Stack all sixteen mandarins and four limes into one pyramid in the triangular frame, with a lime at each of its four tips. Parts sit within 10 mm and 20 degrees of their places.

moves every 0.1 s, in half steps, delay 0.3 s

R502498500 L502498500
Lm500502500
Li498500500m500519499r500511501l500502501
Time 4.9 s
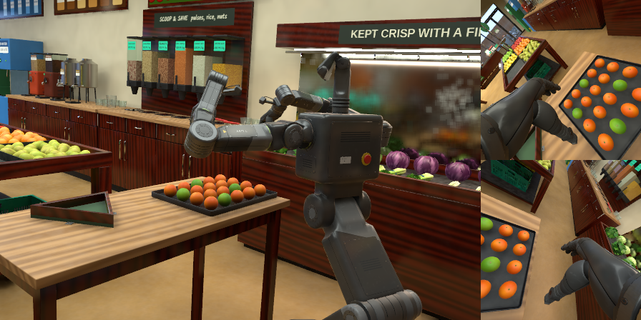C511 R529562747500600500451500587096t515488623i521606624m504606625r487607622l472604602e608528765 L465551684500600500549500413096t515512623i521394624m504394625r487393622l472396602e467548600

Li496500500m500544485r500542494l502524507
Li495500500m502554462r502563467l506554496
Lm502539457r503549448l507560468
Li498500500m502516471r502521458l505536455
Ll501510466
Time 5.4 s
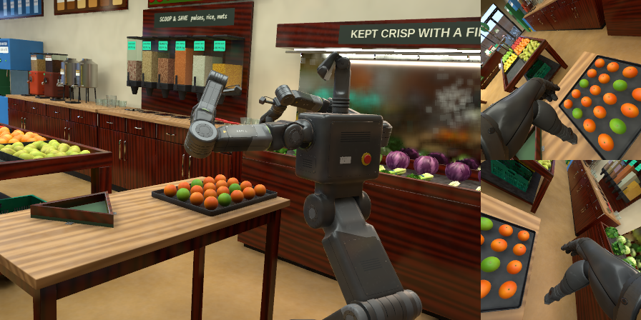C511 R529562747500600500451500587096t515488623i521606624m504606625r487607622l472604602e608528765 L465551684500600500549500413085t515512623i518395624m504430616r487425619l473413608e467548600

Lm500501494l500499485
Lm500500495r500500498
Lr500500498l500499497 B499503499
Lr500500498 B495510496
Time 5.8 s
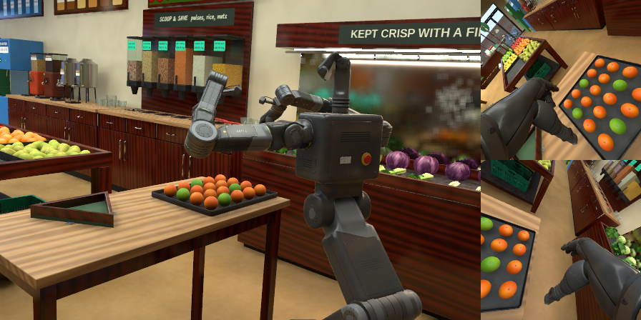C511 R529562747500600500451500587096t515488623i521606624m504606625r487607622l472604602e608528765 L465551684500600500549500413072t515512623i515395624m506456579r490461570l478462564e467548600

Lr500500498 B489520493
Ll501500500 B484531489
B480540486
Lr500499499 B477546484
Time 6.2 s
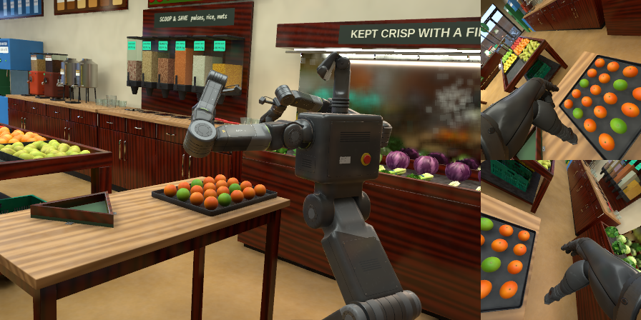C511 R528562746500600500452500588096t515488623i521606624m504606625r487607622l472604602e607528764 L464550684500600500548500412072t515512623i515394624m506456574r490461568l478461560e466548599

B474551482
B472554481
B472555481
B473554481
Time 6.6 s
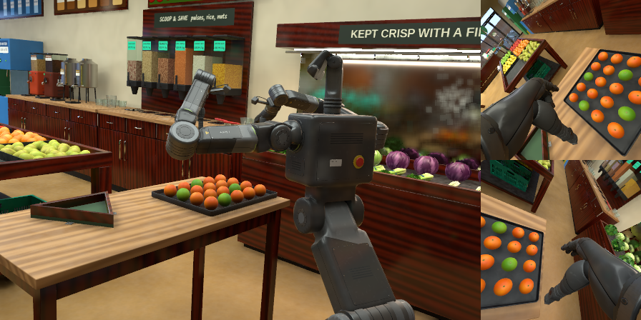C511 R520561731500600500456500590096t515488623i521606624m504606625r487607622l472604602e601527748 L453550671500600500544500410072t515512623i515394624m506456574r490460567l479461560e454548589

B475550482
B477545484
R507500506 B480539486
B484531489
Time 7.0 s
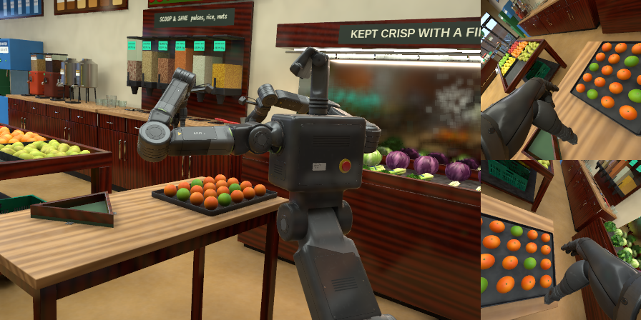C511 R509561713501600500461500592096t515488623i521606624m504606625r487607622l472604602e591528725 L438551657500600500539500408072t515512623i515394624m506456574r490460566l479461560e435548575

B489522492
B494512496
hold
hold
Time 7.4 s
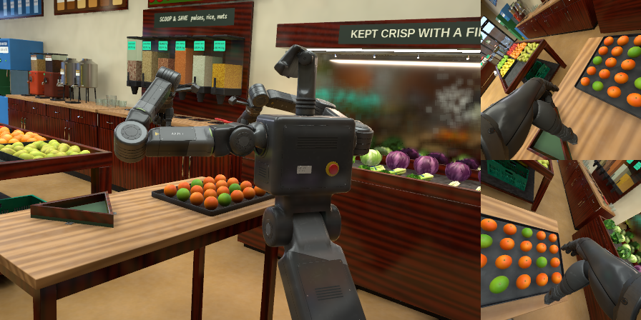C511 R501561701500600500465500594096t515488623i521606624m504606625r487607622l472604602e584528709 L429551648500600500535500406072t515512623i515394624m506456574r490460566l479461560e420547566

hold
hold
hold
hold
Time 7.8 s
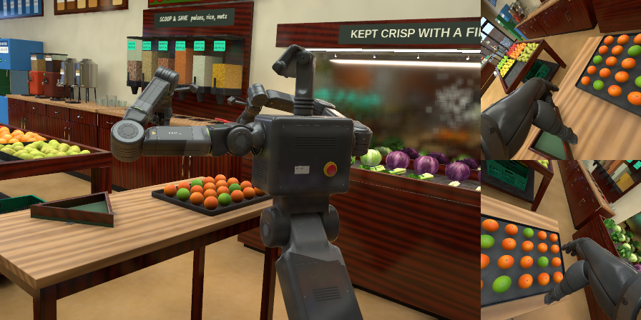C511 R501562701500600500465500594096t515488623i521606624m504606625r487607622l472604602e583528707 L428550648500600500535500406072t515512623i515394624m506456574r490460566l479461560e418547564

hold
hold
hold
hold
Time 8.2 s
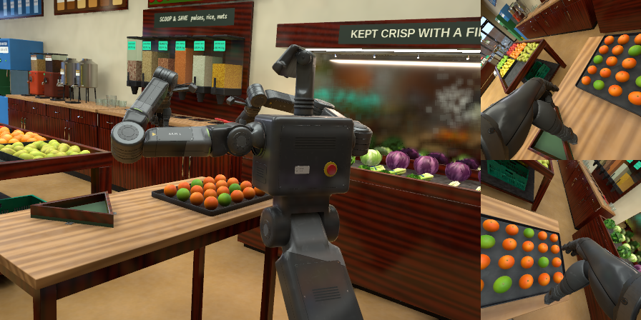C511 R500562700501600500465500594096t515488623i521606624m504606625r487607622l472604602e582528706 L427551648500600500535500406072t515512623i515394624m506456574r490460566l479461560e418548565

hold
hold
L501500502500500498500
L501502504
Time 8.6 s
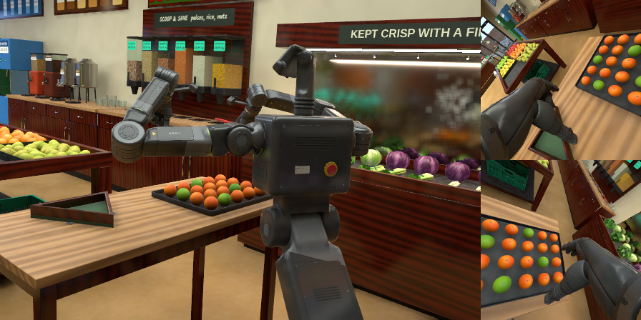C511 R501562700500600500465500594096t515488623i521606624m504606625r487607622l472604602e582528707 L428551648500600500535500406072t515512623i515394624m506456574r490460566l479461560e418548564

L499506506499498496500
L496508507499498494500
L495512511500498490500e499520506
L497516514500500490500e498528510
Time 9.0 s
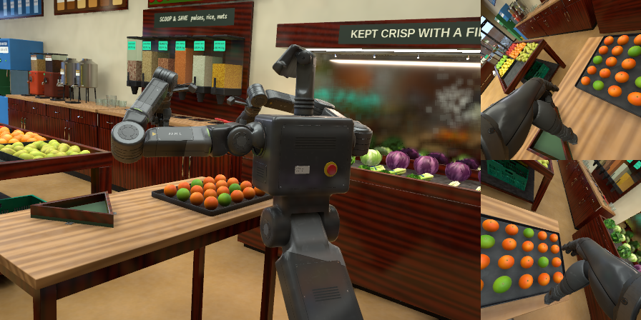C511 R500562700500600500465500594096t515488623i521606624m504606625r487607622l472604602e582528706 L427551649501600500535500406072t515512623i515394624m506456574r490460566l479461560e418548564

L498518518501500488500e499522514
L497520520501498488500e499520512
L496522524501498486500e499524514
L498524526501500486500e498528516
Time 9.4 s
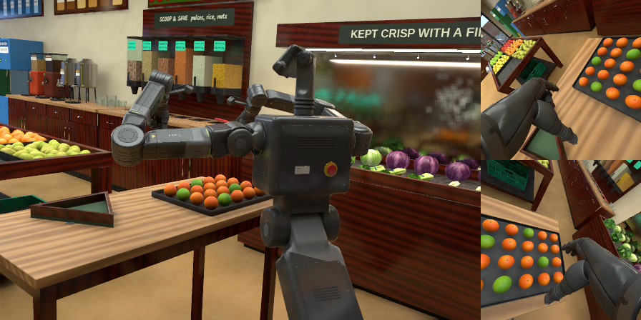C511 R500562700500600500465500594096t515488623i521606624m504606625r487607622l472604602e582528707 L426554651508600500535497407072t515512623i515394624m506456574r490460566l479461560e417550566

L501526531499500485500e497524520
L503530536499502485500e497524528
L507530539499502485500e497524528
L510532544499502485500e498524534
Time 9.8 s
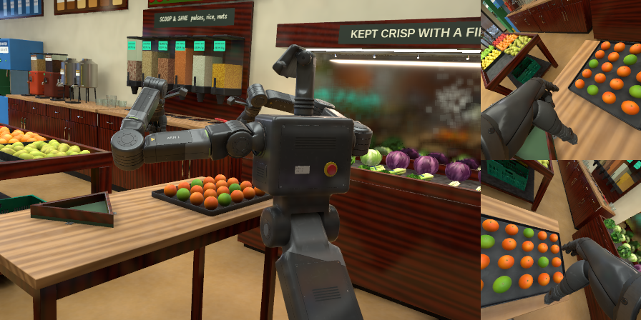C511 R500562700500600500465500594096t515488623i521606624m504606625r487607622l472604602e582528706 L426560656518598501536494407072t515512623i515394624m506456574r490460566l479461560e417554568

L511532546499502485500e498520534
L515534549497504487500e497514538
L519534550497504489500e497510538
L522532553496506491500e497506545
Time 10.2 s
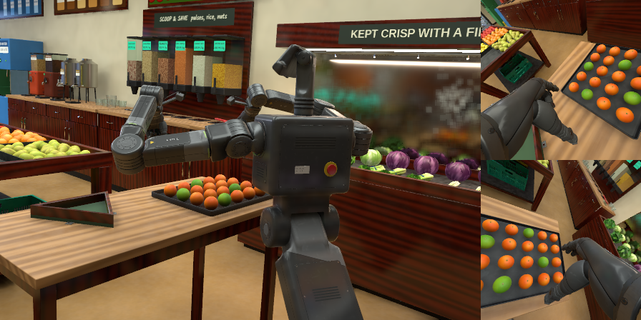C511 R500562700500600500465500594096t515488623i521606624m504606625r487607622l472604602e582528706 L427566664529596500533490406072t515512623i515394624m506456574r490460566l479461560e416559574

L524532553496506493500e497500545
L526530554495506495500e497494545
L526530552495506497500e497490545
L524528551494506499500e499486547
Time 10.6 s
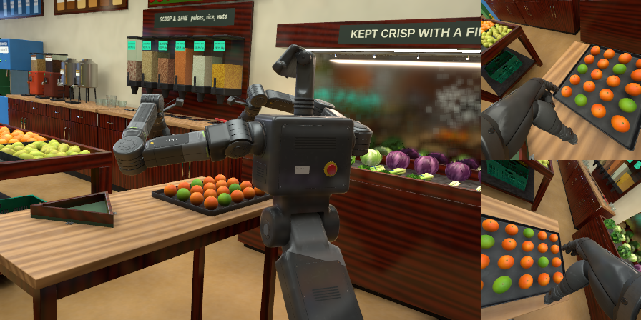C511 R500562701500600500465500594096t515488623i521606624m504606625r487607622l472604602e582528706 L431574675536593495529484406072t515512623i515394624m506456574r490460566l479461560e416561583

L523526549493504502500e499480545
L521522547495504505500e501478546
L519522542494504507500e502474544
L513520538494504509500e502470542
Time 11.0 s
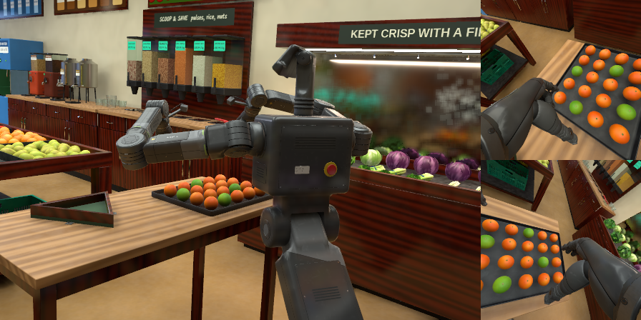C511 R500562701500600500465500594096t515488623i521606624m504606625r487607622l472604602e582528707 L435580686538592489524479405072t515512623i515394624m506456574r490460566l479461560e415560594

L508516535493502511500e503466540
L503512532493502513500e503466536
L498510526495502513500e504466532
L494506523495500513500e505464528
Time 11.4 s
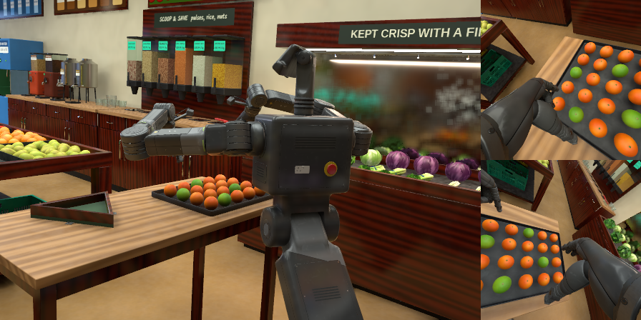C511 R500562701500600500465500594096t515488623i521606624m504606625r487607622l472604602e582528706 L438585694533593484522475406072t515512623i515394624m506456574r490460566l479461560e415554603

L489504520496498516500e506464526
L485502517496498516500e505464520
L484500515496498516500e506464518
L483496512497498514500e506466516
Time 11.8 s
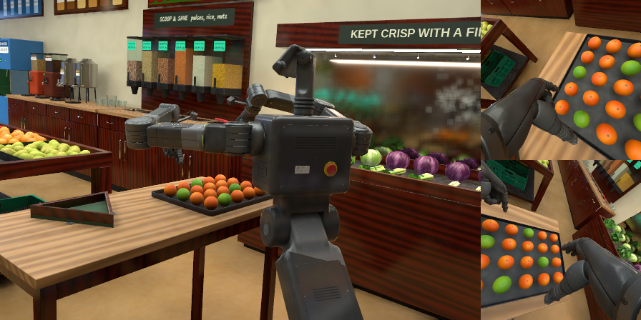C511 R500562701500600500465500594096t515488623i521606624m504606625r487607622l472604602e582527706 L436588700525595479524473407072t515512623i515394624m506456574r490460566l479461560e416547610

L481494510499498512500e505472512
L484494508499498512500e505478512
L484494504498498510500e504480507
L487494503498498508500e504486509
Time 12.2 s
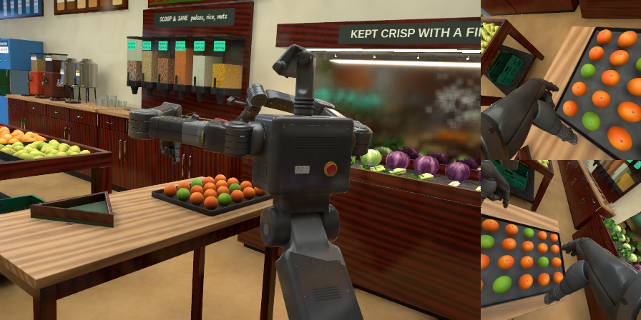C511 R500562701500600500465500594096t515488623i521606624m504606625r487607622l472604602e582527706 L432588703516596477528473408072t515512623i515394624m506456574r490460566l479461560e417540614

L491494502499498506500e503488505
L496496501e502490500
L500494500501500502500e500494498
hold
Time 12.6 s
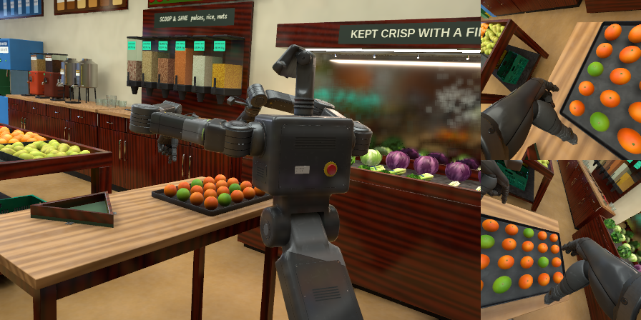C511 R500562701500600500465500594096t515488623i521606624m504606625r487607622l472604602e582528706 L428588704510596475531474409072t515512623i515394624m506456574r490460566l479461560e418536616

L502498499
hold
hold
hold
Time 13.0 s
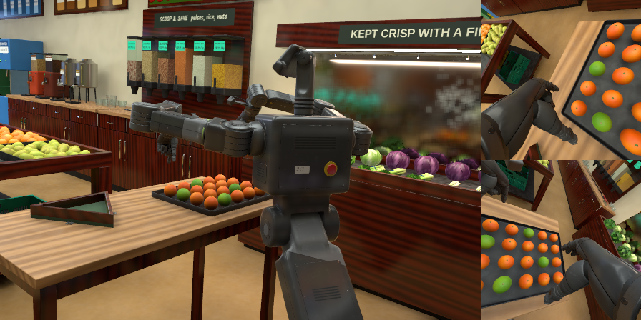C511 R500562701500600500465500594096t515488623i521606624m504606625r487607622l472604602e582527706 L427587704509597476532474409072t515512623i515394624m506456574r490460566l479461560e419534616

hold
L505496497
L505494497
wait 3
R530500505e531482501 L502500499t500495501i500505501e500498500
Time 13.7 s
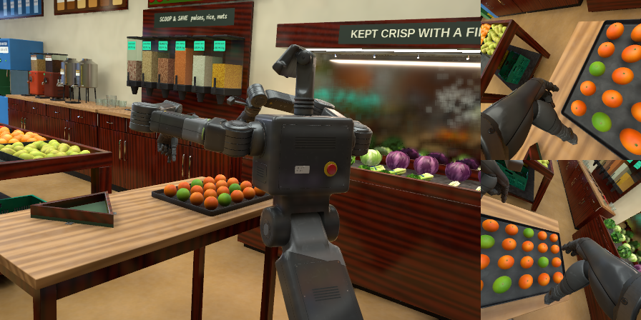C511 R500562701500600500465500594096t515488623i521606624m504606625r487607622l472604602e582527706 L428587704509597476532474409072t515512623i515394624m506456574r490460566l479461560e419534616

R559502512e562478507 L502504499t500489502i500510502e500502502
R588502520 L504508499t500488501i500512501
R601502523 L504512499t500488500i500513500
R609504525 L504516499t500498500i500501500
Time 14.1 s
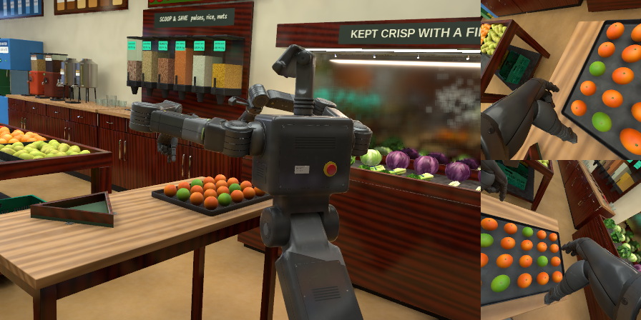C511 R504562701501600500465500594096t515488623i521606624m504606625r487607622l472604602e584526707 L427587704509597476532474409067t515509624i515398625m506456574r490460566l479461560e419534616

R611504525 L502518499t500495500i500506500m500500499r500500498l500500499
R611504525 L500518498t500498500i500503500m501500500r500500499l500501500
R609504525 L501516496t500497500m500500501l500501500
R609506525 L503516497t500498500i500502500m500500501l500500501
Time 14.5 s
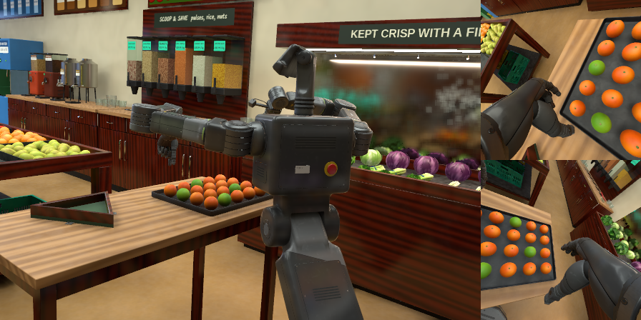C511 R524563707500600500465500594096t515488623i521606624m504606625r487607622l472604602e604527708 L428590704509597476532474409051t515498625i515409626m506456574r490460566l479461560e418535616

R611506525 L502516499t500494500i500506500m500500498r500500499l500499499
R611504525 L502516500t500501500i499500500m500500499r500500501l500499500
R609504525 L502516499t499500500i500498500
R608506523 L502518499t500501500m500500501r500500501
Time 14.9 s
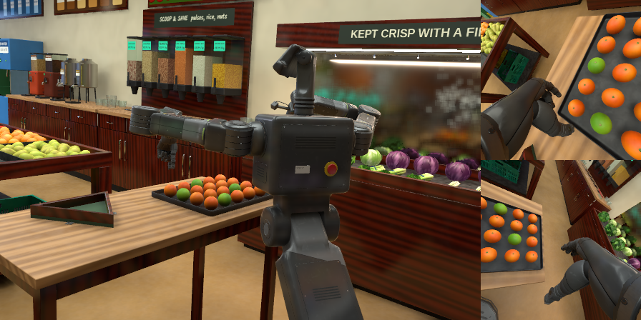C511 R546565712500600500465500594096t515488623i521606624m504606625r487607622l472604602e629531704 L428595704509597476532474409044t515494625i515414626m506456575r490460565l479461560e418537615

R609504525 L502518499
R607504524 L500516498
R609504525 L500516498
R607504524 L500518498
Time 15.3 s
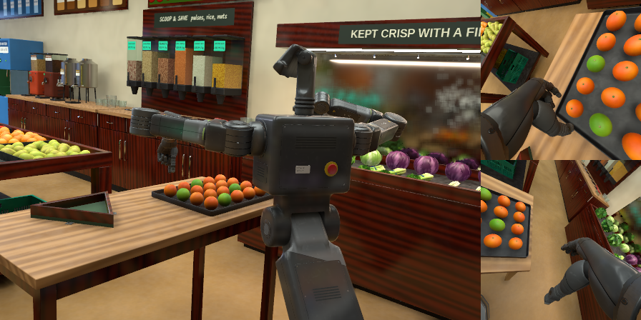C511 R569566718500600500465500594096t515488623i521606624m504606625r487607622l472604602e652537692 L428598704509597476532474409043t515493625i515414626m506456574r490460566l478460560e418539616

R607504524 L500518498
R601504523 L500516498
R594504521 L500512498
R572502516 L500510498
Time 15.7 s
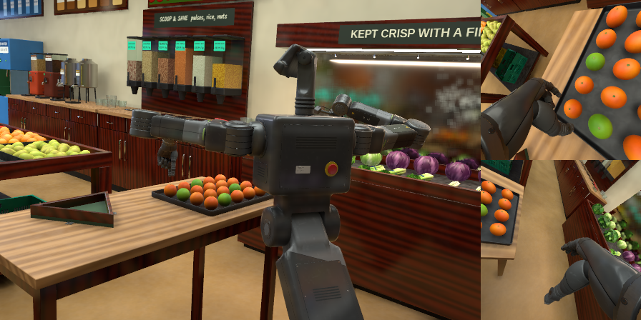C511 R591567723500600500465500594096t515488623i521606624m504606625r487607622l472604602e668541674 L428602704509597476532474409043t515493625i515414626m506456574r490460566l478460560e418540616

R550500512 L498506500
R525500506 L498504500
L498500500
R500498498
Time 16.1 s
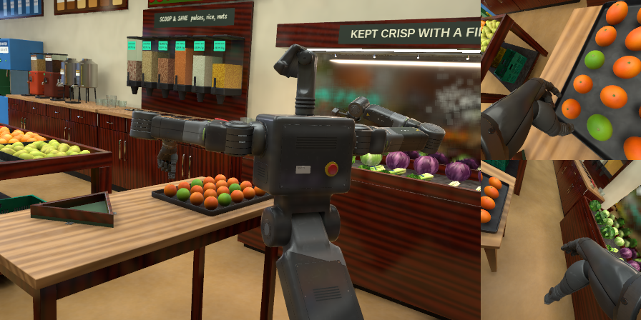C511 R608568727500600500465500594096t515488623i521606624m504606625r487607622l472604602e676542659 L428605704509597476532474409043t515493625i515414626m506456574r490460566l478460560e418541616

hold
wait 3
R498496500 L496500499
hold
hold
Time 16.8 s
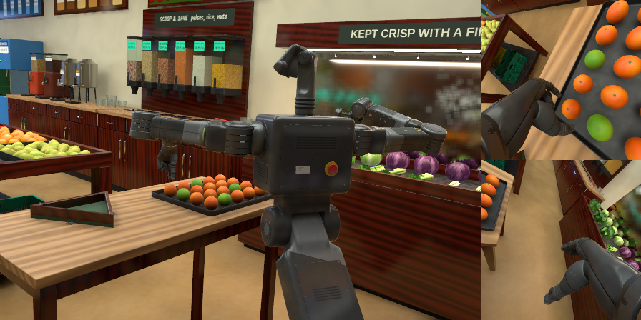C511 R611568728500600500465500594096t515488623i521606624m504606625r487607622l472604602e677542657 L428605704509597476532474409043t515493625i515414626m506456574r490460566l478460560e418542616

R499498498
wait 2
L500518498
L500540498
L500552500498500500500e503516511
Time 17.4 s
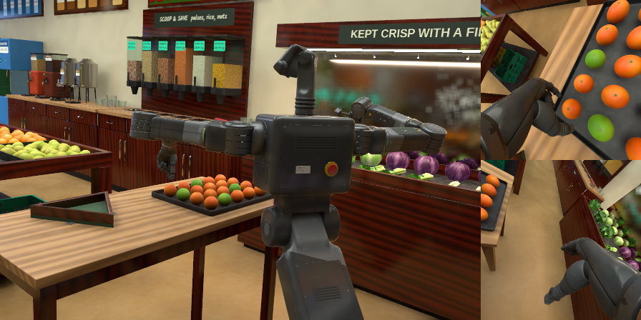C511 R610568728500600500465500594096t515488623i521606624m504606625r487607622l472604602e677542657 L428606704509597476532474409043t515493625i515414626m506456574r490460566l478460560e418542616

L500548500t500499500i500502500e503512511
L500534500t500493500i500508500
L500520498t500490500i500512500
Lt500490500i500512500
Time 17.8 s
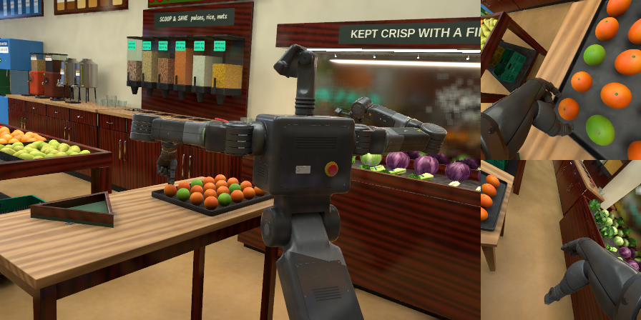C511 R610568728500600500465500594096t515488623i521606624m504606625r487607622l472604602e677543657 L428612704509596475532474409043t515493625i515414626m506456574r490460566l478460560e418544617

L500502498t500500499i500501500
Lt500498499i500503499m500500499r500500499
Lt501493499i501508499m500500497r500500497l501500498
Lt501489499i501511498
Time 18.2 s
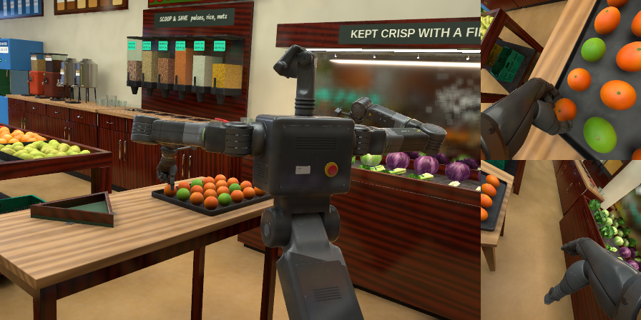C511 R610568728500600500465500594096t515488623i521606624m504606625r487607622l472604602e677543657 L428617704509596475532473409033t515487625i515422626m506456574r490460566l478460560e419546618

Li501510499m500500497r500500497l501500497
L499496498t501487499i501512498m500500497r500500497
L499488498m500500497r500500497l500500498
L498474500t500488499m500500497r500500497l500500498
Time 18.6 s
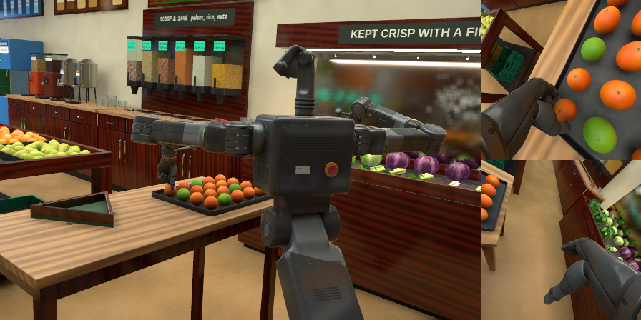C511 R610568728500600500465500594096t515488623i521606624m504606625r487607622l472604602e677543657 L428618704509596475532473409032t515487624i515423625m506456572r490460564l479460558e419546618

L497452497502496500500m500500497r500500497l500500498
L492432492500490500500
R500498498 L476422473500488500500m500500497r500499498l500499498
L458424453500488500500
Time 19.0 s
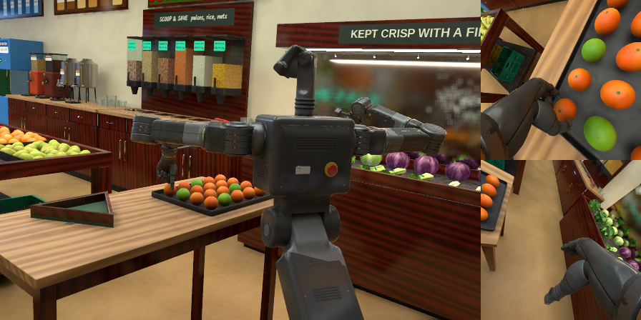C511 R610568728500600500465500594096t515488623i521606624m504606625r487607622l472604602e677543657 L428616704509596475532473409031t515486624i515424625m506456568r490460560l479460555e419545618

L440442434500486500500e482480430
L428466423500486500500m500499498r500499499l500499498e484486422
L423488419498488500500
L424500417498488500500
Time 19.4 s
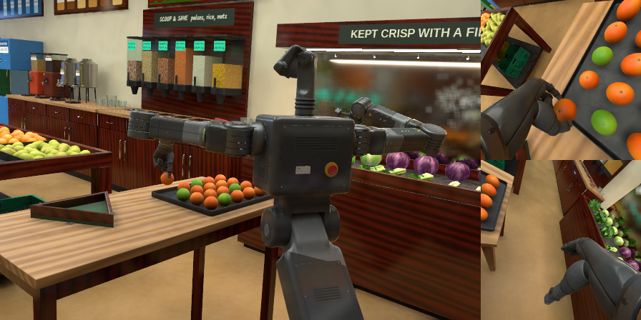C511 R610568728500600500465500594096t515488623i521606624m504606625r487607622l472604602e677543657 L423601699510597476538474411031t515486624i515424625m506456564r490459558l478459553e416540611

L424506417500488500500r499499499
L425506420500488500500
L425504420500488500500
L425506420498488501500
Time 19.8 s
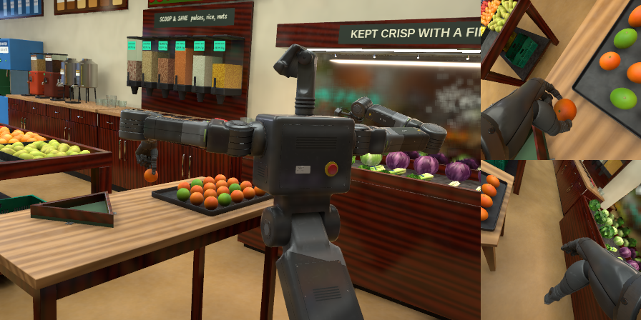C511 R610568728500600500465500594096t515488623i521606624m504606625r487607622l472604602e677542657 L408598683513596477547474416031t515486624i515424625m506455563r490459557l478458551e414540595

L425506420500488502500
L425506420500488500500
L423504419500486500500
L425506420500486500500
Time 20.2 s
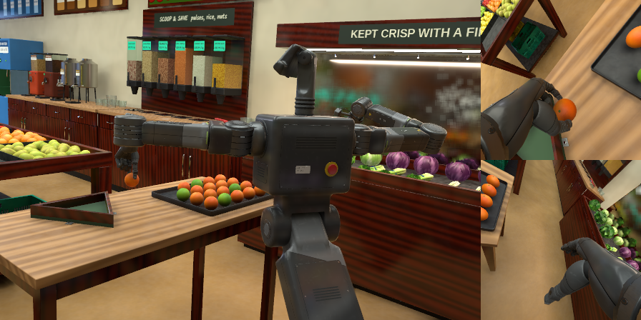C511 R610568728500600500465500594096t515488623i521606624m504606625r487607622l472604602e677542657 L393599666514597478554474420031t515486624i515424625m506455563r490458556l478458551e414542580

L427506420500488500500
L427506422500488502500
L425506422500488502500
L427508420498488500500
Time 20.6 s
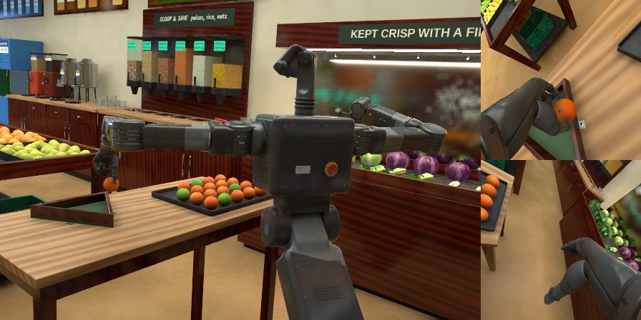C511 R610568728500600500465500594096t515488623i521606624m504606625r487607622l472604602e677542657 L379600651516597480560474424031t515486624i515424625m506455563r490458556l478458551e416544569

L433510428498488500500
L441512438500488502500
L460514455500490502500
L474512471500490502500
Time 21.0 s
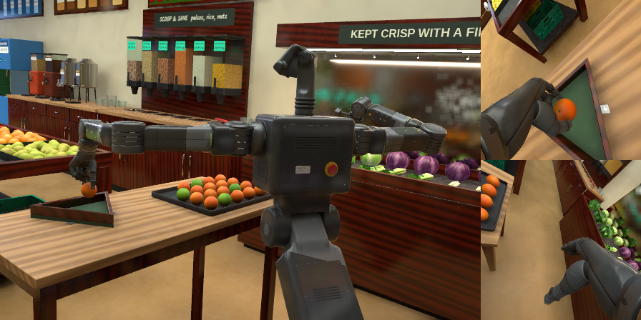C511 R610568728500600500465500594096t515488623i521606624m504606625r487607622l472604602e677542657 L362602633518597481567474431031t515486624i515424625m506455563r490458556l478458551e418544564

L489508487
hold
hold
hold
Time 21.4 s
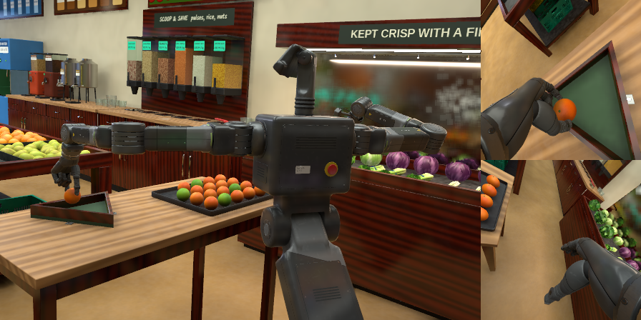C511 R610568728500600500465500594096t515488623i521606624m504606625r487607622l472604602e677542657 L353606622519597483573474436031t515486624i515424625m506455563r490458556l478458551e418545563

hold
hold
L503496505
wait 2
L501498504500500498500
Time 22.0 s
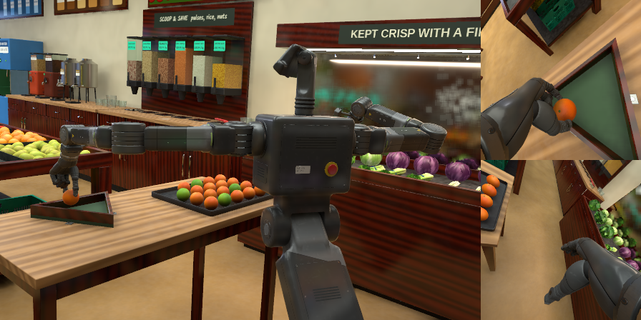C511 R610568728500600500465500594096t515488623i521606624m504606625r487607622l472604602e677542657 L352606621519597483573474437031t515486624i515424625m506455563r490458556l478458551e418545563

hold
hold
L500518498t502489499r500499499
L499536496
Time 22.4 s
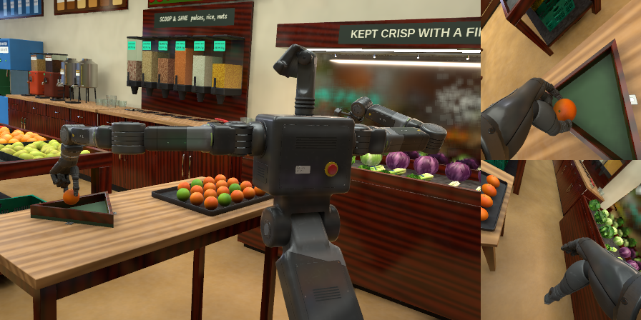C511 R610568728500600500465500594096t515488623i521606624m504606625r487607622l472604602e677542657 L353606622519597483573474437031t515486624i515424625m506455563r490458556l478458551e418545563

L498542493
L499534496
L501522496
L500510498t500491499i501509499
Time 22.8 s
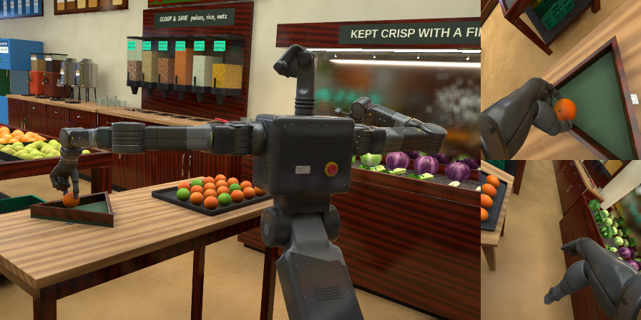C511 R610568728500600500465500594096t515488623i521606624m504606625r487607622l472604602e677542657 L353610621520596483573474437031t516486624i515424625m506455563r490457556l478458551e418545564

Lt500497500i500503500
L501494502t500501500i500499500
L499488504t500501500i500499500
L499476506
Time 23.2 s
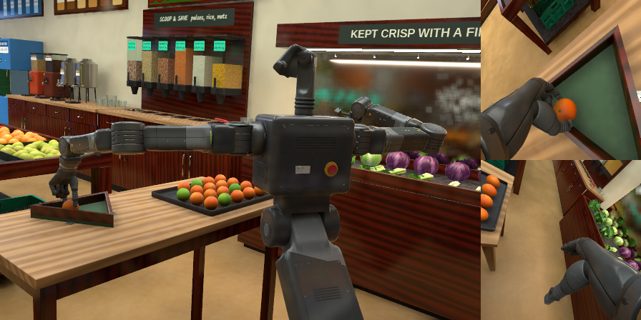C511 R610568728500600500465500594096t515488623i521606624m504606625r487607622l472604602e677542657 L352615620520596483573474437031t516486624i515424625m506455563r490457556l478458551e418545564

L499458514503496505500t500501500
L504442524504492509500t500504500i500495500m500501503r500502502l500501502
L527442548503488511500t500507500i500491500m500501506r500501504l500501503
L553452571504488509500t499505500m500500506r500503505l501503504
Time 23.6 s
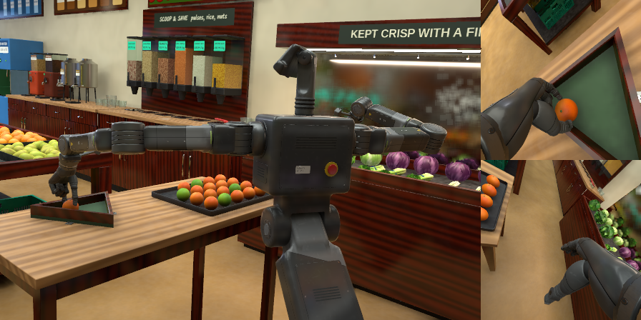C511 R610568728500600500465500594096t515488623i521606624m504606625r487607622l472604602e677542657 L352613621520597483573474437033t516487624i515422625m506455563r490457556l478458551e418545564

L569470581504490509500m500500506r500501506l501501505
L574486582504490509500m500500506
L580496584504488509500r500499503l500500503
L580498584504488509500r500500502
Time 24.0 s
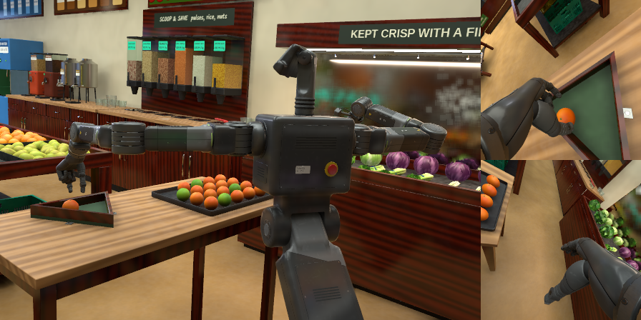C511 R610568727500600500465500594096t515488623i521606624m504606625r487607622l472604602e677542657 L357603630514598487579481442042t516493624i515414625m506456568r490459560l478460554e418544562

L582500584506488510500r500500502l500500502
L581500582506488510500
L581500582504488509500l501500501
L580500584504488509500e485498568
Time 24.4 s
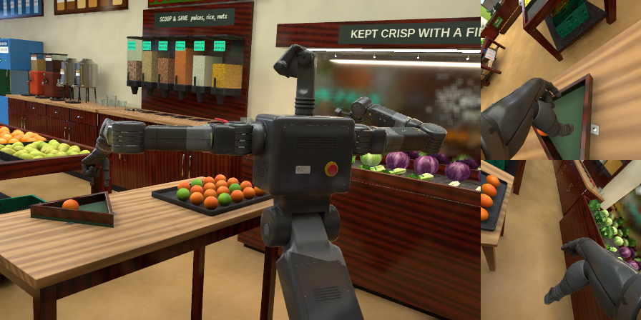C511 R610568728500600500465500594096t515488623i521606624m504606625r487607622l472604602e677542657 L372601647508599491584488447044t515493624i515413625m506456574r490460564l478461558e417544565

L580500584504488509500e489496580
L579498581506488510500e493498587
L581500582504490509500e497504594
L579500581503490511500e502500599
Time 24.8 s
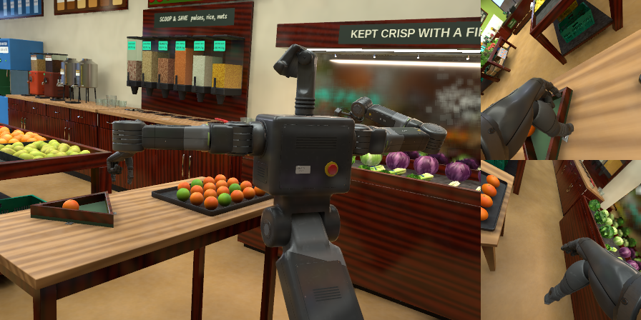C511 R610568728500600500465500594096t515488623i521606624m504606625r487607622l472604602e677542657 L388602664501600494589496454044t515493624i515413625m506456574r490460566l479461560e415545576

L581502582503488511500
L581500582506488510500
L581498582506488510500
L579500579504488509500
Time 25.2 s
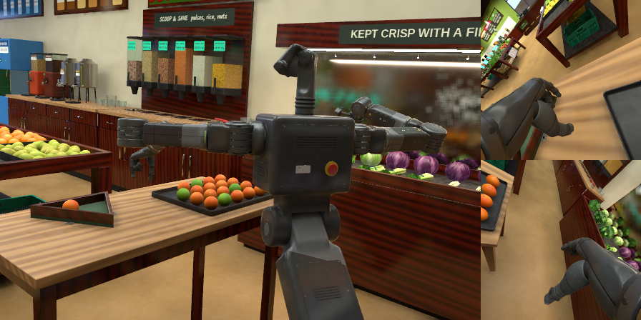C511 R610568728500600500465500594096t515488623i521606624m504606625r487607622l472604602e677542657 L404601681494600497592504461044t515493624i515413625m506456574r490460566l479461560e414545595

L579500579504490509500e546506614
L577500579504490509500e554504608
L579500581505490512500e564506607
L579500579505488512500e574510603
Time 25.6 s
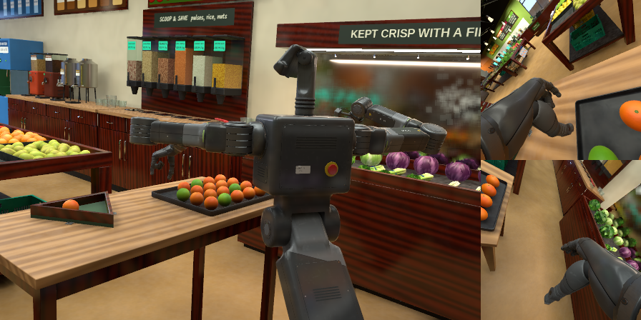C511 R610568728500600500465500594096t515488623i521606624m504606625r487607622l472604602e677543657 L420602698487599500595512470044t515493624i515413625m506456574r490460566l479461560e419546618

L579502579506488510500e583512599
L578504577504488509500e590512592
L571506571506490510500
L561506560506490510500
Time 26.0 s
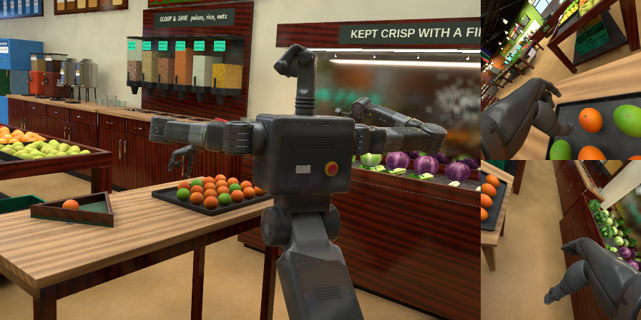C511 R610568728500600500465500594096t515488623i521606624m504606625r487607622l472604602e677542657 L436602715479598502595520478044t515493624i515413625m506456574r490460566l479461560e432548640

L545510544504492509500
L528512528504494507500
L512508511503496505500
hold
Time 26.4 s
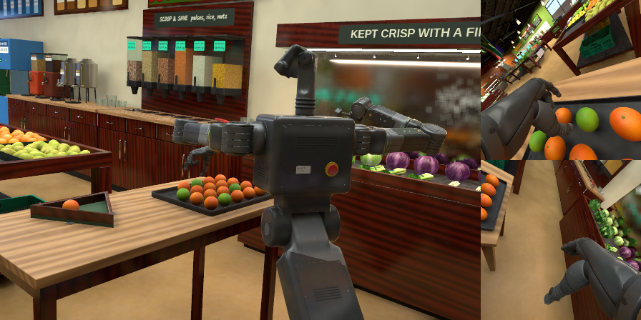C511 R611568728500600500465500594096t515488623i521606624m504606625r487607622l472604602e677543657 L451603730473596503595527486044t515493624i515413625m506456574r490460566l479461560e450551657

hold
hold
hold
hold
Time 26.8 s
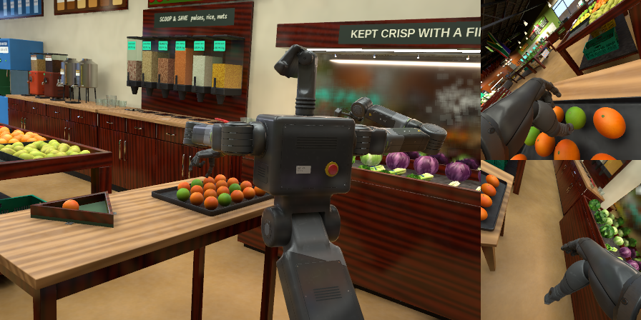C511 R611568728500600500465500594096t515488623i521606624m504606625r487607622l472604602e677543657 L455605734469595503594531490044t515493624i515413625m506456574r490460566l479461560e457553661

hold
L497498495
L496498493
hold
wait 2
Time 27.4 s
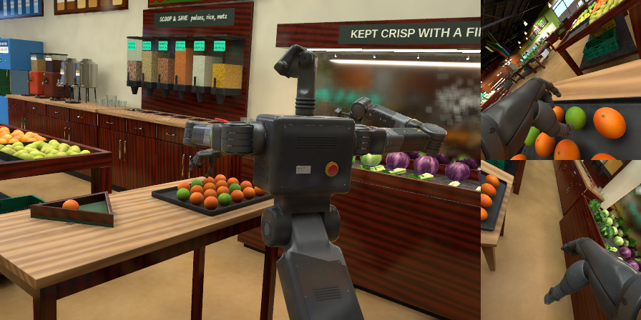C511 R611568728500600500465500594096t515488623i521606624m504606625r487607622l472604602e677543657 L455605734469595503594531490044t515493624i515413625m506456574r490460566l479461560e457553661

L498520500
L498542501500500498500
L498554500
L498548500t500498500i500503500e514520503
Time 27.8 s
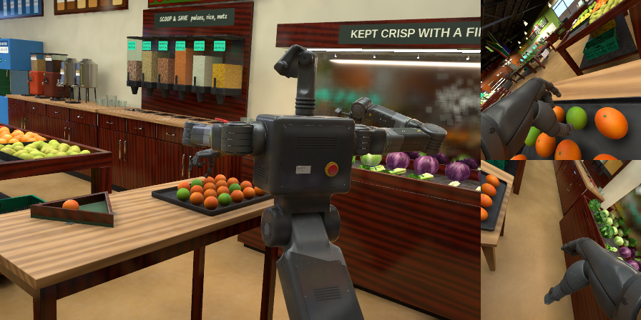C511 R610568728500600500465500594096t515488623i521606624m504606625r487607622l472604602e677543657 L454605734469595503594531490044t515493624i515413625m506456574r490460566l479461560e456553661

L498534500t500492500i500509500
L498518500t500489500i500512500
Lt500489500i500512500
Lt500502500i500504500
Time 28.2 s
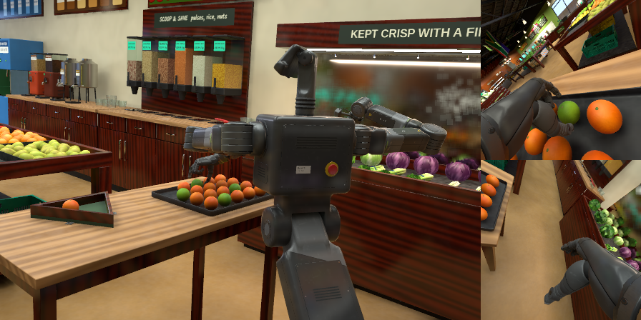C511 R610568728500600500465500594096t515488623i521606624m504606625r487607622l472604602e677543657 L454615734470595503595530490043t515493624i515414625m506456574r490460566l479461560e458558661

L499500498t501498500i501505500l500500499
Lt501493499i501508499m500500497r500500497l500500497
Lt500489499i501510499l501500497
Lt500490499m500500497r500500497
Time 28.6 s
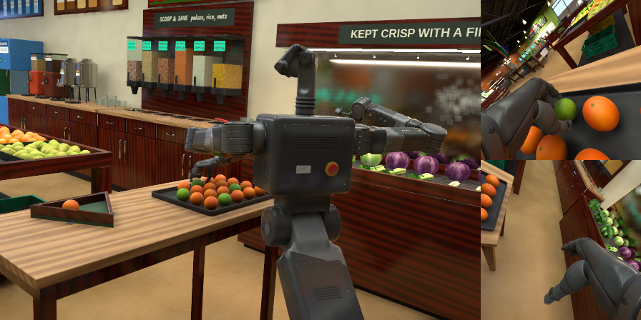C511 R611568728500600500465500594096t515488623i521606624m504606625r487607622l472604602e677542657 L454617734470595503595531490032t515487625i515422626m506456574r490460566l479461560e459559661

L499498498t500488499i501513498m500500497r500500497l501499498
L499488498m500500497l500500498
L497474497500498500500m500500497r500500497l500500498
L495450497500494500500t501488498m500500497l500500498
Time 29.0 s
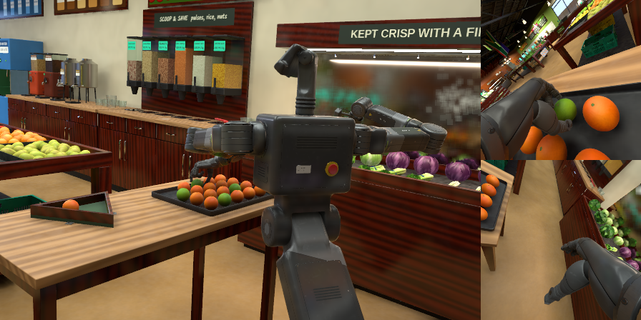C511 R611568728500600500465500594096t515488623i521606624m504606625r487607622l472604602e677542657 L454617734470595503595531490031t515486624i515423626m506456571r490460563l479461557e459559661

L487428493500490500500m500500497r500499497l500499498
L465416485500486500500
L439420473500486500500m500500497r500499498l500499498
L415444462500486500500e446464470
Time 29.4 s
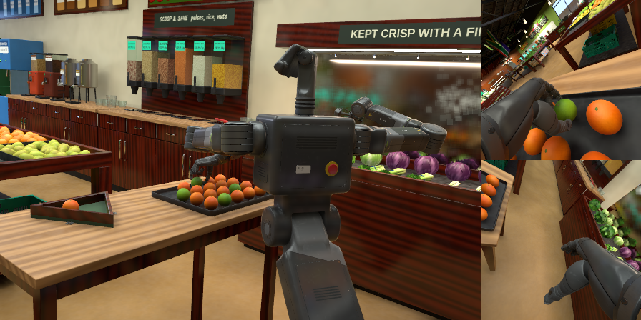C511 R610568728500600500465500594096t515488623i521606624m504606625r487607622l472604602e677542657 L454613734470595502595530492030t515486625i515424625m506456567r490460560l479460554e458556661

L401466457500486500500e441476463
L395486451500484500500m500499499r500499499l500499499e441488457
L398498446500486500500e440496450
L402500437500486500500e441498448
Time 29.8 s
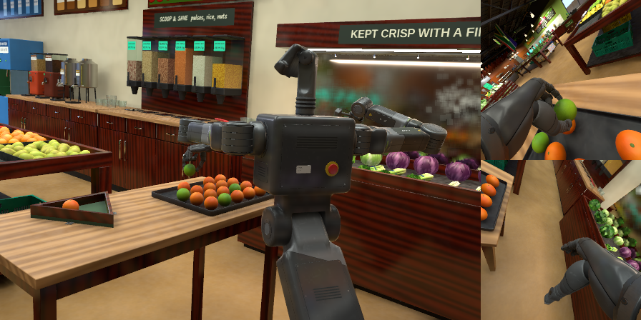C511 R611568728500600500465500594096t515488623i521606624m504606625r487607622l472604602e677542657 L443598730469595500595531501030t515486624i515424625m506456563r490459557l478459552e450549658

L406500429500486500500e441498440
L410500424500486500500e442498434
L412500421500486500500e446498433
L417502418500486502500e452498435
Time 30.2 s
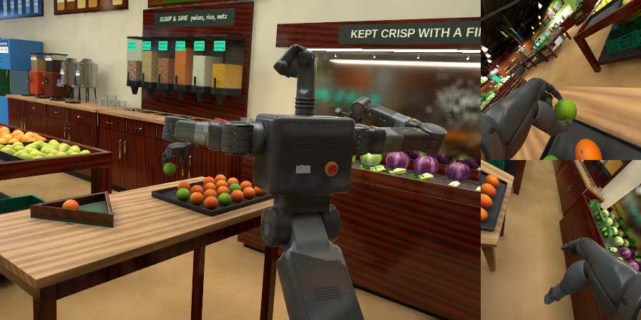C511 R610568728500600500465500594096t515488623i521606624m504606625r487607622l472604602e677542657 L422597719470595497595530510031t515486624i515424625m506455562r490458556l478458551e438547648

L420500416500484502500e456496429
L420500414500484500500e459498426
L423500411500486500500e462498427
L425500411500486500500e467498424
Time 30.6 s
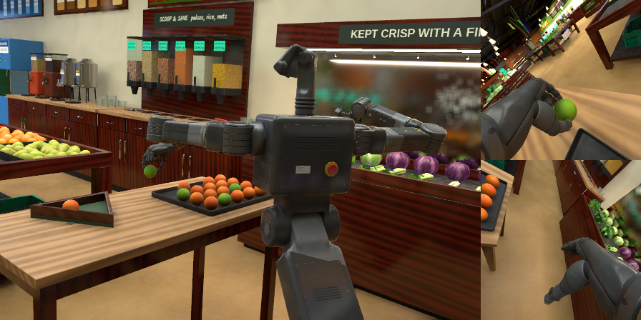C511 R610568728500600500465500594096t515488623i521606624m504606625r487607622l472604602e677542657 L404597703470595494593531520031t515486624i515424625m506455562r490458556l478458551e427547634

L426500409500486500500e472496423
L427502410500486500500e477498428
L429502410500486500500e480498429
L427502410500486500500e484498430
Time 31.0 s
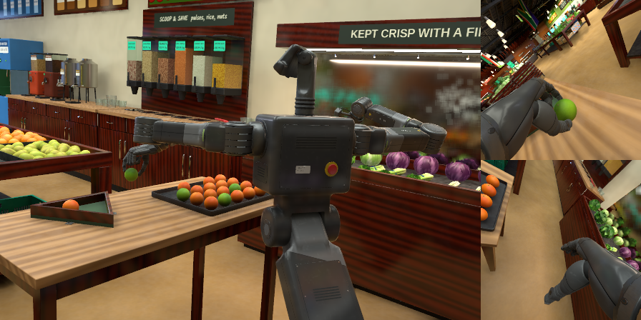C511 R610568728500600500465500594096t515488623i521606624m504606625r487607622l472604602e677542657 L388598684471595491590531529031t515486624i515424625m506455562r490458556l478458551e419546619

L427500410500486500500
L428500408498486500500
L430500409500486500500
L429500410500486502500
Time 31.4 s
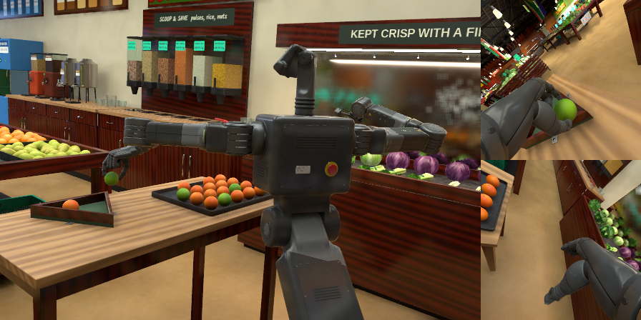C511 R610568728500600500465500594096t515488623i521606624m504606625r487607622l472604602e677543657 L374599666472595488587530538031t515486624i515424625m506455562r490458556l478458551e415546604

L429502410500486502500
L429506410500486500500
L429510410500486500500
L437516421500486500500
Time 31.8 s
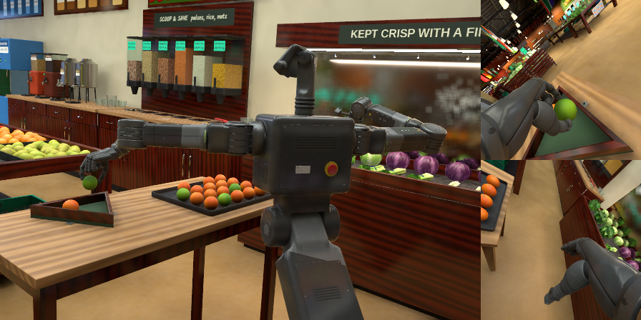C511 R610568728500600500465500594096t515488623i521606624m504606625r487607622l472604602e677542657 L361599649473595486584530546031t515486624i515424625m506455562r490458556l478458551e414546591

L446522433500486502500
L465526456500488502500
L481526477500490500500
L495514495
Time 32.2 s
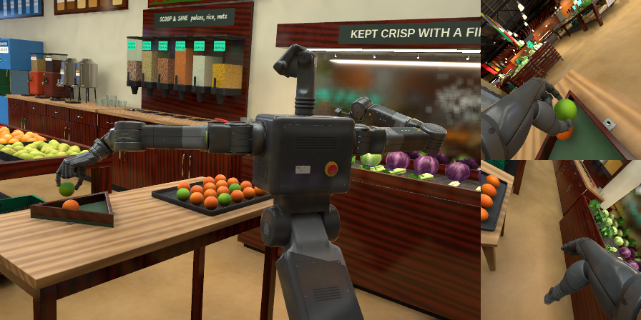C511 R610568728500600500465500594096t515488623i521606624m504606625r487607622l472604602e677542657 L345602628475595482578530555031t515486624i515424625m506455562r490458556l478458551e414547583

L500504500
L502498500500500502500
hold
hold
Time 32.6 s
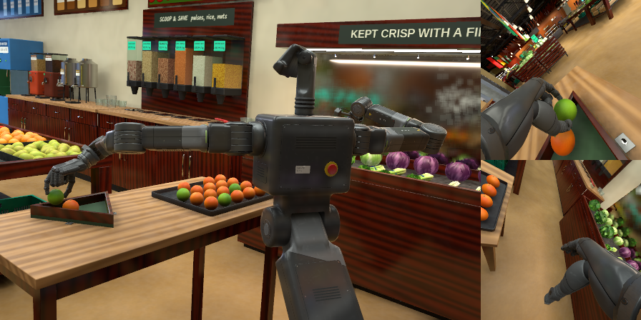C511 R610568728500600500465500594096t515488623i521606624m504606625r487607622l472604602e677542657 L339607622477595481574530560031t515486624i515424625m506455562r490458556l478458551e414548584

L500514502e500494508
L499530504e498502518
L499534504
L501530502
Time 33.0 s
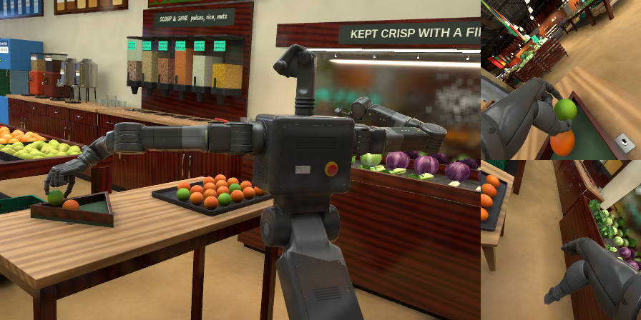C511 R610568728500600500465500594096t515488623i521606624m504606625r487607622l472604602e677542657 L340607622476595481574531560031t515486624i515424625m506455562r490458556l478458551e414548584

L501516502
L501508502t500491499i501509499r499499500
L500500500t500497500i500503500r500499500
L502496500t500501500i500499500r500501500
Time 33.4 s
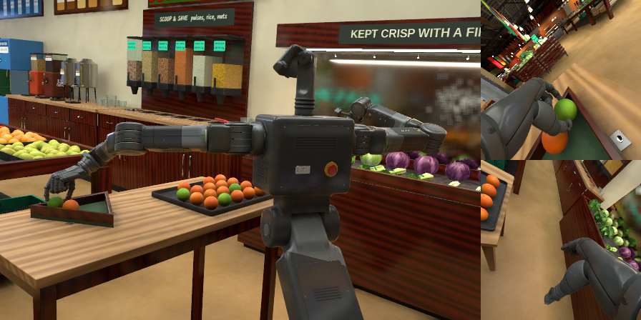C511 R610568728500600500465500594096t515488623i521606624m504606625r487607622l472604602e677543657 L339613622476595481574531560031t515486624i515424625m506455562r490458556l478458551e414549586

L504486501t500501500i500499500r500501500
L507476506
L514460512500506500500i500499500m500500501
L523446522500512500500t500506500i500493500m500501505r500502503l500501501
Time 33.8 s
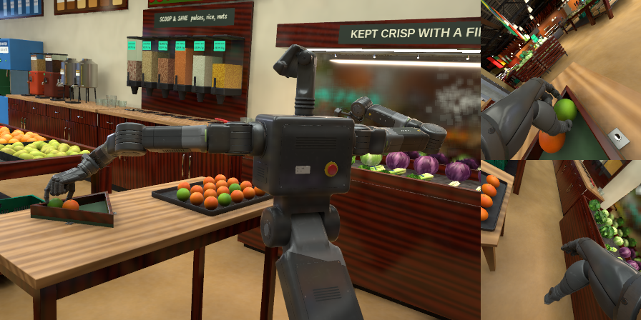C511 R610568728500600500465500594096t515488623i521606624m504606625r487607622l472604602e677543657 L339615623476595481574531560033t515487624i515423626m506455562r490458556l478458551e414550587

L543446542500514500500t500507500i500491500m500501506r500501506l501502505
L561456562500514498500t500505500m500500506r500501505
L573470578499514498500m500500506l501502504
L576482583499514498500m500500505r500500502l500501504
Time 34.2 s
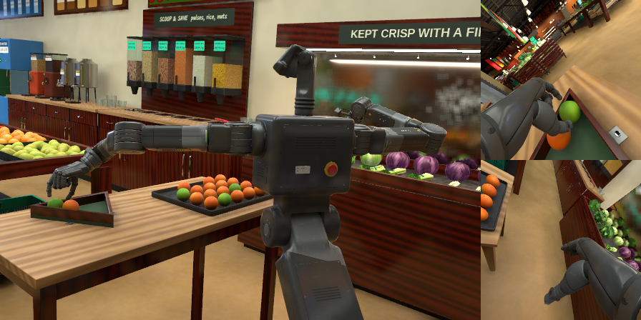C511 R610568728500600500465500594096t515488623i521606624m504606625r487607622l472604602e677543657 L342608625475595482576531557035t515488624i515421626m506455564r490459557l478459551e414548584

L576494585500514498500i500499500r500500502l500500504e499494539
L574500582500514498500m500500502r500500502
L575500580500514500500r500500502
L576500583500514498500r500500502
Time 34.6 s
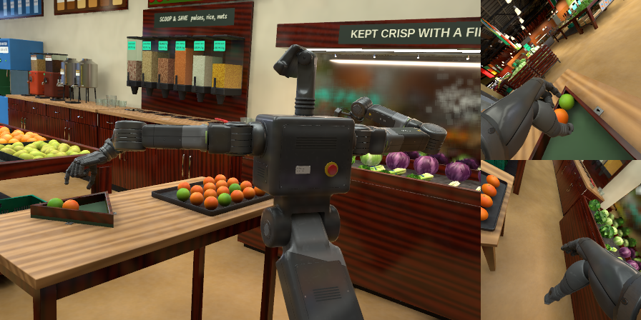C511 R610568728500600500465500594096t515488623i521606624m504606625r487607622l472604602e677543657 L355601639474595484582530549043t515493624i515414626m506456572r490460562l479461557e414547586

L574500582500514498500
L574500582500514498500
L577502581500514498500e512500567
L577502581500514498500
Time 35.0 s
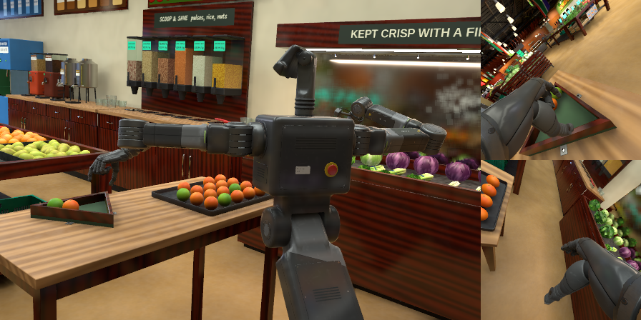C511 R610568728500600500465500594096t515488623i521606624m504606625r487607622l472604602e677543657 L371601656473596487586530541044t515493624i515413626m506456574r490460565l479461560e414547596

L575500578500514498500
L576502576500516498500
L576500576500516498500
L578500577500514500500e530500571
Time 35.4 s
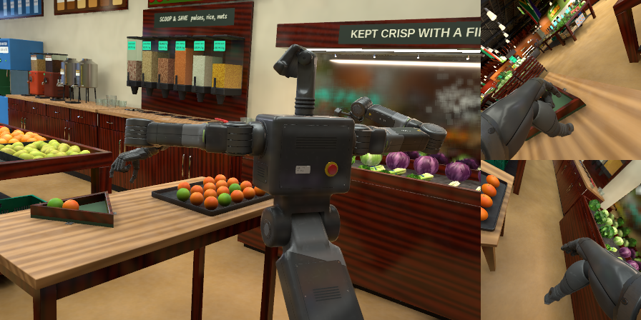C511 R610568728500600500465500594096t515488623i521606624m504606625r487607622l472604602e677542657 L386601674473596490590529532044t515493624i515413626m506456574r490460566l479461560e416547609

L580500575500514500500e535498575
L581500574500514498500e538500571
L584500570500514498500
L587500565500514498500
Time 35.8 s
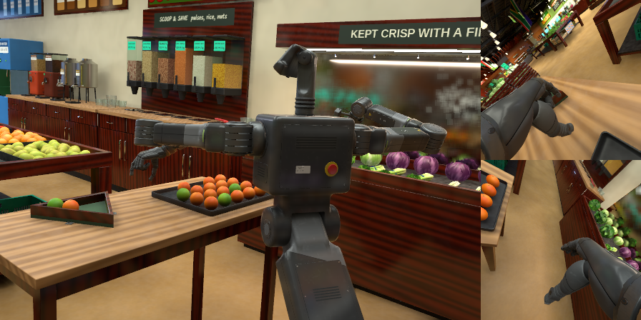C511 R610568728500600500465500594096t515488623i521606624m504606625r487607622l472604602e677543657 L402602690473596493593528522044t515493624i515413626m506456574r490460566l479461560e421548624

L588500561502514499500
L591502557502516499500e548504557
L585506550500514498500e547502551
L574508541500514498500e543504544
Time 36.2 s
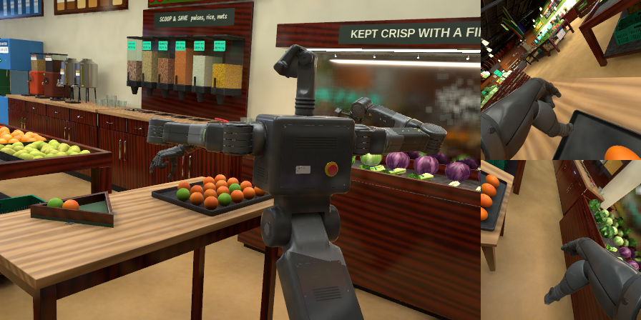C511 R610568728500600500465500594096t515488623i521606624m504606625r487607622l472604602e677543657 L419602705473596495595527513044t515493624i515413626m506456574r490460566l479461560e429549638

L551514529500512498500
L531514518500510500500
L513510507500506500500
hold
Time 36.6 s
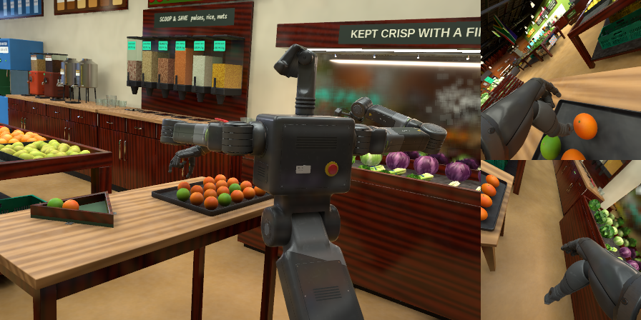C511 R611568728500600500465500594096t515488623i521606624m504606625r487607622l472604602e677542657 L437603716474596498596526503044t515493624i515413626m506456574r490460566l479461560e439550648

hold
hold
L497518495502500499500
L497538495
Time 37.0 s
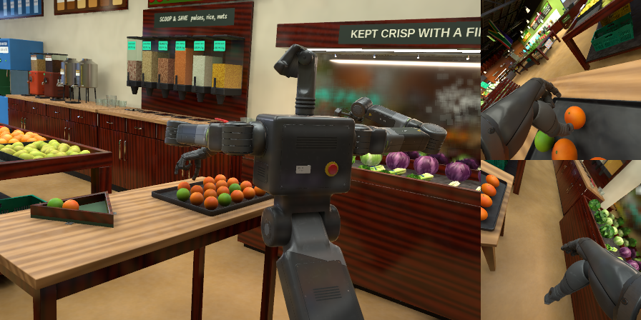C511 R610568728500600500465500594096t515488623i521606624m504606625r487607622l472604602e677542657 L441606719474596499596526498044t515493624i515413626m506456574r490460566l479461560e441552651

L497548495
L499544496502500500500t500498500i500502500
L499532496t500492500i500507500
L499520498t500488500i500511500
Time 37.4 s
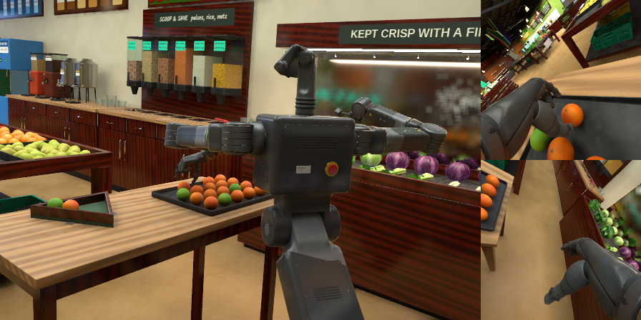C511 R611568728500600500465500594096t515488623i521606624m504606625r487607622l472604602e677542657 L441611719474597500597526499044t515493624i515413626m506456574r490460566l479461560e441554650

Lt500489500i500511500
L499502498t500502500i500508500
Lt501499499i501505499m500500499
Lt501493499i502508499m500500497r500500497l500500497
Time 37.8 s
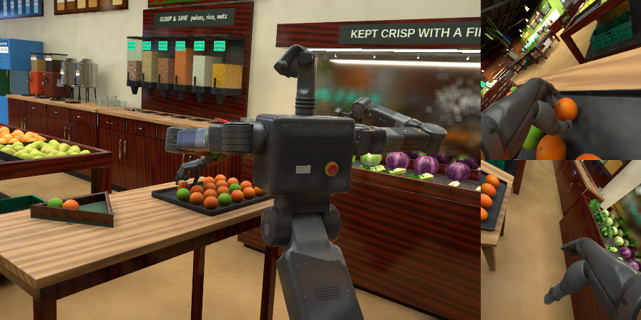C511 R611568728500600500465500594096t515488623i521606624m504606625r487607622l472604602e677542657 L441617719474597501597526499032t515485624i515421626m506456574r490460566l479461560e442558650

Lt500488499i501509499l501500497
Lt500489499i501509499m500500497r500500497
Lt501487499i501512498m500500497r500500497l501499498
L499494498i501513498m500500497l501500498
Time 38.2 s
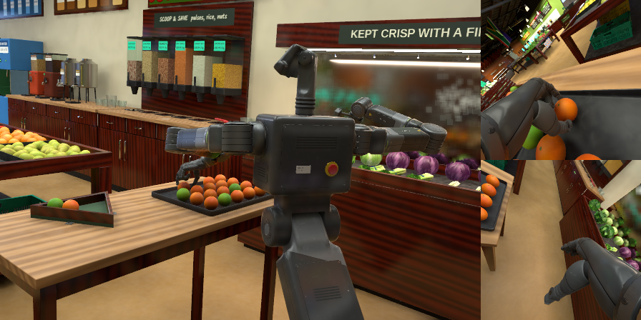C511 R611568728500600500465500594096t515488623i521606624m504606625r487607622l472604602e677542657 L441617719474597501597526499032t515486624i515423625m506456572r490460564l478461558e442558650

L499484498m500500497r500500497l500500498
L496462499m500500497r500500497l500500498e494474501
L494438499500498500500
L479420493500496500500t500488498m500500497r500499498l500499498
L454414485500496500500
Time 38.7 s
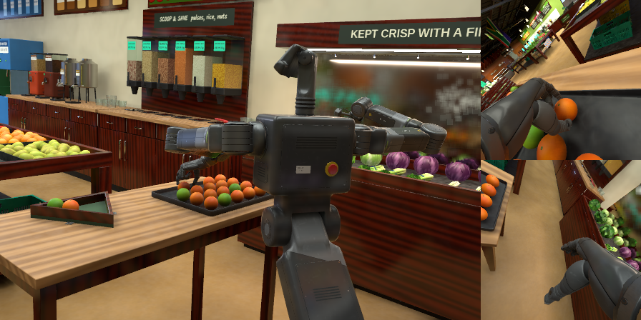C511 R611568728500600500465500594096t515488623i521606624m504606625r487607622l472604602e677542657 L441617718474597501597526499030t515485624i515423625m506456568r490460561l479460555e442558650

L425430477500496500500
L402460472500496500500m500499498r499499499l500499499e454472452
L394486461500496498500e452484443
L393500449500496500500e450492434
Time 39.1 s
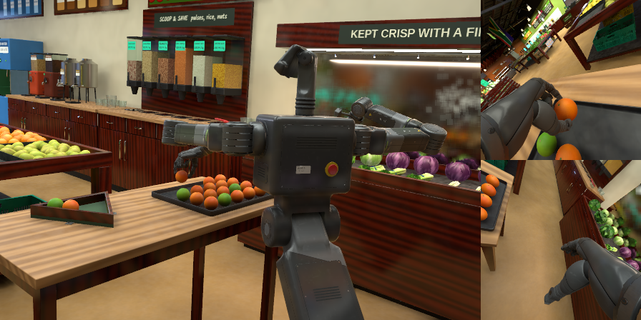C511 R611568728500600500465500594096t515488623i521606624m504606625r487607622l472604602e677543657 L437602717474597500597526501030t515485624i515424625m506456564r490459558l479459552e438550648

L402506439500496500500r500499499l500500499e452498428
L406508429500496500500e454500427
L412506423500496500500e455498415
L415504417e460498414
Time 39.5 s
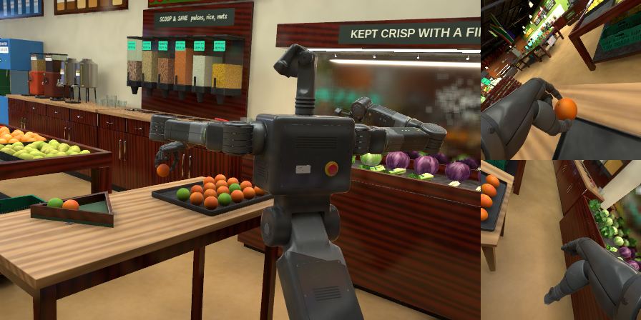C511 R610568728500600500465500594096t515488623i521606624m504606625r487607622l472604602e677542657 L416597710475597500597525503030t515485624i515424625m506455563r490459557l478458552e428546636

L420504414500496500500e465498409
L423506411500496500500e471500410
L425506411500496500500e477500410
L427506410500496500500e482500413
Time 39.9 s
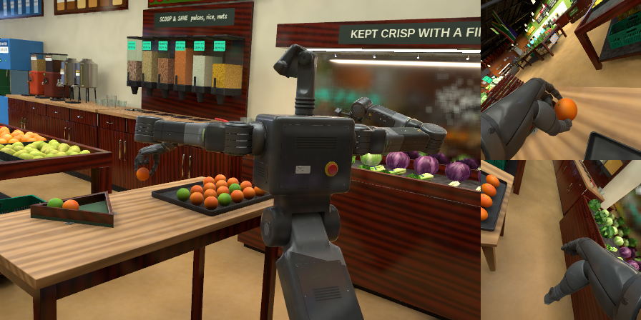C511 R610568728500600500465500594096t515488623i521606624m504606625r487607622l472604602e677543657 L398599695475597499597525506030t515485624i515424625m506455563r490458556l478459551e419546620

L429506410500494500500e488498415
L430506409e492500414
L430506409500496502500e497500419
L430506409500496502500
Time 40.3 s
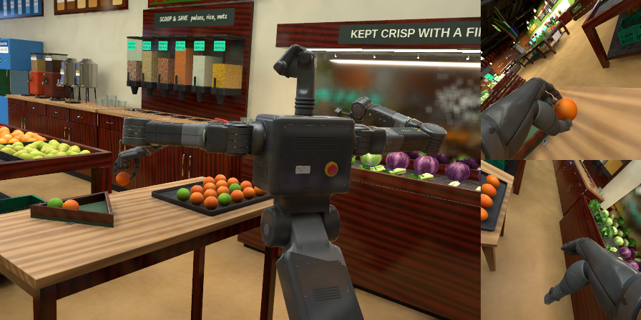C511 R610568728500600500465500594096t515488623i521606624m504606625r487607622l472604602e677543657 L382601676475597498596525508030t515485624i515424625m506455563r490458556l478459551e414546601

L430506409500496500500
L431506411500496500500
L433508413500496500500
L439510421500496500500
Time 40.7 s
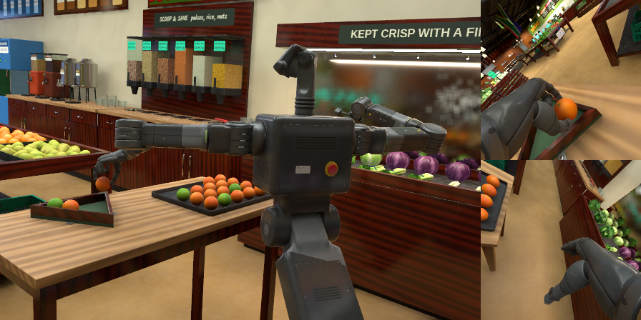C511 R610568728500600500465500594096t515488623i521606624m504606625r487607622l472604602e677542657 L368602657474597497596526511030t515485624i515424625m506455563r490458556l478459551e414546584

L453514439502496500500
L469514459
L482512479500498502500
hold
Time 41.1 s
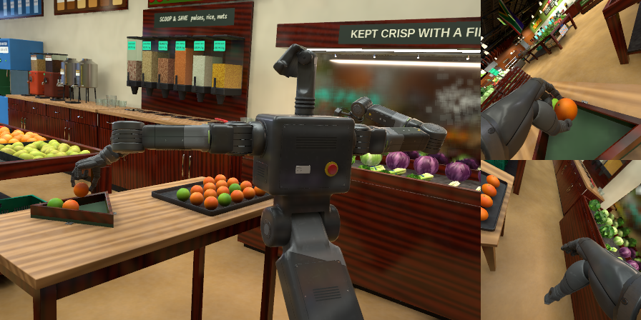C511 R610568728500600500465500594096t515488623i521606624m504606625r487607622l472604602e677542657 L354604639475597497596525514030t515485624i515424625m506455563r490458556l478459551e416546571

L500500502
L501496502500500500500
hold
L500500500
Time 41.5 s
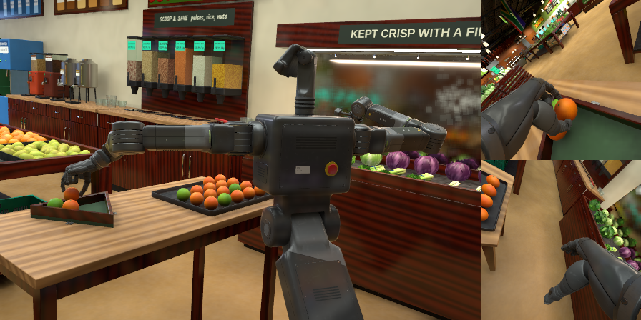C511 R610568728500600500465500594096t515488623i521606624m504606625r487607622l472604602e677542657 L349607633474597496595526515030t515485624i515424625m506455563r490458556l478459551e416546569

L500514500
L498530500498500500500
L496532499
L496528499
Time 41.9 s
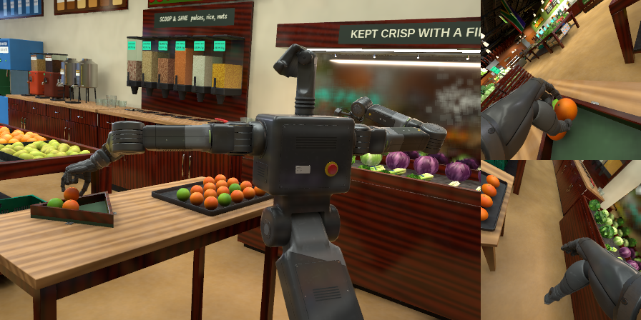C511 R610568728500600500465500594096t515488623i521606624m504606625r487607622l472604602e677542657 L349607633475597497595526516030t515485624i515424625m506455563r490458556l478459551e416546569

L498518500
L500508500t501491499i501509499r500499500
Lt500497500i500503500
L502496500t500501500i500499500r500501500
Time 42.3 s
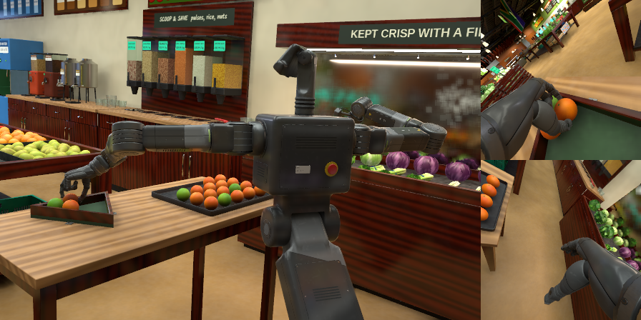C511 R610568728500600500465500594096t515488623i521606624m504606625r487607622l472604602e677542657 L349613633475597496595526515030t515485624i515424625m506455563r490458556l478459551e416547570

L504488501t500501500i500499500r500501500
L507476504500500498500
L515458506499504494500t500501500i500499500
L528444513499508487500t500505500i500495500m500501504r500500503l500501503
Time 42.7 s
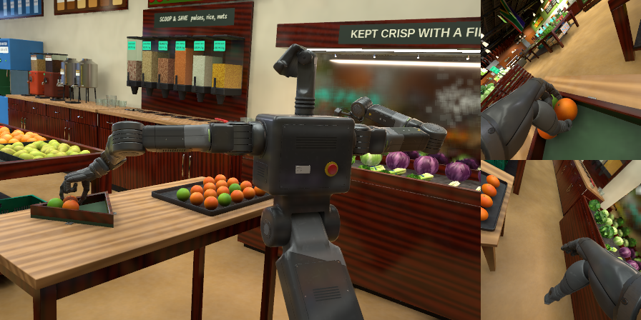C511 R610568728500600500465500594096t515488623i521606624m504606625r487607622l472604602e677542657 L349615633475597496595526515032t515486624i515422626m506455563r490457556l478459551e416547571

L552446529500508484500t500507500i500491500m500502507r500501504
L577456546500508484500i500493500m500502507r500503504l501502506
L593472558500510484500m500500506r500501506l501501503
L596484563500510484500m500499505
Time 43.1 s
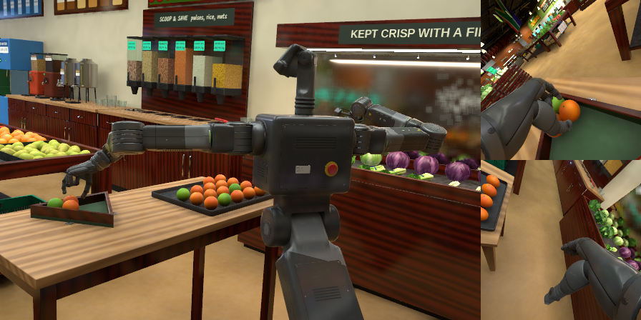C511 R610568728500600500465500594096t515488623i521606624m504606625r487607622l472604602e677542657 L352607634479598496597521513035t515488624i515420626m506455563r490458557l478459552e417546568

L596494563500508484500l500500502
L594498562498508483500r500500502l501501502e489496543
L594500562498510483500l500500502e490492547
L594498562500510484500l500500502
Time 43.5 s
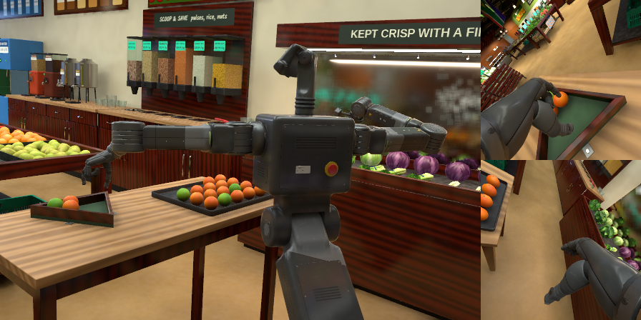C511 R610568728500600500465500594096t515488623i521606624m504606625r487607622l472604602e677542657 L369601644490599498599510506043t515493624i515414626m506457572r490460564l479461556e416545570

L596498563500508484500
L594498562500508484500
L594500562498510483500
L592500562498510483500
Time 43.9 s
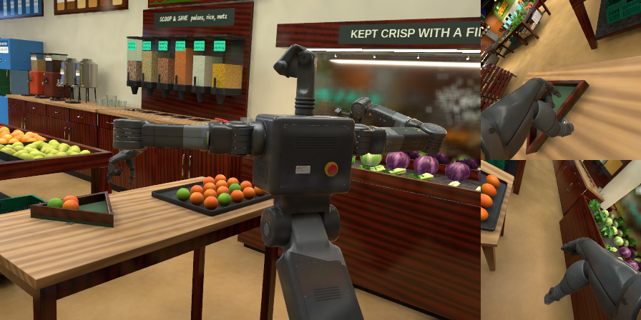C511 R610568728500600500465500594096t515488623i521606624m504606625r487607622l472604602e677543657 L389601657501600498600499500044t515493624i515414626m506456574r490460566l478461559e414544579

L594500562500508482500e504494569
L594500562500508482500e506494567
L594500562500508484500e509496570
L594504560500510484500e513500571
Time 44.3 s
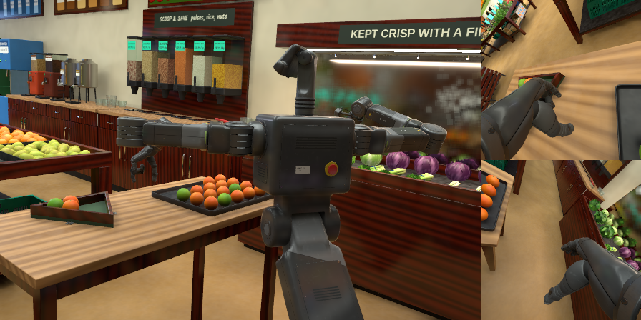C511 R610568728500600500465500594096t515488623i521606624m504606625r487607622l472604602e677543657 L409601670512599496599488494044t515493624i515414626m506456574r490460566l478461560e414544592

L585506556500510484500
L572508549500508484500
L553512536499508485500
L534512521501506488500
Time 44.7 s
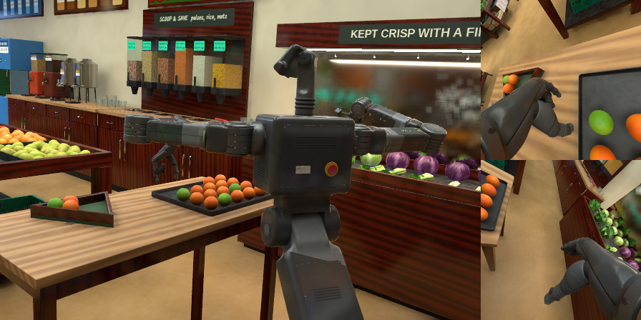C511 R610568728500600500465500594096t515488623i521606624m504606625r487607622l472604602e677543657 L429601683524597495596476488044t515493624i515414626m506456574r490460566l478461560e416543607

L514508510
hold
hold
L499498498
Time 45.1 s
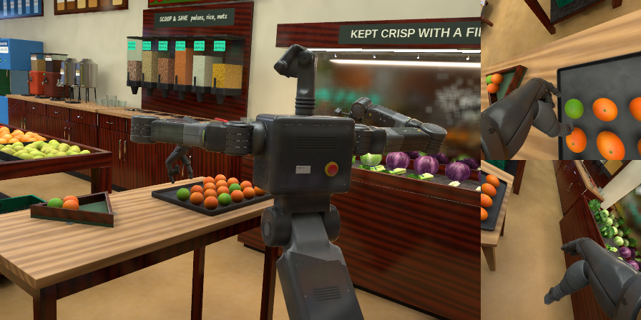C511 R610568728500600500465500594096t515488623i521606624m504606625r487607622l472604602e677542657 L441604691533594494593466483044t515493624i515414626m506456574r490460566l478461560e418545616

hold
L499510498
L499534498
L499552496
L499558496
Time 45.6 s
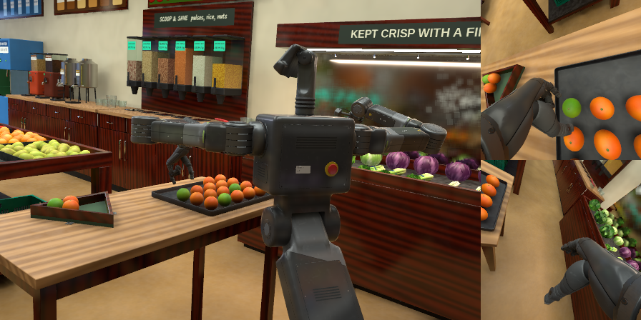C511 R610568728500600500465500594096t515488623i521606624m504606625r487607622l472604602e677542657 L442604691534594494592466482044t515493624i515414626m506456574r490460566l478461560e418545616

L499548498t500495500i500505500
L498532500t500489500i500511500
L498514500t500488500i500511500
Lt500490500i500512500e501492504
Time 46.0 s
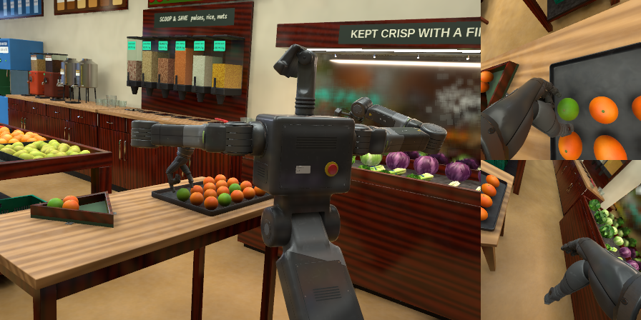C511 R610568728500600500465500594096t515488623i521606624m504606625r487607622l472604602e677542657 L442614691534594494592466482043t515493624i515414626m506456574r490460566l478461560e418549616

Lt500499500i500502500
L500500498t501494499i501506499m500500498r500499498l501500498
Lt501489499i502510498m500500497r500500497
Lm500500497r500500497l501500497
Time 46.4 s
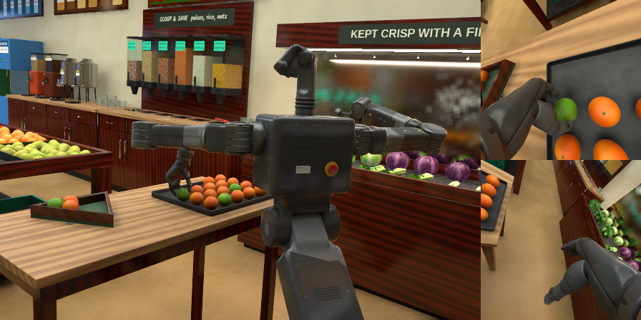C511 R611568728500600500465500594096t515488623i521606624m504606625r487607622l472604602e677542657 L441617691534594494592466482032t515486625i514423626m506456574r490460566l478461560e419550617

Lt500487498i501512498m500500497r500500497
L498494500m500500497r500500497l501500497
L498484500m500500497r500500497
L498464500500502500500
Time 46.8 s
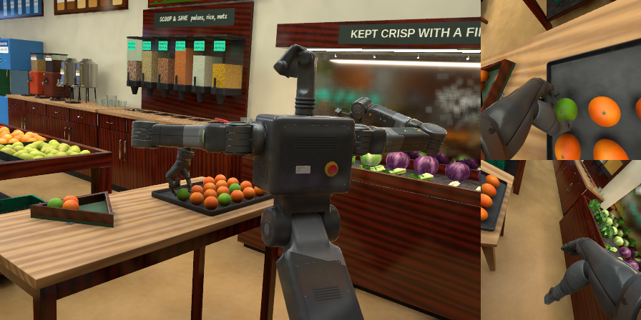C511 R610568728500600500465500594096t515488623i521606624m504606625r487607622l472604602e677542657 L442617691534594494592466482031t515486624i515424625m507456571r490460563l479461557e419550617

L497442495500506500500t501488499m500500497r500499497l500500498
L484426482500510500500
L468420463500510500500m500500497l500499498
L448432444500508500500m500500497r499499498
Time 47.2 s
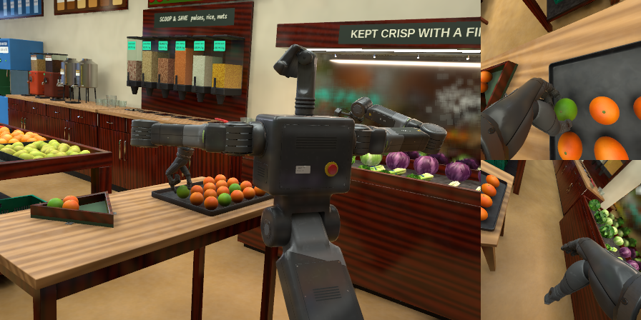C511 R610568728500600500465500594096t515488623i521606624m504606625r487607622l472604602e677543657 L441613691534594493592466482030t515485624i515424625m507456567r491460560l480461554e418548616

L435454428500510500500
L427476420500510500500
L428492418500510500500m500499500r500498499l500499499
L428500418498508500500
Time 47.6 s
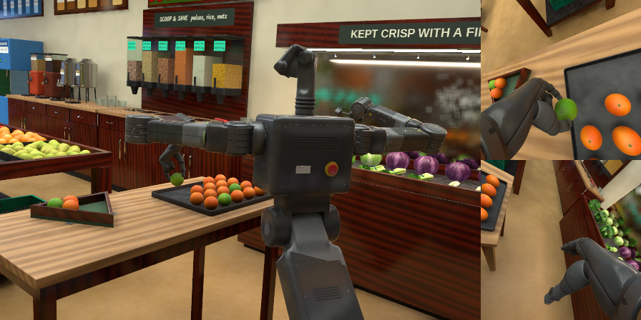C511 R610568728500600500465500594096t515488623i521606624m504606625r487607622l472604602e677542657 L434598682533594491591466476030t515485624i515424625m507456563r490459557l479460552e416544607

L428502418498508500500
L425502420500508500500
L425502420500510500500
L427504420500510500500
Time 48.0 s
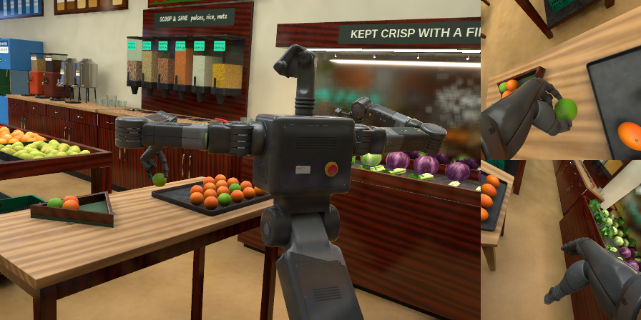C511 R610568728500600500465500594096t515488623i521606624m504606625r487607622l472604602e677543657 L419597665532594489589466470031t515485624i515424625m507455563r490457556l478459551e414544587

L426504418500510500500
L426504418500508500500
L427502420500508500500
L427506420500510500500e522506444
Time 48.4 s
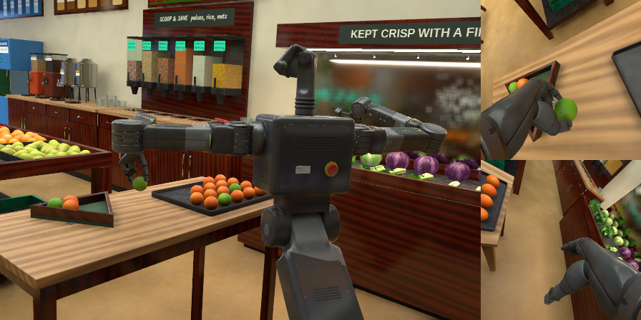C511 R610568728500600500465500594096t515488623i521606624m504606625r487607622l472604602e677542657 L406598650532594487587466464031t515485624i515424625m507455563r490457556l478459551e416544568

L429510421500510502500e520508451
L434516424500508502500e520506460
L443520432500508502500e516502467
L460528447500508500500
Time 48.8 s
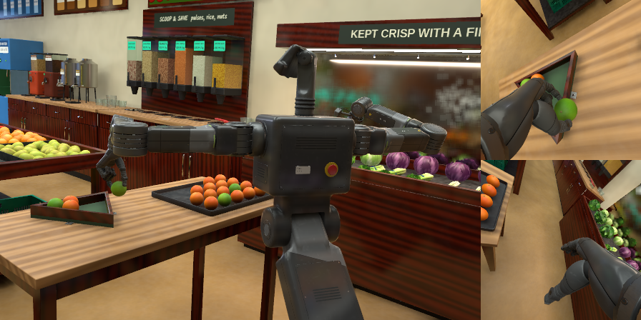C511 R610568728500600500465500594096t515488623i521606624m504606625r487607622l472604602e677543657 L388599631531594485584466458031t515485624i515424625m507455563r490457556l478459551e421544555

L477528468500508500500
L491522485
L499510498
L500500502
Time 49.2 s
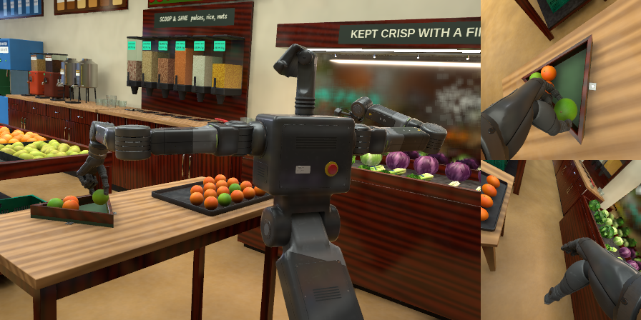C511 R610568727500600500465500594096t515488623i521606624m504606625r487607622l472604602e677542657 L378604617530594484581466453031t515485624i515424625m507455563r490457556l478459551e425545548

hold
hold
hold
hold
L502498507
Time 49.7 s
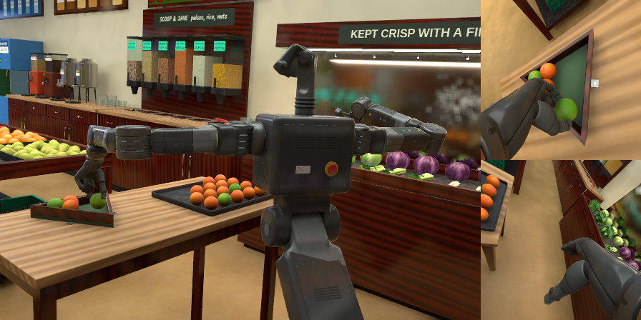C511 R610568727500600500465500594096t515488623i521606624m504606625r487607622l472604602e677542657 L377607616529594483581466452031t515485624i515424625m507455563r490457556l478459551e425545547

L502498507500502500500
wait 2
L504516499
L507534496498498500500
L508540494
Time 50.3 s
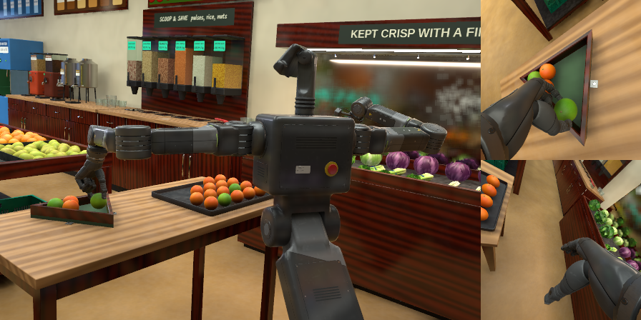C511 R610568728500600500465500594096t515488623i521606624m504606625r487607622l472604602e677542657 L378607617529594483580466451031t515485624i515424625m507455563r490457556l478459551e425545547

L507532498
L504520499
L502508500t501491499i501509499l500499500
Lt500497500i500503500l500499500
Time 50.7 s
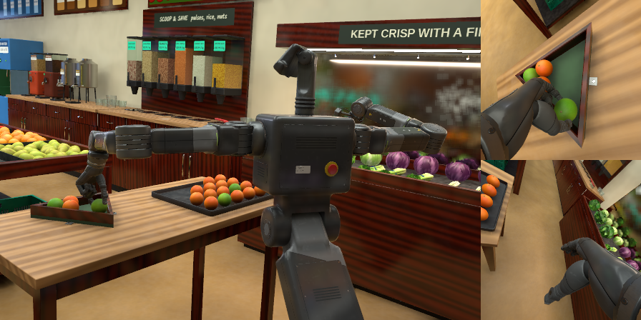C511 R610568727500600500465500594096t515488623i521606624m504606625r487607622l472604602e677542657 L379612616530594482581465452031t515485624i515424625m507455563r490457556l478459551e425545547

L501496502t500501500i500499500l500501500
L499490504t500501500i500499500l500501500
L494478507
L493460513500504500500t500501500i500499500
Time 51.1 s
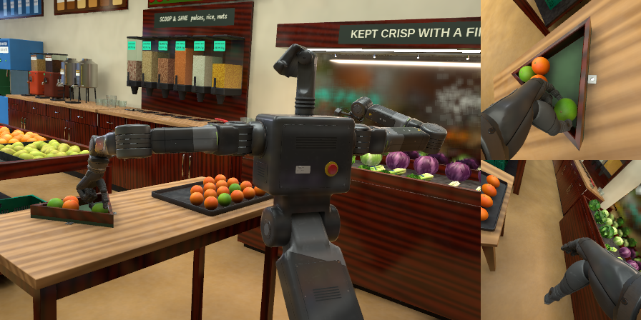C511 R610568728500600500465500594096t515488623i521606624m504606625r487607622l472604602e677542657 L379615615530594482581465452031t515486624i515423625m507455563r490457556l478458551e425545547

L497444522500508500500t500504500i500495500m500501502r500501502l501500501
L520442542500510500500t500507500i500491500m500501506r500502504l501500503
L551450560500508500500r500503505l501502504
L575468572500510500500m500500506r500501506l500501505
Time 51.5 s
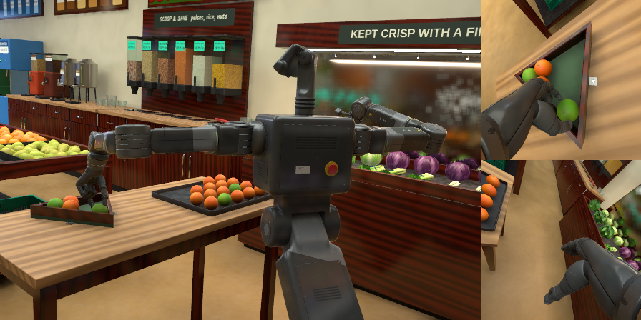C511 R610568727500600500465500594096t515488623i521606624m504606625r487607622l472604602e677542657 L378611616529594482580466452033t515487624i515422625m507455563r490457556l478459551e425545548

L584484570500510500500t500501500m500500505
L588494569500510500500m500500504r500500504l500500503
L590498568500508498500m500500503
L590500568500508498500l501500502
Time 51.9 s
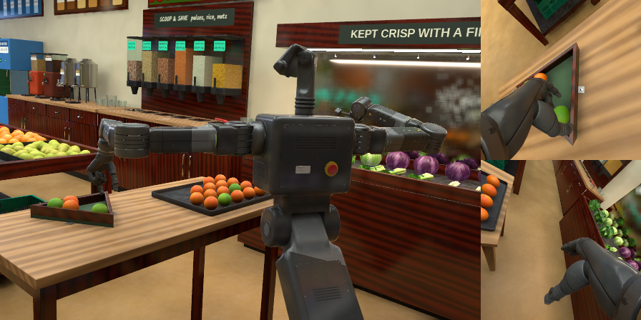C511 R610568728500600500465500594096t515488623i521606624m504606625r487607622l472604602e677542657 L386601627528594480577466446043t515493624i515413625m507456570r490460561l478461555e423544551

L589502565498508500500r500500501
L589502565498510500500
L588500567500510500500
L588500567500510498500
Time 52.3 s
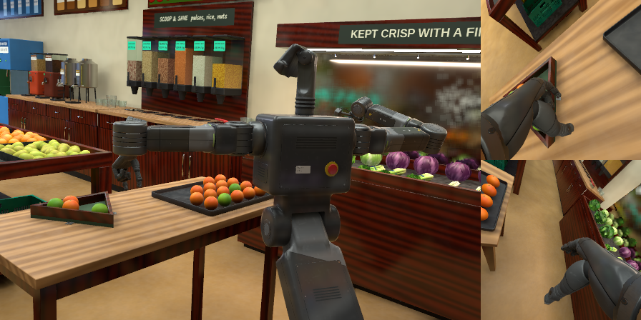C511 R610568728500600500465500594096t515488623i521606624m504606625r487607622l472604602e677542657 L405601641527594479573466441044t515493624i515413625m507456574r490460565l479461559e420544558

L588500567500508498500e482498582
L589502565500508500500e487492587
L589500565500510500500e491494588
L591502566500510500500
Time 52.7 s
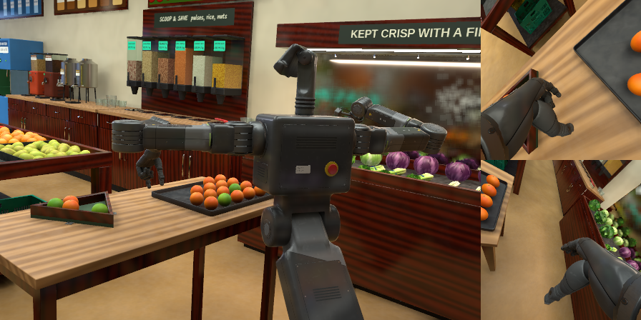C511 R610568728500600500465500594096t515488623i521606624m504606625r487607622l472604602e677542657 L423601654525594477569466437044t515493624i515413625m507456574r490460566l479461559e416544571

L587504565500510498500
L580506561500508498500
L568510552500508500500
L551512537500508500500
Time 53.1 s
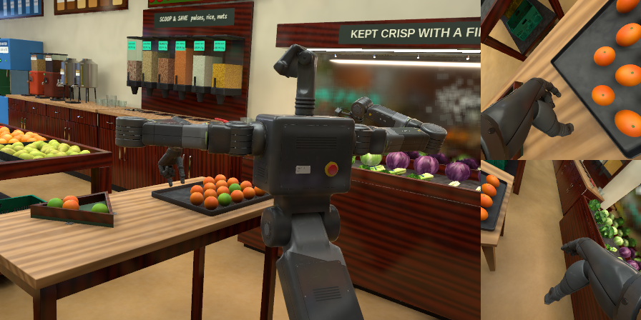C511 R610568728500600500465500594096t515488623i521606624m504606625r487607622l472604602e677542657 L441601667524594475565466432044t515493624i515413625m507456574r490460566l479461559e414544590

L532512522500506500500
L514508510
hold
hold
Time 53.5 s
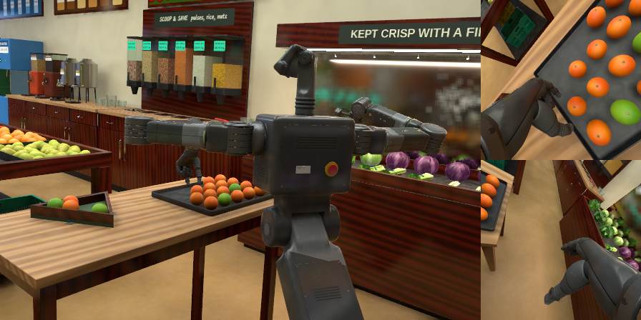C511 R611568728500600500465500594096t515488623i521606624m504606625r487607622l472604602e677542657 L456603678522594473561465429044t515493624i515413625m507456574r490460566l479461559e416545607

hold
hold
hold
L499500498
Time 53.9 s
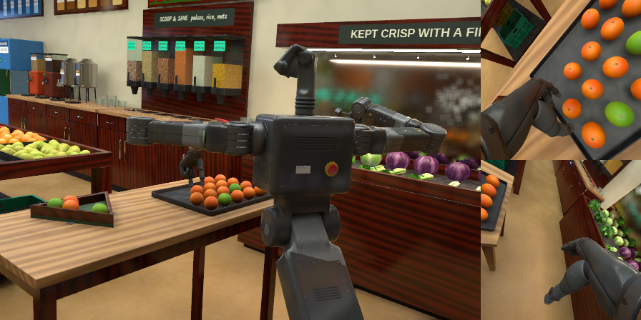C511 R610568728500600500465500594096t515488623i521606624m504606625r487607622l472604602e677542657 L457605680522594473560465428044t515493624i515413625m507456574r490460566l479461559e416545610

L497500495
hold
L498498500
hold
hold
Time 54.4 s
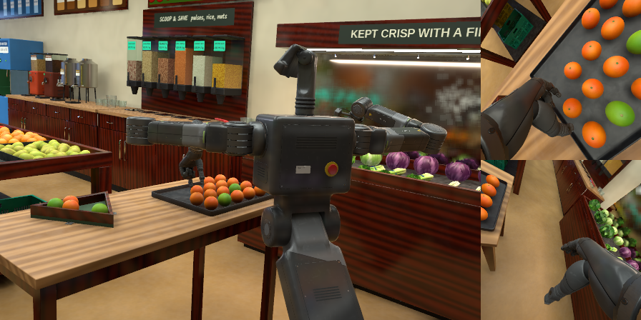C511 R610568728500600500465500594096t515488623i521606624m504606625r487607622l472604602e677542657 L457605679522594473560465428044t515493624i515413625m507456574r490460566l479461559e416545609

L500520498502502500500e500500500
L502544499
L502556499502502499500
L500552500t500498500i500502500
L499538498t500493500i500508500
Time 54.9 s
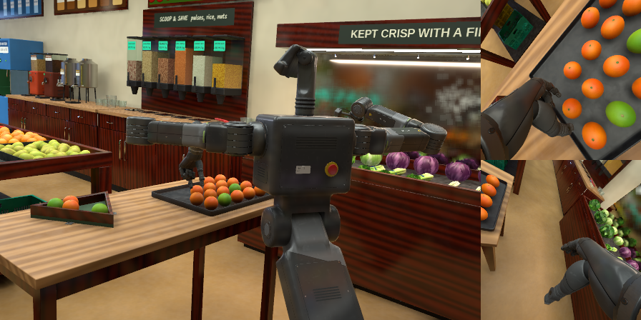C511 R611568728500600500465500594096t515488623i521606624m504606625r487607622l472604602e677543657 L457607679521594473559466427044t515493624i515413625m507456574r490460566l479461559e416545609

L500522498t500489500i500512500
Lt500489500i500512500
Lt500500499
L498500500t501498499i501503499m500500499
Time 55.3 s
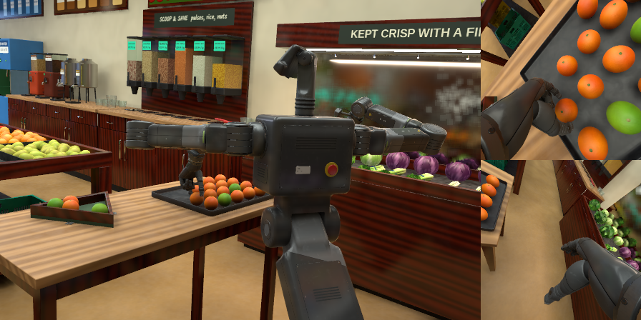C511 R610568728500600500465500594096t515488623i521606624m504606625r487607622l472604602e677543657 L458617679522594474559466427037t515489625i515418626m507456574r490460566l479461559e416549609

Lt501493499i501507498m500500497r500500497l500500498
Lt501488499i501508498
Lm500500497r500500497l501500497
Lt500487499i501511499m500500497r500500497
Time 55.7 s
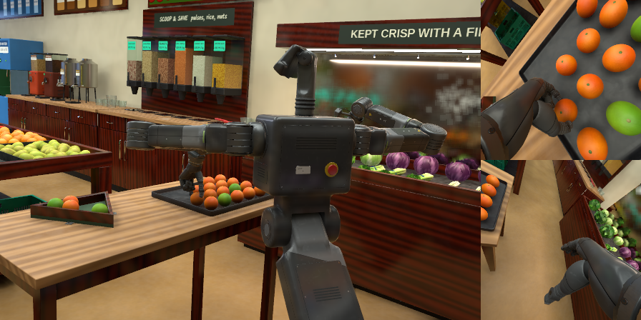C511 R610568728500600500465500594096t515488623i521606624m504606625r487607622l472604602e677543657 L458617679522594474559466427033t515488624i515424625m507456574r490460566l479461559e416550609

L500488500m500500497r500500497l501500498
L498474500i501512499m500500497r500500497l500500498
L497450497500504500500m500500497r500500497l500500498
L489432493500506500500
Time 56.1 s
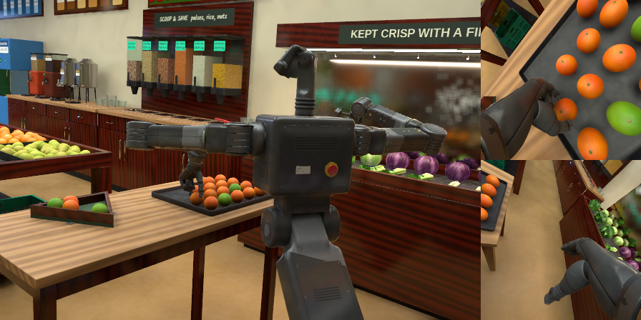C511 R610568728500600500465500594096t515488623i521606624m504606625r487607622l472604602e677543657 L458617679522594474559466427031t515486624i515424625m507456569r490460562l479461556e416550609

L470420480500508500500m500500497r500499497l500499498
L447422464500508500500
L426440451500510500500e489480413
L411462443498510500500m500499498r499499499l500499499e493486403
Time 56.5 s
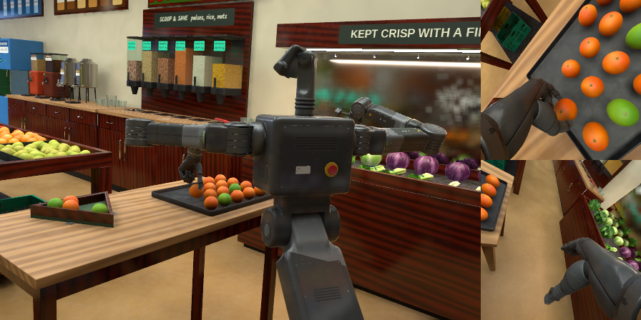C511 R610568728500600500465500594096t515488623i521606624m504606625r487607622l472604602e677543657 L456607678521594474557466425030t515485624i515424625m507456566r491460559l479460554e416547608

L406482440498508500500
L406492440500508500500
L406498440500508500500t501489499r500498499l500499499
L406498440500508500500
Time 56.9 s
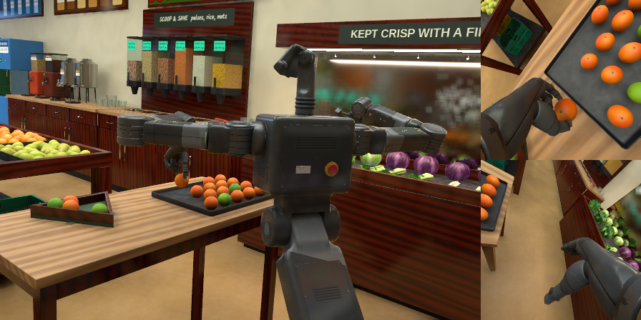C511 R610568728500600500465500594096t515488623i521606624m504606625r487607622l472604602e677542657 L441596668519594472552466421031t515485624i515424625m507455563r490459557l479459552e414543591

L406500440500508500500
L405498442500508500500
L403498441500508502500
L404498439500510502500
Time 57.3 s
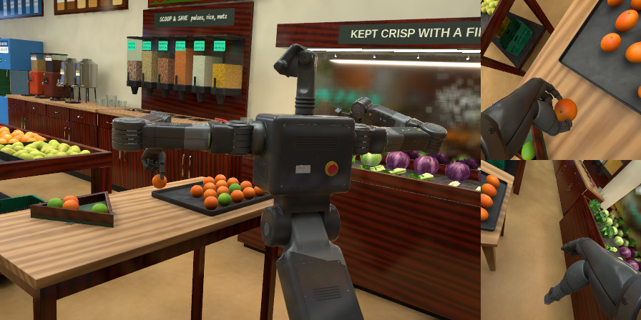C511 R610568728500600500465500594096t515488623i521606624m504606625r487607622l472604602e677542657 L421596655518594471547466419031t515485624i515424625m507455563r490457556l478458551e415543573

L406500440500510500500e512506462
L405498442500508500500e509506471
L405500442500508502500e507506479
L407502442500508502500e503502486
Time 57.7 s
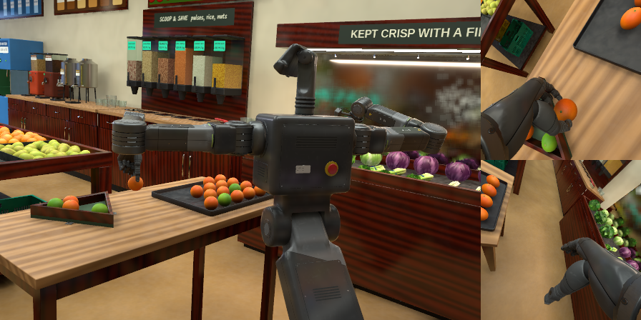C511 R610568728500600500465500594096t515488623i521606624m504606625r487607622l472604602e677542657 L401596642516594470542466416031t515485624i515424625m507455563r490457556l478458551e419543561

L408510440500510502500e501502494
L409516443500510500500
L423530452500508500500
L439540462498508501500
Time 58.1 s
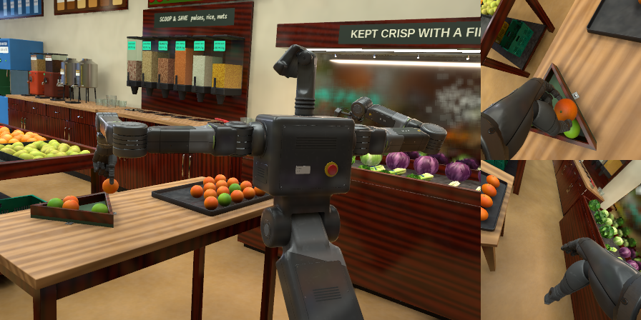C511 R610568728500600500465500594096t515488623i521606624m504606625r487607622l472604602e677543657 L382596630514594470538466414031t515485624i515424625m507455563r490457556l478458551e421545556

L463542476498508501500
L482534489500506502500
L496518499
hold
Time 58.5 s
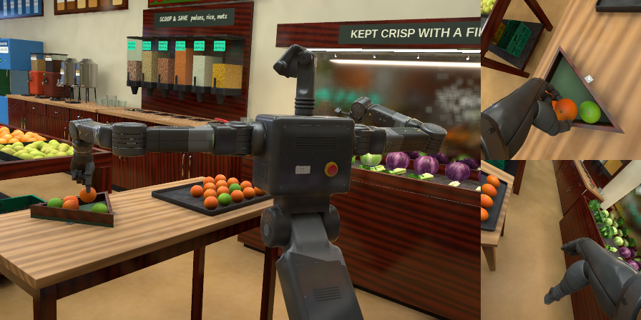C511 R610568728500600500465500594096t515488623i521606624m504606625r487607622l472604602e677543657 L367603620512594468532466412031t515485624i515424625m507455563r490457556l478458551e420545558

L501498502
hold
hold
hold
hold
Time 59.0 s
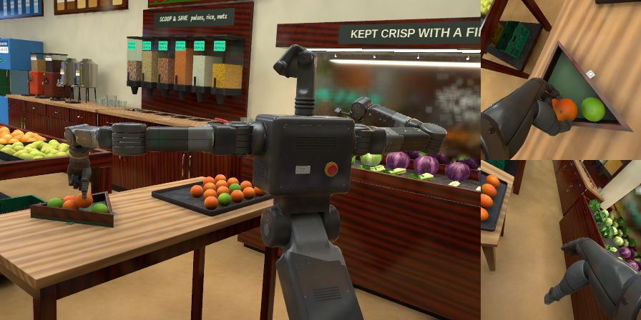C511 R610568728500600500465500594096t515488623i521606624m504606625r487607622l472604602e677543657 L366607619511594468531466411031t515485624i515424625m507455563r490457556l478458551e420545558

L503498505
L505498505
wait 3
L500514500
L499530498
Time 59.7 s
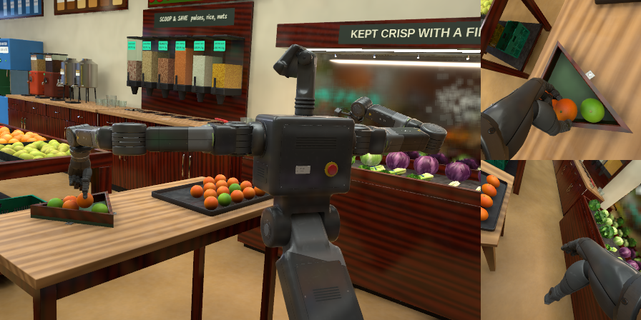C511 R610568728500600500465500594096t515488623i521606624m504606625r487607622l472604602e677543657 L366607619511594468531466411031t515485624i515424625m507455563r490457556l478458551e420545558

L499536496
L500530498
L502520500
L501508502t500491499i501509499
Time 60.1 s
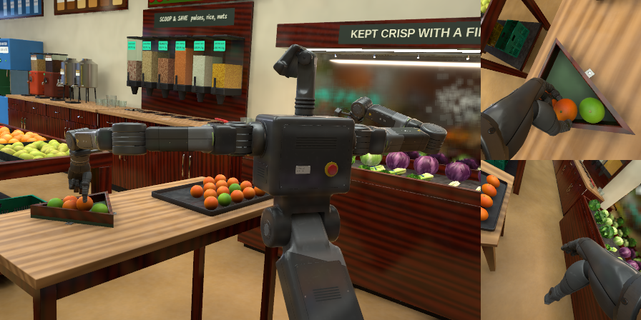C511 R610568728500600500465500594096t515488623i521606624m504606625r487607622l472604602e677543657 L366611619511594468531466411031t515485624i515424625m507455563r490457556l478458551e420545559

Lt500497500i500503500
L500496502t500501500i500499500
L499488504t500501500i500499500
L500476510i500501500
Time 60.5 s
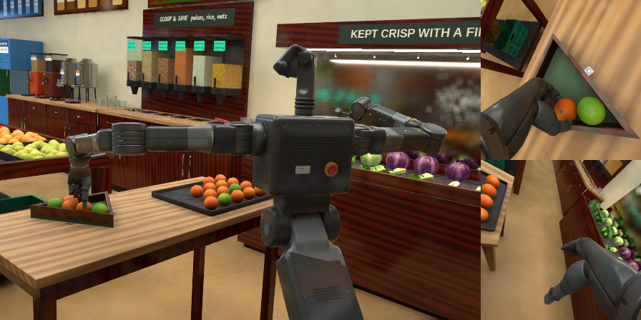C511 R610568728500600500465500594096t515488623i521606624m504606625r487607622l472604602e677543657 L366615618511594468531466411031t515486624i515424626m507455563r490457556l478458551e419545559

L499458520500496500500t500501500i500499500
L506444532498494500500t500505500i500494500m500501505r500501502l500501501
L528442552498492500500t500508500i500490500m500502507r500502506l501503503
L554450573500490500500t500505500m500502507r500502504l501502506
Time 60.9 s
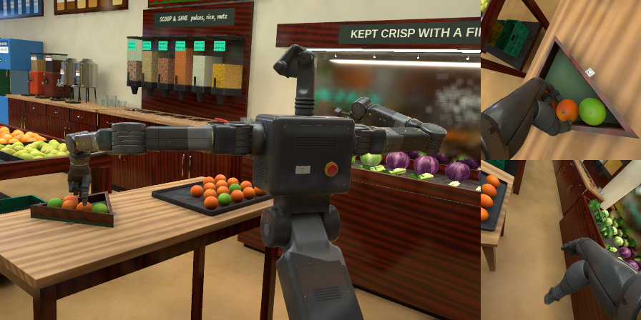C511 R610568728500600500465500594096t515488623i521606624m504606625r487607622l472604602e677543657 L366612619511594468531466411032t515487624i515423626m507455563r490457556l478458551e419545559

L572468584500490500500m500500506r500503504l500501504
L580482584500492500500m500499504r500502504
L581494582500492500500m500499503l500500502
L583498580500490500500
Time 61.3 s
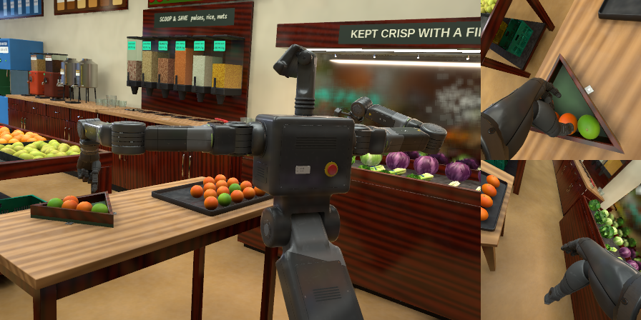C511 R610568728500600500465500594096t515488623i521606624m504606625r487607622l472604602e677543657 L373601631513594469536466413042t515493624i515414626m507457570r490459560l479460555e418544562

L583500580500490498500r500500502
L585500581500490498500l500500502e486496550
L583500580500492500500r500499501e486492556
L585498581500492500500r500499501
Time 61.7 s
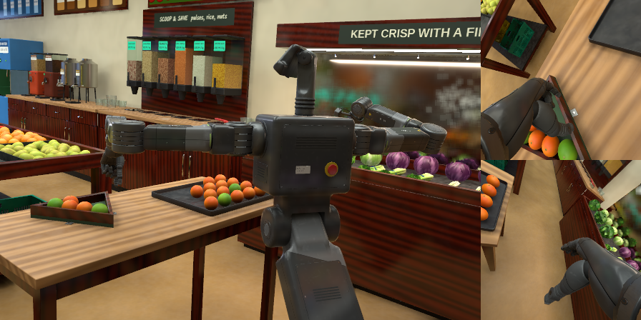C511 R610568728500600500465500594096t515488623i521606624m504606625r487607622l472604602e677543657 L389600648515594470542466416043t515493624i515413626m507456574r490461564l478460558e417544567

L585500581500490500500l501501501
L585500581500490500500
L584500578500490500500
L584500578500492498500
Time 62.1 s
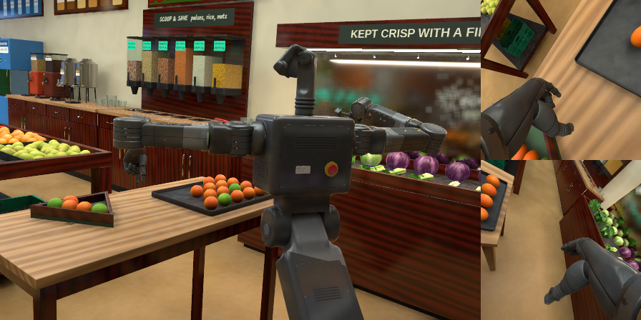C511 R610568728500600500465500594096t515488623i521606624m504606625r487607622l472604602e677543657 L407600664517594471547466418043t515493624i515413626m507456574r490460566l478460559e414543578

L584500578500492498500e508492591
L583500580500490500500
L583498580500490500500
L584502578500492500500
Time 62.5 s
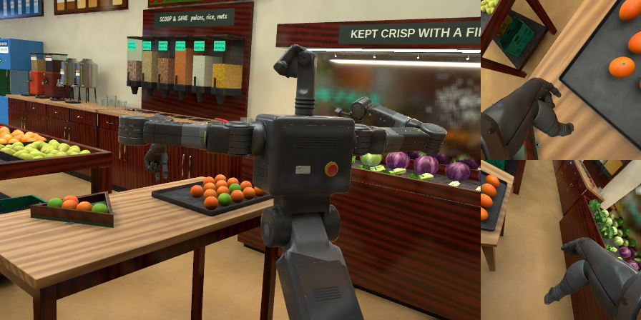C511 R610568728500600500465500594096t515488623i521606624m504606625r487607622l472604602e677543657 L424601681519594472552466422043t515493624i515413626m507456574r490460566l479461560e414543595

L584500578500492500500
L584500576500490500500e541494594
L584500578502490500500e547492592
L580502575502492500500
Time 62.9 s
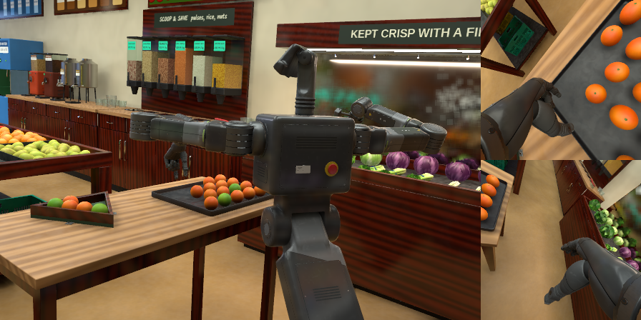C511 R610568728500600500465500594096t515488623i521606624m504606625r487607622l472604602e677542657 L441601698521594473557466425043t515493624i515413626m507456574r490460566l479461560e418542615

L574506568500492500500
L566508559500492500500
L547510545502492500500
L528512528502494499500
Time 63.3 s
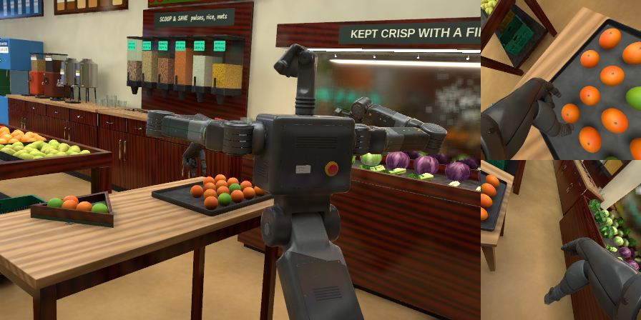C511 R610568728500600500465500594096t515488623i521606624m504606625r487607622l472604602e677542657 L456601712522594474561466429043t515493624i515413626m507456574r490460566l479461560e427542635

L512508511
hold
hold
hold
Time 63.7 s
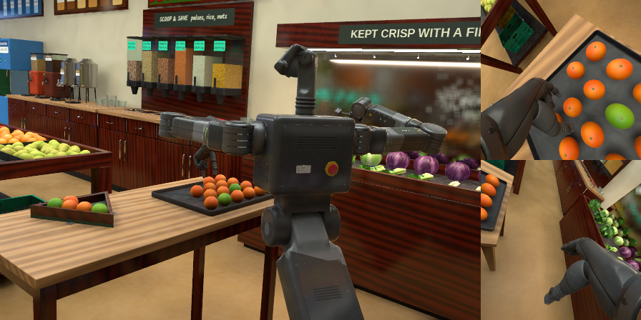C511 R611568728500600500465500594096t515488623i521606624m504606625r487607622l472604602e677542657 L467604723524594475565465432043t515493624i515413626m507456574r490460566l479461560e436543646

hold
hold
hold
L497498495
L496498493
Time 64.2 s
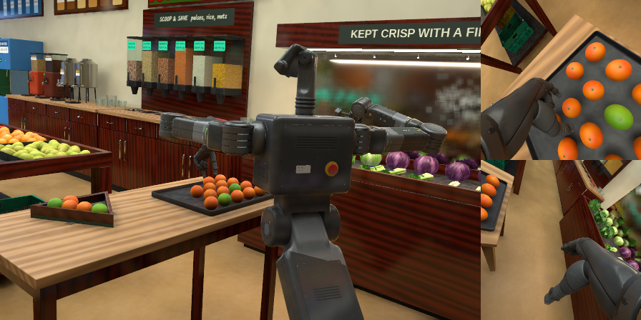C511 R611568728500600500465500594096t515488623i521606624m504606625r487607622l472604602e677542657 L468604723524594476565466432043t515493624i515413626m507456574r490460566l479461560e437544646

hold
hold
hold
L498520500500498502500
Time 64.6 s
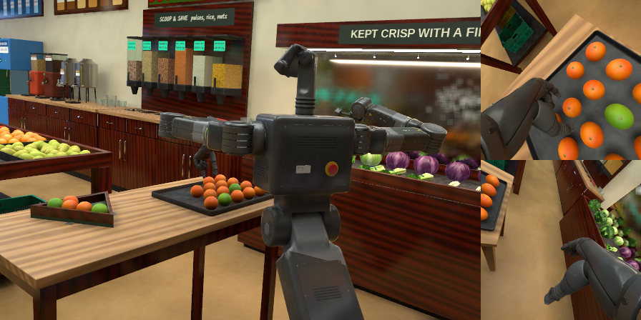C511 R611568728500600500465500594096t515488623i521606624m504606625r487607622l472604602e677542657 L467604722524594476565466432043t515493624i515413626m507456574r490460566l479461560e436544646

L498544500e506514508
L500558498
L500554498t500498500i501501500
L499540498t500492500i501507500
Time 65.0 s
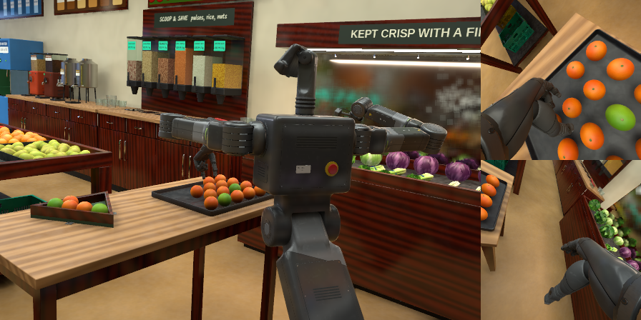C511 R611568728500600500465500594096t515488623i521606624m504606625r487607622l472604602e677542657 L467607722524594476566466433043t515493624i515413626m507456574r490460566l479461560e436544646

L498522500t500489500i500510500
L499508498t500489500i500511500
Lt500503500i500511500
Lt500498499i500503499r500500499l500500499
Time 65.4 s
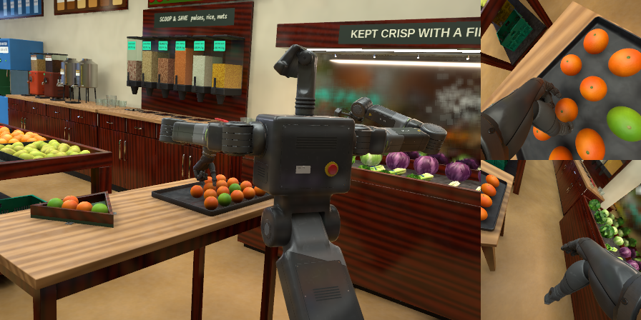C511 R610568728500600500465500594096t515488623i521606624m504606625r487607622l472604602e677543657 L467617723524594475566466433036t515488624i515418626m507456574r490460566l479461560e437549647

Lt501492499i501505499m500500497r500500497l500500498
Lt501485499i501506499l501500497
Lt501487499m500500497r500500497
L498496500t501486498i501511498m500500497r500500497l501499497
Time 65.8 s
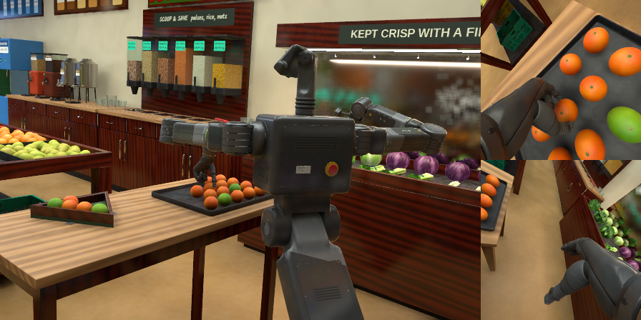C511 R611568728500600500465500594096t515488623i521606624m504606625r487607622l472604602e677543657 L467617723524594475566466433034t515489624i515424626m507456574r490460566l479461559e437550647

L498488500m500500497r500500497
L498474500m500500497r500500497l500500498
L497452495500496500500t500489499m500500497r500500497l500500498
L490432489500494500500
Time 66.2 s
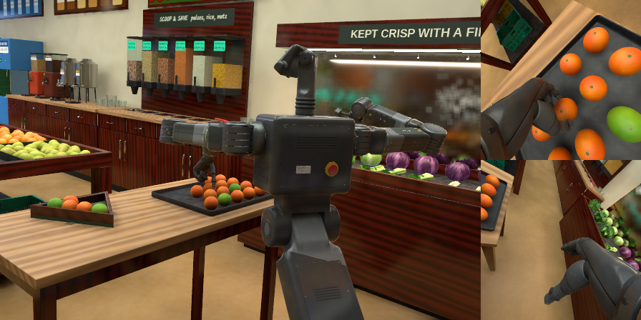C511 R611568728500600500465500594096t515488623i521606624m504606625r487607622l472604602e677543657 L467617722524594475566466433030t515485624i515423625m507456569r490460562l479461556e437550647

L474422473500494500500m500500497r500499498l500499498e476456473
L455422456500494500500
L437440439500492500500
L425464428500492500500t501488499m500499498r499499499l500499499
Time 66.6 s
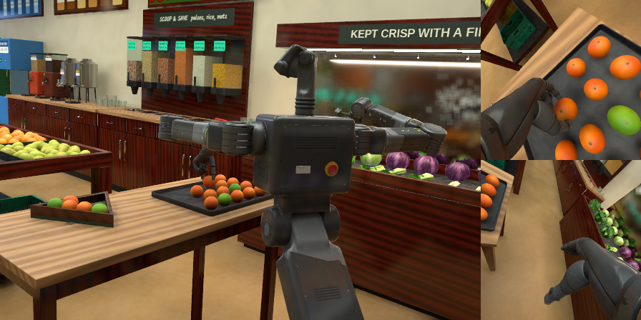C511 R611568728500600500465500594096t515488623i521606624m504606625r487607622l472604602e677543657 L466607722524594476568466434030t515485624i515423625m507456566r491460559l479460553e436546646

L420482423498492500500
L419492420498494500500
L420498423500494500500r500499499l500499499
L418500422500494500500e464500411
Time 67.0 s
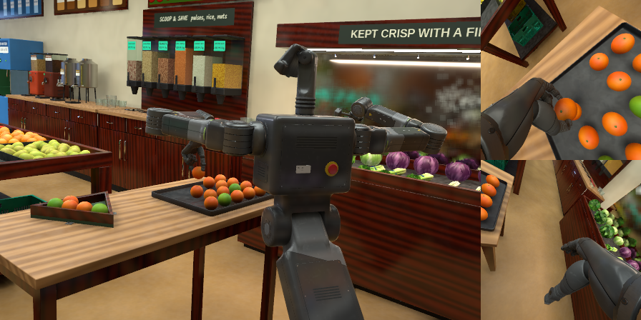C511 R610568728500600500465500594096t515488623i521606624m504606625r487607622l472604602e677542657 L453597709525594478571467438031t515485624i515423625m507455563r490459557l479459552e427540634

L418502422500492500500e471498410
L418502422500492500500
L421502421498494500500
L420500423498494500500
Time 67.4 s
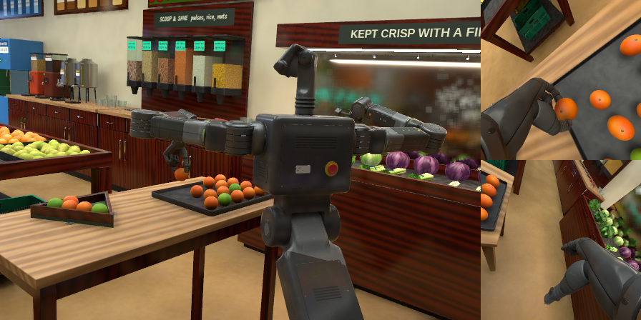C511 R610568728500600500465500594096t515488623i521606624m504606625r487607622l472604602e677542657 L437597693526594479574466442031t515485625i515423625m507455563r490458556l478458551e418540615

L420502423498492500500
L420502425500492500500
L420500425500494500500
L420500425500494500500
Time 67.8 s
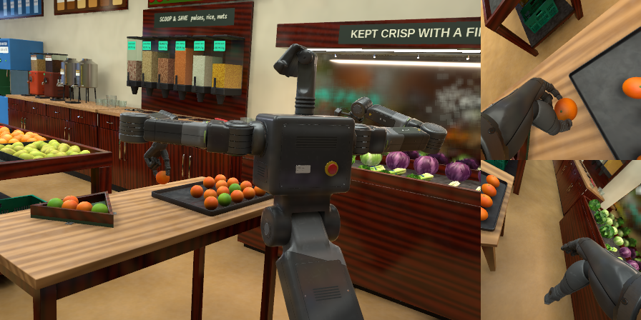C511 R610568728500600500465500594096t515488623i521606624m504606625r487607622l472604602e677542657 L420597677527594480577466446031t515485625i515423625m507455563r490458556l478458551e414541596

L420502423500492500500
L420502423500492500500
L422502425500492502500
L420502425500494502500
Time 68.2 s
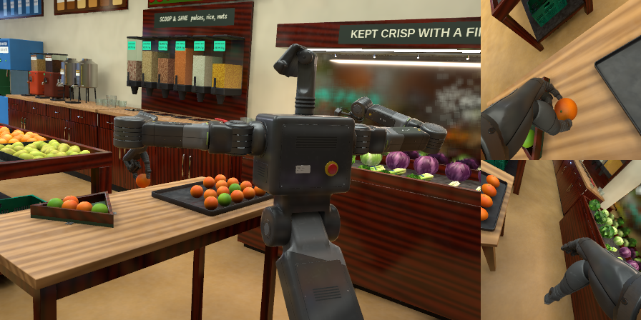C511 R610568728500600500465500594096t515488623i521606624m504606625r487607622l472604602e677542657 L404598661529594481579466450031t515485625i515423625m507455563r490458556l478458551e414543580

L422506425500494500500
L424510426500492500500
L433518430500492500500
L445522441500492502500e509506473
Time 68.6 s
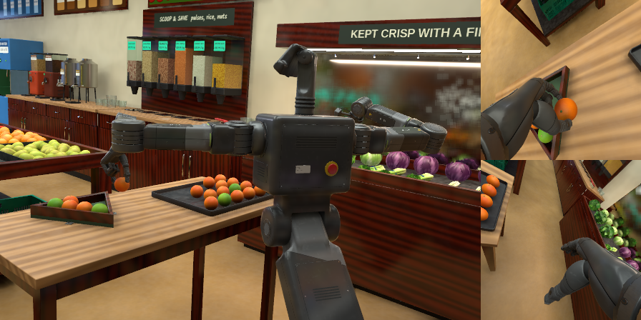C511 R610568728500600500465500594096t515488623i521606624m504606625r487607622l472604602e677542657 L387599645529594483582466454031t515485625i515423625m507455563r490458556l478458551e417544567

L465526458e506508483
L483526477500496500500e504506491
L494516492e501500496
Le500500500
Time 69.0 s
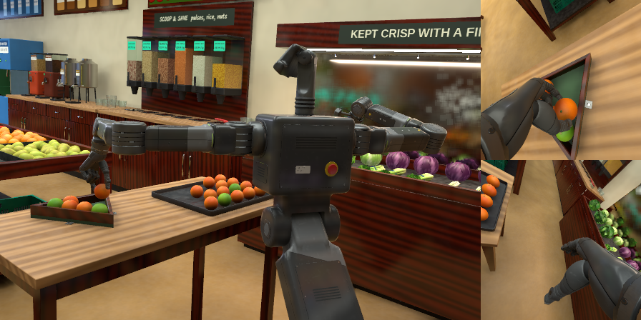C511 R610568727500600500465500594096t515488623i521606624m504606625r487607622l472604602e677542657 L375603631530594485584466458031t515485625i515423625m507455563r490458556l478458551e419544560

L501498502
hold
hold
hold
hold
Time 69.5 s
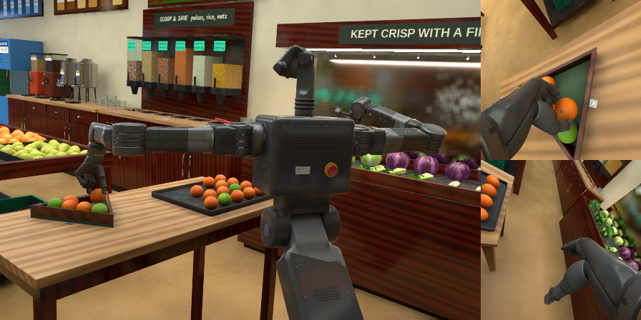C511 R610568728500600500465500594096t515488623i521606624m504606625r487607622l472604602e677543657 L373606629531594485585466459031t515485625i515423625m507455563r490458556l478458551e420545559

L503498505
hold
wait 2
L502518499
L503538497
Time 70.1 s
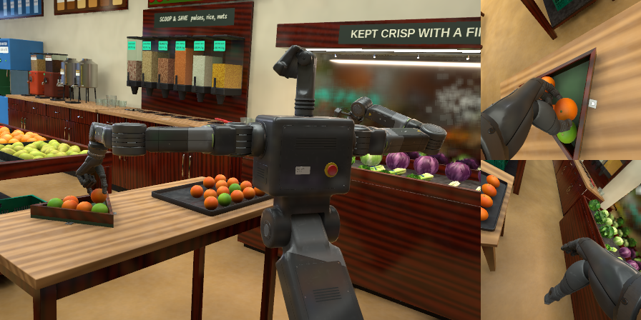C511 R610568728500600500465500594096t515488623i521606624m504606625r487607622l472604602e677543657 L373606630531594485585466459031t515485625i515423625m507455563r490458556l478458551e420545559

L503544495
L503534497
L503522497
L502510499t500491499i500509499r500499500
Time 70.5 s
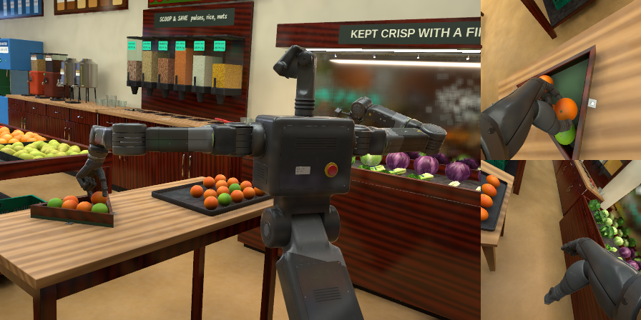C511 R610568728500600500465500594096t515488623i521606624m504606625r487607622l472604602e677543657 L374610629531594485585466459031t515485625i515423625m507455563r490458556l478458551e420545559

L502502500t500497500i500503500
L501496502t500501500i500499500r500501500
L497490503t500501500r500501500
L495480505
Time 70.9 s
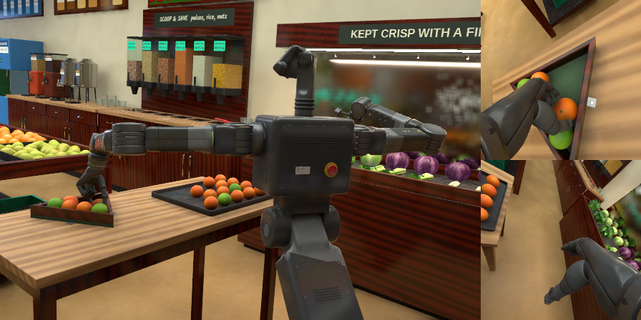C511 R610568728500600500465500594096t515488623i521606624m504606625r487607622l472604602e677543657 L374615628531594485585466459031t515485625i515423625m507455563r490458556l478458551e420545559

L491460512498504500500t500501500i500499500
L495442521498506500500t500504500i500496500m500500501r500500501l500500501
L518440544499508498500t500508500i500492500m500501505r500500503l500502504
L546450565499508498500t500506500m500501506r500501503l500501503
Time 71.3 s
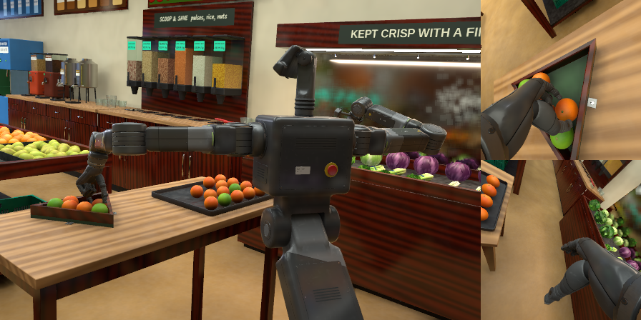C511 R610568728500600500465500594096t515488623i521606624m504606625r487607622l472604602e677543657 L374613628531594485585466459033t515486625i515422625m507455563r490458556l478458551e419545559

L567468578498510500500i500496500m500500506r500501506l501502505
L577482579500508500500m500500506l500500503e488496538
L584494576499508498500m500500505r500500504l500500502e487494542
L582498576499508498500l500500502e488492549
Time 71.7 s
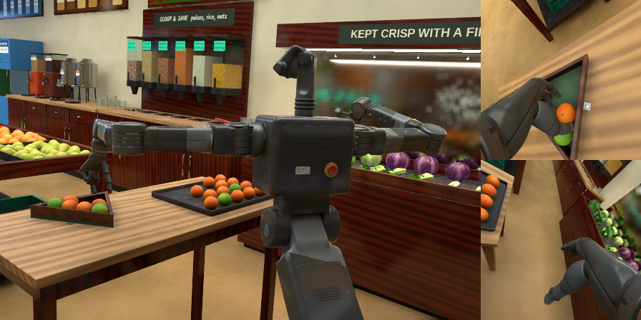C511 R610568727500600500465500594096t515488623i521606624m504606625r487607622l472604602e677543657 L377603636531594483582465455042t515492625i515415625m507456567r490459559l478459554e418545563

L583502574499510498500r500500502e489494555
L583500574500508500500e488490557
L583500574500508500500r500500502l501500501e493494562
L582498576500508498500e495498571
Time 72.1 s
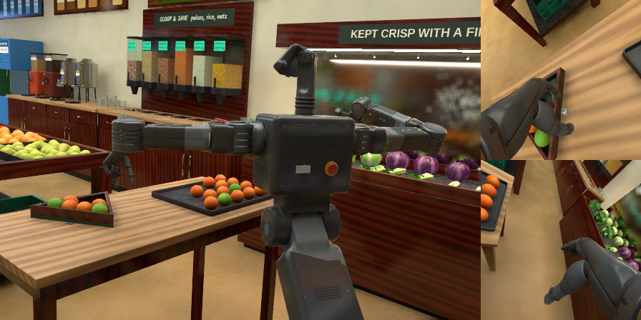C511 R610568728500600500465500594096t515488623i521606624m504606625r487607622l472604602e677542657 L393601652530593480579464451044t515494625i515414625m507456573r490459564l478460557e415544572

L583500574499508498500l500501501e498498576
L583502574499508498500m500500501l500501501e501494579
L583500574500508498500e505494580
L583500574500508498500e510492583
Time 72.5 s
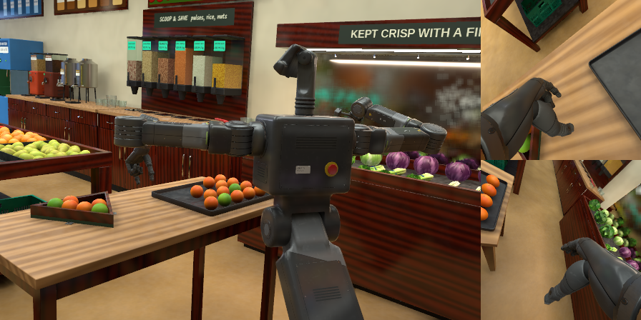C511 R610568728500600500465500594096t515488623i521606624m504606625r487607622l472604602e677542657 L410601667529593478576464446044t515494625i515414625m507456574r490459566l479460559e414543585

L581500572498508500500
L581502574498510500500
L583504574500510498500
L581502572500508498500
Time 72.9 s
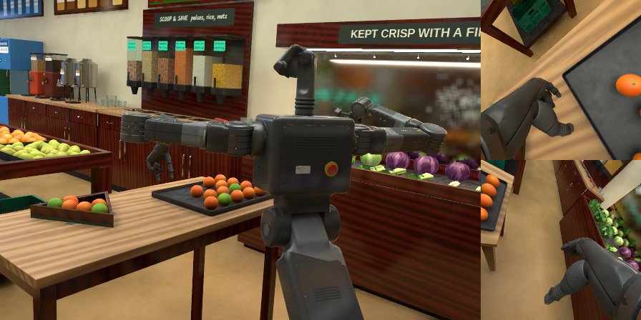C511 R610568728500600500465500594096t515488623i521606624m504606625r487607622l472604602e677542657 L427601683529593476572462442044t515494625i515414625m507456574r490459566l479461560e415541602

L574504566500508498500
L563508555500508498500e533500568
L546512540500506498500
L529512526500504500500
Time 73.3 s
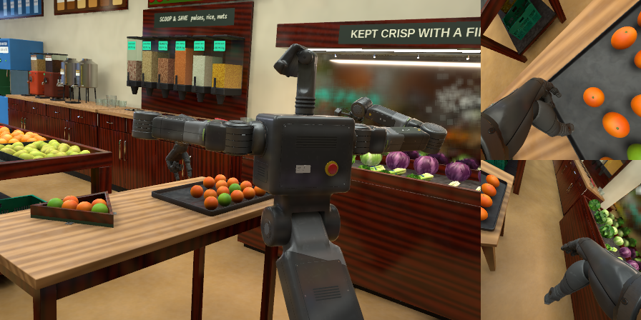C511 R610568728500600500465500594096t515488623i521606624m504606625r487607622l472604602e677542657 L444602698528592473568461438044t515494625i515414625m507456574r490459566l479461560e420542621

L514508512
L501502502502502500500
L499498498
hold
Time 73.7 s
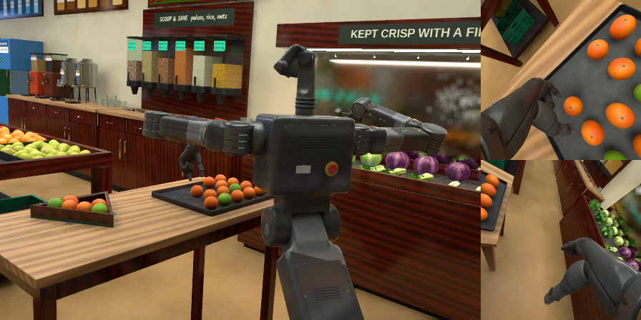C511 R611568728500600500465500594096t515488623i521606624m504606625r487607622l472604602e677542657 L454604707527592471565460435044t515494625i515414625m507456574r490459566l479461560e425542632

hold
hold
hold
L497498495
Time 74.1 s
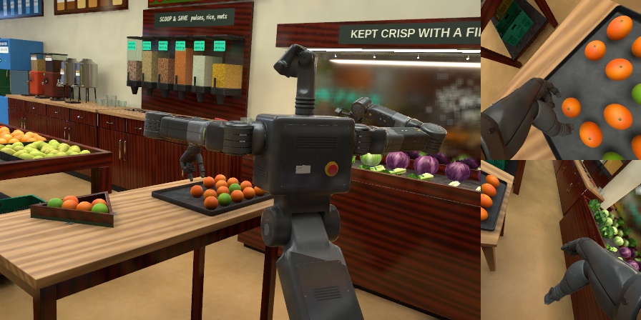C511 R611568728500600500465500594096t515488623i521606624m504606625r487607622l472604602e677542657 L455605708527592472564461434044t515494625i515414625m507456574r490459566l479461560e426543632

hold
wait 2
L499520498
L499544498500500498500
L499556496
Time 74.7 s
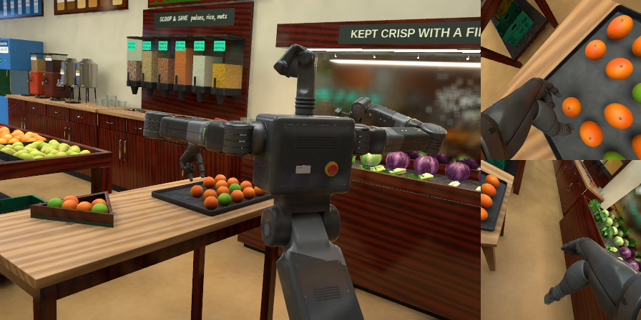C511 R610568728500600500465500594096t515488623i521606624m504606625r487607622l472604602e677542657 L455605707527592472564461434044t515494625i515414625m507456574r490459566l479461560e425542632

L499552498t500499500i500503500
L499538498t500493500i500509500
L499522498t500490500i500512500
Lt500490500i500512500
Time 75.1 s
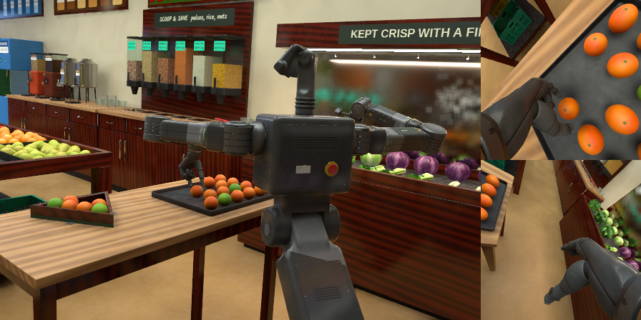C511 R610568728500600500465500594096t515488623i521606624m504606625r487607622l472604602e677542657 L454613707528592472564460434044t515494625i515414625m507456574r490459566l479461560e426546632

Lt500501500i500501500
L500500498t501498500i501503500m500500499r500500499l500500499
Lt500492499i501507499m500500497r500500497l501500497
Lt500489499i501510499
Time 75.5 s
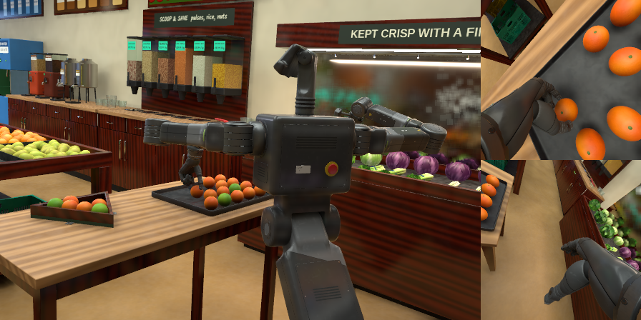C511 R611568728500600500465500594096t515488623i521606624m504606625r487607622l472604602e677542657 L454617707528592472564460434033t515488625i515423626m507456574r490459566l479461560e426549632

Lm500500497r500500497l501499497
L498498500t501487498i501513498m500500497r500500497l501500497
L498488500m500500497l500500498
L499474498500502500500m500500497r500500497l500500498e498482500
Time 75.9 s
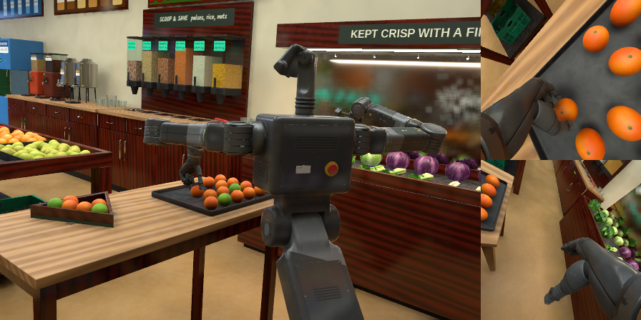C511 R610568728500600500465500594096t515488623i521606624m504606625r487607622l472604602e677542657 L454617707528592472564460434032t515487625i515424625m507456572r490460564l479461557e426549632

L497450497500508500500m500500497l500500498
L490432491500516500500m500500497r499500497l500499498
L473420477500520500500
L452422461500520500500m500500497r500499498l500499498
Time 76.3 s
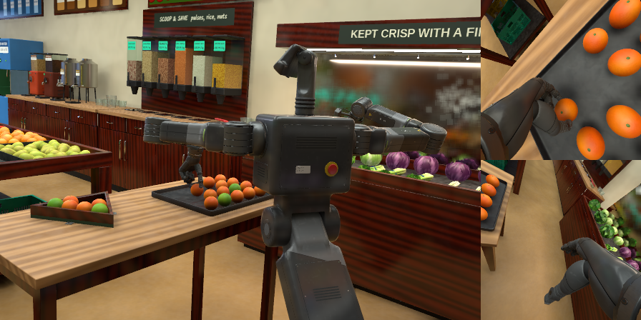C511 R610568728500600500465500594096t515488623i521606624m504606625r487607622l472604602e677542657 L454614707527592471563460433030t515486624i515425625m507456568r491460560l479461554e426547632

L431438446500520500500
L419460435500522500500e465486415
L414480429500522498500m500499499r499499499l500499499e468496412
L414490429500522498500e475500418
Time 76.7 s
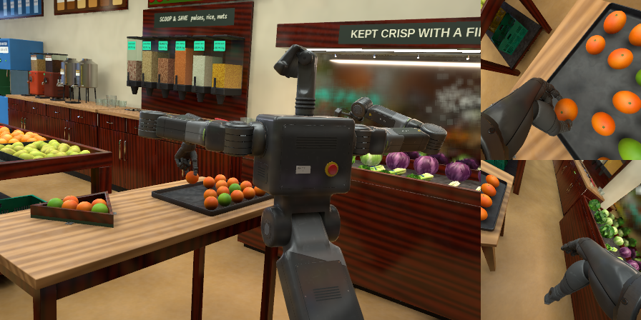C511 R611568728500600500465500594096t515488623i521606624m504606625r487607622l472604602e677543657 L448599702523592468554461425030t515486624i515425625m507456564r490459558l479459552e422542626

L414496431500520500500e481504419
L414496431500520500500r500499499
L414500429500520500500
L412500429500522500500
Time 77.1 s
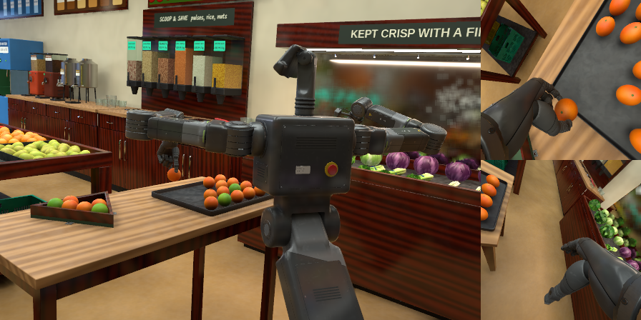C511 R610568728500600500465500594096t515488623i521606624m504606625r487607622l472604602e677543657 L430596687518592465541461418031t515486624i515425625m507455563r490458556l478458551e416540609

L414498431500522500500
L414498431500522500500
L416498432500520502500
L416498430498520501500
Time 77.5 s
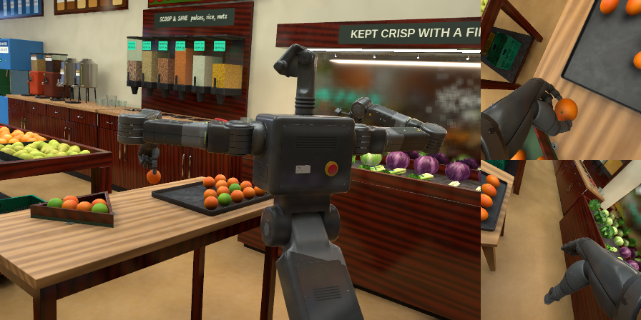C511 R610568728500600500465500594096t515488623i521606624m504606625r487607622l472604602e677542657 L412596673513592463529461413031t515486624i515425625m507455563r490457556l478458550e414542593

L414498431498520500500
L414498431500522500500
L414500431500522500500
L414502429500522502500
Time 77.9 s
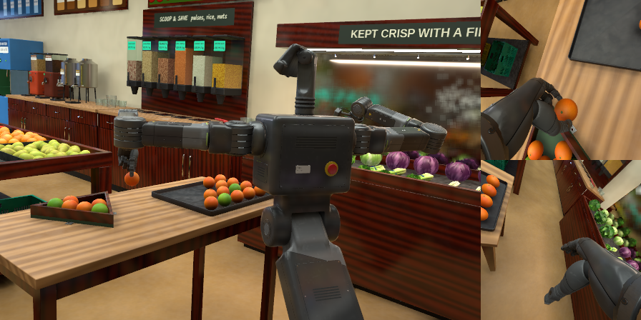C511 R610568728500600500465500594096t515488623i521606624m504606625r487607622l472604602e677542657 L395596658507592461516461410031t515486624i515425625m507455563r490457556l478458550e414543582

L416508432500522502500
L420516433500522500500
L430530443500522500500
L443540455500520502500
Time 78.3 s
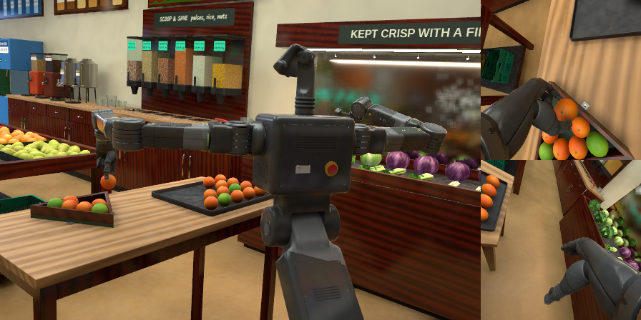C511 R610568728500600500465500594096t515488623i521606624m504606625r487607622l472604602e677542657 L376596643501592461502461408031t515486624i515425625m507455563r490457556l478458550e415544576

L467540473500518502500
L486532488500514500500
L496518499500508500500
hold
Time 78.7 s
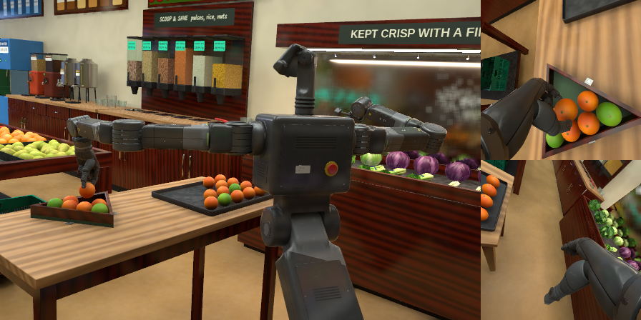C511 R610568728500600500465500594096t515488623i521606624m504606625r487607622l472604602e677542657 L363603632496592461489461409031t515486624i515425625m507455563r490457556l478458550e415545577

L502498500
hold
hold
hold
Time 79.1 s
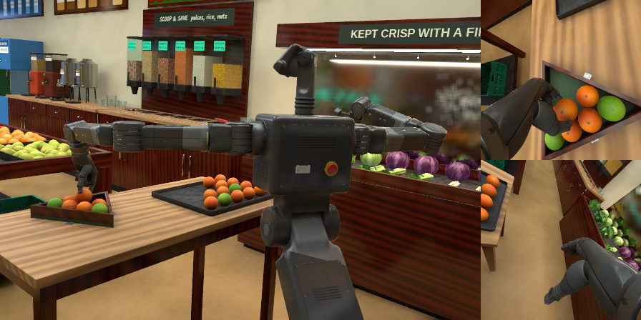C511 R610568728500600500465500594096t515488623i521606624m504606625r487607622l472604602e677542657 L361607631494592461484461409031t515486624i515425625m507455563r490457556l478458550e414546579

hold
L503496505
hold
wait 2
L502516500
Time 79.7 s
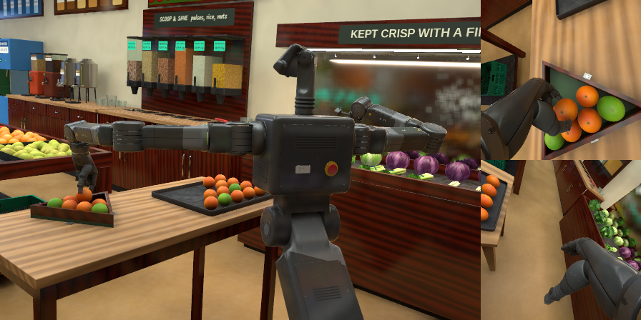C511 R610568728500600500465500594096t515488623i521606624m504606625r487607622l472604602e677542657 L362607632494592461484461409031t515486624i515425625m507455563r490457556l478458550e414546578

L502534500500502502500
L501538502
L501530502
L502520500
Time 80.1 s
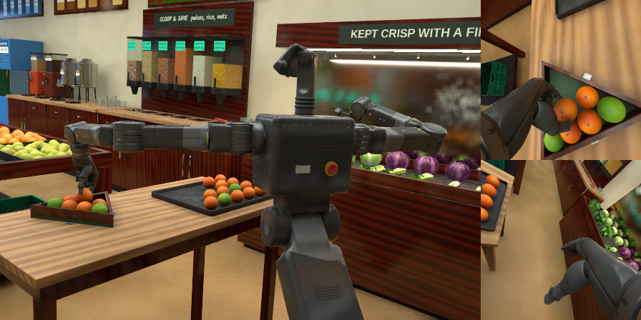C511 R610568728500600500465500594096t515488623i521606624m504606625r487607622l472604602e677542657 L362609632494592461484461409031t515486624i515425625m507455563r490457556l478458550e414546578

L500510500t500491499i501510498
Lt500497500i500503500
L501496502t500501500i500499500
L503486505t500501500i500499500
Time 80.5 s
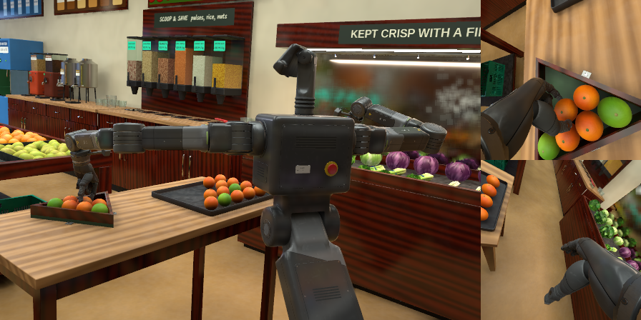C511 R610568728500600500465500594096t515488623i521606624m504606625r487607622l472604602e677542657 L362615632493592461484461410031t515486624i515425625m507455563r490457556l478458550e414547579

L504476509
L508458518506496499500t500501500i500499500
L515444531512494501500t500505500i500493500m500501503r500501502l500501502
L537440548515492499500t500507500i500490500m500501506r500501504l500501503
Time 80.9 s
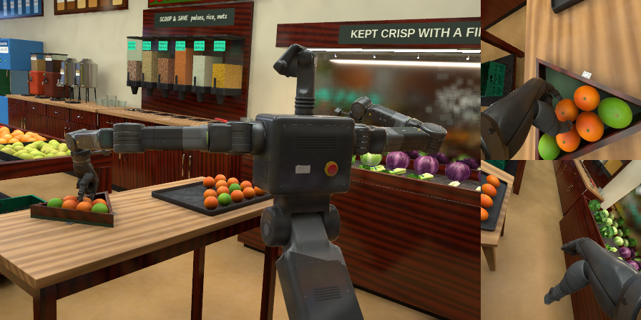C511 R610568728500600500465500594096t515488623i521606624m504606625r487607622l472604602e677542657 L362614632493592461484461409033t515487624i515423625m507455563r490457556l478458550e414547579

L560450564515492499500t500505500m500500506r500503505l501502506
L577466573514492501500m500500506r500501506l500500504
L585480574514492501500m500500505l500500502
L589490573515492499500m500501504r500499503l500500502
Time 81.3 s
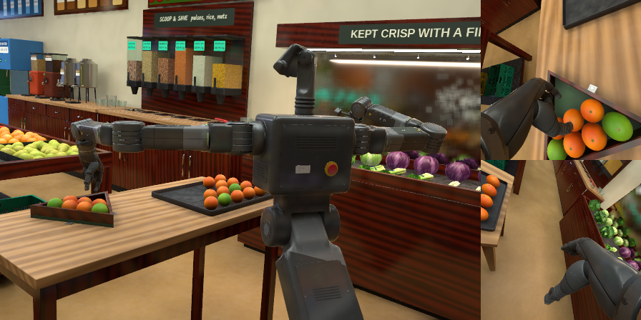C511 R610568728500600500465500594096t515488623i521606624m504606625r487607622l472604602e677542657 L367604640494595469488468406042t515492624i515415626m507456567r490459559l478460553e415546577

L589496572515492499500r500500502
L589500572515492499500r500500502
L591502572515494499500l501500501
L591500572515494499500l501500501
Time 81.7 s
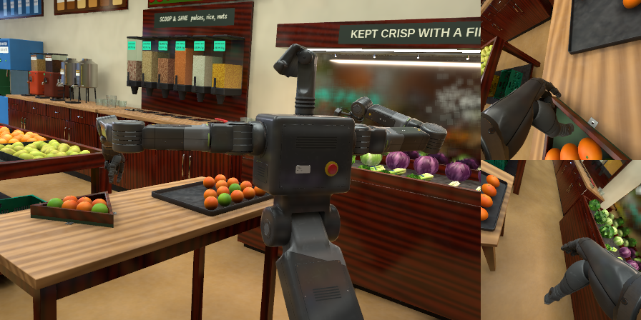C511 R610568728500600500465500594096t515488623i521606624m504606625r487607622l472604602e677542657 L384600656495597478494478403044t515494624i515413625m507456573r490459564l478460557e415545574

L591500572515492499500e495500528
L589500572515492499500l500501501e495498536
L589500572515492499500
L589502572515492499500
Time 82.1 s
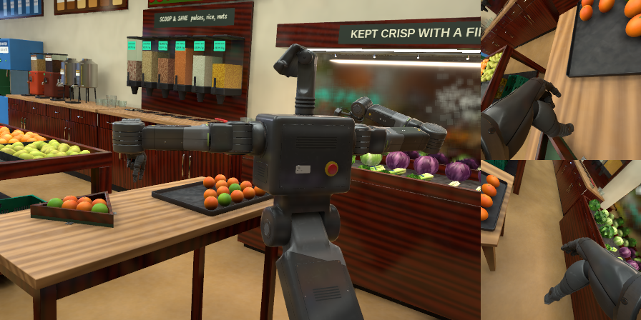C511 R610568728500600500465500594096t515488623i521606624m504606625r487607622l472604602e677542657 L403600671496599488498488401044t515494624i515413625m507457574r490460566l479460558e415546576

L589502572516492500500
L589500572516492500500
L591500572515492499500
L590500570515492499500e507510578
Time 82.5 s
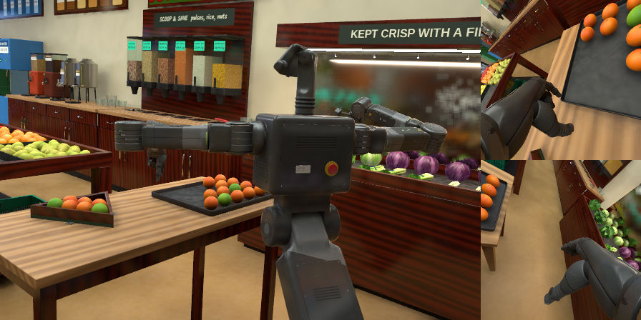C511 R610568728500600500465500594096t515488623i521606624m504606625r487607622l472604602e677542657 L421601686496600498504498400044t515494624i515413625m507457574r490460566l478461559e414546584

L590500570515492499500e511510579
L590500570516492500500e517518582
L590502570514492501500e524522588
L588502569514492501500e529524590
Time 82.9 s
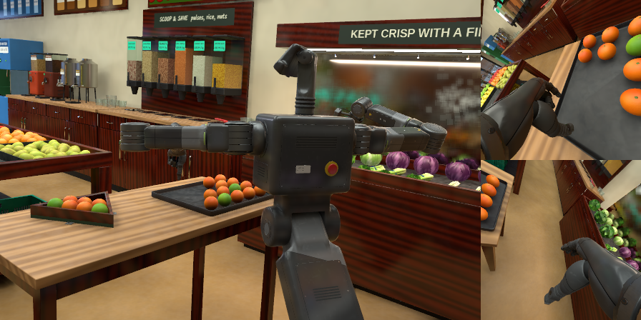C511 R610568728500600500465500594096t515488623i521606624m504606625r487607622l472604602e677542657 L440601701495600508509508401044t515494624i515413625m507457574r490460566l478461559e414549598

L589500572515492499500e537524592
L589504572516492500500e545528592
L588504569516492500500e551528587
L582508561514492501500
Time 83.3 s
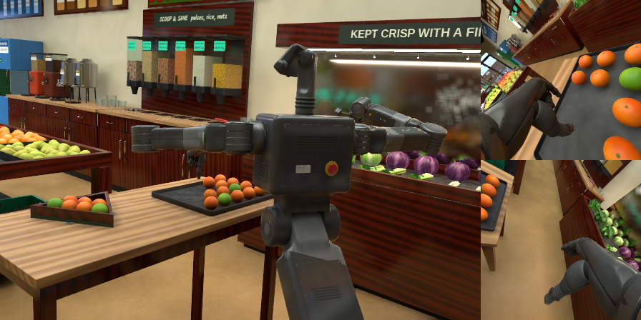C511 R610568728500600500465500594096t515488623i521606624m504606625r487607622l472604602e677542657 L458601717494598518515518403044t515494624i515413625m507457574r490460566l478461559e419553616

L570508552514492501500
L551510537514494501500
L532512522511496499500
L512508509506498499500
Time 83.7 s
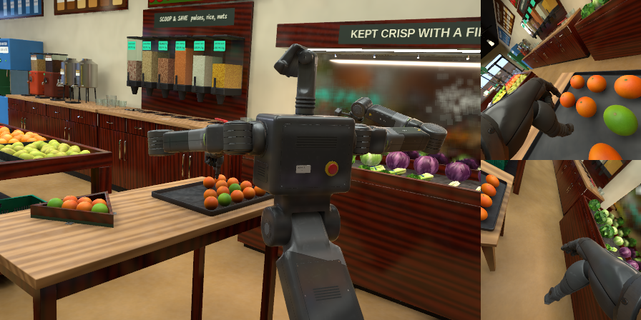C511 R611568728500600500465500594096t515488623i521606624m504606625r487607622l472604602e677542657 L476603731493596527520528406044t515494624i515413625m507457574r490460566l478461559e429559634

hold
L498500500
hold
hold
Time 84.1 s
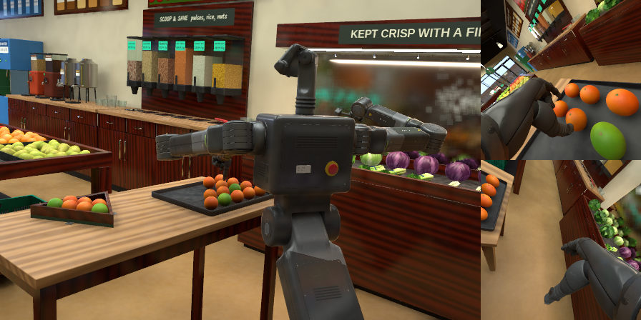C511 R611568728500600500465500594096t515488623i521606624m504606625r487607622l472604602e677542657 L482605736492594533522534409044t515494624i515413625m507457574r490460566l478461559e435563641

L499498498
hold
L495498495
L495498495
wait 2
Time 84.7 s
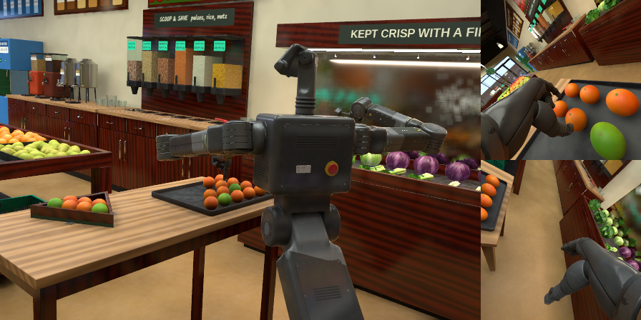C511 R611568728500600500465500594096t515488623i521606624m504606625r487607622l472604602e677542657 L482605736491594533522534409044t515494624i515413625m507457574r490460566l478461559e435563641

L498520500
L498542500500498498500e506518499
L498554500e508524500
L498548500t500497500i500502500e508524500
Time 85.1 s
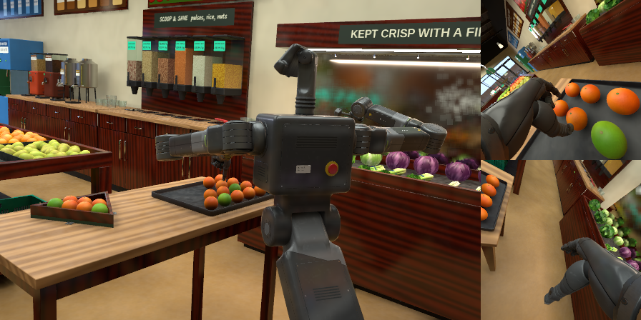C511 R611568728500600500465500594096t515488623i521606624m504606625r487607622l472604602e677542657 L481605736491594533522534409044t515494624i515413625m507457574r490460566l478461559e435563641

L498536500t500492500i500508500e506520499
L500520498t500488500i500512500e504512499
L500506498t500489500i500512500
Lt500501500i501501500
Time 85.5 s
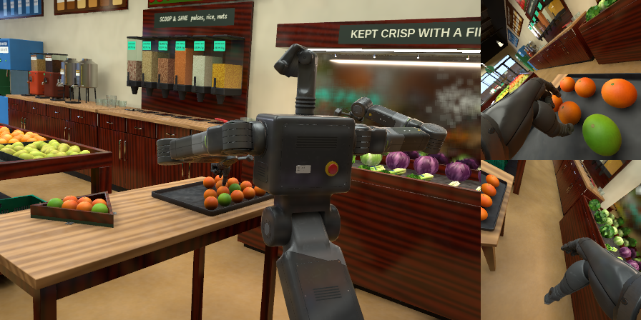C511 R611568728500600500465500594096t515488623i521606624m504606625r487607622l472604602e677542657 L481614736492594533523534409043t515493624i515414625m507457574r490460566l478461559e436568640

Lt500498499i501505499r500500499
Lt501493499i502509499m500500497r500500497l501499498
Lt501490499i501511499
Lm500500497r500500497l501499497
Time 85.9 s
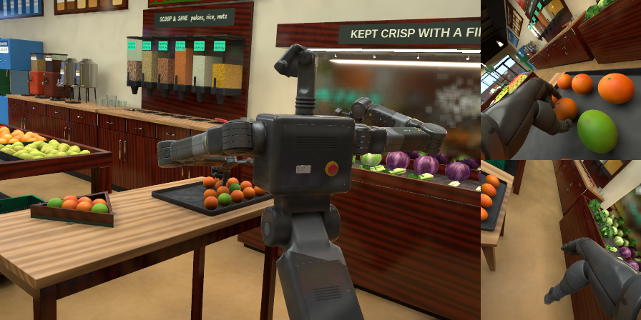C511 R611568728500600500465500594096t515488623i521606624m504606625r487607622l472604602e677542657 L481617736492594533523534409032t515486625i514421626m507457574r490460566l478461559e436569640

Lt501488499i501513498m500500497r500500497
L498498500m500500497l500500498
L498488500m500500497r500500497l500500498
L499474498
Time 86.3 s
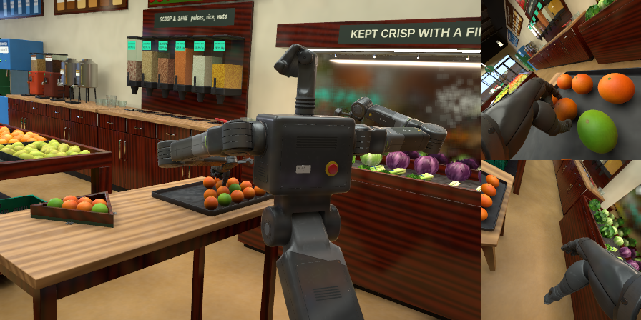C511 R611568728500600500465500594096t515488623i521606624m504606625r487607622l472604602e677542657 L481617736492594533523534409030t515485624i515423625m507457571r490460563l479460557e436569640

L495448497502492500500m500500497r500499497l500499498
L488428491502486500500
L467416475500482500500m500500497r500499498l500499498e479458493
L445424456500482500500e464456472
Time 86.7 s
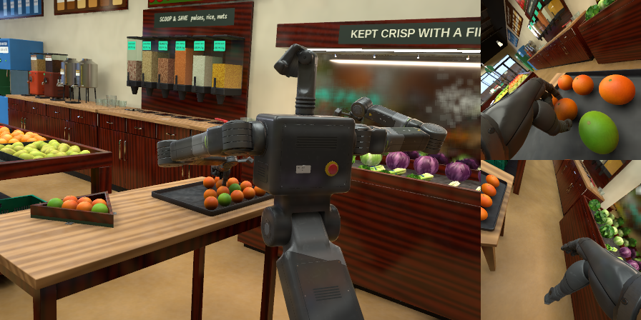C511 R611568728500600500465500594096t515488623i521606624m504606625r487607622l472604602e677542657 L481615736492594533523534409030t515485624i515424625m507457567r490460560l479460554e436568640

L424444442500482500500e453466449
L412466433500482500500i501511499m500498499r499499499l500499499e452482435
L406484429500480500500e453486424
L406496429500482500500e456490419
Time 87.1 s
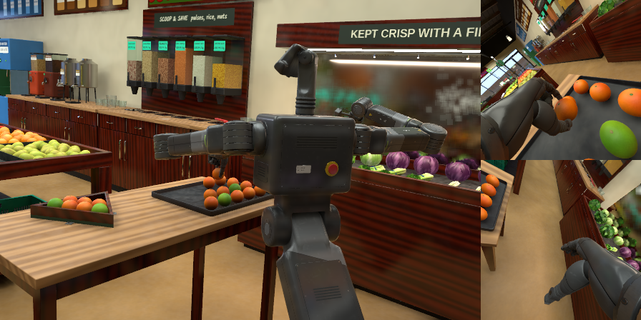C511 R611568728500600500465500594096t515488623i521606624m504606625r487607622l472604602e677542657 L475600731488594532533535412030t515485624i515424625m507457564r490459557l478459552e432561638

L406500429500482500500e461490416
L406504429498482500500e464488413
L406502429498482500500e470486412
L406502429500482500500e476486412
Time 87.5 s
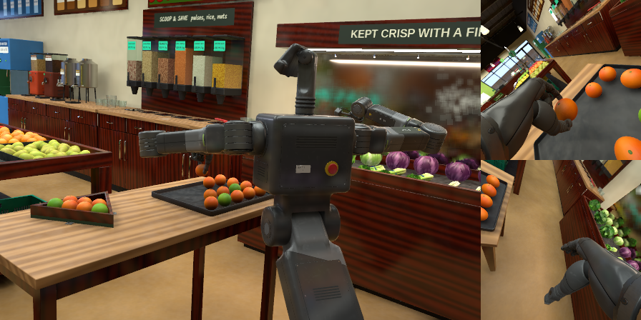C511 R610568728500600500465500594096t515488623i521606624m504606625r487607622l472604602e677542657 L457596717484594531545535418031t515485624i515424626m507455563r490458556l478458551e422558623

L408502430500480500500e482486413
L406502429500480500500e487480412
L408502432500482500500
L406502431500482500500
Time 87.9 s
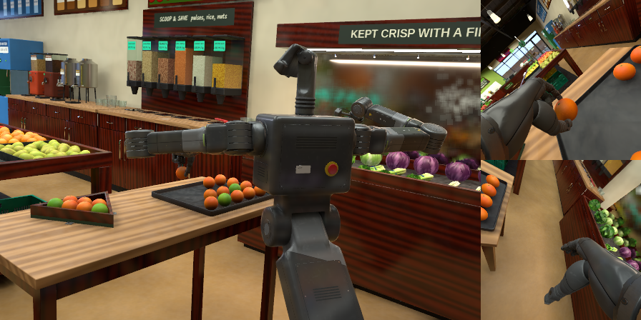C511 R610568728500600500465500594096t515488623i521606624m504606625r487607622l472604602e677542657 L438597703480594528555534424031t515485624i515424626m507455563r490458556l478458551e416556604

L406502429498482500500
L406502429498480500500
L406502431500482502500
L408502432500482502500
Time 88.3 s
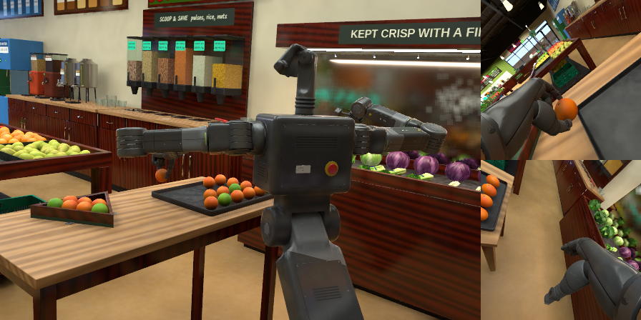C511 R610568728500600500465500594096t515488623i521606624m504606625r487607622l472604602e677542657 L419598688477594526565535432031t515485624i515424626m507455563r490458556l478458551e414552586

L406502429500482500500
L408502432500480500500
L408502432500480500500
L408502432500482500500
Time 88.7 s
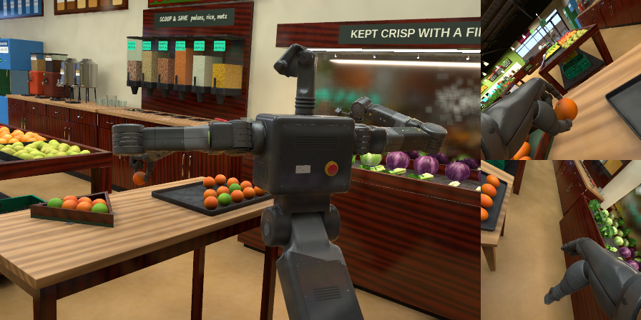C511 R610568728500600500465500594096t515488623i521606624m504606625r487607622l472604602e677542657 L399598673473594522573534441031t515485624i515424626m507455563r490458556l478458551e416547571

L408506432500482500500
L409512434500482500500
L418518441500482502500
L432524450500482502500
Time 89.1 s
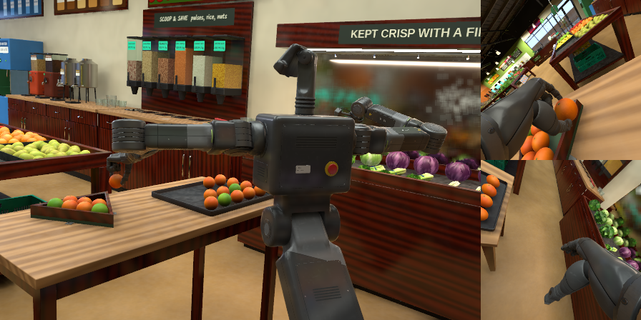C511 R610568728500600500465500594096t515488623i521606624m504606625r487607622l472604602e677542657 L380599659471594518580534451031t515485624i515424626m507455563r489458556l478458551e419543561

L453528466500484500500
L471526483500488500500t502488499i501511498r500499499
L489516495500492500500
L498504500
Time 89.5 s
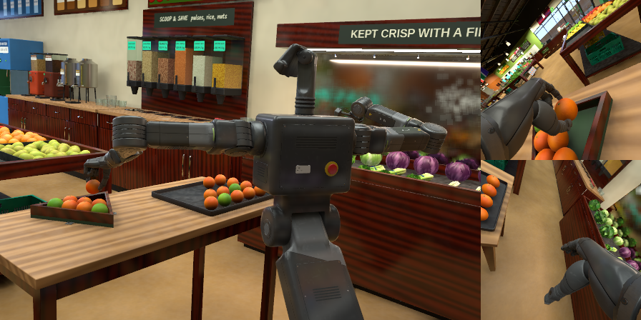C511 R610568728500600500465500594096t515488623i521606624m504606625r487607622l472604602e677542657 L363603646469594514586534462031t515485624i515424626m507455563r490458556l478458551e420541557

hold
hold
hold
hold
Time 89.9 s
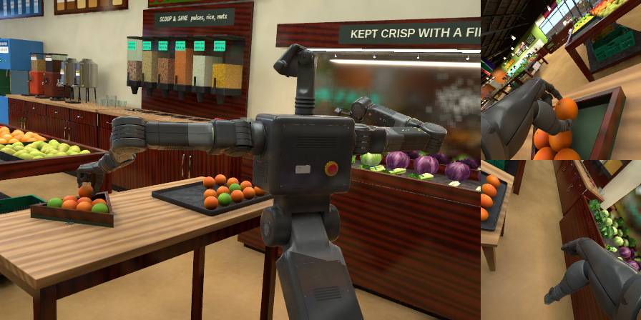C511 R610568728500600500465500594096t515488623i521606624m504606625r487607622l472604602e677542657 L359607643468594513588534467031t516485625i515424625m507455563r490457556l478458551e420542559

L503498505
L502498507
hold
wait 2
L496516499498500500500
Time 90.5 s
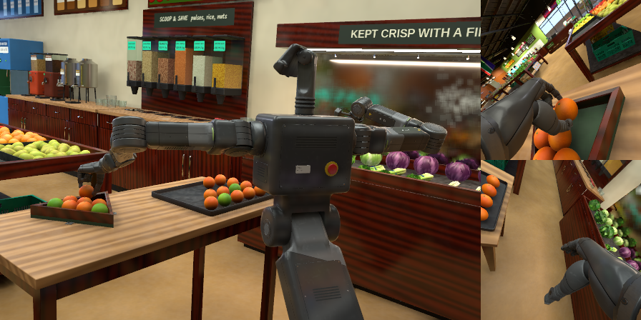C511 R610568728500600500465500594096t515488623i521606624m504606625r487607622l472604602e677542657 L360607644468594513588534467031t516485625i515424625m507455563r490457556l478458551e420542559

L493532496498502501500
L493540496t500488498
L495532497
L496520499
L500508502t500491499i501508499
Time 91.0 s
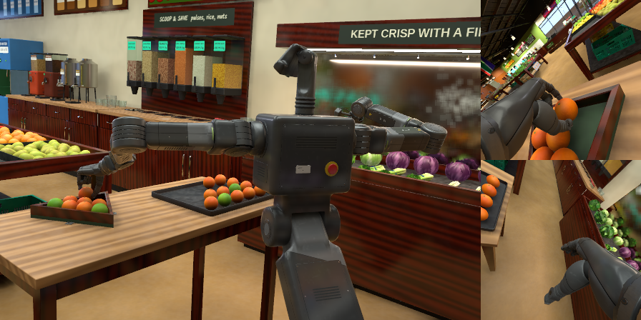C511 R610568728500600500465500594096t515488623i521606624m504606625r487607622l472604602e677542657 L359610643468594512588534467031t516485625i515424625m507455563r490457556l478458551e419543560

Lt500497500i500503500
L502496500t500501500i500499500
L502490499t500502500i500499500
L507478498499500498500t500501500
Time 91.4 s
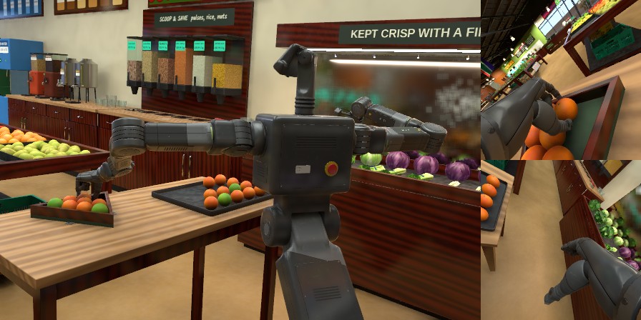C511 R610568728500600500465500594096t515488623i521606624m504606625r487607622l472604602e677542657 L358615643468594512588534466031t516485624i515424625m507455563r490457556l478458551e419544562

L519458498496504493500
L532442504492510490500t500504500i500495500m500501502r500501502l500501501e509490471
L558440516489512487500t500507500i500491500m500502506r500502504l500502503
L585452531487512485500t499506500m500502507r500501503l501502506
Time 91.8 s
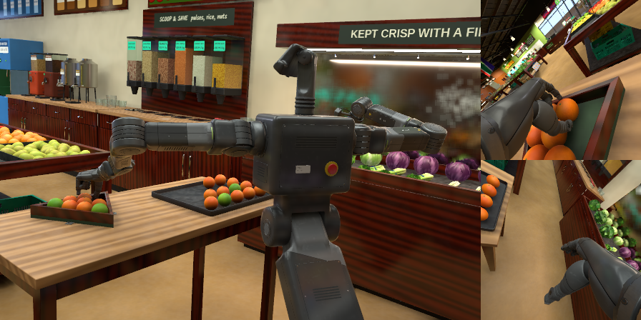C511 R610568728500600500465500594096t515488623i521606624m504606625r487607622l472604602e677542657 L358613642468594512588534466034t516487624i515422626m507455563r490457556l478458551e419543561

L601470543487512485500t499503500m500501507r500501506l501501503
L603484550489512485500m500500505l501502503
L604494555489512485500m499499504r500500504l501501503
L602498554489512485500r500500502
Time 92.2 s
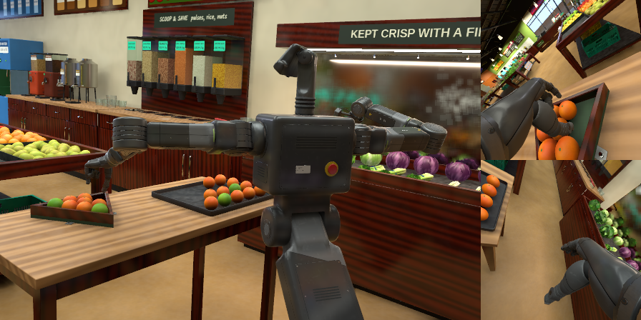C511 R610568727500600500465500594096t515488623i521606624m504606625r487607622l472604602e677542657 L370602645477597507588524458042t516493624i515414626m507457568r490459559l478460554e421541557

L602500554487512485500m500500501r500500502
L602500554488512483500l500500501
L604500555490512483500
L604500555489512485500
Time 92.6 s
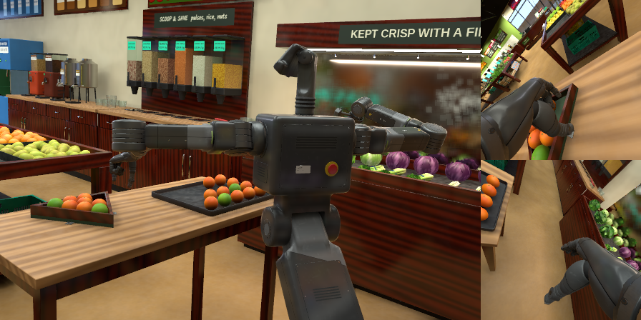C511 R610568728500600500465500594096t515488623i521606624m504606625r487607622l472604602e677542657 L392601655488599502585511449044t515494624i515413626m506456574r490459564l479461558e418544563

L604502555489512485500e490514584
L602502554489512485500e494512589
L602500554489512485500
L602500552489512485500
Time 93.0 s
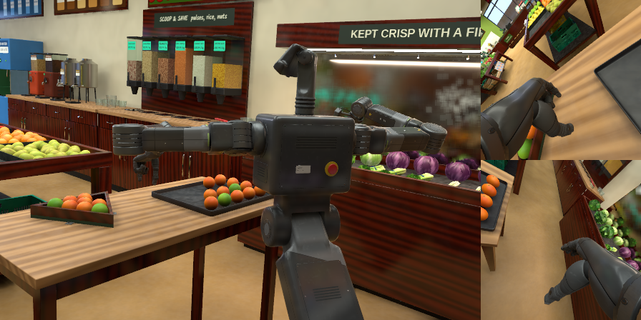C511 R610568728500600500465500594096t515488623i521606624m504606625r487607622l472604602e677542657 L413601666499600494581498442044t515494624i515413626m506457574r490459566l479461559e415548577

L602500552489512485500
L602500554489512485500
L604502555489512485500
L602504552489512485500e530508596
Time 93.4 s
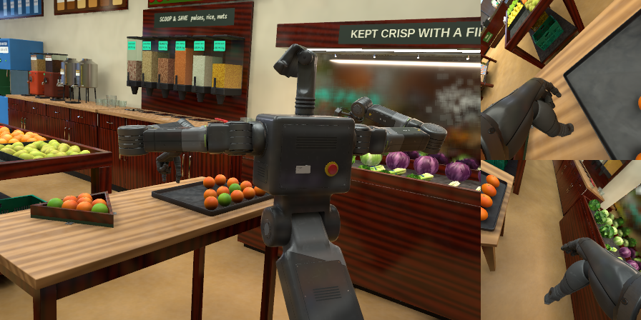C511 R610568728500600500465500594096t515488623i521606624m504606625r487607622l472604602e677542657 L435601677508599486575485436044t515494624i515413626m506457574r490459566l479461559e414551596

L593508548489512485500
L579510540489512485500
L559514529491510485500
L536512519493508488500
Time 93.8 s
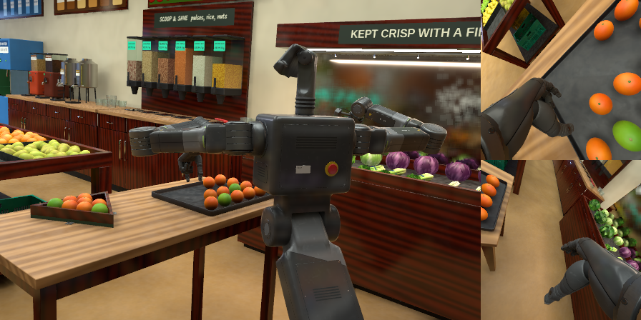C511 R610568728500600500465500594096t515488623i521606624m504606625r487607622l472604602e677542657 L457602688517596478567472431044t515494624i515413626m506457574r490459566l479461559e419555617

L517508508
hold
hold
hold
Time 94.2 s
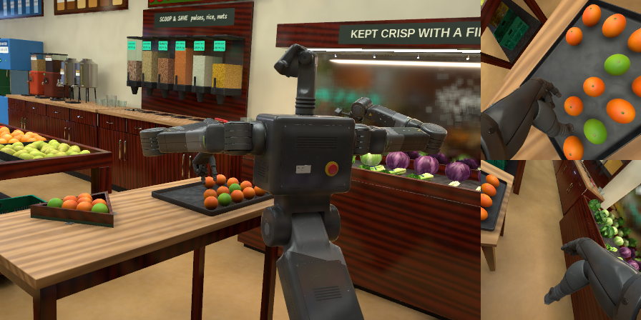C511 R611568728500600500465500594096t515488623i521606624m504606625r487607622l472604602e677542657 L470604694524592469559461429044t515494624i515413626m506457574r490459566l479461559e425557628

hold
hold
L495500497
hold
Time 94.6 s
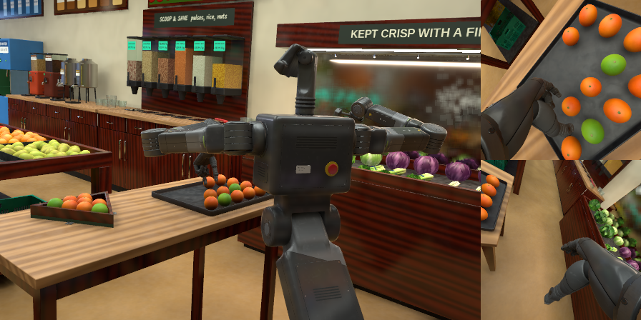C511 R611568728500600500465500594096t515488623i521606624m504606625r487607622l472604602e677542657 L471605695525592469558460429044t515494624i515413626m506457574r490459566l479461559e425557629

hold
hold
L500520498
L500544498502500500500
L498556500
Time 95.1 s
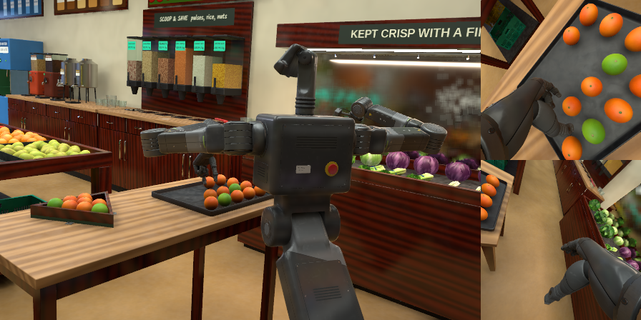C511 R611568728500600500465500594096t515488623i521606624m504606625r487607622l472604602e677542657 L470605694525592469558460429044t515494624i515413626m506457574r490459566l479461559e425557628

L498552500t500498500i500502500
L498538500t500492500i500507500
L498522500t500489500i500511500
Lt500489500i500511500
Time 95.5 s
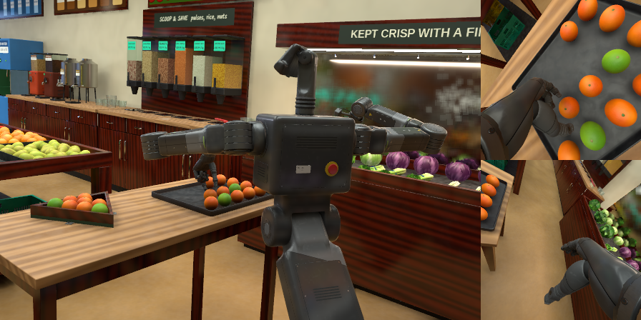C511 R611568728500600500465500594096t515488623i521606624m504606625r487607622l472604602e677542657 L470612694524592470558461428044t515494624i515413626m506457574r490459566l479461559e425561627

Lt500501500i500505500
Lt501497499i501503499m500500499
Lt501492499i501507499m500500497r500500497l501499498
Lt501488499i501509499
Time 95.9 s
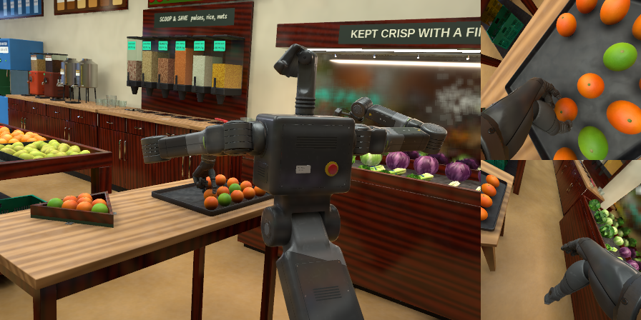C511 R611568728500600500465500594096t515488623i521606624m504606625r487607622l472604602e677542657 L470617695524592470558461428032t515487625i515422626m506457574r490459566l479461559e425563627

Lm500500497r500500497l501500497
L500498498t501487499i501512499m500500497r500500497l501500498
L500488500i501512498m500500497l500500498
L498474500m500500497r500500497l500500498
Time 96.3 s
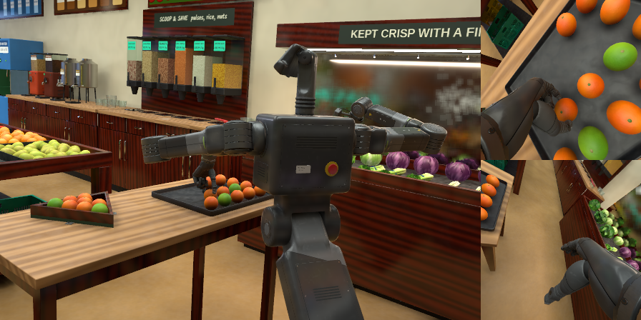C511 R611568728500600500465500594096t515488623i521606624m504606625r487607622l472604602e677542657 L470618694524592470558461428032t515486624i515423625m506457572r490459563l479460558e425563627

L495452497500506500500m500500497l500500498e494472501
L489432493500512500500m500500497r500499497l500499498
L467420484500516500500
L442422469500518498500t500488498m500499497r500499498l500499498
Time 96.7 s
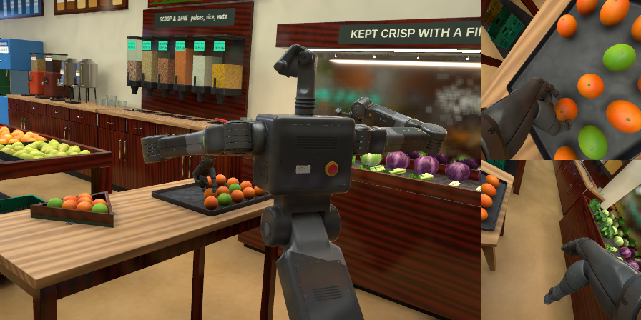C511 R610568728500600500465500594096t515488623i521606624m504606625r487607622l472604602e677542657 L470615695524592470558461428030t515485624i515423625m506457568r490459560l479460555e425562627

L418444457500518498500
L405466450500518500500
L401484449500518500500m500499499r500499499l500499499
L401496449500518500500
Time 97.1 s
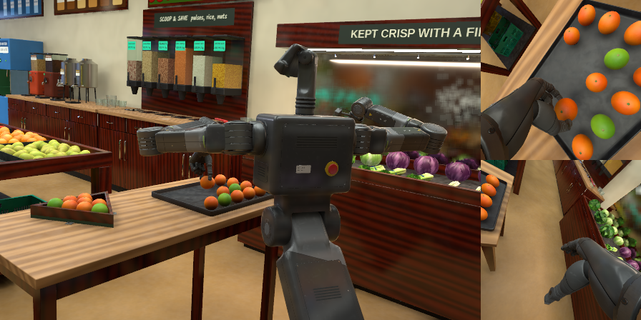C511 R611568728500600500465500594096t515488623i521606624m504606625r487607622l472604602e677542657 L464601691521592468551461423030t515485624i515423625m506456564r490459558l478459552e421555622

L399502448498516500500
L399502448498516500500
L399502448500518500500e492482424
L399502448500518500500
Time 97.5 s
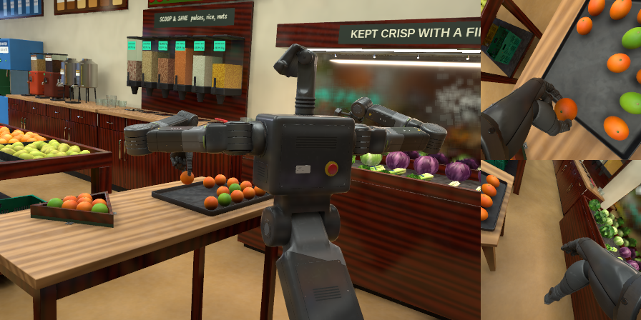C511 R610568728500600500465500594096t515488623i521606624m504606625r487607622l472604602e677542657 L444597681517592465540461417031t515485624i515423625m506455562r490458556l478458551e415552605

L399502448500516500500
L399502448500518500500
L401502449501518502500
L401502451501518502500
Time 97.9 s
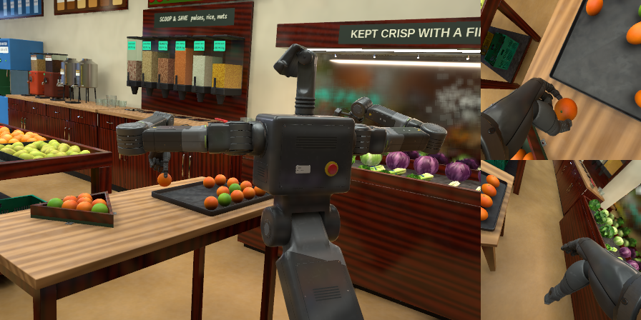C511 R610568728500600500465500594096t515488623i521606624m504606625r487607622l472604602e677542657 L423597670513592463530461413031t515485624i515423625m506455562r490458556l478458551e414549589

L401504449500518500500
L401504449500518500500
L401508449500516502500
L403510451500516502500
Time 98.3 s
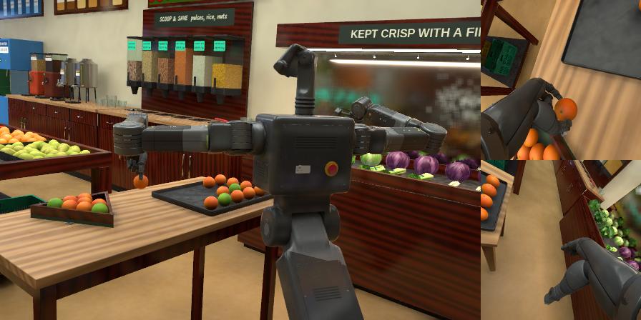C511 R610568728500600500465500594096t515488623i521606624m504606625r487607622l472604602e677542657 L403598659508592462519461410031t515485624i515423625m506455562r490458556l478458551e414548579

L412518456500518500500
L429524464500518500500
L450528475500516502500
L474526487500512502500
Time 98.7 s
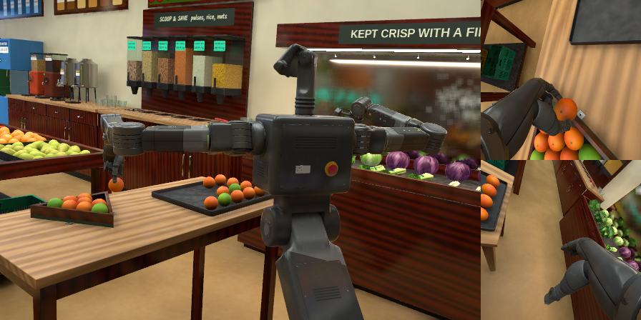C511 R610568728500600500465500594096t515488623i521606624m504606625r487607622l472604602e677542657 L382600648503592461508461408031t515485624i515423625m506455562r490458556l478458551e415547576

L491516496
hold
L502498500
hold
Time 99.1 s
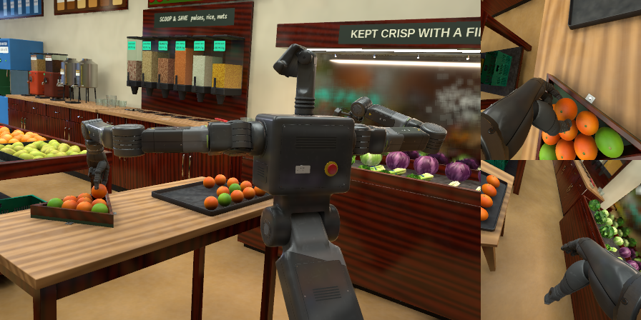C511 R610568728500600500465500594096t515488623i521606624m504606625r487607622l472604602e677542657 L371606642499592461498461408031t515485624i515423625m506455562r490458556l478458551e415549578

L502498500500502500500
hold
hold
hold
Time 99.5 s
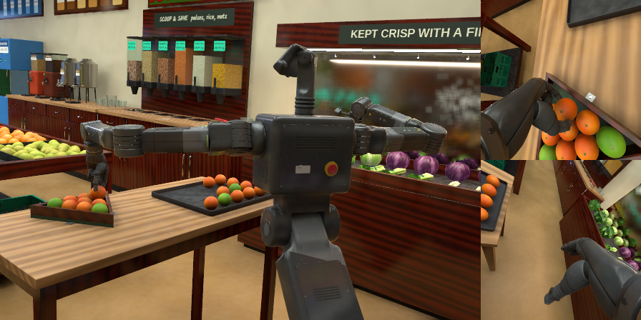C511 R610568728500600500465500594096t515488623i521606624m504606625r487607622l472604602e677542657 L370607642499592461498461408031t515485624i515423625m506455562r490458556l478458551e415549578

hold
hold
L503496503
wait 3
L500518502498498500500
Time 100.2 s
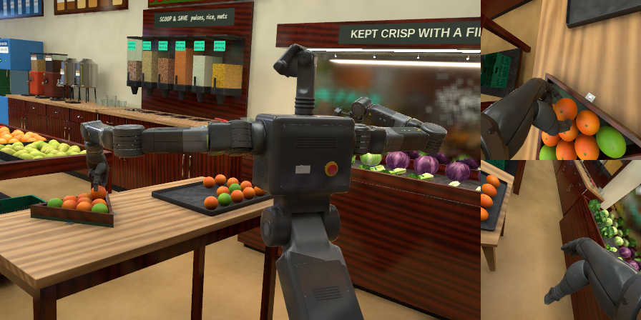C511 R610568728500600500465500594096t515488623i521606624m504606625r487607622l472604602e677542657 L371607642499592461497461408031t515485624i515423625m506455562r490458556l478458551e415549578

L500536502
L500542500
L500532502
L500520500
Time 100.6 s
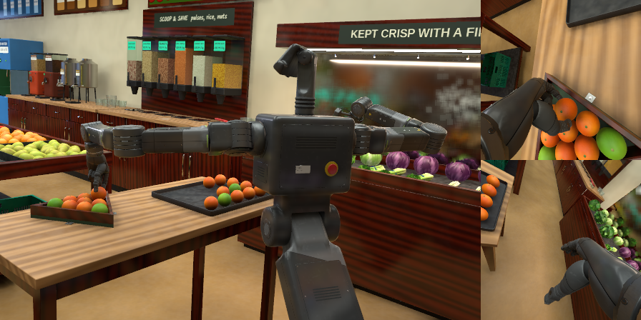C511 R610568728500600500465500594096t515488623i521606624m504606625r487607622l472604602e677542657 L371609643499592461497461408031t515485624i515423625m506455562r490458556l478458551e415549579

L500510500t501491499i501509499e500496502
L500502500t500497500i500503500
L501494502t500501500i500499500
L501488504t500501500i500499500
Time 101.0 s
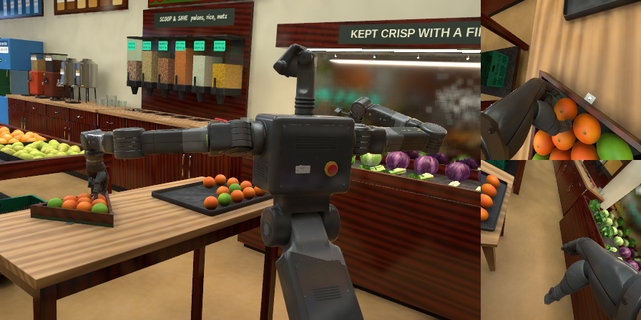C511 R610568728500600500465500594096t515488623i521606624m504606625r487607622l472604602e677542657 L370615643499592461497461408031t515485624i515423625m506455562r490458556l478458551e415551580

L501478511
L505458520502500500500t500501500i500499500
L516442529504500501500t500506500i500494500m500501505r500500503l501502504
L547440536504500499500t500507500i500492500m500502507r500501504l500501503
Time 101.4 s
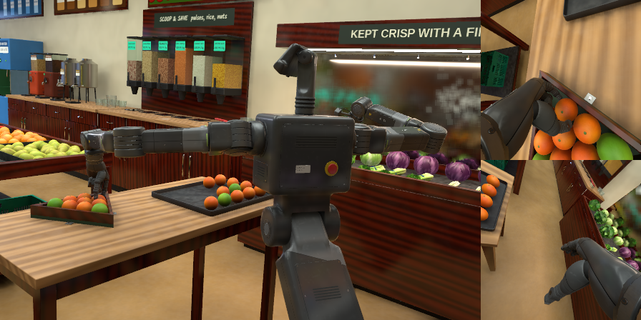C511 R610568728500600500465500594096t515488623i521606624m504606625r487607622l472604602e677542657 L370614643499592461498461408033t515486624i515422625m506455562r490458556l478458551e414550580

L578448542504500499500m500502507r500500505l500502505
L599466541m500500506r500500504l500500503
L608482537504500499500m500500505r499500503l500500503
L611496534504500499500
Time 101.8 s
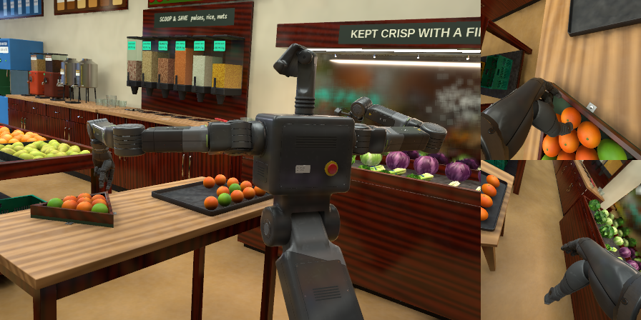C511 R610568728500600500465500594096t515488623i521606624m504606625r487607622l472604602e677542657 L377604649499593463497463407041t515492624i515415626m506456568r490458560l478460554e414549580

L616500533504498499500r500500502l500500502
L616502533504498499500l501500501
L614502530504500499500
L614502532504500499500r500501501l501501501
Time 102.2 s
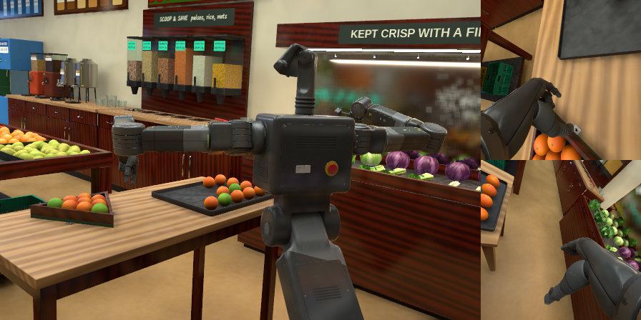C511 R610568728500600500465500594096t515488623i521606624m504606625r487607622l472604602e677542657 L399601657499594466498466406043t515494624i515414625m506457574r490458563l478460558e415547577

L614502532504500499500e496500526
L612502532505500497500r500501501e496504532
L612500532504500499500r500501501e497512545
L612502530504498499500e498516551
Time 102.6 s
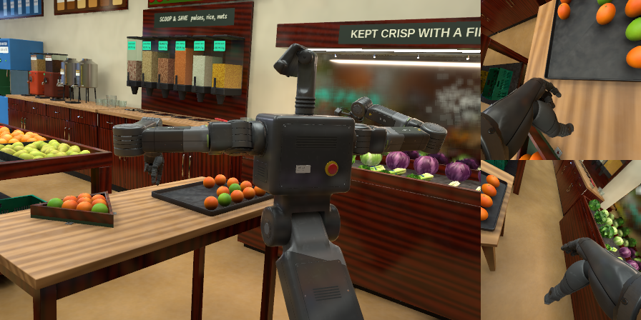C511 R610568728500600500465500594096t515488623i521606624m504606625r487607622l472604602e677542657 L422601664499595469498469405043t515494624i515414625m506457574r490459565l479461559e415549578

L614502530504498499500e501518564
L614502532504500499500e504518575
L612502532504500499500
L612504532506500499500
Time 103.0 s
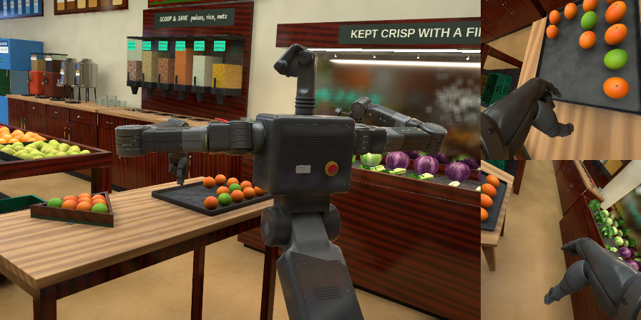C511 R610568728500600500465500594096t515488623i521606624m504606625r487607622l472604602e677542657 L445602670499596472498472404043t515494624i515414625m506457574r490460566l479461559e414550587

L610504529
L602508527504500499500
L589510524504498499500
L566514516504498499500
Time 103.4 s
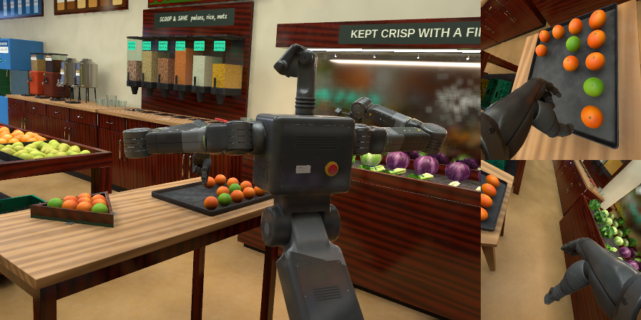C511 R610568728500600500465500594096t515488623i521606624m504606625r487607622l472604602e677542657 L469602677499597476498476403043t515494624i515414625m506457574r490460566l479461559e416555604

L541514510504500499500e516510535
L517508504
hold
hold
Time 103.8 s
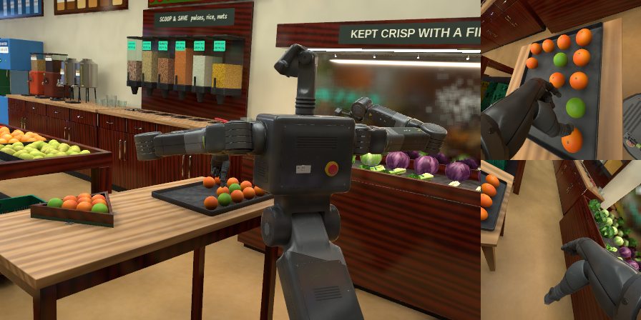C511 R611568728500600500465500594096t515488623i521606624m504606625r487607622l472604602e677542657 L485605682500598478499478402043t515494624i515414625m506457574r490460566l479461559e421560620

hold
hold
hold
hold
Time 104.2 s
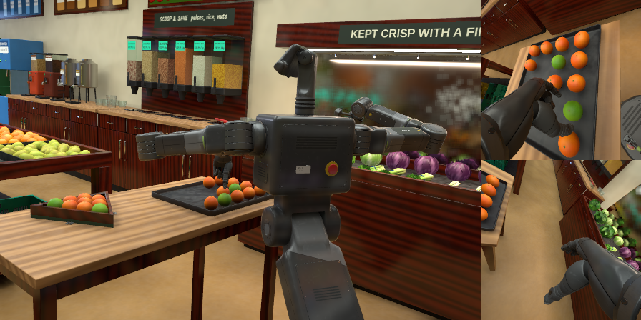C511 R611568728500600500465500594096t515488623i521606624m504606625r487607622l472604602e677542657 L487606682500598479499479402043t515494624i515414625m506457574r490460566l479461559e422560622

L497500497
L495502497
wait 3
L500518498
L500538498
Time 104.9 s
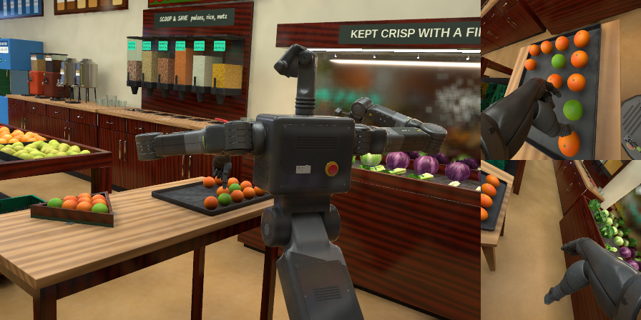C511 R611568728500600500465500594096t515488623i521606624m504606625r487607622l472604602e677542657 L486606682500598479499479402043t515494624i515414625m506457574r490460566l479461559e422560621

L500546498
L500542498t500497500i500502500
L499532498t500491500i500508500
L499520498t500488500i500512500
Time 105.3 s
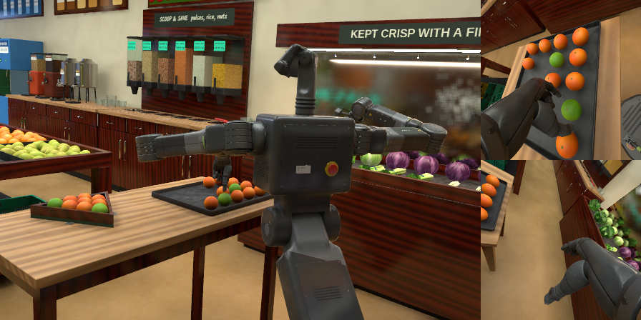C511 R611568728500600500465500594096t515488623i521606624m504606625r487607622l472604602e677542657 L487610682500598479499479402043t515494624i515414625m506457574r490460566l479461559e422562621

L498508500t500489500i500512500
Lt500501500i500501500
Lt501497499i501504499m500500499r500500499l500500499
Lt501491499i501508499m500500497r500500497l500500497
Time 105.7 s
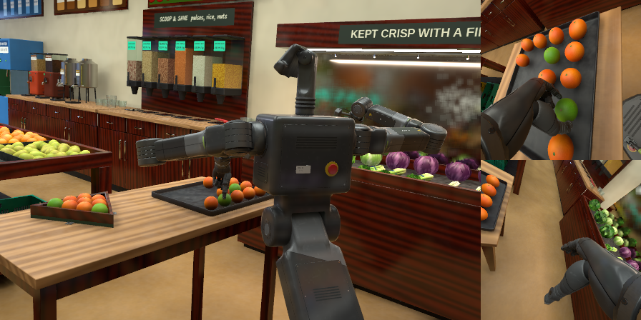C511 R611568728500600500465500594096t515488623i521606624m504606625r487607622l472604602e677542657 L487617682500598479499479402032t515486624i515421626m506457574r490460566l479461559e423565620

Lt501489499i501510499l501500497
Lm500500497r500500497
Lt501487499i501512499m500500497r500500497l501499498
Li501512498m500500497l500500498
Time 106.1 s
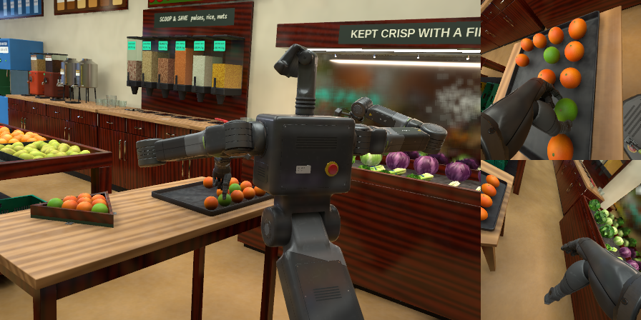C511 R611568728500600500465500594096t515488623i521606624m504606625r487607622l472604602e677542657 L487617682500598479499479402031t515486624i515423625m506457573r490460565l479461558e423565620

L499490498m500500497r500500497l500500498
L499476498m500500497l500500498
L494452499i501511498m500500497r500499497l500499498
L486432499500502500500
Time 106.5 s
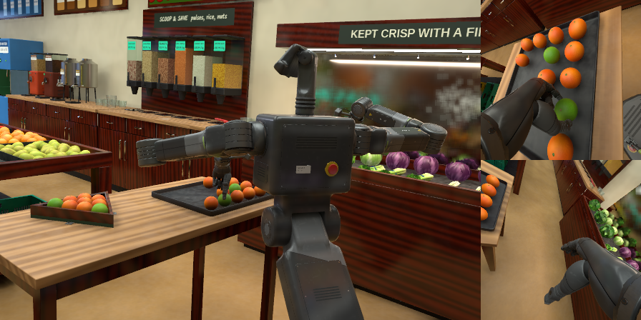C511 R611568728500600500465500594096t515488623i521606624m504606625r487607622l472604602e677542657 L487617682500598479499479402030t515485624i515424626m506457569r490460561l479460555e423565620

L463420493500504500500m500499498r500499498l500499498
L437422487500504500500e471448450
L412442480500504500500
L399466477500504500500t500488498m500499499r499499499l500499499
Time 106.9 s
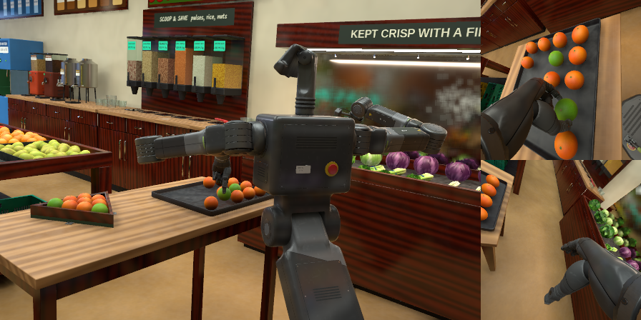C511 R611568728500600500465500594096t515488623i521606624m504606625r487607622l472604602e677542657 L486609681500598479498479402030t515485624i515424625m506457565r490459558l479460553e422562620

L390486477500504500500
L388496477
L388500477500504500500r500498499
L388502477
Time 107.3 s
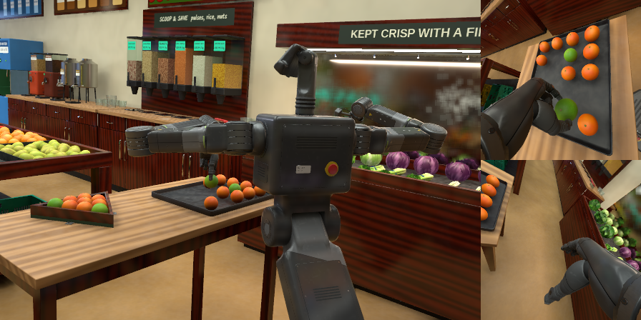C511 R611568728500600500465500594096t515488623i521606624m504606625r487607622l472604602e677542657 L470597678499598479495479402030t515485624i515424625m506455564r490459557l478459551e416553606

L388502477500504500500
L388502477
L388502477500504500500
L390502477500504500500
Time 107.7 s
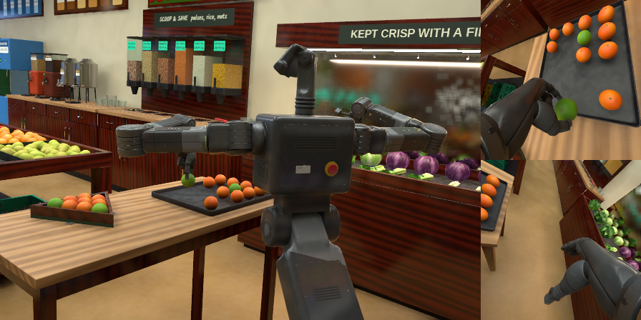C511 R610568728500600500465500594096t515488623i521606624m504606625r487607622l472604602e677542657 L447597673498598479493479402030t515485624i515424625m506455563r490457556l478458551e414550588

L388504477500504500500
L390502477500504502500
L390502477500504502500
L392502477
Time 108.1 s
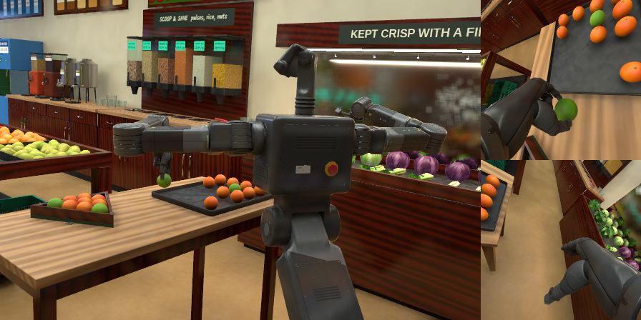C511 R610568728500600500465500594096t515488623i521606624m504606625r487607622l472604602e677542657 L424597668498598479490479403030t515485624i515424625m506455563r490457556l478458551e415548577

L390502477500504500500
L392504479e496496517
L392506479500504502500e498500524
L392508477501504502500
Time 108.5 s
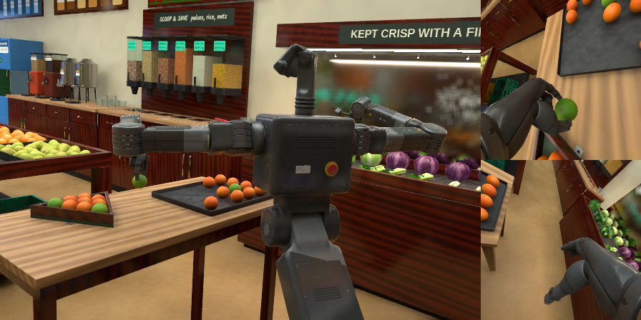C511 R610568728500600500465500594096t515488623i521606624m504606625r487607622l472604602e677542657 L401598663498598479488479403030t515485624i515424625m506455563r490457556l478458551e415547575

L404520478500504502500
L418526482500504502500
L445526490
L470524495
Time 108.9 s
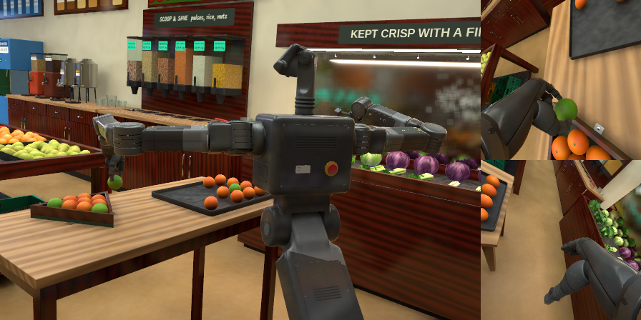C511 R610568728500600500465500594096t515488623i521606624m504606625r487607622l472604602e677542657 L381599659497598479486479403030t515485624i515424625m506455563r490457556l478458551e414548580

L488516497
hold
hold
hold
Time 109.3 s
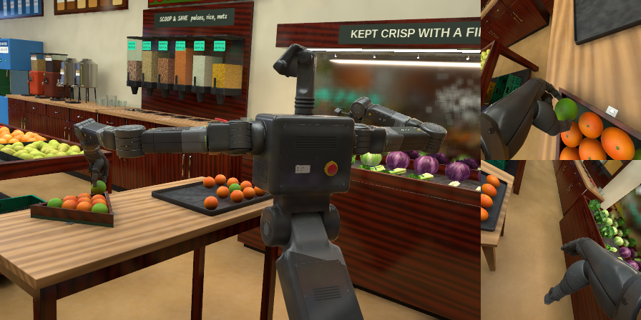C511 R610568728500600500465500594096t515488623i521606624m504606625r487607622l472604602e677542657 L366605655497598480484479404030t515485624i515424625m506455563r490457556l478458551e414551587

L502496500500502500500
L502500500
L503516503
L503532505
L503538505
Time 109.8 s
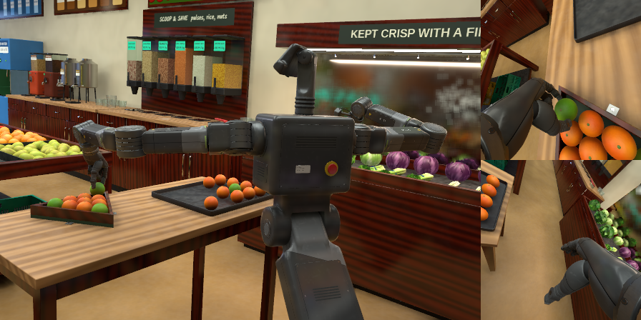C511 R610568728500600500465500594096t515488623i521606624m504606625r487607622l472604602e677542657 L366606655496598479484479404030t515485624i515424625m506455563r490457556l478458551e414551588

L501532502
L500520500
L502508500t500491499i501509499
Lt500497500i500503500
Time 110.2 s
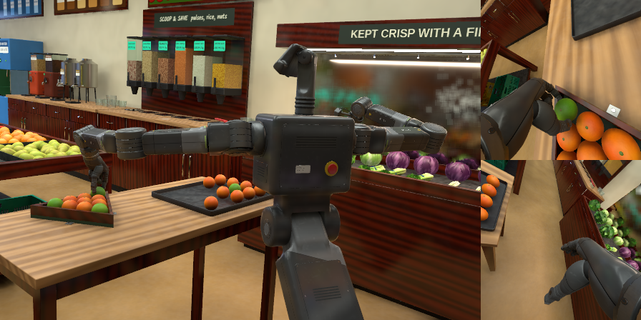C511 R610568728500600500465500594096t515488623i521606624m504606625r487607622l472604602e677542657 L366612655496598480483479404030t515485624i515424625m506455563r490457556l478458551e414553589

L502496500t500501500i500499500
L501488502t500501500i500499500
L503478505
L510460511502496500500
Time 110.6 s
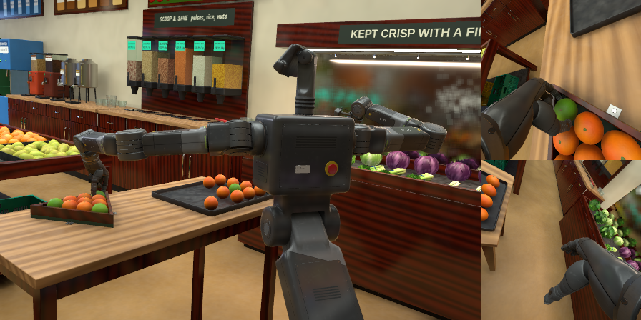C511 R610568728500600500465500594096t515488623i521606624m504606625r487607622l472604602e677542657 L366615655496598480483479404031t515485624i515423625m506455563r490457556l478458551e414554589

L520446517504492499500t500505500i500494500m500501505r500502504l500501504
L550446531504490499500t500507500i500491500m500500506l500501503
L579458540504488499500m500500506r500502507l501502505
L598476545504488501500m500500505r500501504l500501502
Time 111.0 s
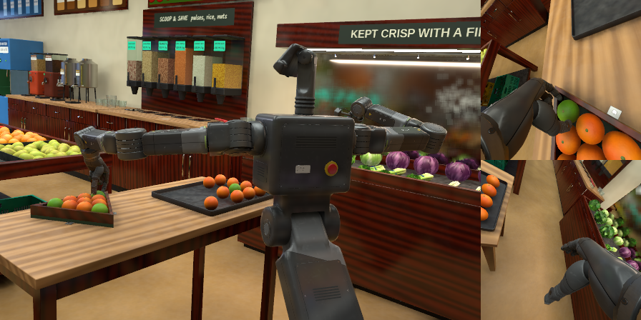C511 R610568728500600500465500594096t515488623i521606624m504606625r487607622l472604602e677542657 L367611657496598480484480403033t515486624i515422625m506455563r490457556l478458551e414553588

L602488544504488501500m500501505r500500504l500500502
L604496544504490499500r500500502l500500502e499488485
L602500544504490499500r500500502e499490496
L604502544504488499500r500500502e500498500
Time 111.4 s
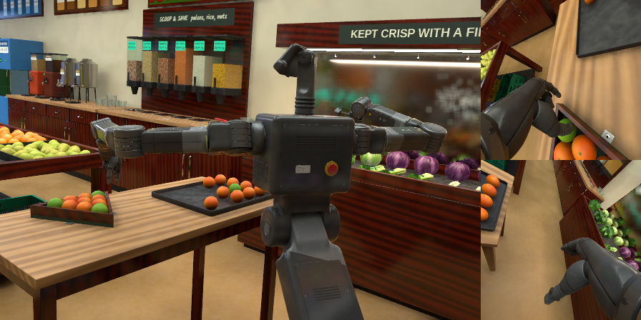C511 R610568728500600500465500594096t515488623i521606624m504606625r487607622l472604602e677542657 L380602664498598483492483402043t515493624i515414625m506455571r490459562l478460556e414550582

L605502542504488499500l501500502e500504508
L603502542504488499500e499508520
L601502543506488499500
L602502544506488499500r500501500
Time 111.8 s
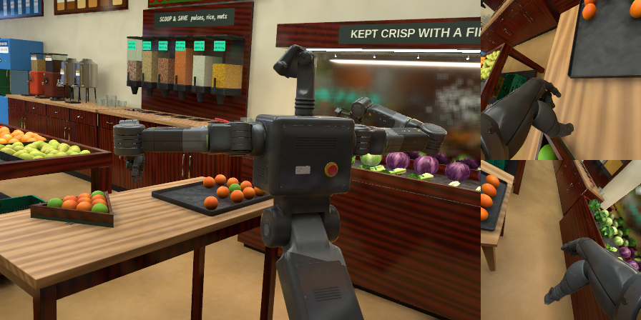C511 R610568728500600500465500594096t515488623i521606624m504606625r487607622l472604602e677543657 L402602673498599486499486401043t515493624i515413625m506456574r490459565l478460557e414549580

L605502542504488499500
L605502542504490499500
L601502543504490499500
L602502544504488501500
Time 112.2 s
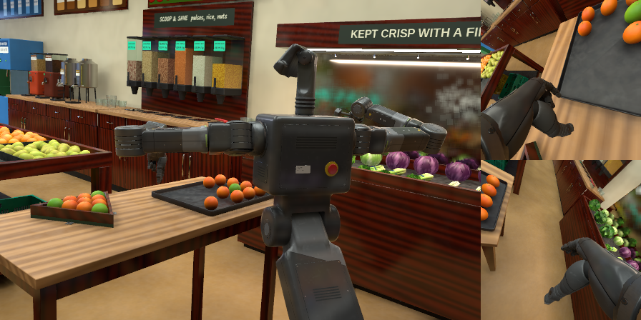C511 R610568728500600500465500594096t515488623i521606624m504606625r487607622l472604602e677542657 L423603682499599490508490401043t515493624i515413625m506456574r490459566l479460559e414551586

L603502542504488501500
L603502542504488499500e520518585
L601502541504488499500e525516589
L603502542506488501500e533518593
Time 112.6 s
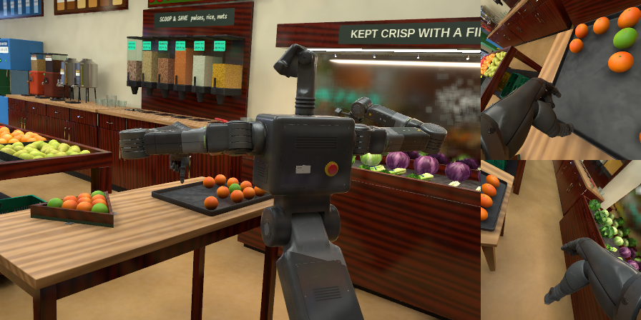C511 R610568728500600500465500594096t515488623i521606624m504606625r487607622l472604602e677542657 L444603692500600492515493401043t515493624i515413625m506456574r490460566l479460559e415555599

L601506541506490501500
L594506538506490499500
L581510532504488499500
L556512522504490501500
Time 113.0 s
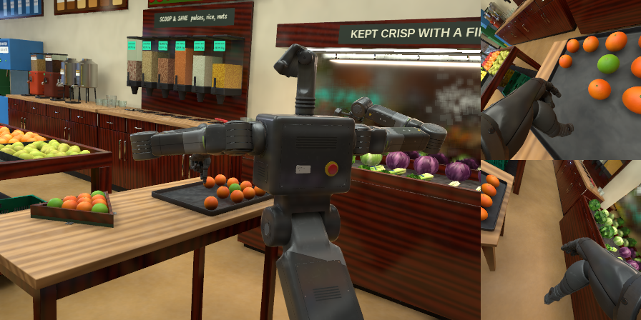C511 R610568728500600500465500594096t515488623i521606624m504606625r487607622l472604602e677542657 L465604700500600496523496403043t515493624i515413625m506456574r490460566l479460559e420559618

L534514513502492500500
L515510506
hold
hold
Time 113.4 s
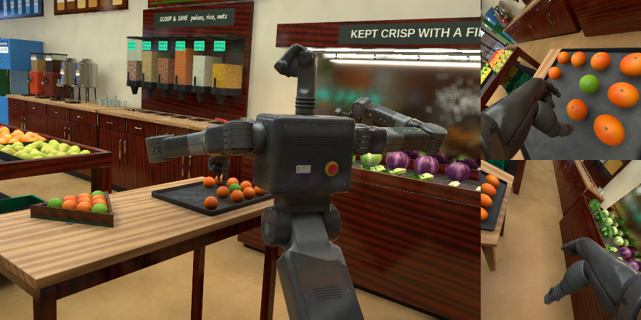C511 R611568728500600500465500594096t515488623i521606624m504606625r487607622l472604602e677542657 L482606708500600499531499405043t515493624i515413625m506456574r490460566l479460559e429564633

L499498498
hold
hold
L496516499502500500500
L496532501
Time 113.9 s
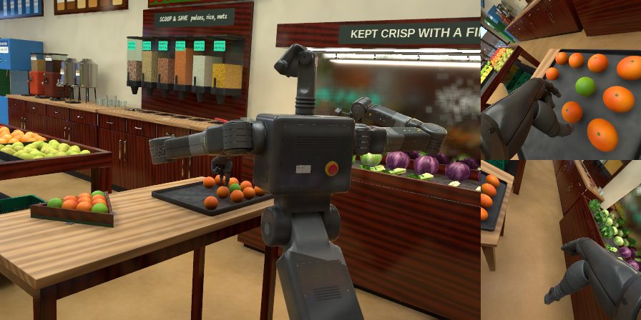C511 R610568728500600500465500594096t515488623i521606624m504606625r487607622l472604602e677542657 L484608709500600499532499405043t515493624i515413625m506456574r490460566l479460559e431565635

L494540501
L496534501t500497500i500502500e499510494
L496526499t500492500i500508500e499506496
L499516498t500488500i500511500
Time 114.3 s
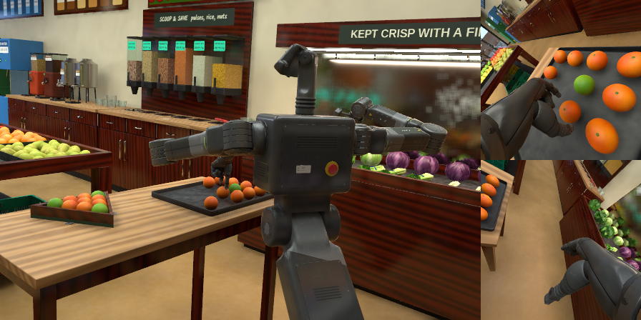C511 R611568728500600500465500594096t515488623i521606624m504606625r487607622l472604602e677542657 L484612709500600500532500405043t515493624i515413625m506456574r490460566l479460559e431567634

L499508498t500489500i500512500
Lt500501500i500501500
Lt501497499i501505499m500500499r500500499
Lt501492499i502509499m500500497r500500497l500500497
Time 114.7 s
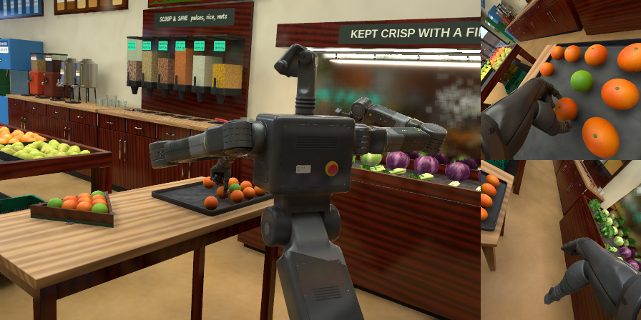C511 R611568728500600500465500594096t515488623i521606624m504606625r487607622l472604602e677542657 L484617709500600500532500405032t515486624i514421626m506456574r490460566l479460559e431569634

Lt501490499i502510499
Lt500488499i501512498m500500497r500500497
Lt501488499i501512498m500500497r500500497l501499498
L500490498m500500497l501499498
L499476498t501488499m500500497r500500497l500499498
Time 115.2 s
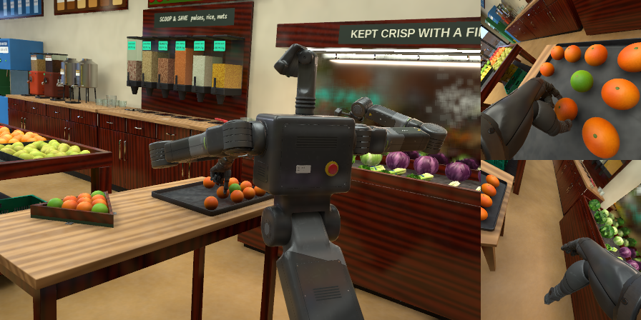C511 R611568728500600500465500594096t515488623i521606624m504606625r487607622l472604602e677542657 L484617709500600500532500405031t515486624i515423625m506456571r490460563l479460557e431569633

L494450499502498499500
L487430493502496499500m500500497r500499497l500500498
L466418479500494500500
L445422466m500500497l500499498e461454459
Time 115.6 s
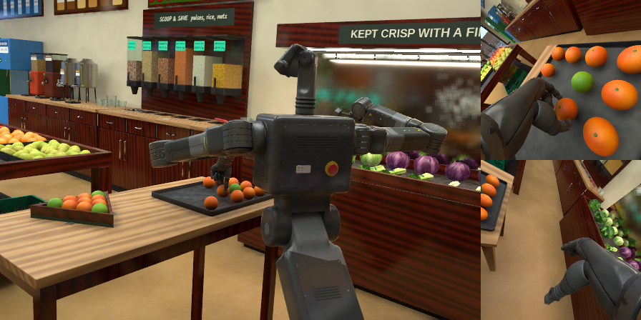C511 R611568728500600500465500594096t515488623i521606624m504606625r487607622l472604602e677542657 L484614709500600500533500405030t515485624i515423625m506456567r490460560l479459554e431568634

L421438454500496500500m500499498r500499499e453458433
L409460444500496500500e450468411
L403480441500494500500e455478400
L401492441r499499499l500500499e462482394
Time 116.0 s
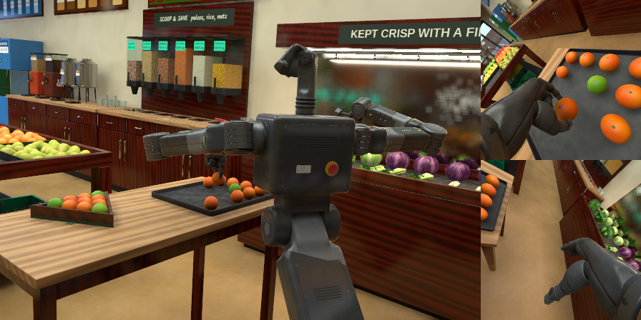C511 R611568728500600500465500594096t515488623i521606624m504606625r487607622l472604602e677542657 L476599704500600501535501407030t515485624i515423625m506456564r490459557l478459552e426561630

L403496441500496500500e469480391
L401498441500494500500e478480389
L401498441498494500500e484476389
L401498441498496500500
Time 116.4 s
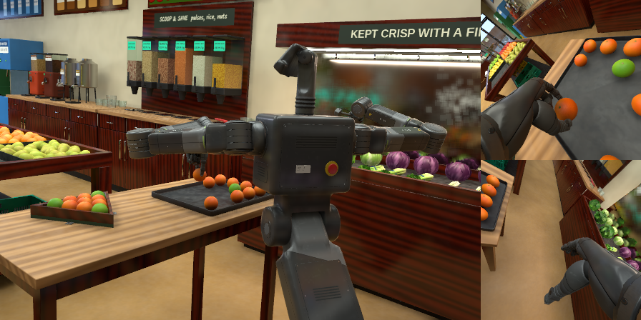C511 R610568728500600500465500594096t515488623i521606624m504606625r487607622l472604602e677542657 L456595692500600501538501408030t515485624i515423625m506455563r490458556l478458551e417556610

L403498443500496500500
L401498443500494500500
L403498441500494500500
L401498441500496500500
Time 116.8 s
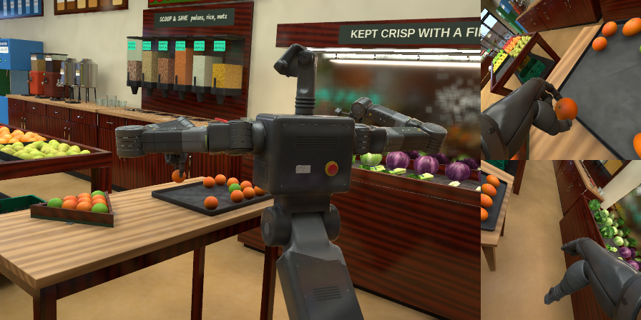C511 R610568728500600500465500594096t515488623i521606624m504606625r487607622l472604602e677542657 L439595681500600500541500409030t515485624i515423625m506455563r490458556l478458551e414551587

L403498443500496500500
L403498443500494500500
L403498443
L401498443500496500500
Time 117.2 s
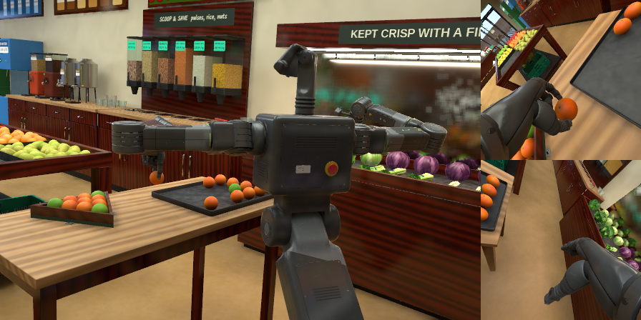C511 R610568728500600500465500594096t515488623i521606624m504606625r487607622l472604602e677542657 L416595668500600501545500411030t515485624i515423625m506455563r490458556l478458551e416545569

L401498443500494500500
L403498443e514492468
L403498443500496502500e509500480
L403498443500496502500
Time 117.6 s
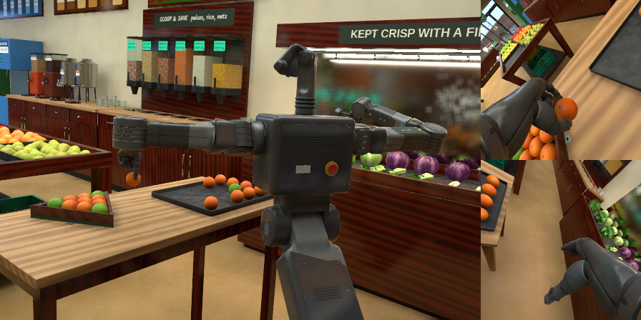C511 R610568728500600500465500594096t515488623i521606624m504606625r487607622l472604602e677542657 L396595655501600501548500412030t515485624i515423625m506455563r490458556l478458551e420540558

L403498443500494500500
L403498443500494500500
L404498445500496502500
L406502446500496502500
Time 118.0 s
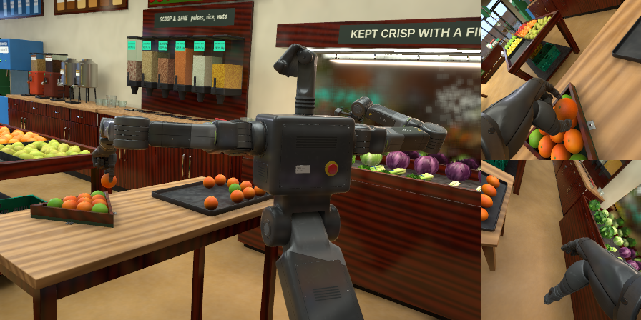C511 R610568728500600500465500594096t515488623i521606624m504606625r487607622l472604602e677542657 L376595643500600501551501414030t515485624i515423625m506455563r490458556l478458551e422539553

L414504450500496500500
L425506455500496500500
L444508468500496502500
L464510481500496502500
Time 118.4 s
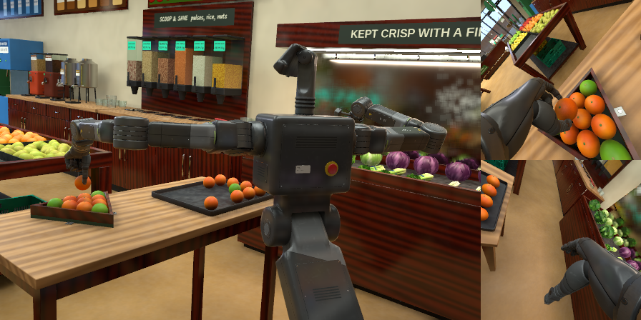C511 R610568728500600500465500594096t515488623i521606624m504606625r487607622l472604602e677542657 L357595631500600501554501416030t515485624i515423625m506455563r490458556l478458551e422540554

L483506492
hold
hold
hold
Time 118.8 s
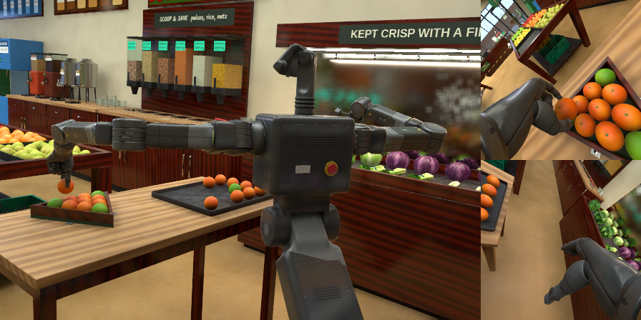C511 R610568728500600500465500594096t515488623i521606624m504606625r487607622l472604602e677542657 L346597625500600501556501417030t515485624i515423625m506455563r490458556l478458551e420541558

L501498502
hold
L505498505
hold
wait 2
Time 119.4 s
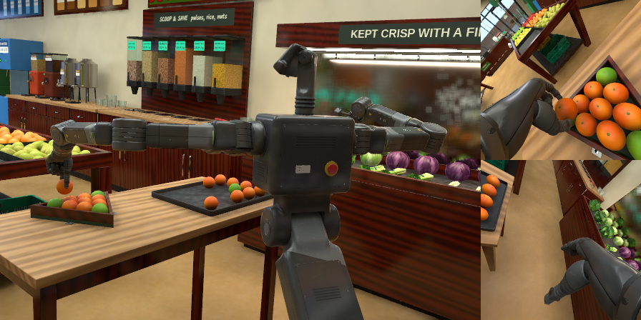C511 R610568728500600500465500594096t515488623i521606624m504606625r487607622l472604602e677542657 L346598624500600501556501417030t515485624i515423625m506455563r490458556l478458551e420541558

L500510500498500500500
L500522500
L500526500498500500500t502488499r500499500
L500520500
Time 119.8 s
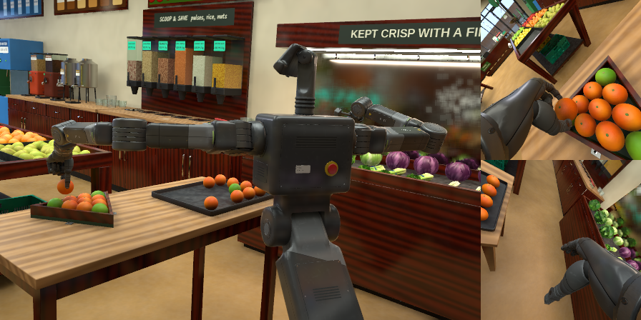C511 R610568728500600500465500594096t515488623i521606624m504606625r487607622l472604602e677542657 L346598625500600501556501417030t515485624i515423625m506455563r490458556l478458551e420541558

L502512500
L501506502t500491499i500509499
Lt500497500i500503500
L501496502t499501500i500499500
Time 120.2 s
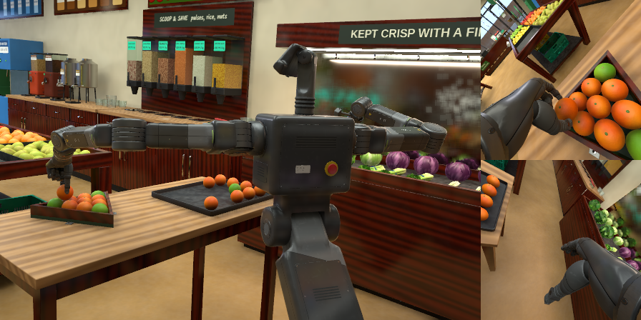C511 R610568728500600500465500594096t515488623i521606624m504606625r487607622l472604602e677542657 L346603624500600500556500417030t516485625i515423625m506455563r490457556l478458551e419542559

L502488500t500501500i501499500
L503478503
L512460509t500501500
L529450517t500505500i500495500m500501504r500502503l500501503
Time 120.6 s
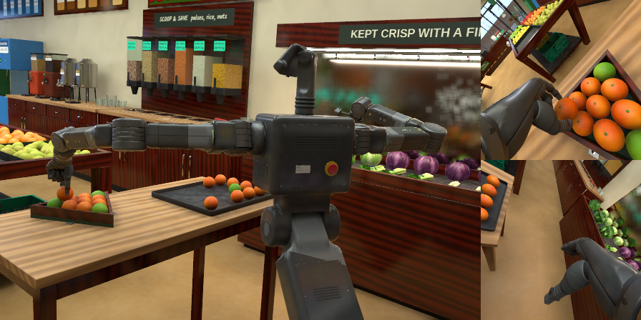C511 R610568728500600500465500594096t515488623i521606624m504606625r487607622l472604602e677542657 L346603624500600500556500417033t516486625i515422625m506455563r490457556l478458551e419542559

L560458533t499507500i499492500m500502507r500503504
L585474548498502500500m500501507r500502507l501502506
L601490558i500496500m500500506l501501503
L603500558500502500500r500500504l500500503e508494483
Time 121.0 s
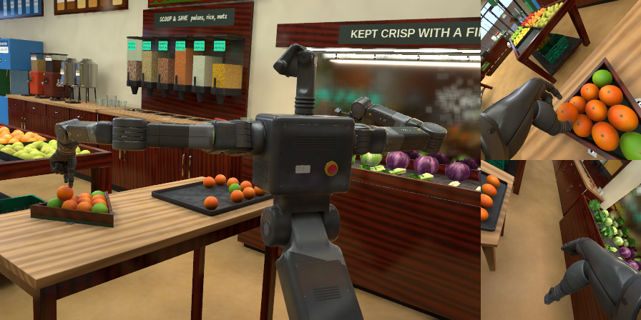C511 R610568728500600500465500594096t515488623i521606624m504606625r487607622l472604602e677542657 L350595627500600500556500417036t516489625i515419625m506456566r490459558l478459552e420541557

L601506558m500500503l500500502e504502491
L601508558r500500502
L601508558500502498500
L601508558l501500501
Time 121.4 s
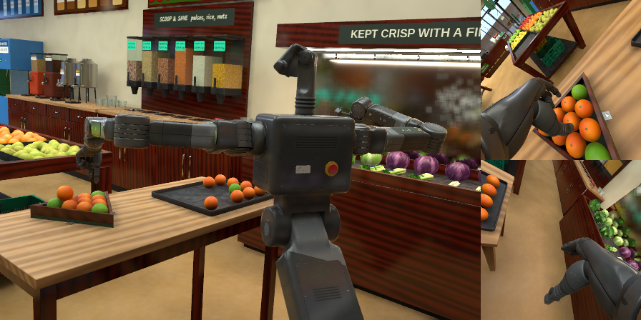C511 R610568728500600500465500594096t515488623i521606624m504606625r487607622l472604602e677542657 L370594638500600499555500416043t515493625i515413625m506457573r490460564l478460557e423538552

L601508558500502500500
L601510558
L599508557l500501501
L599508557500502498500
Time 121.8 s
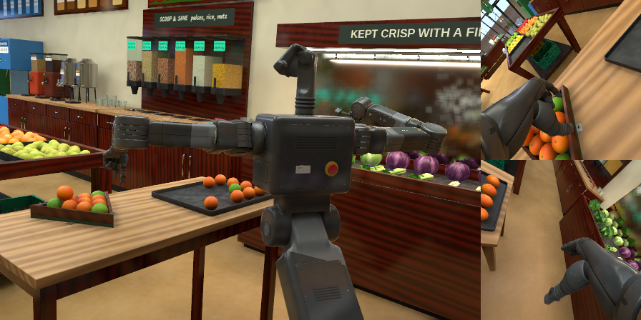C511 R610568728500600500465500594096t515488623i521606624m504606625r487607622l472604602e677542657 L391596650500600500554500416043t515493625i515413625m506457574r490460566l479460559e422539553

L602508556
L602508556
L602508556498502500500
L602510554
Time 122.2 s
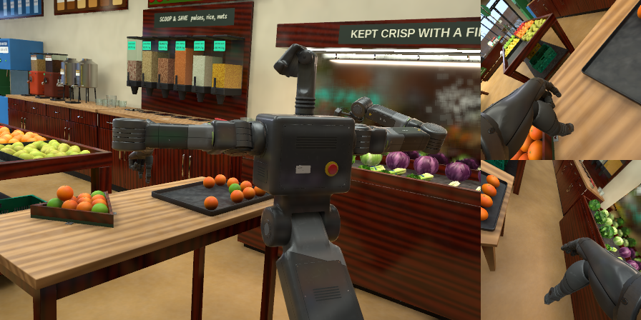C511 R610568728500600500465500594096t515488623i521606624m504606625r487607622l472604602e677542657 L411598661500600500553500415043t515493625i515413625m506457574r490460566l478461560e419542560

L602508552500502500500e489532594
L603508550
L603508548500502500500
L604508546
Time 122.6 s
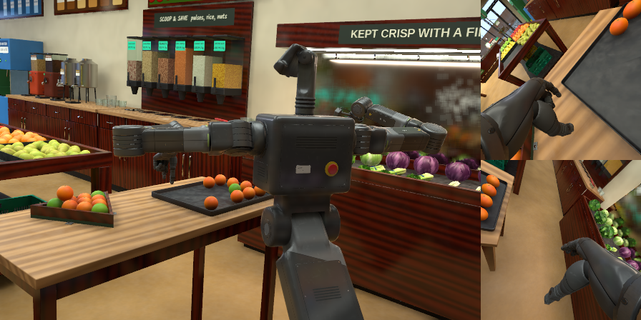C511 R610568728500600500465500594096t515488623i521606624m504606625r487607622l472604602e677542657 L432600672500600499552499415043t515493625i515413625m506457574r490460566l478461560e415549576

L606508545500502500500
L607508543500502500500e529530616
L608508539e538526614
L607508535500502500500e547524610
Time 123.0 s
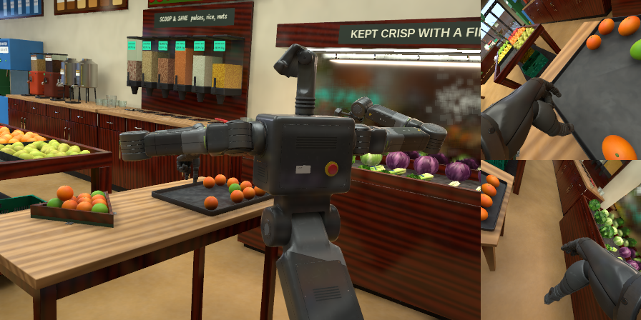C511 R610568728500600500465500594096t515488623i521606624m504606625r487607622l472604602e677542657 L454601682500600500551500414043t515493625i515413625m506457574r490460566l478461560e415556597

L608510531e556528607
L608510529500502500500e563526602
L601512525e566524591
L587514524500502498500e560520573
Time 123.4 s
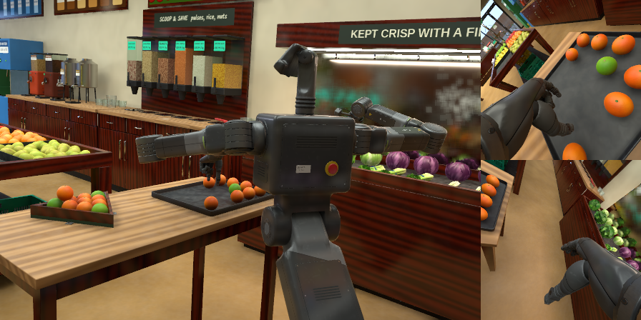C511 R611568728500600500465500594096t515488623i521606624m504606625r487607622l472604602e677542657 L476603690500600500550500414043t515493625i515413625m506457574r490460566l478461560e422562621

L562516515
L537516509500502500500
L516510502
L504504499
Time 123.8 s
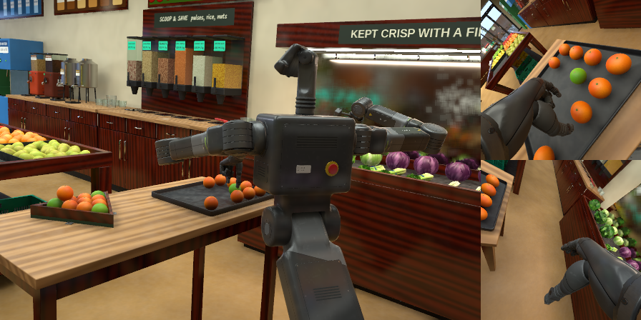C511 R611568728500600500465500594096t515488623i521606624m504606625r487607622l472604602e677542657 L496606696500600499549499413043t515493625i515413625m506457574r490460566l478461560e435567640

hold
hold
hold
hold
L497498497
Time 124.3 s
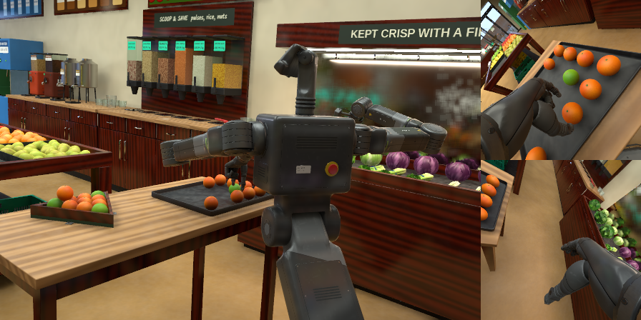C511 R611568728500600500465500594096t515488623i521606624m504606625r487607622l472604602e677542657 L499608697500600499549499413043t515493625i515413625m506457574r490460566l478461560e439569644

L495498497
hold
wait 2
L500516498
L500532498502500499500
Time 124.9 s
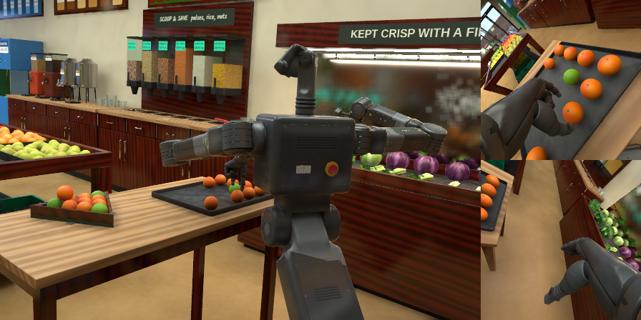C511 R611568728500600500465500594096t515488623i521606624m504606625r487607622l472604602e677542657 L499608697500600499549499413043t515493625i515413625m506457574r490460566l478461560e439569643

L499538498
L499532498i500503500
L499526498t500494500i500509500
L500516498t500490500i500512500
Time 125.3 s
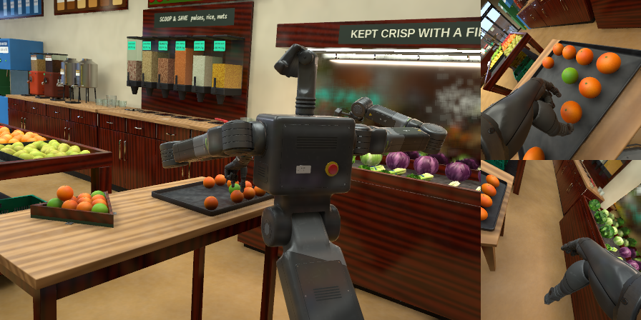C511 R611568728500600500465500594096t515488623i521606624m504606625r487607622l472604602e677542657 L499611696500600500549500413043t515493625i515413625m506457574r490460566l478461560e439571642

L498508500t500491500i500512500
Lt500496500i499500500
Lt501499499i501503499
Lt501494499i501508499m500500497r500499498l501499498
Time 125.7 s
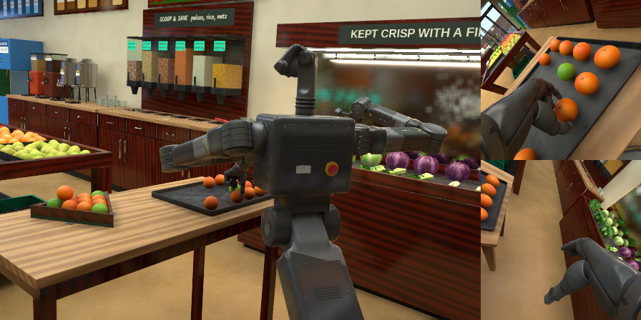C511 R611568728500600500465500594096t515488623i521606624m504606625r487607622l472604602e677542657 L499617696500600500549500413034t515488625i515422625m506457574r490460566l478461560e439574641

Lt501491499i502512498r500500497
Lt500490499m500500497r500500497l501500497
L500500498t500488499i501512499m500500497r500500497l501500497
L500498498m500500497r500500497
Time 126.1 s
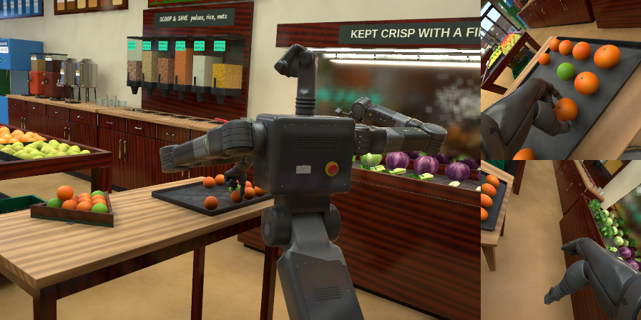C511 R611568728500600500465500594096t515488623i521606624m504606625r487607622l472604602e677542657 L499617696500600500549500413033t515488624i515423625m506457573r490460565l479461559e439574641

L500488498m500500497r500500497l500500498
L499476498i501512498m500500497r500500497l500500498
L494452499500502500500e494472507
L486432499m500500497r500499497l500499498e486458505
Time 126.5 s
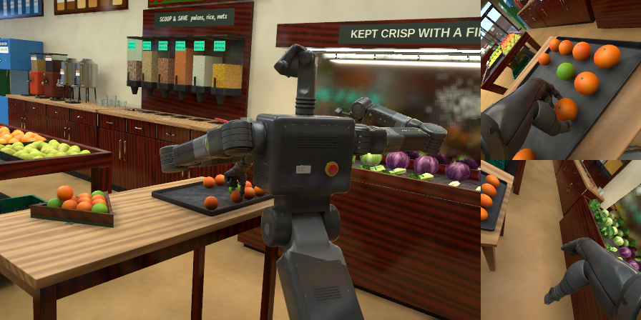C511 R611568728500600500465500594096t515488623i521606624m504606625r487607622l472604602e677542657 L499617696500600500549500413031t515487624i515424625m506457569r490460561l479460555e439574641

L462418497500502500500
L436420490500504500500
L412440489t501488499m500499498r500499499l500499499
L396460487500504500500
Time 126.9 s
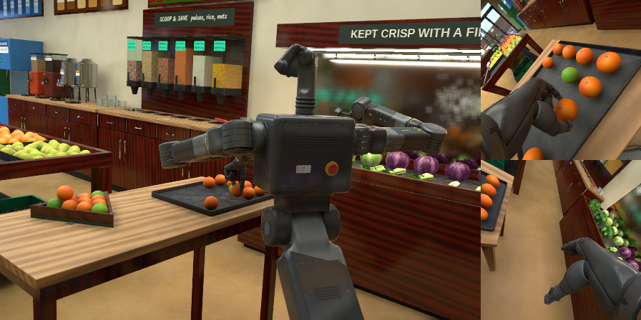C511 R611568728500600500465500594096t515488623i521606624m504606625r487607622l472604602e677542657 L498609696500600500548500412031t515487624i515425625m507457566r490460558l479460553e438569642

L388480485
L389490481500502500500m500499500r499499499e444476400
L391498473500502500500e452476393
L391498465500504500500e460476387
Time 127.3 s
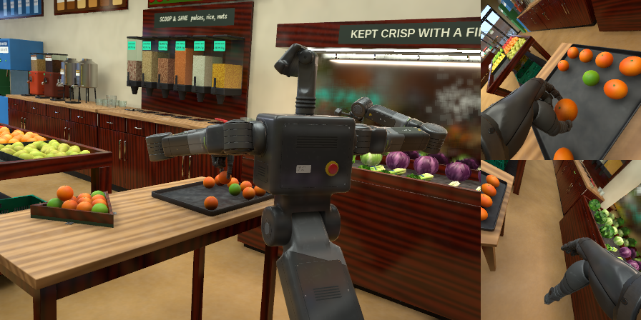C511 R610568728500600500465500594096t515488623i521606624m504606625r487607622l472604602e677542657 L482596694500600500546500411031t515487624i515425625m507456563r490459557l478459552e427561630

L393498457e469476383
L396498454500502500500
L399496450502502500500
L402498445500504500500
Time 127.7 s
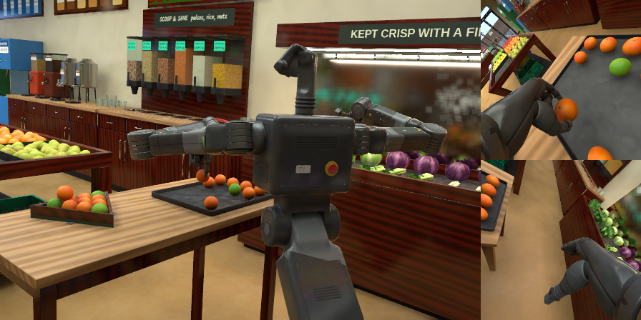C511 R611568728500600500465500594096t515488623i521606624m504606625r487607622l472604602e677542657 L460595689500600500544500410032t515487624i515425625m506455563r490458556l478459551e417556608

L403496443500504500500
L403498441
L406498440500502500500
L409498436500504500500
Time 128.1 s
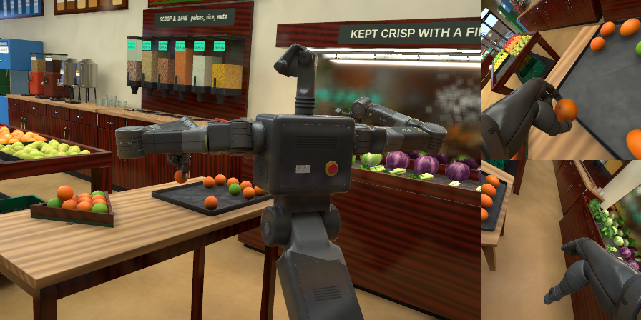C511 R610568728500600500465500594096t515488623i521606624m504606625r487607622l472604602e677542657 L439595678500600500542500409032t515487624i515425625m506455563r490458556l478459551e414551585

L407498436
L407498434500502500500
L407498434500502500500e526478438
L409498434500504500500
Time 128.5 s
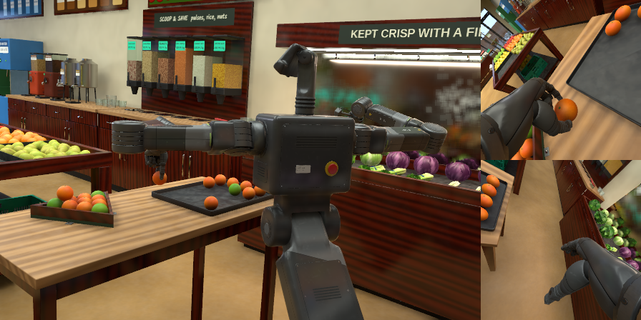C511 R610568728500600500465500594096t515488623i521606624m504606625r487607622l472604602e677542657 L420595666500600500540500408032t515487624i515425625m506455563r490458556l478459551e417544565

L411498435
L409500434500504500500
L409500434
L411498435500504502500
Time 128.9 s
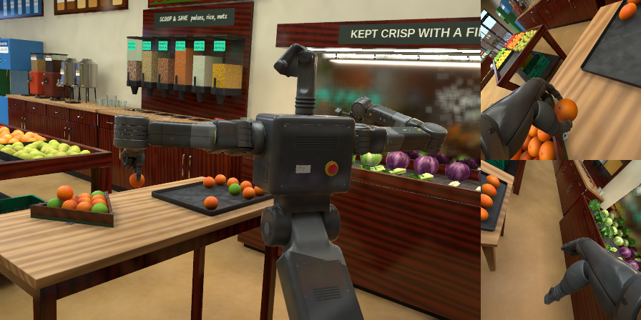C511 R610568728500600500465500594096t515488623i521606624m504606625r487607622l472604602e677542657 L401595652500600501538500407032t515487624i515425625m506455563r490458556l478459551e423538552

L411498435
L411500435498504501500
L417504442
L430506452500504500500
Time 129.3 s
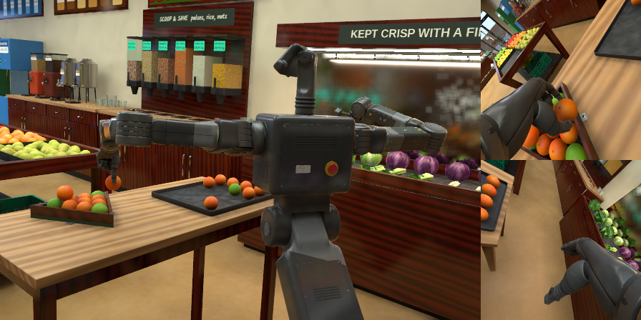C511 R610568728500600500465500594096t515488623i521606624m504606625r487607622l472604602e677542657 L382595638500600501536501407032t515487624i515425625m506455563r490458556l478459551e426536547

L449510465
L466512479
L485508492498502501500
hold
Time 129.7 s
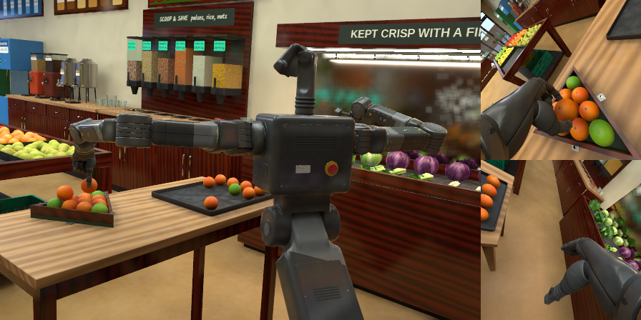C511 R610568727500600500465500594096t515488623i521606624m504606625r487607622l472604602e677542657 L365596625500600500534500406032t515487624i515425625m506455563r490458556l478459551e425537548

hold
hold
hold
hold
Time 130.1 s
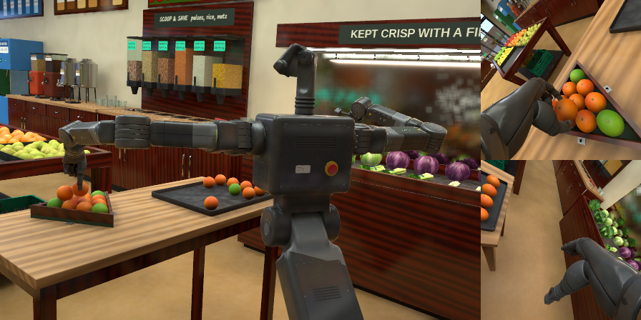C511 R610568727500600500465500594096t515488623i521606624m504606625r487607622l472604602e677542657 L361598622500600500533500405032t515487624i515425625m506455563r490458556l478459551e424538549

L503498505
hold
hold
hold
L497510503
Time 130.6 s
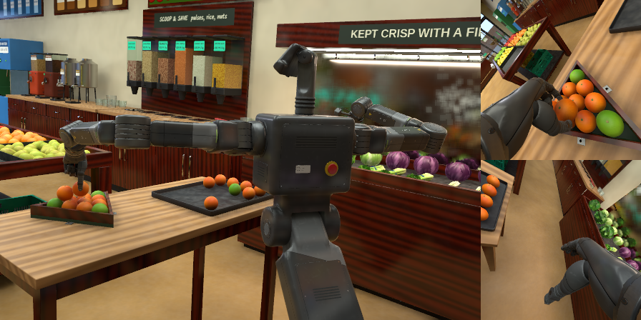C511 R610568727500600500465500594096t515488623i521606624m504606625r487607622l472604602e677542657 L361598622500600500533500405032t515487624i515425625m506455563r490458556l478459551e424538549

L495520503
L497524505
L497520505
L499512504
L500506502t501491499i501508498r500499500
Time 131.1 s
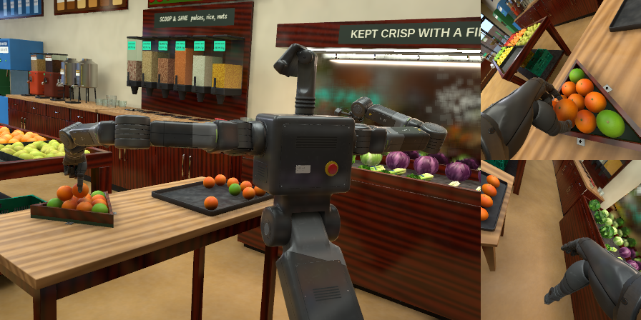C511 R610568727500600500465500594096t515488623i521606624m504606625r487607622l472604602e677542657 L361600622500600500533500405032t515487624i515425625m506455563r490458556l478459551e424539550

Lt500497500i500503500r500499500
L500496502t500501500i500499500r500501500
L501486502t500501500i500499500r500501500
L503476503
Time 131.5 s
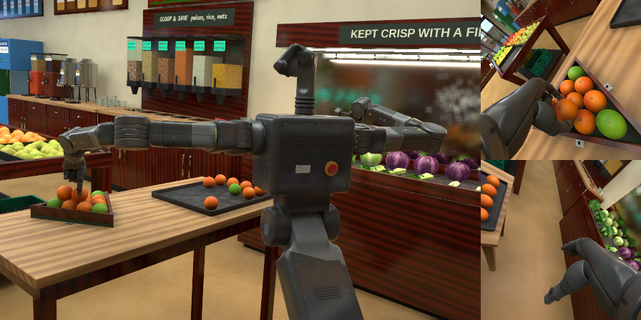C511 R610568728500600500465500594096t515488623i521606624m504606625r487607622l472604602e677542657 L360603623500600500533500405032t515487624i515425625m506455563r490458556l478459551e423539551

L510462511500498500500t500502500i500497500m500500501r500500501l500500501
L520452526500496500500t500507500i500491500m500501505r500500503
L541460551500494500500t500506500i500490500m500500506r500501503l501502505
L560476573500494500500t500503500m500500506r500501507l500501503e497502505
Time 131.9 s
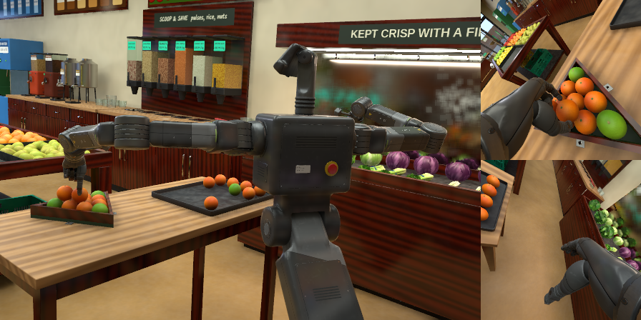C511 R610568728500600500465500594096t515488623i521606624m504606625r487607622l472604602e677542657 L360601623500600500533500406034t515488624i515424625m506455563r490458556l478459551e424539551

L571492588500494500500m500500505r500501505l501503504
L574498591500494500500m500501504r500500504l501501503
L575504589500494498500m500501503r500500502
L573506588500494498500r500500502l500500502
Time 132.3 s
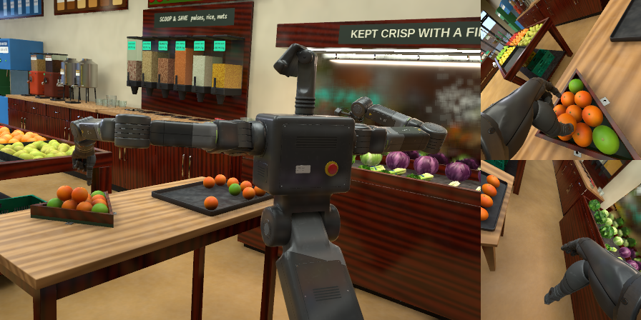C511 R610568727500600500465500594096t515488623i521606624m504606625r487607622l472604602e677542657 L368594631500600500536500407044t515494624i515414625m506455569r490459561l478460555e424538550

L573508588500492500500
L573508588500492500500m500500501l500500501
L571508588500494500500
L572508586500494500500
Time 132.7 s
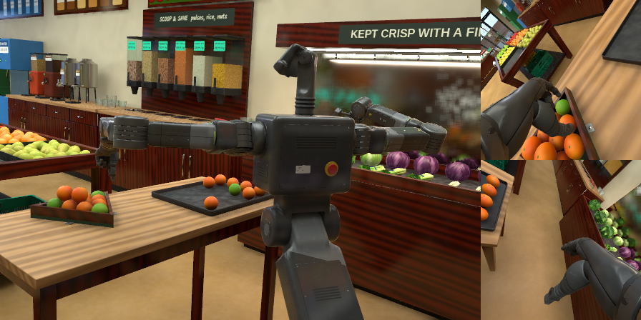C511 R610568728500600500465500594096t515488623i521606624m504606625r487607622l472604602e677542657 L383594650500600500540500408044t515494624i515413625m506456574r490460565l479461558e421540556

L572508586500494500500
L573508588500494500500
L573506588500494500500e489526588
L573506588500492500500
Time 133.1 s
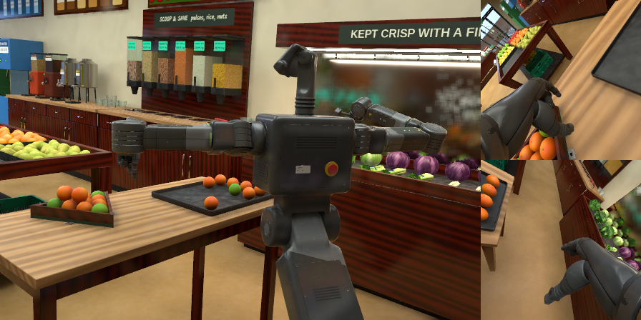C511 R610568728500600500465500594096t515488623i521606624m504606625r487607622l472604602e677542657 L397596667500600500544500410044t515494625i515413625m506456574r490460566l478461559e417545568

L572506586500492500500
L573510586500494500500
L573508586500494500500
L572508586500494500500
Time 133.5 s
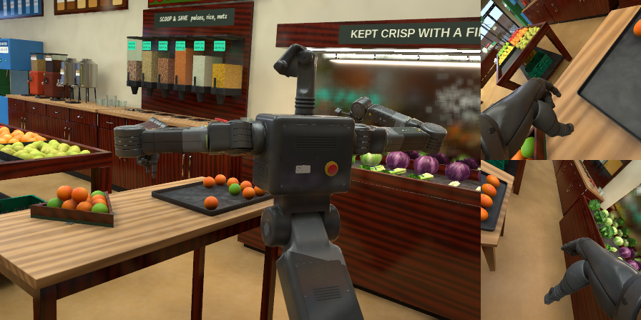C511 R610568728500600500465500594096t515488623i521606624m504606625r487607622l472604602e677542657 L412598685500600500549500413044t515494624i515413625m506456574r490460566l478461559e414551585

L572506584500494500500e526514601
L572506584502494500500e533510601
L572506586502494500500
L572508584500494500500
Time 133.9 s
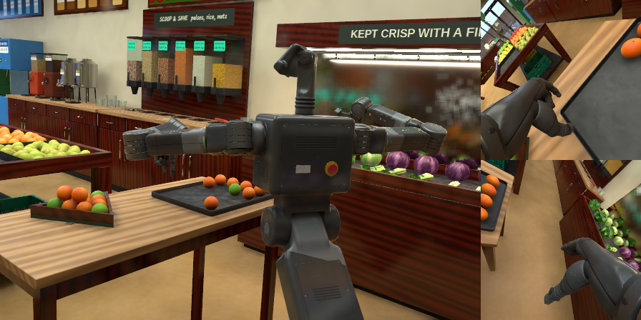C511 R610568728500600500465500594096t515488623i521606624m504606625r487607622l472604602e677542657 L427600703500600500553500415044t515494625i515413625m506456574r490460566l478461559e416557607

L572506584500494500500
L570508583500494500500
L572510584502494500500
L571510581502494500500e576500585
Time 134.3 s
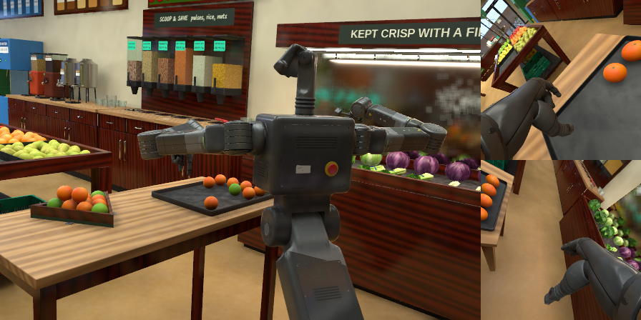C511 R610568728500600500465500594096t515488623i521606624m504606625r487607622l472604602e677542657 L442601721500600500556500417044t515494625i515413625m506456574r490460566l478461559e425559628

L564510576502494500500e574492574
L554512565502494500500e571496563
L540516545502494500500
L524514527502496500500
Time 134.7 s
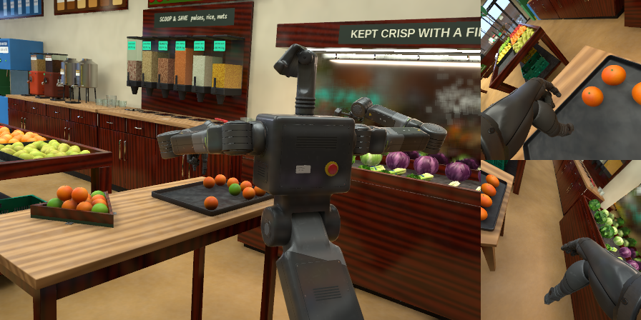C511 R611568728500600500465500594096t515488623i521606624m504606625r487607622l472604602e677542657 L456604739500600500560499420044t515494625i515413625m506456574r490460566l478461559e439560646

L509506513
hold
hold
hold
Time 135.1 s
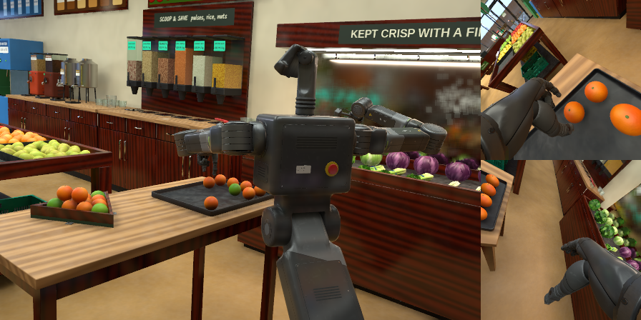C511 R611568728500600500465500594096t515488623i521606624m504606625r487607622l472604602e677542657 L465607750500600500563500422044t515494625i515413625m506456574r490460566l478461559e451560656

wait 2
L499498496
L498498493
L496498493
hold
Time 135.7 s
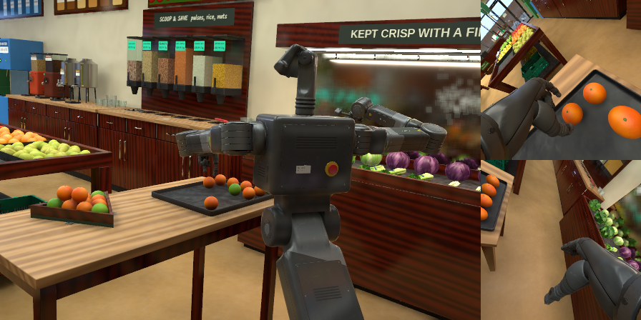C511 R610568728500600500465500594096t515488623i521606624m504606625r487607622l472604602e677542657 L466607750500600500563500422044t515494625i515413625m506456574r490460566l478461559e451560657

hold
hold
L499514498
L500532498498498500500
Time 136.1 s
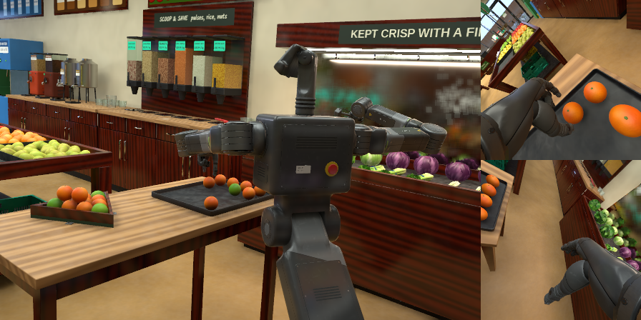C511 R610568728500600500465500594096t515488623i521606624m504606625r487607622l472604602e677542657 L465607750500600500563500422044t515494625i515413625m506456574r490460566l478461559e451561656

L499542498
L500536500500500500500t500498500i500503500
L499526498t500493500i500509500
L499516498t500489500i500512500
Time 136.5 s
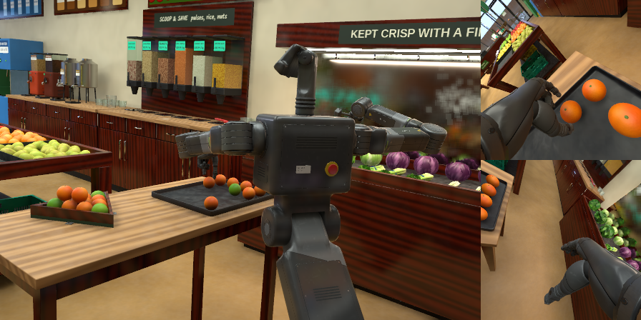C511 R611568728500600500465500594096t515488623i521606624m504606625r487607622l472604602e677542657 L466612750500600499563499423044t515494625i515413625m506456574r490460566l478461559e451562656

L499506498t500490500i500512500
Lt500500499i500503500
Lt501498500i501504500m500500499
L499500498t501493500i501508499m500500497r500500497l501499498
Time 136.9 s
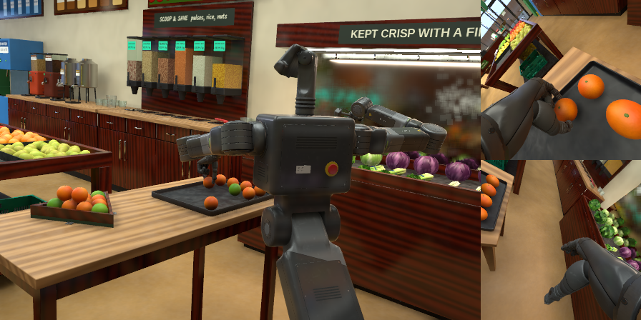C511 R611568728500600500465500594096t515488623i521606624m504606625r487607622l472604602e677542657 L465617750500600500563500423033t515487625i515422625m506456574r490460566l478461559e453565656

Lt500489499i501511498
Lm500500497r500500497l501499497
Lt500487498i501512498m500500497r500500497
L499498498m500500497l500500498
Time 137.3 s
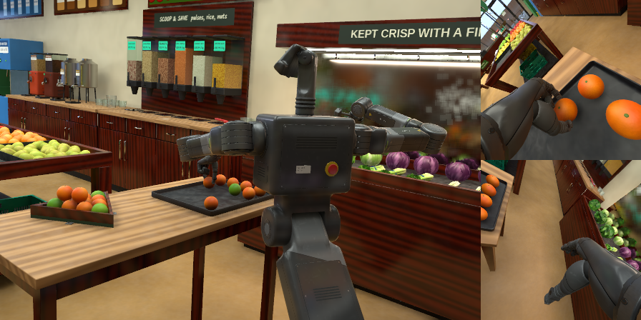C511 R611568728500600500465500594096t515488623i521606624m504606625r487607622l472604602e677542657 L465617750500600500563500423032t515487625i515423626m506456572r490460564l479461558e453565656

L499488498t501488499m500500497r500500497l500500498
L499472498m500500497l500500498
L495446495500496500500m500500497r500499497l500499498
L488426489500490500500e487460501
L470416470500488500500m500500497r500499498l500499498
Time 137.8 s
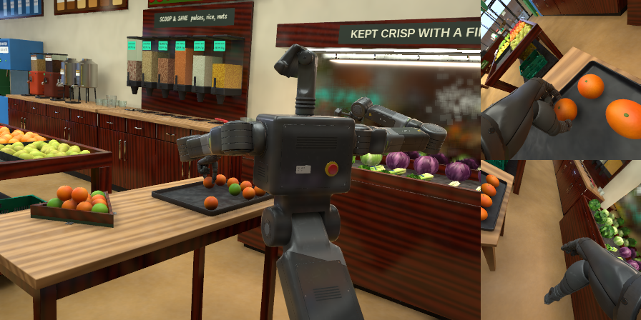C511 R611568728500600500465500594096t515488623i521606624m504606625r487607622l472604602e677542657 L466617750500600499563499423031t515486624i515424625m507456568r490460561l479460555e453565656

L451418449500488500500
L431442427500488500500m500499498r500499498
L419462418500488500500
L414482413500488500500
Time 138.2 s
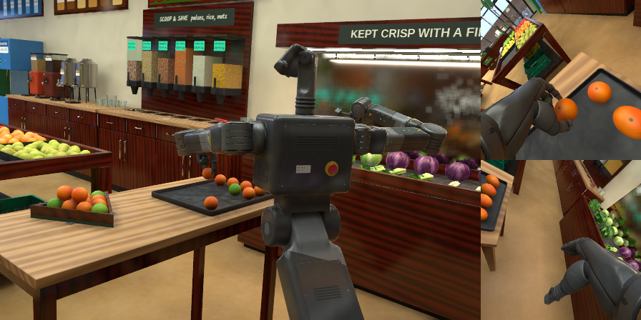C511 R611568728500600500465500594096t515488623i521606624m504606625r487607622l472604602e677542657 L463604747500600500567500426031t515486624i515424625m507456565r490459558l478459552e449559655

L414490413500488500500e431496419
L416498413498490500500e438496417
L416496413499490498500e444494416
L416498413498488500500e451496414
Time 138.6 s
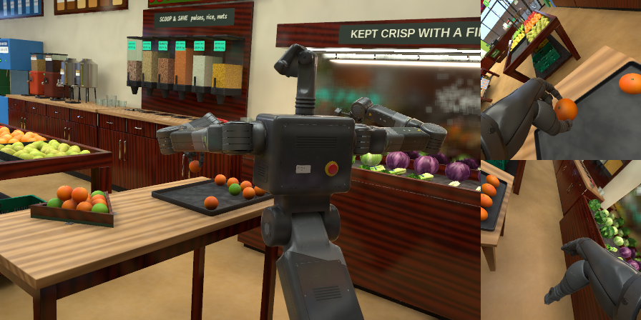C511 R610568728500600500465500594096t515488623i521606624m504606625r487607622l472604602e677542657 L448595732500600500574500432031t515486624i515424625m507455563r490458556l478459551e434557642

L414496413500488500500e457496409
L416498413500488500500e463492408
L416498413500488500500
L416496413500488500500
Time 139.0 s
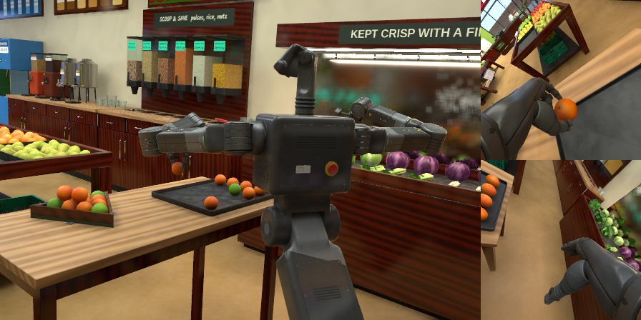C511 R610568728500600500465500594096t515488623i521606624m504606625r487607622l472604602e677542657 L431595714500600500579500438031t515486624i515424625m507455563r490458556l478459551e422556624

L416496415498488500500
L416496415498488500500
L416498415498488500500
L414496413500488500500
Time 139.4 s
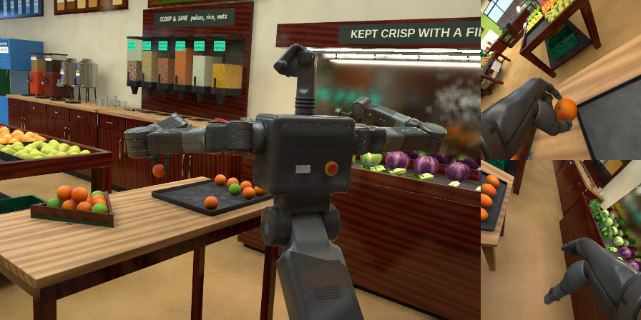C511 R610568728500600500465500594096t515488623i521606624m504606625r487607622l472604602e677542657 L414595696500600500584500445031t515486624i515424625m507455563r490458556l478459551e416554605

L416496415500490500500
L416496415500490500500
L418498416500488500500
L416496415500488502500
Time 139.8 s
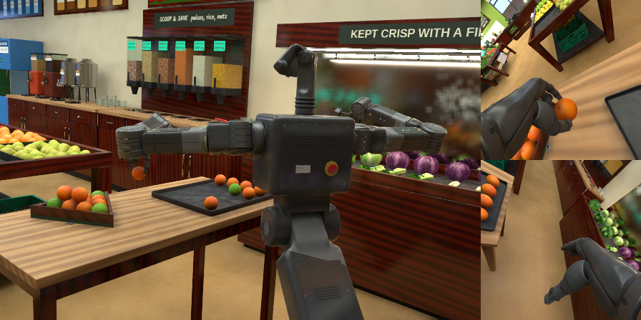C511 R610568728500600500465500594096t515488623i521606624m504606625r487607622l472604602e677542657 L396594678500600499588499452031t515486624i515424625m507455563r490458556l478459551e414551588

L416496415500488502500
L416498415500488500500
L418500416500488500500
L426502424500488500500
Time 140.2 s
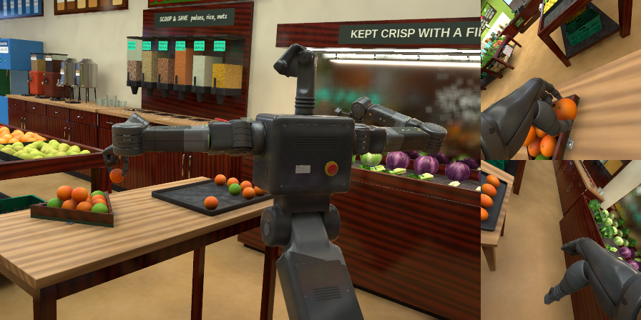C511 R610568728500600500465500594096t515488623i521606624m504606625r487607622l472604602e677542657 L379594661500600500591500459031t515486624i515424625m507455563r490458556l478459551e415547573

L436506433500488500500
L452510451500490500500
L471510468500492502500
L487506486t499488498r499499499l500499499
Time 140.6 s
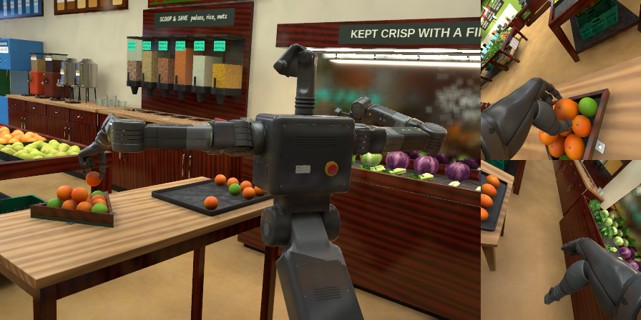C511 R610568728500600500465500594096t515488623i521606624m504606625r487607622l472604602e677542657 L363594644500600500594500467031t515486624i515424625m507455563r490458556l478459551e418543563

L497502497
hold
hold
hold
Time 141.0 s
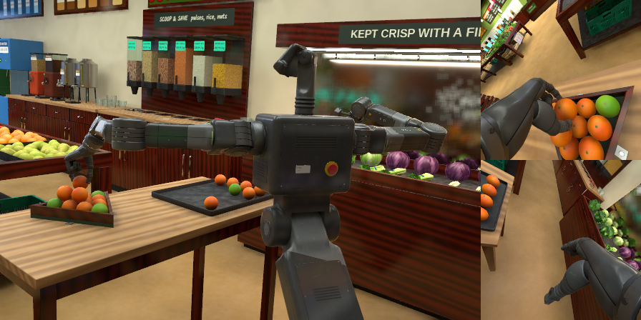C511 R610568728500600500465500594096t515488623i521606624m504606625r487607622l472604602e677542657 L355597636500600500596500473031t515486624i515424625m507455563r490458556l478459551e419541561

hold
L503498505t501488499i501512498
L504498507
hold
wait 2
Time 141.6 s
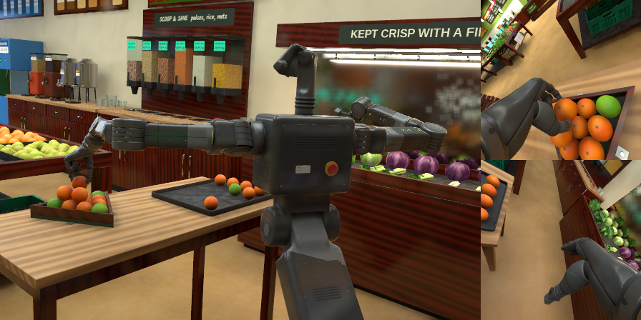C511 R610568728500600500465500594096t515488623i521606624m504606625r487607622l472604602e677542657 L355597636500600500596500473031t514486624i515424625m507455563r489457555l478458550e419542561

L498512500500500498500
L497528497
L497532495
L499524498
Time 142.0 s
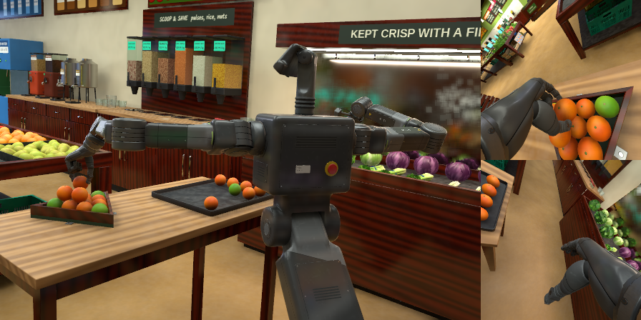C511 R610568728500600500465500594096t515488623i521606624m504606625r487607622l472604602e677542657 L356597636500600500596500473031t514486624i515424625m507455563r489457555l478458550e419542561

L500514498
L502508500t501491499i501509499
Lt500497500i500503500
L502496500t500501500i500499500
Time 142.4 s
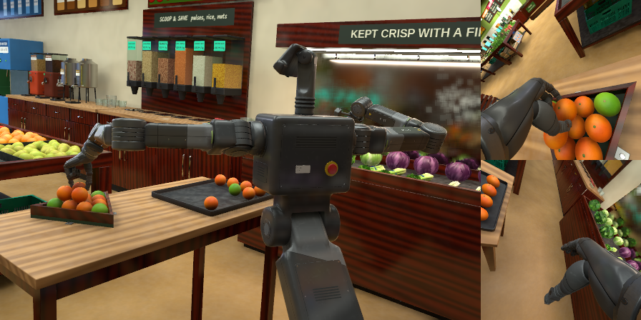C511 R610568728500600500465500594096t515488623i521606624m504606625r487607622l472604602e677542657 L355603635501600500596499473031t514486624i515424625m507455563r489457555l478458550e419542562

L500488500t500501500i500499500
L501476502
L512460509500506500500t500501500
L531450516500512500500t500504500i500495500m500501503r500502502l501501502
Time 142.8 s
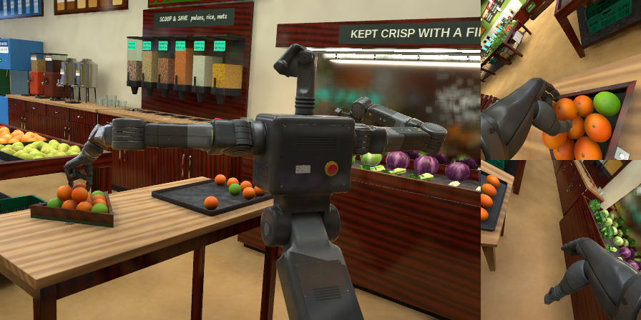C511 R610568728500600500465500594096t515488623i521606624m504606625r487607622l472604602e677542657 L355603635501600500596499473033t514487624i514422625m507455563r489457555l478458550e419542561

L563458530500516500500t500507500i500491500m500501507r500501504l500501503
L590476543500516500500t501505500m500502507r500502507l501502506e502500490
L606490553500516500500m500500506l500501503e499506498
L608500555500516500500m500500505l500500502
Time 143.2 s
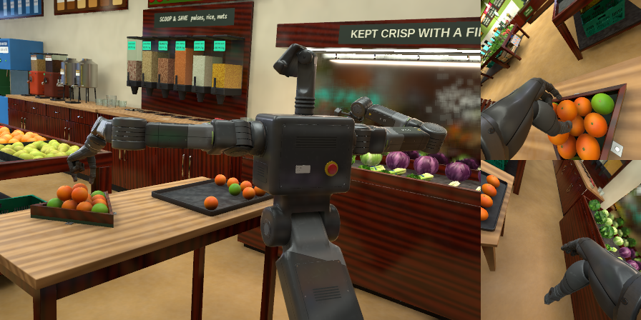C511 R610568728500600500465500594096t515488623i521606624m504606625r487607622l472604602e677542657 L359596637500600500595500468036t514489624i514419625m507456565r490458557l478459552e419541560

L606506555500516500500r500500502l500500502
L606510553499516498500r500500502
L607508551499514498500r500500502
L606508553500516500500r500500502l501500501
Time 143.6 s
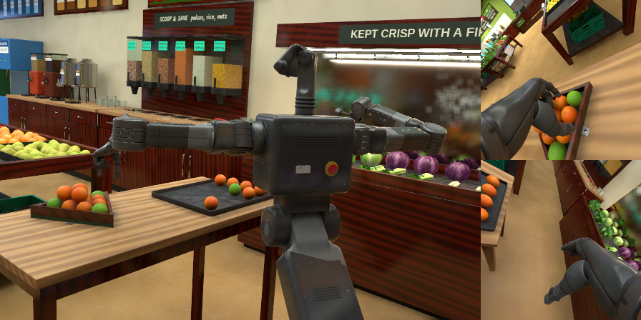C511 R610568728500600500465500594096t515488623i521606624m504606625r487607622l472604602e677542657 L380594648500600500590500457043t515493624i514413625m507457573r490460563l478460556e419541559

L606508553500516500500l501500501
L606508553500516498500
L605508551500516498500l500501501
L607508551500516500500
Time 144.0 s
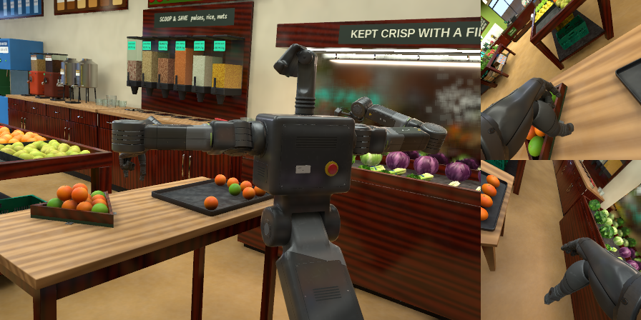C511 R610568728500600500465500594096t515488623i521606624m504606625r487607622l472604602e677542657 L402596659500600500585500447043t515493624i514413625m506457574r490460565l478460558e417544565

L606506553500516500500e492526582
L606508553498516500500
L604508553498516500500
L605508551500516500500
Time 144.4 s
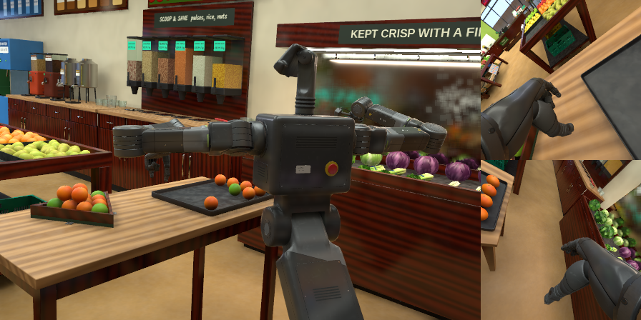C511 R610568728500600500465500594096t515488623i521606624m504606625r487607622l472604602e677542657 L424598669500600500579500438043t515493624i514413625m506457574r490460566l478461559e415549577

L607508551500516498500
L607508551500516498500e524526605
L605508551500514500500e531522607
L605506551500514500500e542522607
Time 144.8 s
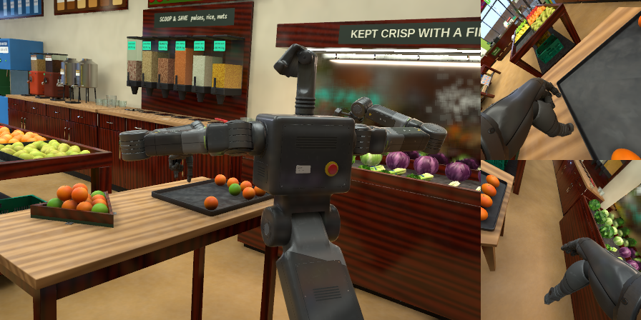C511 R610568728500600500465500594096t515488623i521606624m504606625r487607622l472604602e677542657 L446599680500600500571500430043t515493624i514413625m506457574r490460566l478461559e415555597

L605506551500516500500e549520603
L605508551500516500500
L603508550500516500500
L603506550500516498500
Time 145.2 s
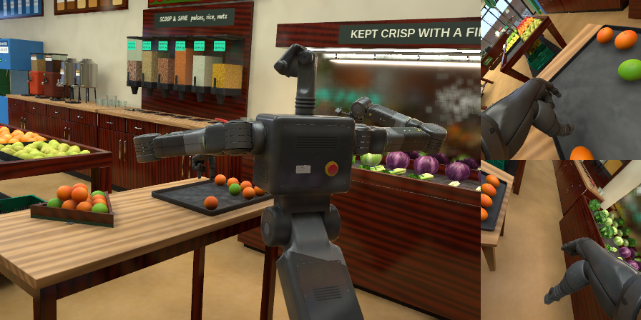C511 R610568728500600500465500594096t515488623i521606624m504606625r487607622l472604602e677542657 L468601691500600500563500423043t515493624i514413625m507457574r490460566l478461559e421561619

L605508549502516499500e571510581
L603510548502516499500e576504576
L594512544502516500500
L581514539500516500500
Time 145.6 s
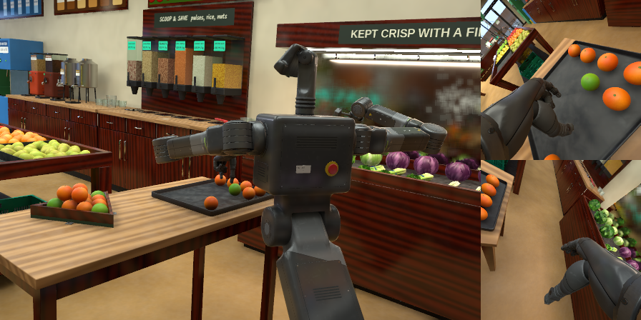C511 R611568728500600500465500594096t515488623i521606624m504606625r487607622l472604602e677542657 L490603702500600499554499416043t515493624i514413625m506457574r490460566l478461559e433565639

L557516527500512498500
L535514517500510498500
L515508506
L504502501
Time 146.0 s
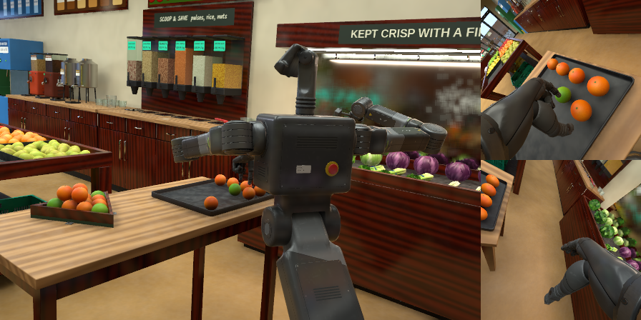C511 R611568728500600500465500594096t515488623i521606624m504606625r487607622l472604602e677542657 L509606711500600499544500410043t515493624i514413625m506457574r490460566l478461559e448566652

hold
hold
L499498498
hold
hold
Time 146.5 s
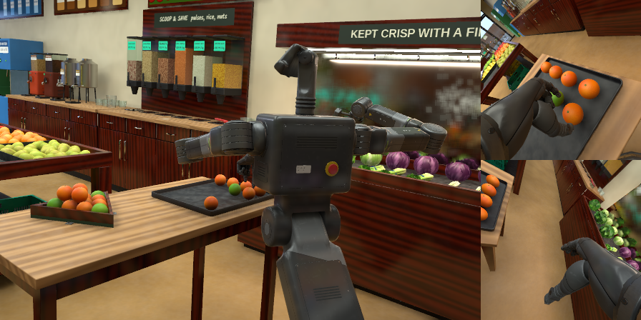C511 R611568728500600500465500594096t515488623i521606624m504606625r487607622l472604602e677542657 L512607713500600500541499409043t515493624i514413625m507457574r490460566l478461559e451568654

L495498495
hold
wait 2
L499516498
L499532498501502502500
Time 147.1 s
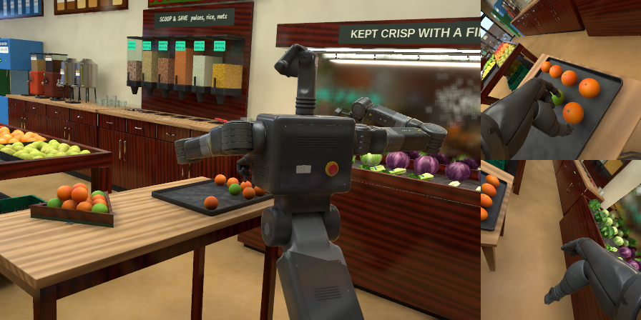C511 R611568728500600500465500594096t515488623i521606624m504606625r487607622l472604602e677542657 L512607712501600500541500409043t515493624i514413625m506457574r490460566l478461559e451568654

L499540498
L500536498t500498500i501503500e501512496
L500528498t500492500i501509500
L499518498t500489500i500512500
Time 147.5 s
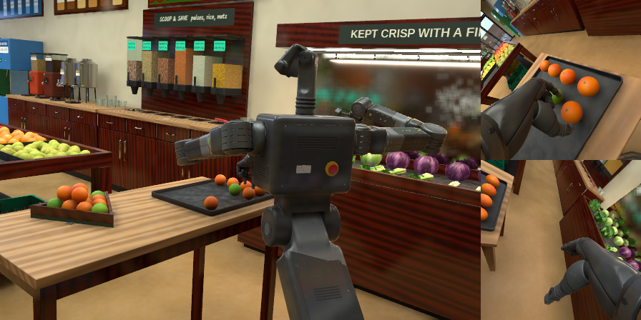C511 R611568728500600500465500594096t515488623i521606624m504606625r487607622l472604602e677542657 L512611712500600500541500409043t515493624i514413625m506457574r490460566l478461559e451569653

Lt500489500i500512500
Lt500501500i500501500
Lt500497500i501504500m500500499r500500499
Lt500492499i501508499m500500497r500500497l501499497
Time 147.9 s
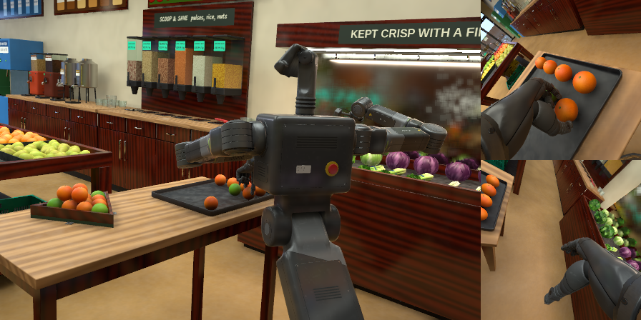C511 R611568728500600500465500594096t515488623i521606624m504606625r487607622l472604602e677542657 L512617712499600500540500409033t515487624i515421625m506457574r490460566l478461559e451572652

Lt500489499i501511499
Lm500500497r500500497
Lt501488499i501513498m500500497r500500497l501500498
L498490500m500500497l500500498
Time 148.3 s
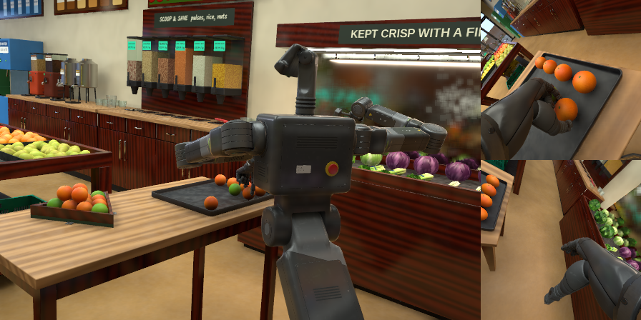C511 R611568728500600500465500594096t515488623i521606624m504606625r487607622l472604602e677542657 L512617712499600500541501409032t515487625i515423626m507457573r490460565l478461558e451572652

L499474498m500500497r500500497l500500498
L497450497
L489430493t500487498m500500497r500499497l500499498
L466418481500502498500
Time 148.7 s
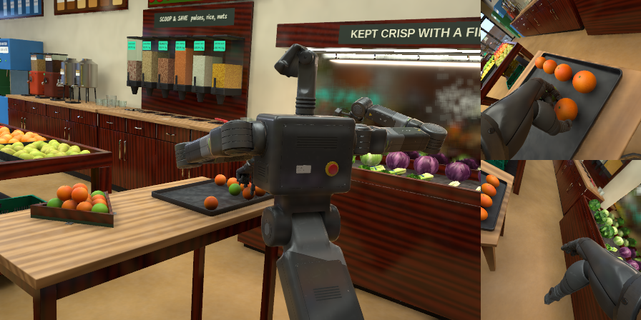C511 R611568728500600500465500594096t515488623i521606624m504606625r487607622l472604602e677542657 L512617712499600500540500409030t515486625i515424625m507457569r490460561l479460555e451571652

L442422467e445456472
L418440457500502500500m500499498r500499498l500499498
L407462450
L400480444
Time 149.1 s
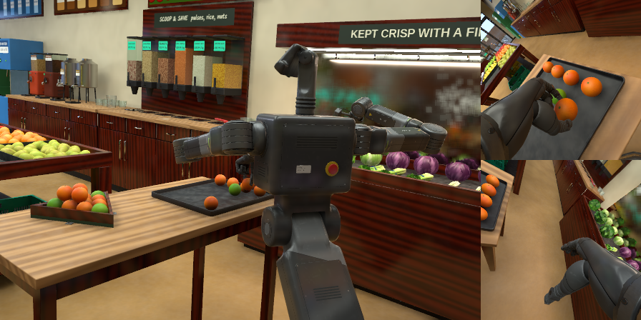C511 R611568728500600500465500594096t515488623i521606624m504606625r487607622l472604602e677542657 L509604710500600500540500408030t515485624i515424625m507457565r490459558l478459553e448566652

L400490444498502500500m500499499r500498499
L400496444e431484396
L398496446500502500500e435480387
L398498446e445480381
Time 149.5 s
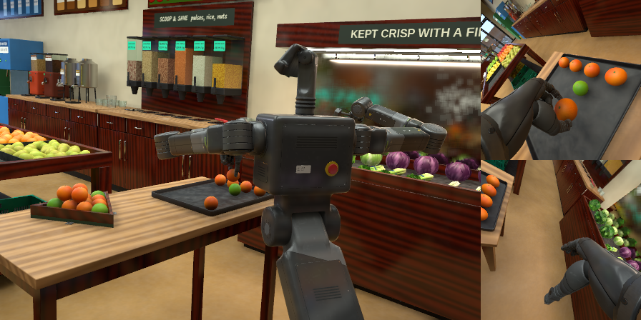C511 R610568728500600500465500594096t515488623i521606624m504606625r487607622l472604602e677542657 L491595700500600501539501408030t515485624i515424625m507456563r490458556l478458551e432561639

L400498444e456478378
L398496444
L398498444498502500500
L398498446
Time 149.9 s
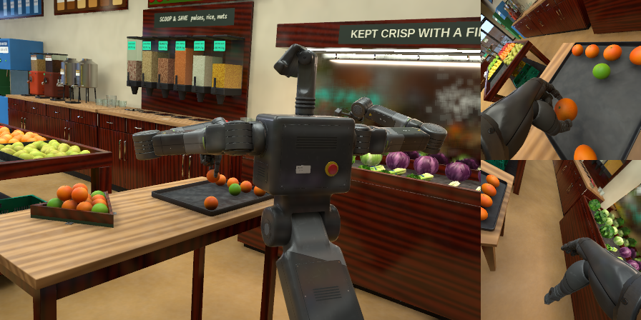C511 R611568728500600500465500594096t515488623i521606624m504606625r487607622l472604602e677542657 L471595689500600501538500407031t515485624i515424625m507455563r490457555l478458551e419558616

L398498446500502500500
L400498446
L398498446
L400498446500502500500
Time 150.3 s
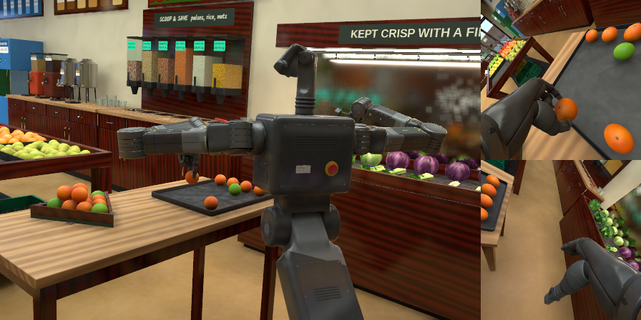C511 R610568728500600500465500594096t515488623i521606624m504606625r487607622l472604602e677542657 L450595678500600500537500407031t515485624i515424625m507455563r490457555l478458551e414552589

L398498448
L398496448
L399498448
L400498446500502500500t502488499e523482448
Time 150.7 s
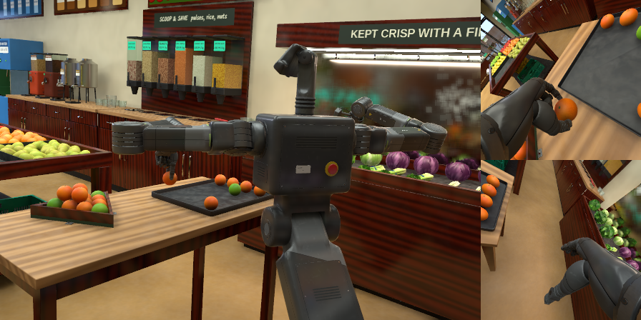C511 R610568728500600500465500594096t515488623i521606624m504606625r487607622l472604602e677542657 L430595666500600500536500407031t515485624i515424625m507455563r490457555l478458551e417545567

L400498446
L399496448
L399498448500502502500
L399500448
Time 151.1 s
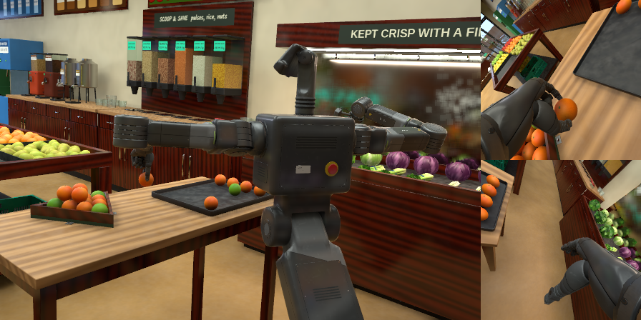C511 R610568728500600500465500594096t515488623i521606624m504606625r487607622l472604602e677542657 L409594655500600500535500406031t515485624i515424625m507455563r490457555l478458551e422539554

L401502449
L411504453500502500500
L422506458
L443510472500502502500
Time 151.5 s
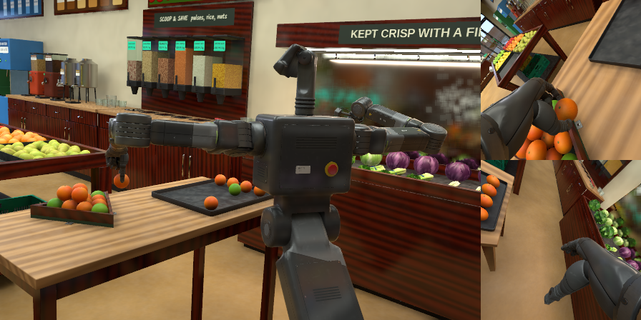C511 R610568728500600500465500594096t515488623i521606624m504606625r487607622l472604602e677542657 L388594644500600500534500406031t516485625i515424625m507455563r490457555l478458551e424537549

L463510483
L483508494
Lt499488498
hold
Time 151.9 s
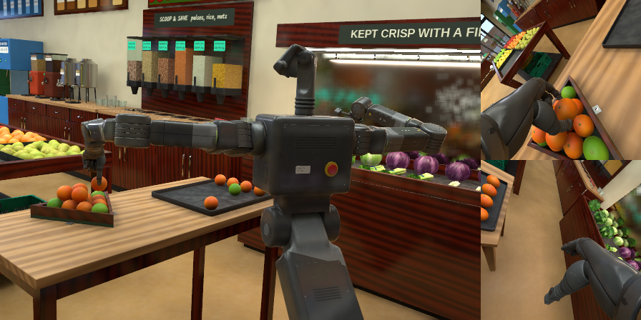C511 R610568728500600500465500594096t515488623i521606624m504606625r487607622l472604602e677542657 L372596635500600501533501406031t516485625i515424625m507455563r490457555l478458551e424538550

hold
hold
hold
L503498505
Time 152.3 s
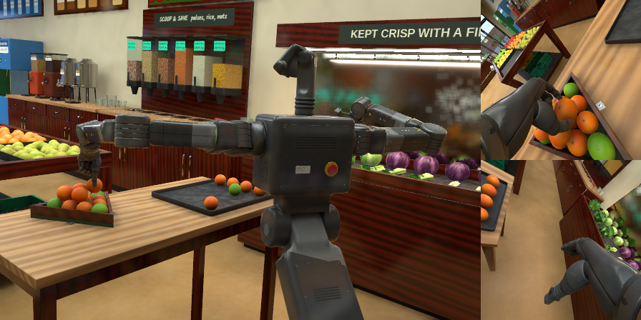C511 R610568728500600500465500594096t515488623i521606624m504606625r487607622l472604602e677542657 L369597633500600500533501406031t515485624i515424625m507455563r490457555l478458551e424538551

hold
L503498505t502488499
hold
hold
L500512500499502498500
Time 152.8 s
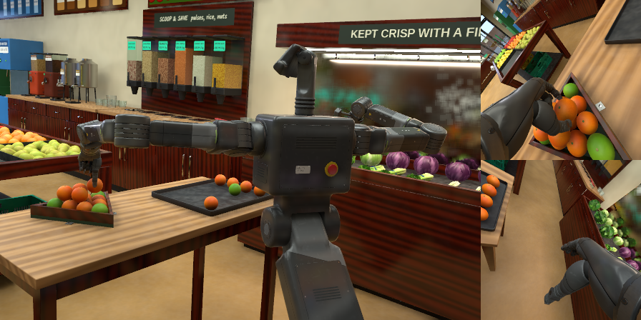C511 R610568728500600500465500594096t515488623i521606624m504606625r487607622l472604602e677542657 L370597634499600500533501406031t514485624i515424625m507455563r490457555l478458551e424538551

L499524498
L497528497
L498522500
L500514502
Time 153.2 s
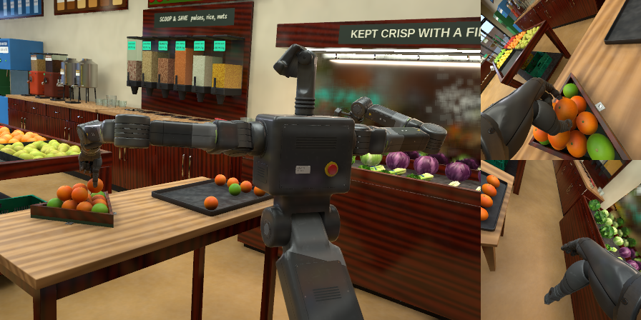C511 R610568728500600500465500594096t515488623i521606624m504606625r487607622l472604602e677542657 L370598634500600500532500405031t515485625i515424625m507455563r490457555l478458551e423538551

L500508502t500491499i501509499
Lt500497500i500503500
L500496502t500501500i500499500
L501486502t500501500i500499500
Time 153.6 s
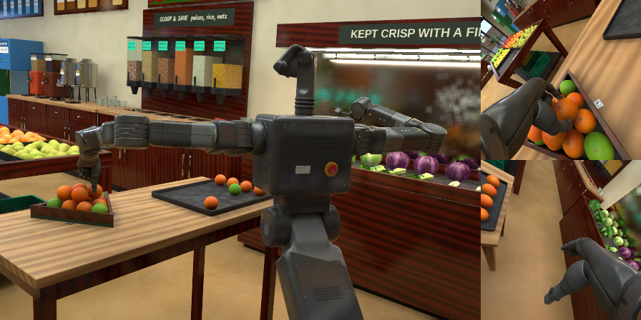C511 R610568728500600500465500594096t515488623i521606624m504606625r487607622l472604602e677542657 L369603633501600500532500405031t515485625i515424625m507455563r490457555l478458551e423539552

L503476503
L512462511t500501500i500499500
L522452526500498500500t500505500i500494500m500501504r500502504l500501503
L547458553t500507500i500491500m500501506
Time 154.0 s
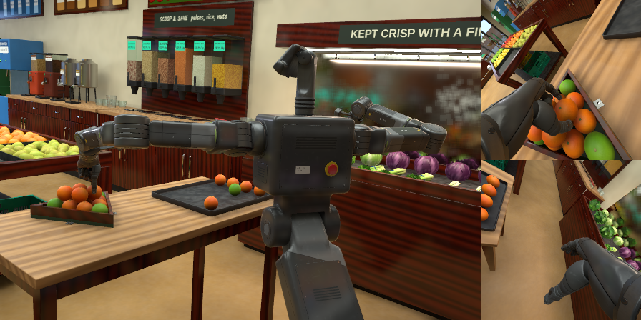C511 R610568728500600500465500594096t515488623i521606624m504606625r487607622l472604602e677542657 L369603633501600500532500405033t515487625i515423626m507455563r490457555l478458551e423539552

L568476575t500505500m500500506r500502507l501502506
L580492586498498500500m500500506l501501503
L581502588m500501505r500500504l500500503
L581506590500498500500m500501504r500500502l500500502
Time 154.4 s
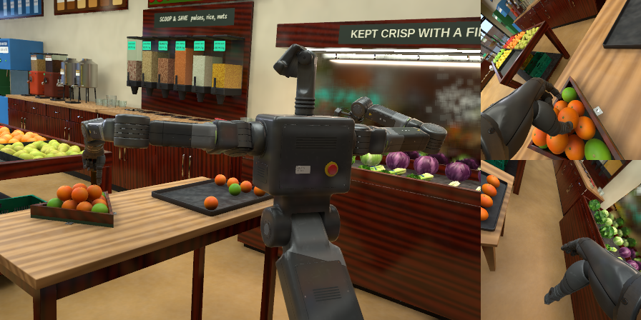C511 R610568727500600500465500594096t515488623i521606624m504606625r487607622l472604602e677542657 L374595638500600500533500406040t515491625i515417626m507456566r490459559l478459553e423538552

L579508588r500500502
L579506588
L581508588500498500500r500500501l501500501
L581508588e481526576
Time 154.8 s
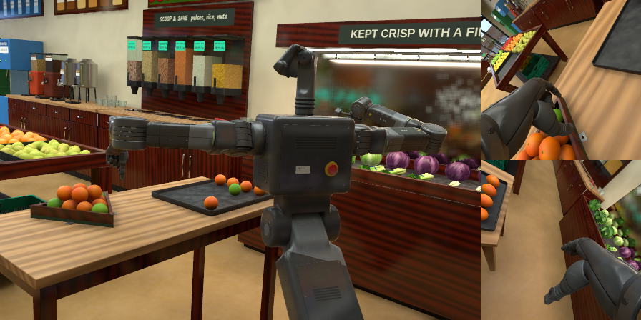C511 R610568728500600500465500594096t515488623i521606624m504606625r487607622l472604602e677542657 L390594656500600499534499406043t515494625i515414626m507457573r490459564l478460557e420541559

L581508588
L579504588500498500500l500501501
L582510584
L580508584
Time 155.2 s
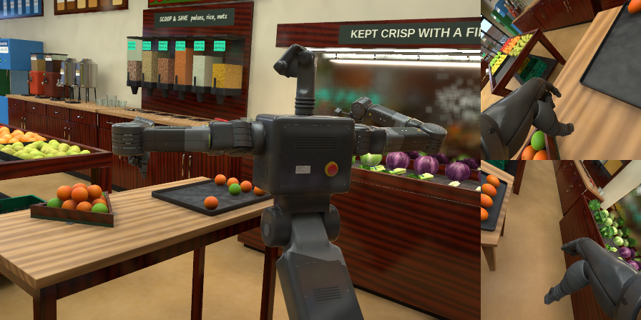C511 R610568728500600500465500594096t515488623i521606624m504606625r487607622l472604602e677542657 L406596674500600499535499406043t515494625i515414626m507457574r490459565l479460559e415547573

L582508584502498500500
L582506584
L583506582500498500500e522514604
L583508580
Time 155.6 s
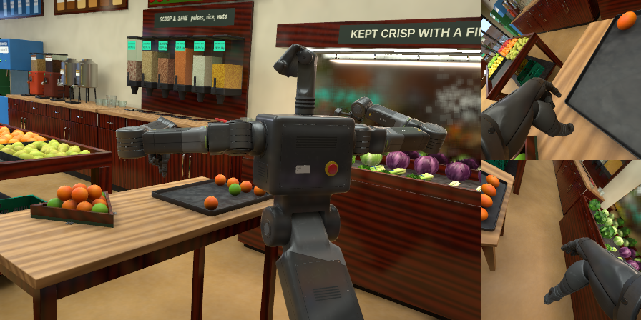C511 R610568728500600500465500594096t515488623i521606624m504606625r487607622l472604602e677542657 L423598692501600499536499407043t515494625i515414626m507457574r490459566l479461560e414553592

L583508580500498500500
L586508579
L586506577
L589506573502498500500
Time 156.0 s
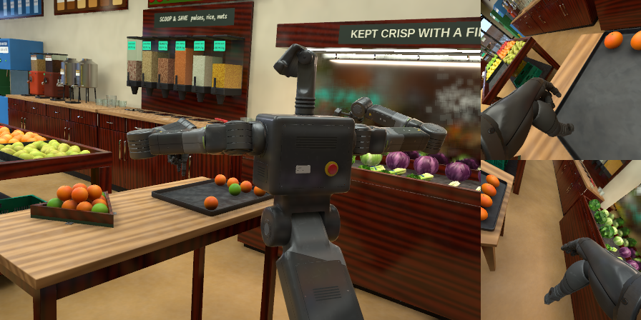C511 R610568728500600500465500594096t515488623i521606624m504606625r487607622l472604602e677542657 L440599709500600499537499407043t515494625i515414626m507457574r490459566l479461560e418557613

L589506572e561504587
L592508570e568500585
L592508568500498500500
L595508565
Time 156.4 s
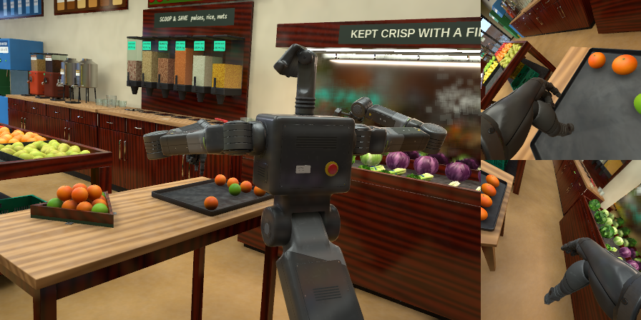C511 R610568728500600500465500594096t515488623i521606624m504606625r487607622l472604602e677542657 L458601726501600499538499408043t515494625i515414626m507457574r490459566l479461560e428560634

L594508562
L585512558502498500500
L574514549
L553514536e560498533
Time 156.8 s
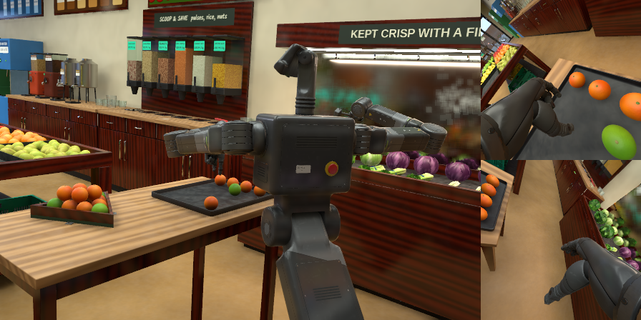C511 R611568728500600500465500594096t515488623i521606624m504606625r487607622l472604602e677542657 L477603740501600499539499408043t515494625i515414626m507457574r490459566l479461560e444561651

L534514521
L512508509
hold
hold
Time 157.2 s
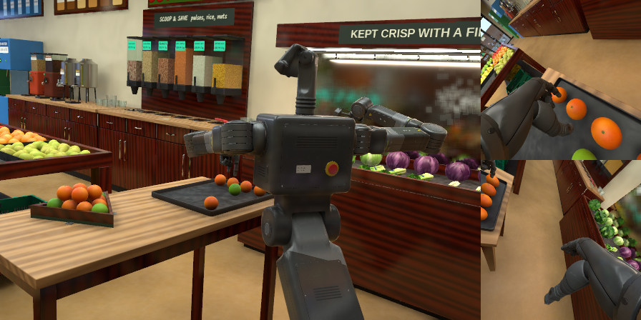C511 R611568728500600500465500594096t515488623i521606624m504606625r487607622l472604602e677542657 L493606751500600499540499408043t515494625i515414626m507457574r490459566l479461560e460561661

hold
hold
hold
hold
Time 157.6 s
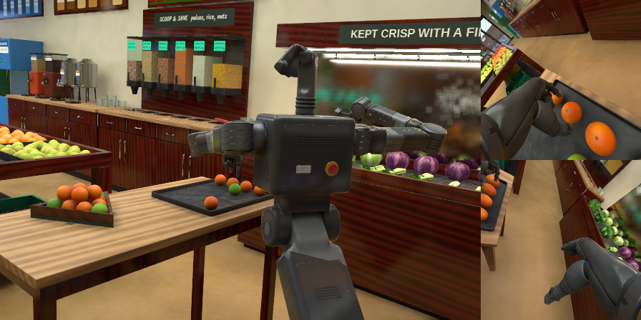C511 R610568728500600500465500594096t515488623i521606624m504606625r487607622l472604602e677542657 L494608753500600499540499408043t515494625i515414626m507457574r490459566l479461560e462561662

L497498495
L498498493
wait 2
L499496498
hold
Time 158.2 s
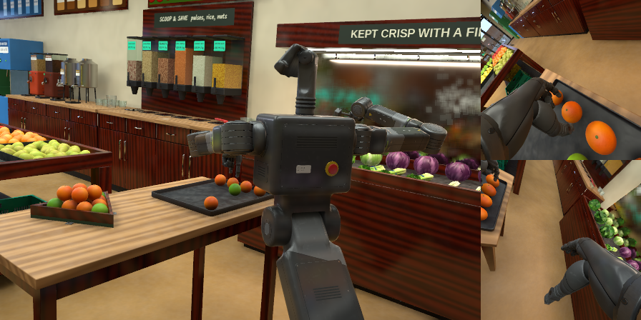C511 R611568728500600500465500594096t515488623i521606624m504606625r487607622l472604602e677542657 L494608752500600500540499408043t515494625i515414626m507457574r490459566l479461560e461561662

L499502498
L496518499502498500500
L496534501
L496538501500498500500
L496530499t500497500i500504500
L499522498t500491500i500509500
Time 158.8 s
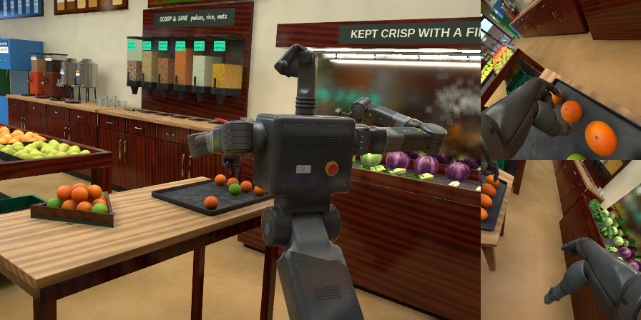C511 R611568728500600500465500594096t515488623i521606624m504606625r487607622l472604602e677542657 L494610752500600500541500409043t515494625i515414626m507457574r490459566l479461560e461562662

L500512498t500489500i500511500
L499504498t500490500i500511500
L499500498t500501500i500502500
Lt500497499i501506499m500500499r500500499l500499499
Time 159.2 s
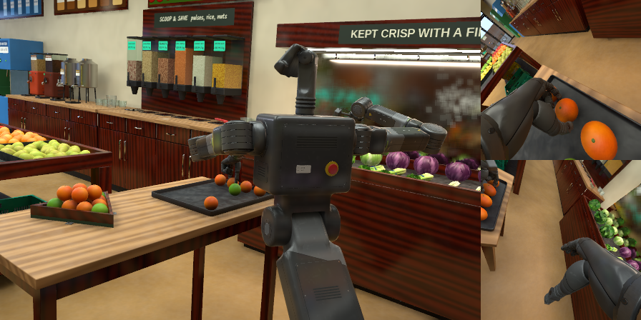C511 R611568728500600500465500594096t515488623i521606624m504606625r487607622l472604602e677542657 L494617753500600500541500409034t515488625i515420626m507457574r490459566l479461560e463566661

Lt500492499i501510498m500500497r500500497l501500497
Lt500490499i501510498l501500497
Lt501487498i501512498m500500497r500500497l501500497
Lm500500497r500500497l501500497
L499490498m500500497
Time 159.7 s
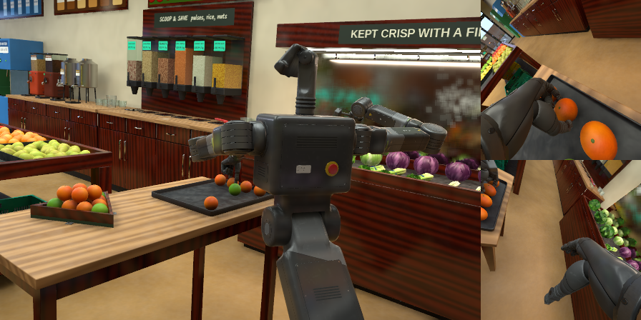C511 R611568728500600500465500594096t515488623i521606624m504606625r487607622l472604602e677542657 L493617753500600500541500409032t515487624i515423625m507457573r490459564l479461558e463566661

L499476498m500500497r500500497l500500498
L495452497502496500500
L492430492500490500500m500500497r500499497l500499498e492464506
L473416477500484500500e472458497
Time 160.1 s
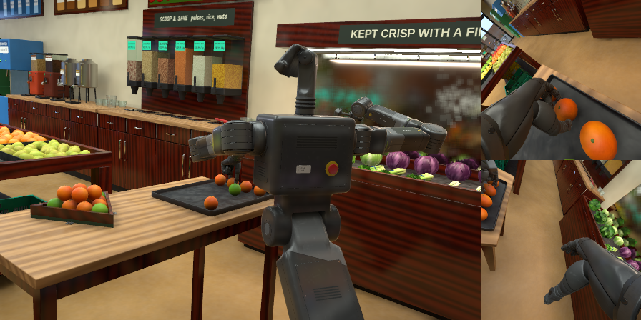C511 R611568728500600500465500594096t515488623i521606624m504606625r487607622l472604602e677542657 L494617753500600500541500409030t515486624i515424625m507457569r490460561l480461555e463566661

L450416459500484500500e449462481
L428436441500484500500m500499498r499499499l500499499e431476464
L414458431500484500500e423488452
L409480426500484500500e421498443
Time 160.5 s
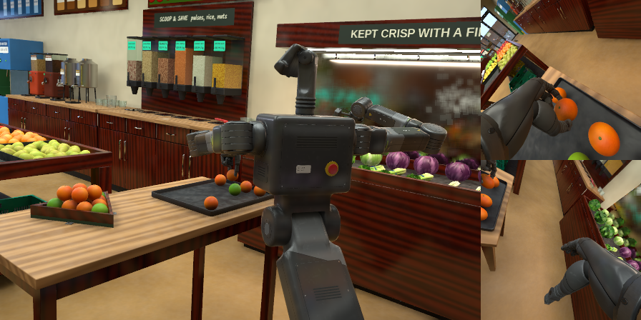C511 R611568728500600500465500594096t515488623i521606624m504606625r487607622l472604602e677542657 L491605751500600500547500412030t515485624i515424625m507457565r491459558l479460552e460560661

L408490424498484500500m500499499r500499499l500499499e425502438
L410496424498484500500e430504433
L407498426498484500500e433502428
L407498426500486500500e437502423
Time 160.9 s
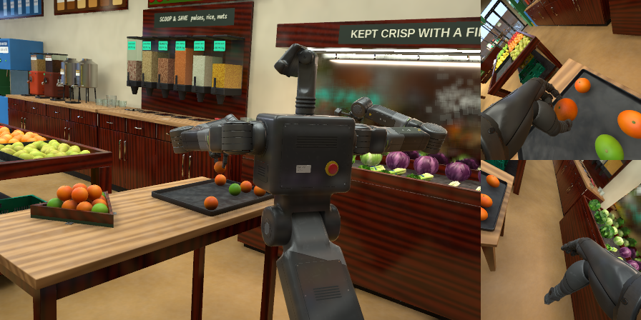C511 R610568728500600500465500594096t515488623i521606624m504606625r487607622l472604602e677542657 L475595738500600501557501418031t515485624i515424625m507456563r490458557l479459551e444557652

L408496424500486500500e442498420
L410496424500484500500e448496419
L409498426498484500500e454494419
L409498426498484500500e459492416
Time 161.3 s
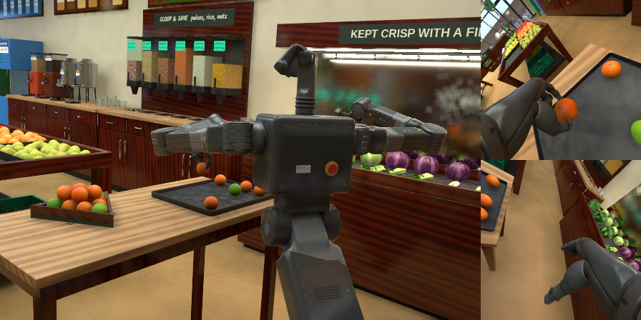C511 R611568728500600500465500594096t515488623i521606624m504606625r487607622l472604602e677542657 L457595723500600500565500424031t515485624i515424625m507455563r490458556l478458551e430558637

L407496426500484500500e464490413
L407498426500484500500e469488410
L408498424498484500500
L407496426498484500500
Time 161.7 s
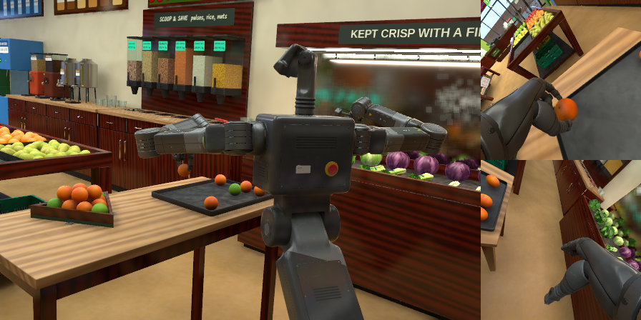C511 R610568728500600500465500594096t515488623i521606624m504606625r487607622l472604602e677542657 L438595707500600500573500432031t515485624i515424625m507455563r490458556l478458551e421556620

L407498426500484500500
L409498426500486500500
L409496426500486500500
L409498426500484500500
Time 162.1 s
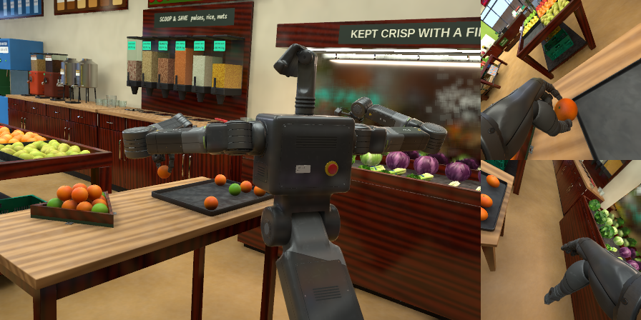C511 R610568728500600500465500594096t515488623i521606624m504606625r487607622l472604602e677542657 L419594692500600500581500441031t515485624i515424625m507455563r490458556l478458551e415554602

L411498428500484500500
L409498428500484502500
L409496428500484502500
L409498426500484500500
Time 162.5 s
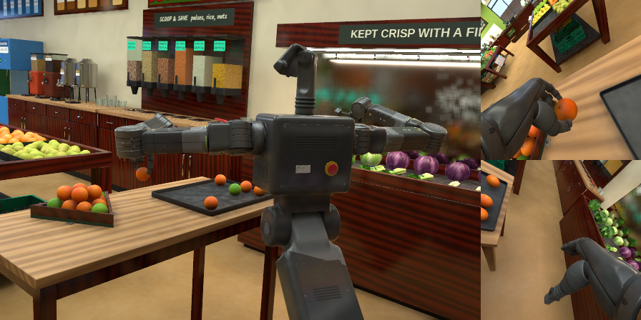C511 R610568728500600500465500594096t515488623i521606624m504606625r487607622l472604602e677542657 L401594676501600500587500450031t515485624i515424625m507455563r490458556l478458551e414551585

L411500427500484500500
L418502432500484500500
L426506441500484500500
L445508456500486502500
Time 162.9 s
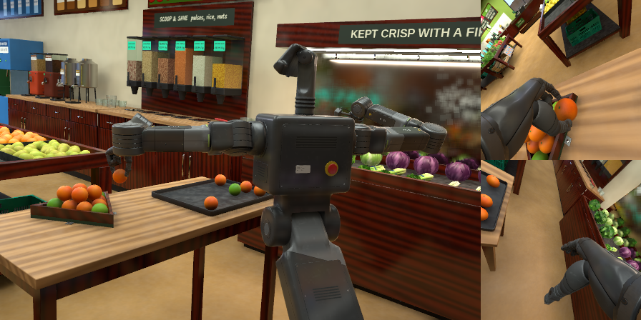C511 R610568728500600500465500594096t515488623i521606624m504606625r487607622l472604602e677542657 L382594661500600500592500460031t515485624i515424625m507455563r490458556l478458551e416547572

L464512471500490502500
L483508485500494500500
hold
hold
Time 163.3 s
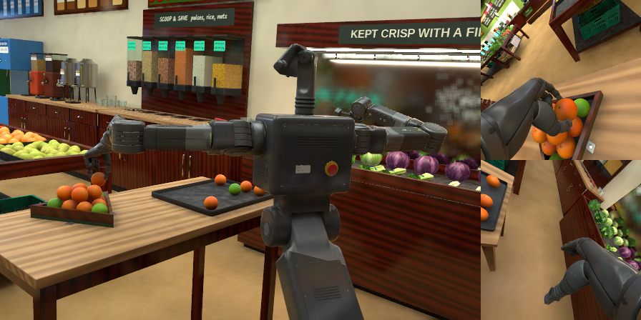C511 R610568728500600500465500594096t515488623i521606624m504606625r487607622l472604602e677542657 L367596648500600500595500470031t515485624i515424625m507455563r490458556l478458551e417544566

hold
hold
hold
L503498505
hold
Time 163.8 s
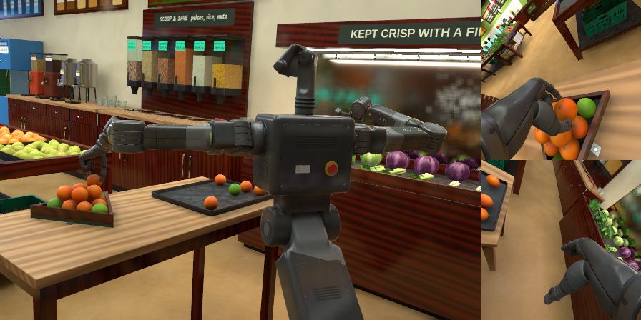C511 R610568728500600500465500594096t515488623i521606624m504606625r487607622l472604602e677542657 L364597646500600500596500473031t515485624i515424625m507455563r490458556l478458551e417544566

hold
hold
L498512500
L496526499t500489499
L496530499498500501500
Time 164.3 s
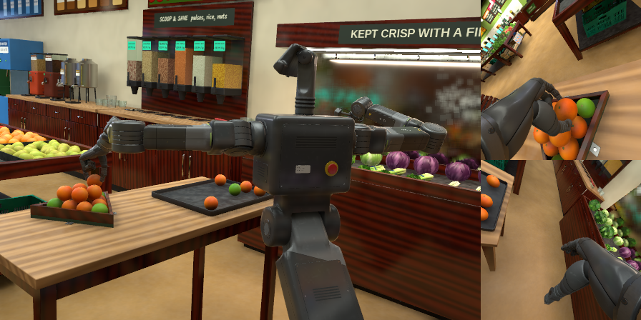C511 R610568728500600500465500594096t515488623i521606624m504606625r487607622l472604602e677542657 L365597647500600500596500473031t515485624i515424625m507455563r490458556l478458551e417544566

L499524498
L500514498
L500508500t500491499i501509499
Lt500497500i500503500
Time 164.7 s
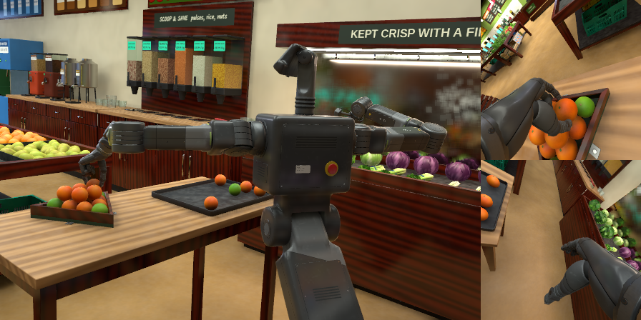C511 R610568728500600500465500594096t515488623i521606624m504606625r487607622l472604602e677542657 L364602646500600499596500473031t515486624i515424625m507455563r490458556l478458551e417545566

L500496500t500501500i500499500
L500488500t500501500i500499500
L503478503
L514462510500506500500t500501500i500499500
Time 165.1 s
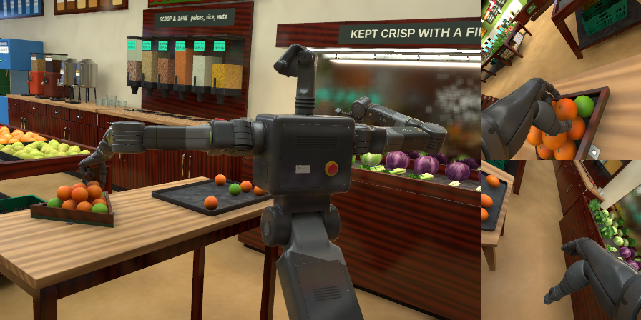C511 R610568728500600500465500594096t515488623i521606624m504606625r487607622l472604602e677542657 L364604646500600500596500473032t515486624i515423625m507455563r490458556l478458551e417545567

L528450519500512500500t500504500i500494500m500501504r500502502l500501501
L557458537500516500500t500507500i500491500m500501506r500502506l501502506
L584476554500516500500t500505500m500500506l500501504
L597494565500516500500m500500506l500501502
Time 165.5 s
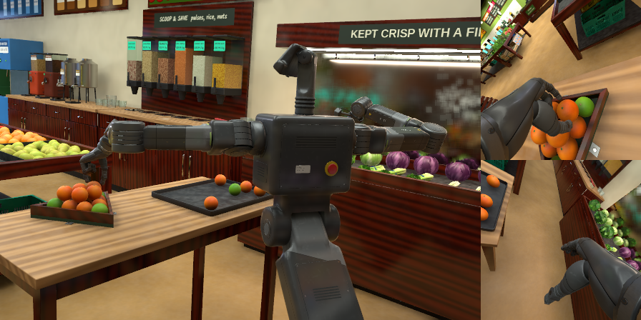C511 R610568728500600500465500594096t515488623i521606624m504606625r487607622l472604602e677542657 L366598647500600499596500470034t515488624i515422625m507455563r490458556l478458551e417544566

L599500566500516500500m500501505r500500502l500500502
L601506566500516498500m500501504r500500502e489514543
L600508564500516498500r500500502
L597508565500516500500r500500502l500500502
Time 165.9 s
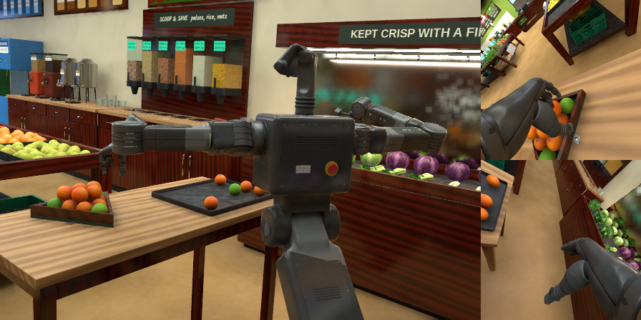C511 R610568728500600500465500594096t515488623i521606624m504606625r487607622l472604602e677542657 L382594658499600500592501460043t515493624i515414625m507456571r490460562l478460555e416545568

L600510564498516500500r500500502
L600508564500516500500r500500502
L598508563500516498500l501500501
L600508564500516498500e505520581
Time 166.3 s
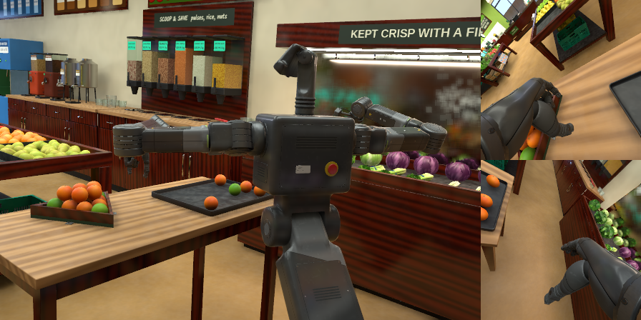C511 R610568728500600500465500594096t515488623i521606624m504606625r487607622l472604602e677542657 L402596671499600500586501450043t515493624i515414625m507457574r490460564l478460558e415549578

L600508564500514500500e508518584
L598508563500516500500l500501501e513518588
L598510563500516500500e519522589
L596508563500516500500e525522589
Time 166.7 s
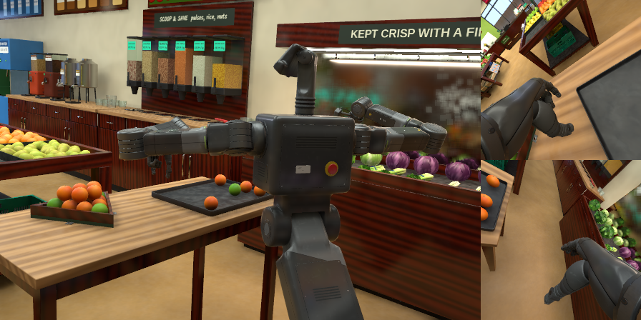C511 R610568728500600500465500594096t515488623i521606624m504606625r487607622l472604602e677542657 L423598684500600500580500440043t515493624i515414625m507457574r490460566l479460559e414554593

L598508563500516500500e531520590
L598508561500516498500e538516590
L598508561500516498500e542516587
L598506561500516500500e549514586
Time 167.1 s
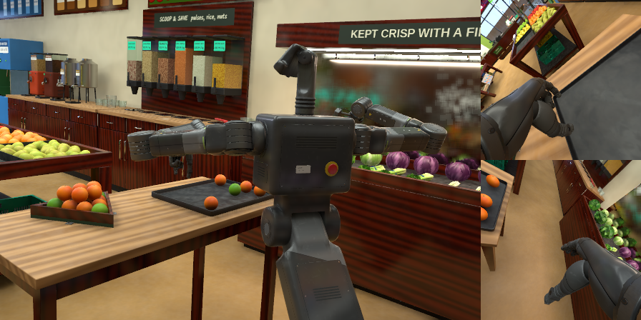C511 R610568728500600500465500594096t515488623i521606624m504606625r487607622l472604602e677542657 L443599698499600500573500432043t515493624i515414625m507457574r490460566l479461560e418558612

L596508561500514500500e554512583
L598508561500514500500e558510580
L598508561502516500500e564508576
L598508561502516500500e567506570
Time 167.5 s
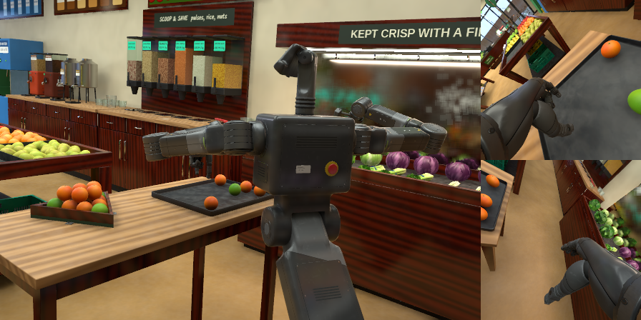C511 R611568728500600500465500594096t515488623i521606624m504606625r487607622l472604602e677542657 L463601711500600499565500424043t515493624i515414625m507457574r490460566l479461560e426561630

L596506561502516499500e571506565
L596508561500516498500e577502564
L592510560500516500500e579500557
L586512554500516500500e575500547
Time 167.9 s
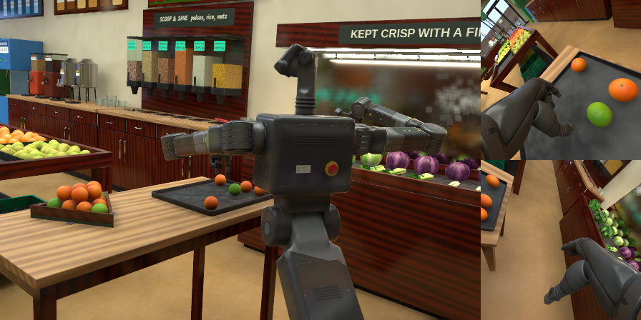C511 R611568728500600500465500594096t515488623i521606624m504606625r487607622l472604602e677542657 L484603724499600500556500417043t515493624i515414625m507457574r490460566l479461560e439563646

L577514548502516499500e567502537
L556516532502512499500
L533514518502510500500
L513508507
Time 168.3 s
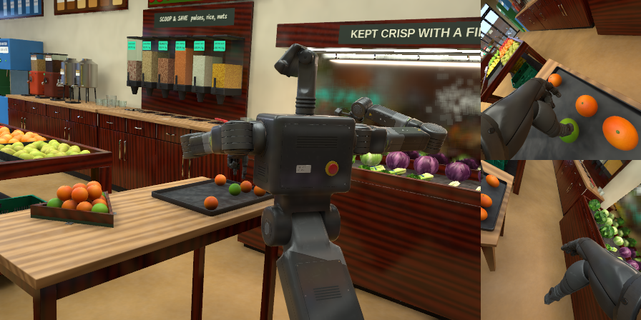C511 R611568728500600500465500594096t515488623i521606624m504606625r487607622l472604602e677542657 L503606737500600499546499411043t515493624i515414625m507457574r490460566l479461560e455563658

L501502502
hold
L500498498500500498500
hold
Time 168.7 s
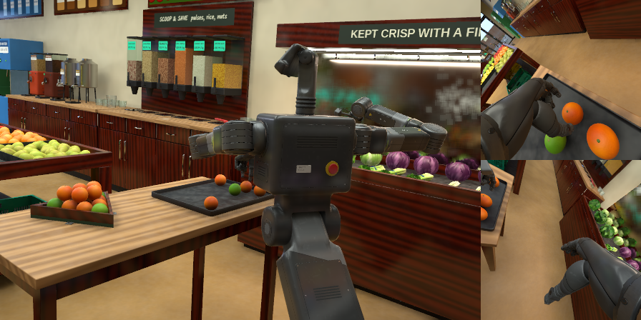C511 R611568728500600500465500594096t515488623i521606624m504606625r487607622l472604602e677542657 L509609741499600499541500409043t515493624i515414625m507457574r490460566l479461560e463564662

L499506496
L499520494
L499530494500500498500
L499532494
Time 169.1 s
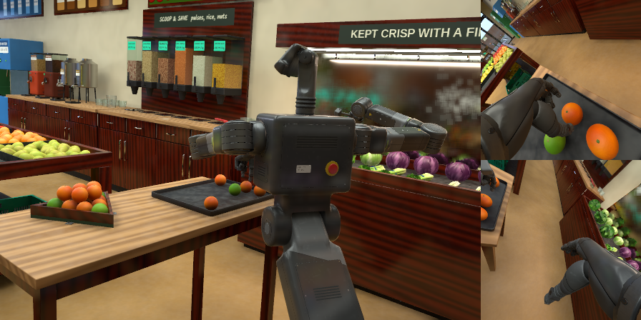C511 R611568728500600500465500594096t515488623i521606624m504606625r487607622l472604602e677542657 L509609741500600500541500409043t515493624i515414625m507457574r490460566l479461560e463564662

L497526495t500494500i500506500
L499518496t500489500i500512500
L499510498t500488500i500513500
Lt500490500i500511500
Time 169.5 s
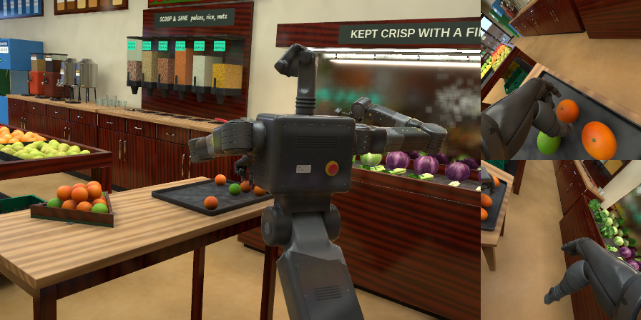C511 R611568728500600500465500594096t515488623i521606624m504606625r487607622l472604602e677542657 L509615740501600500541499409043t515493624i515414625m507457574r490460566l479461560e463567661

Lt500499500i501503500
Lt501495499i502507499m500500498r500500498l500499498
Lt501490499i502511498m500500497r500500497l501500497
Lm500500497r500500497l501499497
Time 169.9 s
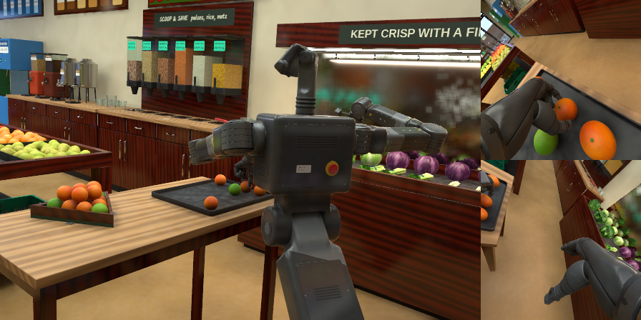C511 R611568728500600500465500594096t515488623i521606624m504606625r487607622l472604602e677542657 L509617740501600500541500409031t515486625i514423626m507457574r490460566l479461560e463569660

Lt501487498i501512498m500500497r500500497l501499497
L499500498t501487499m500500497r500500497
L499490498m500500497r500500497l500500498
L499474498500502500500
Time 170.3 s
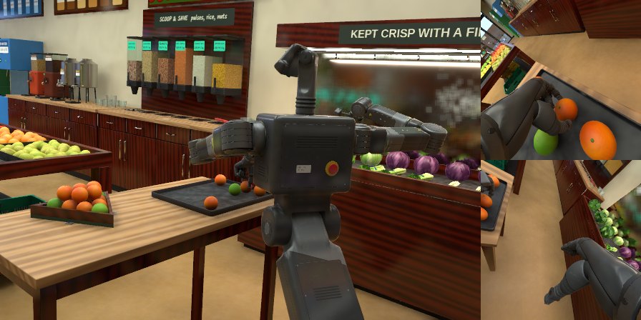C511 R611568728500600500465500594096t515488623i521606624m504606625r487607622l472604602e677542657 L509617740501600500541500409031t515486624i515424625m507457571r490460563l479460557e463569660

L495448495502508500500m500500497r500500497l500500498
L488426489502512500500e471462499
L468416471500514500500m500500497r500499498l500499498e448456485
L446420452500516500500
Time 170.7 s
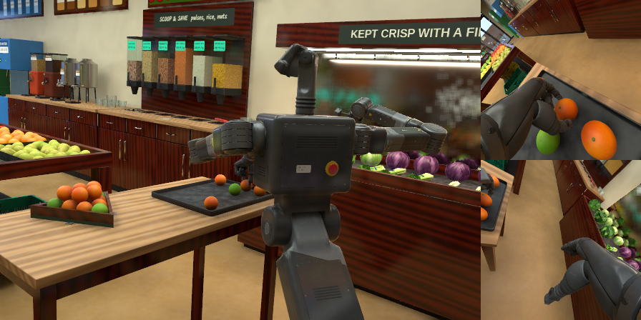C511 R611568728500600500465500594096t515488623i521606624m504606625r487607622l472604602e677542657 L509614740501600500540499408030t515485625i515424625m507457567r490460560l479460554e462568660

L427438437500516500500
L417462426498516500500m500499499r499499499l500499499
L412480421498518500500
L411490418500518500500e410494408
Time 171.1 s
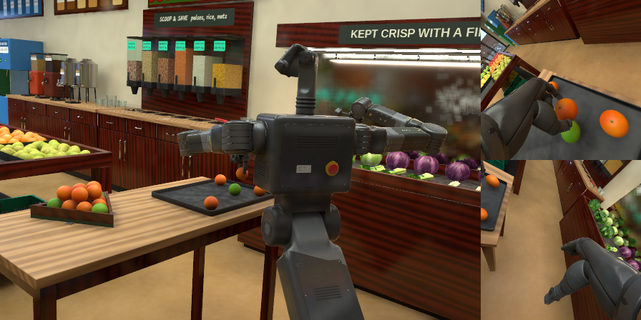C511 R611568728500600500465500594096t515488623i521606624m504606625r487607622l472604602e677542657 L502598733500600501530501405030t515485625i515424625m507457564r490459558l478459552e452560657

L409494418500516500500m500499499r500499499e414492398
L411494418498516500500e426490393
L411496418498516500500e435490387
L411496420500516500500e441484378
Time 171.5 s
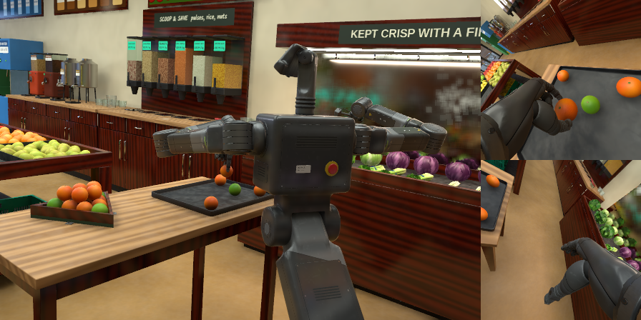C511 R610568728500600500465500594096t515488623i521606624m504606625r487607622l472604602e677542657 L484595717500600501519501402030t515485625i515424625m507455563r490458557l478458551e433559641

L409496420500516498500
L409494420499516498500
L411494420498516500500
L411496420500516500500
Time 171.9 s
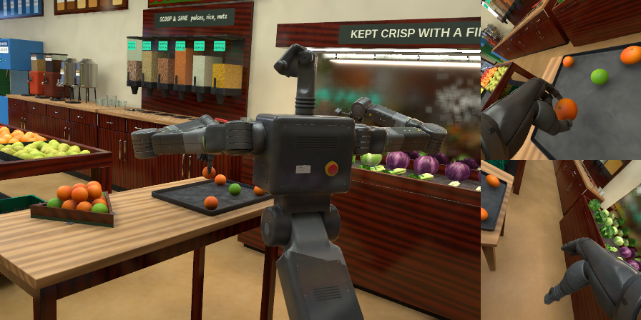C511 R611568728500600500465500594096t515488623i521606624m504606625r487607622l472604602e677542657 L466594700500600501507501400031t515485625i515424625m507455562r490458556l478458551e420557617

L411496420500516500500
L411496420500516500500
L410496422500516500500
L410496422498516500500
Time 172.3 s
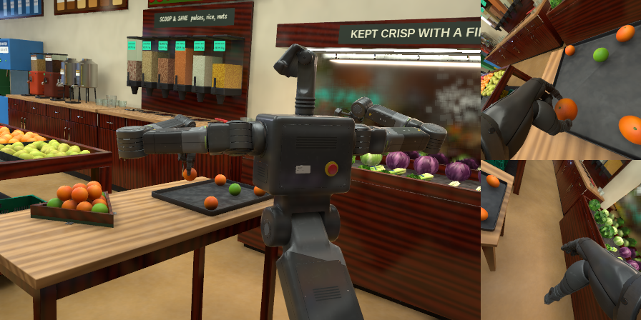C511 R610568728500600500465500594096t515488623i521606624m504606625r487607622l472604602e677542657 L447593684501600501496501400031t515485625i515424625m507455562r490458556l478458551e414552591

L410496422498516500500
L412496423500516500500
L412496423500516500500
L411496420500518500500
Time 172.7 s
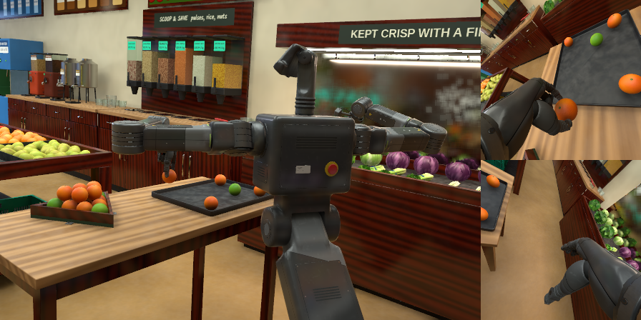C511 R610568728500600500465500594096t515488623i521606624m504606625r487607622l472604602e677542657 L429593667501600500485500401031t515485625i515424625m507455562r490458556l478458551e416545568

L412496423500518500500e518490459
L412496423500518502500
L412496423500518502500
L412498423498516500500
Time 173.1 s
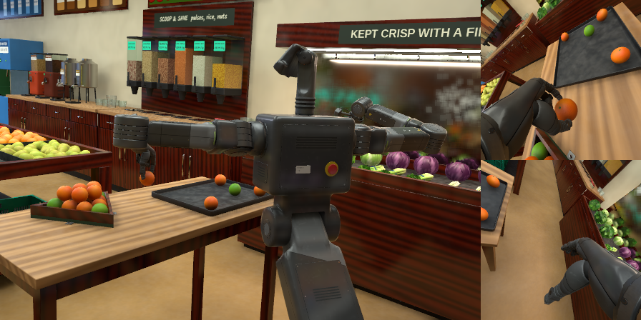C511 R610568728500600500465500594096t515488623i521606624m504606625r487607622l472604602e677542657 L411592650501600501473501404031t515485625i515424625m507455562r490458556l478458551e421539555

L412500425498516500500
L413504427500516502500
L420512433500518502500
L431520444500516500500
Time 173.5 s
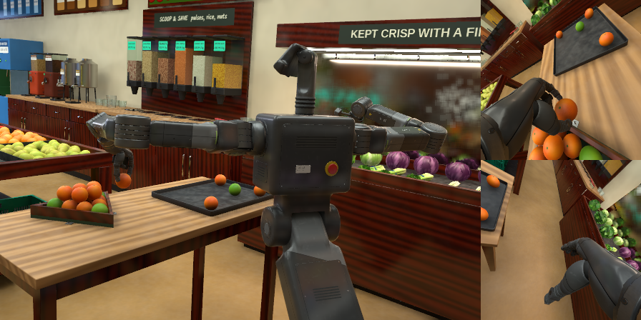C511 R610568728500600500465500594096t515488623i521606624m504606625r487607622l472604602e677542657 L393592634501600501463501407031t515485625i515424625m507455562r490458556l478458551e424538550

L453526466498514500500
L471526483498510501500t502488498
L489516495498506501500
hold
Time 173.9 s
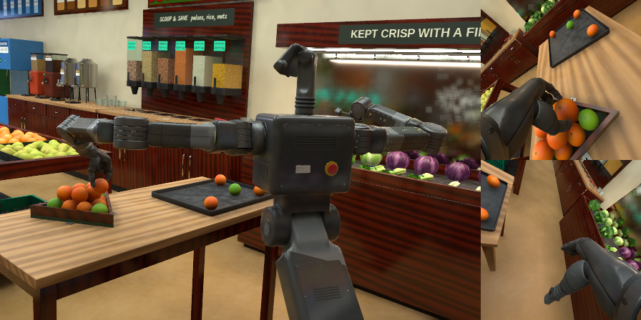C511 R610568727500600500465500594096t515488623i521606624m504606625r487607622l472604602e677542657 L377595620501600501452502412031t515485625i515424625m507455562r490458556l478458551e422540554

hold
hold
L501510506500500502500
L498520510
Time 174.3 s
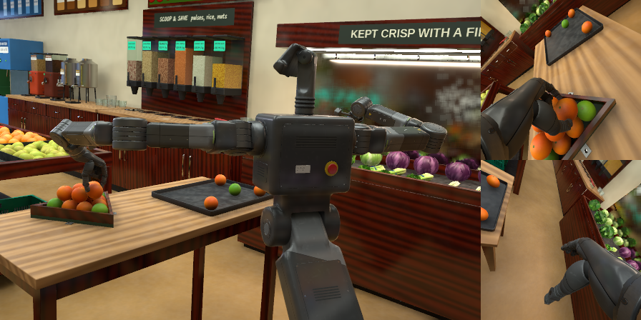C511 R610568728500600500465500594096t515488623i521606624m504606625r487607622l472604602e677542657 L375598619501600500449501414031t516485624i515424625m507455562r490458556l478458551e420541557

L498524510500502502500
L499518506
L499512504
L501506502t500491499i500508499
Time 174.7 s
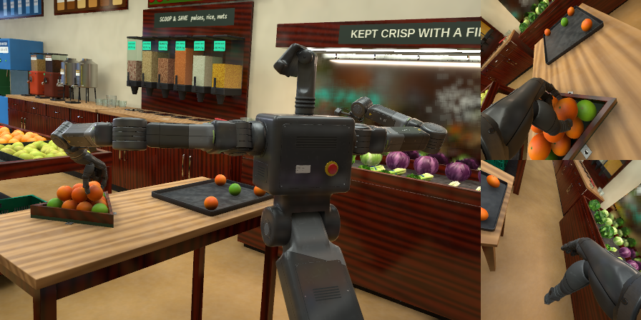C511 R610568727500600500465500594096t515488623i521606624m504606625r487607622l472604602e677542657 L374601620500600500449500414031t516485624i515424625m507455562r490458556l478458551e420541557

Lt500497500i500503500
L501496502t500501500i500499500
L500488502t500501500
L501476504500498500500
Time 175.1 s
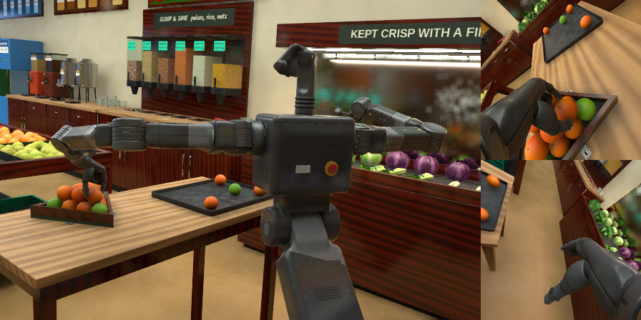C511 R610568728500600500465500594096t515488623i521606624m504606625r487607622l472604602e677542657 L374603620500600500448500414031t516485624i515424625m507455562r490458556l478458551e420542558

L512460511502496500500t500501500i500499500
L528450521504494499500t499505500i500493500m500501505r500502503l500500502
L553458542504492499500t499507500i500491500m500501506r500502506l501502505
L577476562502492499500m500500506r500502506l500501503
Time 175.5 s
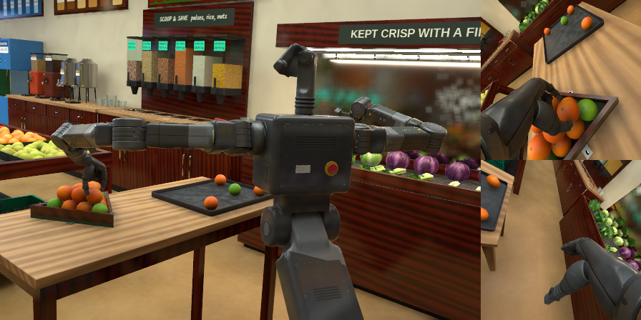C511 R610568728500600500465500594096t515488623i521606624m504606625r487607622l472604602e677542657 L374600621500600500449500414033t516487624i515423625m507455562r490458556l478458551e420541558

L591490574504492499500i500496500m500500506r500500502l500502505
L592498576505490497500m500501505r500500502
L590504576505490497500m500501504r500500502l501501503
L592506576505490497500
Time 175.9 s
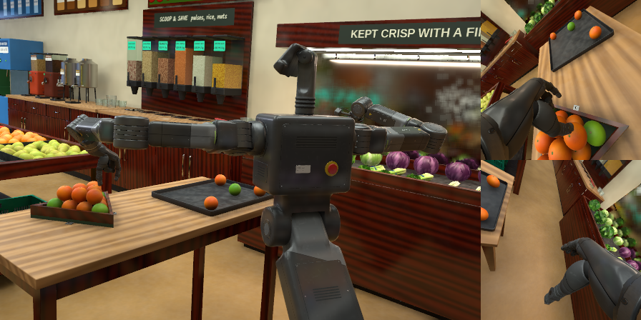C511 R610568727500600500465500594096t515488623i521606624m504606625r487607622l472604602e677542657 L386593630500600503453502412043t515493624i515414625m507456569r490460562l478460555e422539553

L591506574504492499500r500500502l501500501
L592506576504492499500r500500502
L590506576504492499500l500500501
L590506576507490498500
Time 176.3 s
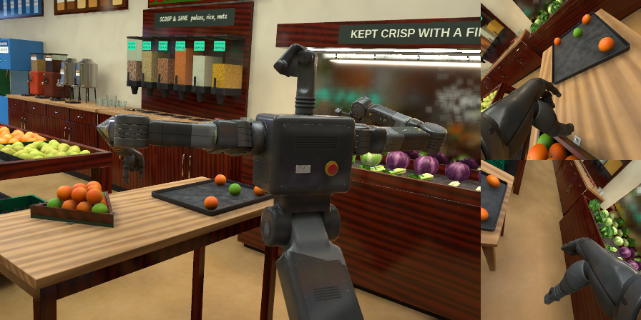C511 R610568728500600500465500594096t515488623i521606624m504606625r487607622l472604602e677542657 L405594646501600506460506409044t515494624i515413625m507457574r490460564l479461559e423538552

L589506572505490497500
L591506572504492499500
L593506573504492499500
L591506572505490497500
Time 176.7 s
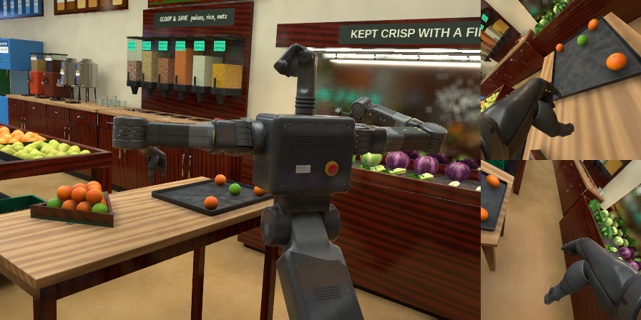C511 R610568728500600500465500594096t515488623i521606624m504606625r487607622l472604602e677542657 L424596661501600509466509407044t515494624i515413625m507457574r490460566l479461560e420540558

L594506571505490497500
L594506569504490499500e488532590
L595506567506490499500e494530598
L595506567506490499500
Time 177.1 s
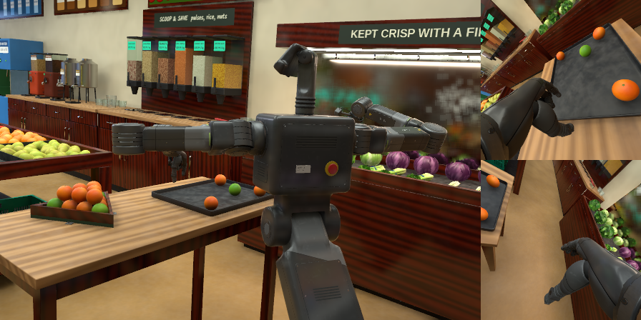C511 R610568728500600500465500594096t515488623i521606624m504606625r487607622l472604602e677542657 L443597676502599512471512405044t515494624i515413625m507457574r490460566l479461560e416546570

L595506565504490499500
L596506563504490499500
L598506561504492499500
L599506559505492497500
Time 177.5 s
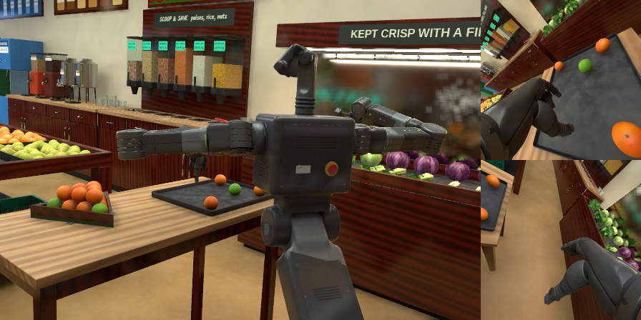C511 R610568728500600500465500594096t515488623i521606624m504606625r487607622l472604602e677542657 L462599690501599516477515404044t515494624i515413625m507457574r490460566l479461560e414554590

L599506557505490497500e547536610
L599506557506490499500e556532609
L602506556506492499500e566528607
L602508554504492499500
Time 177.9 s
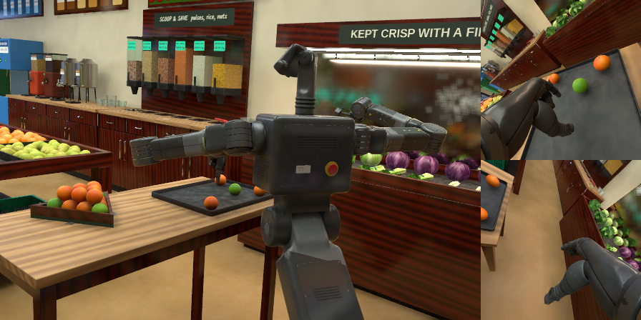C511 R610568728500600500465500594096t515488623i521606624m504606625r487607622l472604602e677542657 L480600701501598518483518403044t515494624i515413625m507457574r490460566l479461560e419563613

L601508552504492499500
L601508552504490499500
L591510547506490499500
L579512540506492499500e575516556
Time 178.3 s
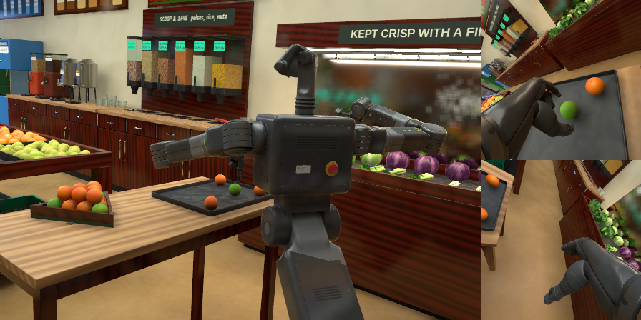C511 R611568728500600500465500594096t515488623i521606624m504606625r487607622l472604602e677542657 L504602715501598521490521403044t515494624i515413625m507457574r490460566l479461560e432569635

L557516528504494499500
L535514517504494499500
L515510506
L502502500
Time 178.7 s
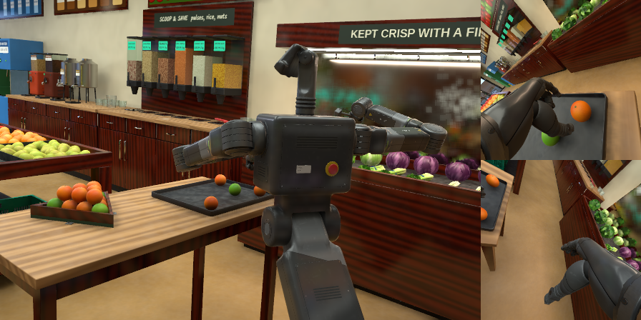C511 R611568728500600500465500594096t515488623i521606624m504606625r487607622l472604602e677542657 L522605725500597524496524403044t515494624i515413625m507457574r490460566l479461560e450574650

hold
hold
hold
hold
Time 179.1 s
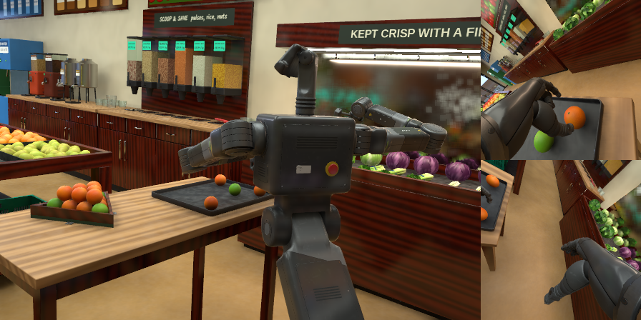C511 R610568728500600500465500594096t515488623i521606624m504606625r487607622l472604602e677542657 L525606727499597526498526403044t515494624i515413625m507457574r490460566l479461560e455576653

hold
L497498495
hold
L497498497
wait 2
L499518498500500498500
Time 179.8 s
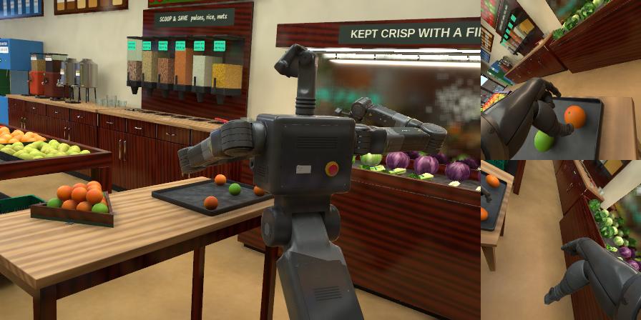C511 R611568728500600500465500594096t515488623i521606624m504606625r487607622l472604602e677542657 L525606726499597526498526403044t515494624i515413625m507457574r490460566l479461560e454576653

L496536499
L496546499
L496542499t500498500i500503500
L499532498t500492500i500509500
L499518498t500489500i500512500
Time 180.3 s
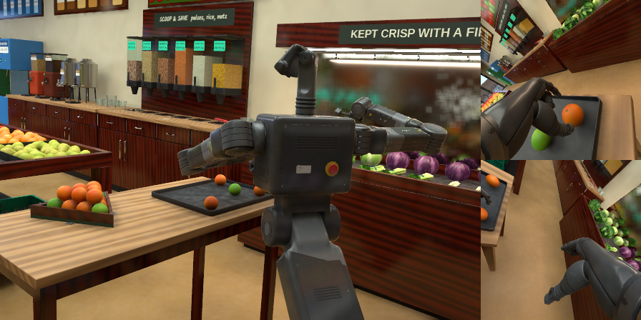C511 R611568728500600500465500594096t515488623i521606624m504606625r487607622l472604602e677542657 L525610726500597526498526403044t515494624i515413625m507457574r490460566l479461560e454578652

L498508500t500489500i500512500
Lt499502500i500501500
Lt500498500i501504500l500500499
Lt500493499i501509499m500500497r500500497l501500497
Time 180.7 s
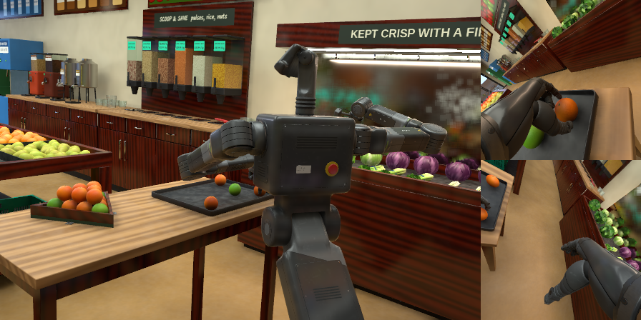C511 R611568728500600500465500594096t515488623i521606624m504606625r487607622l472604602e677542657 L525617726500597526498526403033t515487625i515421625m507457574r490460566l479461560e455582650

Lt501489499i501511499
Lm500500497r500500497l501499497
Lt501488499i501513498m500500497r500500497l501500497
L499498498m500500497l500500498
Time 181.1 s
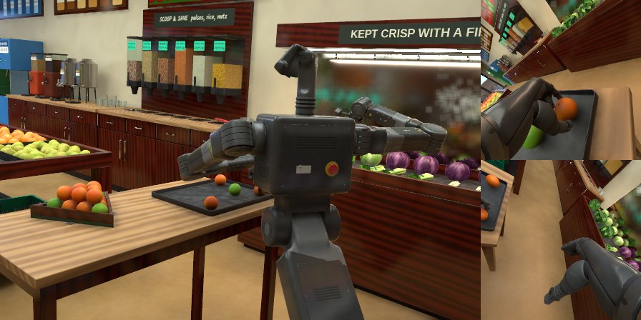C511 R611568728500600500465500594096t515488623i521606624m504606625r487607622l472604602e677542657 L524617726500597526498526404032t515486624i515423625m507457572r490460564l479461558e455582650

L499488498m500500497r500500497l500500498e499488506
L498474500m500500497r500499497l500500498
L496448499500498498500
L489430493m500500497r500499498l500499498
L465416483500496500500
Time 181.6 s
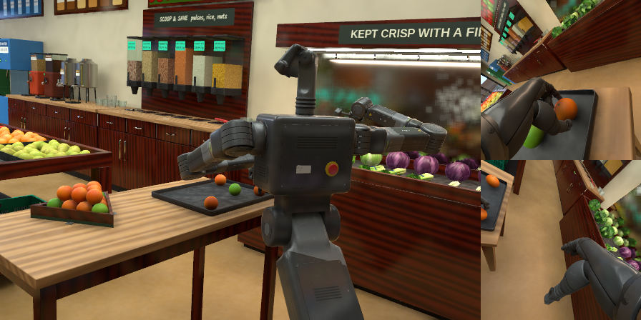C511 R611568728500600500465500594096t515488623i521606624m504606625r487607622l472604602e677542657 L524616726500597526498526403030t515486625i515424625m507457567r490460560l479460554e455581650

L440418475e452456486
L416434465500496500500m500499498r499499499l500499499e432460465
L403454458500496500500e425470446
L396474454498496500500e424480432
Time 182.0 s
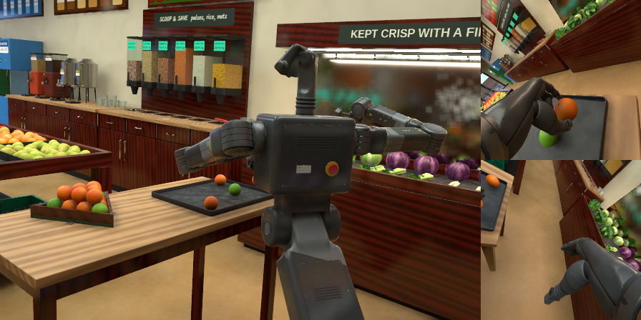C511 R611568728500600500465500594096t515488623i521606624m504606625r487607622l472604602e677542657 L520602724500597526501526403030t515486625i515424625m507456564r490459557l478459552e452576651

L396484454498496500500m500499500r500498499e427482422
L397490452500496500500e429482412
L397490452500496500500e435480406
L395492449500496500500e441476399
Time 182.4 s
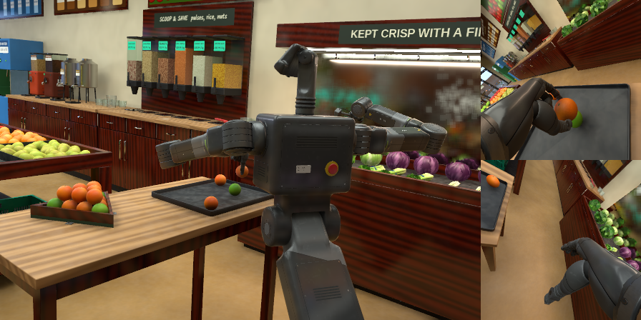C511 R610568728500600500465500594096t515488623i521606624m504606625r487607622l472604602e677542657 L500594716500597526503526403031t515486625i515424625m507455563r490458556l478459551e437569640

L395492449500496500500
L398492448500496500500
L396490447500496500500
L398492446498496500500
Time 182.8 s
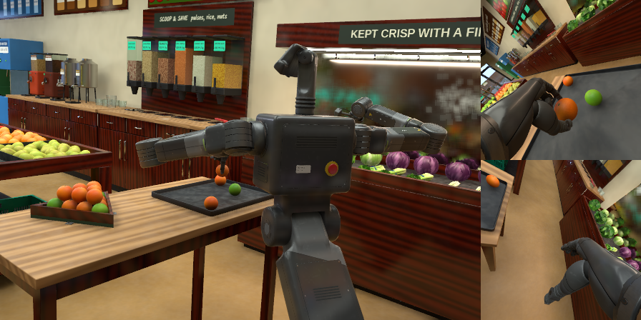C511 R611568728500600500465500594096t515488623i521606624m504606625r487607622l472604602e677542657 L479592706499597526506526404031t515486625i515424625m507455563r490457556l478459551e423565621

L398490446498496500500
L400492444500496500500
L398492444500496500500
L399492442500496500500
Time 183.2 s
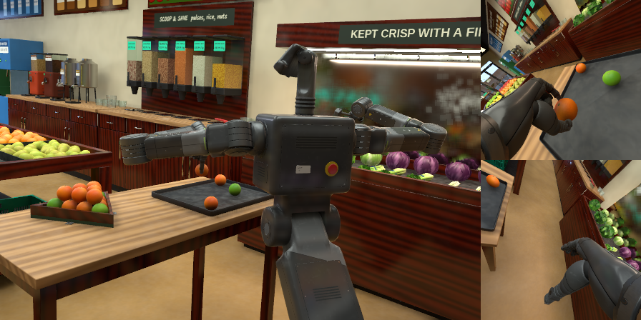C511 R610568728500600500465500594096t515488623i521606624m504606625r487607622l472604602e677542657 L458591695498597526509526404031t515486625i515424625m507455563r490457556l478459551e415559597

L401490441500496500500
L403490441500496500500
L403492441500496500500
L402492439500496500500
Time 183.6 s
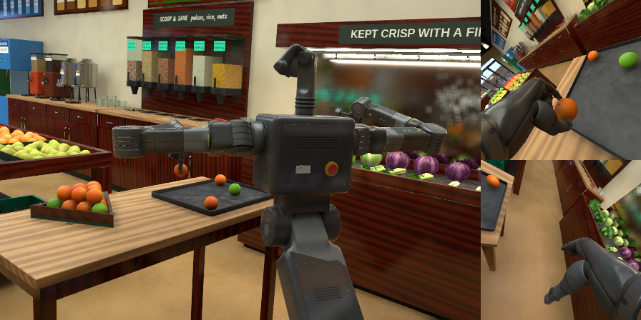C511 R610568728500600500465500594096t515488623i521606624m504606625r487607622l472604602e677542657 L438589683497597526511526404031t515486625i515424625m507455563r490457556l478459551e415549575

L402492439500496500500e527464441
L404492437498496500500e525474449
L404492437498496500500e523482456
L406490440500496500500
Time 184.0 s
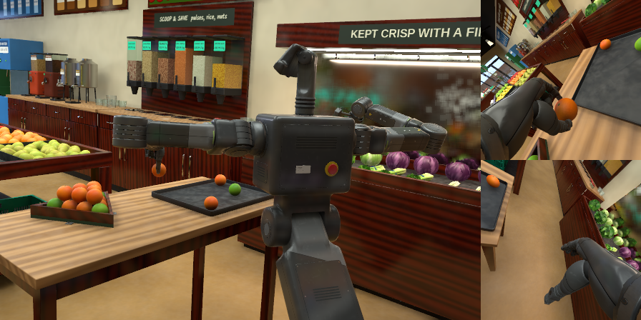C511 R610568728500600500465500594096t515488623i521606624m504606625r487607622l472604602e677542657 L418588670497597526514526404031t515486625i515424625m507455563r490457556l478459551e420540558

L406494438500496500500
L406492438500496500500
L406492438500496502500
L406492440500496502500
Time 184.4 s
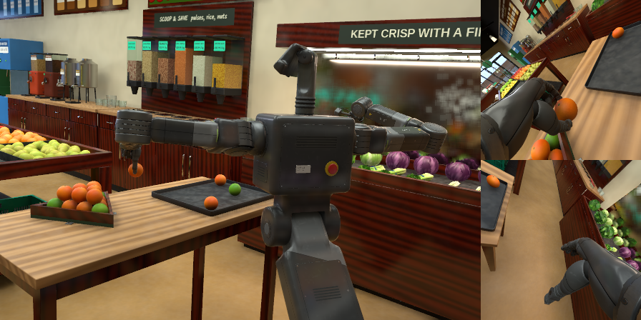C511 R610568728500600500465500594096t515488623i521606624m504606625r487607622l472604602e677542657 L398586656496597526517526405031t515486625i515424625m507455563r490457556l478459551e425535549

L406492440
L408492440500496500500
L408494440
L414498446498496500500
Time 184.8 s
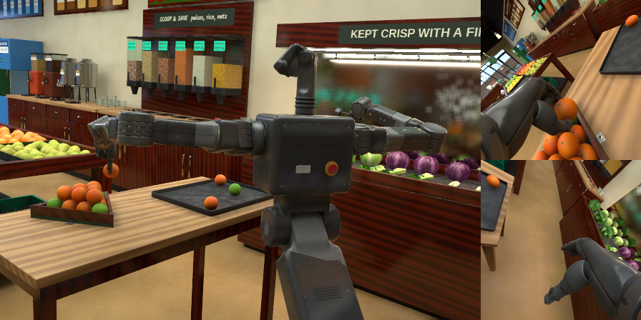C511 R610568728500600500465500594096t515488623i521606624m504606625r487607622l472604602e677542657 L378585643495597526520526406031t515486625i515424625m507455563r490457556l478459551e427536545

L425502453498496501500
L447506466
L466510477500498502500
L484506490500498500500
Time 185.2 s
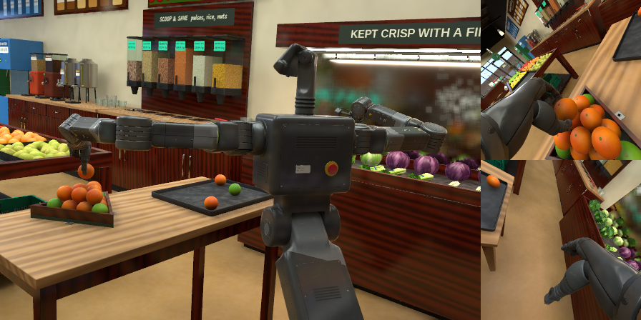C511 R610568727500600500465500594096t515488623i521606624m504606625r487607622l472604602e677542657 L360584631495597525522526406031t515486625i515424625m507455563r490457556l478459551e426539547

hold
hold
hold
hold
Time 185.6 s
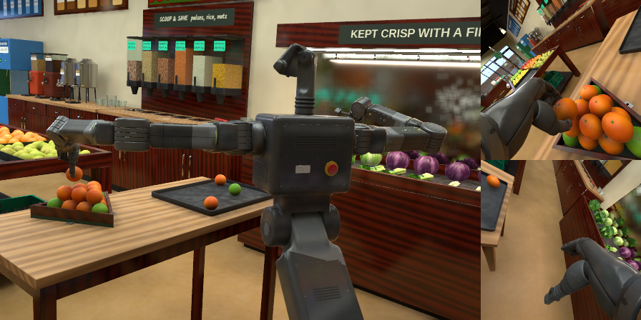C511 R610568727500600500465500594096t515488623i521606624m504606625r487607622l472604602e677542657 L354586626494597525524526406031t515486625i515424625m507455563r490457556l478459551e424540550

L501498504
L503498505
L504498507
hold
hold
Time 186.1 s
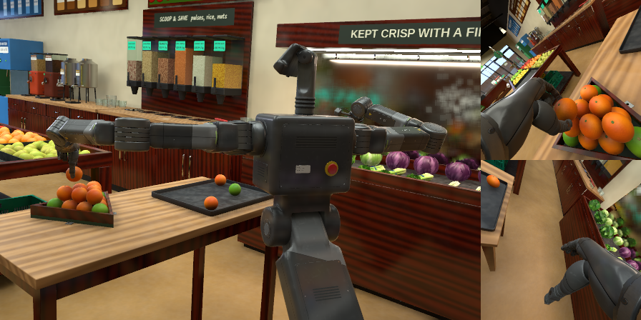C511 R610568727500600500465500594096t515488623i521606624m504606625r487607622l472604602e677542657 L354586626494597525524526406031t515486625i515424625m507455563r490457556l478459551e424540550

hold
L502510500
L502524500
L500526500
L500520502
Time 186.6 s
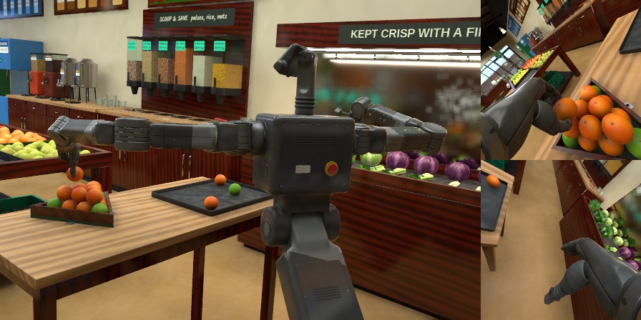C511 R610568727500600500465500594096t515488623i521606624m504606625r487607622l472604602e677542657 L354586627494597525524526406031t515486625i515424625m507455563r490457556l478459551e424540550

L501512502
L501508502t500491499i501509499
Lt500497500i500503500
L501496502t500501500i500499500
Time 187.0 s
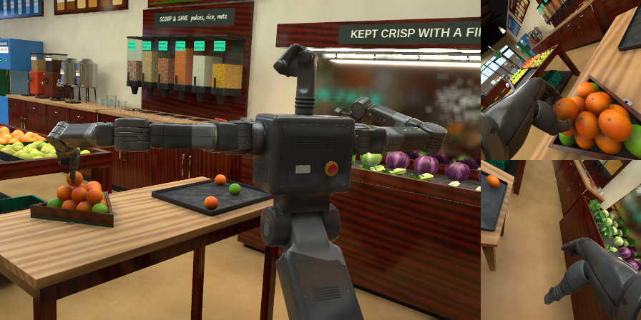C511 R610568727500600500465500594096t515488623i521606624m504606625r487607622l472604602e677542657 L354591626494597525524526406031t515486625i515424625m507455563r490457556l478459551e424540550

L502486500t500501500i500499500
L503476497
L509458498500498500500t500501500
L521446505500496500500t500504500i500494500m500501504r500502504l500500502
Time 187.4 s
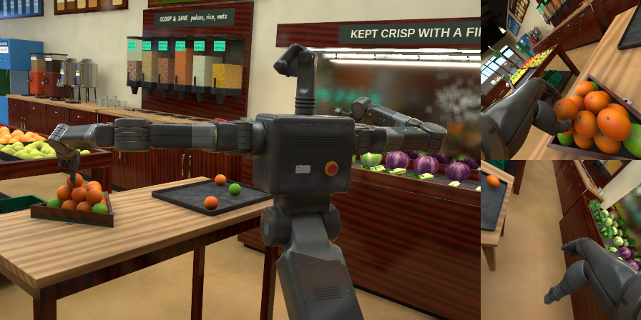C511 R610568727500600500465500594096t515488623i521606624m504606625r487607622l472604602e677542657 L354592626494597525524526406033t515487625i514423626m507455563r490457556l478459551e424541550

L546452532t500507500i500491500m500502507r500501503l500501503
L565468561500496500500t500505500m500502507r500502507l501502506
L577488581498496500500m500500506r500500504
L577500587500496500500m500500504r500500504l500500503
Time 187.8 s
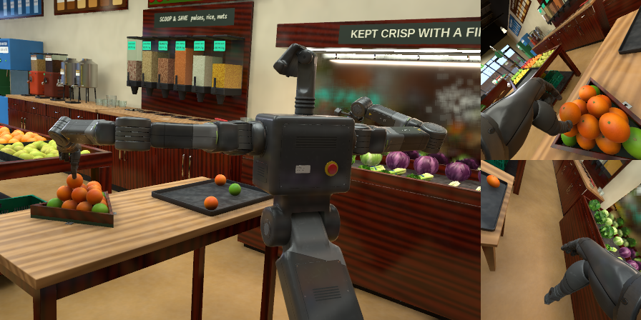C511 R610568727500600500465500594096t515488623i521606624m504606625r487607622l472604602e677542657 L356585626494597525525526407035t515488625i514421626m507455564r490457557l478459551e425539548

L577510587500496500500m500500503r500500502l500500502
L575512587500496500500i501500500r500500502e489502518
L575514587500496500500e482508531
L573512586500496500500r500501501l501500501
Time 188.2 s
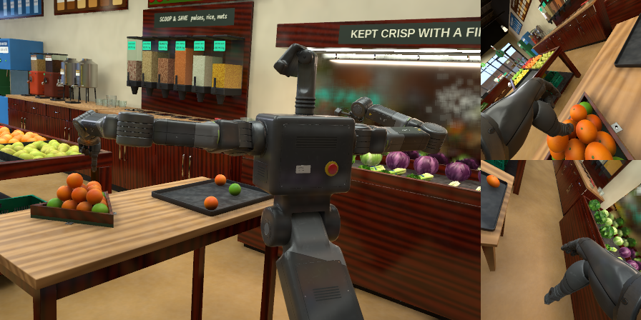C511 R610568728500600500465500594096t515488623i521606624m504606625r487607622l472604602e677542657 L370581640493597524527526407043t515494625i514414625m507457572r490459563l478460557e426536546

L574514584500496498500r500501501
L575514587500494498500
L573514586500494500500
L573514586
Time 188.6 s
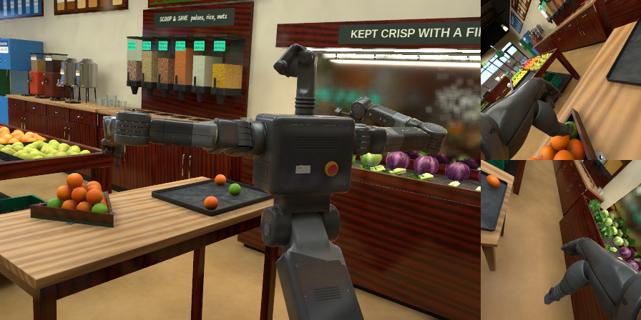C511 R610568728500600500465500594096t515488623i521606624m504606625r487607622l472604602e677542657 L385584658492597524530525408043t515494625i515414626m507457574r490459565l479461559e423536552

L572512584502496500500
L574512584500494500500
L574512584
L573514586500496500500
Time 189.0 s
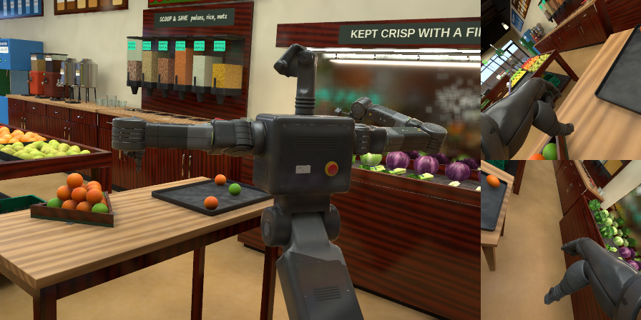C511 R610568728500600500465500594096t515488623i521606624m504606625r487607622l472604602e677542657 L401587675491597524532525409043t515494625i515414626m507457574r490460566l479461559e418543564

L574516584500496500500
L574514584500496500500e505540604
L574512584502496500500e513536606
L574512584502496500500e521534608
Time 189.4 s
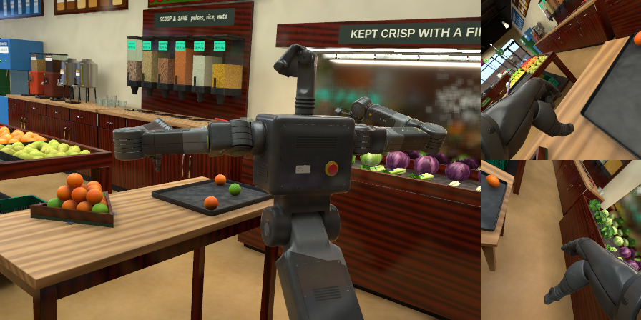C511 R610568728500600500465500594096t515488623i521606624m504606625r487607622l472604602e677542657 L416590693491597524535525410043t515494625i515414626m507457574r490460566l479461559e415553582

L574514584500496500500e529534608
L574514582500496502500e537530608
L576514583500496502500e544526604
L574514582500496500500e550522599
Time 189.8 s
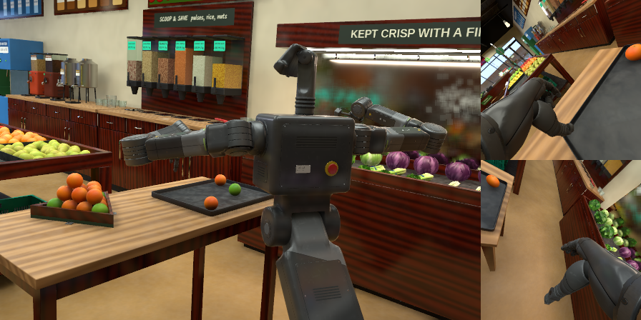C511 R610568728500600500465500594096t515488623i521606624m504606625r487607622l472604602e677542657 L431593710490597524538526411043t515494625i515414626m507457574r490460566l479461559e417561603

L572512582502496500500e557518596
L574512582502496500500e563514594
L574512582502496500500e571510590
L572514582500496500500e576506585
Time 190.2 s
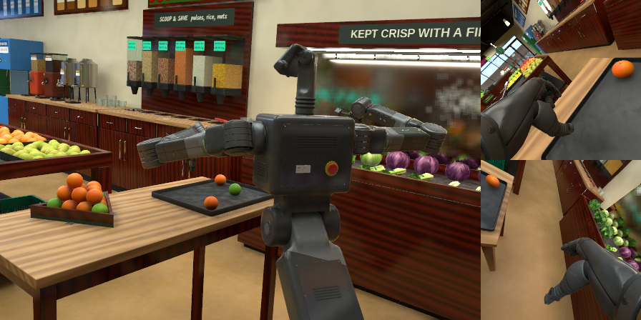C511 R610568728500600500465500594096t515488623i521606624m504606625r487607622l472604602e677542657 L446596728489597523541525412043t515494625i515414626m507457574r490460566l479461559e425566625

L572514582500496500500e583502582
L573514580502496500500e588498575
L567516572502496500500e587496565
L556518563502496500500
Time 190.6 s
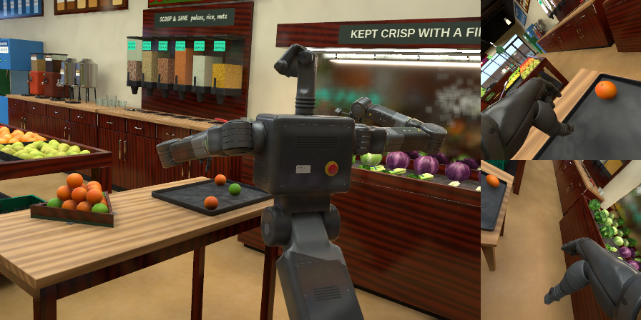C511 R611568728500600500465500594096t515488623i521606624m504606625r487607622l472604602e677542657 L461599745488597522543525413043t515494625i515414626m507457574r490460566l479461559e439568644

L538518545502496500500
L522514526
L508510510502498499500
hold
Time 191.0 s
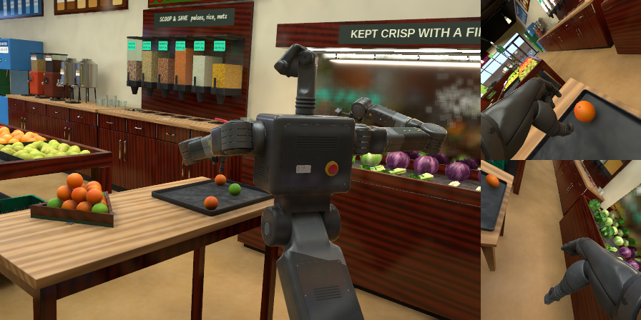C511 R611568728500600500465500594096t515488623i521606624m504606625r487607622l472604602e677542657 L475603761488597522546525415043t515494625i515414626m507457574r490460566l479461559e457568658

L499498498
L499496498500500500500
hold
L499508498
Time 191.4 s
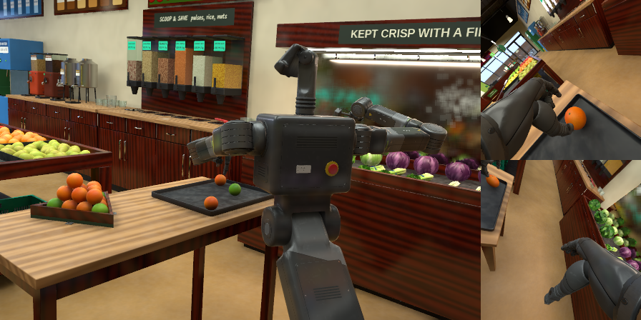C511 R610568728500600500465500594096t515488623i521606624m504606625r487607622l472604602e677542657 L479606765487597523547526416043t515494625i515414626m507457574r490460566l479461559e463568661

L499528496
L499544496
L499546496
L499538496t500496500i500505500
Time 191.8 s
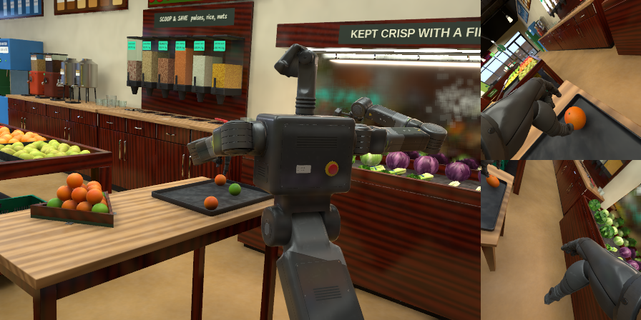C511 R611568728500600500465500594096t515488623i521606624m504606625r487607622l472604602e677542657 L479607765487597522547526416043t515494625i515414626m507457574r490460566l479461559e463568661

L499526496t500491500i500511500
L499512498t500490500i500512500
Lt500490500i500512500
Lt500500499i500502500
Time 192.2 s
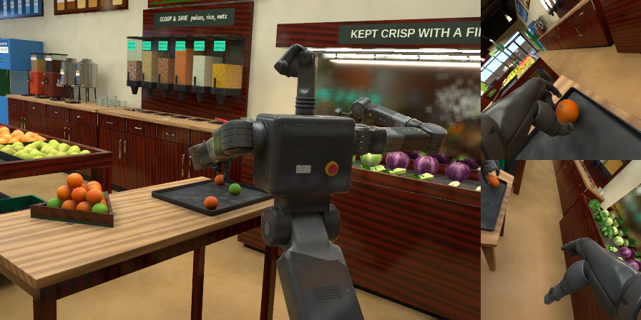C511 R611568728500600500465500594096t515488623i521606624m504606625r487607622l472604602e677542657 L479616765487597522547526416040t515491625i515417626m507457574r490460566l479461559e464573660

Lt501496499i501506499m500500498r500500499l500500499
Lt501491499i501510498m500500497r500500497l500500497
Lm500500497
Lt500487499i501513498m500500497r500500497l501500497
L499498498m500500497r500500497
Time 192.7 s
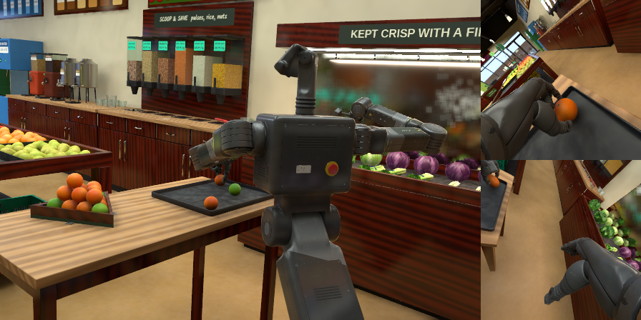C511 R611568728500600500465500594096t515488623i521606624m504606625r487607622l472604602e677542657 L479617765487597523547526416032t515487624i515423626m507457573r490460565l479461559e465573659

L499488498m500500497l501499498
L499474498m500500497r500500497l500500498
L495448495500504500500e481474502
L491426487500506500500m500500497r500499497l500500498
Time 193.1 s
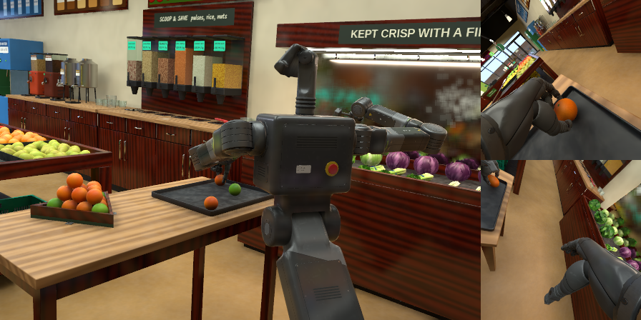C511 R611568728500600500465500594096t515488623i521606624m504606625r487607622l472604602e677542657 L479617765487597522547526416031t515486624i515424625m507457569r490460561l479460555e465573659

L475412467500506500500
L460416447500506500500
L442434428500506500500m500499498r499499499l500499499
L432454415500506500500e407490434
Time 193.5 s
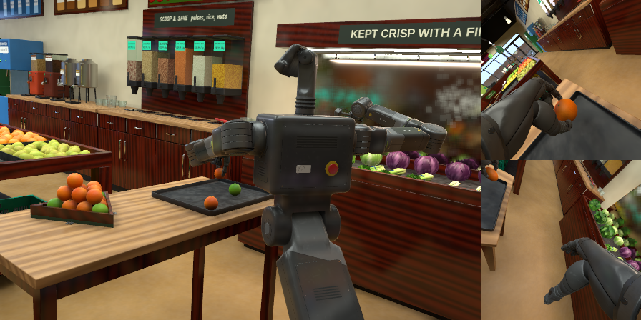C511 R611568728500600500465500594096t515488623i521606624m504606625r487607622l472604602e677542657 L477606763488597523545526414031t515486624i515425625m507457565r490459558l479460553e461569659

L426474408500506500500e408494422
L427484406m500499500r500499499l500499499e414496413
L425490405499506498500
L425488405499506498500
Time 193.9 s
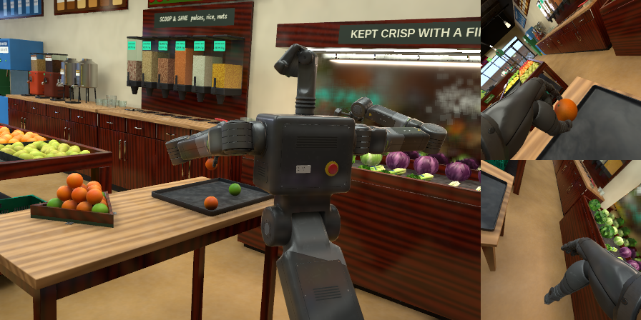C511 R610568728500600500465500594096t515488623i521606624m504606625r487607622l472604602e677542657 L466594748488596524541526413031t515486624i515425625m507456563r490458557l478459552e444566649

L425488405498506500500
L427490406500506500500
L427490406500506500500
L425490405500506500500e457468384
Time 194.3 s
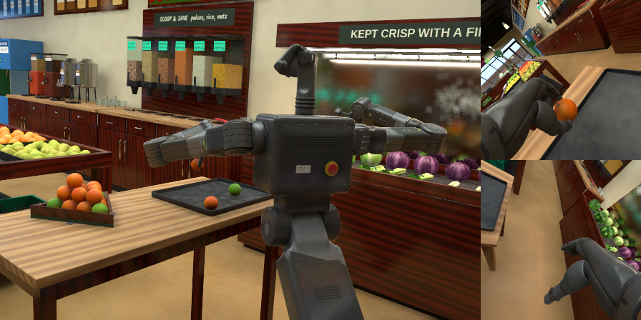C511 R611568728500600500465500594096t515488623i521606624m504606625r487607622l472604602e677542657 L451592729490597524538526411032t515486624i515425625m507455563r490458556l478458551e428566630

L426490408498506500500e465460382
L426490408498506500500
L428488408500506498500
L426490408500506498500
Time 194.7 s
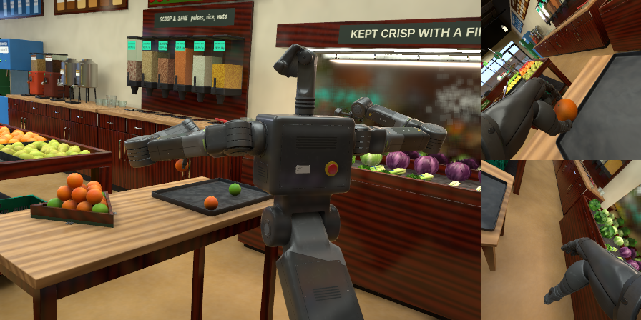C511 R610568728500600500465500594096t515488623i521606624m504606625r487607622l472604602e677542657 L436590710490596524534526410032t515486624i515425625m507455563r490458556l478458551e418562607

L426490408500506500500
L428490408498506500500
L427490410498506500500
L427488410500506500500
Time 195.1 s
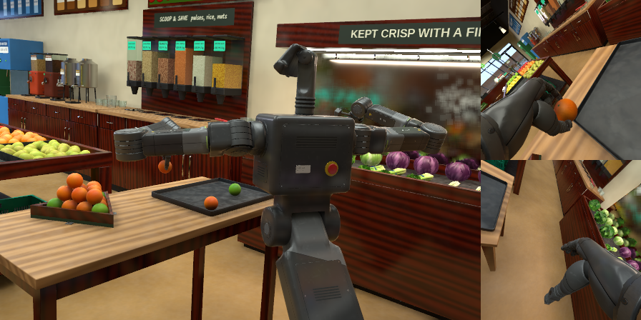C511 R610568728500600500465500594096t515488623i521606624m504606625r487607622l472604602e677542657 L421588691492597525530526408032t515486624i515425625m507455563r490458556l478458551e414553582

L426490409500506500500
L426490409500504500500e534454428
L427492410500506500500e534466438
L429490410500506500500e535476443
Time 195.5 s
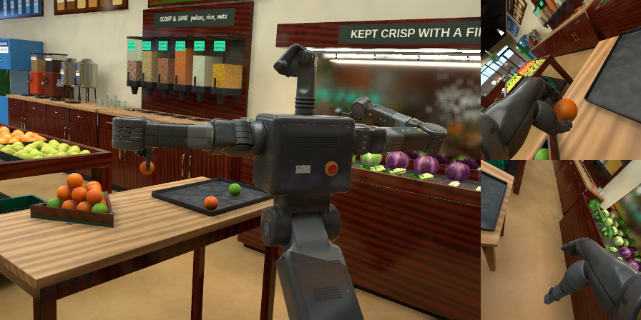C511 R610568728500600500465500594096t515488623i521606624m504606625r487607622l472604602e677542657 L407586672493597525526526407032t515486624i515425625m507455563r490458556l478458551e419541561

L427490410498506500500
L429490412498506500500
L427490412500508500500
L429494412500508500500
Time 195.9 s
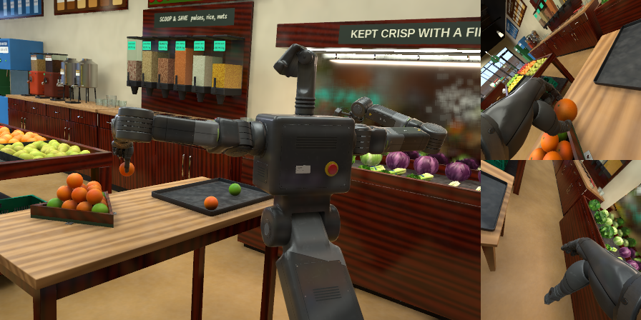C511 R610568728500600500465500594096t515488623i521606624m504606625r487607622l472604602e677542657 L392585652493596525523526406032t515486624i515425625m507455563r490458556l478458551e426533548

L435496420500506500500
L443500430498506500500
L459506451498506500500
L474510471
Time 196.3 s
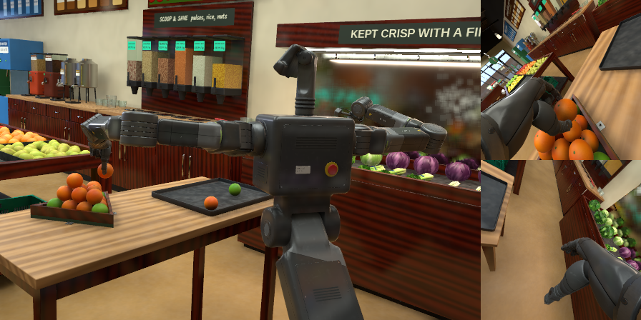C511 R610568727500600500465500594096t515488623i521606624m504606625r487607622l472604602e677543657 L377583634495596526519526405032t515486624i515425625m507455563r490458556l478458551e430535541

L486506488500502502500
hold
hold
hold
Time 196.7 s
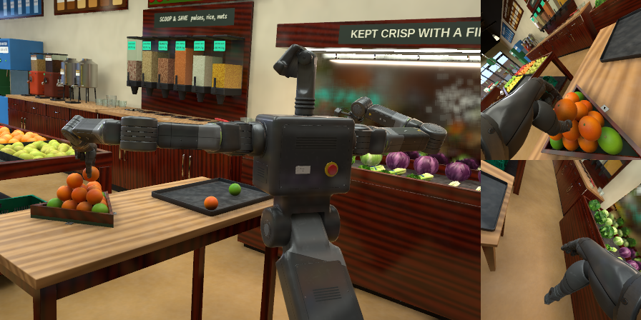C511 R610568728500600500465500594096t515488623i521606624m504606625r487607622l472604602e677543657 L369585624496597526516526405032t515486624i515425625m507455563r490458556l478458551e431538540

L501514504
L499528506499500498500
L499532506
L497524503
L499516504
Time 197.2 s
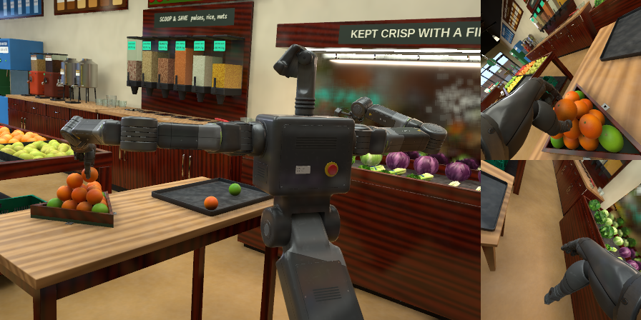C511 R610568727500600500465500594096t515488623i521606624m504606625r487607622l472604602e677543657 L369586624495597526515526405032t515486624i515425625m507455563r490458556l478458551e431538540

L500508502t501491499i501508499
L501502502t500497500i500503500
L501496502t500501500i500499500
L502488500t500501500i500499500
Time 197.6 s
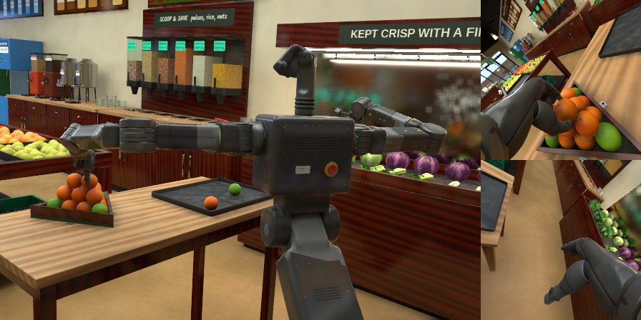C511 R610568728500600500465500594096t515488623i521606624m504606625r487607622l472604602e677543657 L368592624497597525516525405032t515486624i515425625m507455563r490458556l478458551e430539541

L502476499
L510458500494498499500t500501500
L523446508488496497500t500505500i500493500m500501505r500500503l500502504
L552456533484494496500t500507500i500490500m500500506r500501504l500501503
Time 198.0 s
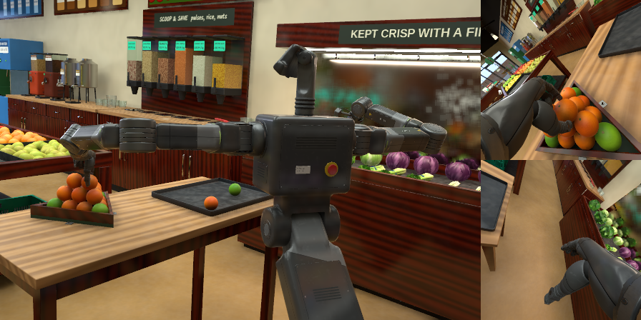C511 R610568727500600500465500594096t515488623i521606624m504606625r487607622l472604602e677543657 L368591624497597525516525405034t515488625i515423625m507455563r490458556l478458551e430539541

L576476560484494496500t500504500m500500506r500502507l501502505
L590498578486494497500m500500505r500500504l501500503
L589510582486494497500m500501505r500500503l500500503
L589518584487494495500r500500502l500500502
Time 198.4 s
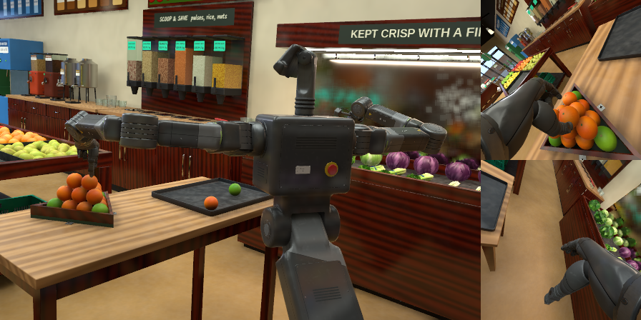C511 R610568727500600500465500594096t515488623i521606624m504606625r487607622l472604602e677543657 L373583626498598519518519404040t515492625i515417626m507456567r490458559l478460554e431535540

L587520581487492495500r500500502
L588522579487492495500r500500502l501500501
L590522578487494495500l501500501
L590522576487494495500r500501501
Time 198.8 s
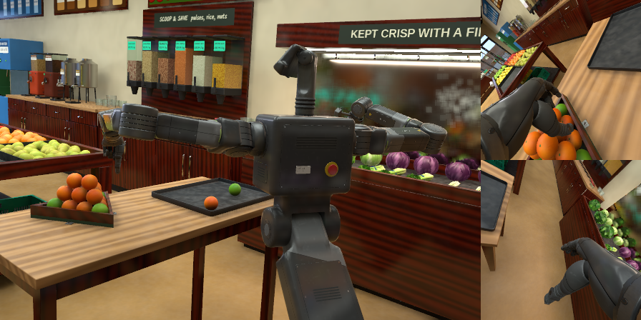C511 R610568728500600500465500594096t515488623i521606624m504606625r487607622l472604602e677543657 L391584641499600508522508403043t515493624i515413625m507456573r490459564l478460557e429530544

L593522574484494496500r500501501l500501501
L594522569484492496500
L598522563486492497500e472568596
L602522554486494497500
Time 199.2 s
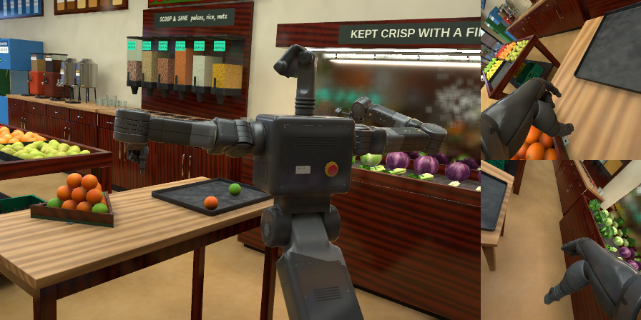C511 R610568728500600500465500594096t515488623i521606624m504606625r487607622l472604602e677543657 L410589657503600499527498404043t515493625i515413625m507456574r490459565l479460559e421536556

L606520545486494497500
L613524528485494494500
L614522514485494494500
L613522493484494496500
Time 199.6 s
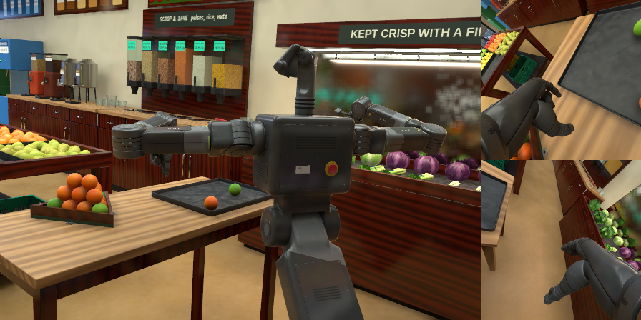C511 R610568728500600500465500594096t515488623i521606624m504606625r487607622l472604602e677542657 L430593670505599489531488406043t515493625i515413625m507456574r490460566l478461559e415550576

L608520479486494497500
L599520473486494497500
L587522474487494495500
L562524482487496495500
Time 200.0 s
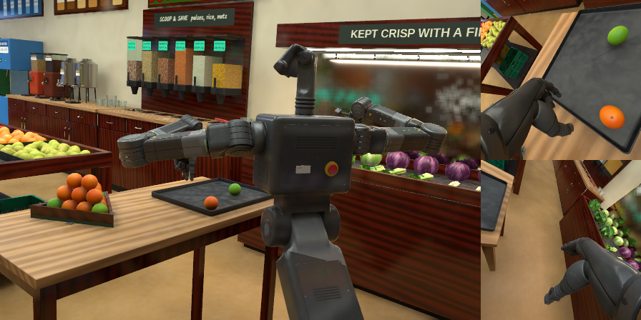C511 R610568728500600500465500594096t515488623i521606624m504606625r487607622l472604602e677542657 L453598673509597479535477409043t515493625i515413625m507456574r490460566l479461559e415560594

L538522489489496495500
L516514494
L503504497498500500500
L498500500
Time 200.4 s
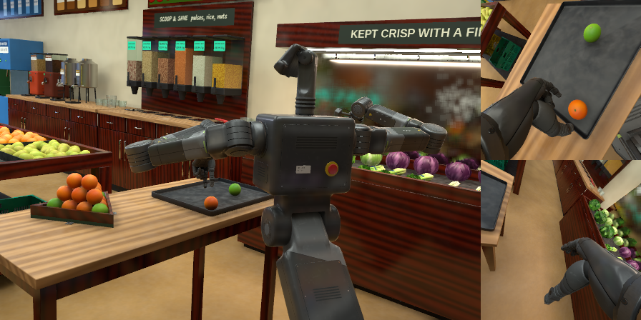C511 R611568728500600500465500594096t515488623i521606624m504606625r487607622l472604602e677542657 L471603668513595471538468413043t515493625i515413625m507456574r490460566l479461559e419566606

hold
hold
hold
hold
L497500497
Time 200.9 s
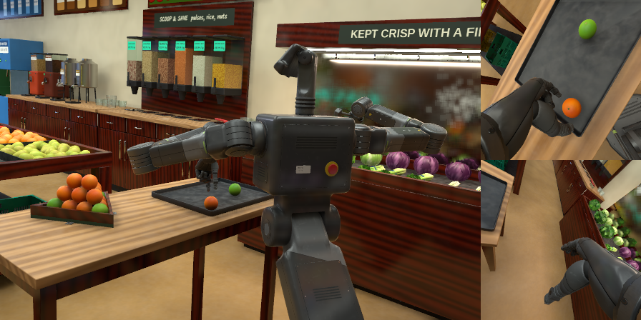C511 R611568728500600500465500594096t515488623i521606624m504606625r487607622l472604602e677542657 L474605667514594469538466414043t515493625i515413625m507456574r490460566l479461559e419568608

hold
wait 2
L498520500
L498542500
L498556500
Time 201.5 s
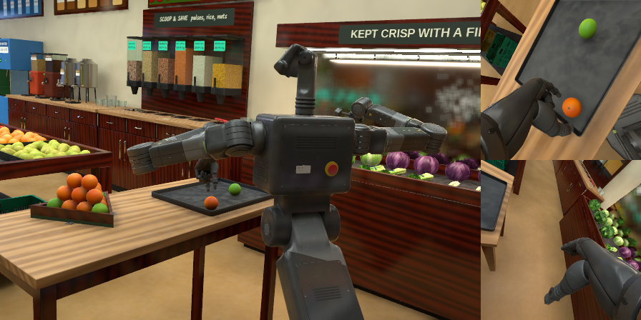C511 R611568728500600500465500594096t515488623i521606624m504606625r487607622l472604602e677542657 L473605666514594469538466414043t515493625i515413625m507456574r490460566l479461559e419568607

L498552500t500498500i500502500
L498538500t500493500i500508500
L498522500t500489500i500512500
Lt500490500i500512500
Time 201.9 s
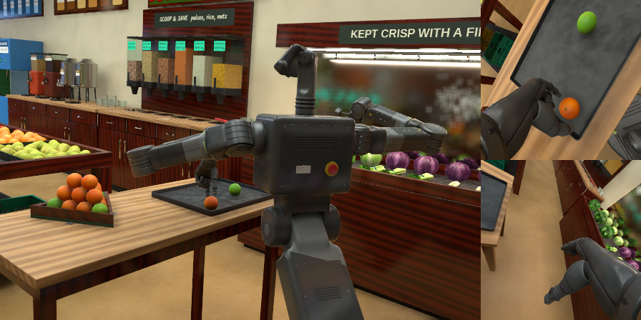C511 R611568728500600500465500594096t515488623i521606624m504606625r487607622l472604602e677542657 L473612667514594468538465414043t515493625i515413625m507456574r490460566l479461559e420570606

Lt501500500i500504500
Lt501498499i501503499r500500499
Lt501492499i501507499m500500497r500500497l501499498
L500500500t500488499i501510499
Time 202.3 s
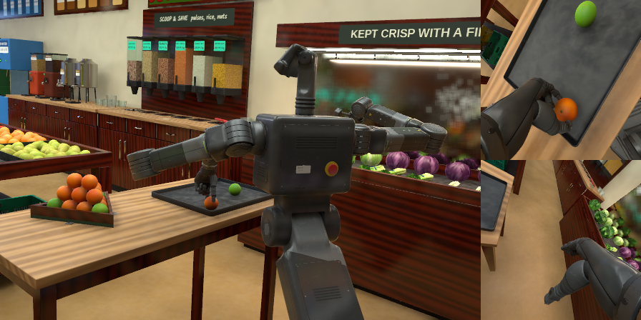C511 R611568728500600500465500594096t515488623i521606624m504606625r487607622l472604602e677542657 L473617666514594468538465414032t515487625i515422626m507456574r490460566l479461559e420572604

Lt500489499m500500497r500500497l501500497
Lt500487499i501512498m500500497r500500497l500500498
L498494500i501513498m500500497r500500497l500500498
L498484500m500500497r500500497l500500498e497486503
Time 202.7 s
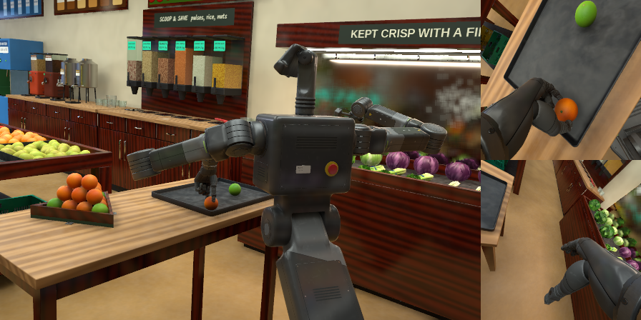C511 R611568728500600500465500594096t515488623i521606624m504606625r487607622l472604602e677542657 L473617666514594468538465414031t515486624i515424625m507456571r490460564l479460558e420572604

L496462501500496500500m500500497r500500497l501499498
L493438502500490500500
L476420504500486500500t501487498m500500497r500499498l500499498
L452412511500484500500
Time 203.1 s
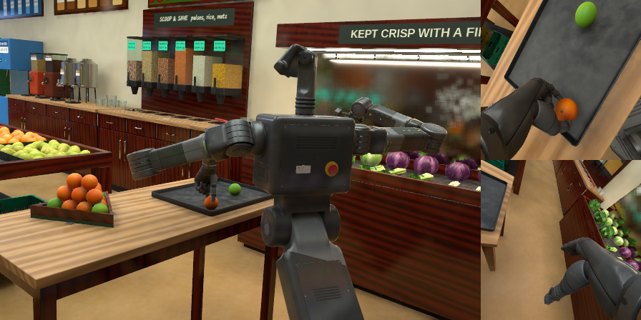C511 R610568728500600500465500594096t515488623i521606624m504606625r487607622l472604602e677542657 L473616666514594468538465414030t515486624i515424625m507456568r490460560l479461555e420572605

L422422516500482500500
L402446521500482500500m500499498r499499498l500499498
L388466520500484500500
L384480512500484500500
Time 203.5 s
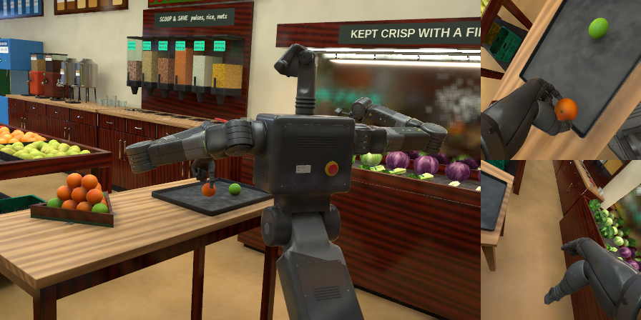C511 R611568728500600500465500594096t515488623i521606624m504606625r487607622l472604602e677542657 L469601668517594470546466418030t515485624i515424625m507456564r490459558l479459553e418565606

L380484501500484500500t501488499r500498499
L381486491500482500500
L384486479500482500500
L384486471500482502500
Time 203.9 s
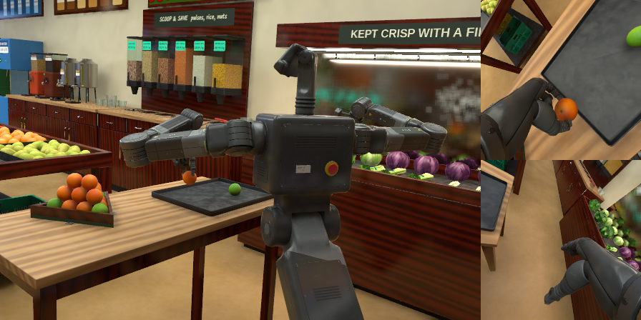C511 R610568728500600500465500594096t515488623i521606624m504606625r487607622l472604602e677542657 L447593671520594472555466424030t515485624i515424625m507455562r490458556l478458551e416559598

L385486465500484502500
L388486462502484500500
L391486457502484500500
L390486452500482502500
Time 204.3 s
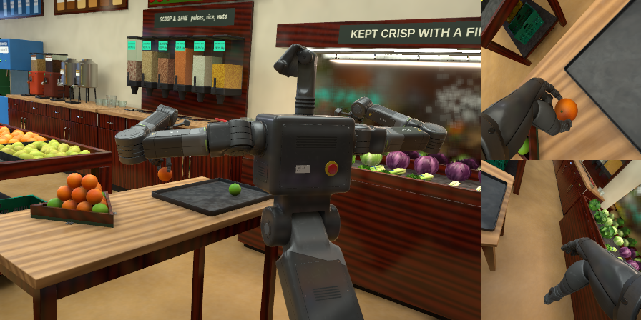C511 R610568728500600500465500594096t515488623i521606624m504606625r487607622l472604602e677542657 L423591668524594475564465432030t515485625i515424625m507455562r490457555l478458551e414554587

L393484451500482502500
L395486449500484500500
L395486449500484500500
L395488451500484502500
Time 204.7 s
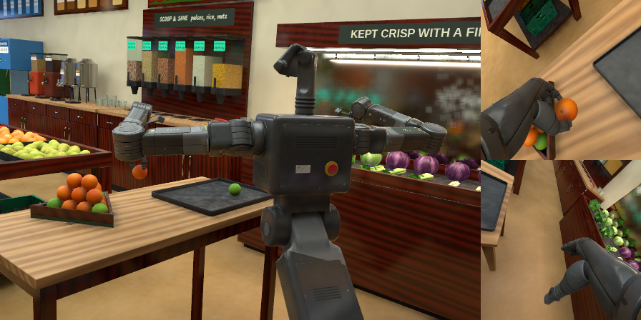C511 R610568728500600500465500594096t515488623i521606624m504606625r487607622l472604602e677542657 L400588659527594478572465440030t515485625i515424625m507455562r490457555l478458551e415550578

L398490452500484502500
L408494455500482502500
L429498464500484502500
L450504475500488502500
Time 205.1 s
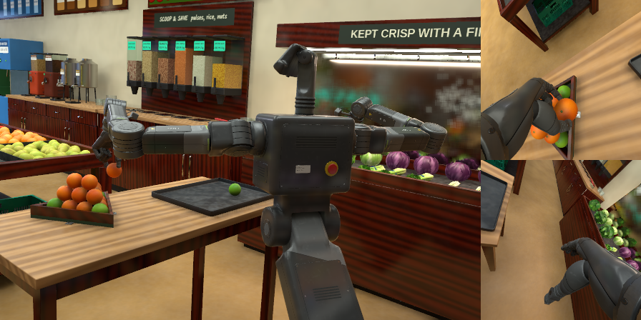C511 R610568728500600500465500594096t515488623i521606624m504606625r487607622l472604602e677542657 L378585648529594481578465449030t515485625i515424625m507455562r490457555l478458551e415548575

L472506487500492502500
L491504496
hold
hold
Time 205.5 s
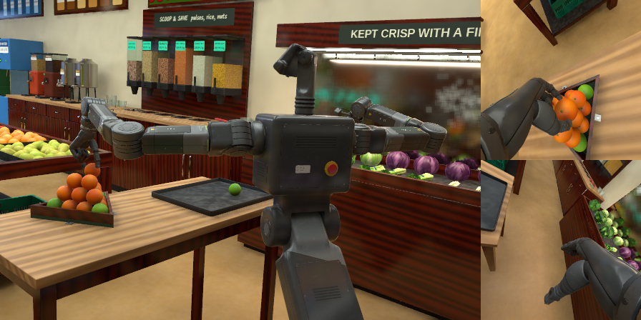C511 R610568728500600500465500594096t515488623i521606624m504606625r487607622l472604602e677542657 L363585640531594485584465457030t515485625i515424625m507455562r490457555l478458551e415549577

hold
hold
hold
L501496502
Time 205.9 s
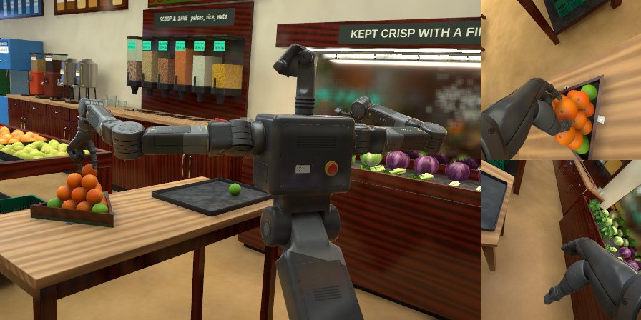C511 R610568728500600500465500594096t515488623i521606624m504606625r487607622l472604602e677542657 L361586639531594485585466459030t515485625i515424625m507455562r490457555l478458551e415549577

L503496503
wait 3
L500512498
L499524496500500498500
L499528496
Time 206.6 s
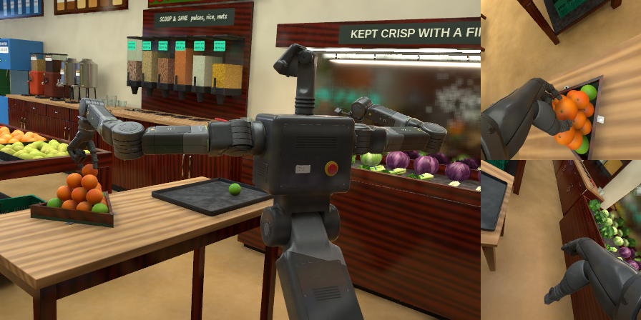C511 R610568728500600500465500594096t515488623i521606624m504606625r487607622l472604602e677542657 L362586640531594485585466459030t515485625i515424625m507455562r490457555l478458551e415549577

L499522496
L500512498
L500506498t500491499i501509499
Lt500497500i500503500
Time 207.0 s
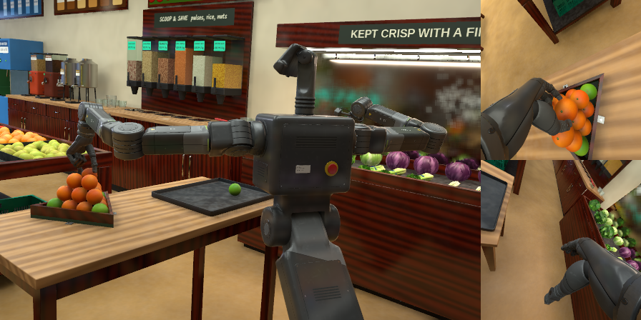C511 R610568728500600500465500594096t515488623i521606624m504606625r487607622l472604602e677542657 L362590639532594485584465459030t515485625i515424625m507455562r490457555l478458551e415549576

L500496502t500501500i500499500
L499488504t500501500i500499500
L497478505e498494508
L495458511501504502500t500501500
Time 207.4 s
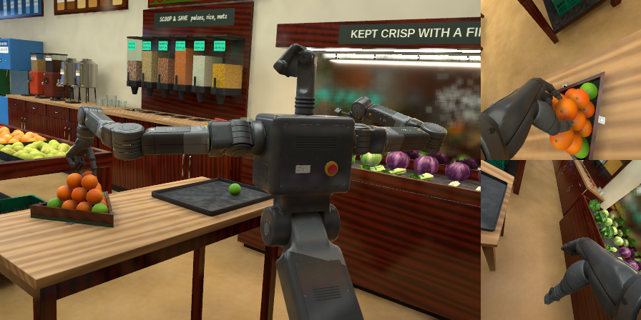C511 R610568728500600500465500594096t515488623i521606624m504606625r487607622l472604602e677542657 L361592638531594485584465459031t515485625i515423626m507455562r490457555l478458551e415549575

L499444520503506505500t500505500i500494500m500501505r500501502l500501501
L532450539503508505500t500507500i500491500m500502507r500502506l500502505
L567466556503510505500m500502507r500501504l500501504
L588486561503510505500m500500506r500502506l501501506
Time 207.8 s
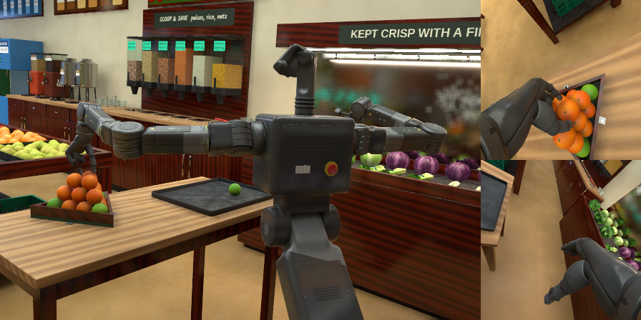C511 R610568728500600500465500594096t515488623i521606624m504606625r487607622l472604602e677542657 L360588639531594485584466458033t515487625i515422626m507455562r490457555l478458551e415548576

L594502560505510505500m500499505r500501505
L597514559505510503500r500501505l501501504
L599516557505510503500r500500502
L597518557503508503500r500500501
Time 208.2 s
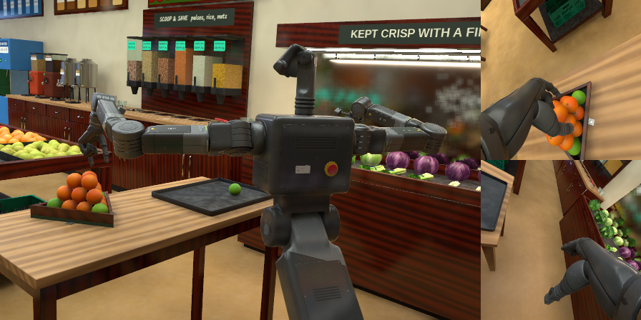C511 R610568728500600500465500594096t515488623i521606624m504606625r487607622l472604602e677542657 L371581649526595486582470452042t515493625i515414626m507457571r490459561l478460556e415548578

L597518557503508503500
L597518559503510503500
L597516557505510505500e499516539
L597516557505510505500e500516543
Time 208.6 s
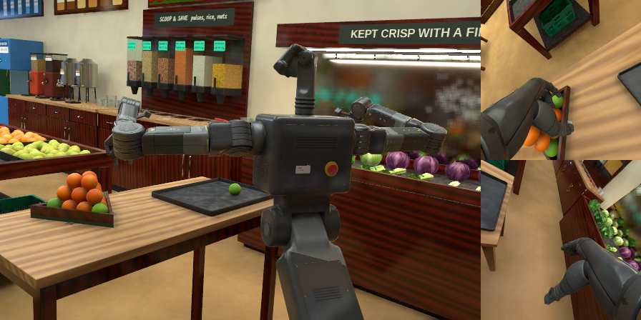C511 R610568728500600500465500594096t515488623i521606624m504606625r487607622l472604602e677542657 L391584661522597487580475446044t515494625i515414626m507456574r490460566l479461560e415550579

L597516557505508503500
L597518557503508503500
L595518557503510503500
L595516557505510505500
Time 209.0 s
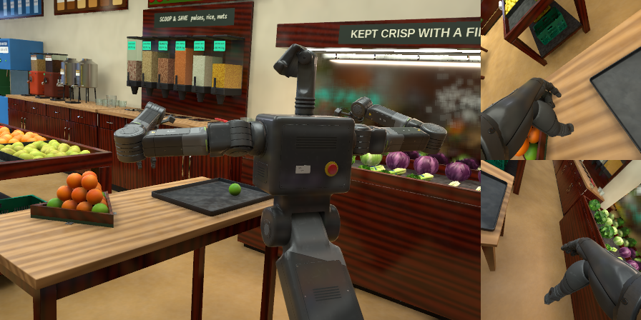C511 R610568728500600500465500594096t515488623i521606624m504606625r487607622l472604602e677542657 L410588673517598489577479440044t515494625i515414626m507456574r490460566l479461560e414553587

L596516555505510505500
L596516555503510503500
L597518557503510503500
L595518557505508505500e533520582
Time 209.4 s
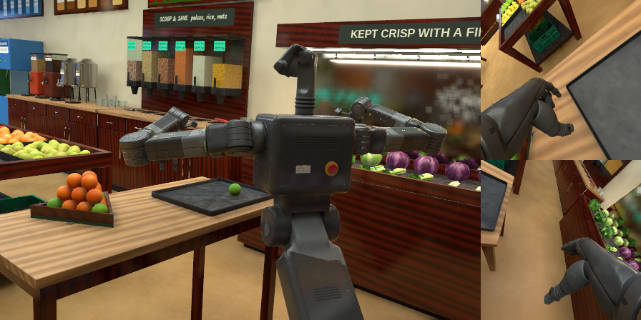C511 R610568728500600500465500594096t515488623i521606624m504606625r487607622l472604602e677542657 L430592685514599491573483434044t515494625i515414626m507456574r490460566l479461560e416560601

L596518555505508505500
L596516555505510503500
L596518555505510503500
L594518554505508505500
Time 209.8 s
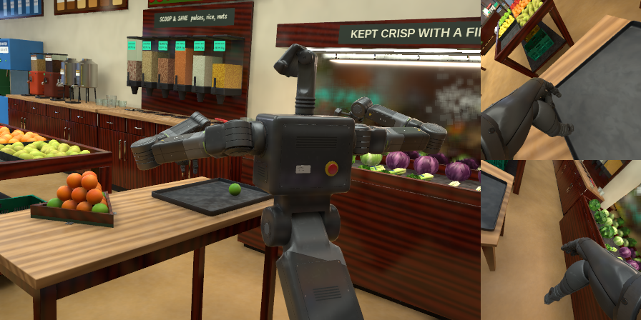C511 R610568728500600500465500594096t515488623i521606624m504606625r487607622l472604602e677542657 L450596697510599493569488429044t515494625i515413626m507456574r490460566l479461560e422565618

L594518554505508505500
L596518555505510505500e562508573
L592518552505510503500e564504565
L585520548505510503500e562506557
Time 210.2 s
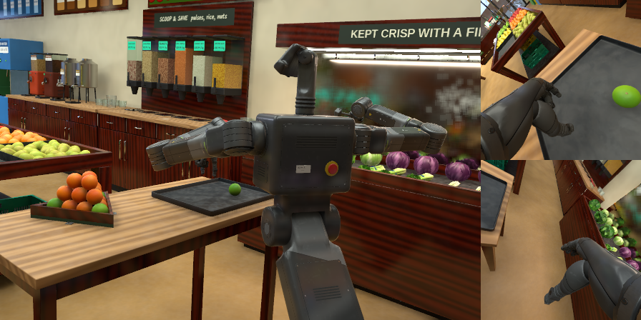C511 R611568728500600500465500594096t515488623i521606624m504606625r487607622l472604602e677542657 L469599709506600495565492424044t515494625i515413626m507456574r490460566l479461560e432569634

L572520541505510503500e557508545
L552522529503508503500e544508531
L533516518503506503500
L515510506
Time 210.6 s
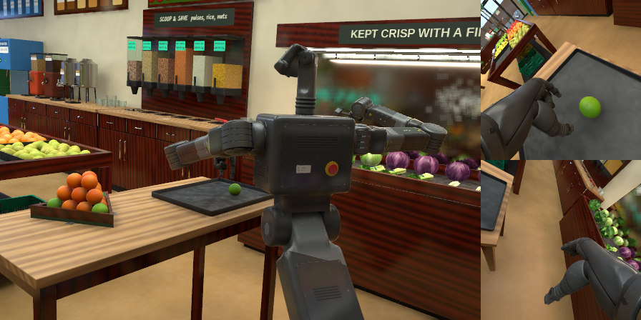C511 R611568728500600500465500594096t515488623i521606624m504606625r487607622l472604602e677542657 L488604720503600498560497420044t515494625i515413626m507456574r490460566l479461560e445571648

hold
hold
hold
hold
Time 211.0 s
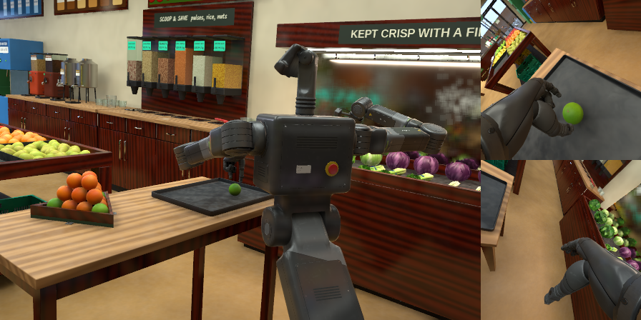C511 R611568728500600500465500594096t515488623i521606624m504606625r487607622l472604602e677542657 L497607725500600499556499417044t515494625i515413626m507456574r490460566l479461560e451572652

hold
hold
L495498497
hold
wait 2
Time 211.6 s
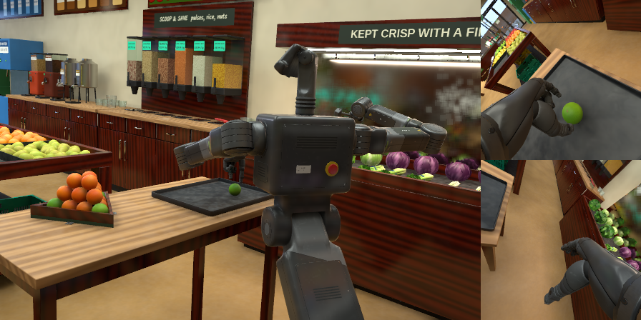C511 R611568728500600500465500594096t515488623i521606624m504606625r487607622l472604602e677542657 L497607725500600500556499417044t515494625i515413626m507456574r490460566l479461560e451572652

L501516496
L501532496502500500500
L499540498
L498536500t500499500i500501500
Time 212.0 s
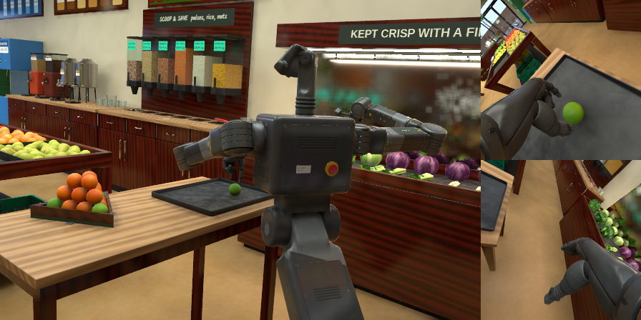C511 R611568728500600500465500594096t515488623i521606624m504606625r487607622l472604602e677542657 L496608725500600500556499417044t515494625i515413626m507456574r490460566l479461560e451572652

L499528498t500493500i500507500
L499518498t500490500i500511500
Lt500490500i500511500
L499502498t500501500i500508500
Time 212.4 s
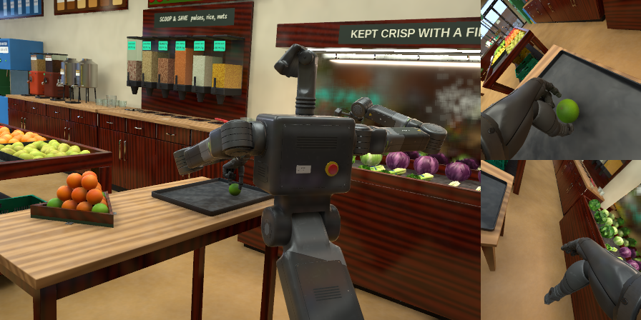C511 R611568728500600500465500594096t515488623i521606624m504606625r487607622l472604602e677542657 L496616724500600500556500417043t515493625i515414626m507456574r490460566l479461560e451576650

Lt501498499i501504499l500500499
Lt501493499i501507499m500500497r500500497l500500498
Lt500488499i501508499l501500497
Lt500489499i501509499m500500497r500500497
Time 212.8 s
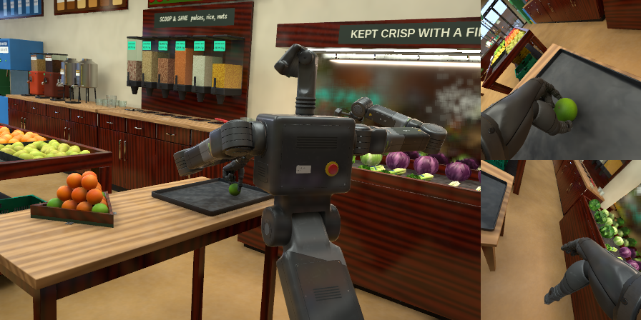C511 R611568728500600500465500594096t515488623i521606624m504606625r487607622l472604602e677542657 L496617724500600500556500417034t515489625i515423626m507456574r490460566l479461560e452577650

L500498500t500487499i501512498m500500497r500500497l501499497
L500488500t501487499i501513498m500500497r500500497
L499472498m500500497r500500497l500500498
L495448497m500500497r500500497l500500498
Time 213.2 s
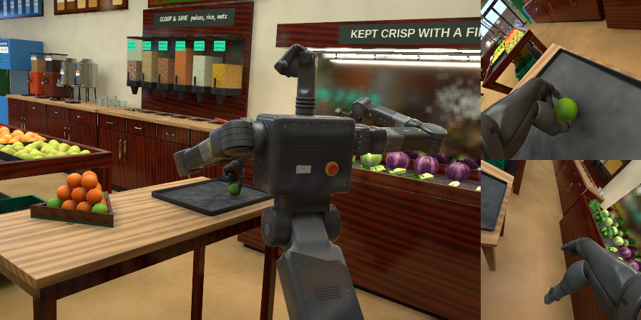C511 R611568728500600500465500594096t515488623i521606624m504606625r487607622l472604602e677542657 L496617724500600500556500417032t515486624i515423625m507456571r490460562l479461557e452577650

L488428491e486462507
L468414478m500500497r500499498l500499498
L448414462
L424428448
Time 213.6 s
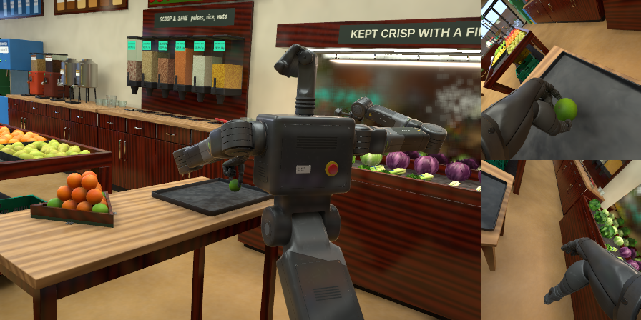C511 R611568728500600500465500594096t515488623i521606624m504606625r487607622l472604602e677542657 L496611724500600500556500417031t515486624i515424625m507456567r490460559l479460553e451576651

L414446442m500499498r499499499l500499499
L405464435e425480428
L405476433
L403480433r500498499
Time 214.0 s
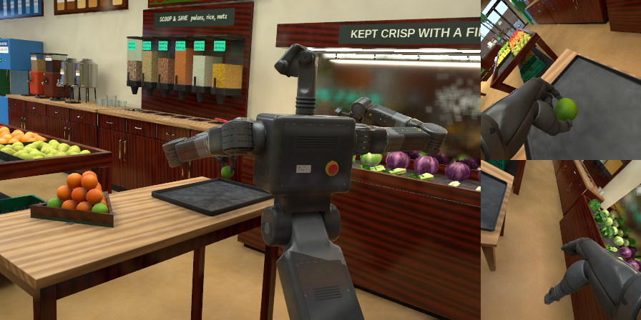C511 R611568728500600500465500594096t515488623i521606624m504606625r487607622l472604602e677542657 L484595716500600501556500417031t515486624i515424625m507456564r490459557l479459552e442568646

L405482433
L403482433
L403482433
L403482433e458466387
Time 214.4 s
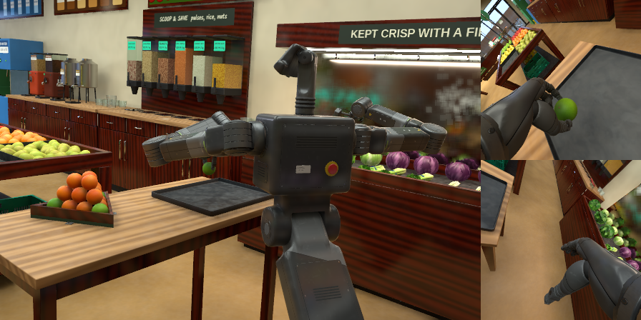C511 R610568728500600500465500594096t515488623i521606624m504606625r487607622l472604602e677542657 L465590703500600501556500417031t515486624i515424625m507455563r490458556l478459551e427565630

L403482435
L403480435
L403482433
L405482433
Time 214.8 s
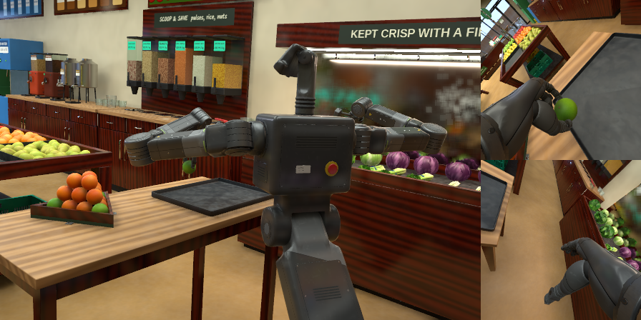C511 R610568728500600500465500594096t515488623i521606624m504606625r487607622l472604602e677542657 L445587689500600501556500417031t515486624i515424625m507455563r490457556l478459551e417560607

L405482435
L403482435
L403480435
L405482435
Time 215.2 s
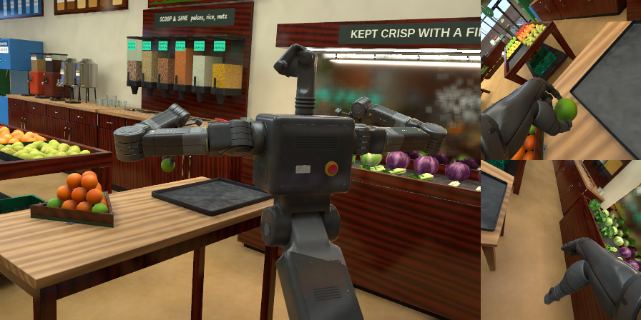C511 R610568728500600500465500594096t515488623i521606624m504606625r487607622l472604602e677542657 L428584677500600500556500417031t515486624i515424625m507455563r490457556l478459551e414552583

L404482437
L403482435
L403482435e523474450
L403482435
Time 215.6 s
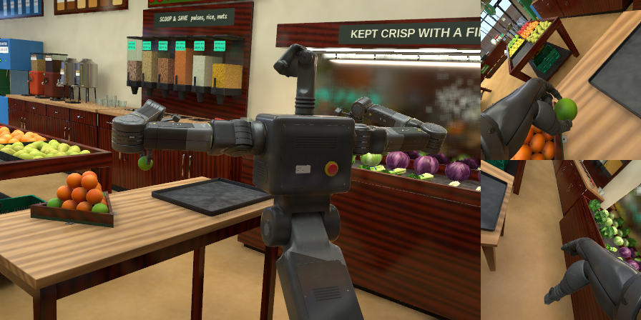C511 R610568728500600500465500594096t515488623i521606624m504606625r487607622l472604602e677542657 L406580661500600500556500417031t515486624i515424625m507455563r490457556l478459551e418542564

L406482438
L404482437
L406486438
L414488442
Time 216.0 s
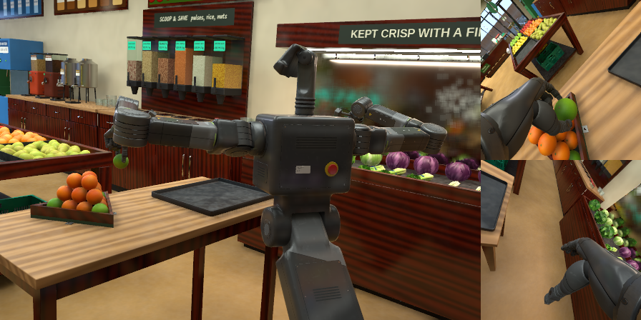C511 R610568728500600500465500594096t515488623i521606624m504606625r487607622l472604602e677542657 L386576647500600501556500417031t515486624i515424625m507455563r490457556l478459551e422536553

L424494450
L443500463
L466506479
L484504490
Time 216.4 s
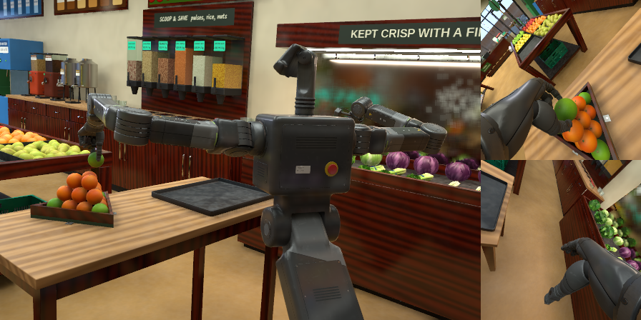C511 R610568728500600500465500594096t515488623i521606624m504606625r487607622l472604602e677542657 L368574634500600500556500417031t515486624i515424625m507455563r490457556l478459551e424534551

hold
L501498502
hold
Lt500488498
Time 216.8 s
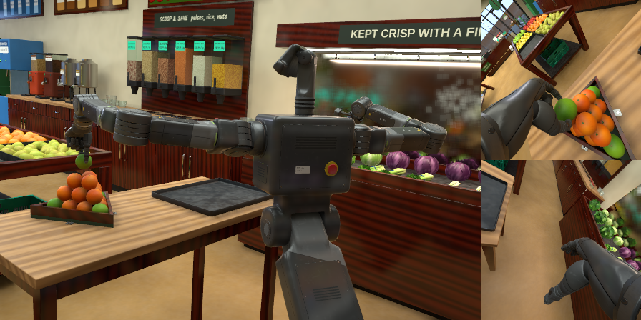C511 R610568728500600500465500594096t515488623i521606624m504606625r487607622l472604602e677542657 L361575630500600500556500417031t515486624i515424625m507455563r490457556l478459551e424535551

hold
hold
L502498507
hold
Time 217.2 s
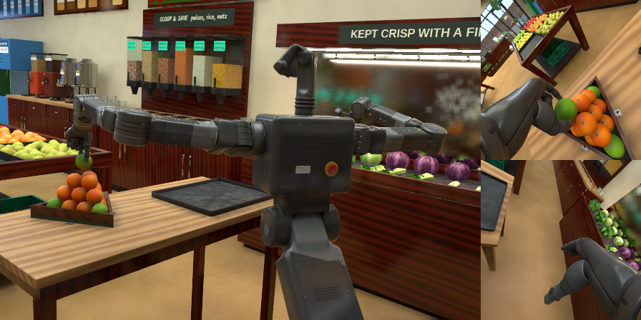C511 R610568728500600500465500594096t515488623i521606624m504606625r487607622l472604602e677542657 L361575630500600500556500417031t515486624i515424625m507455563r490457556l478459551e424535551

L503498505
hold
hold
L501512502500502500500
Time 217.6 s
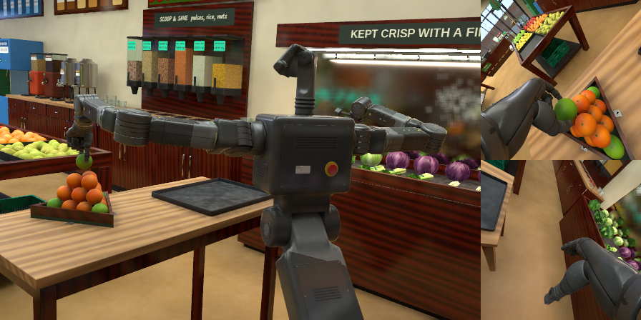C511 R610568728500600500465500594096t515488623i521606624m504606625r487607622l472604602e677542657 L361575630500600500556500417031t515486624i515424625m507455563r490457556l478459551e424535551

L501524502
L502526500
L500520500
L500514502
L501508502t500491499i501509499
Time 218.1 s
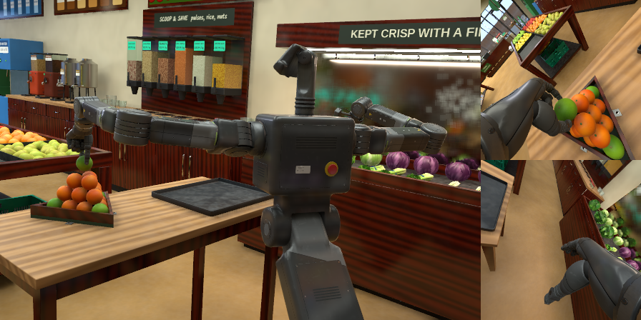C511 R610568728500600500465500594096t515488623i521606624m504606625r487607622l472604602e677542657 L361577630500600500556500417031t515486624i515424625m507455563r490457556l478459551e424535551

Lt500497500i500503500
L501496502t500501500i500499500
L500488502t500501500i500499500
L500478502
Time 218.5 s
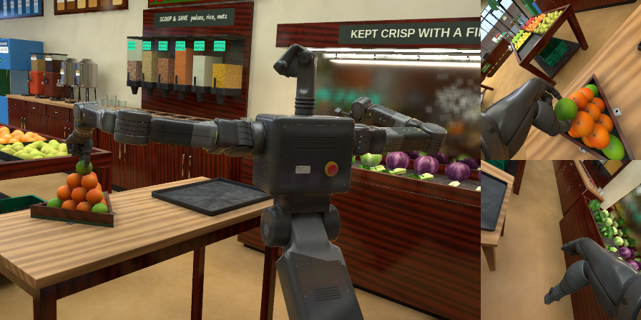C511 R610568728500600500465500594096t515488623i521606624m504606625r487607622l472604602e677542657 L361581630500600500556500417031t515486624i515424625m507455563r490457556l478459551e424535551

L500460500t500501500
L501446494t500504500i500495500m500501504r500501502l500501502
L501434471t500509500i500489500m500502507r500502506l500501503
L499436444t500514500i500485500m500502507r500501504
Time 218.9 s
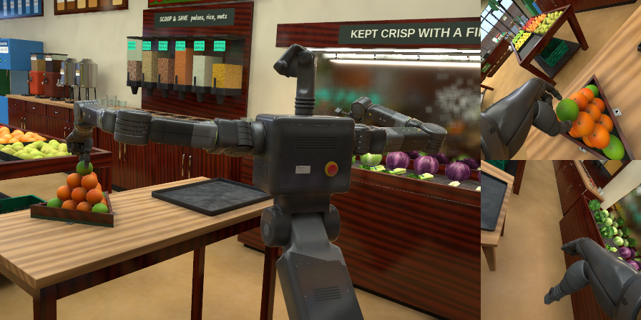C511 R610568728500600500465500594096t515488623i521606624m504606625r487607622l472604602e677542657 L361579630500600500556500417033t515487624i515422625m507455563r490457556l478459551e424535551

L499450421t500515500i500484500m500500506r500503504l501501505e524488461
L500468409m500499505r500502504
L499482405t501504500l501501504
L497490404l500500502
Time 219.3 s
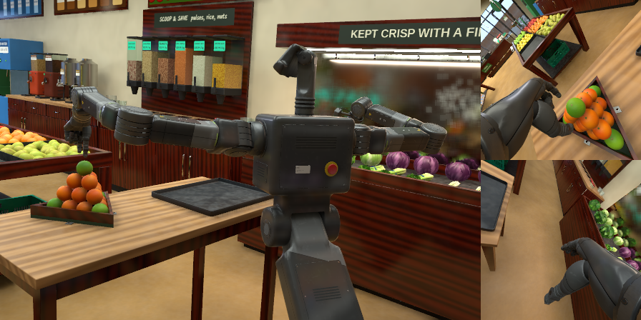C511 R610568728500600500465500594096t515488623i521606624m504606625r487607622l472604602e677542657 L361567624500600500556500417047t514496624i515411626m507457569r490459560l478460554e426533548

L497492411r500499501
L497494421r500499501l500500501
L498496440r500499501
L500496459r500500501
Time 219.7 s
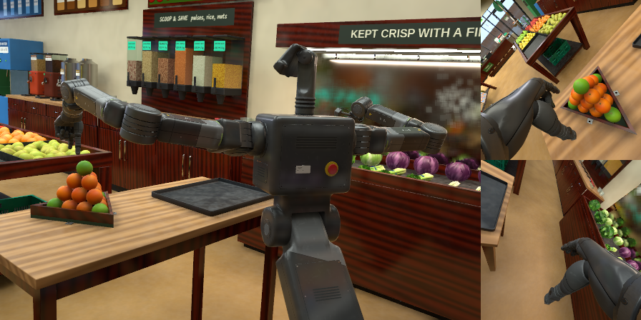C511 R610568727500600500465500594096t515488623i521606624m504606625r487607622l472604602e677542657 L361563605500600501556500417062t515506624i515401626m507456574r490461564l479461559e433531538

L500496482
hold
L501498502
hold
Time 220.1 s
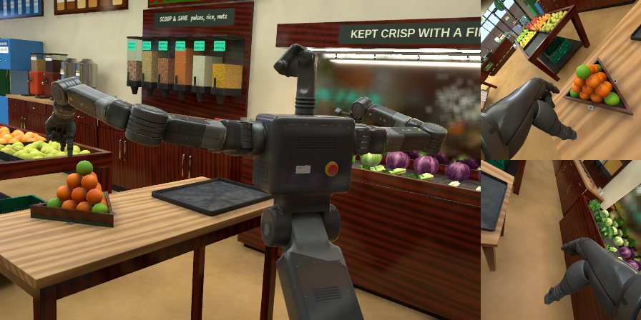C511 R610568727500600500465500594096t515488623i521606624m504606625r487607622l472604602e677542657 L361562591500600501556500417062t515506624i515401626m507456574r490460566l479461560e437531533

hold
hold
hold
hold
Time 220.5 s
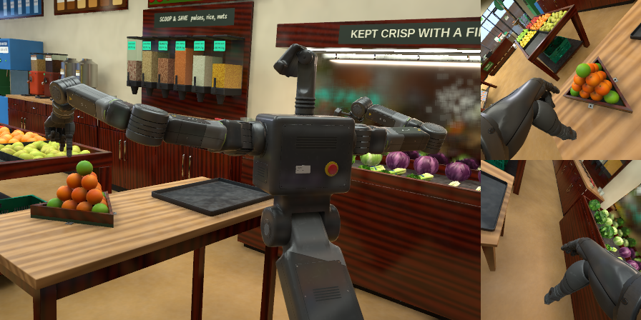C511 R610568728500600500465500594096t515488623i521606624m504606625r487607622l472604602e677542657 L361562590500600500556500417062t515506624i515401626m507456574r490460566l479461560e438531533

hold
hold
hold
hold
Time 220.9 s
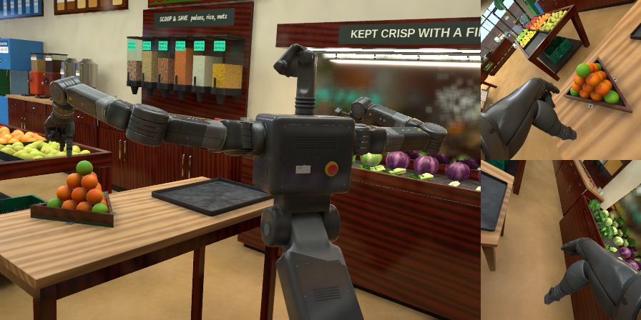C511 R610568727500600500465500594096t515488623i521606624m504606625r487607622l472604602e677542657 L361562590500600500556500417062t515506624i515401626m507456574r490460566l479461560e438531533

done
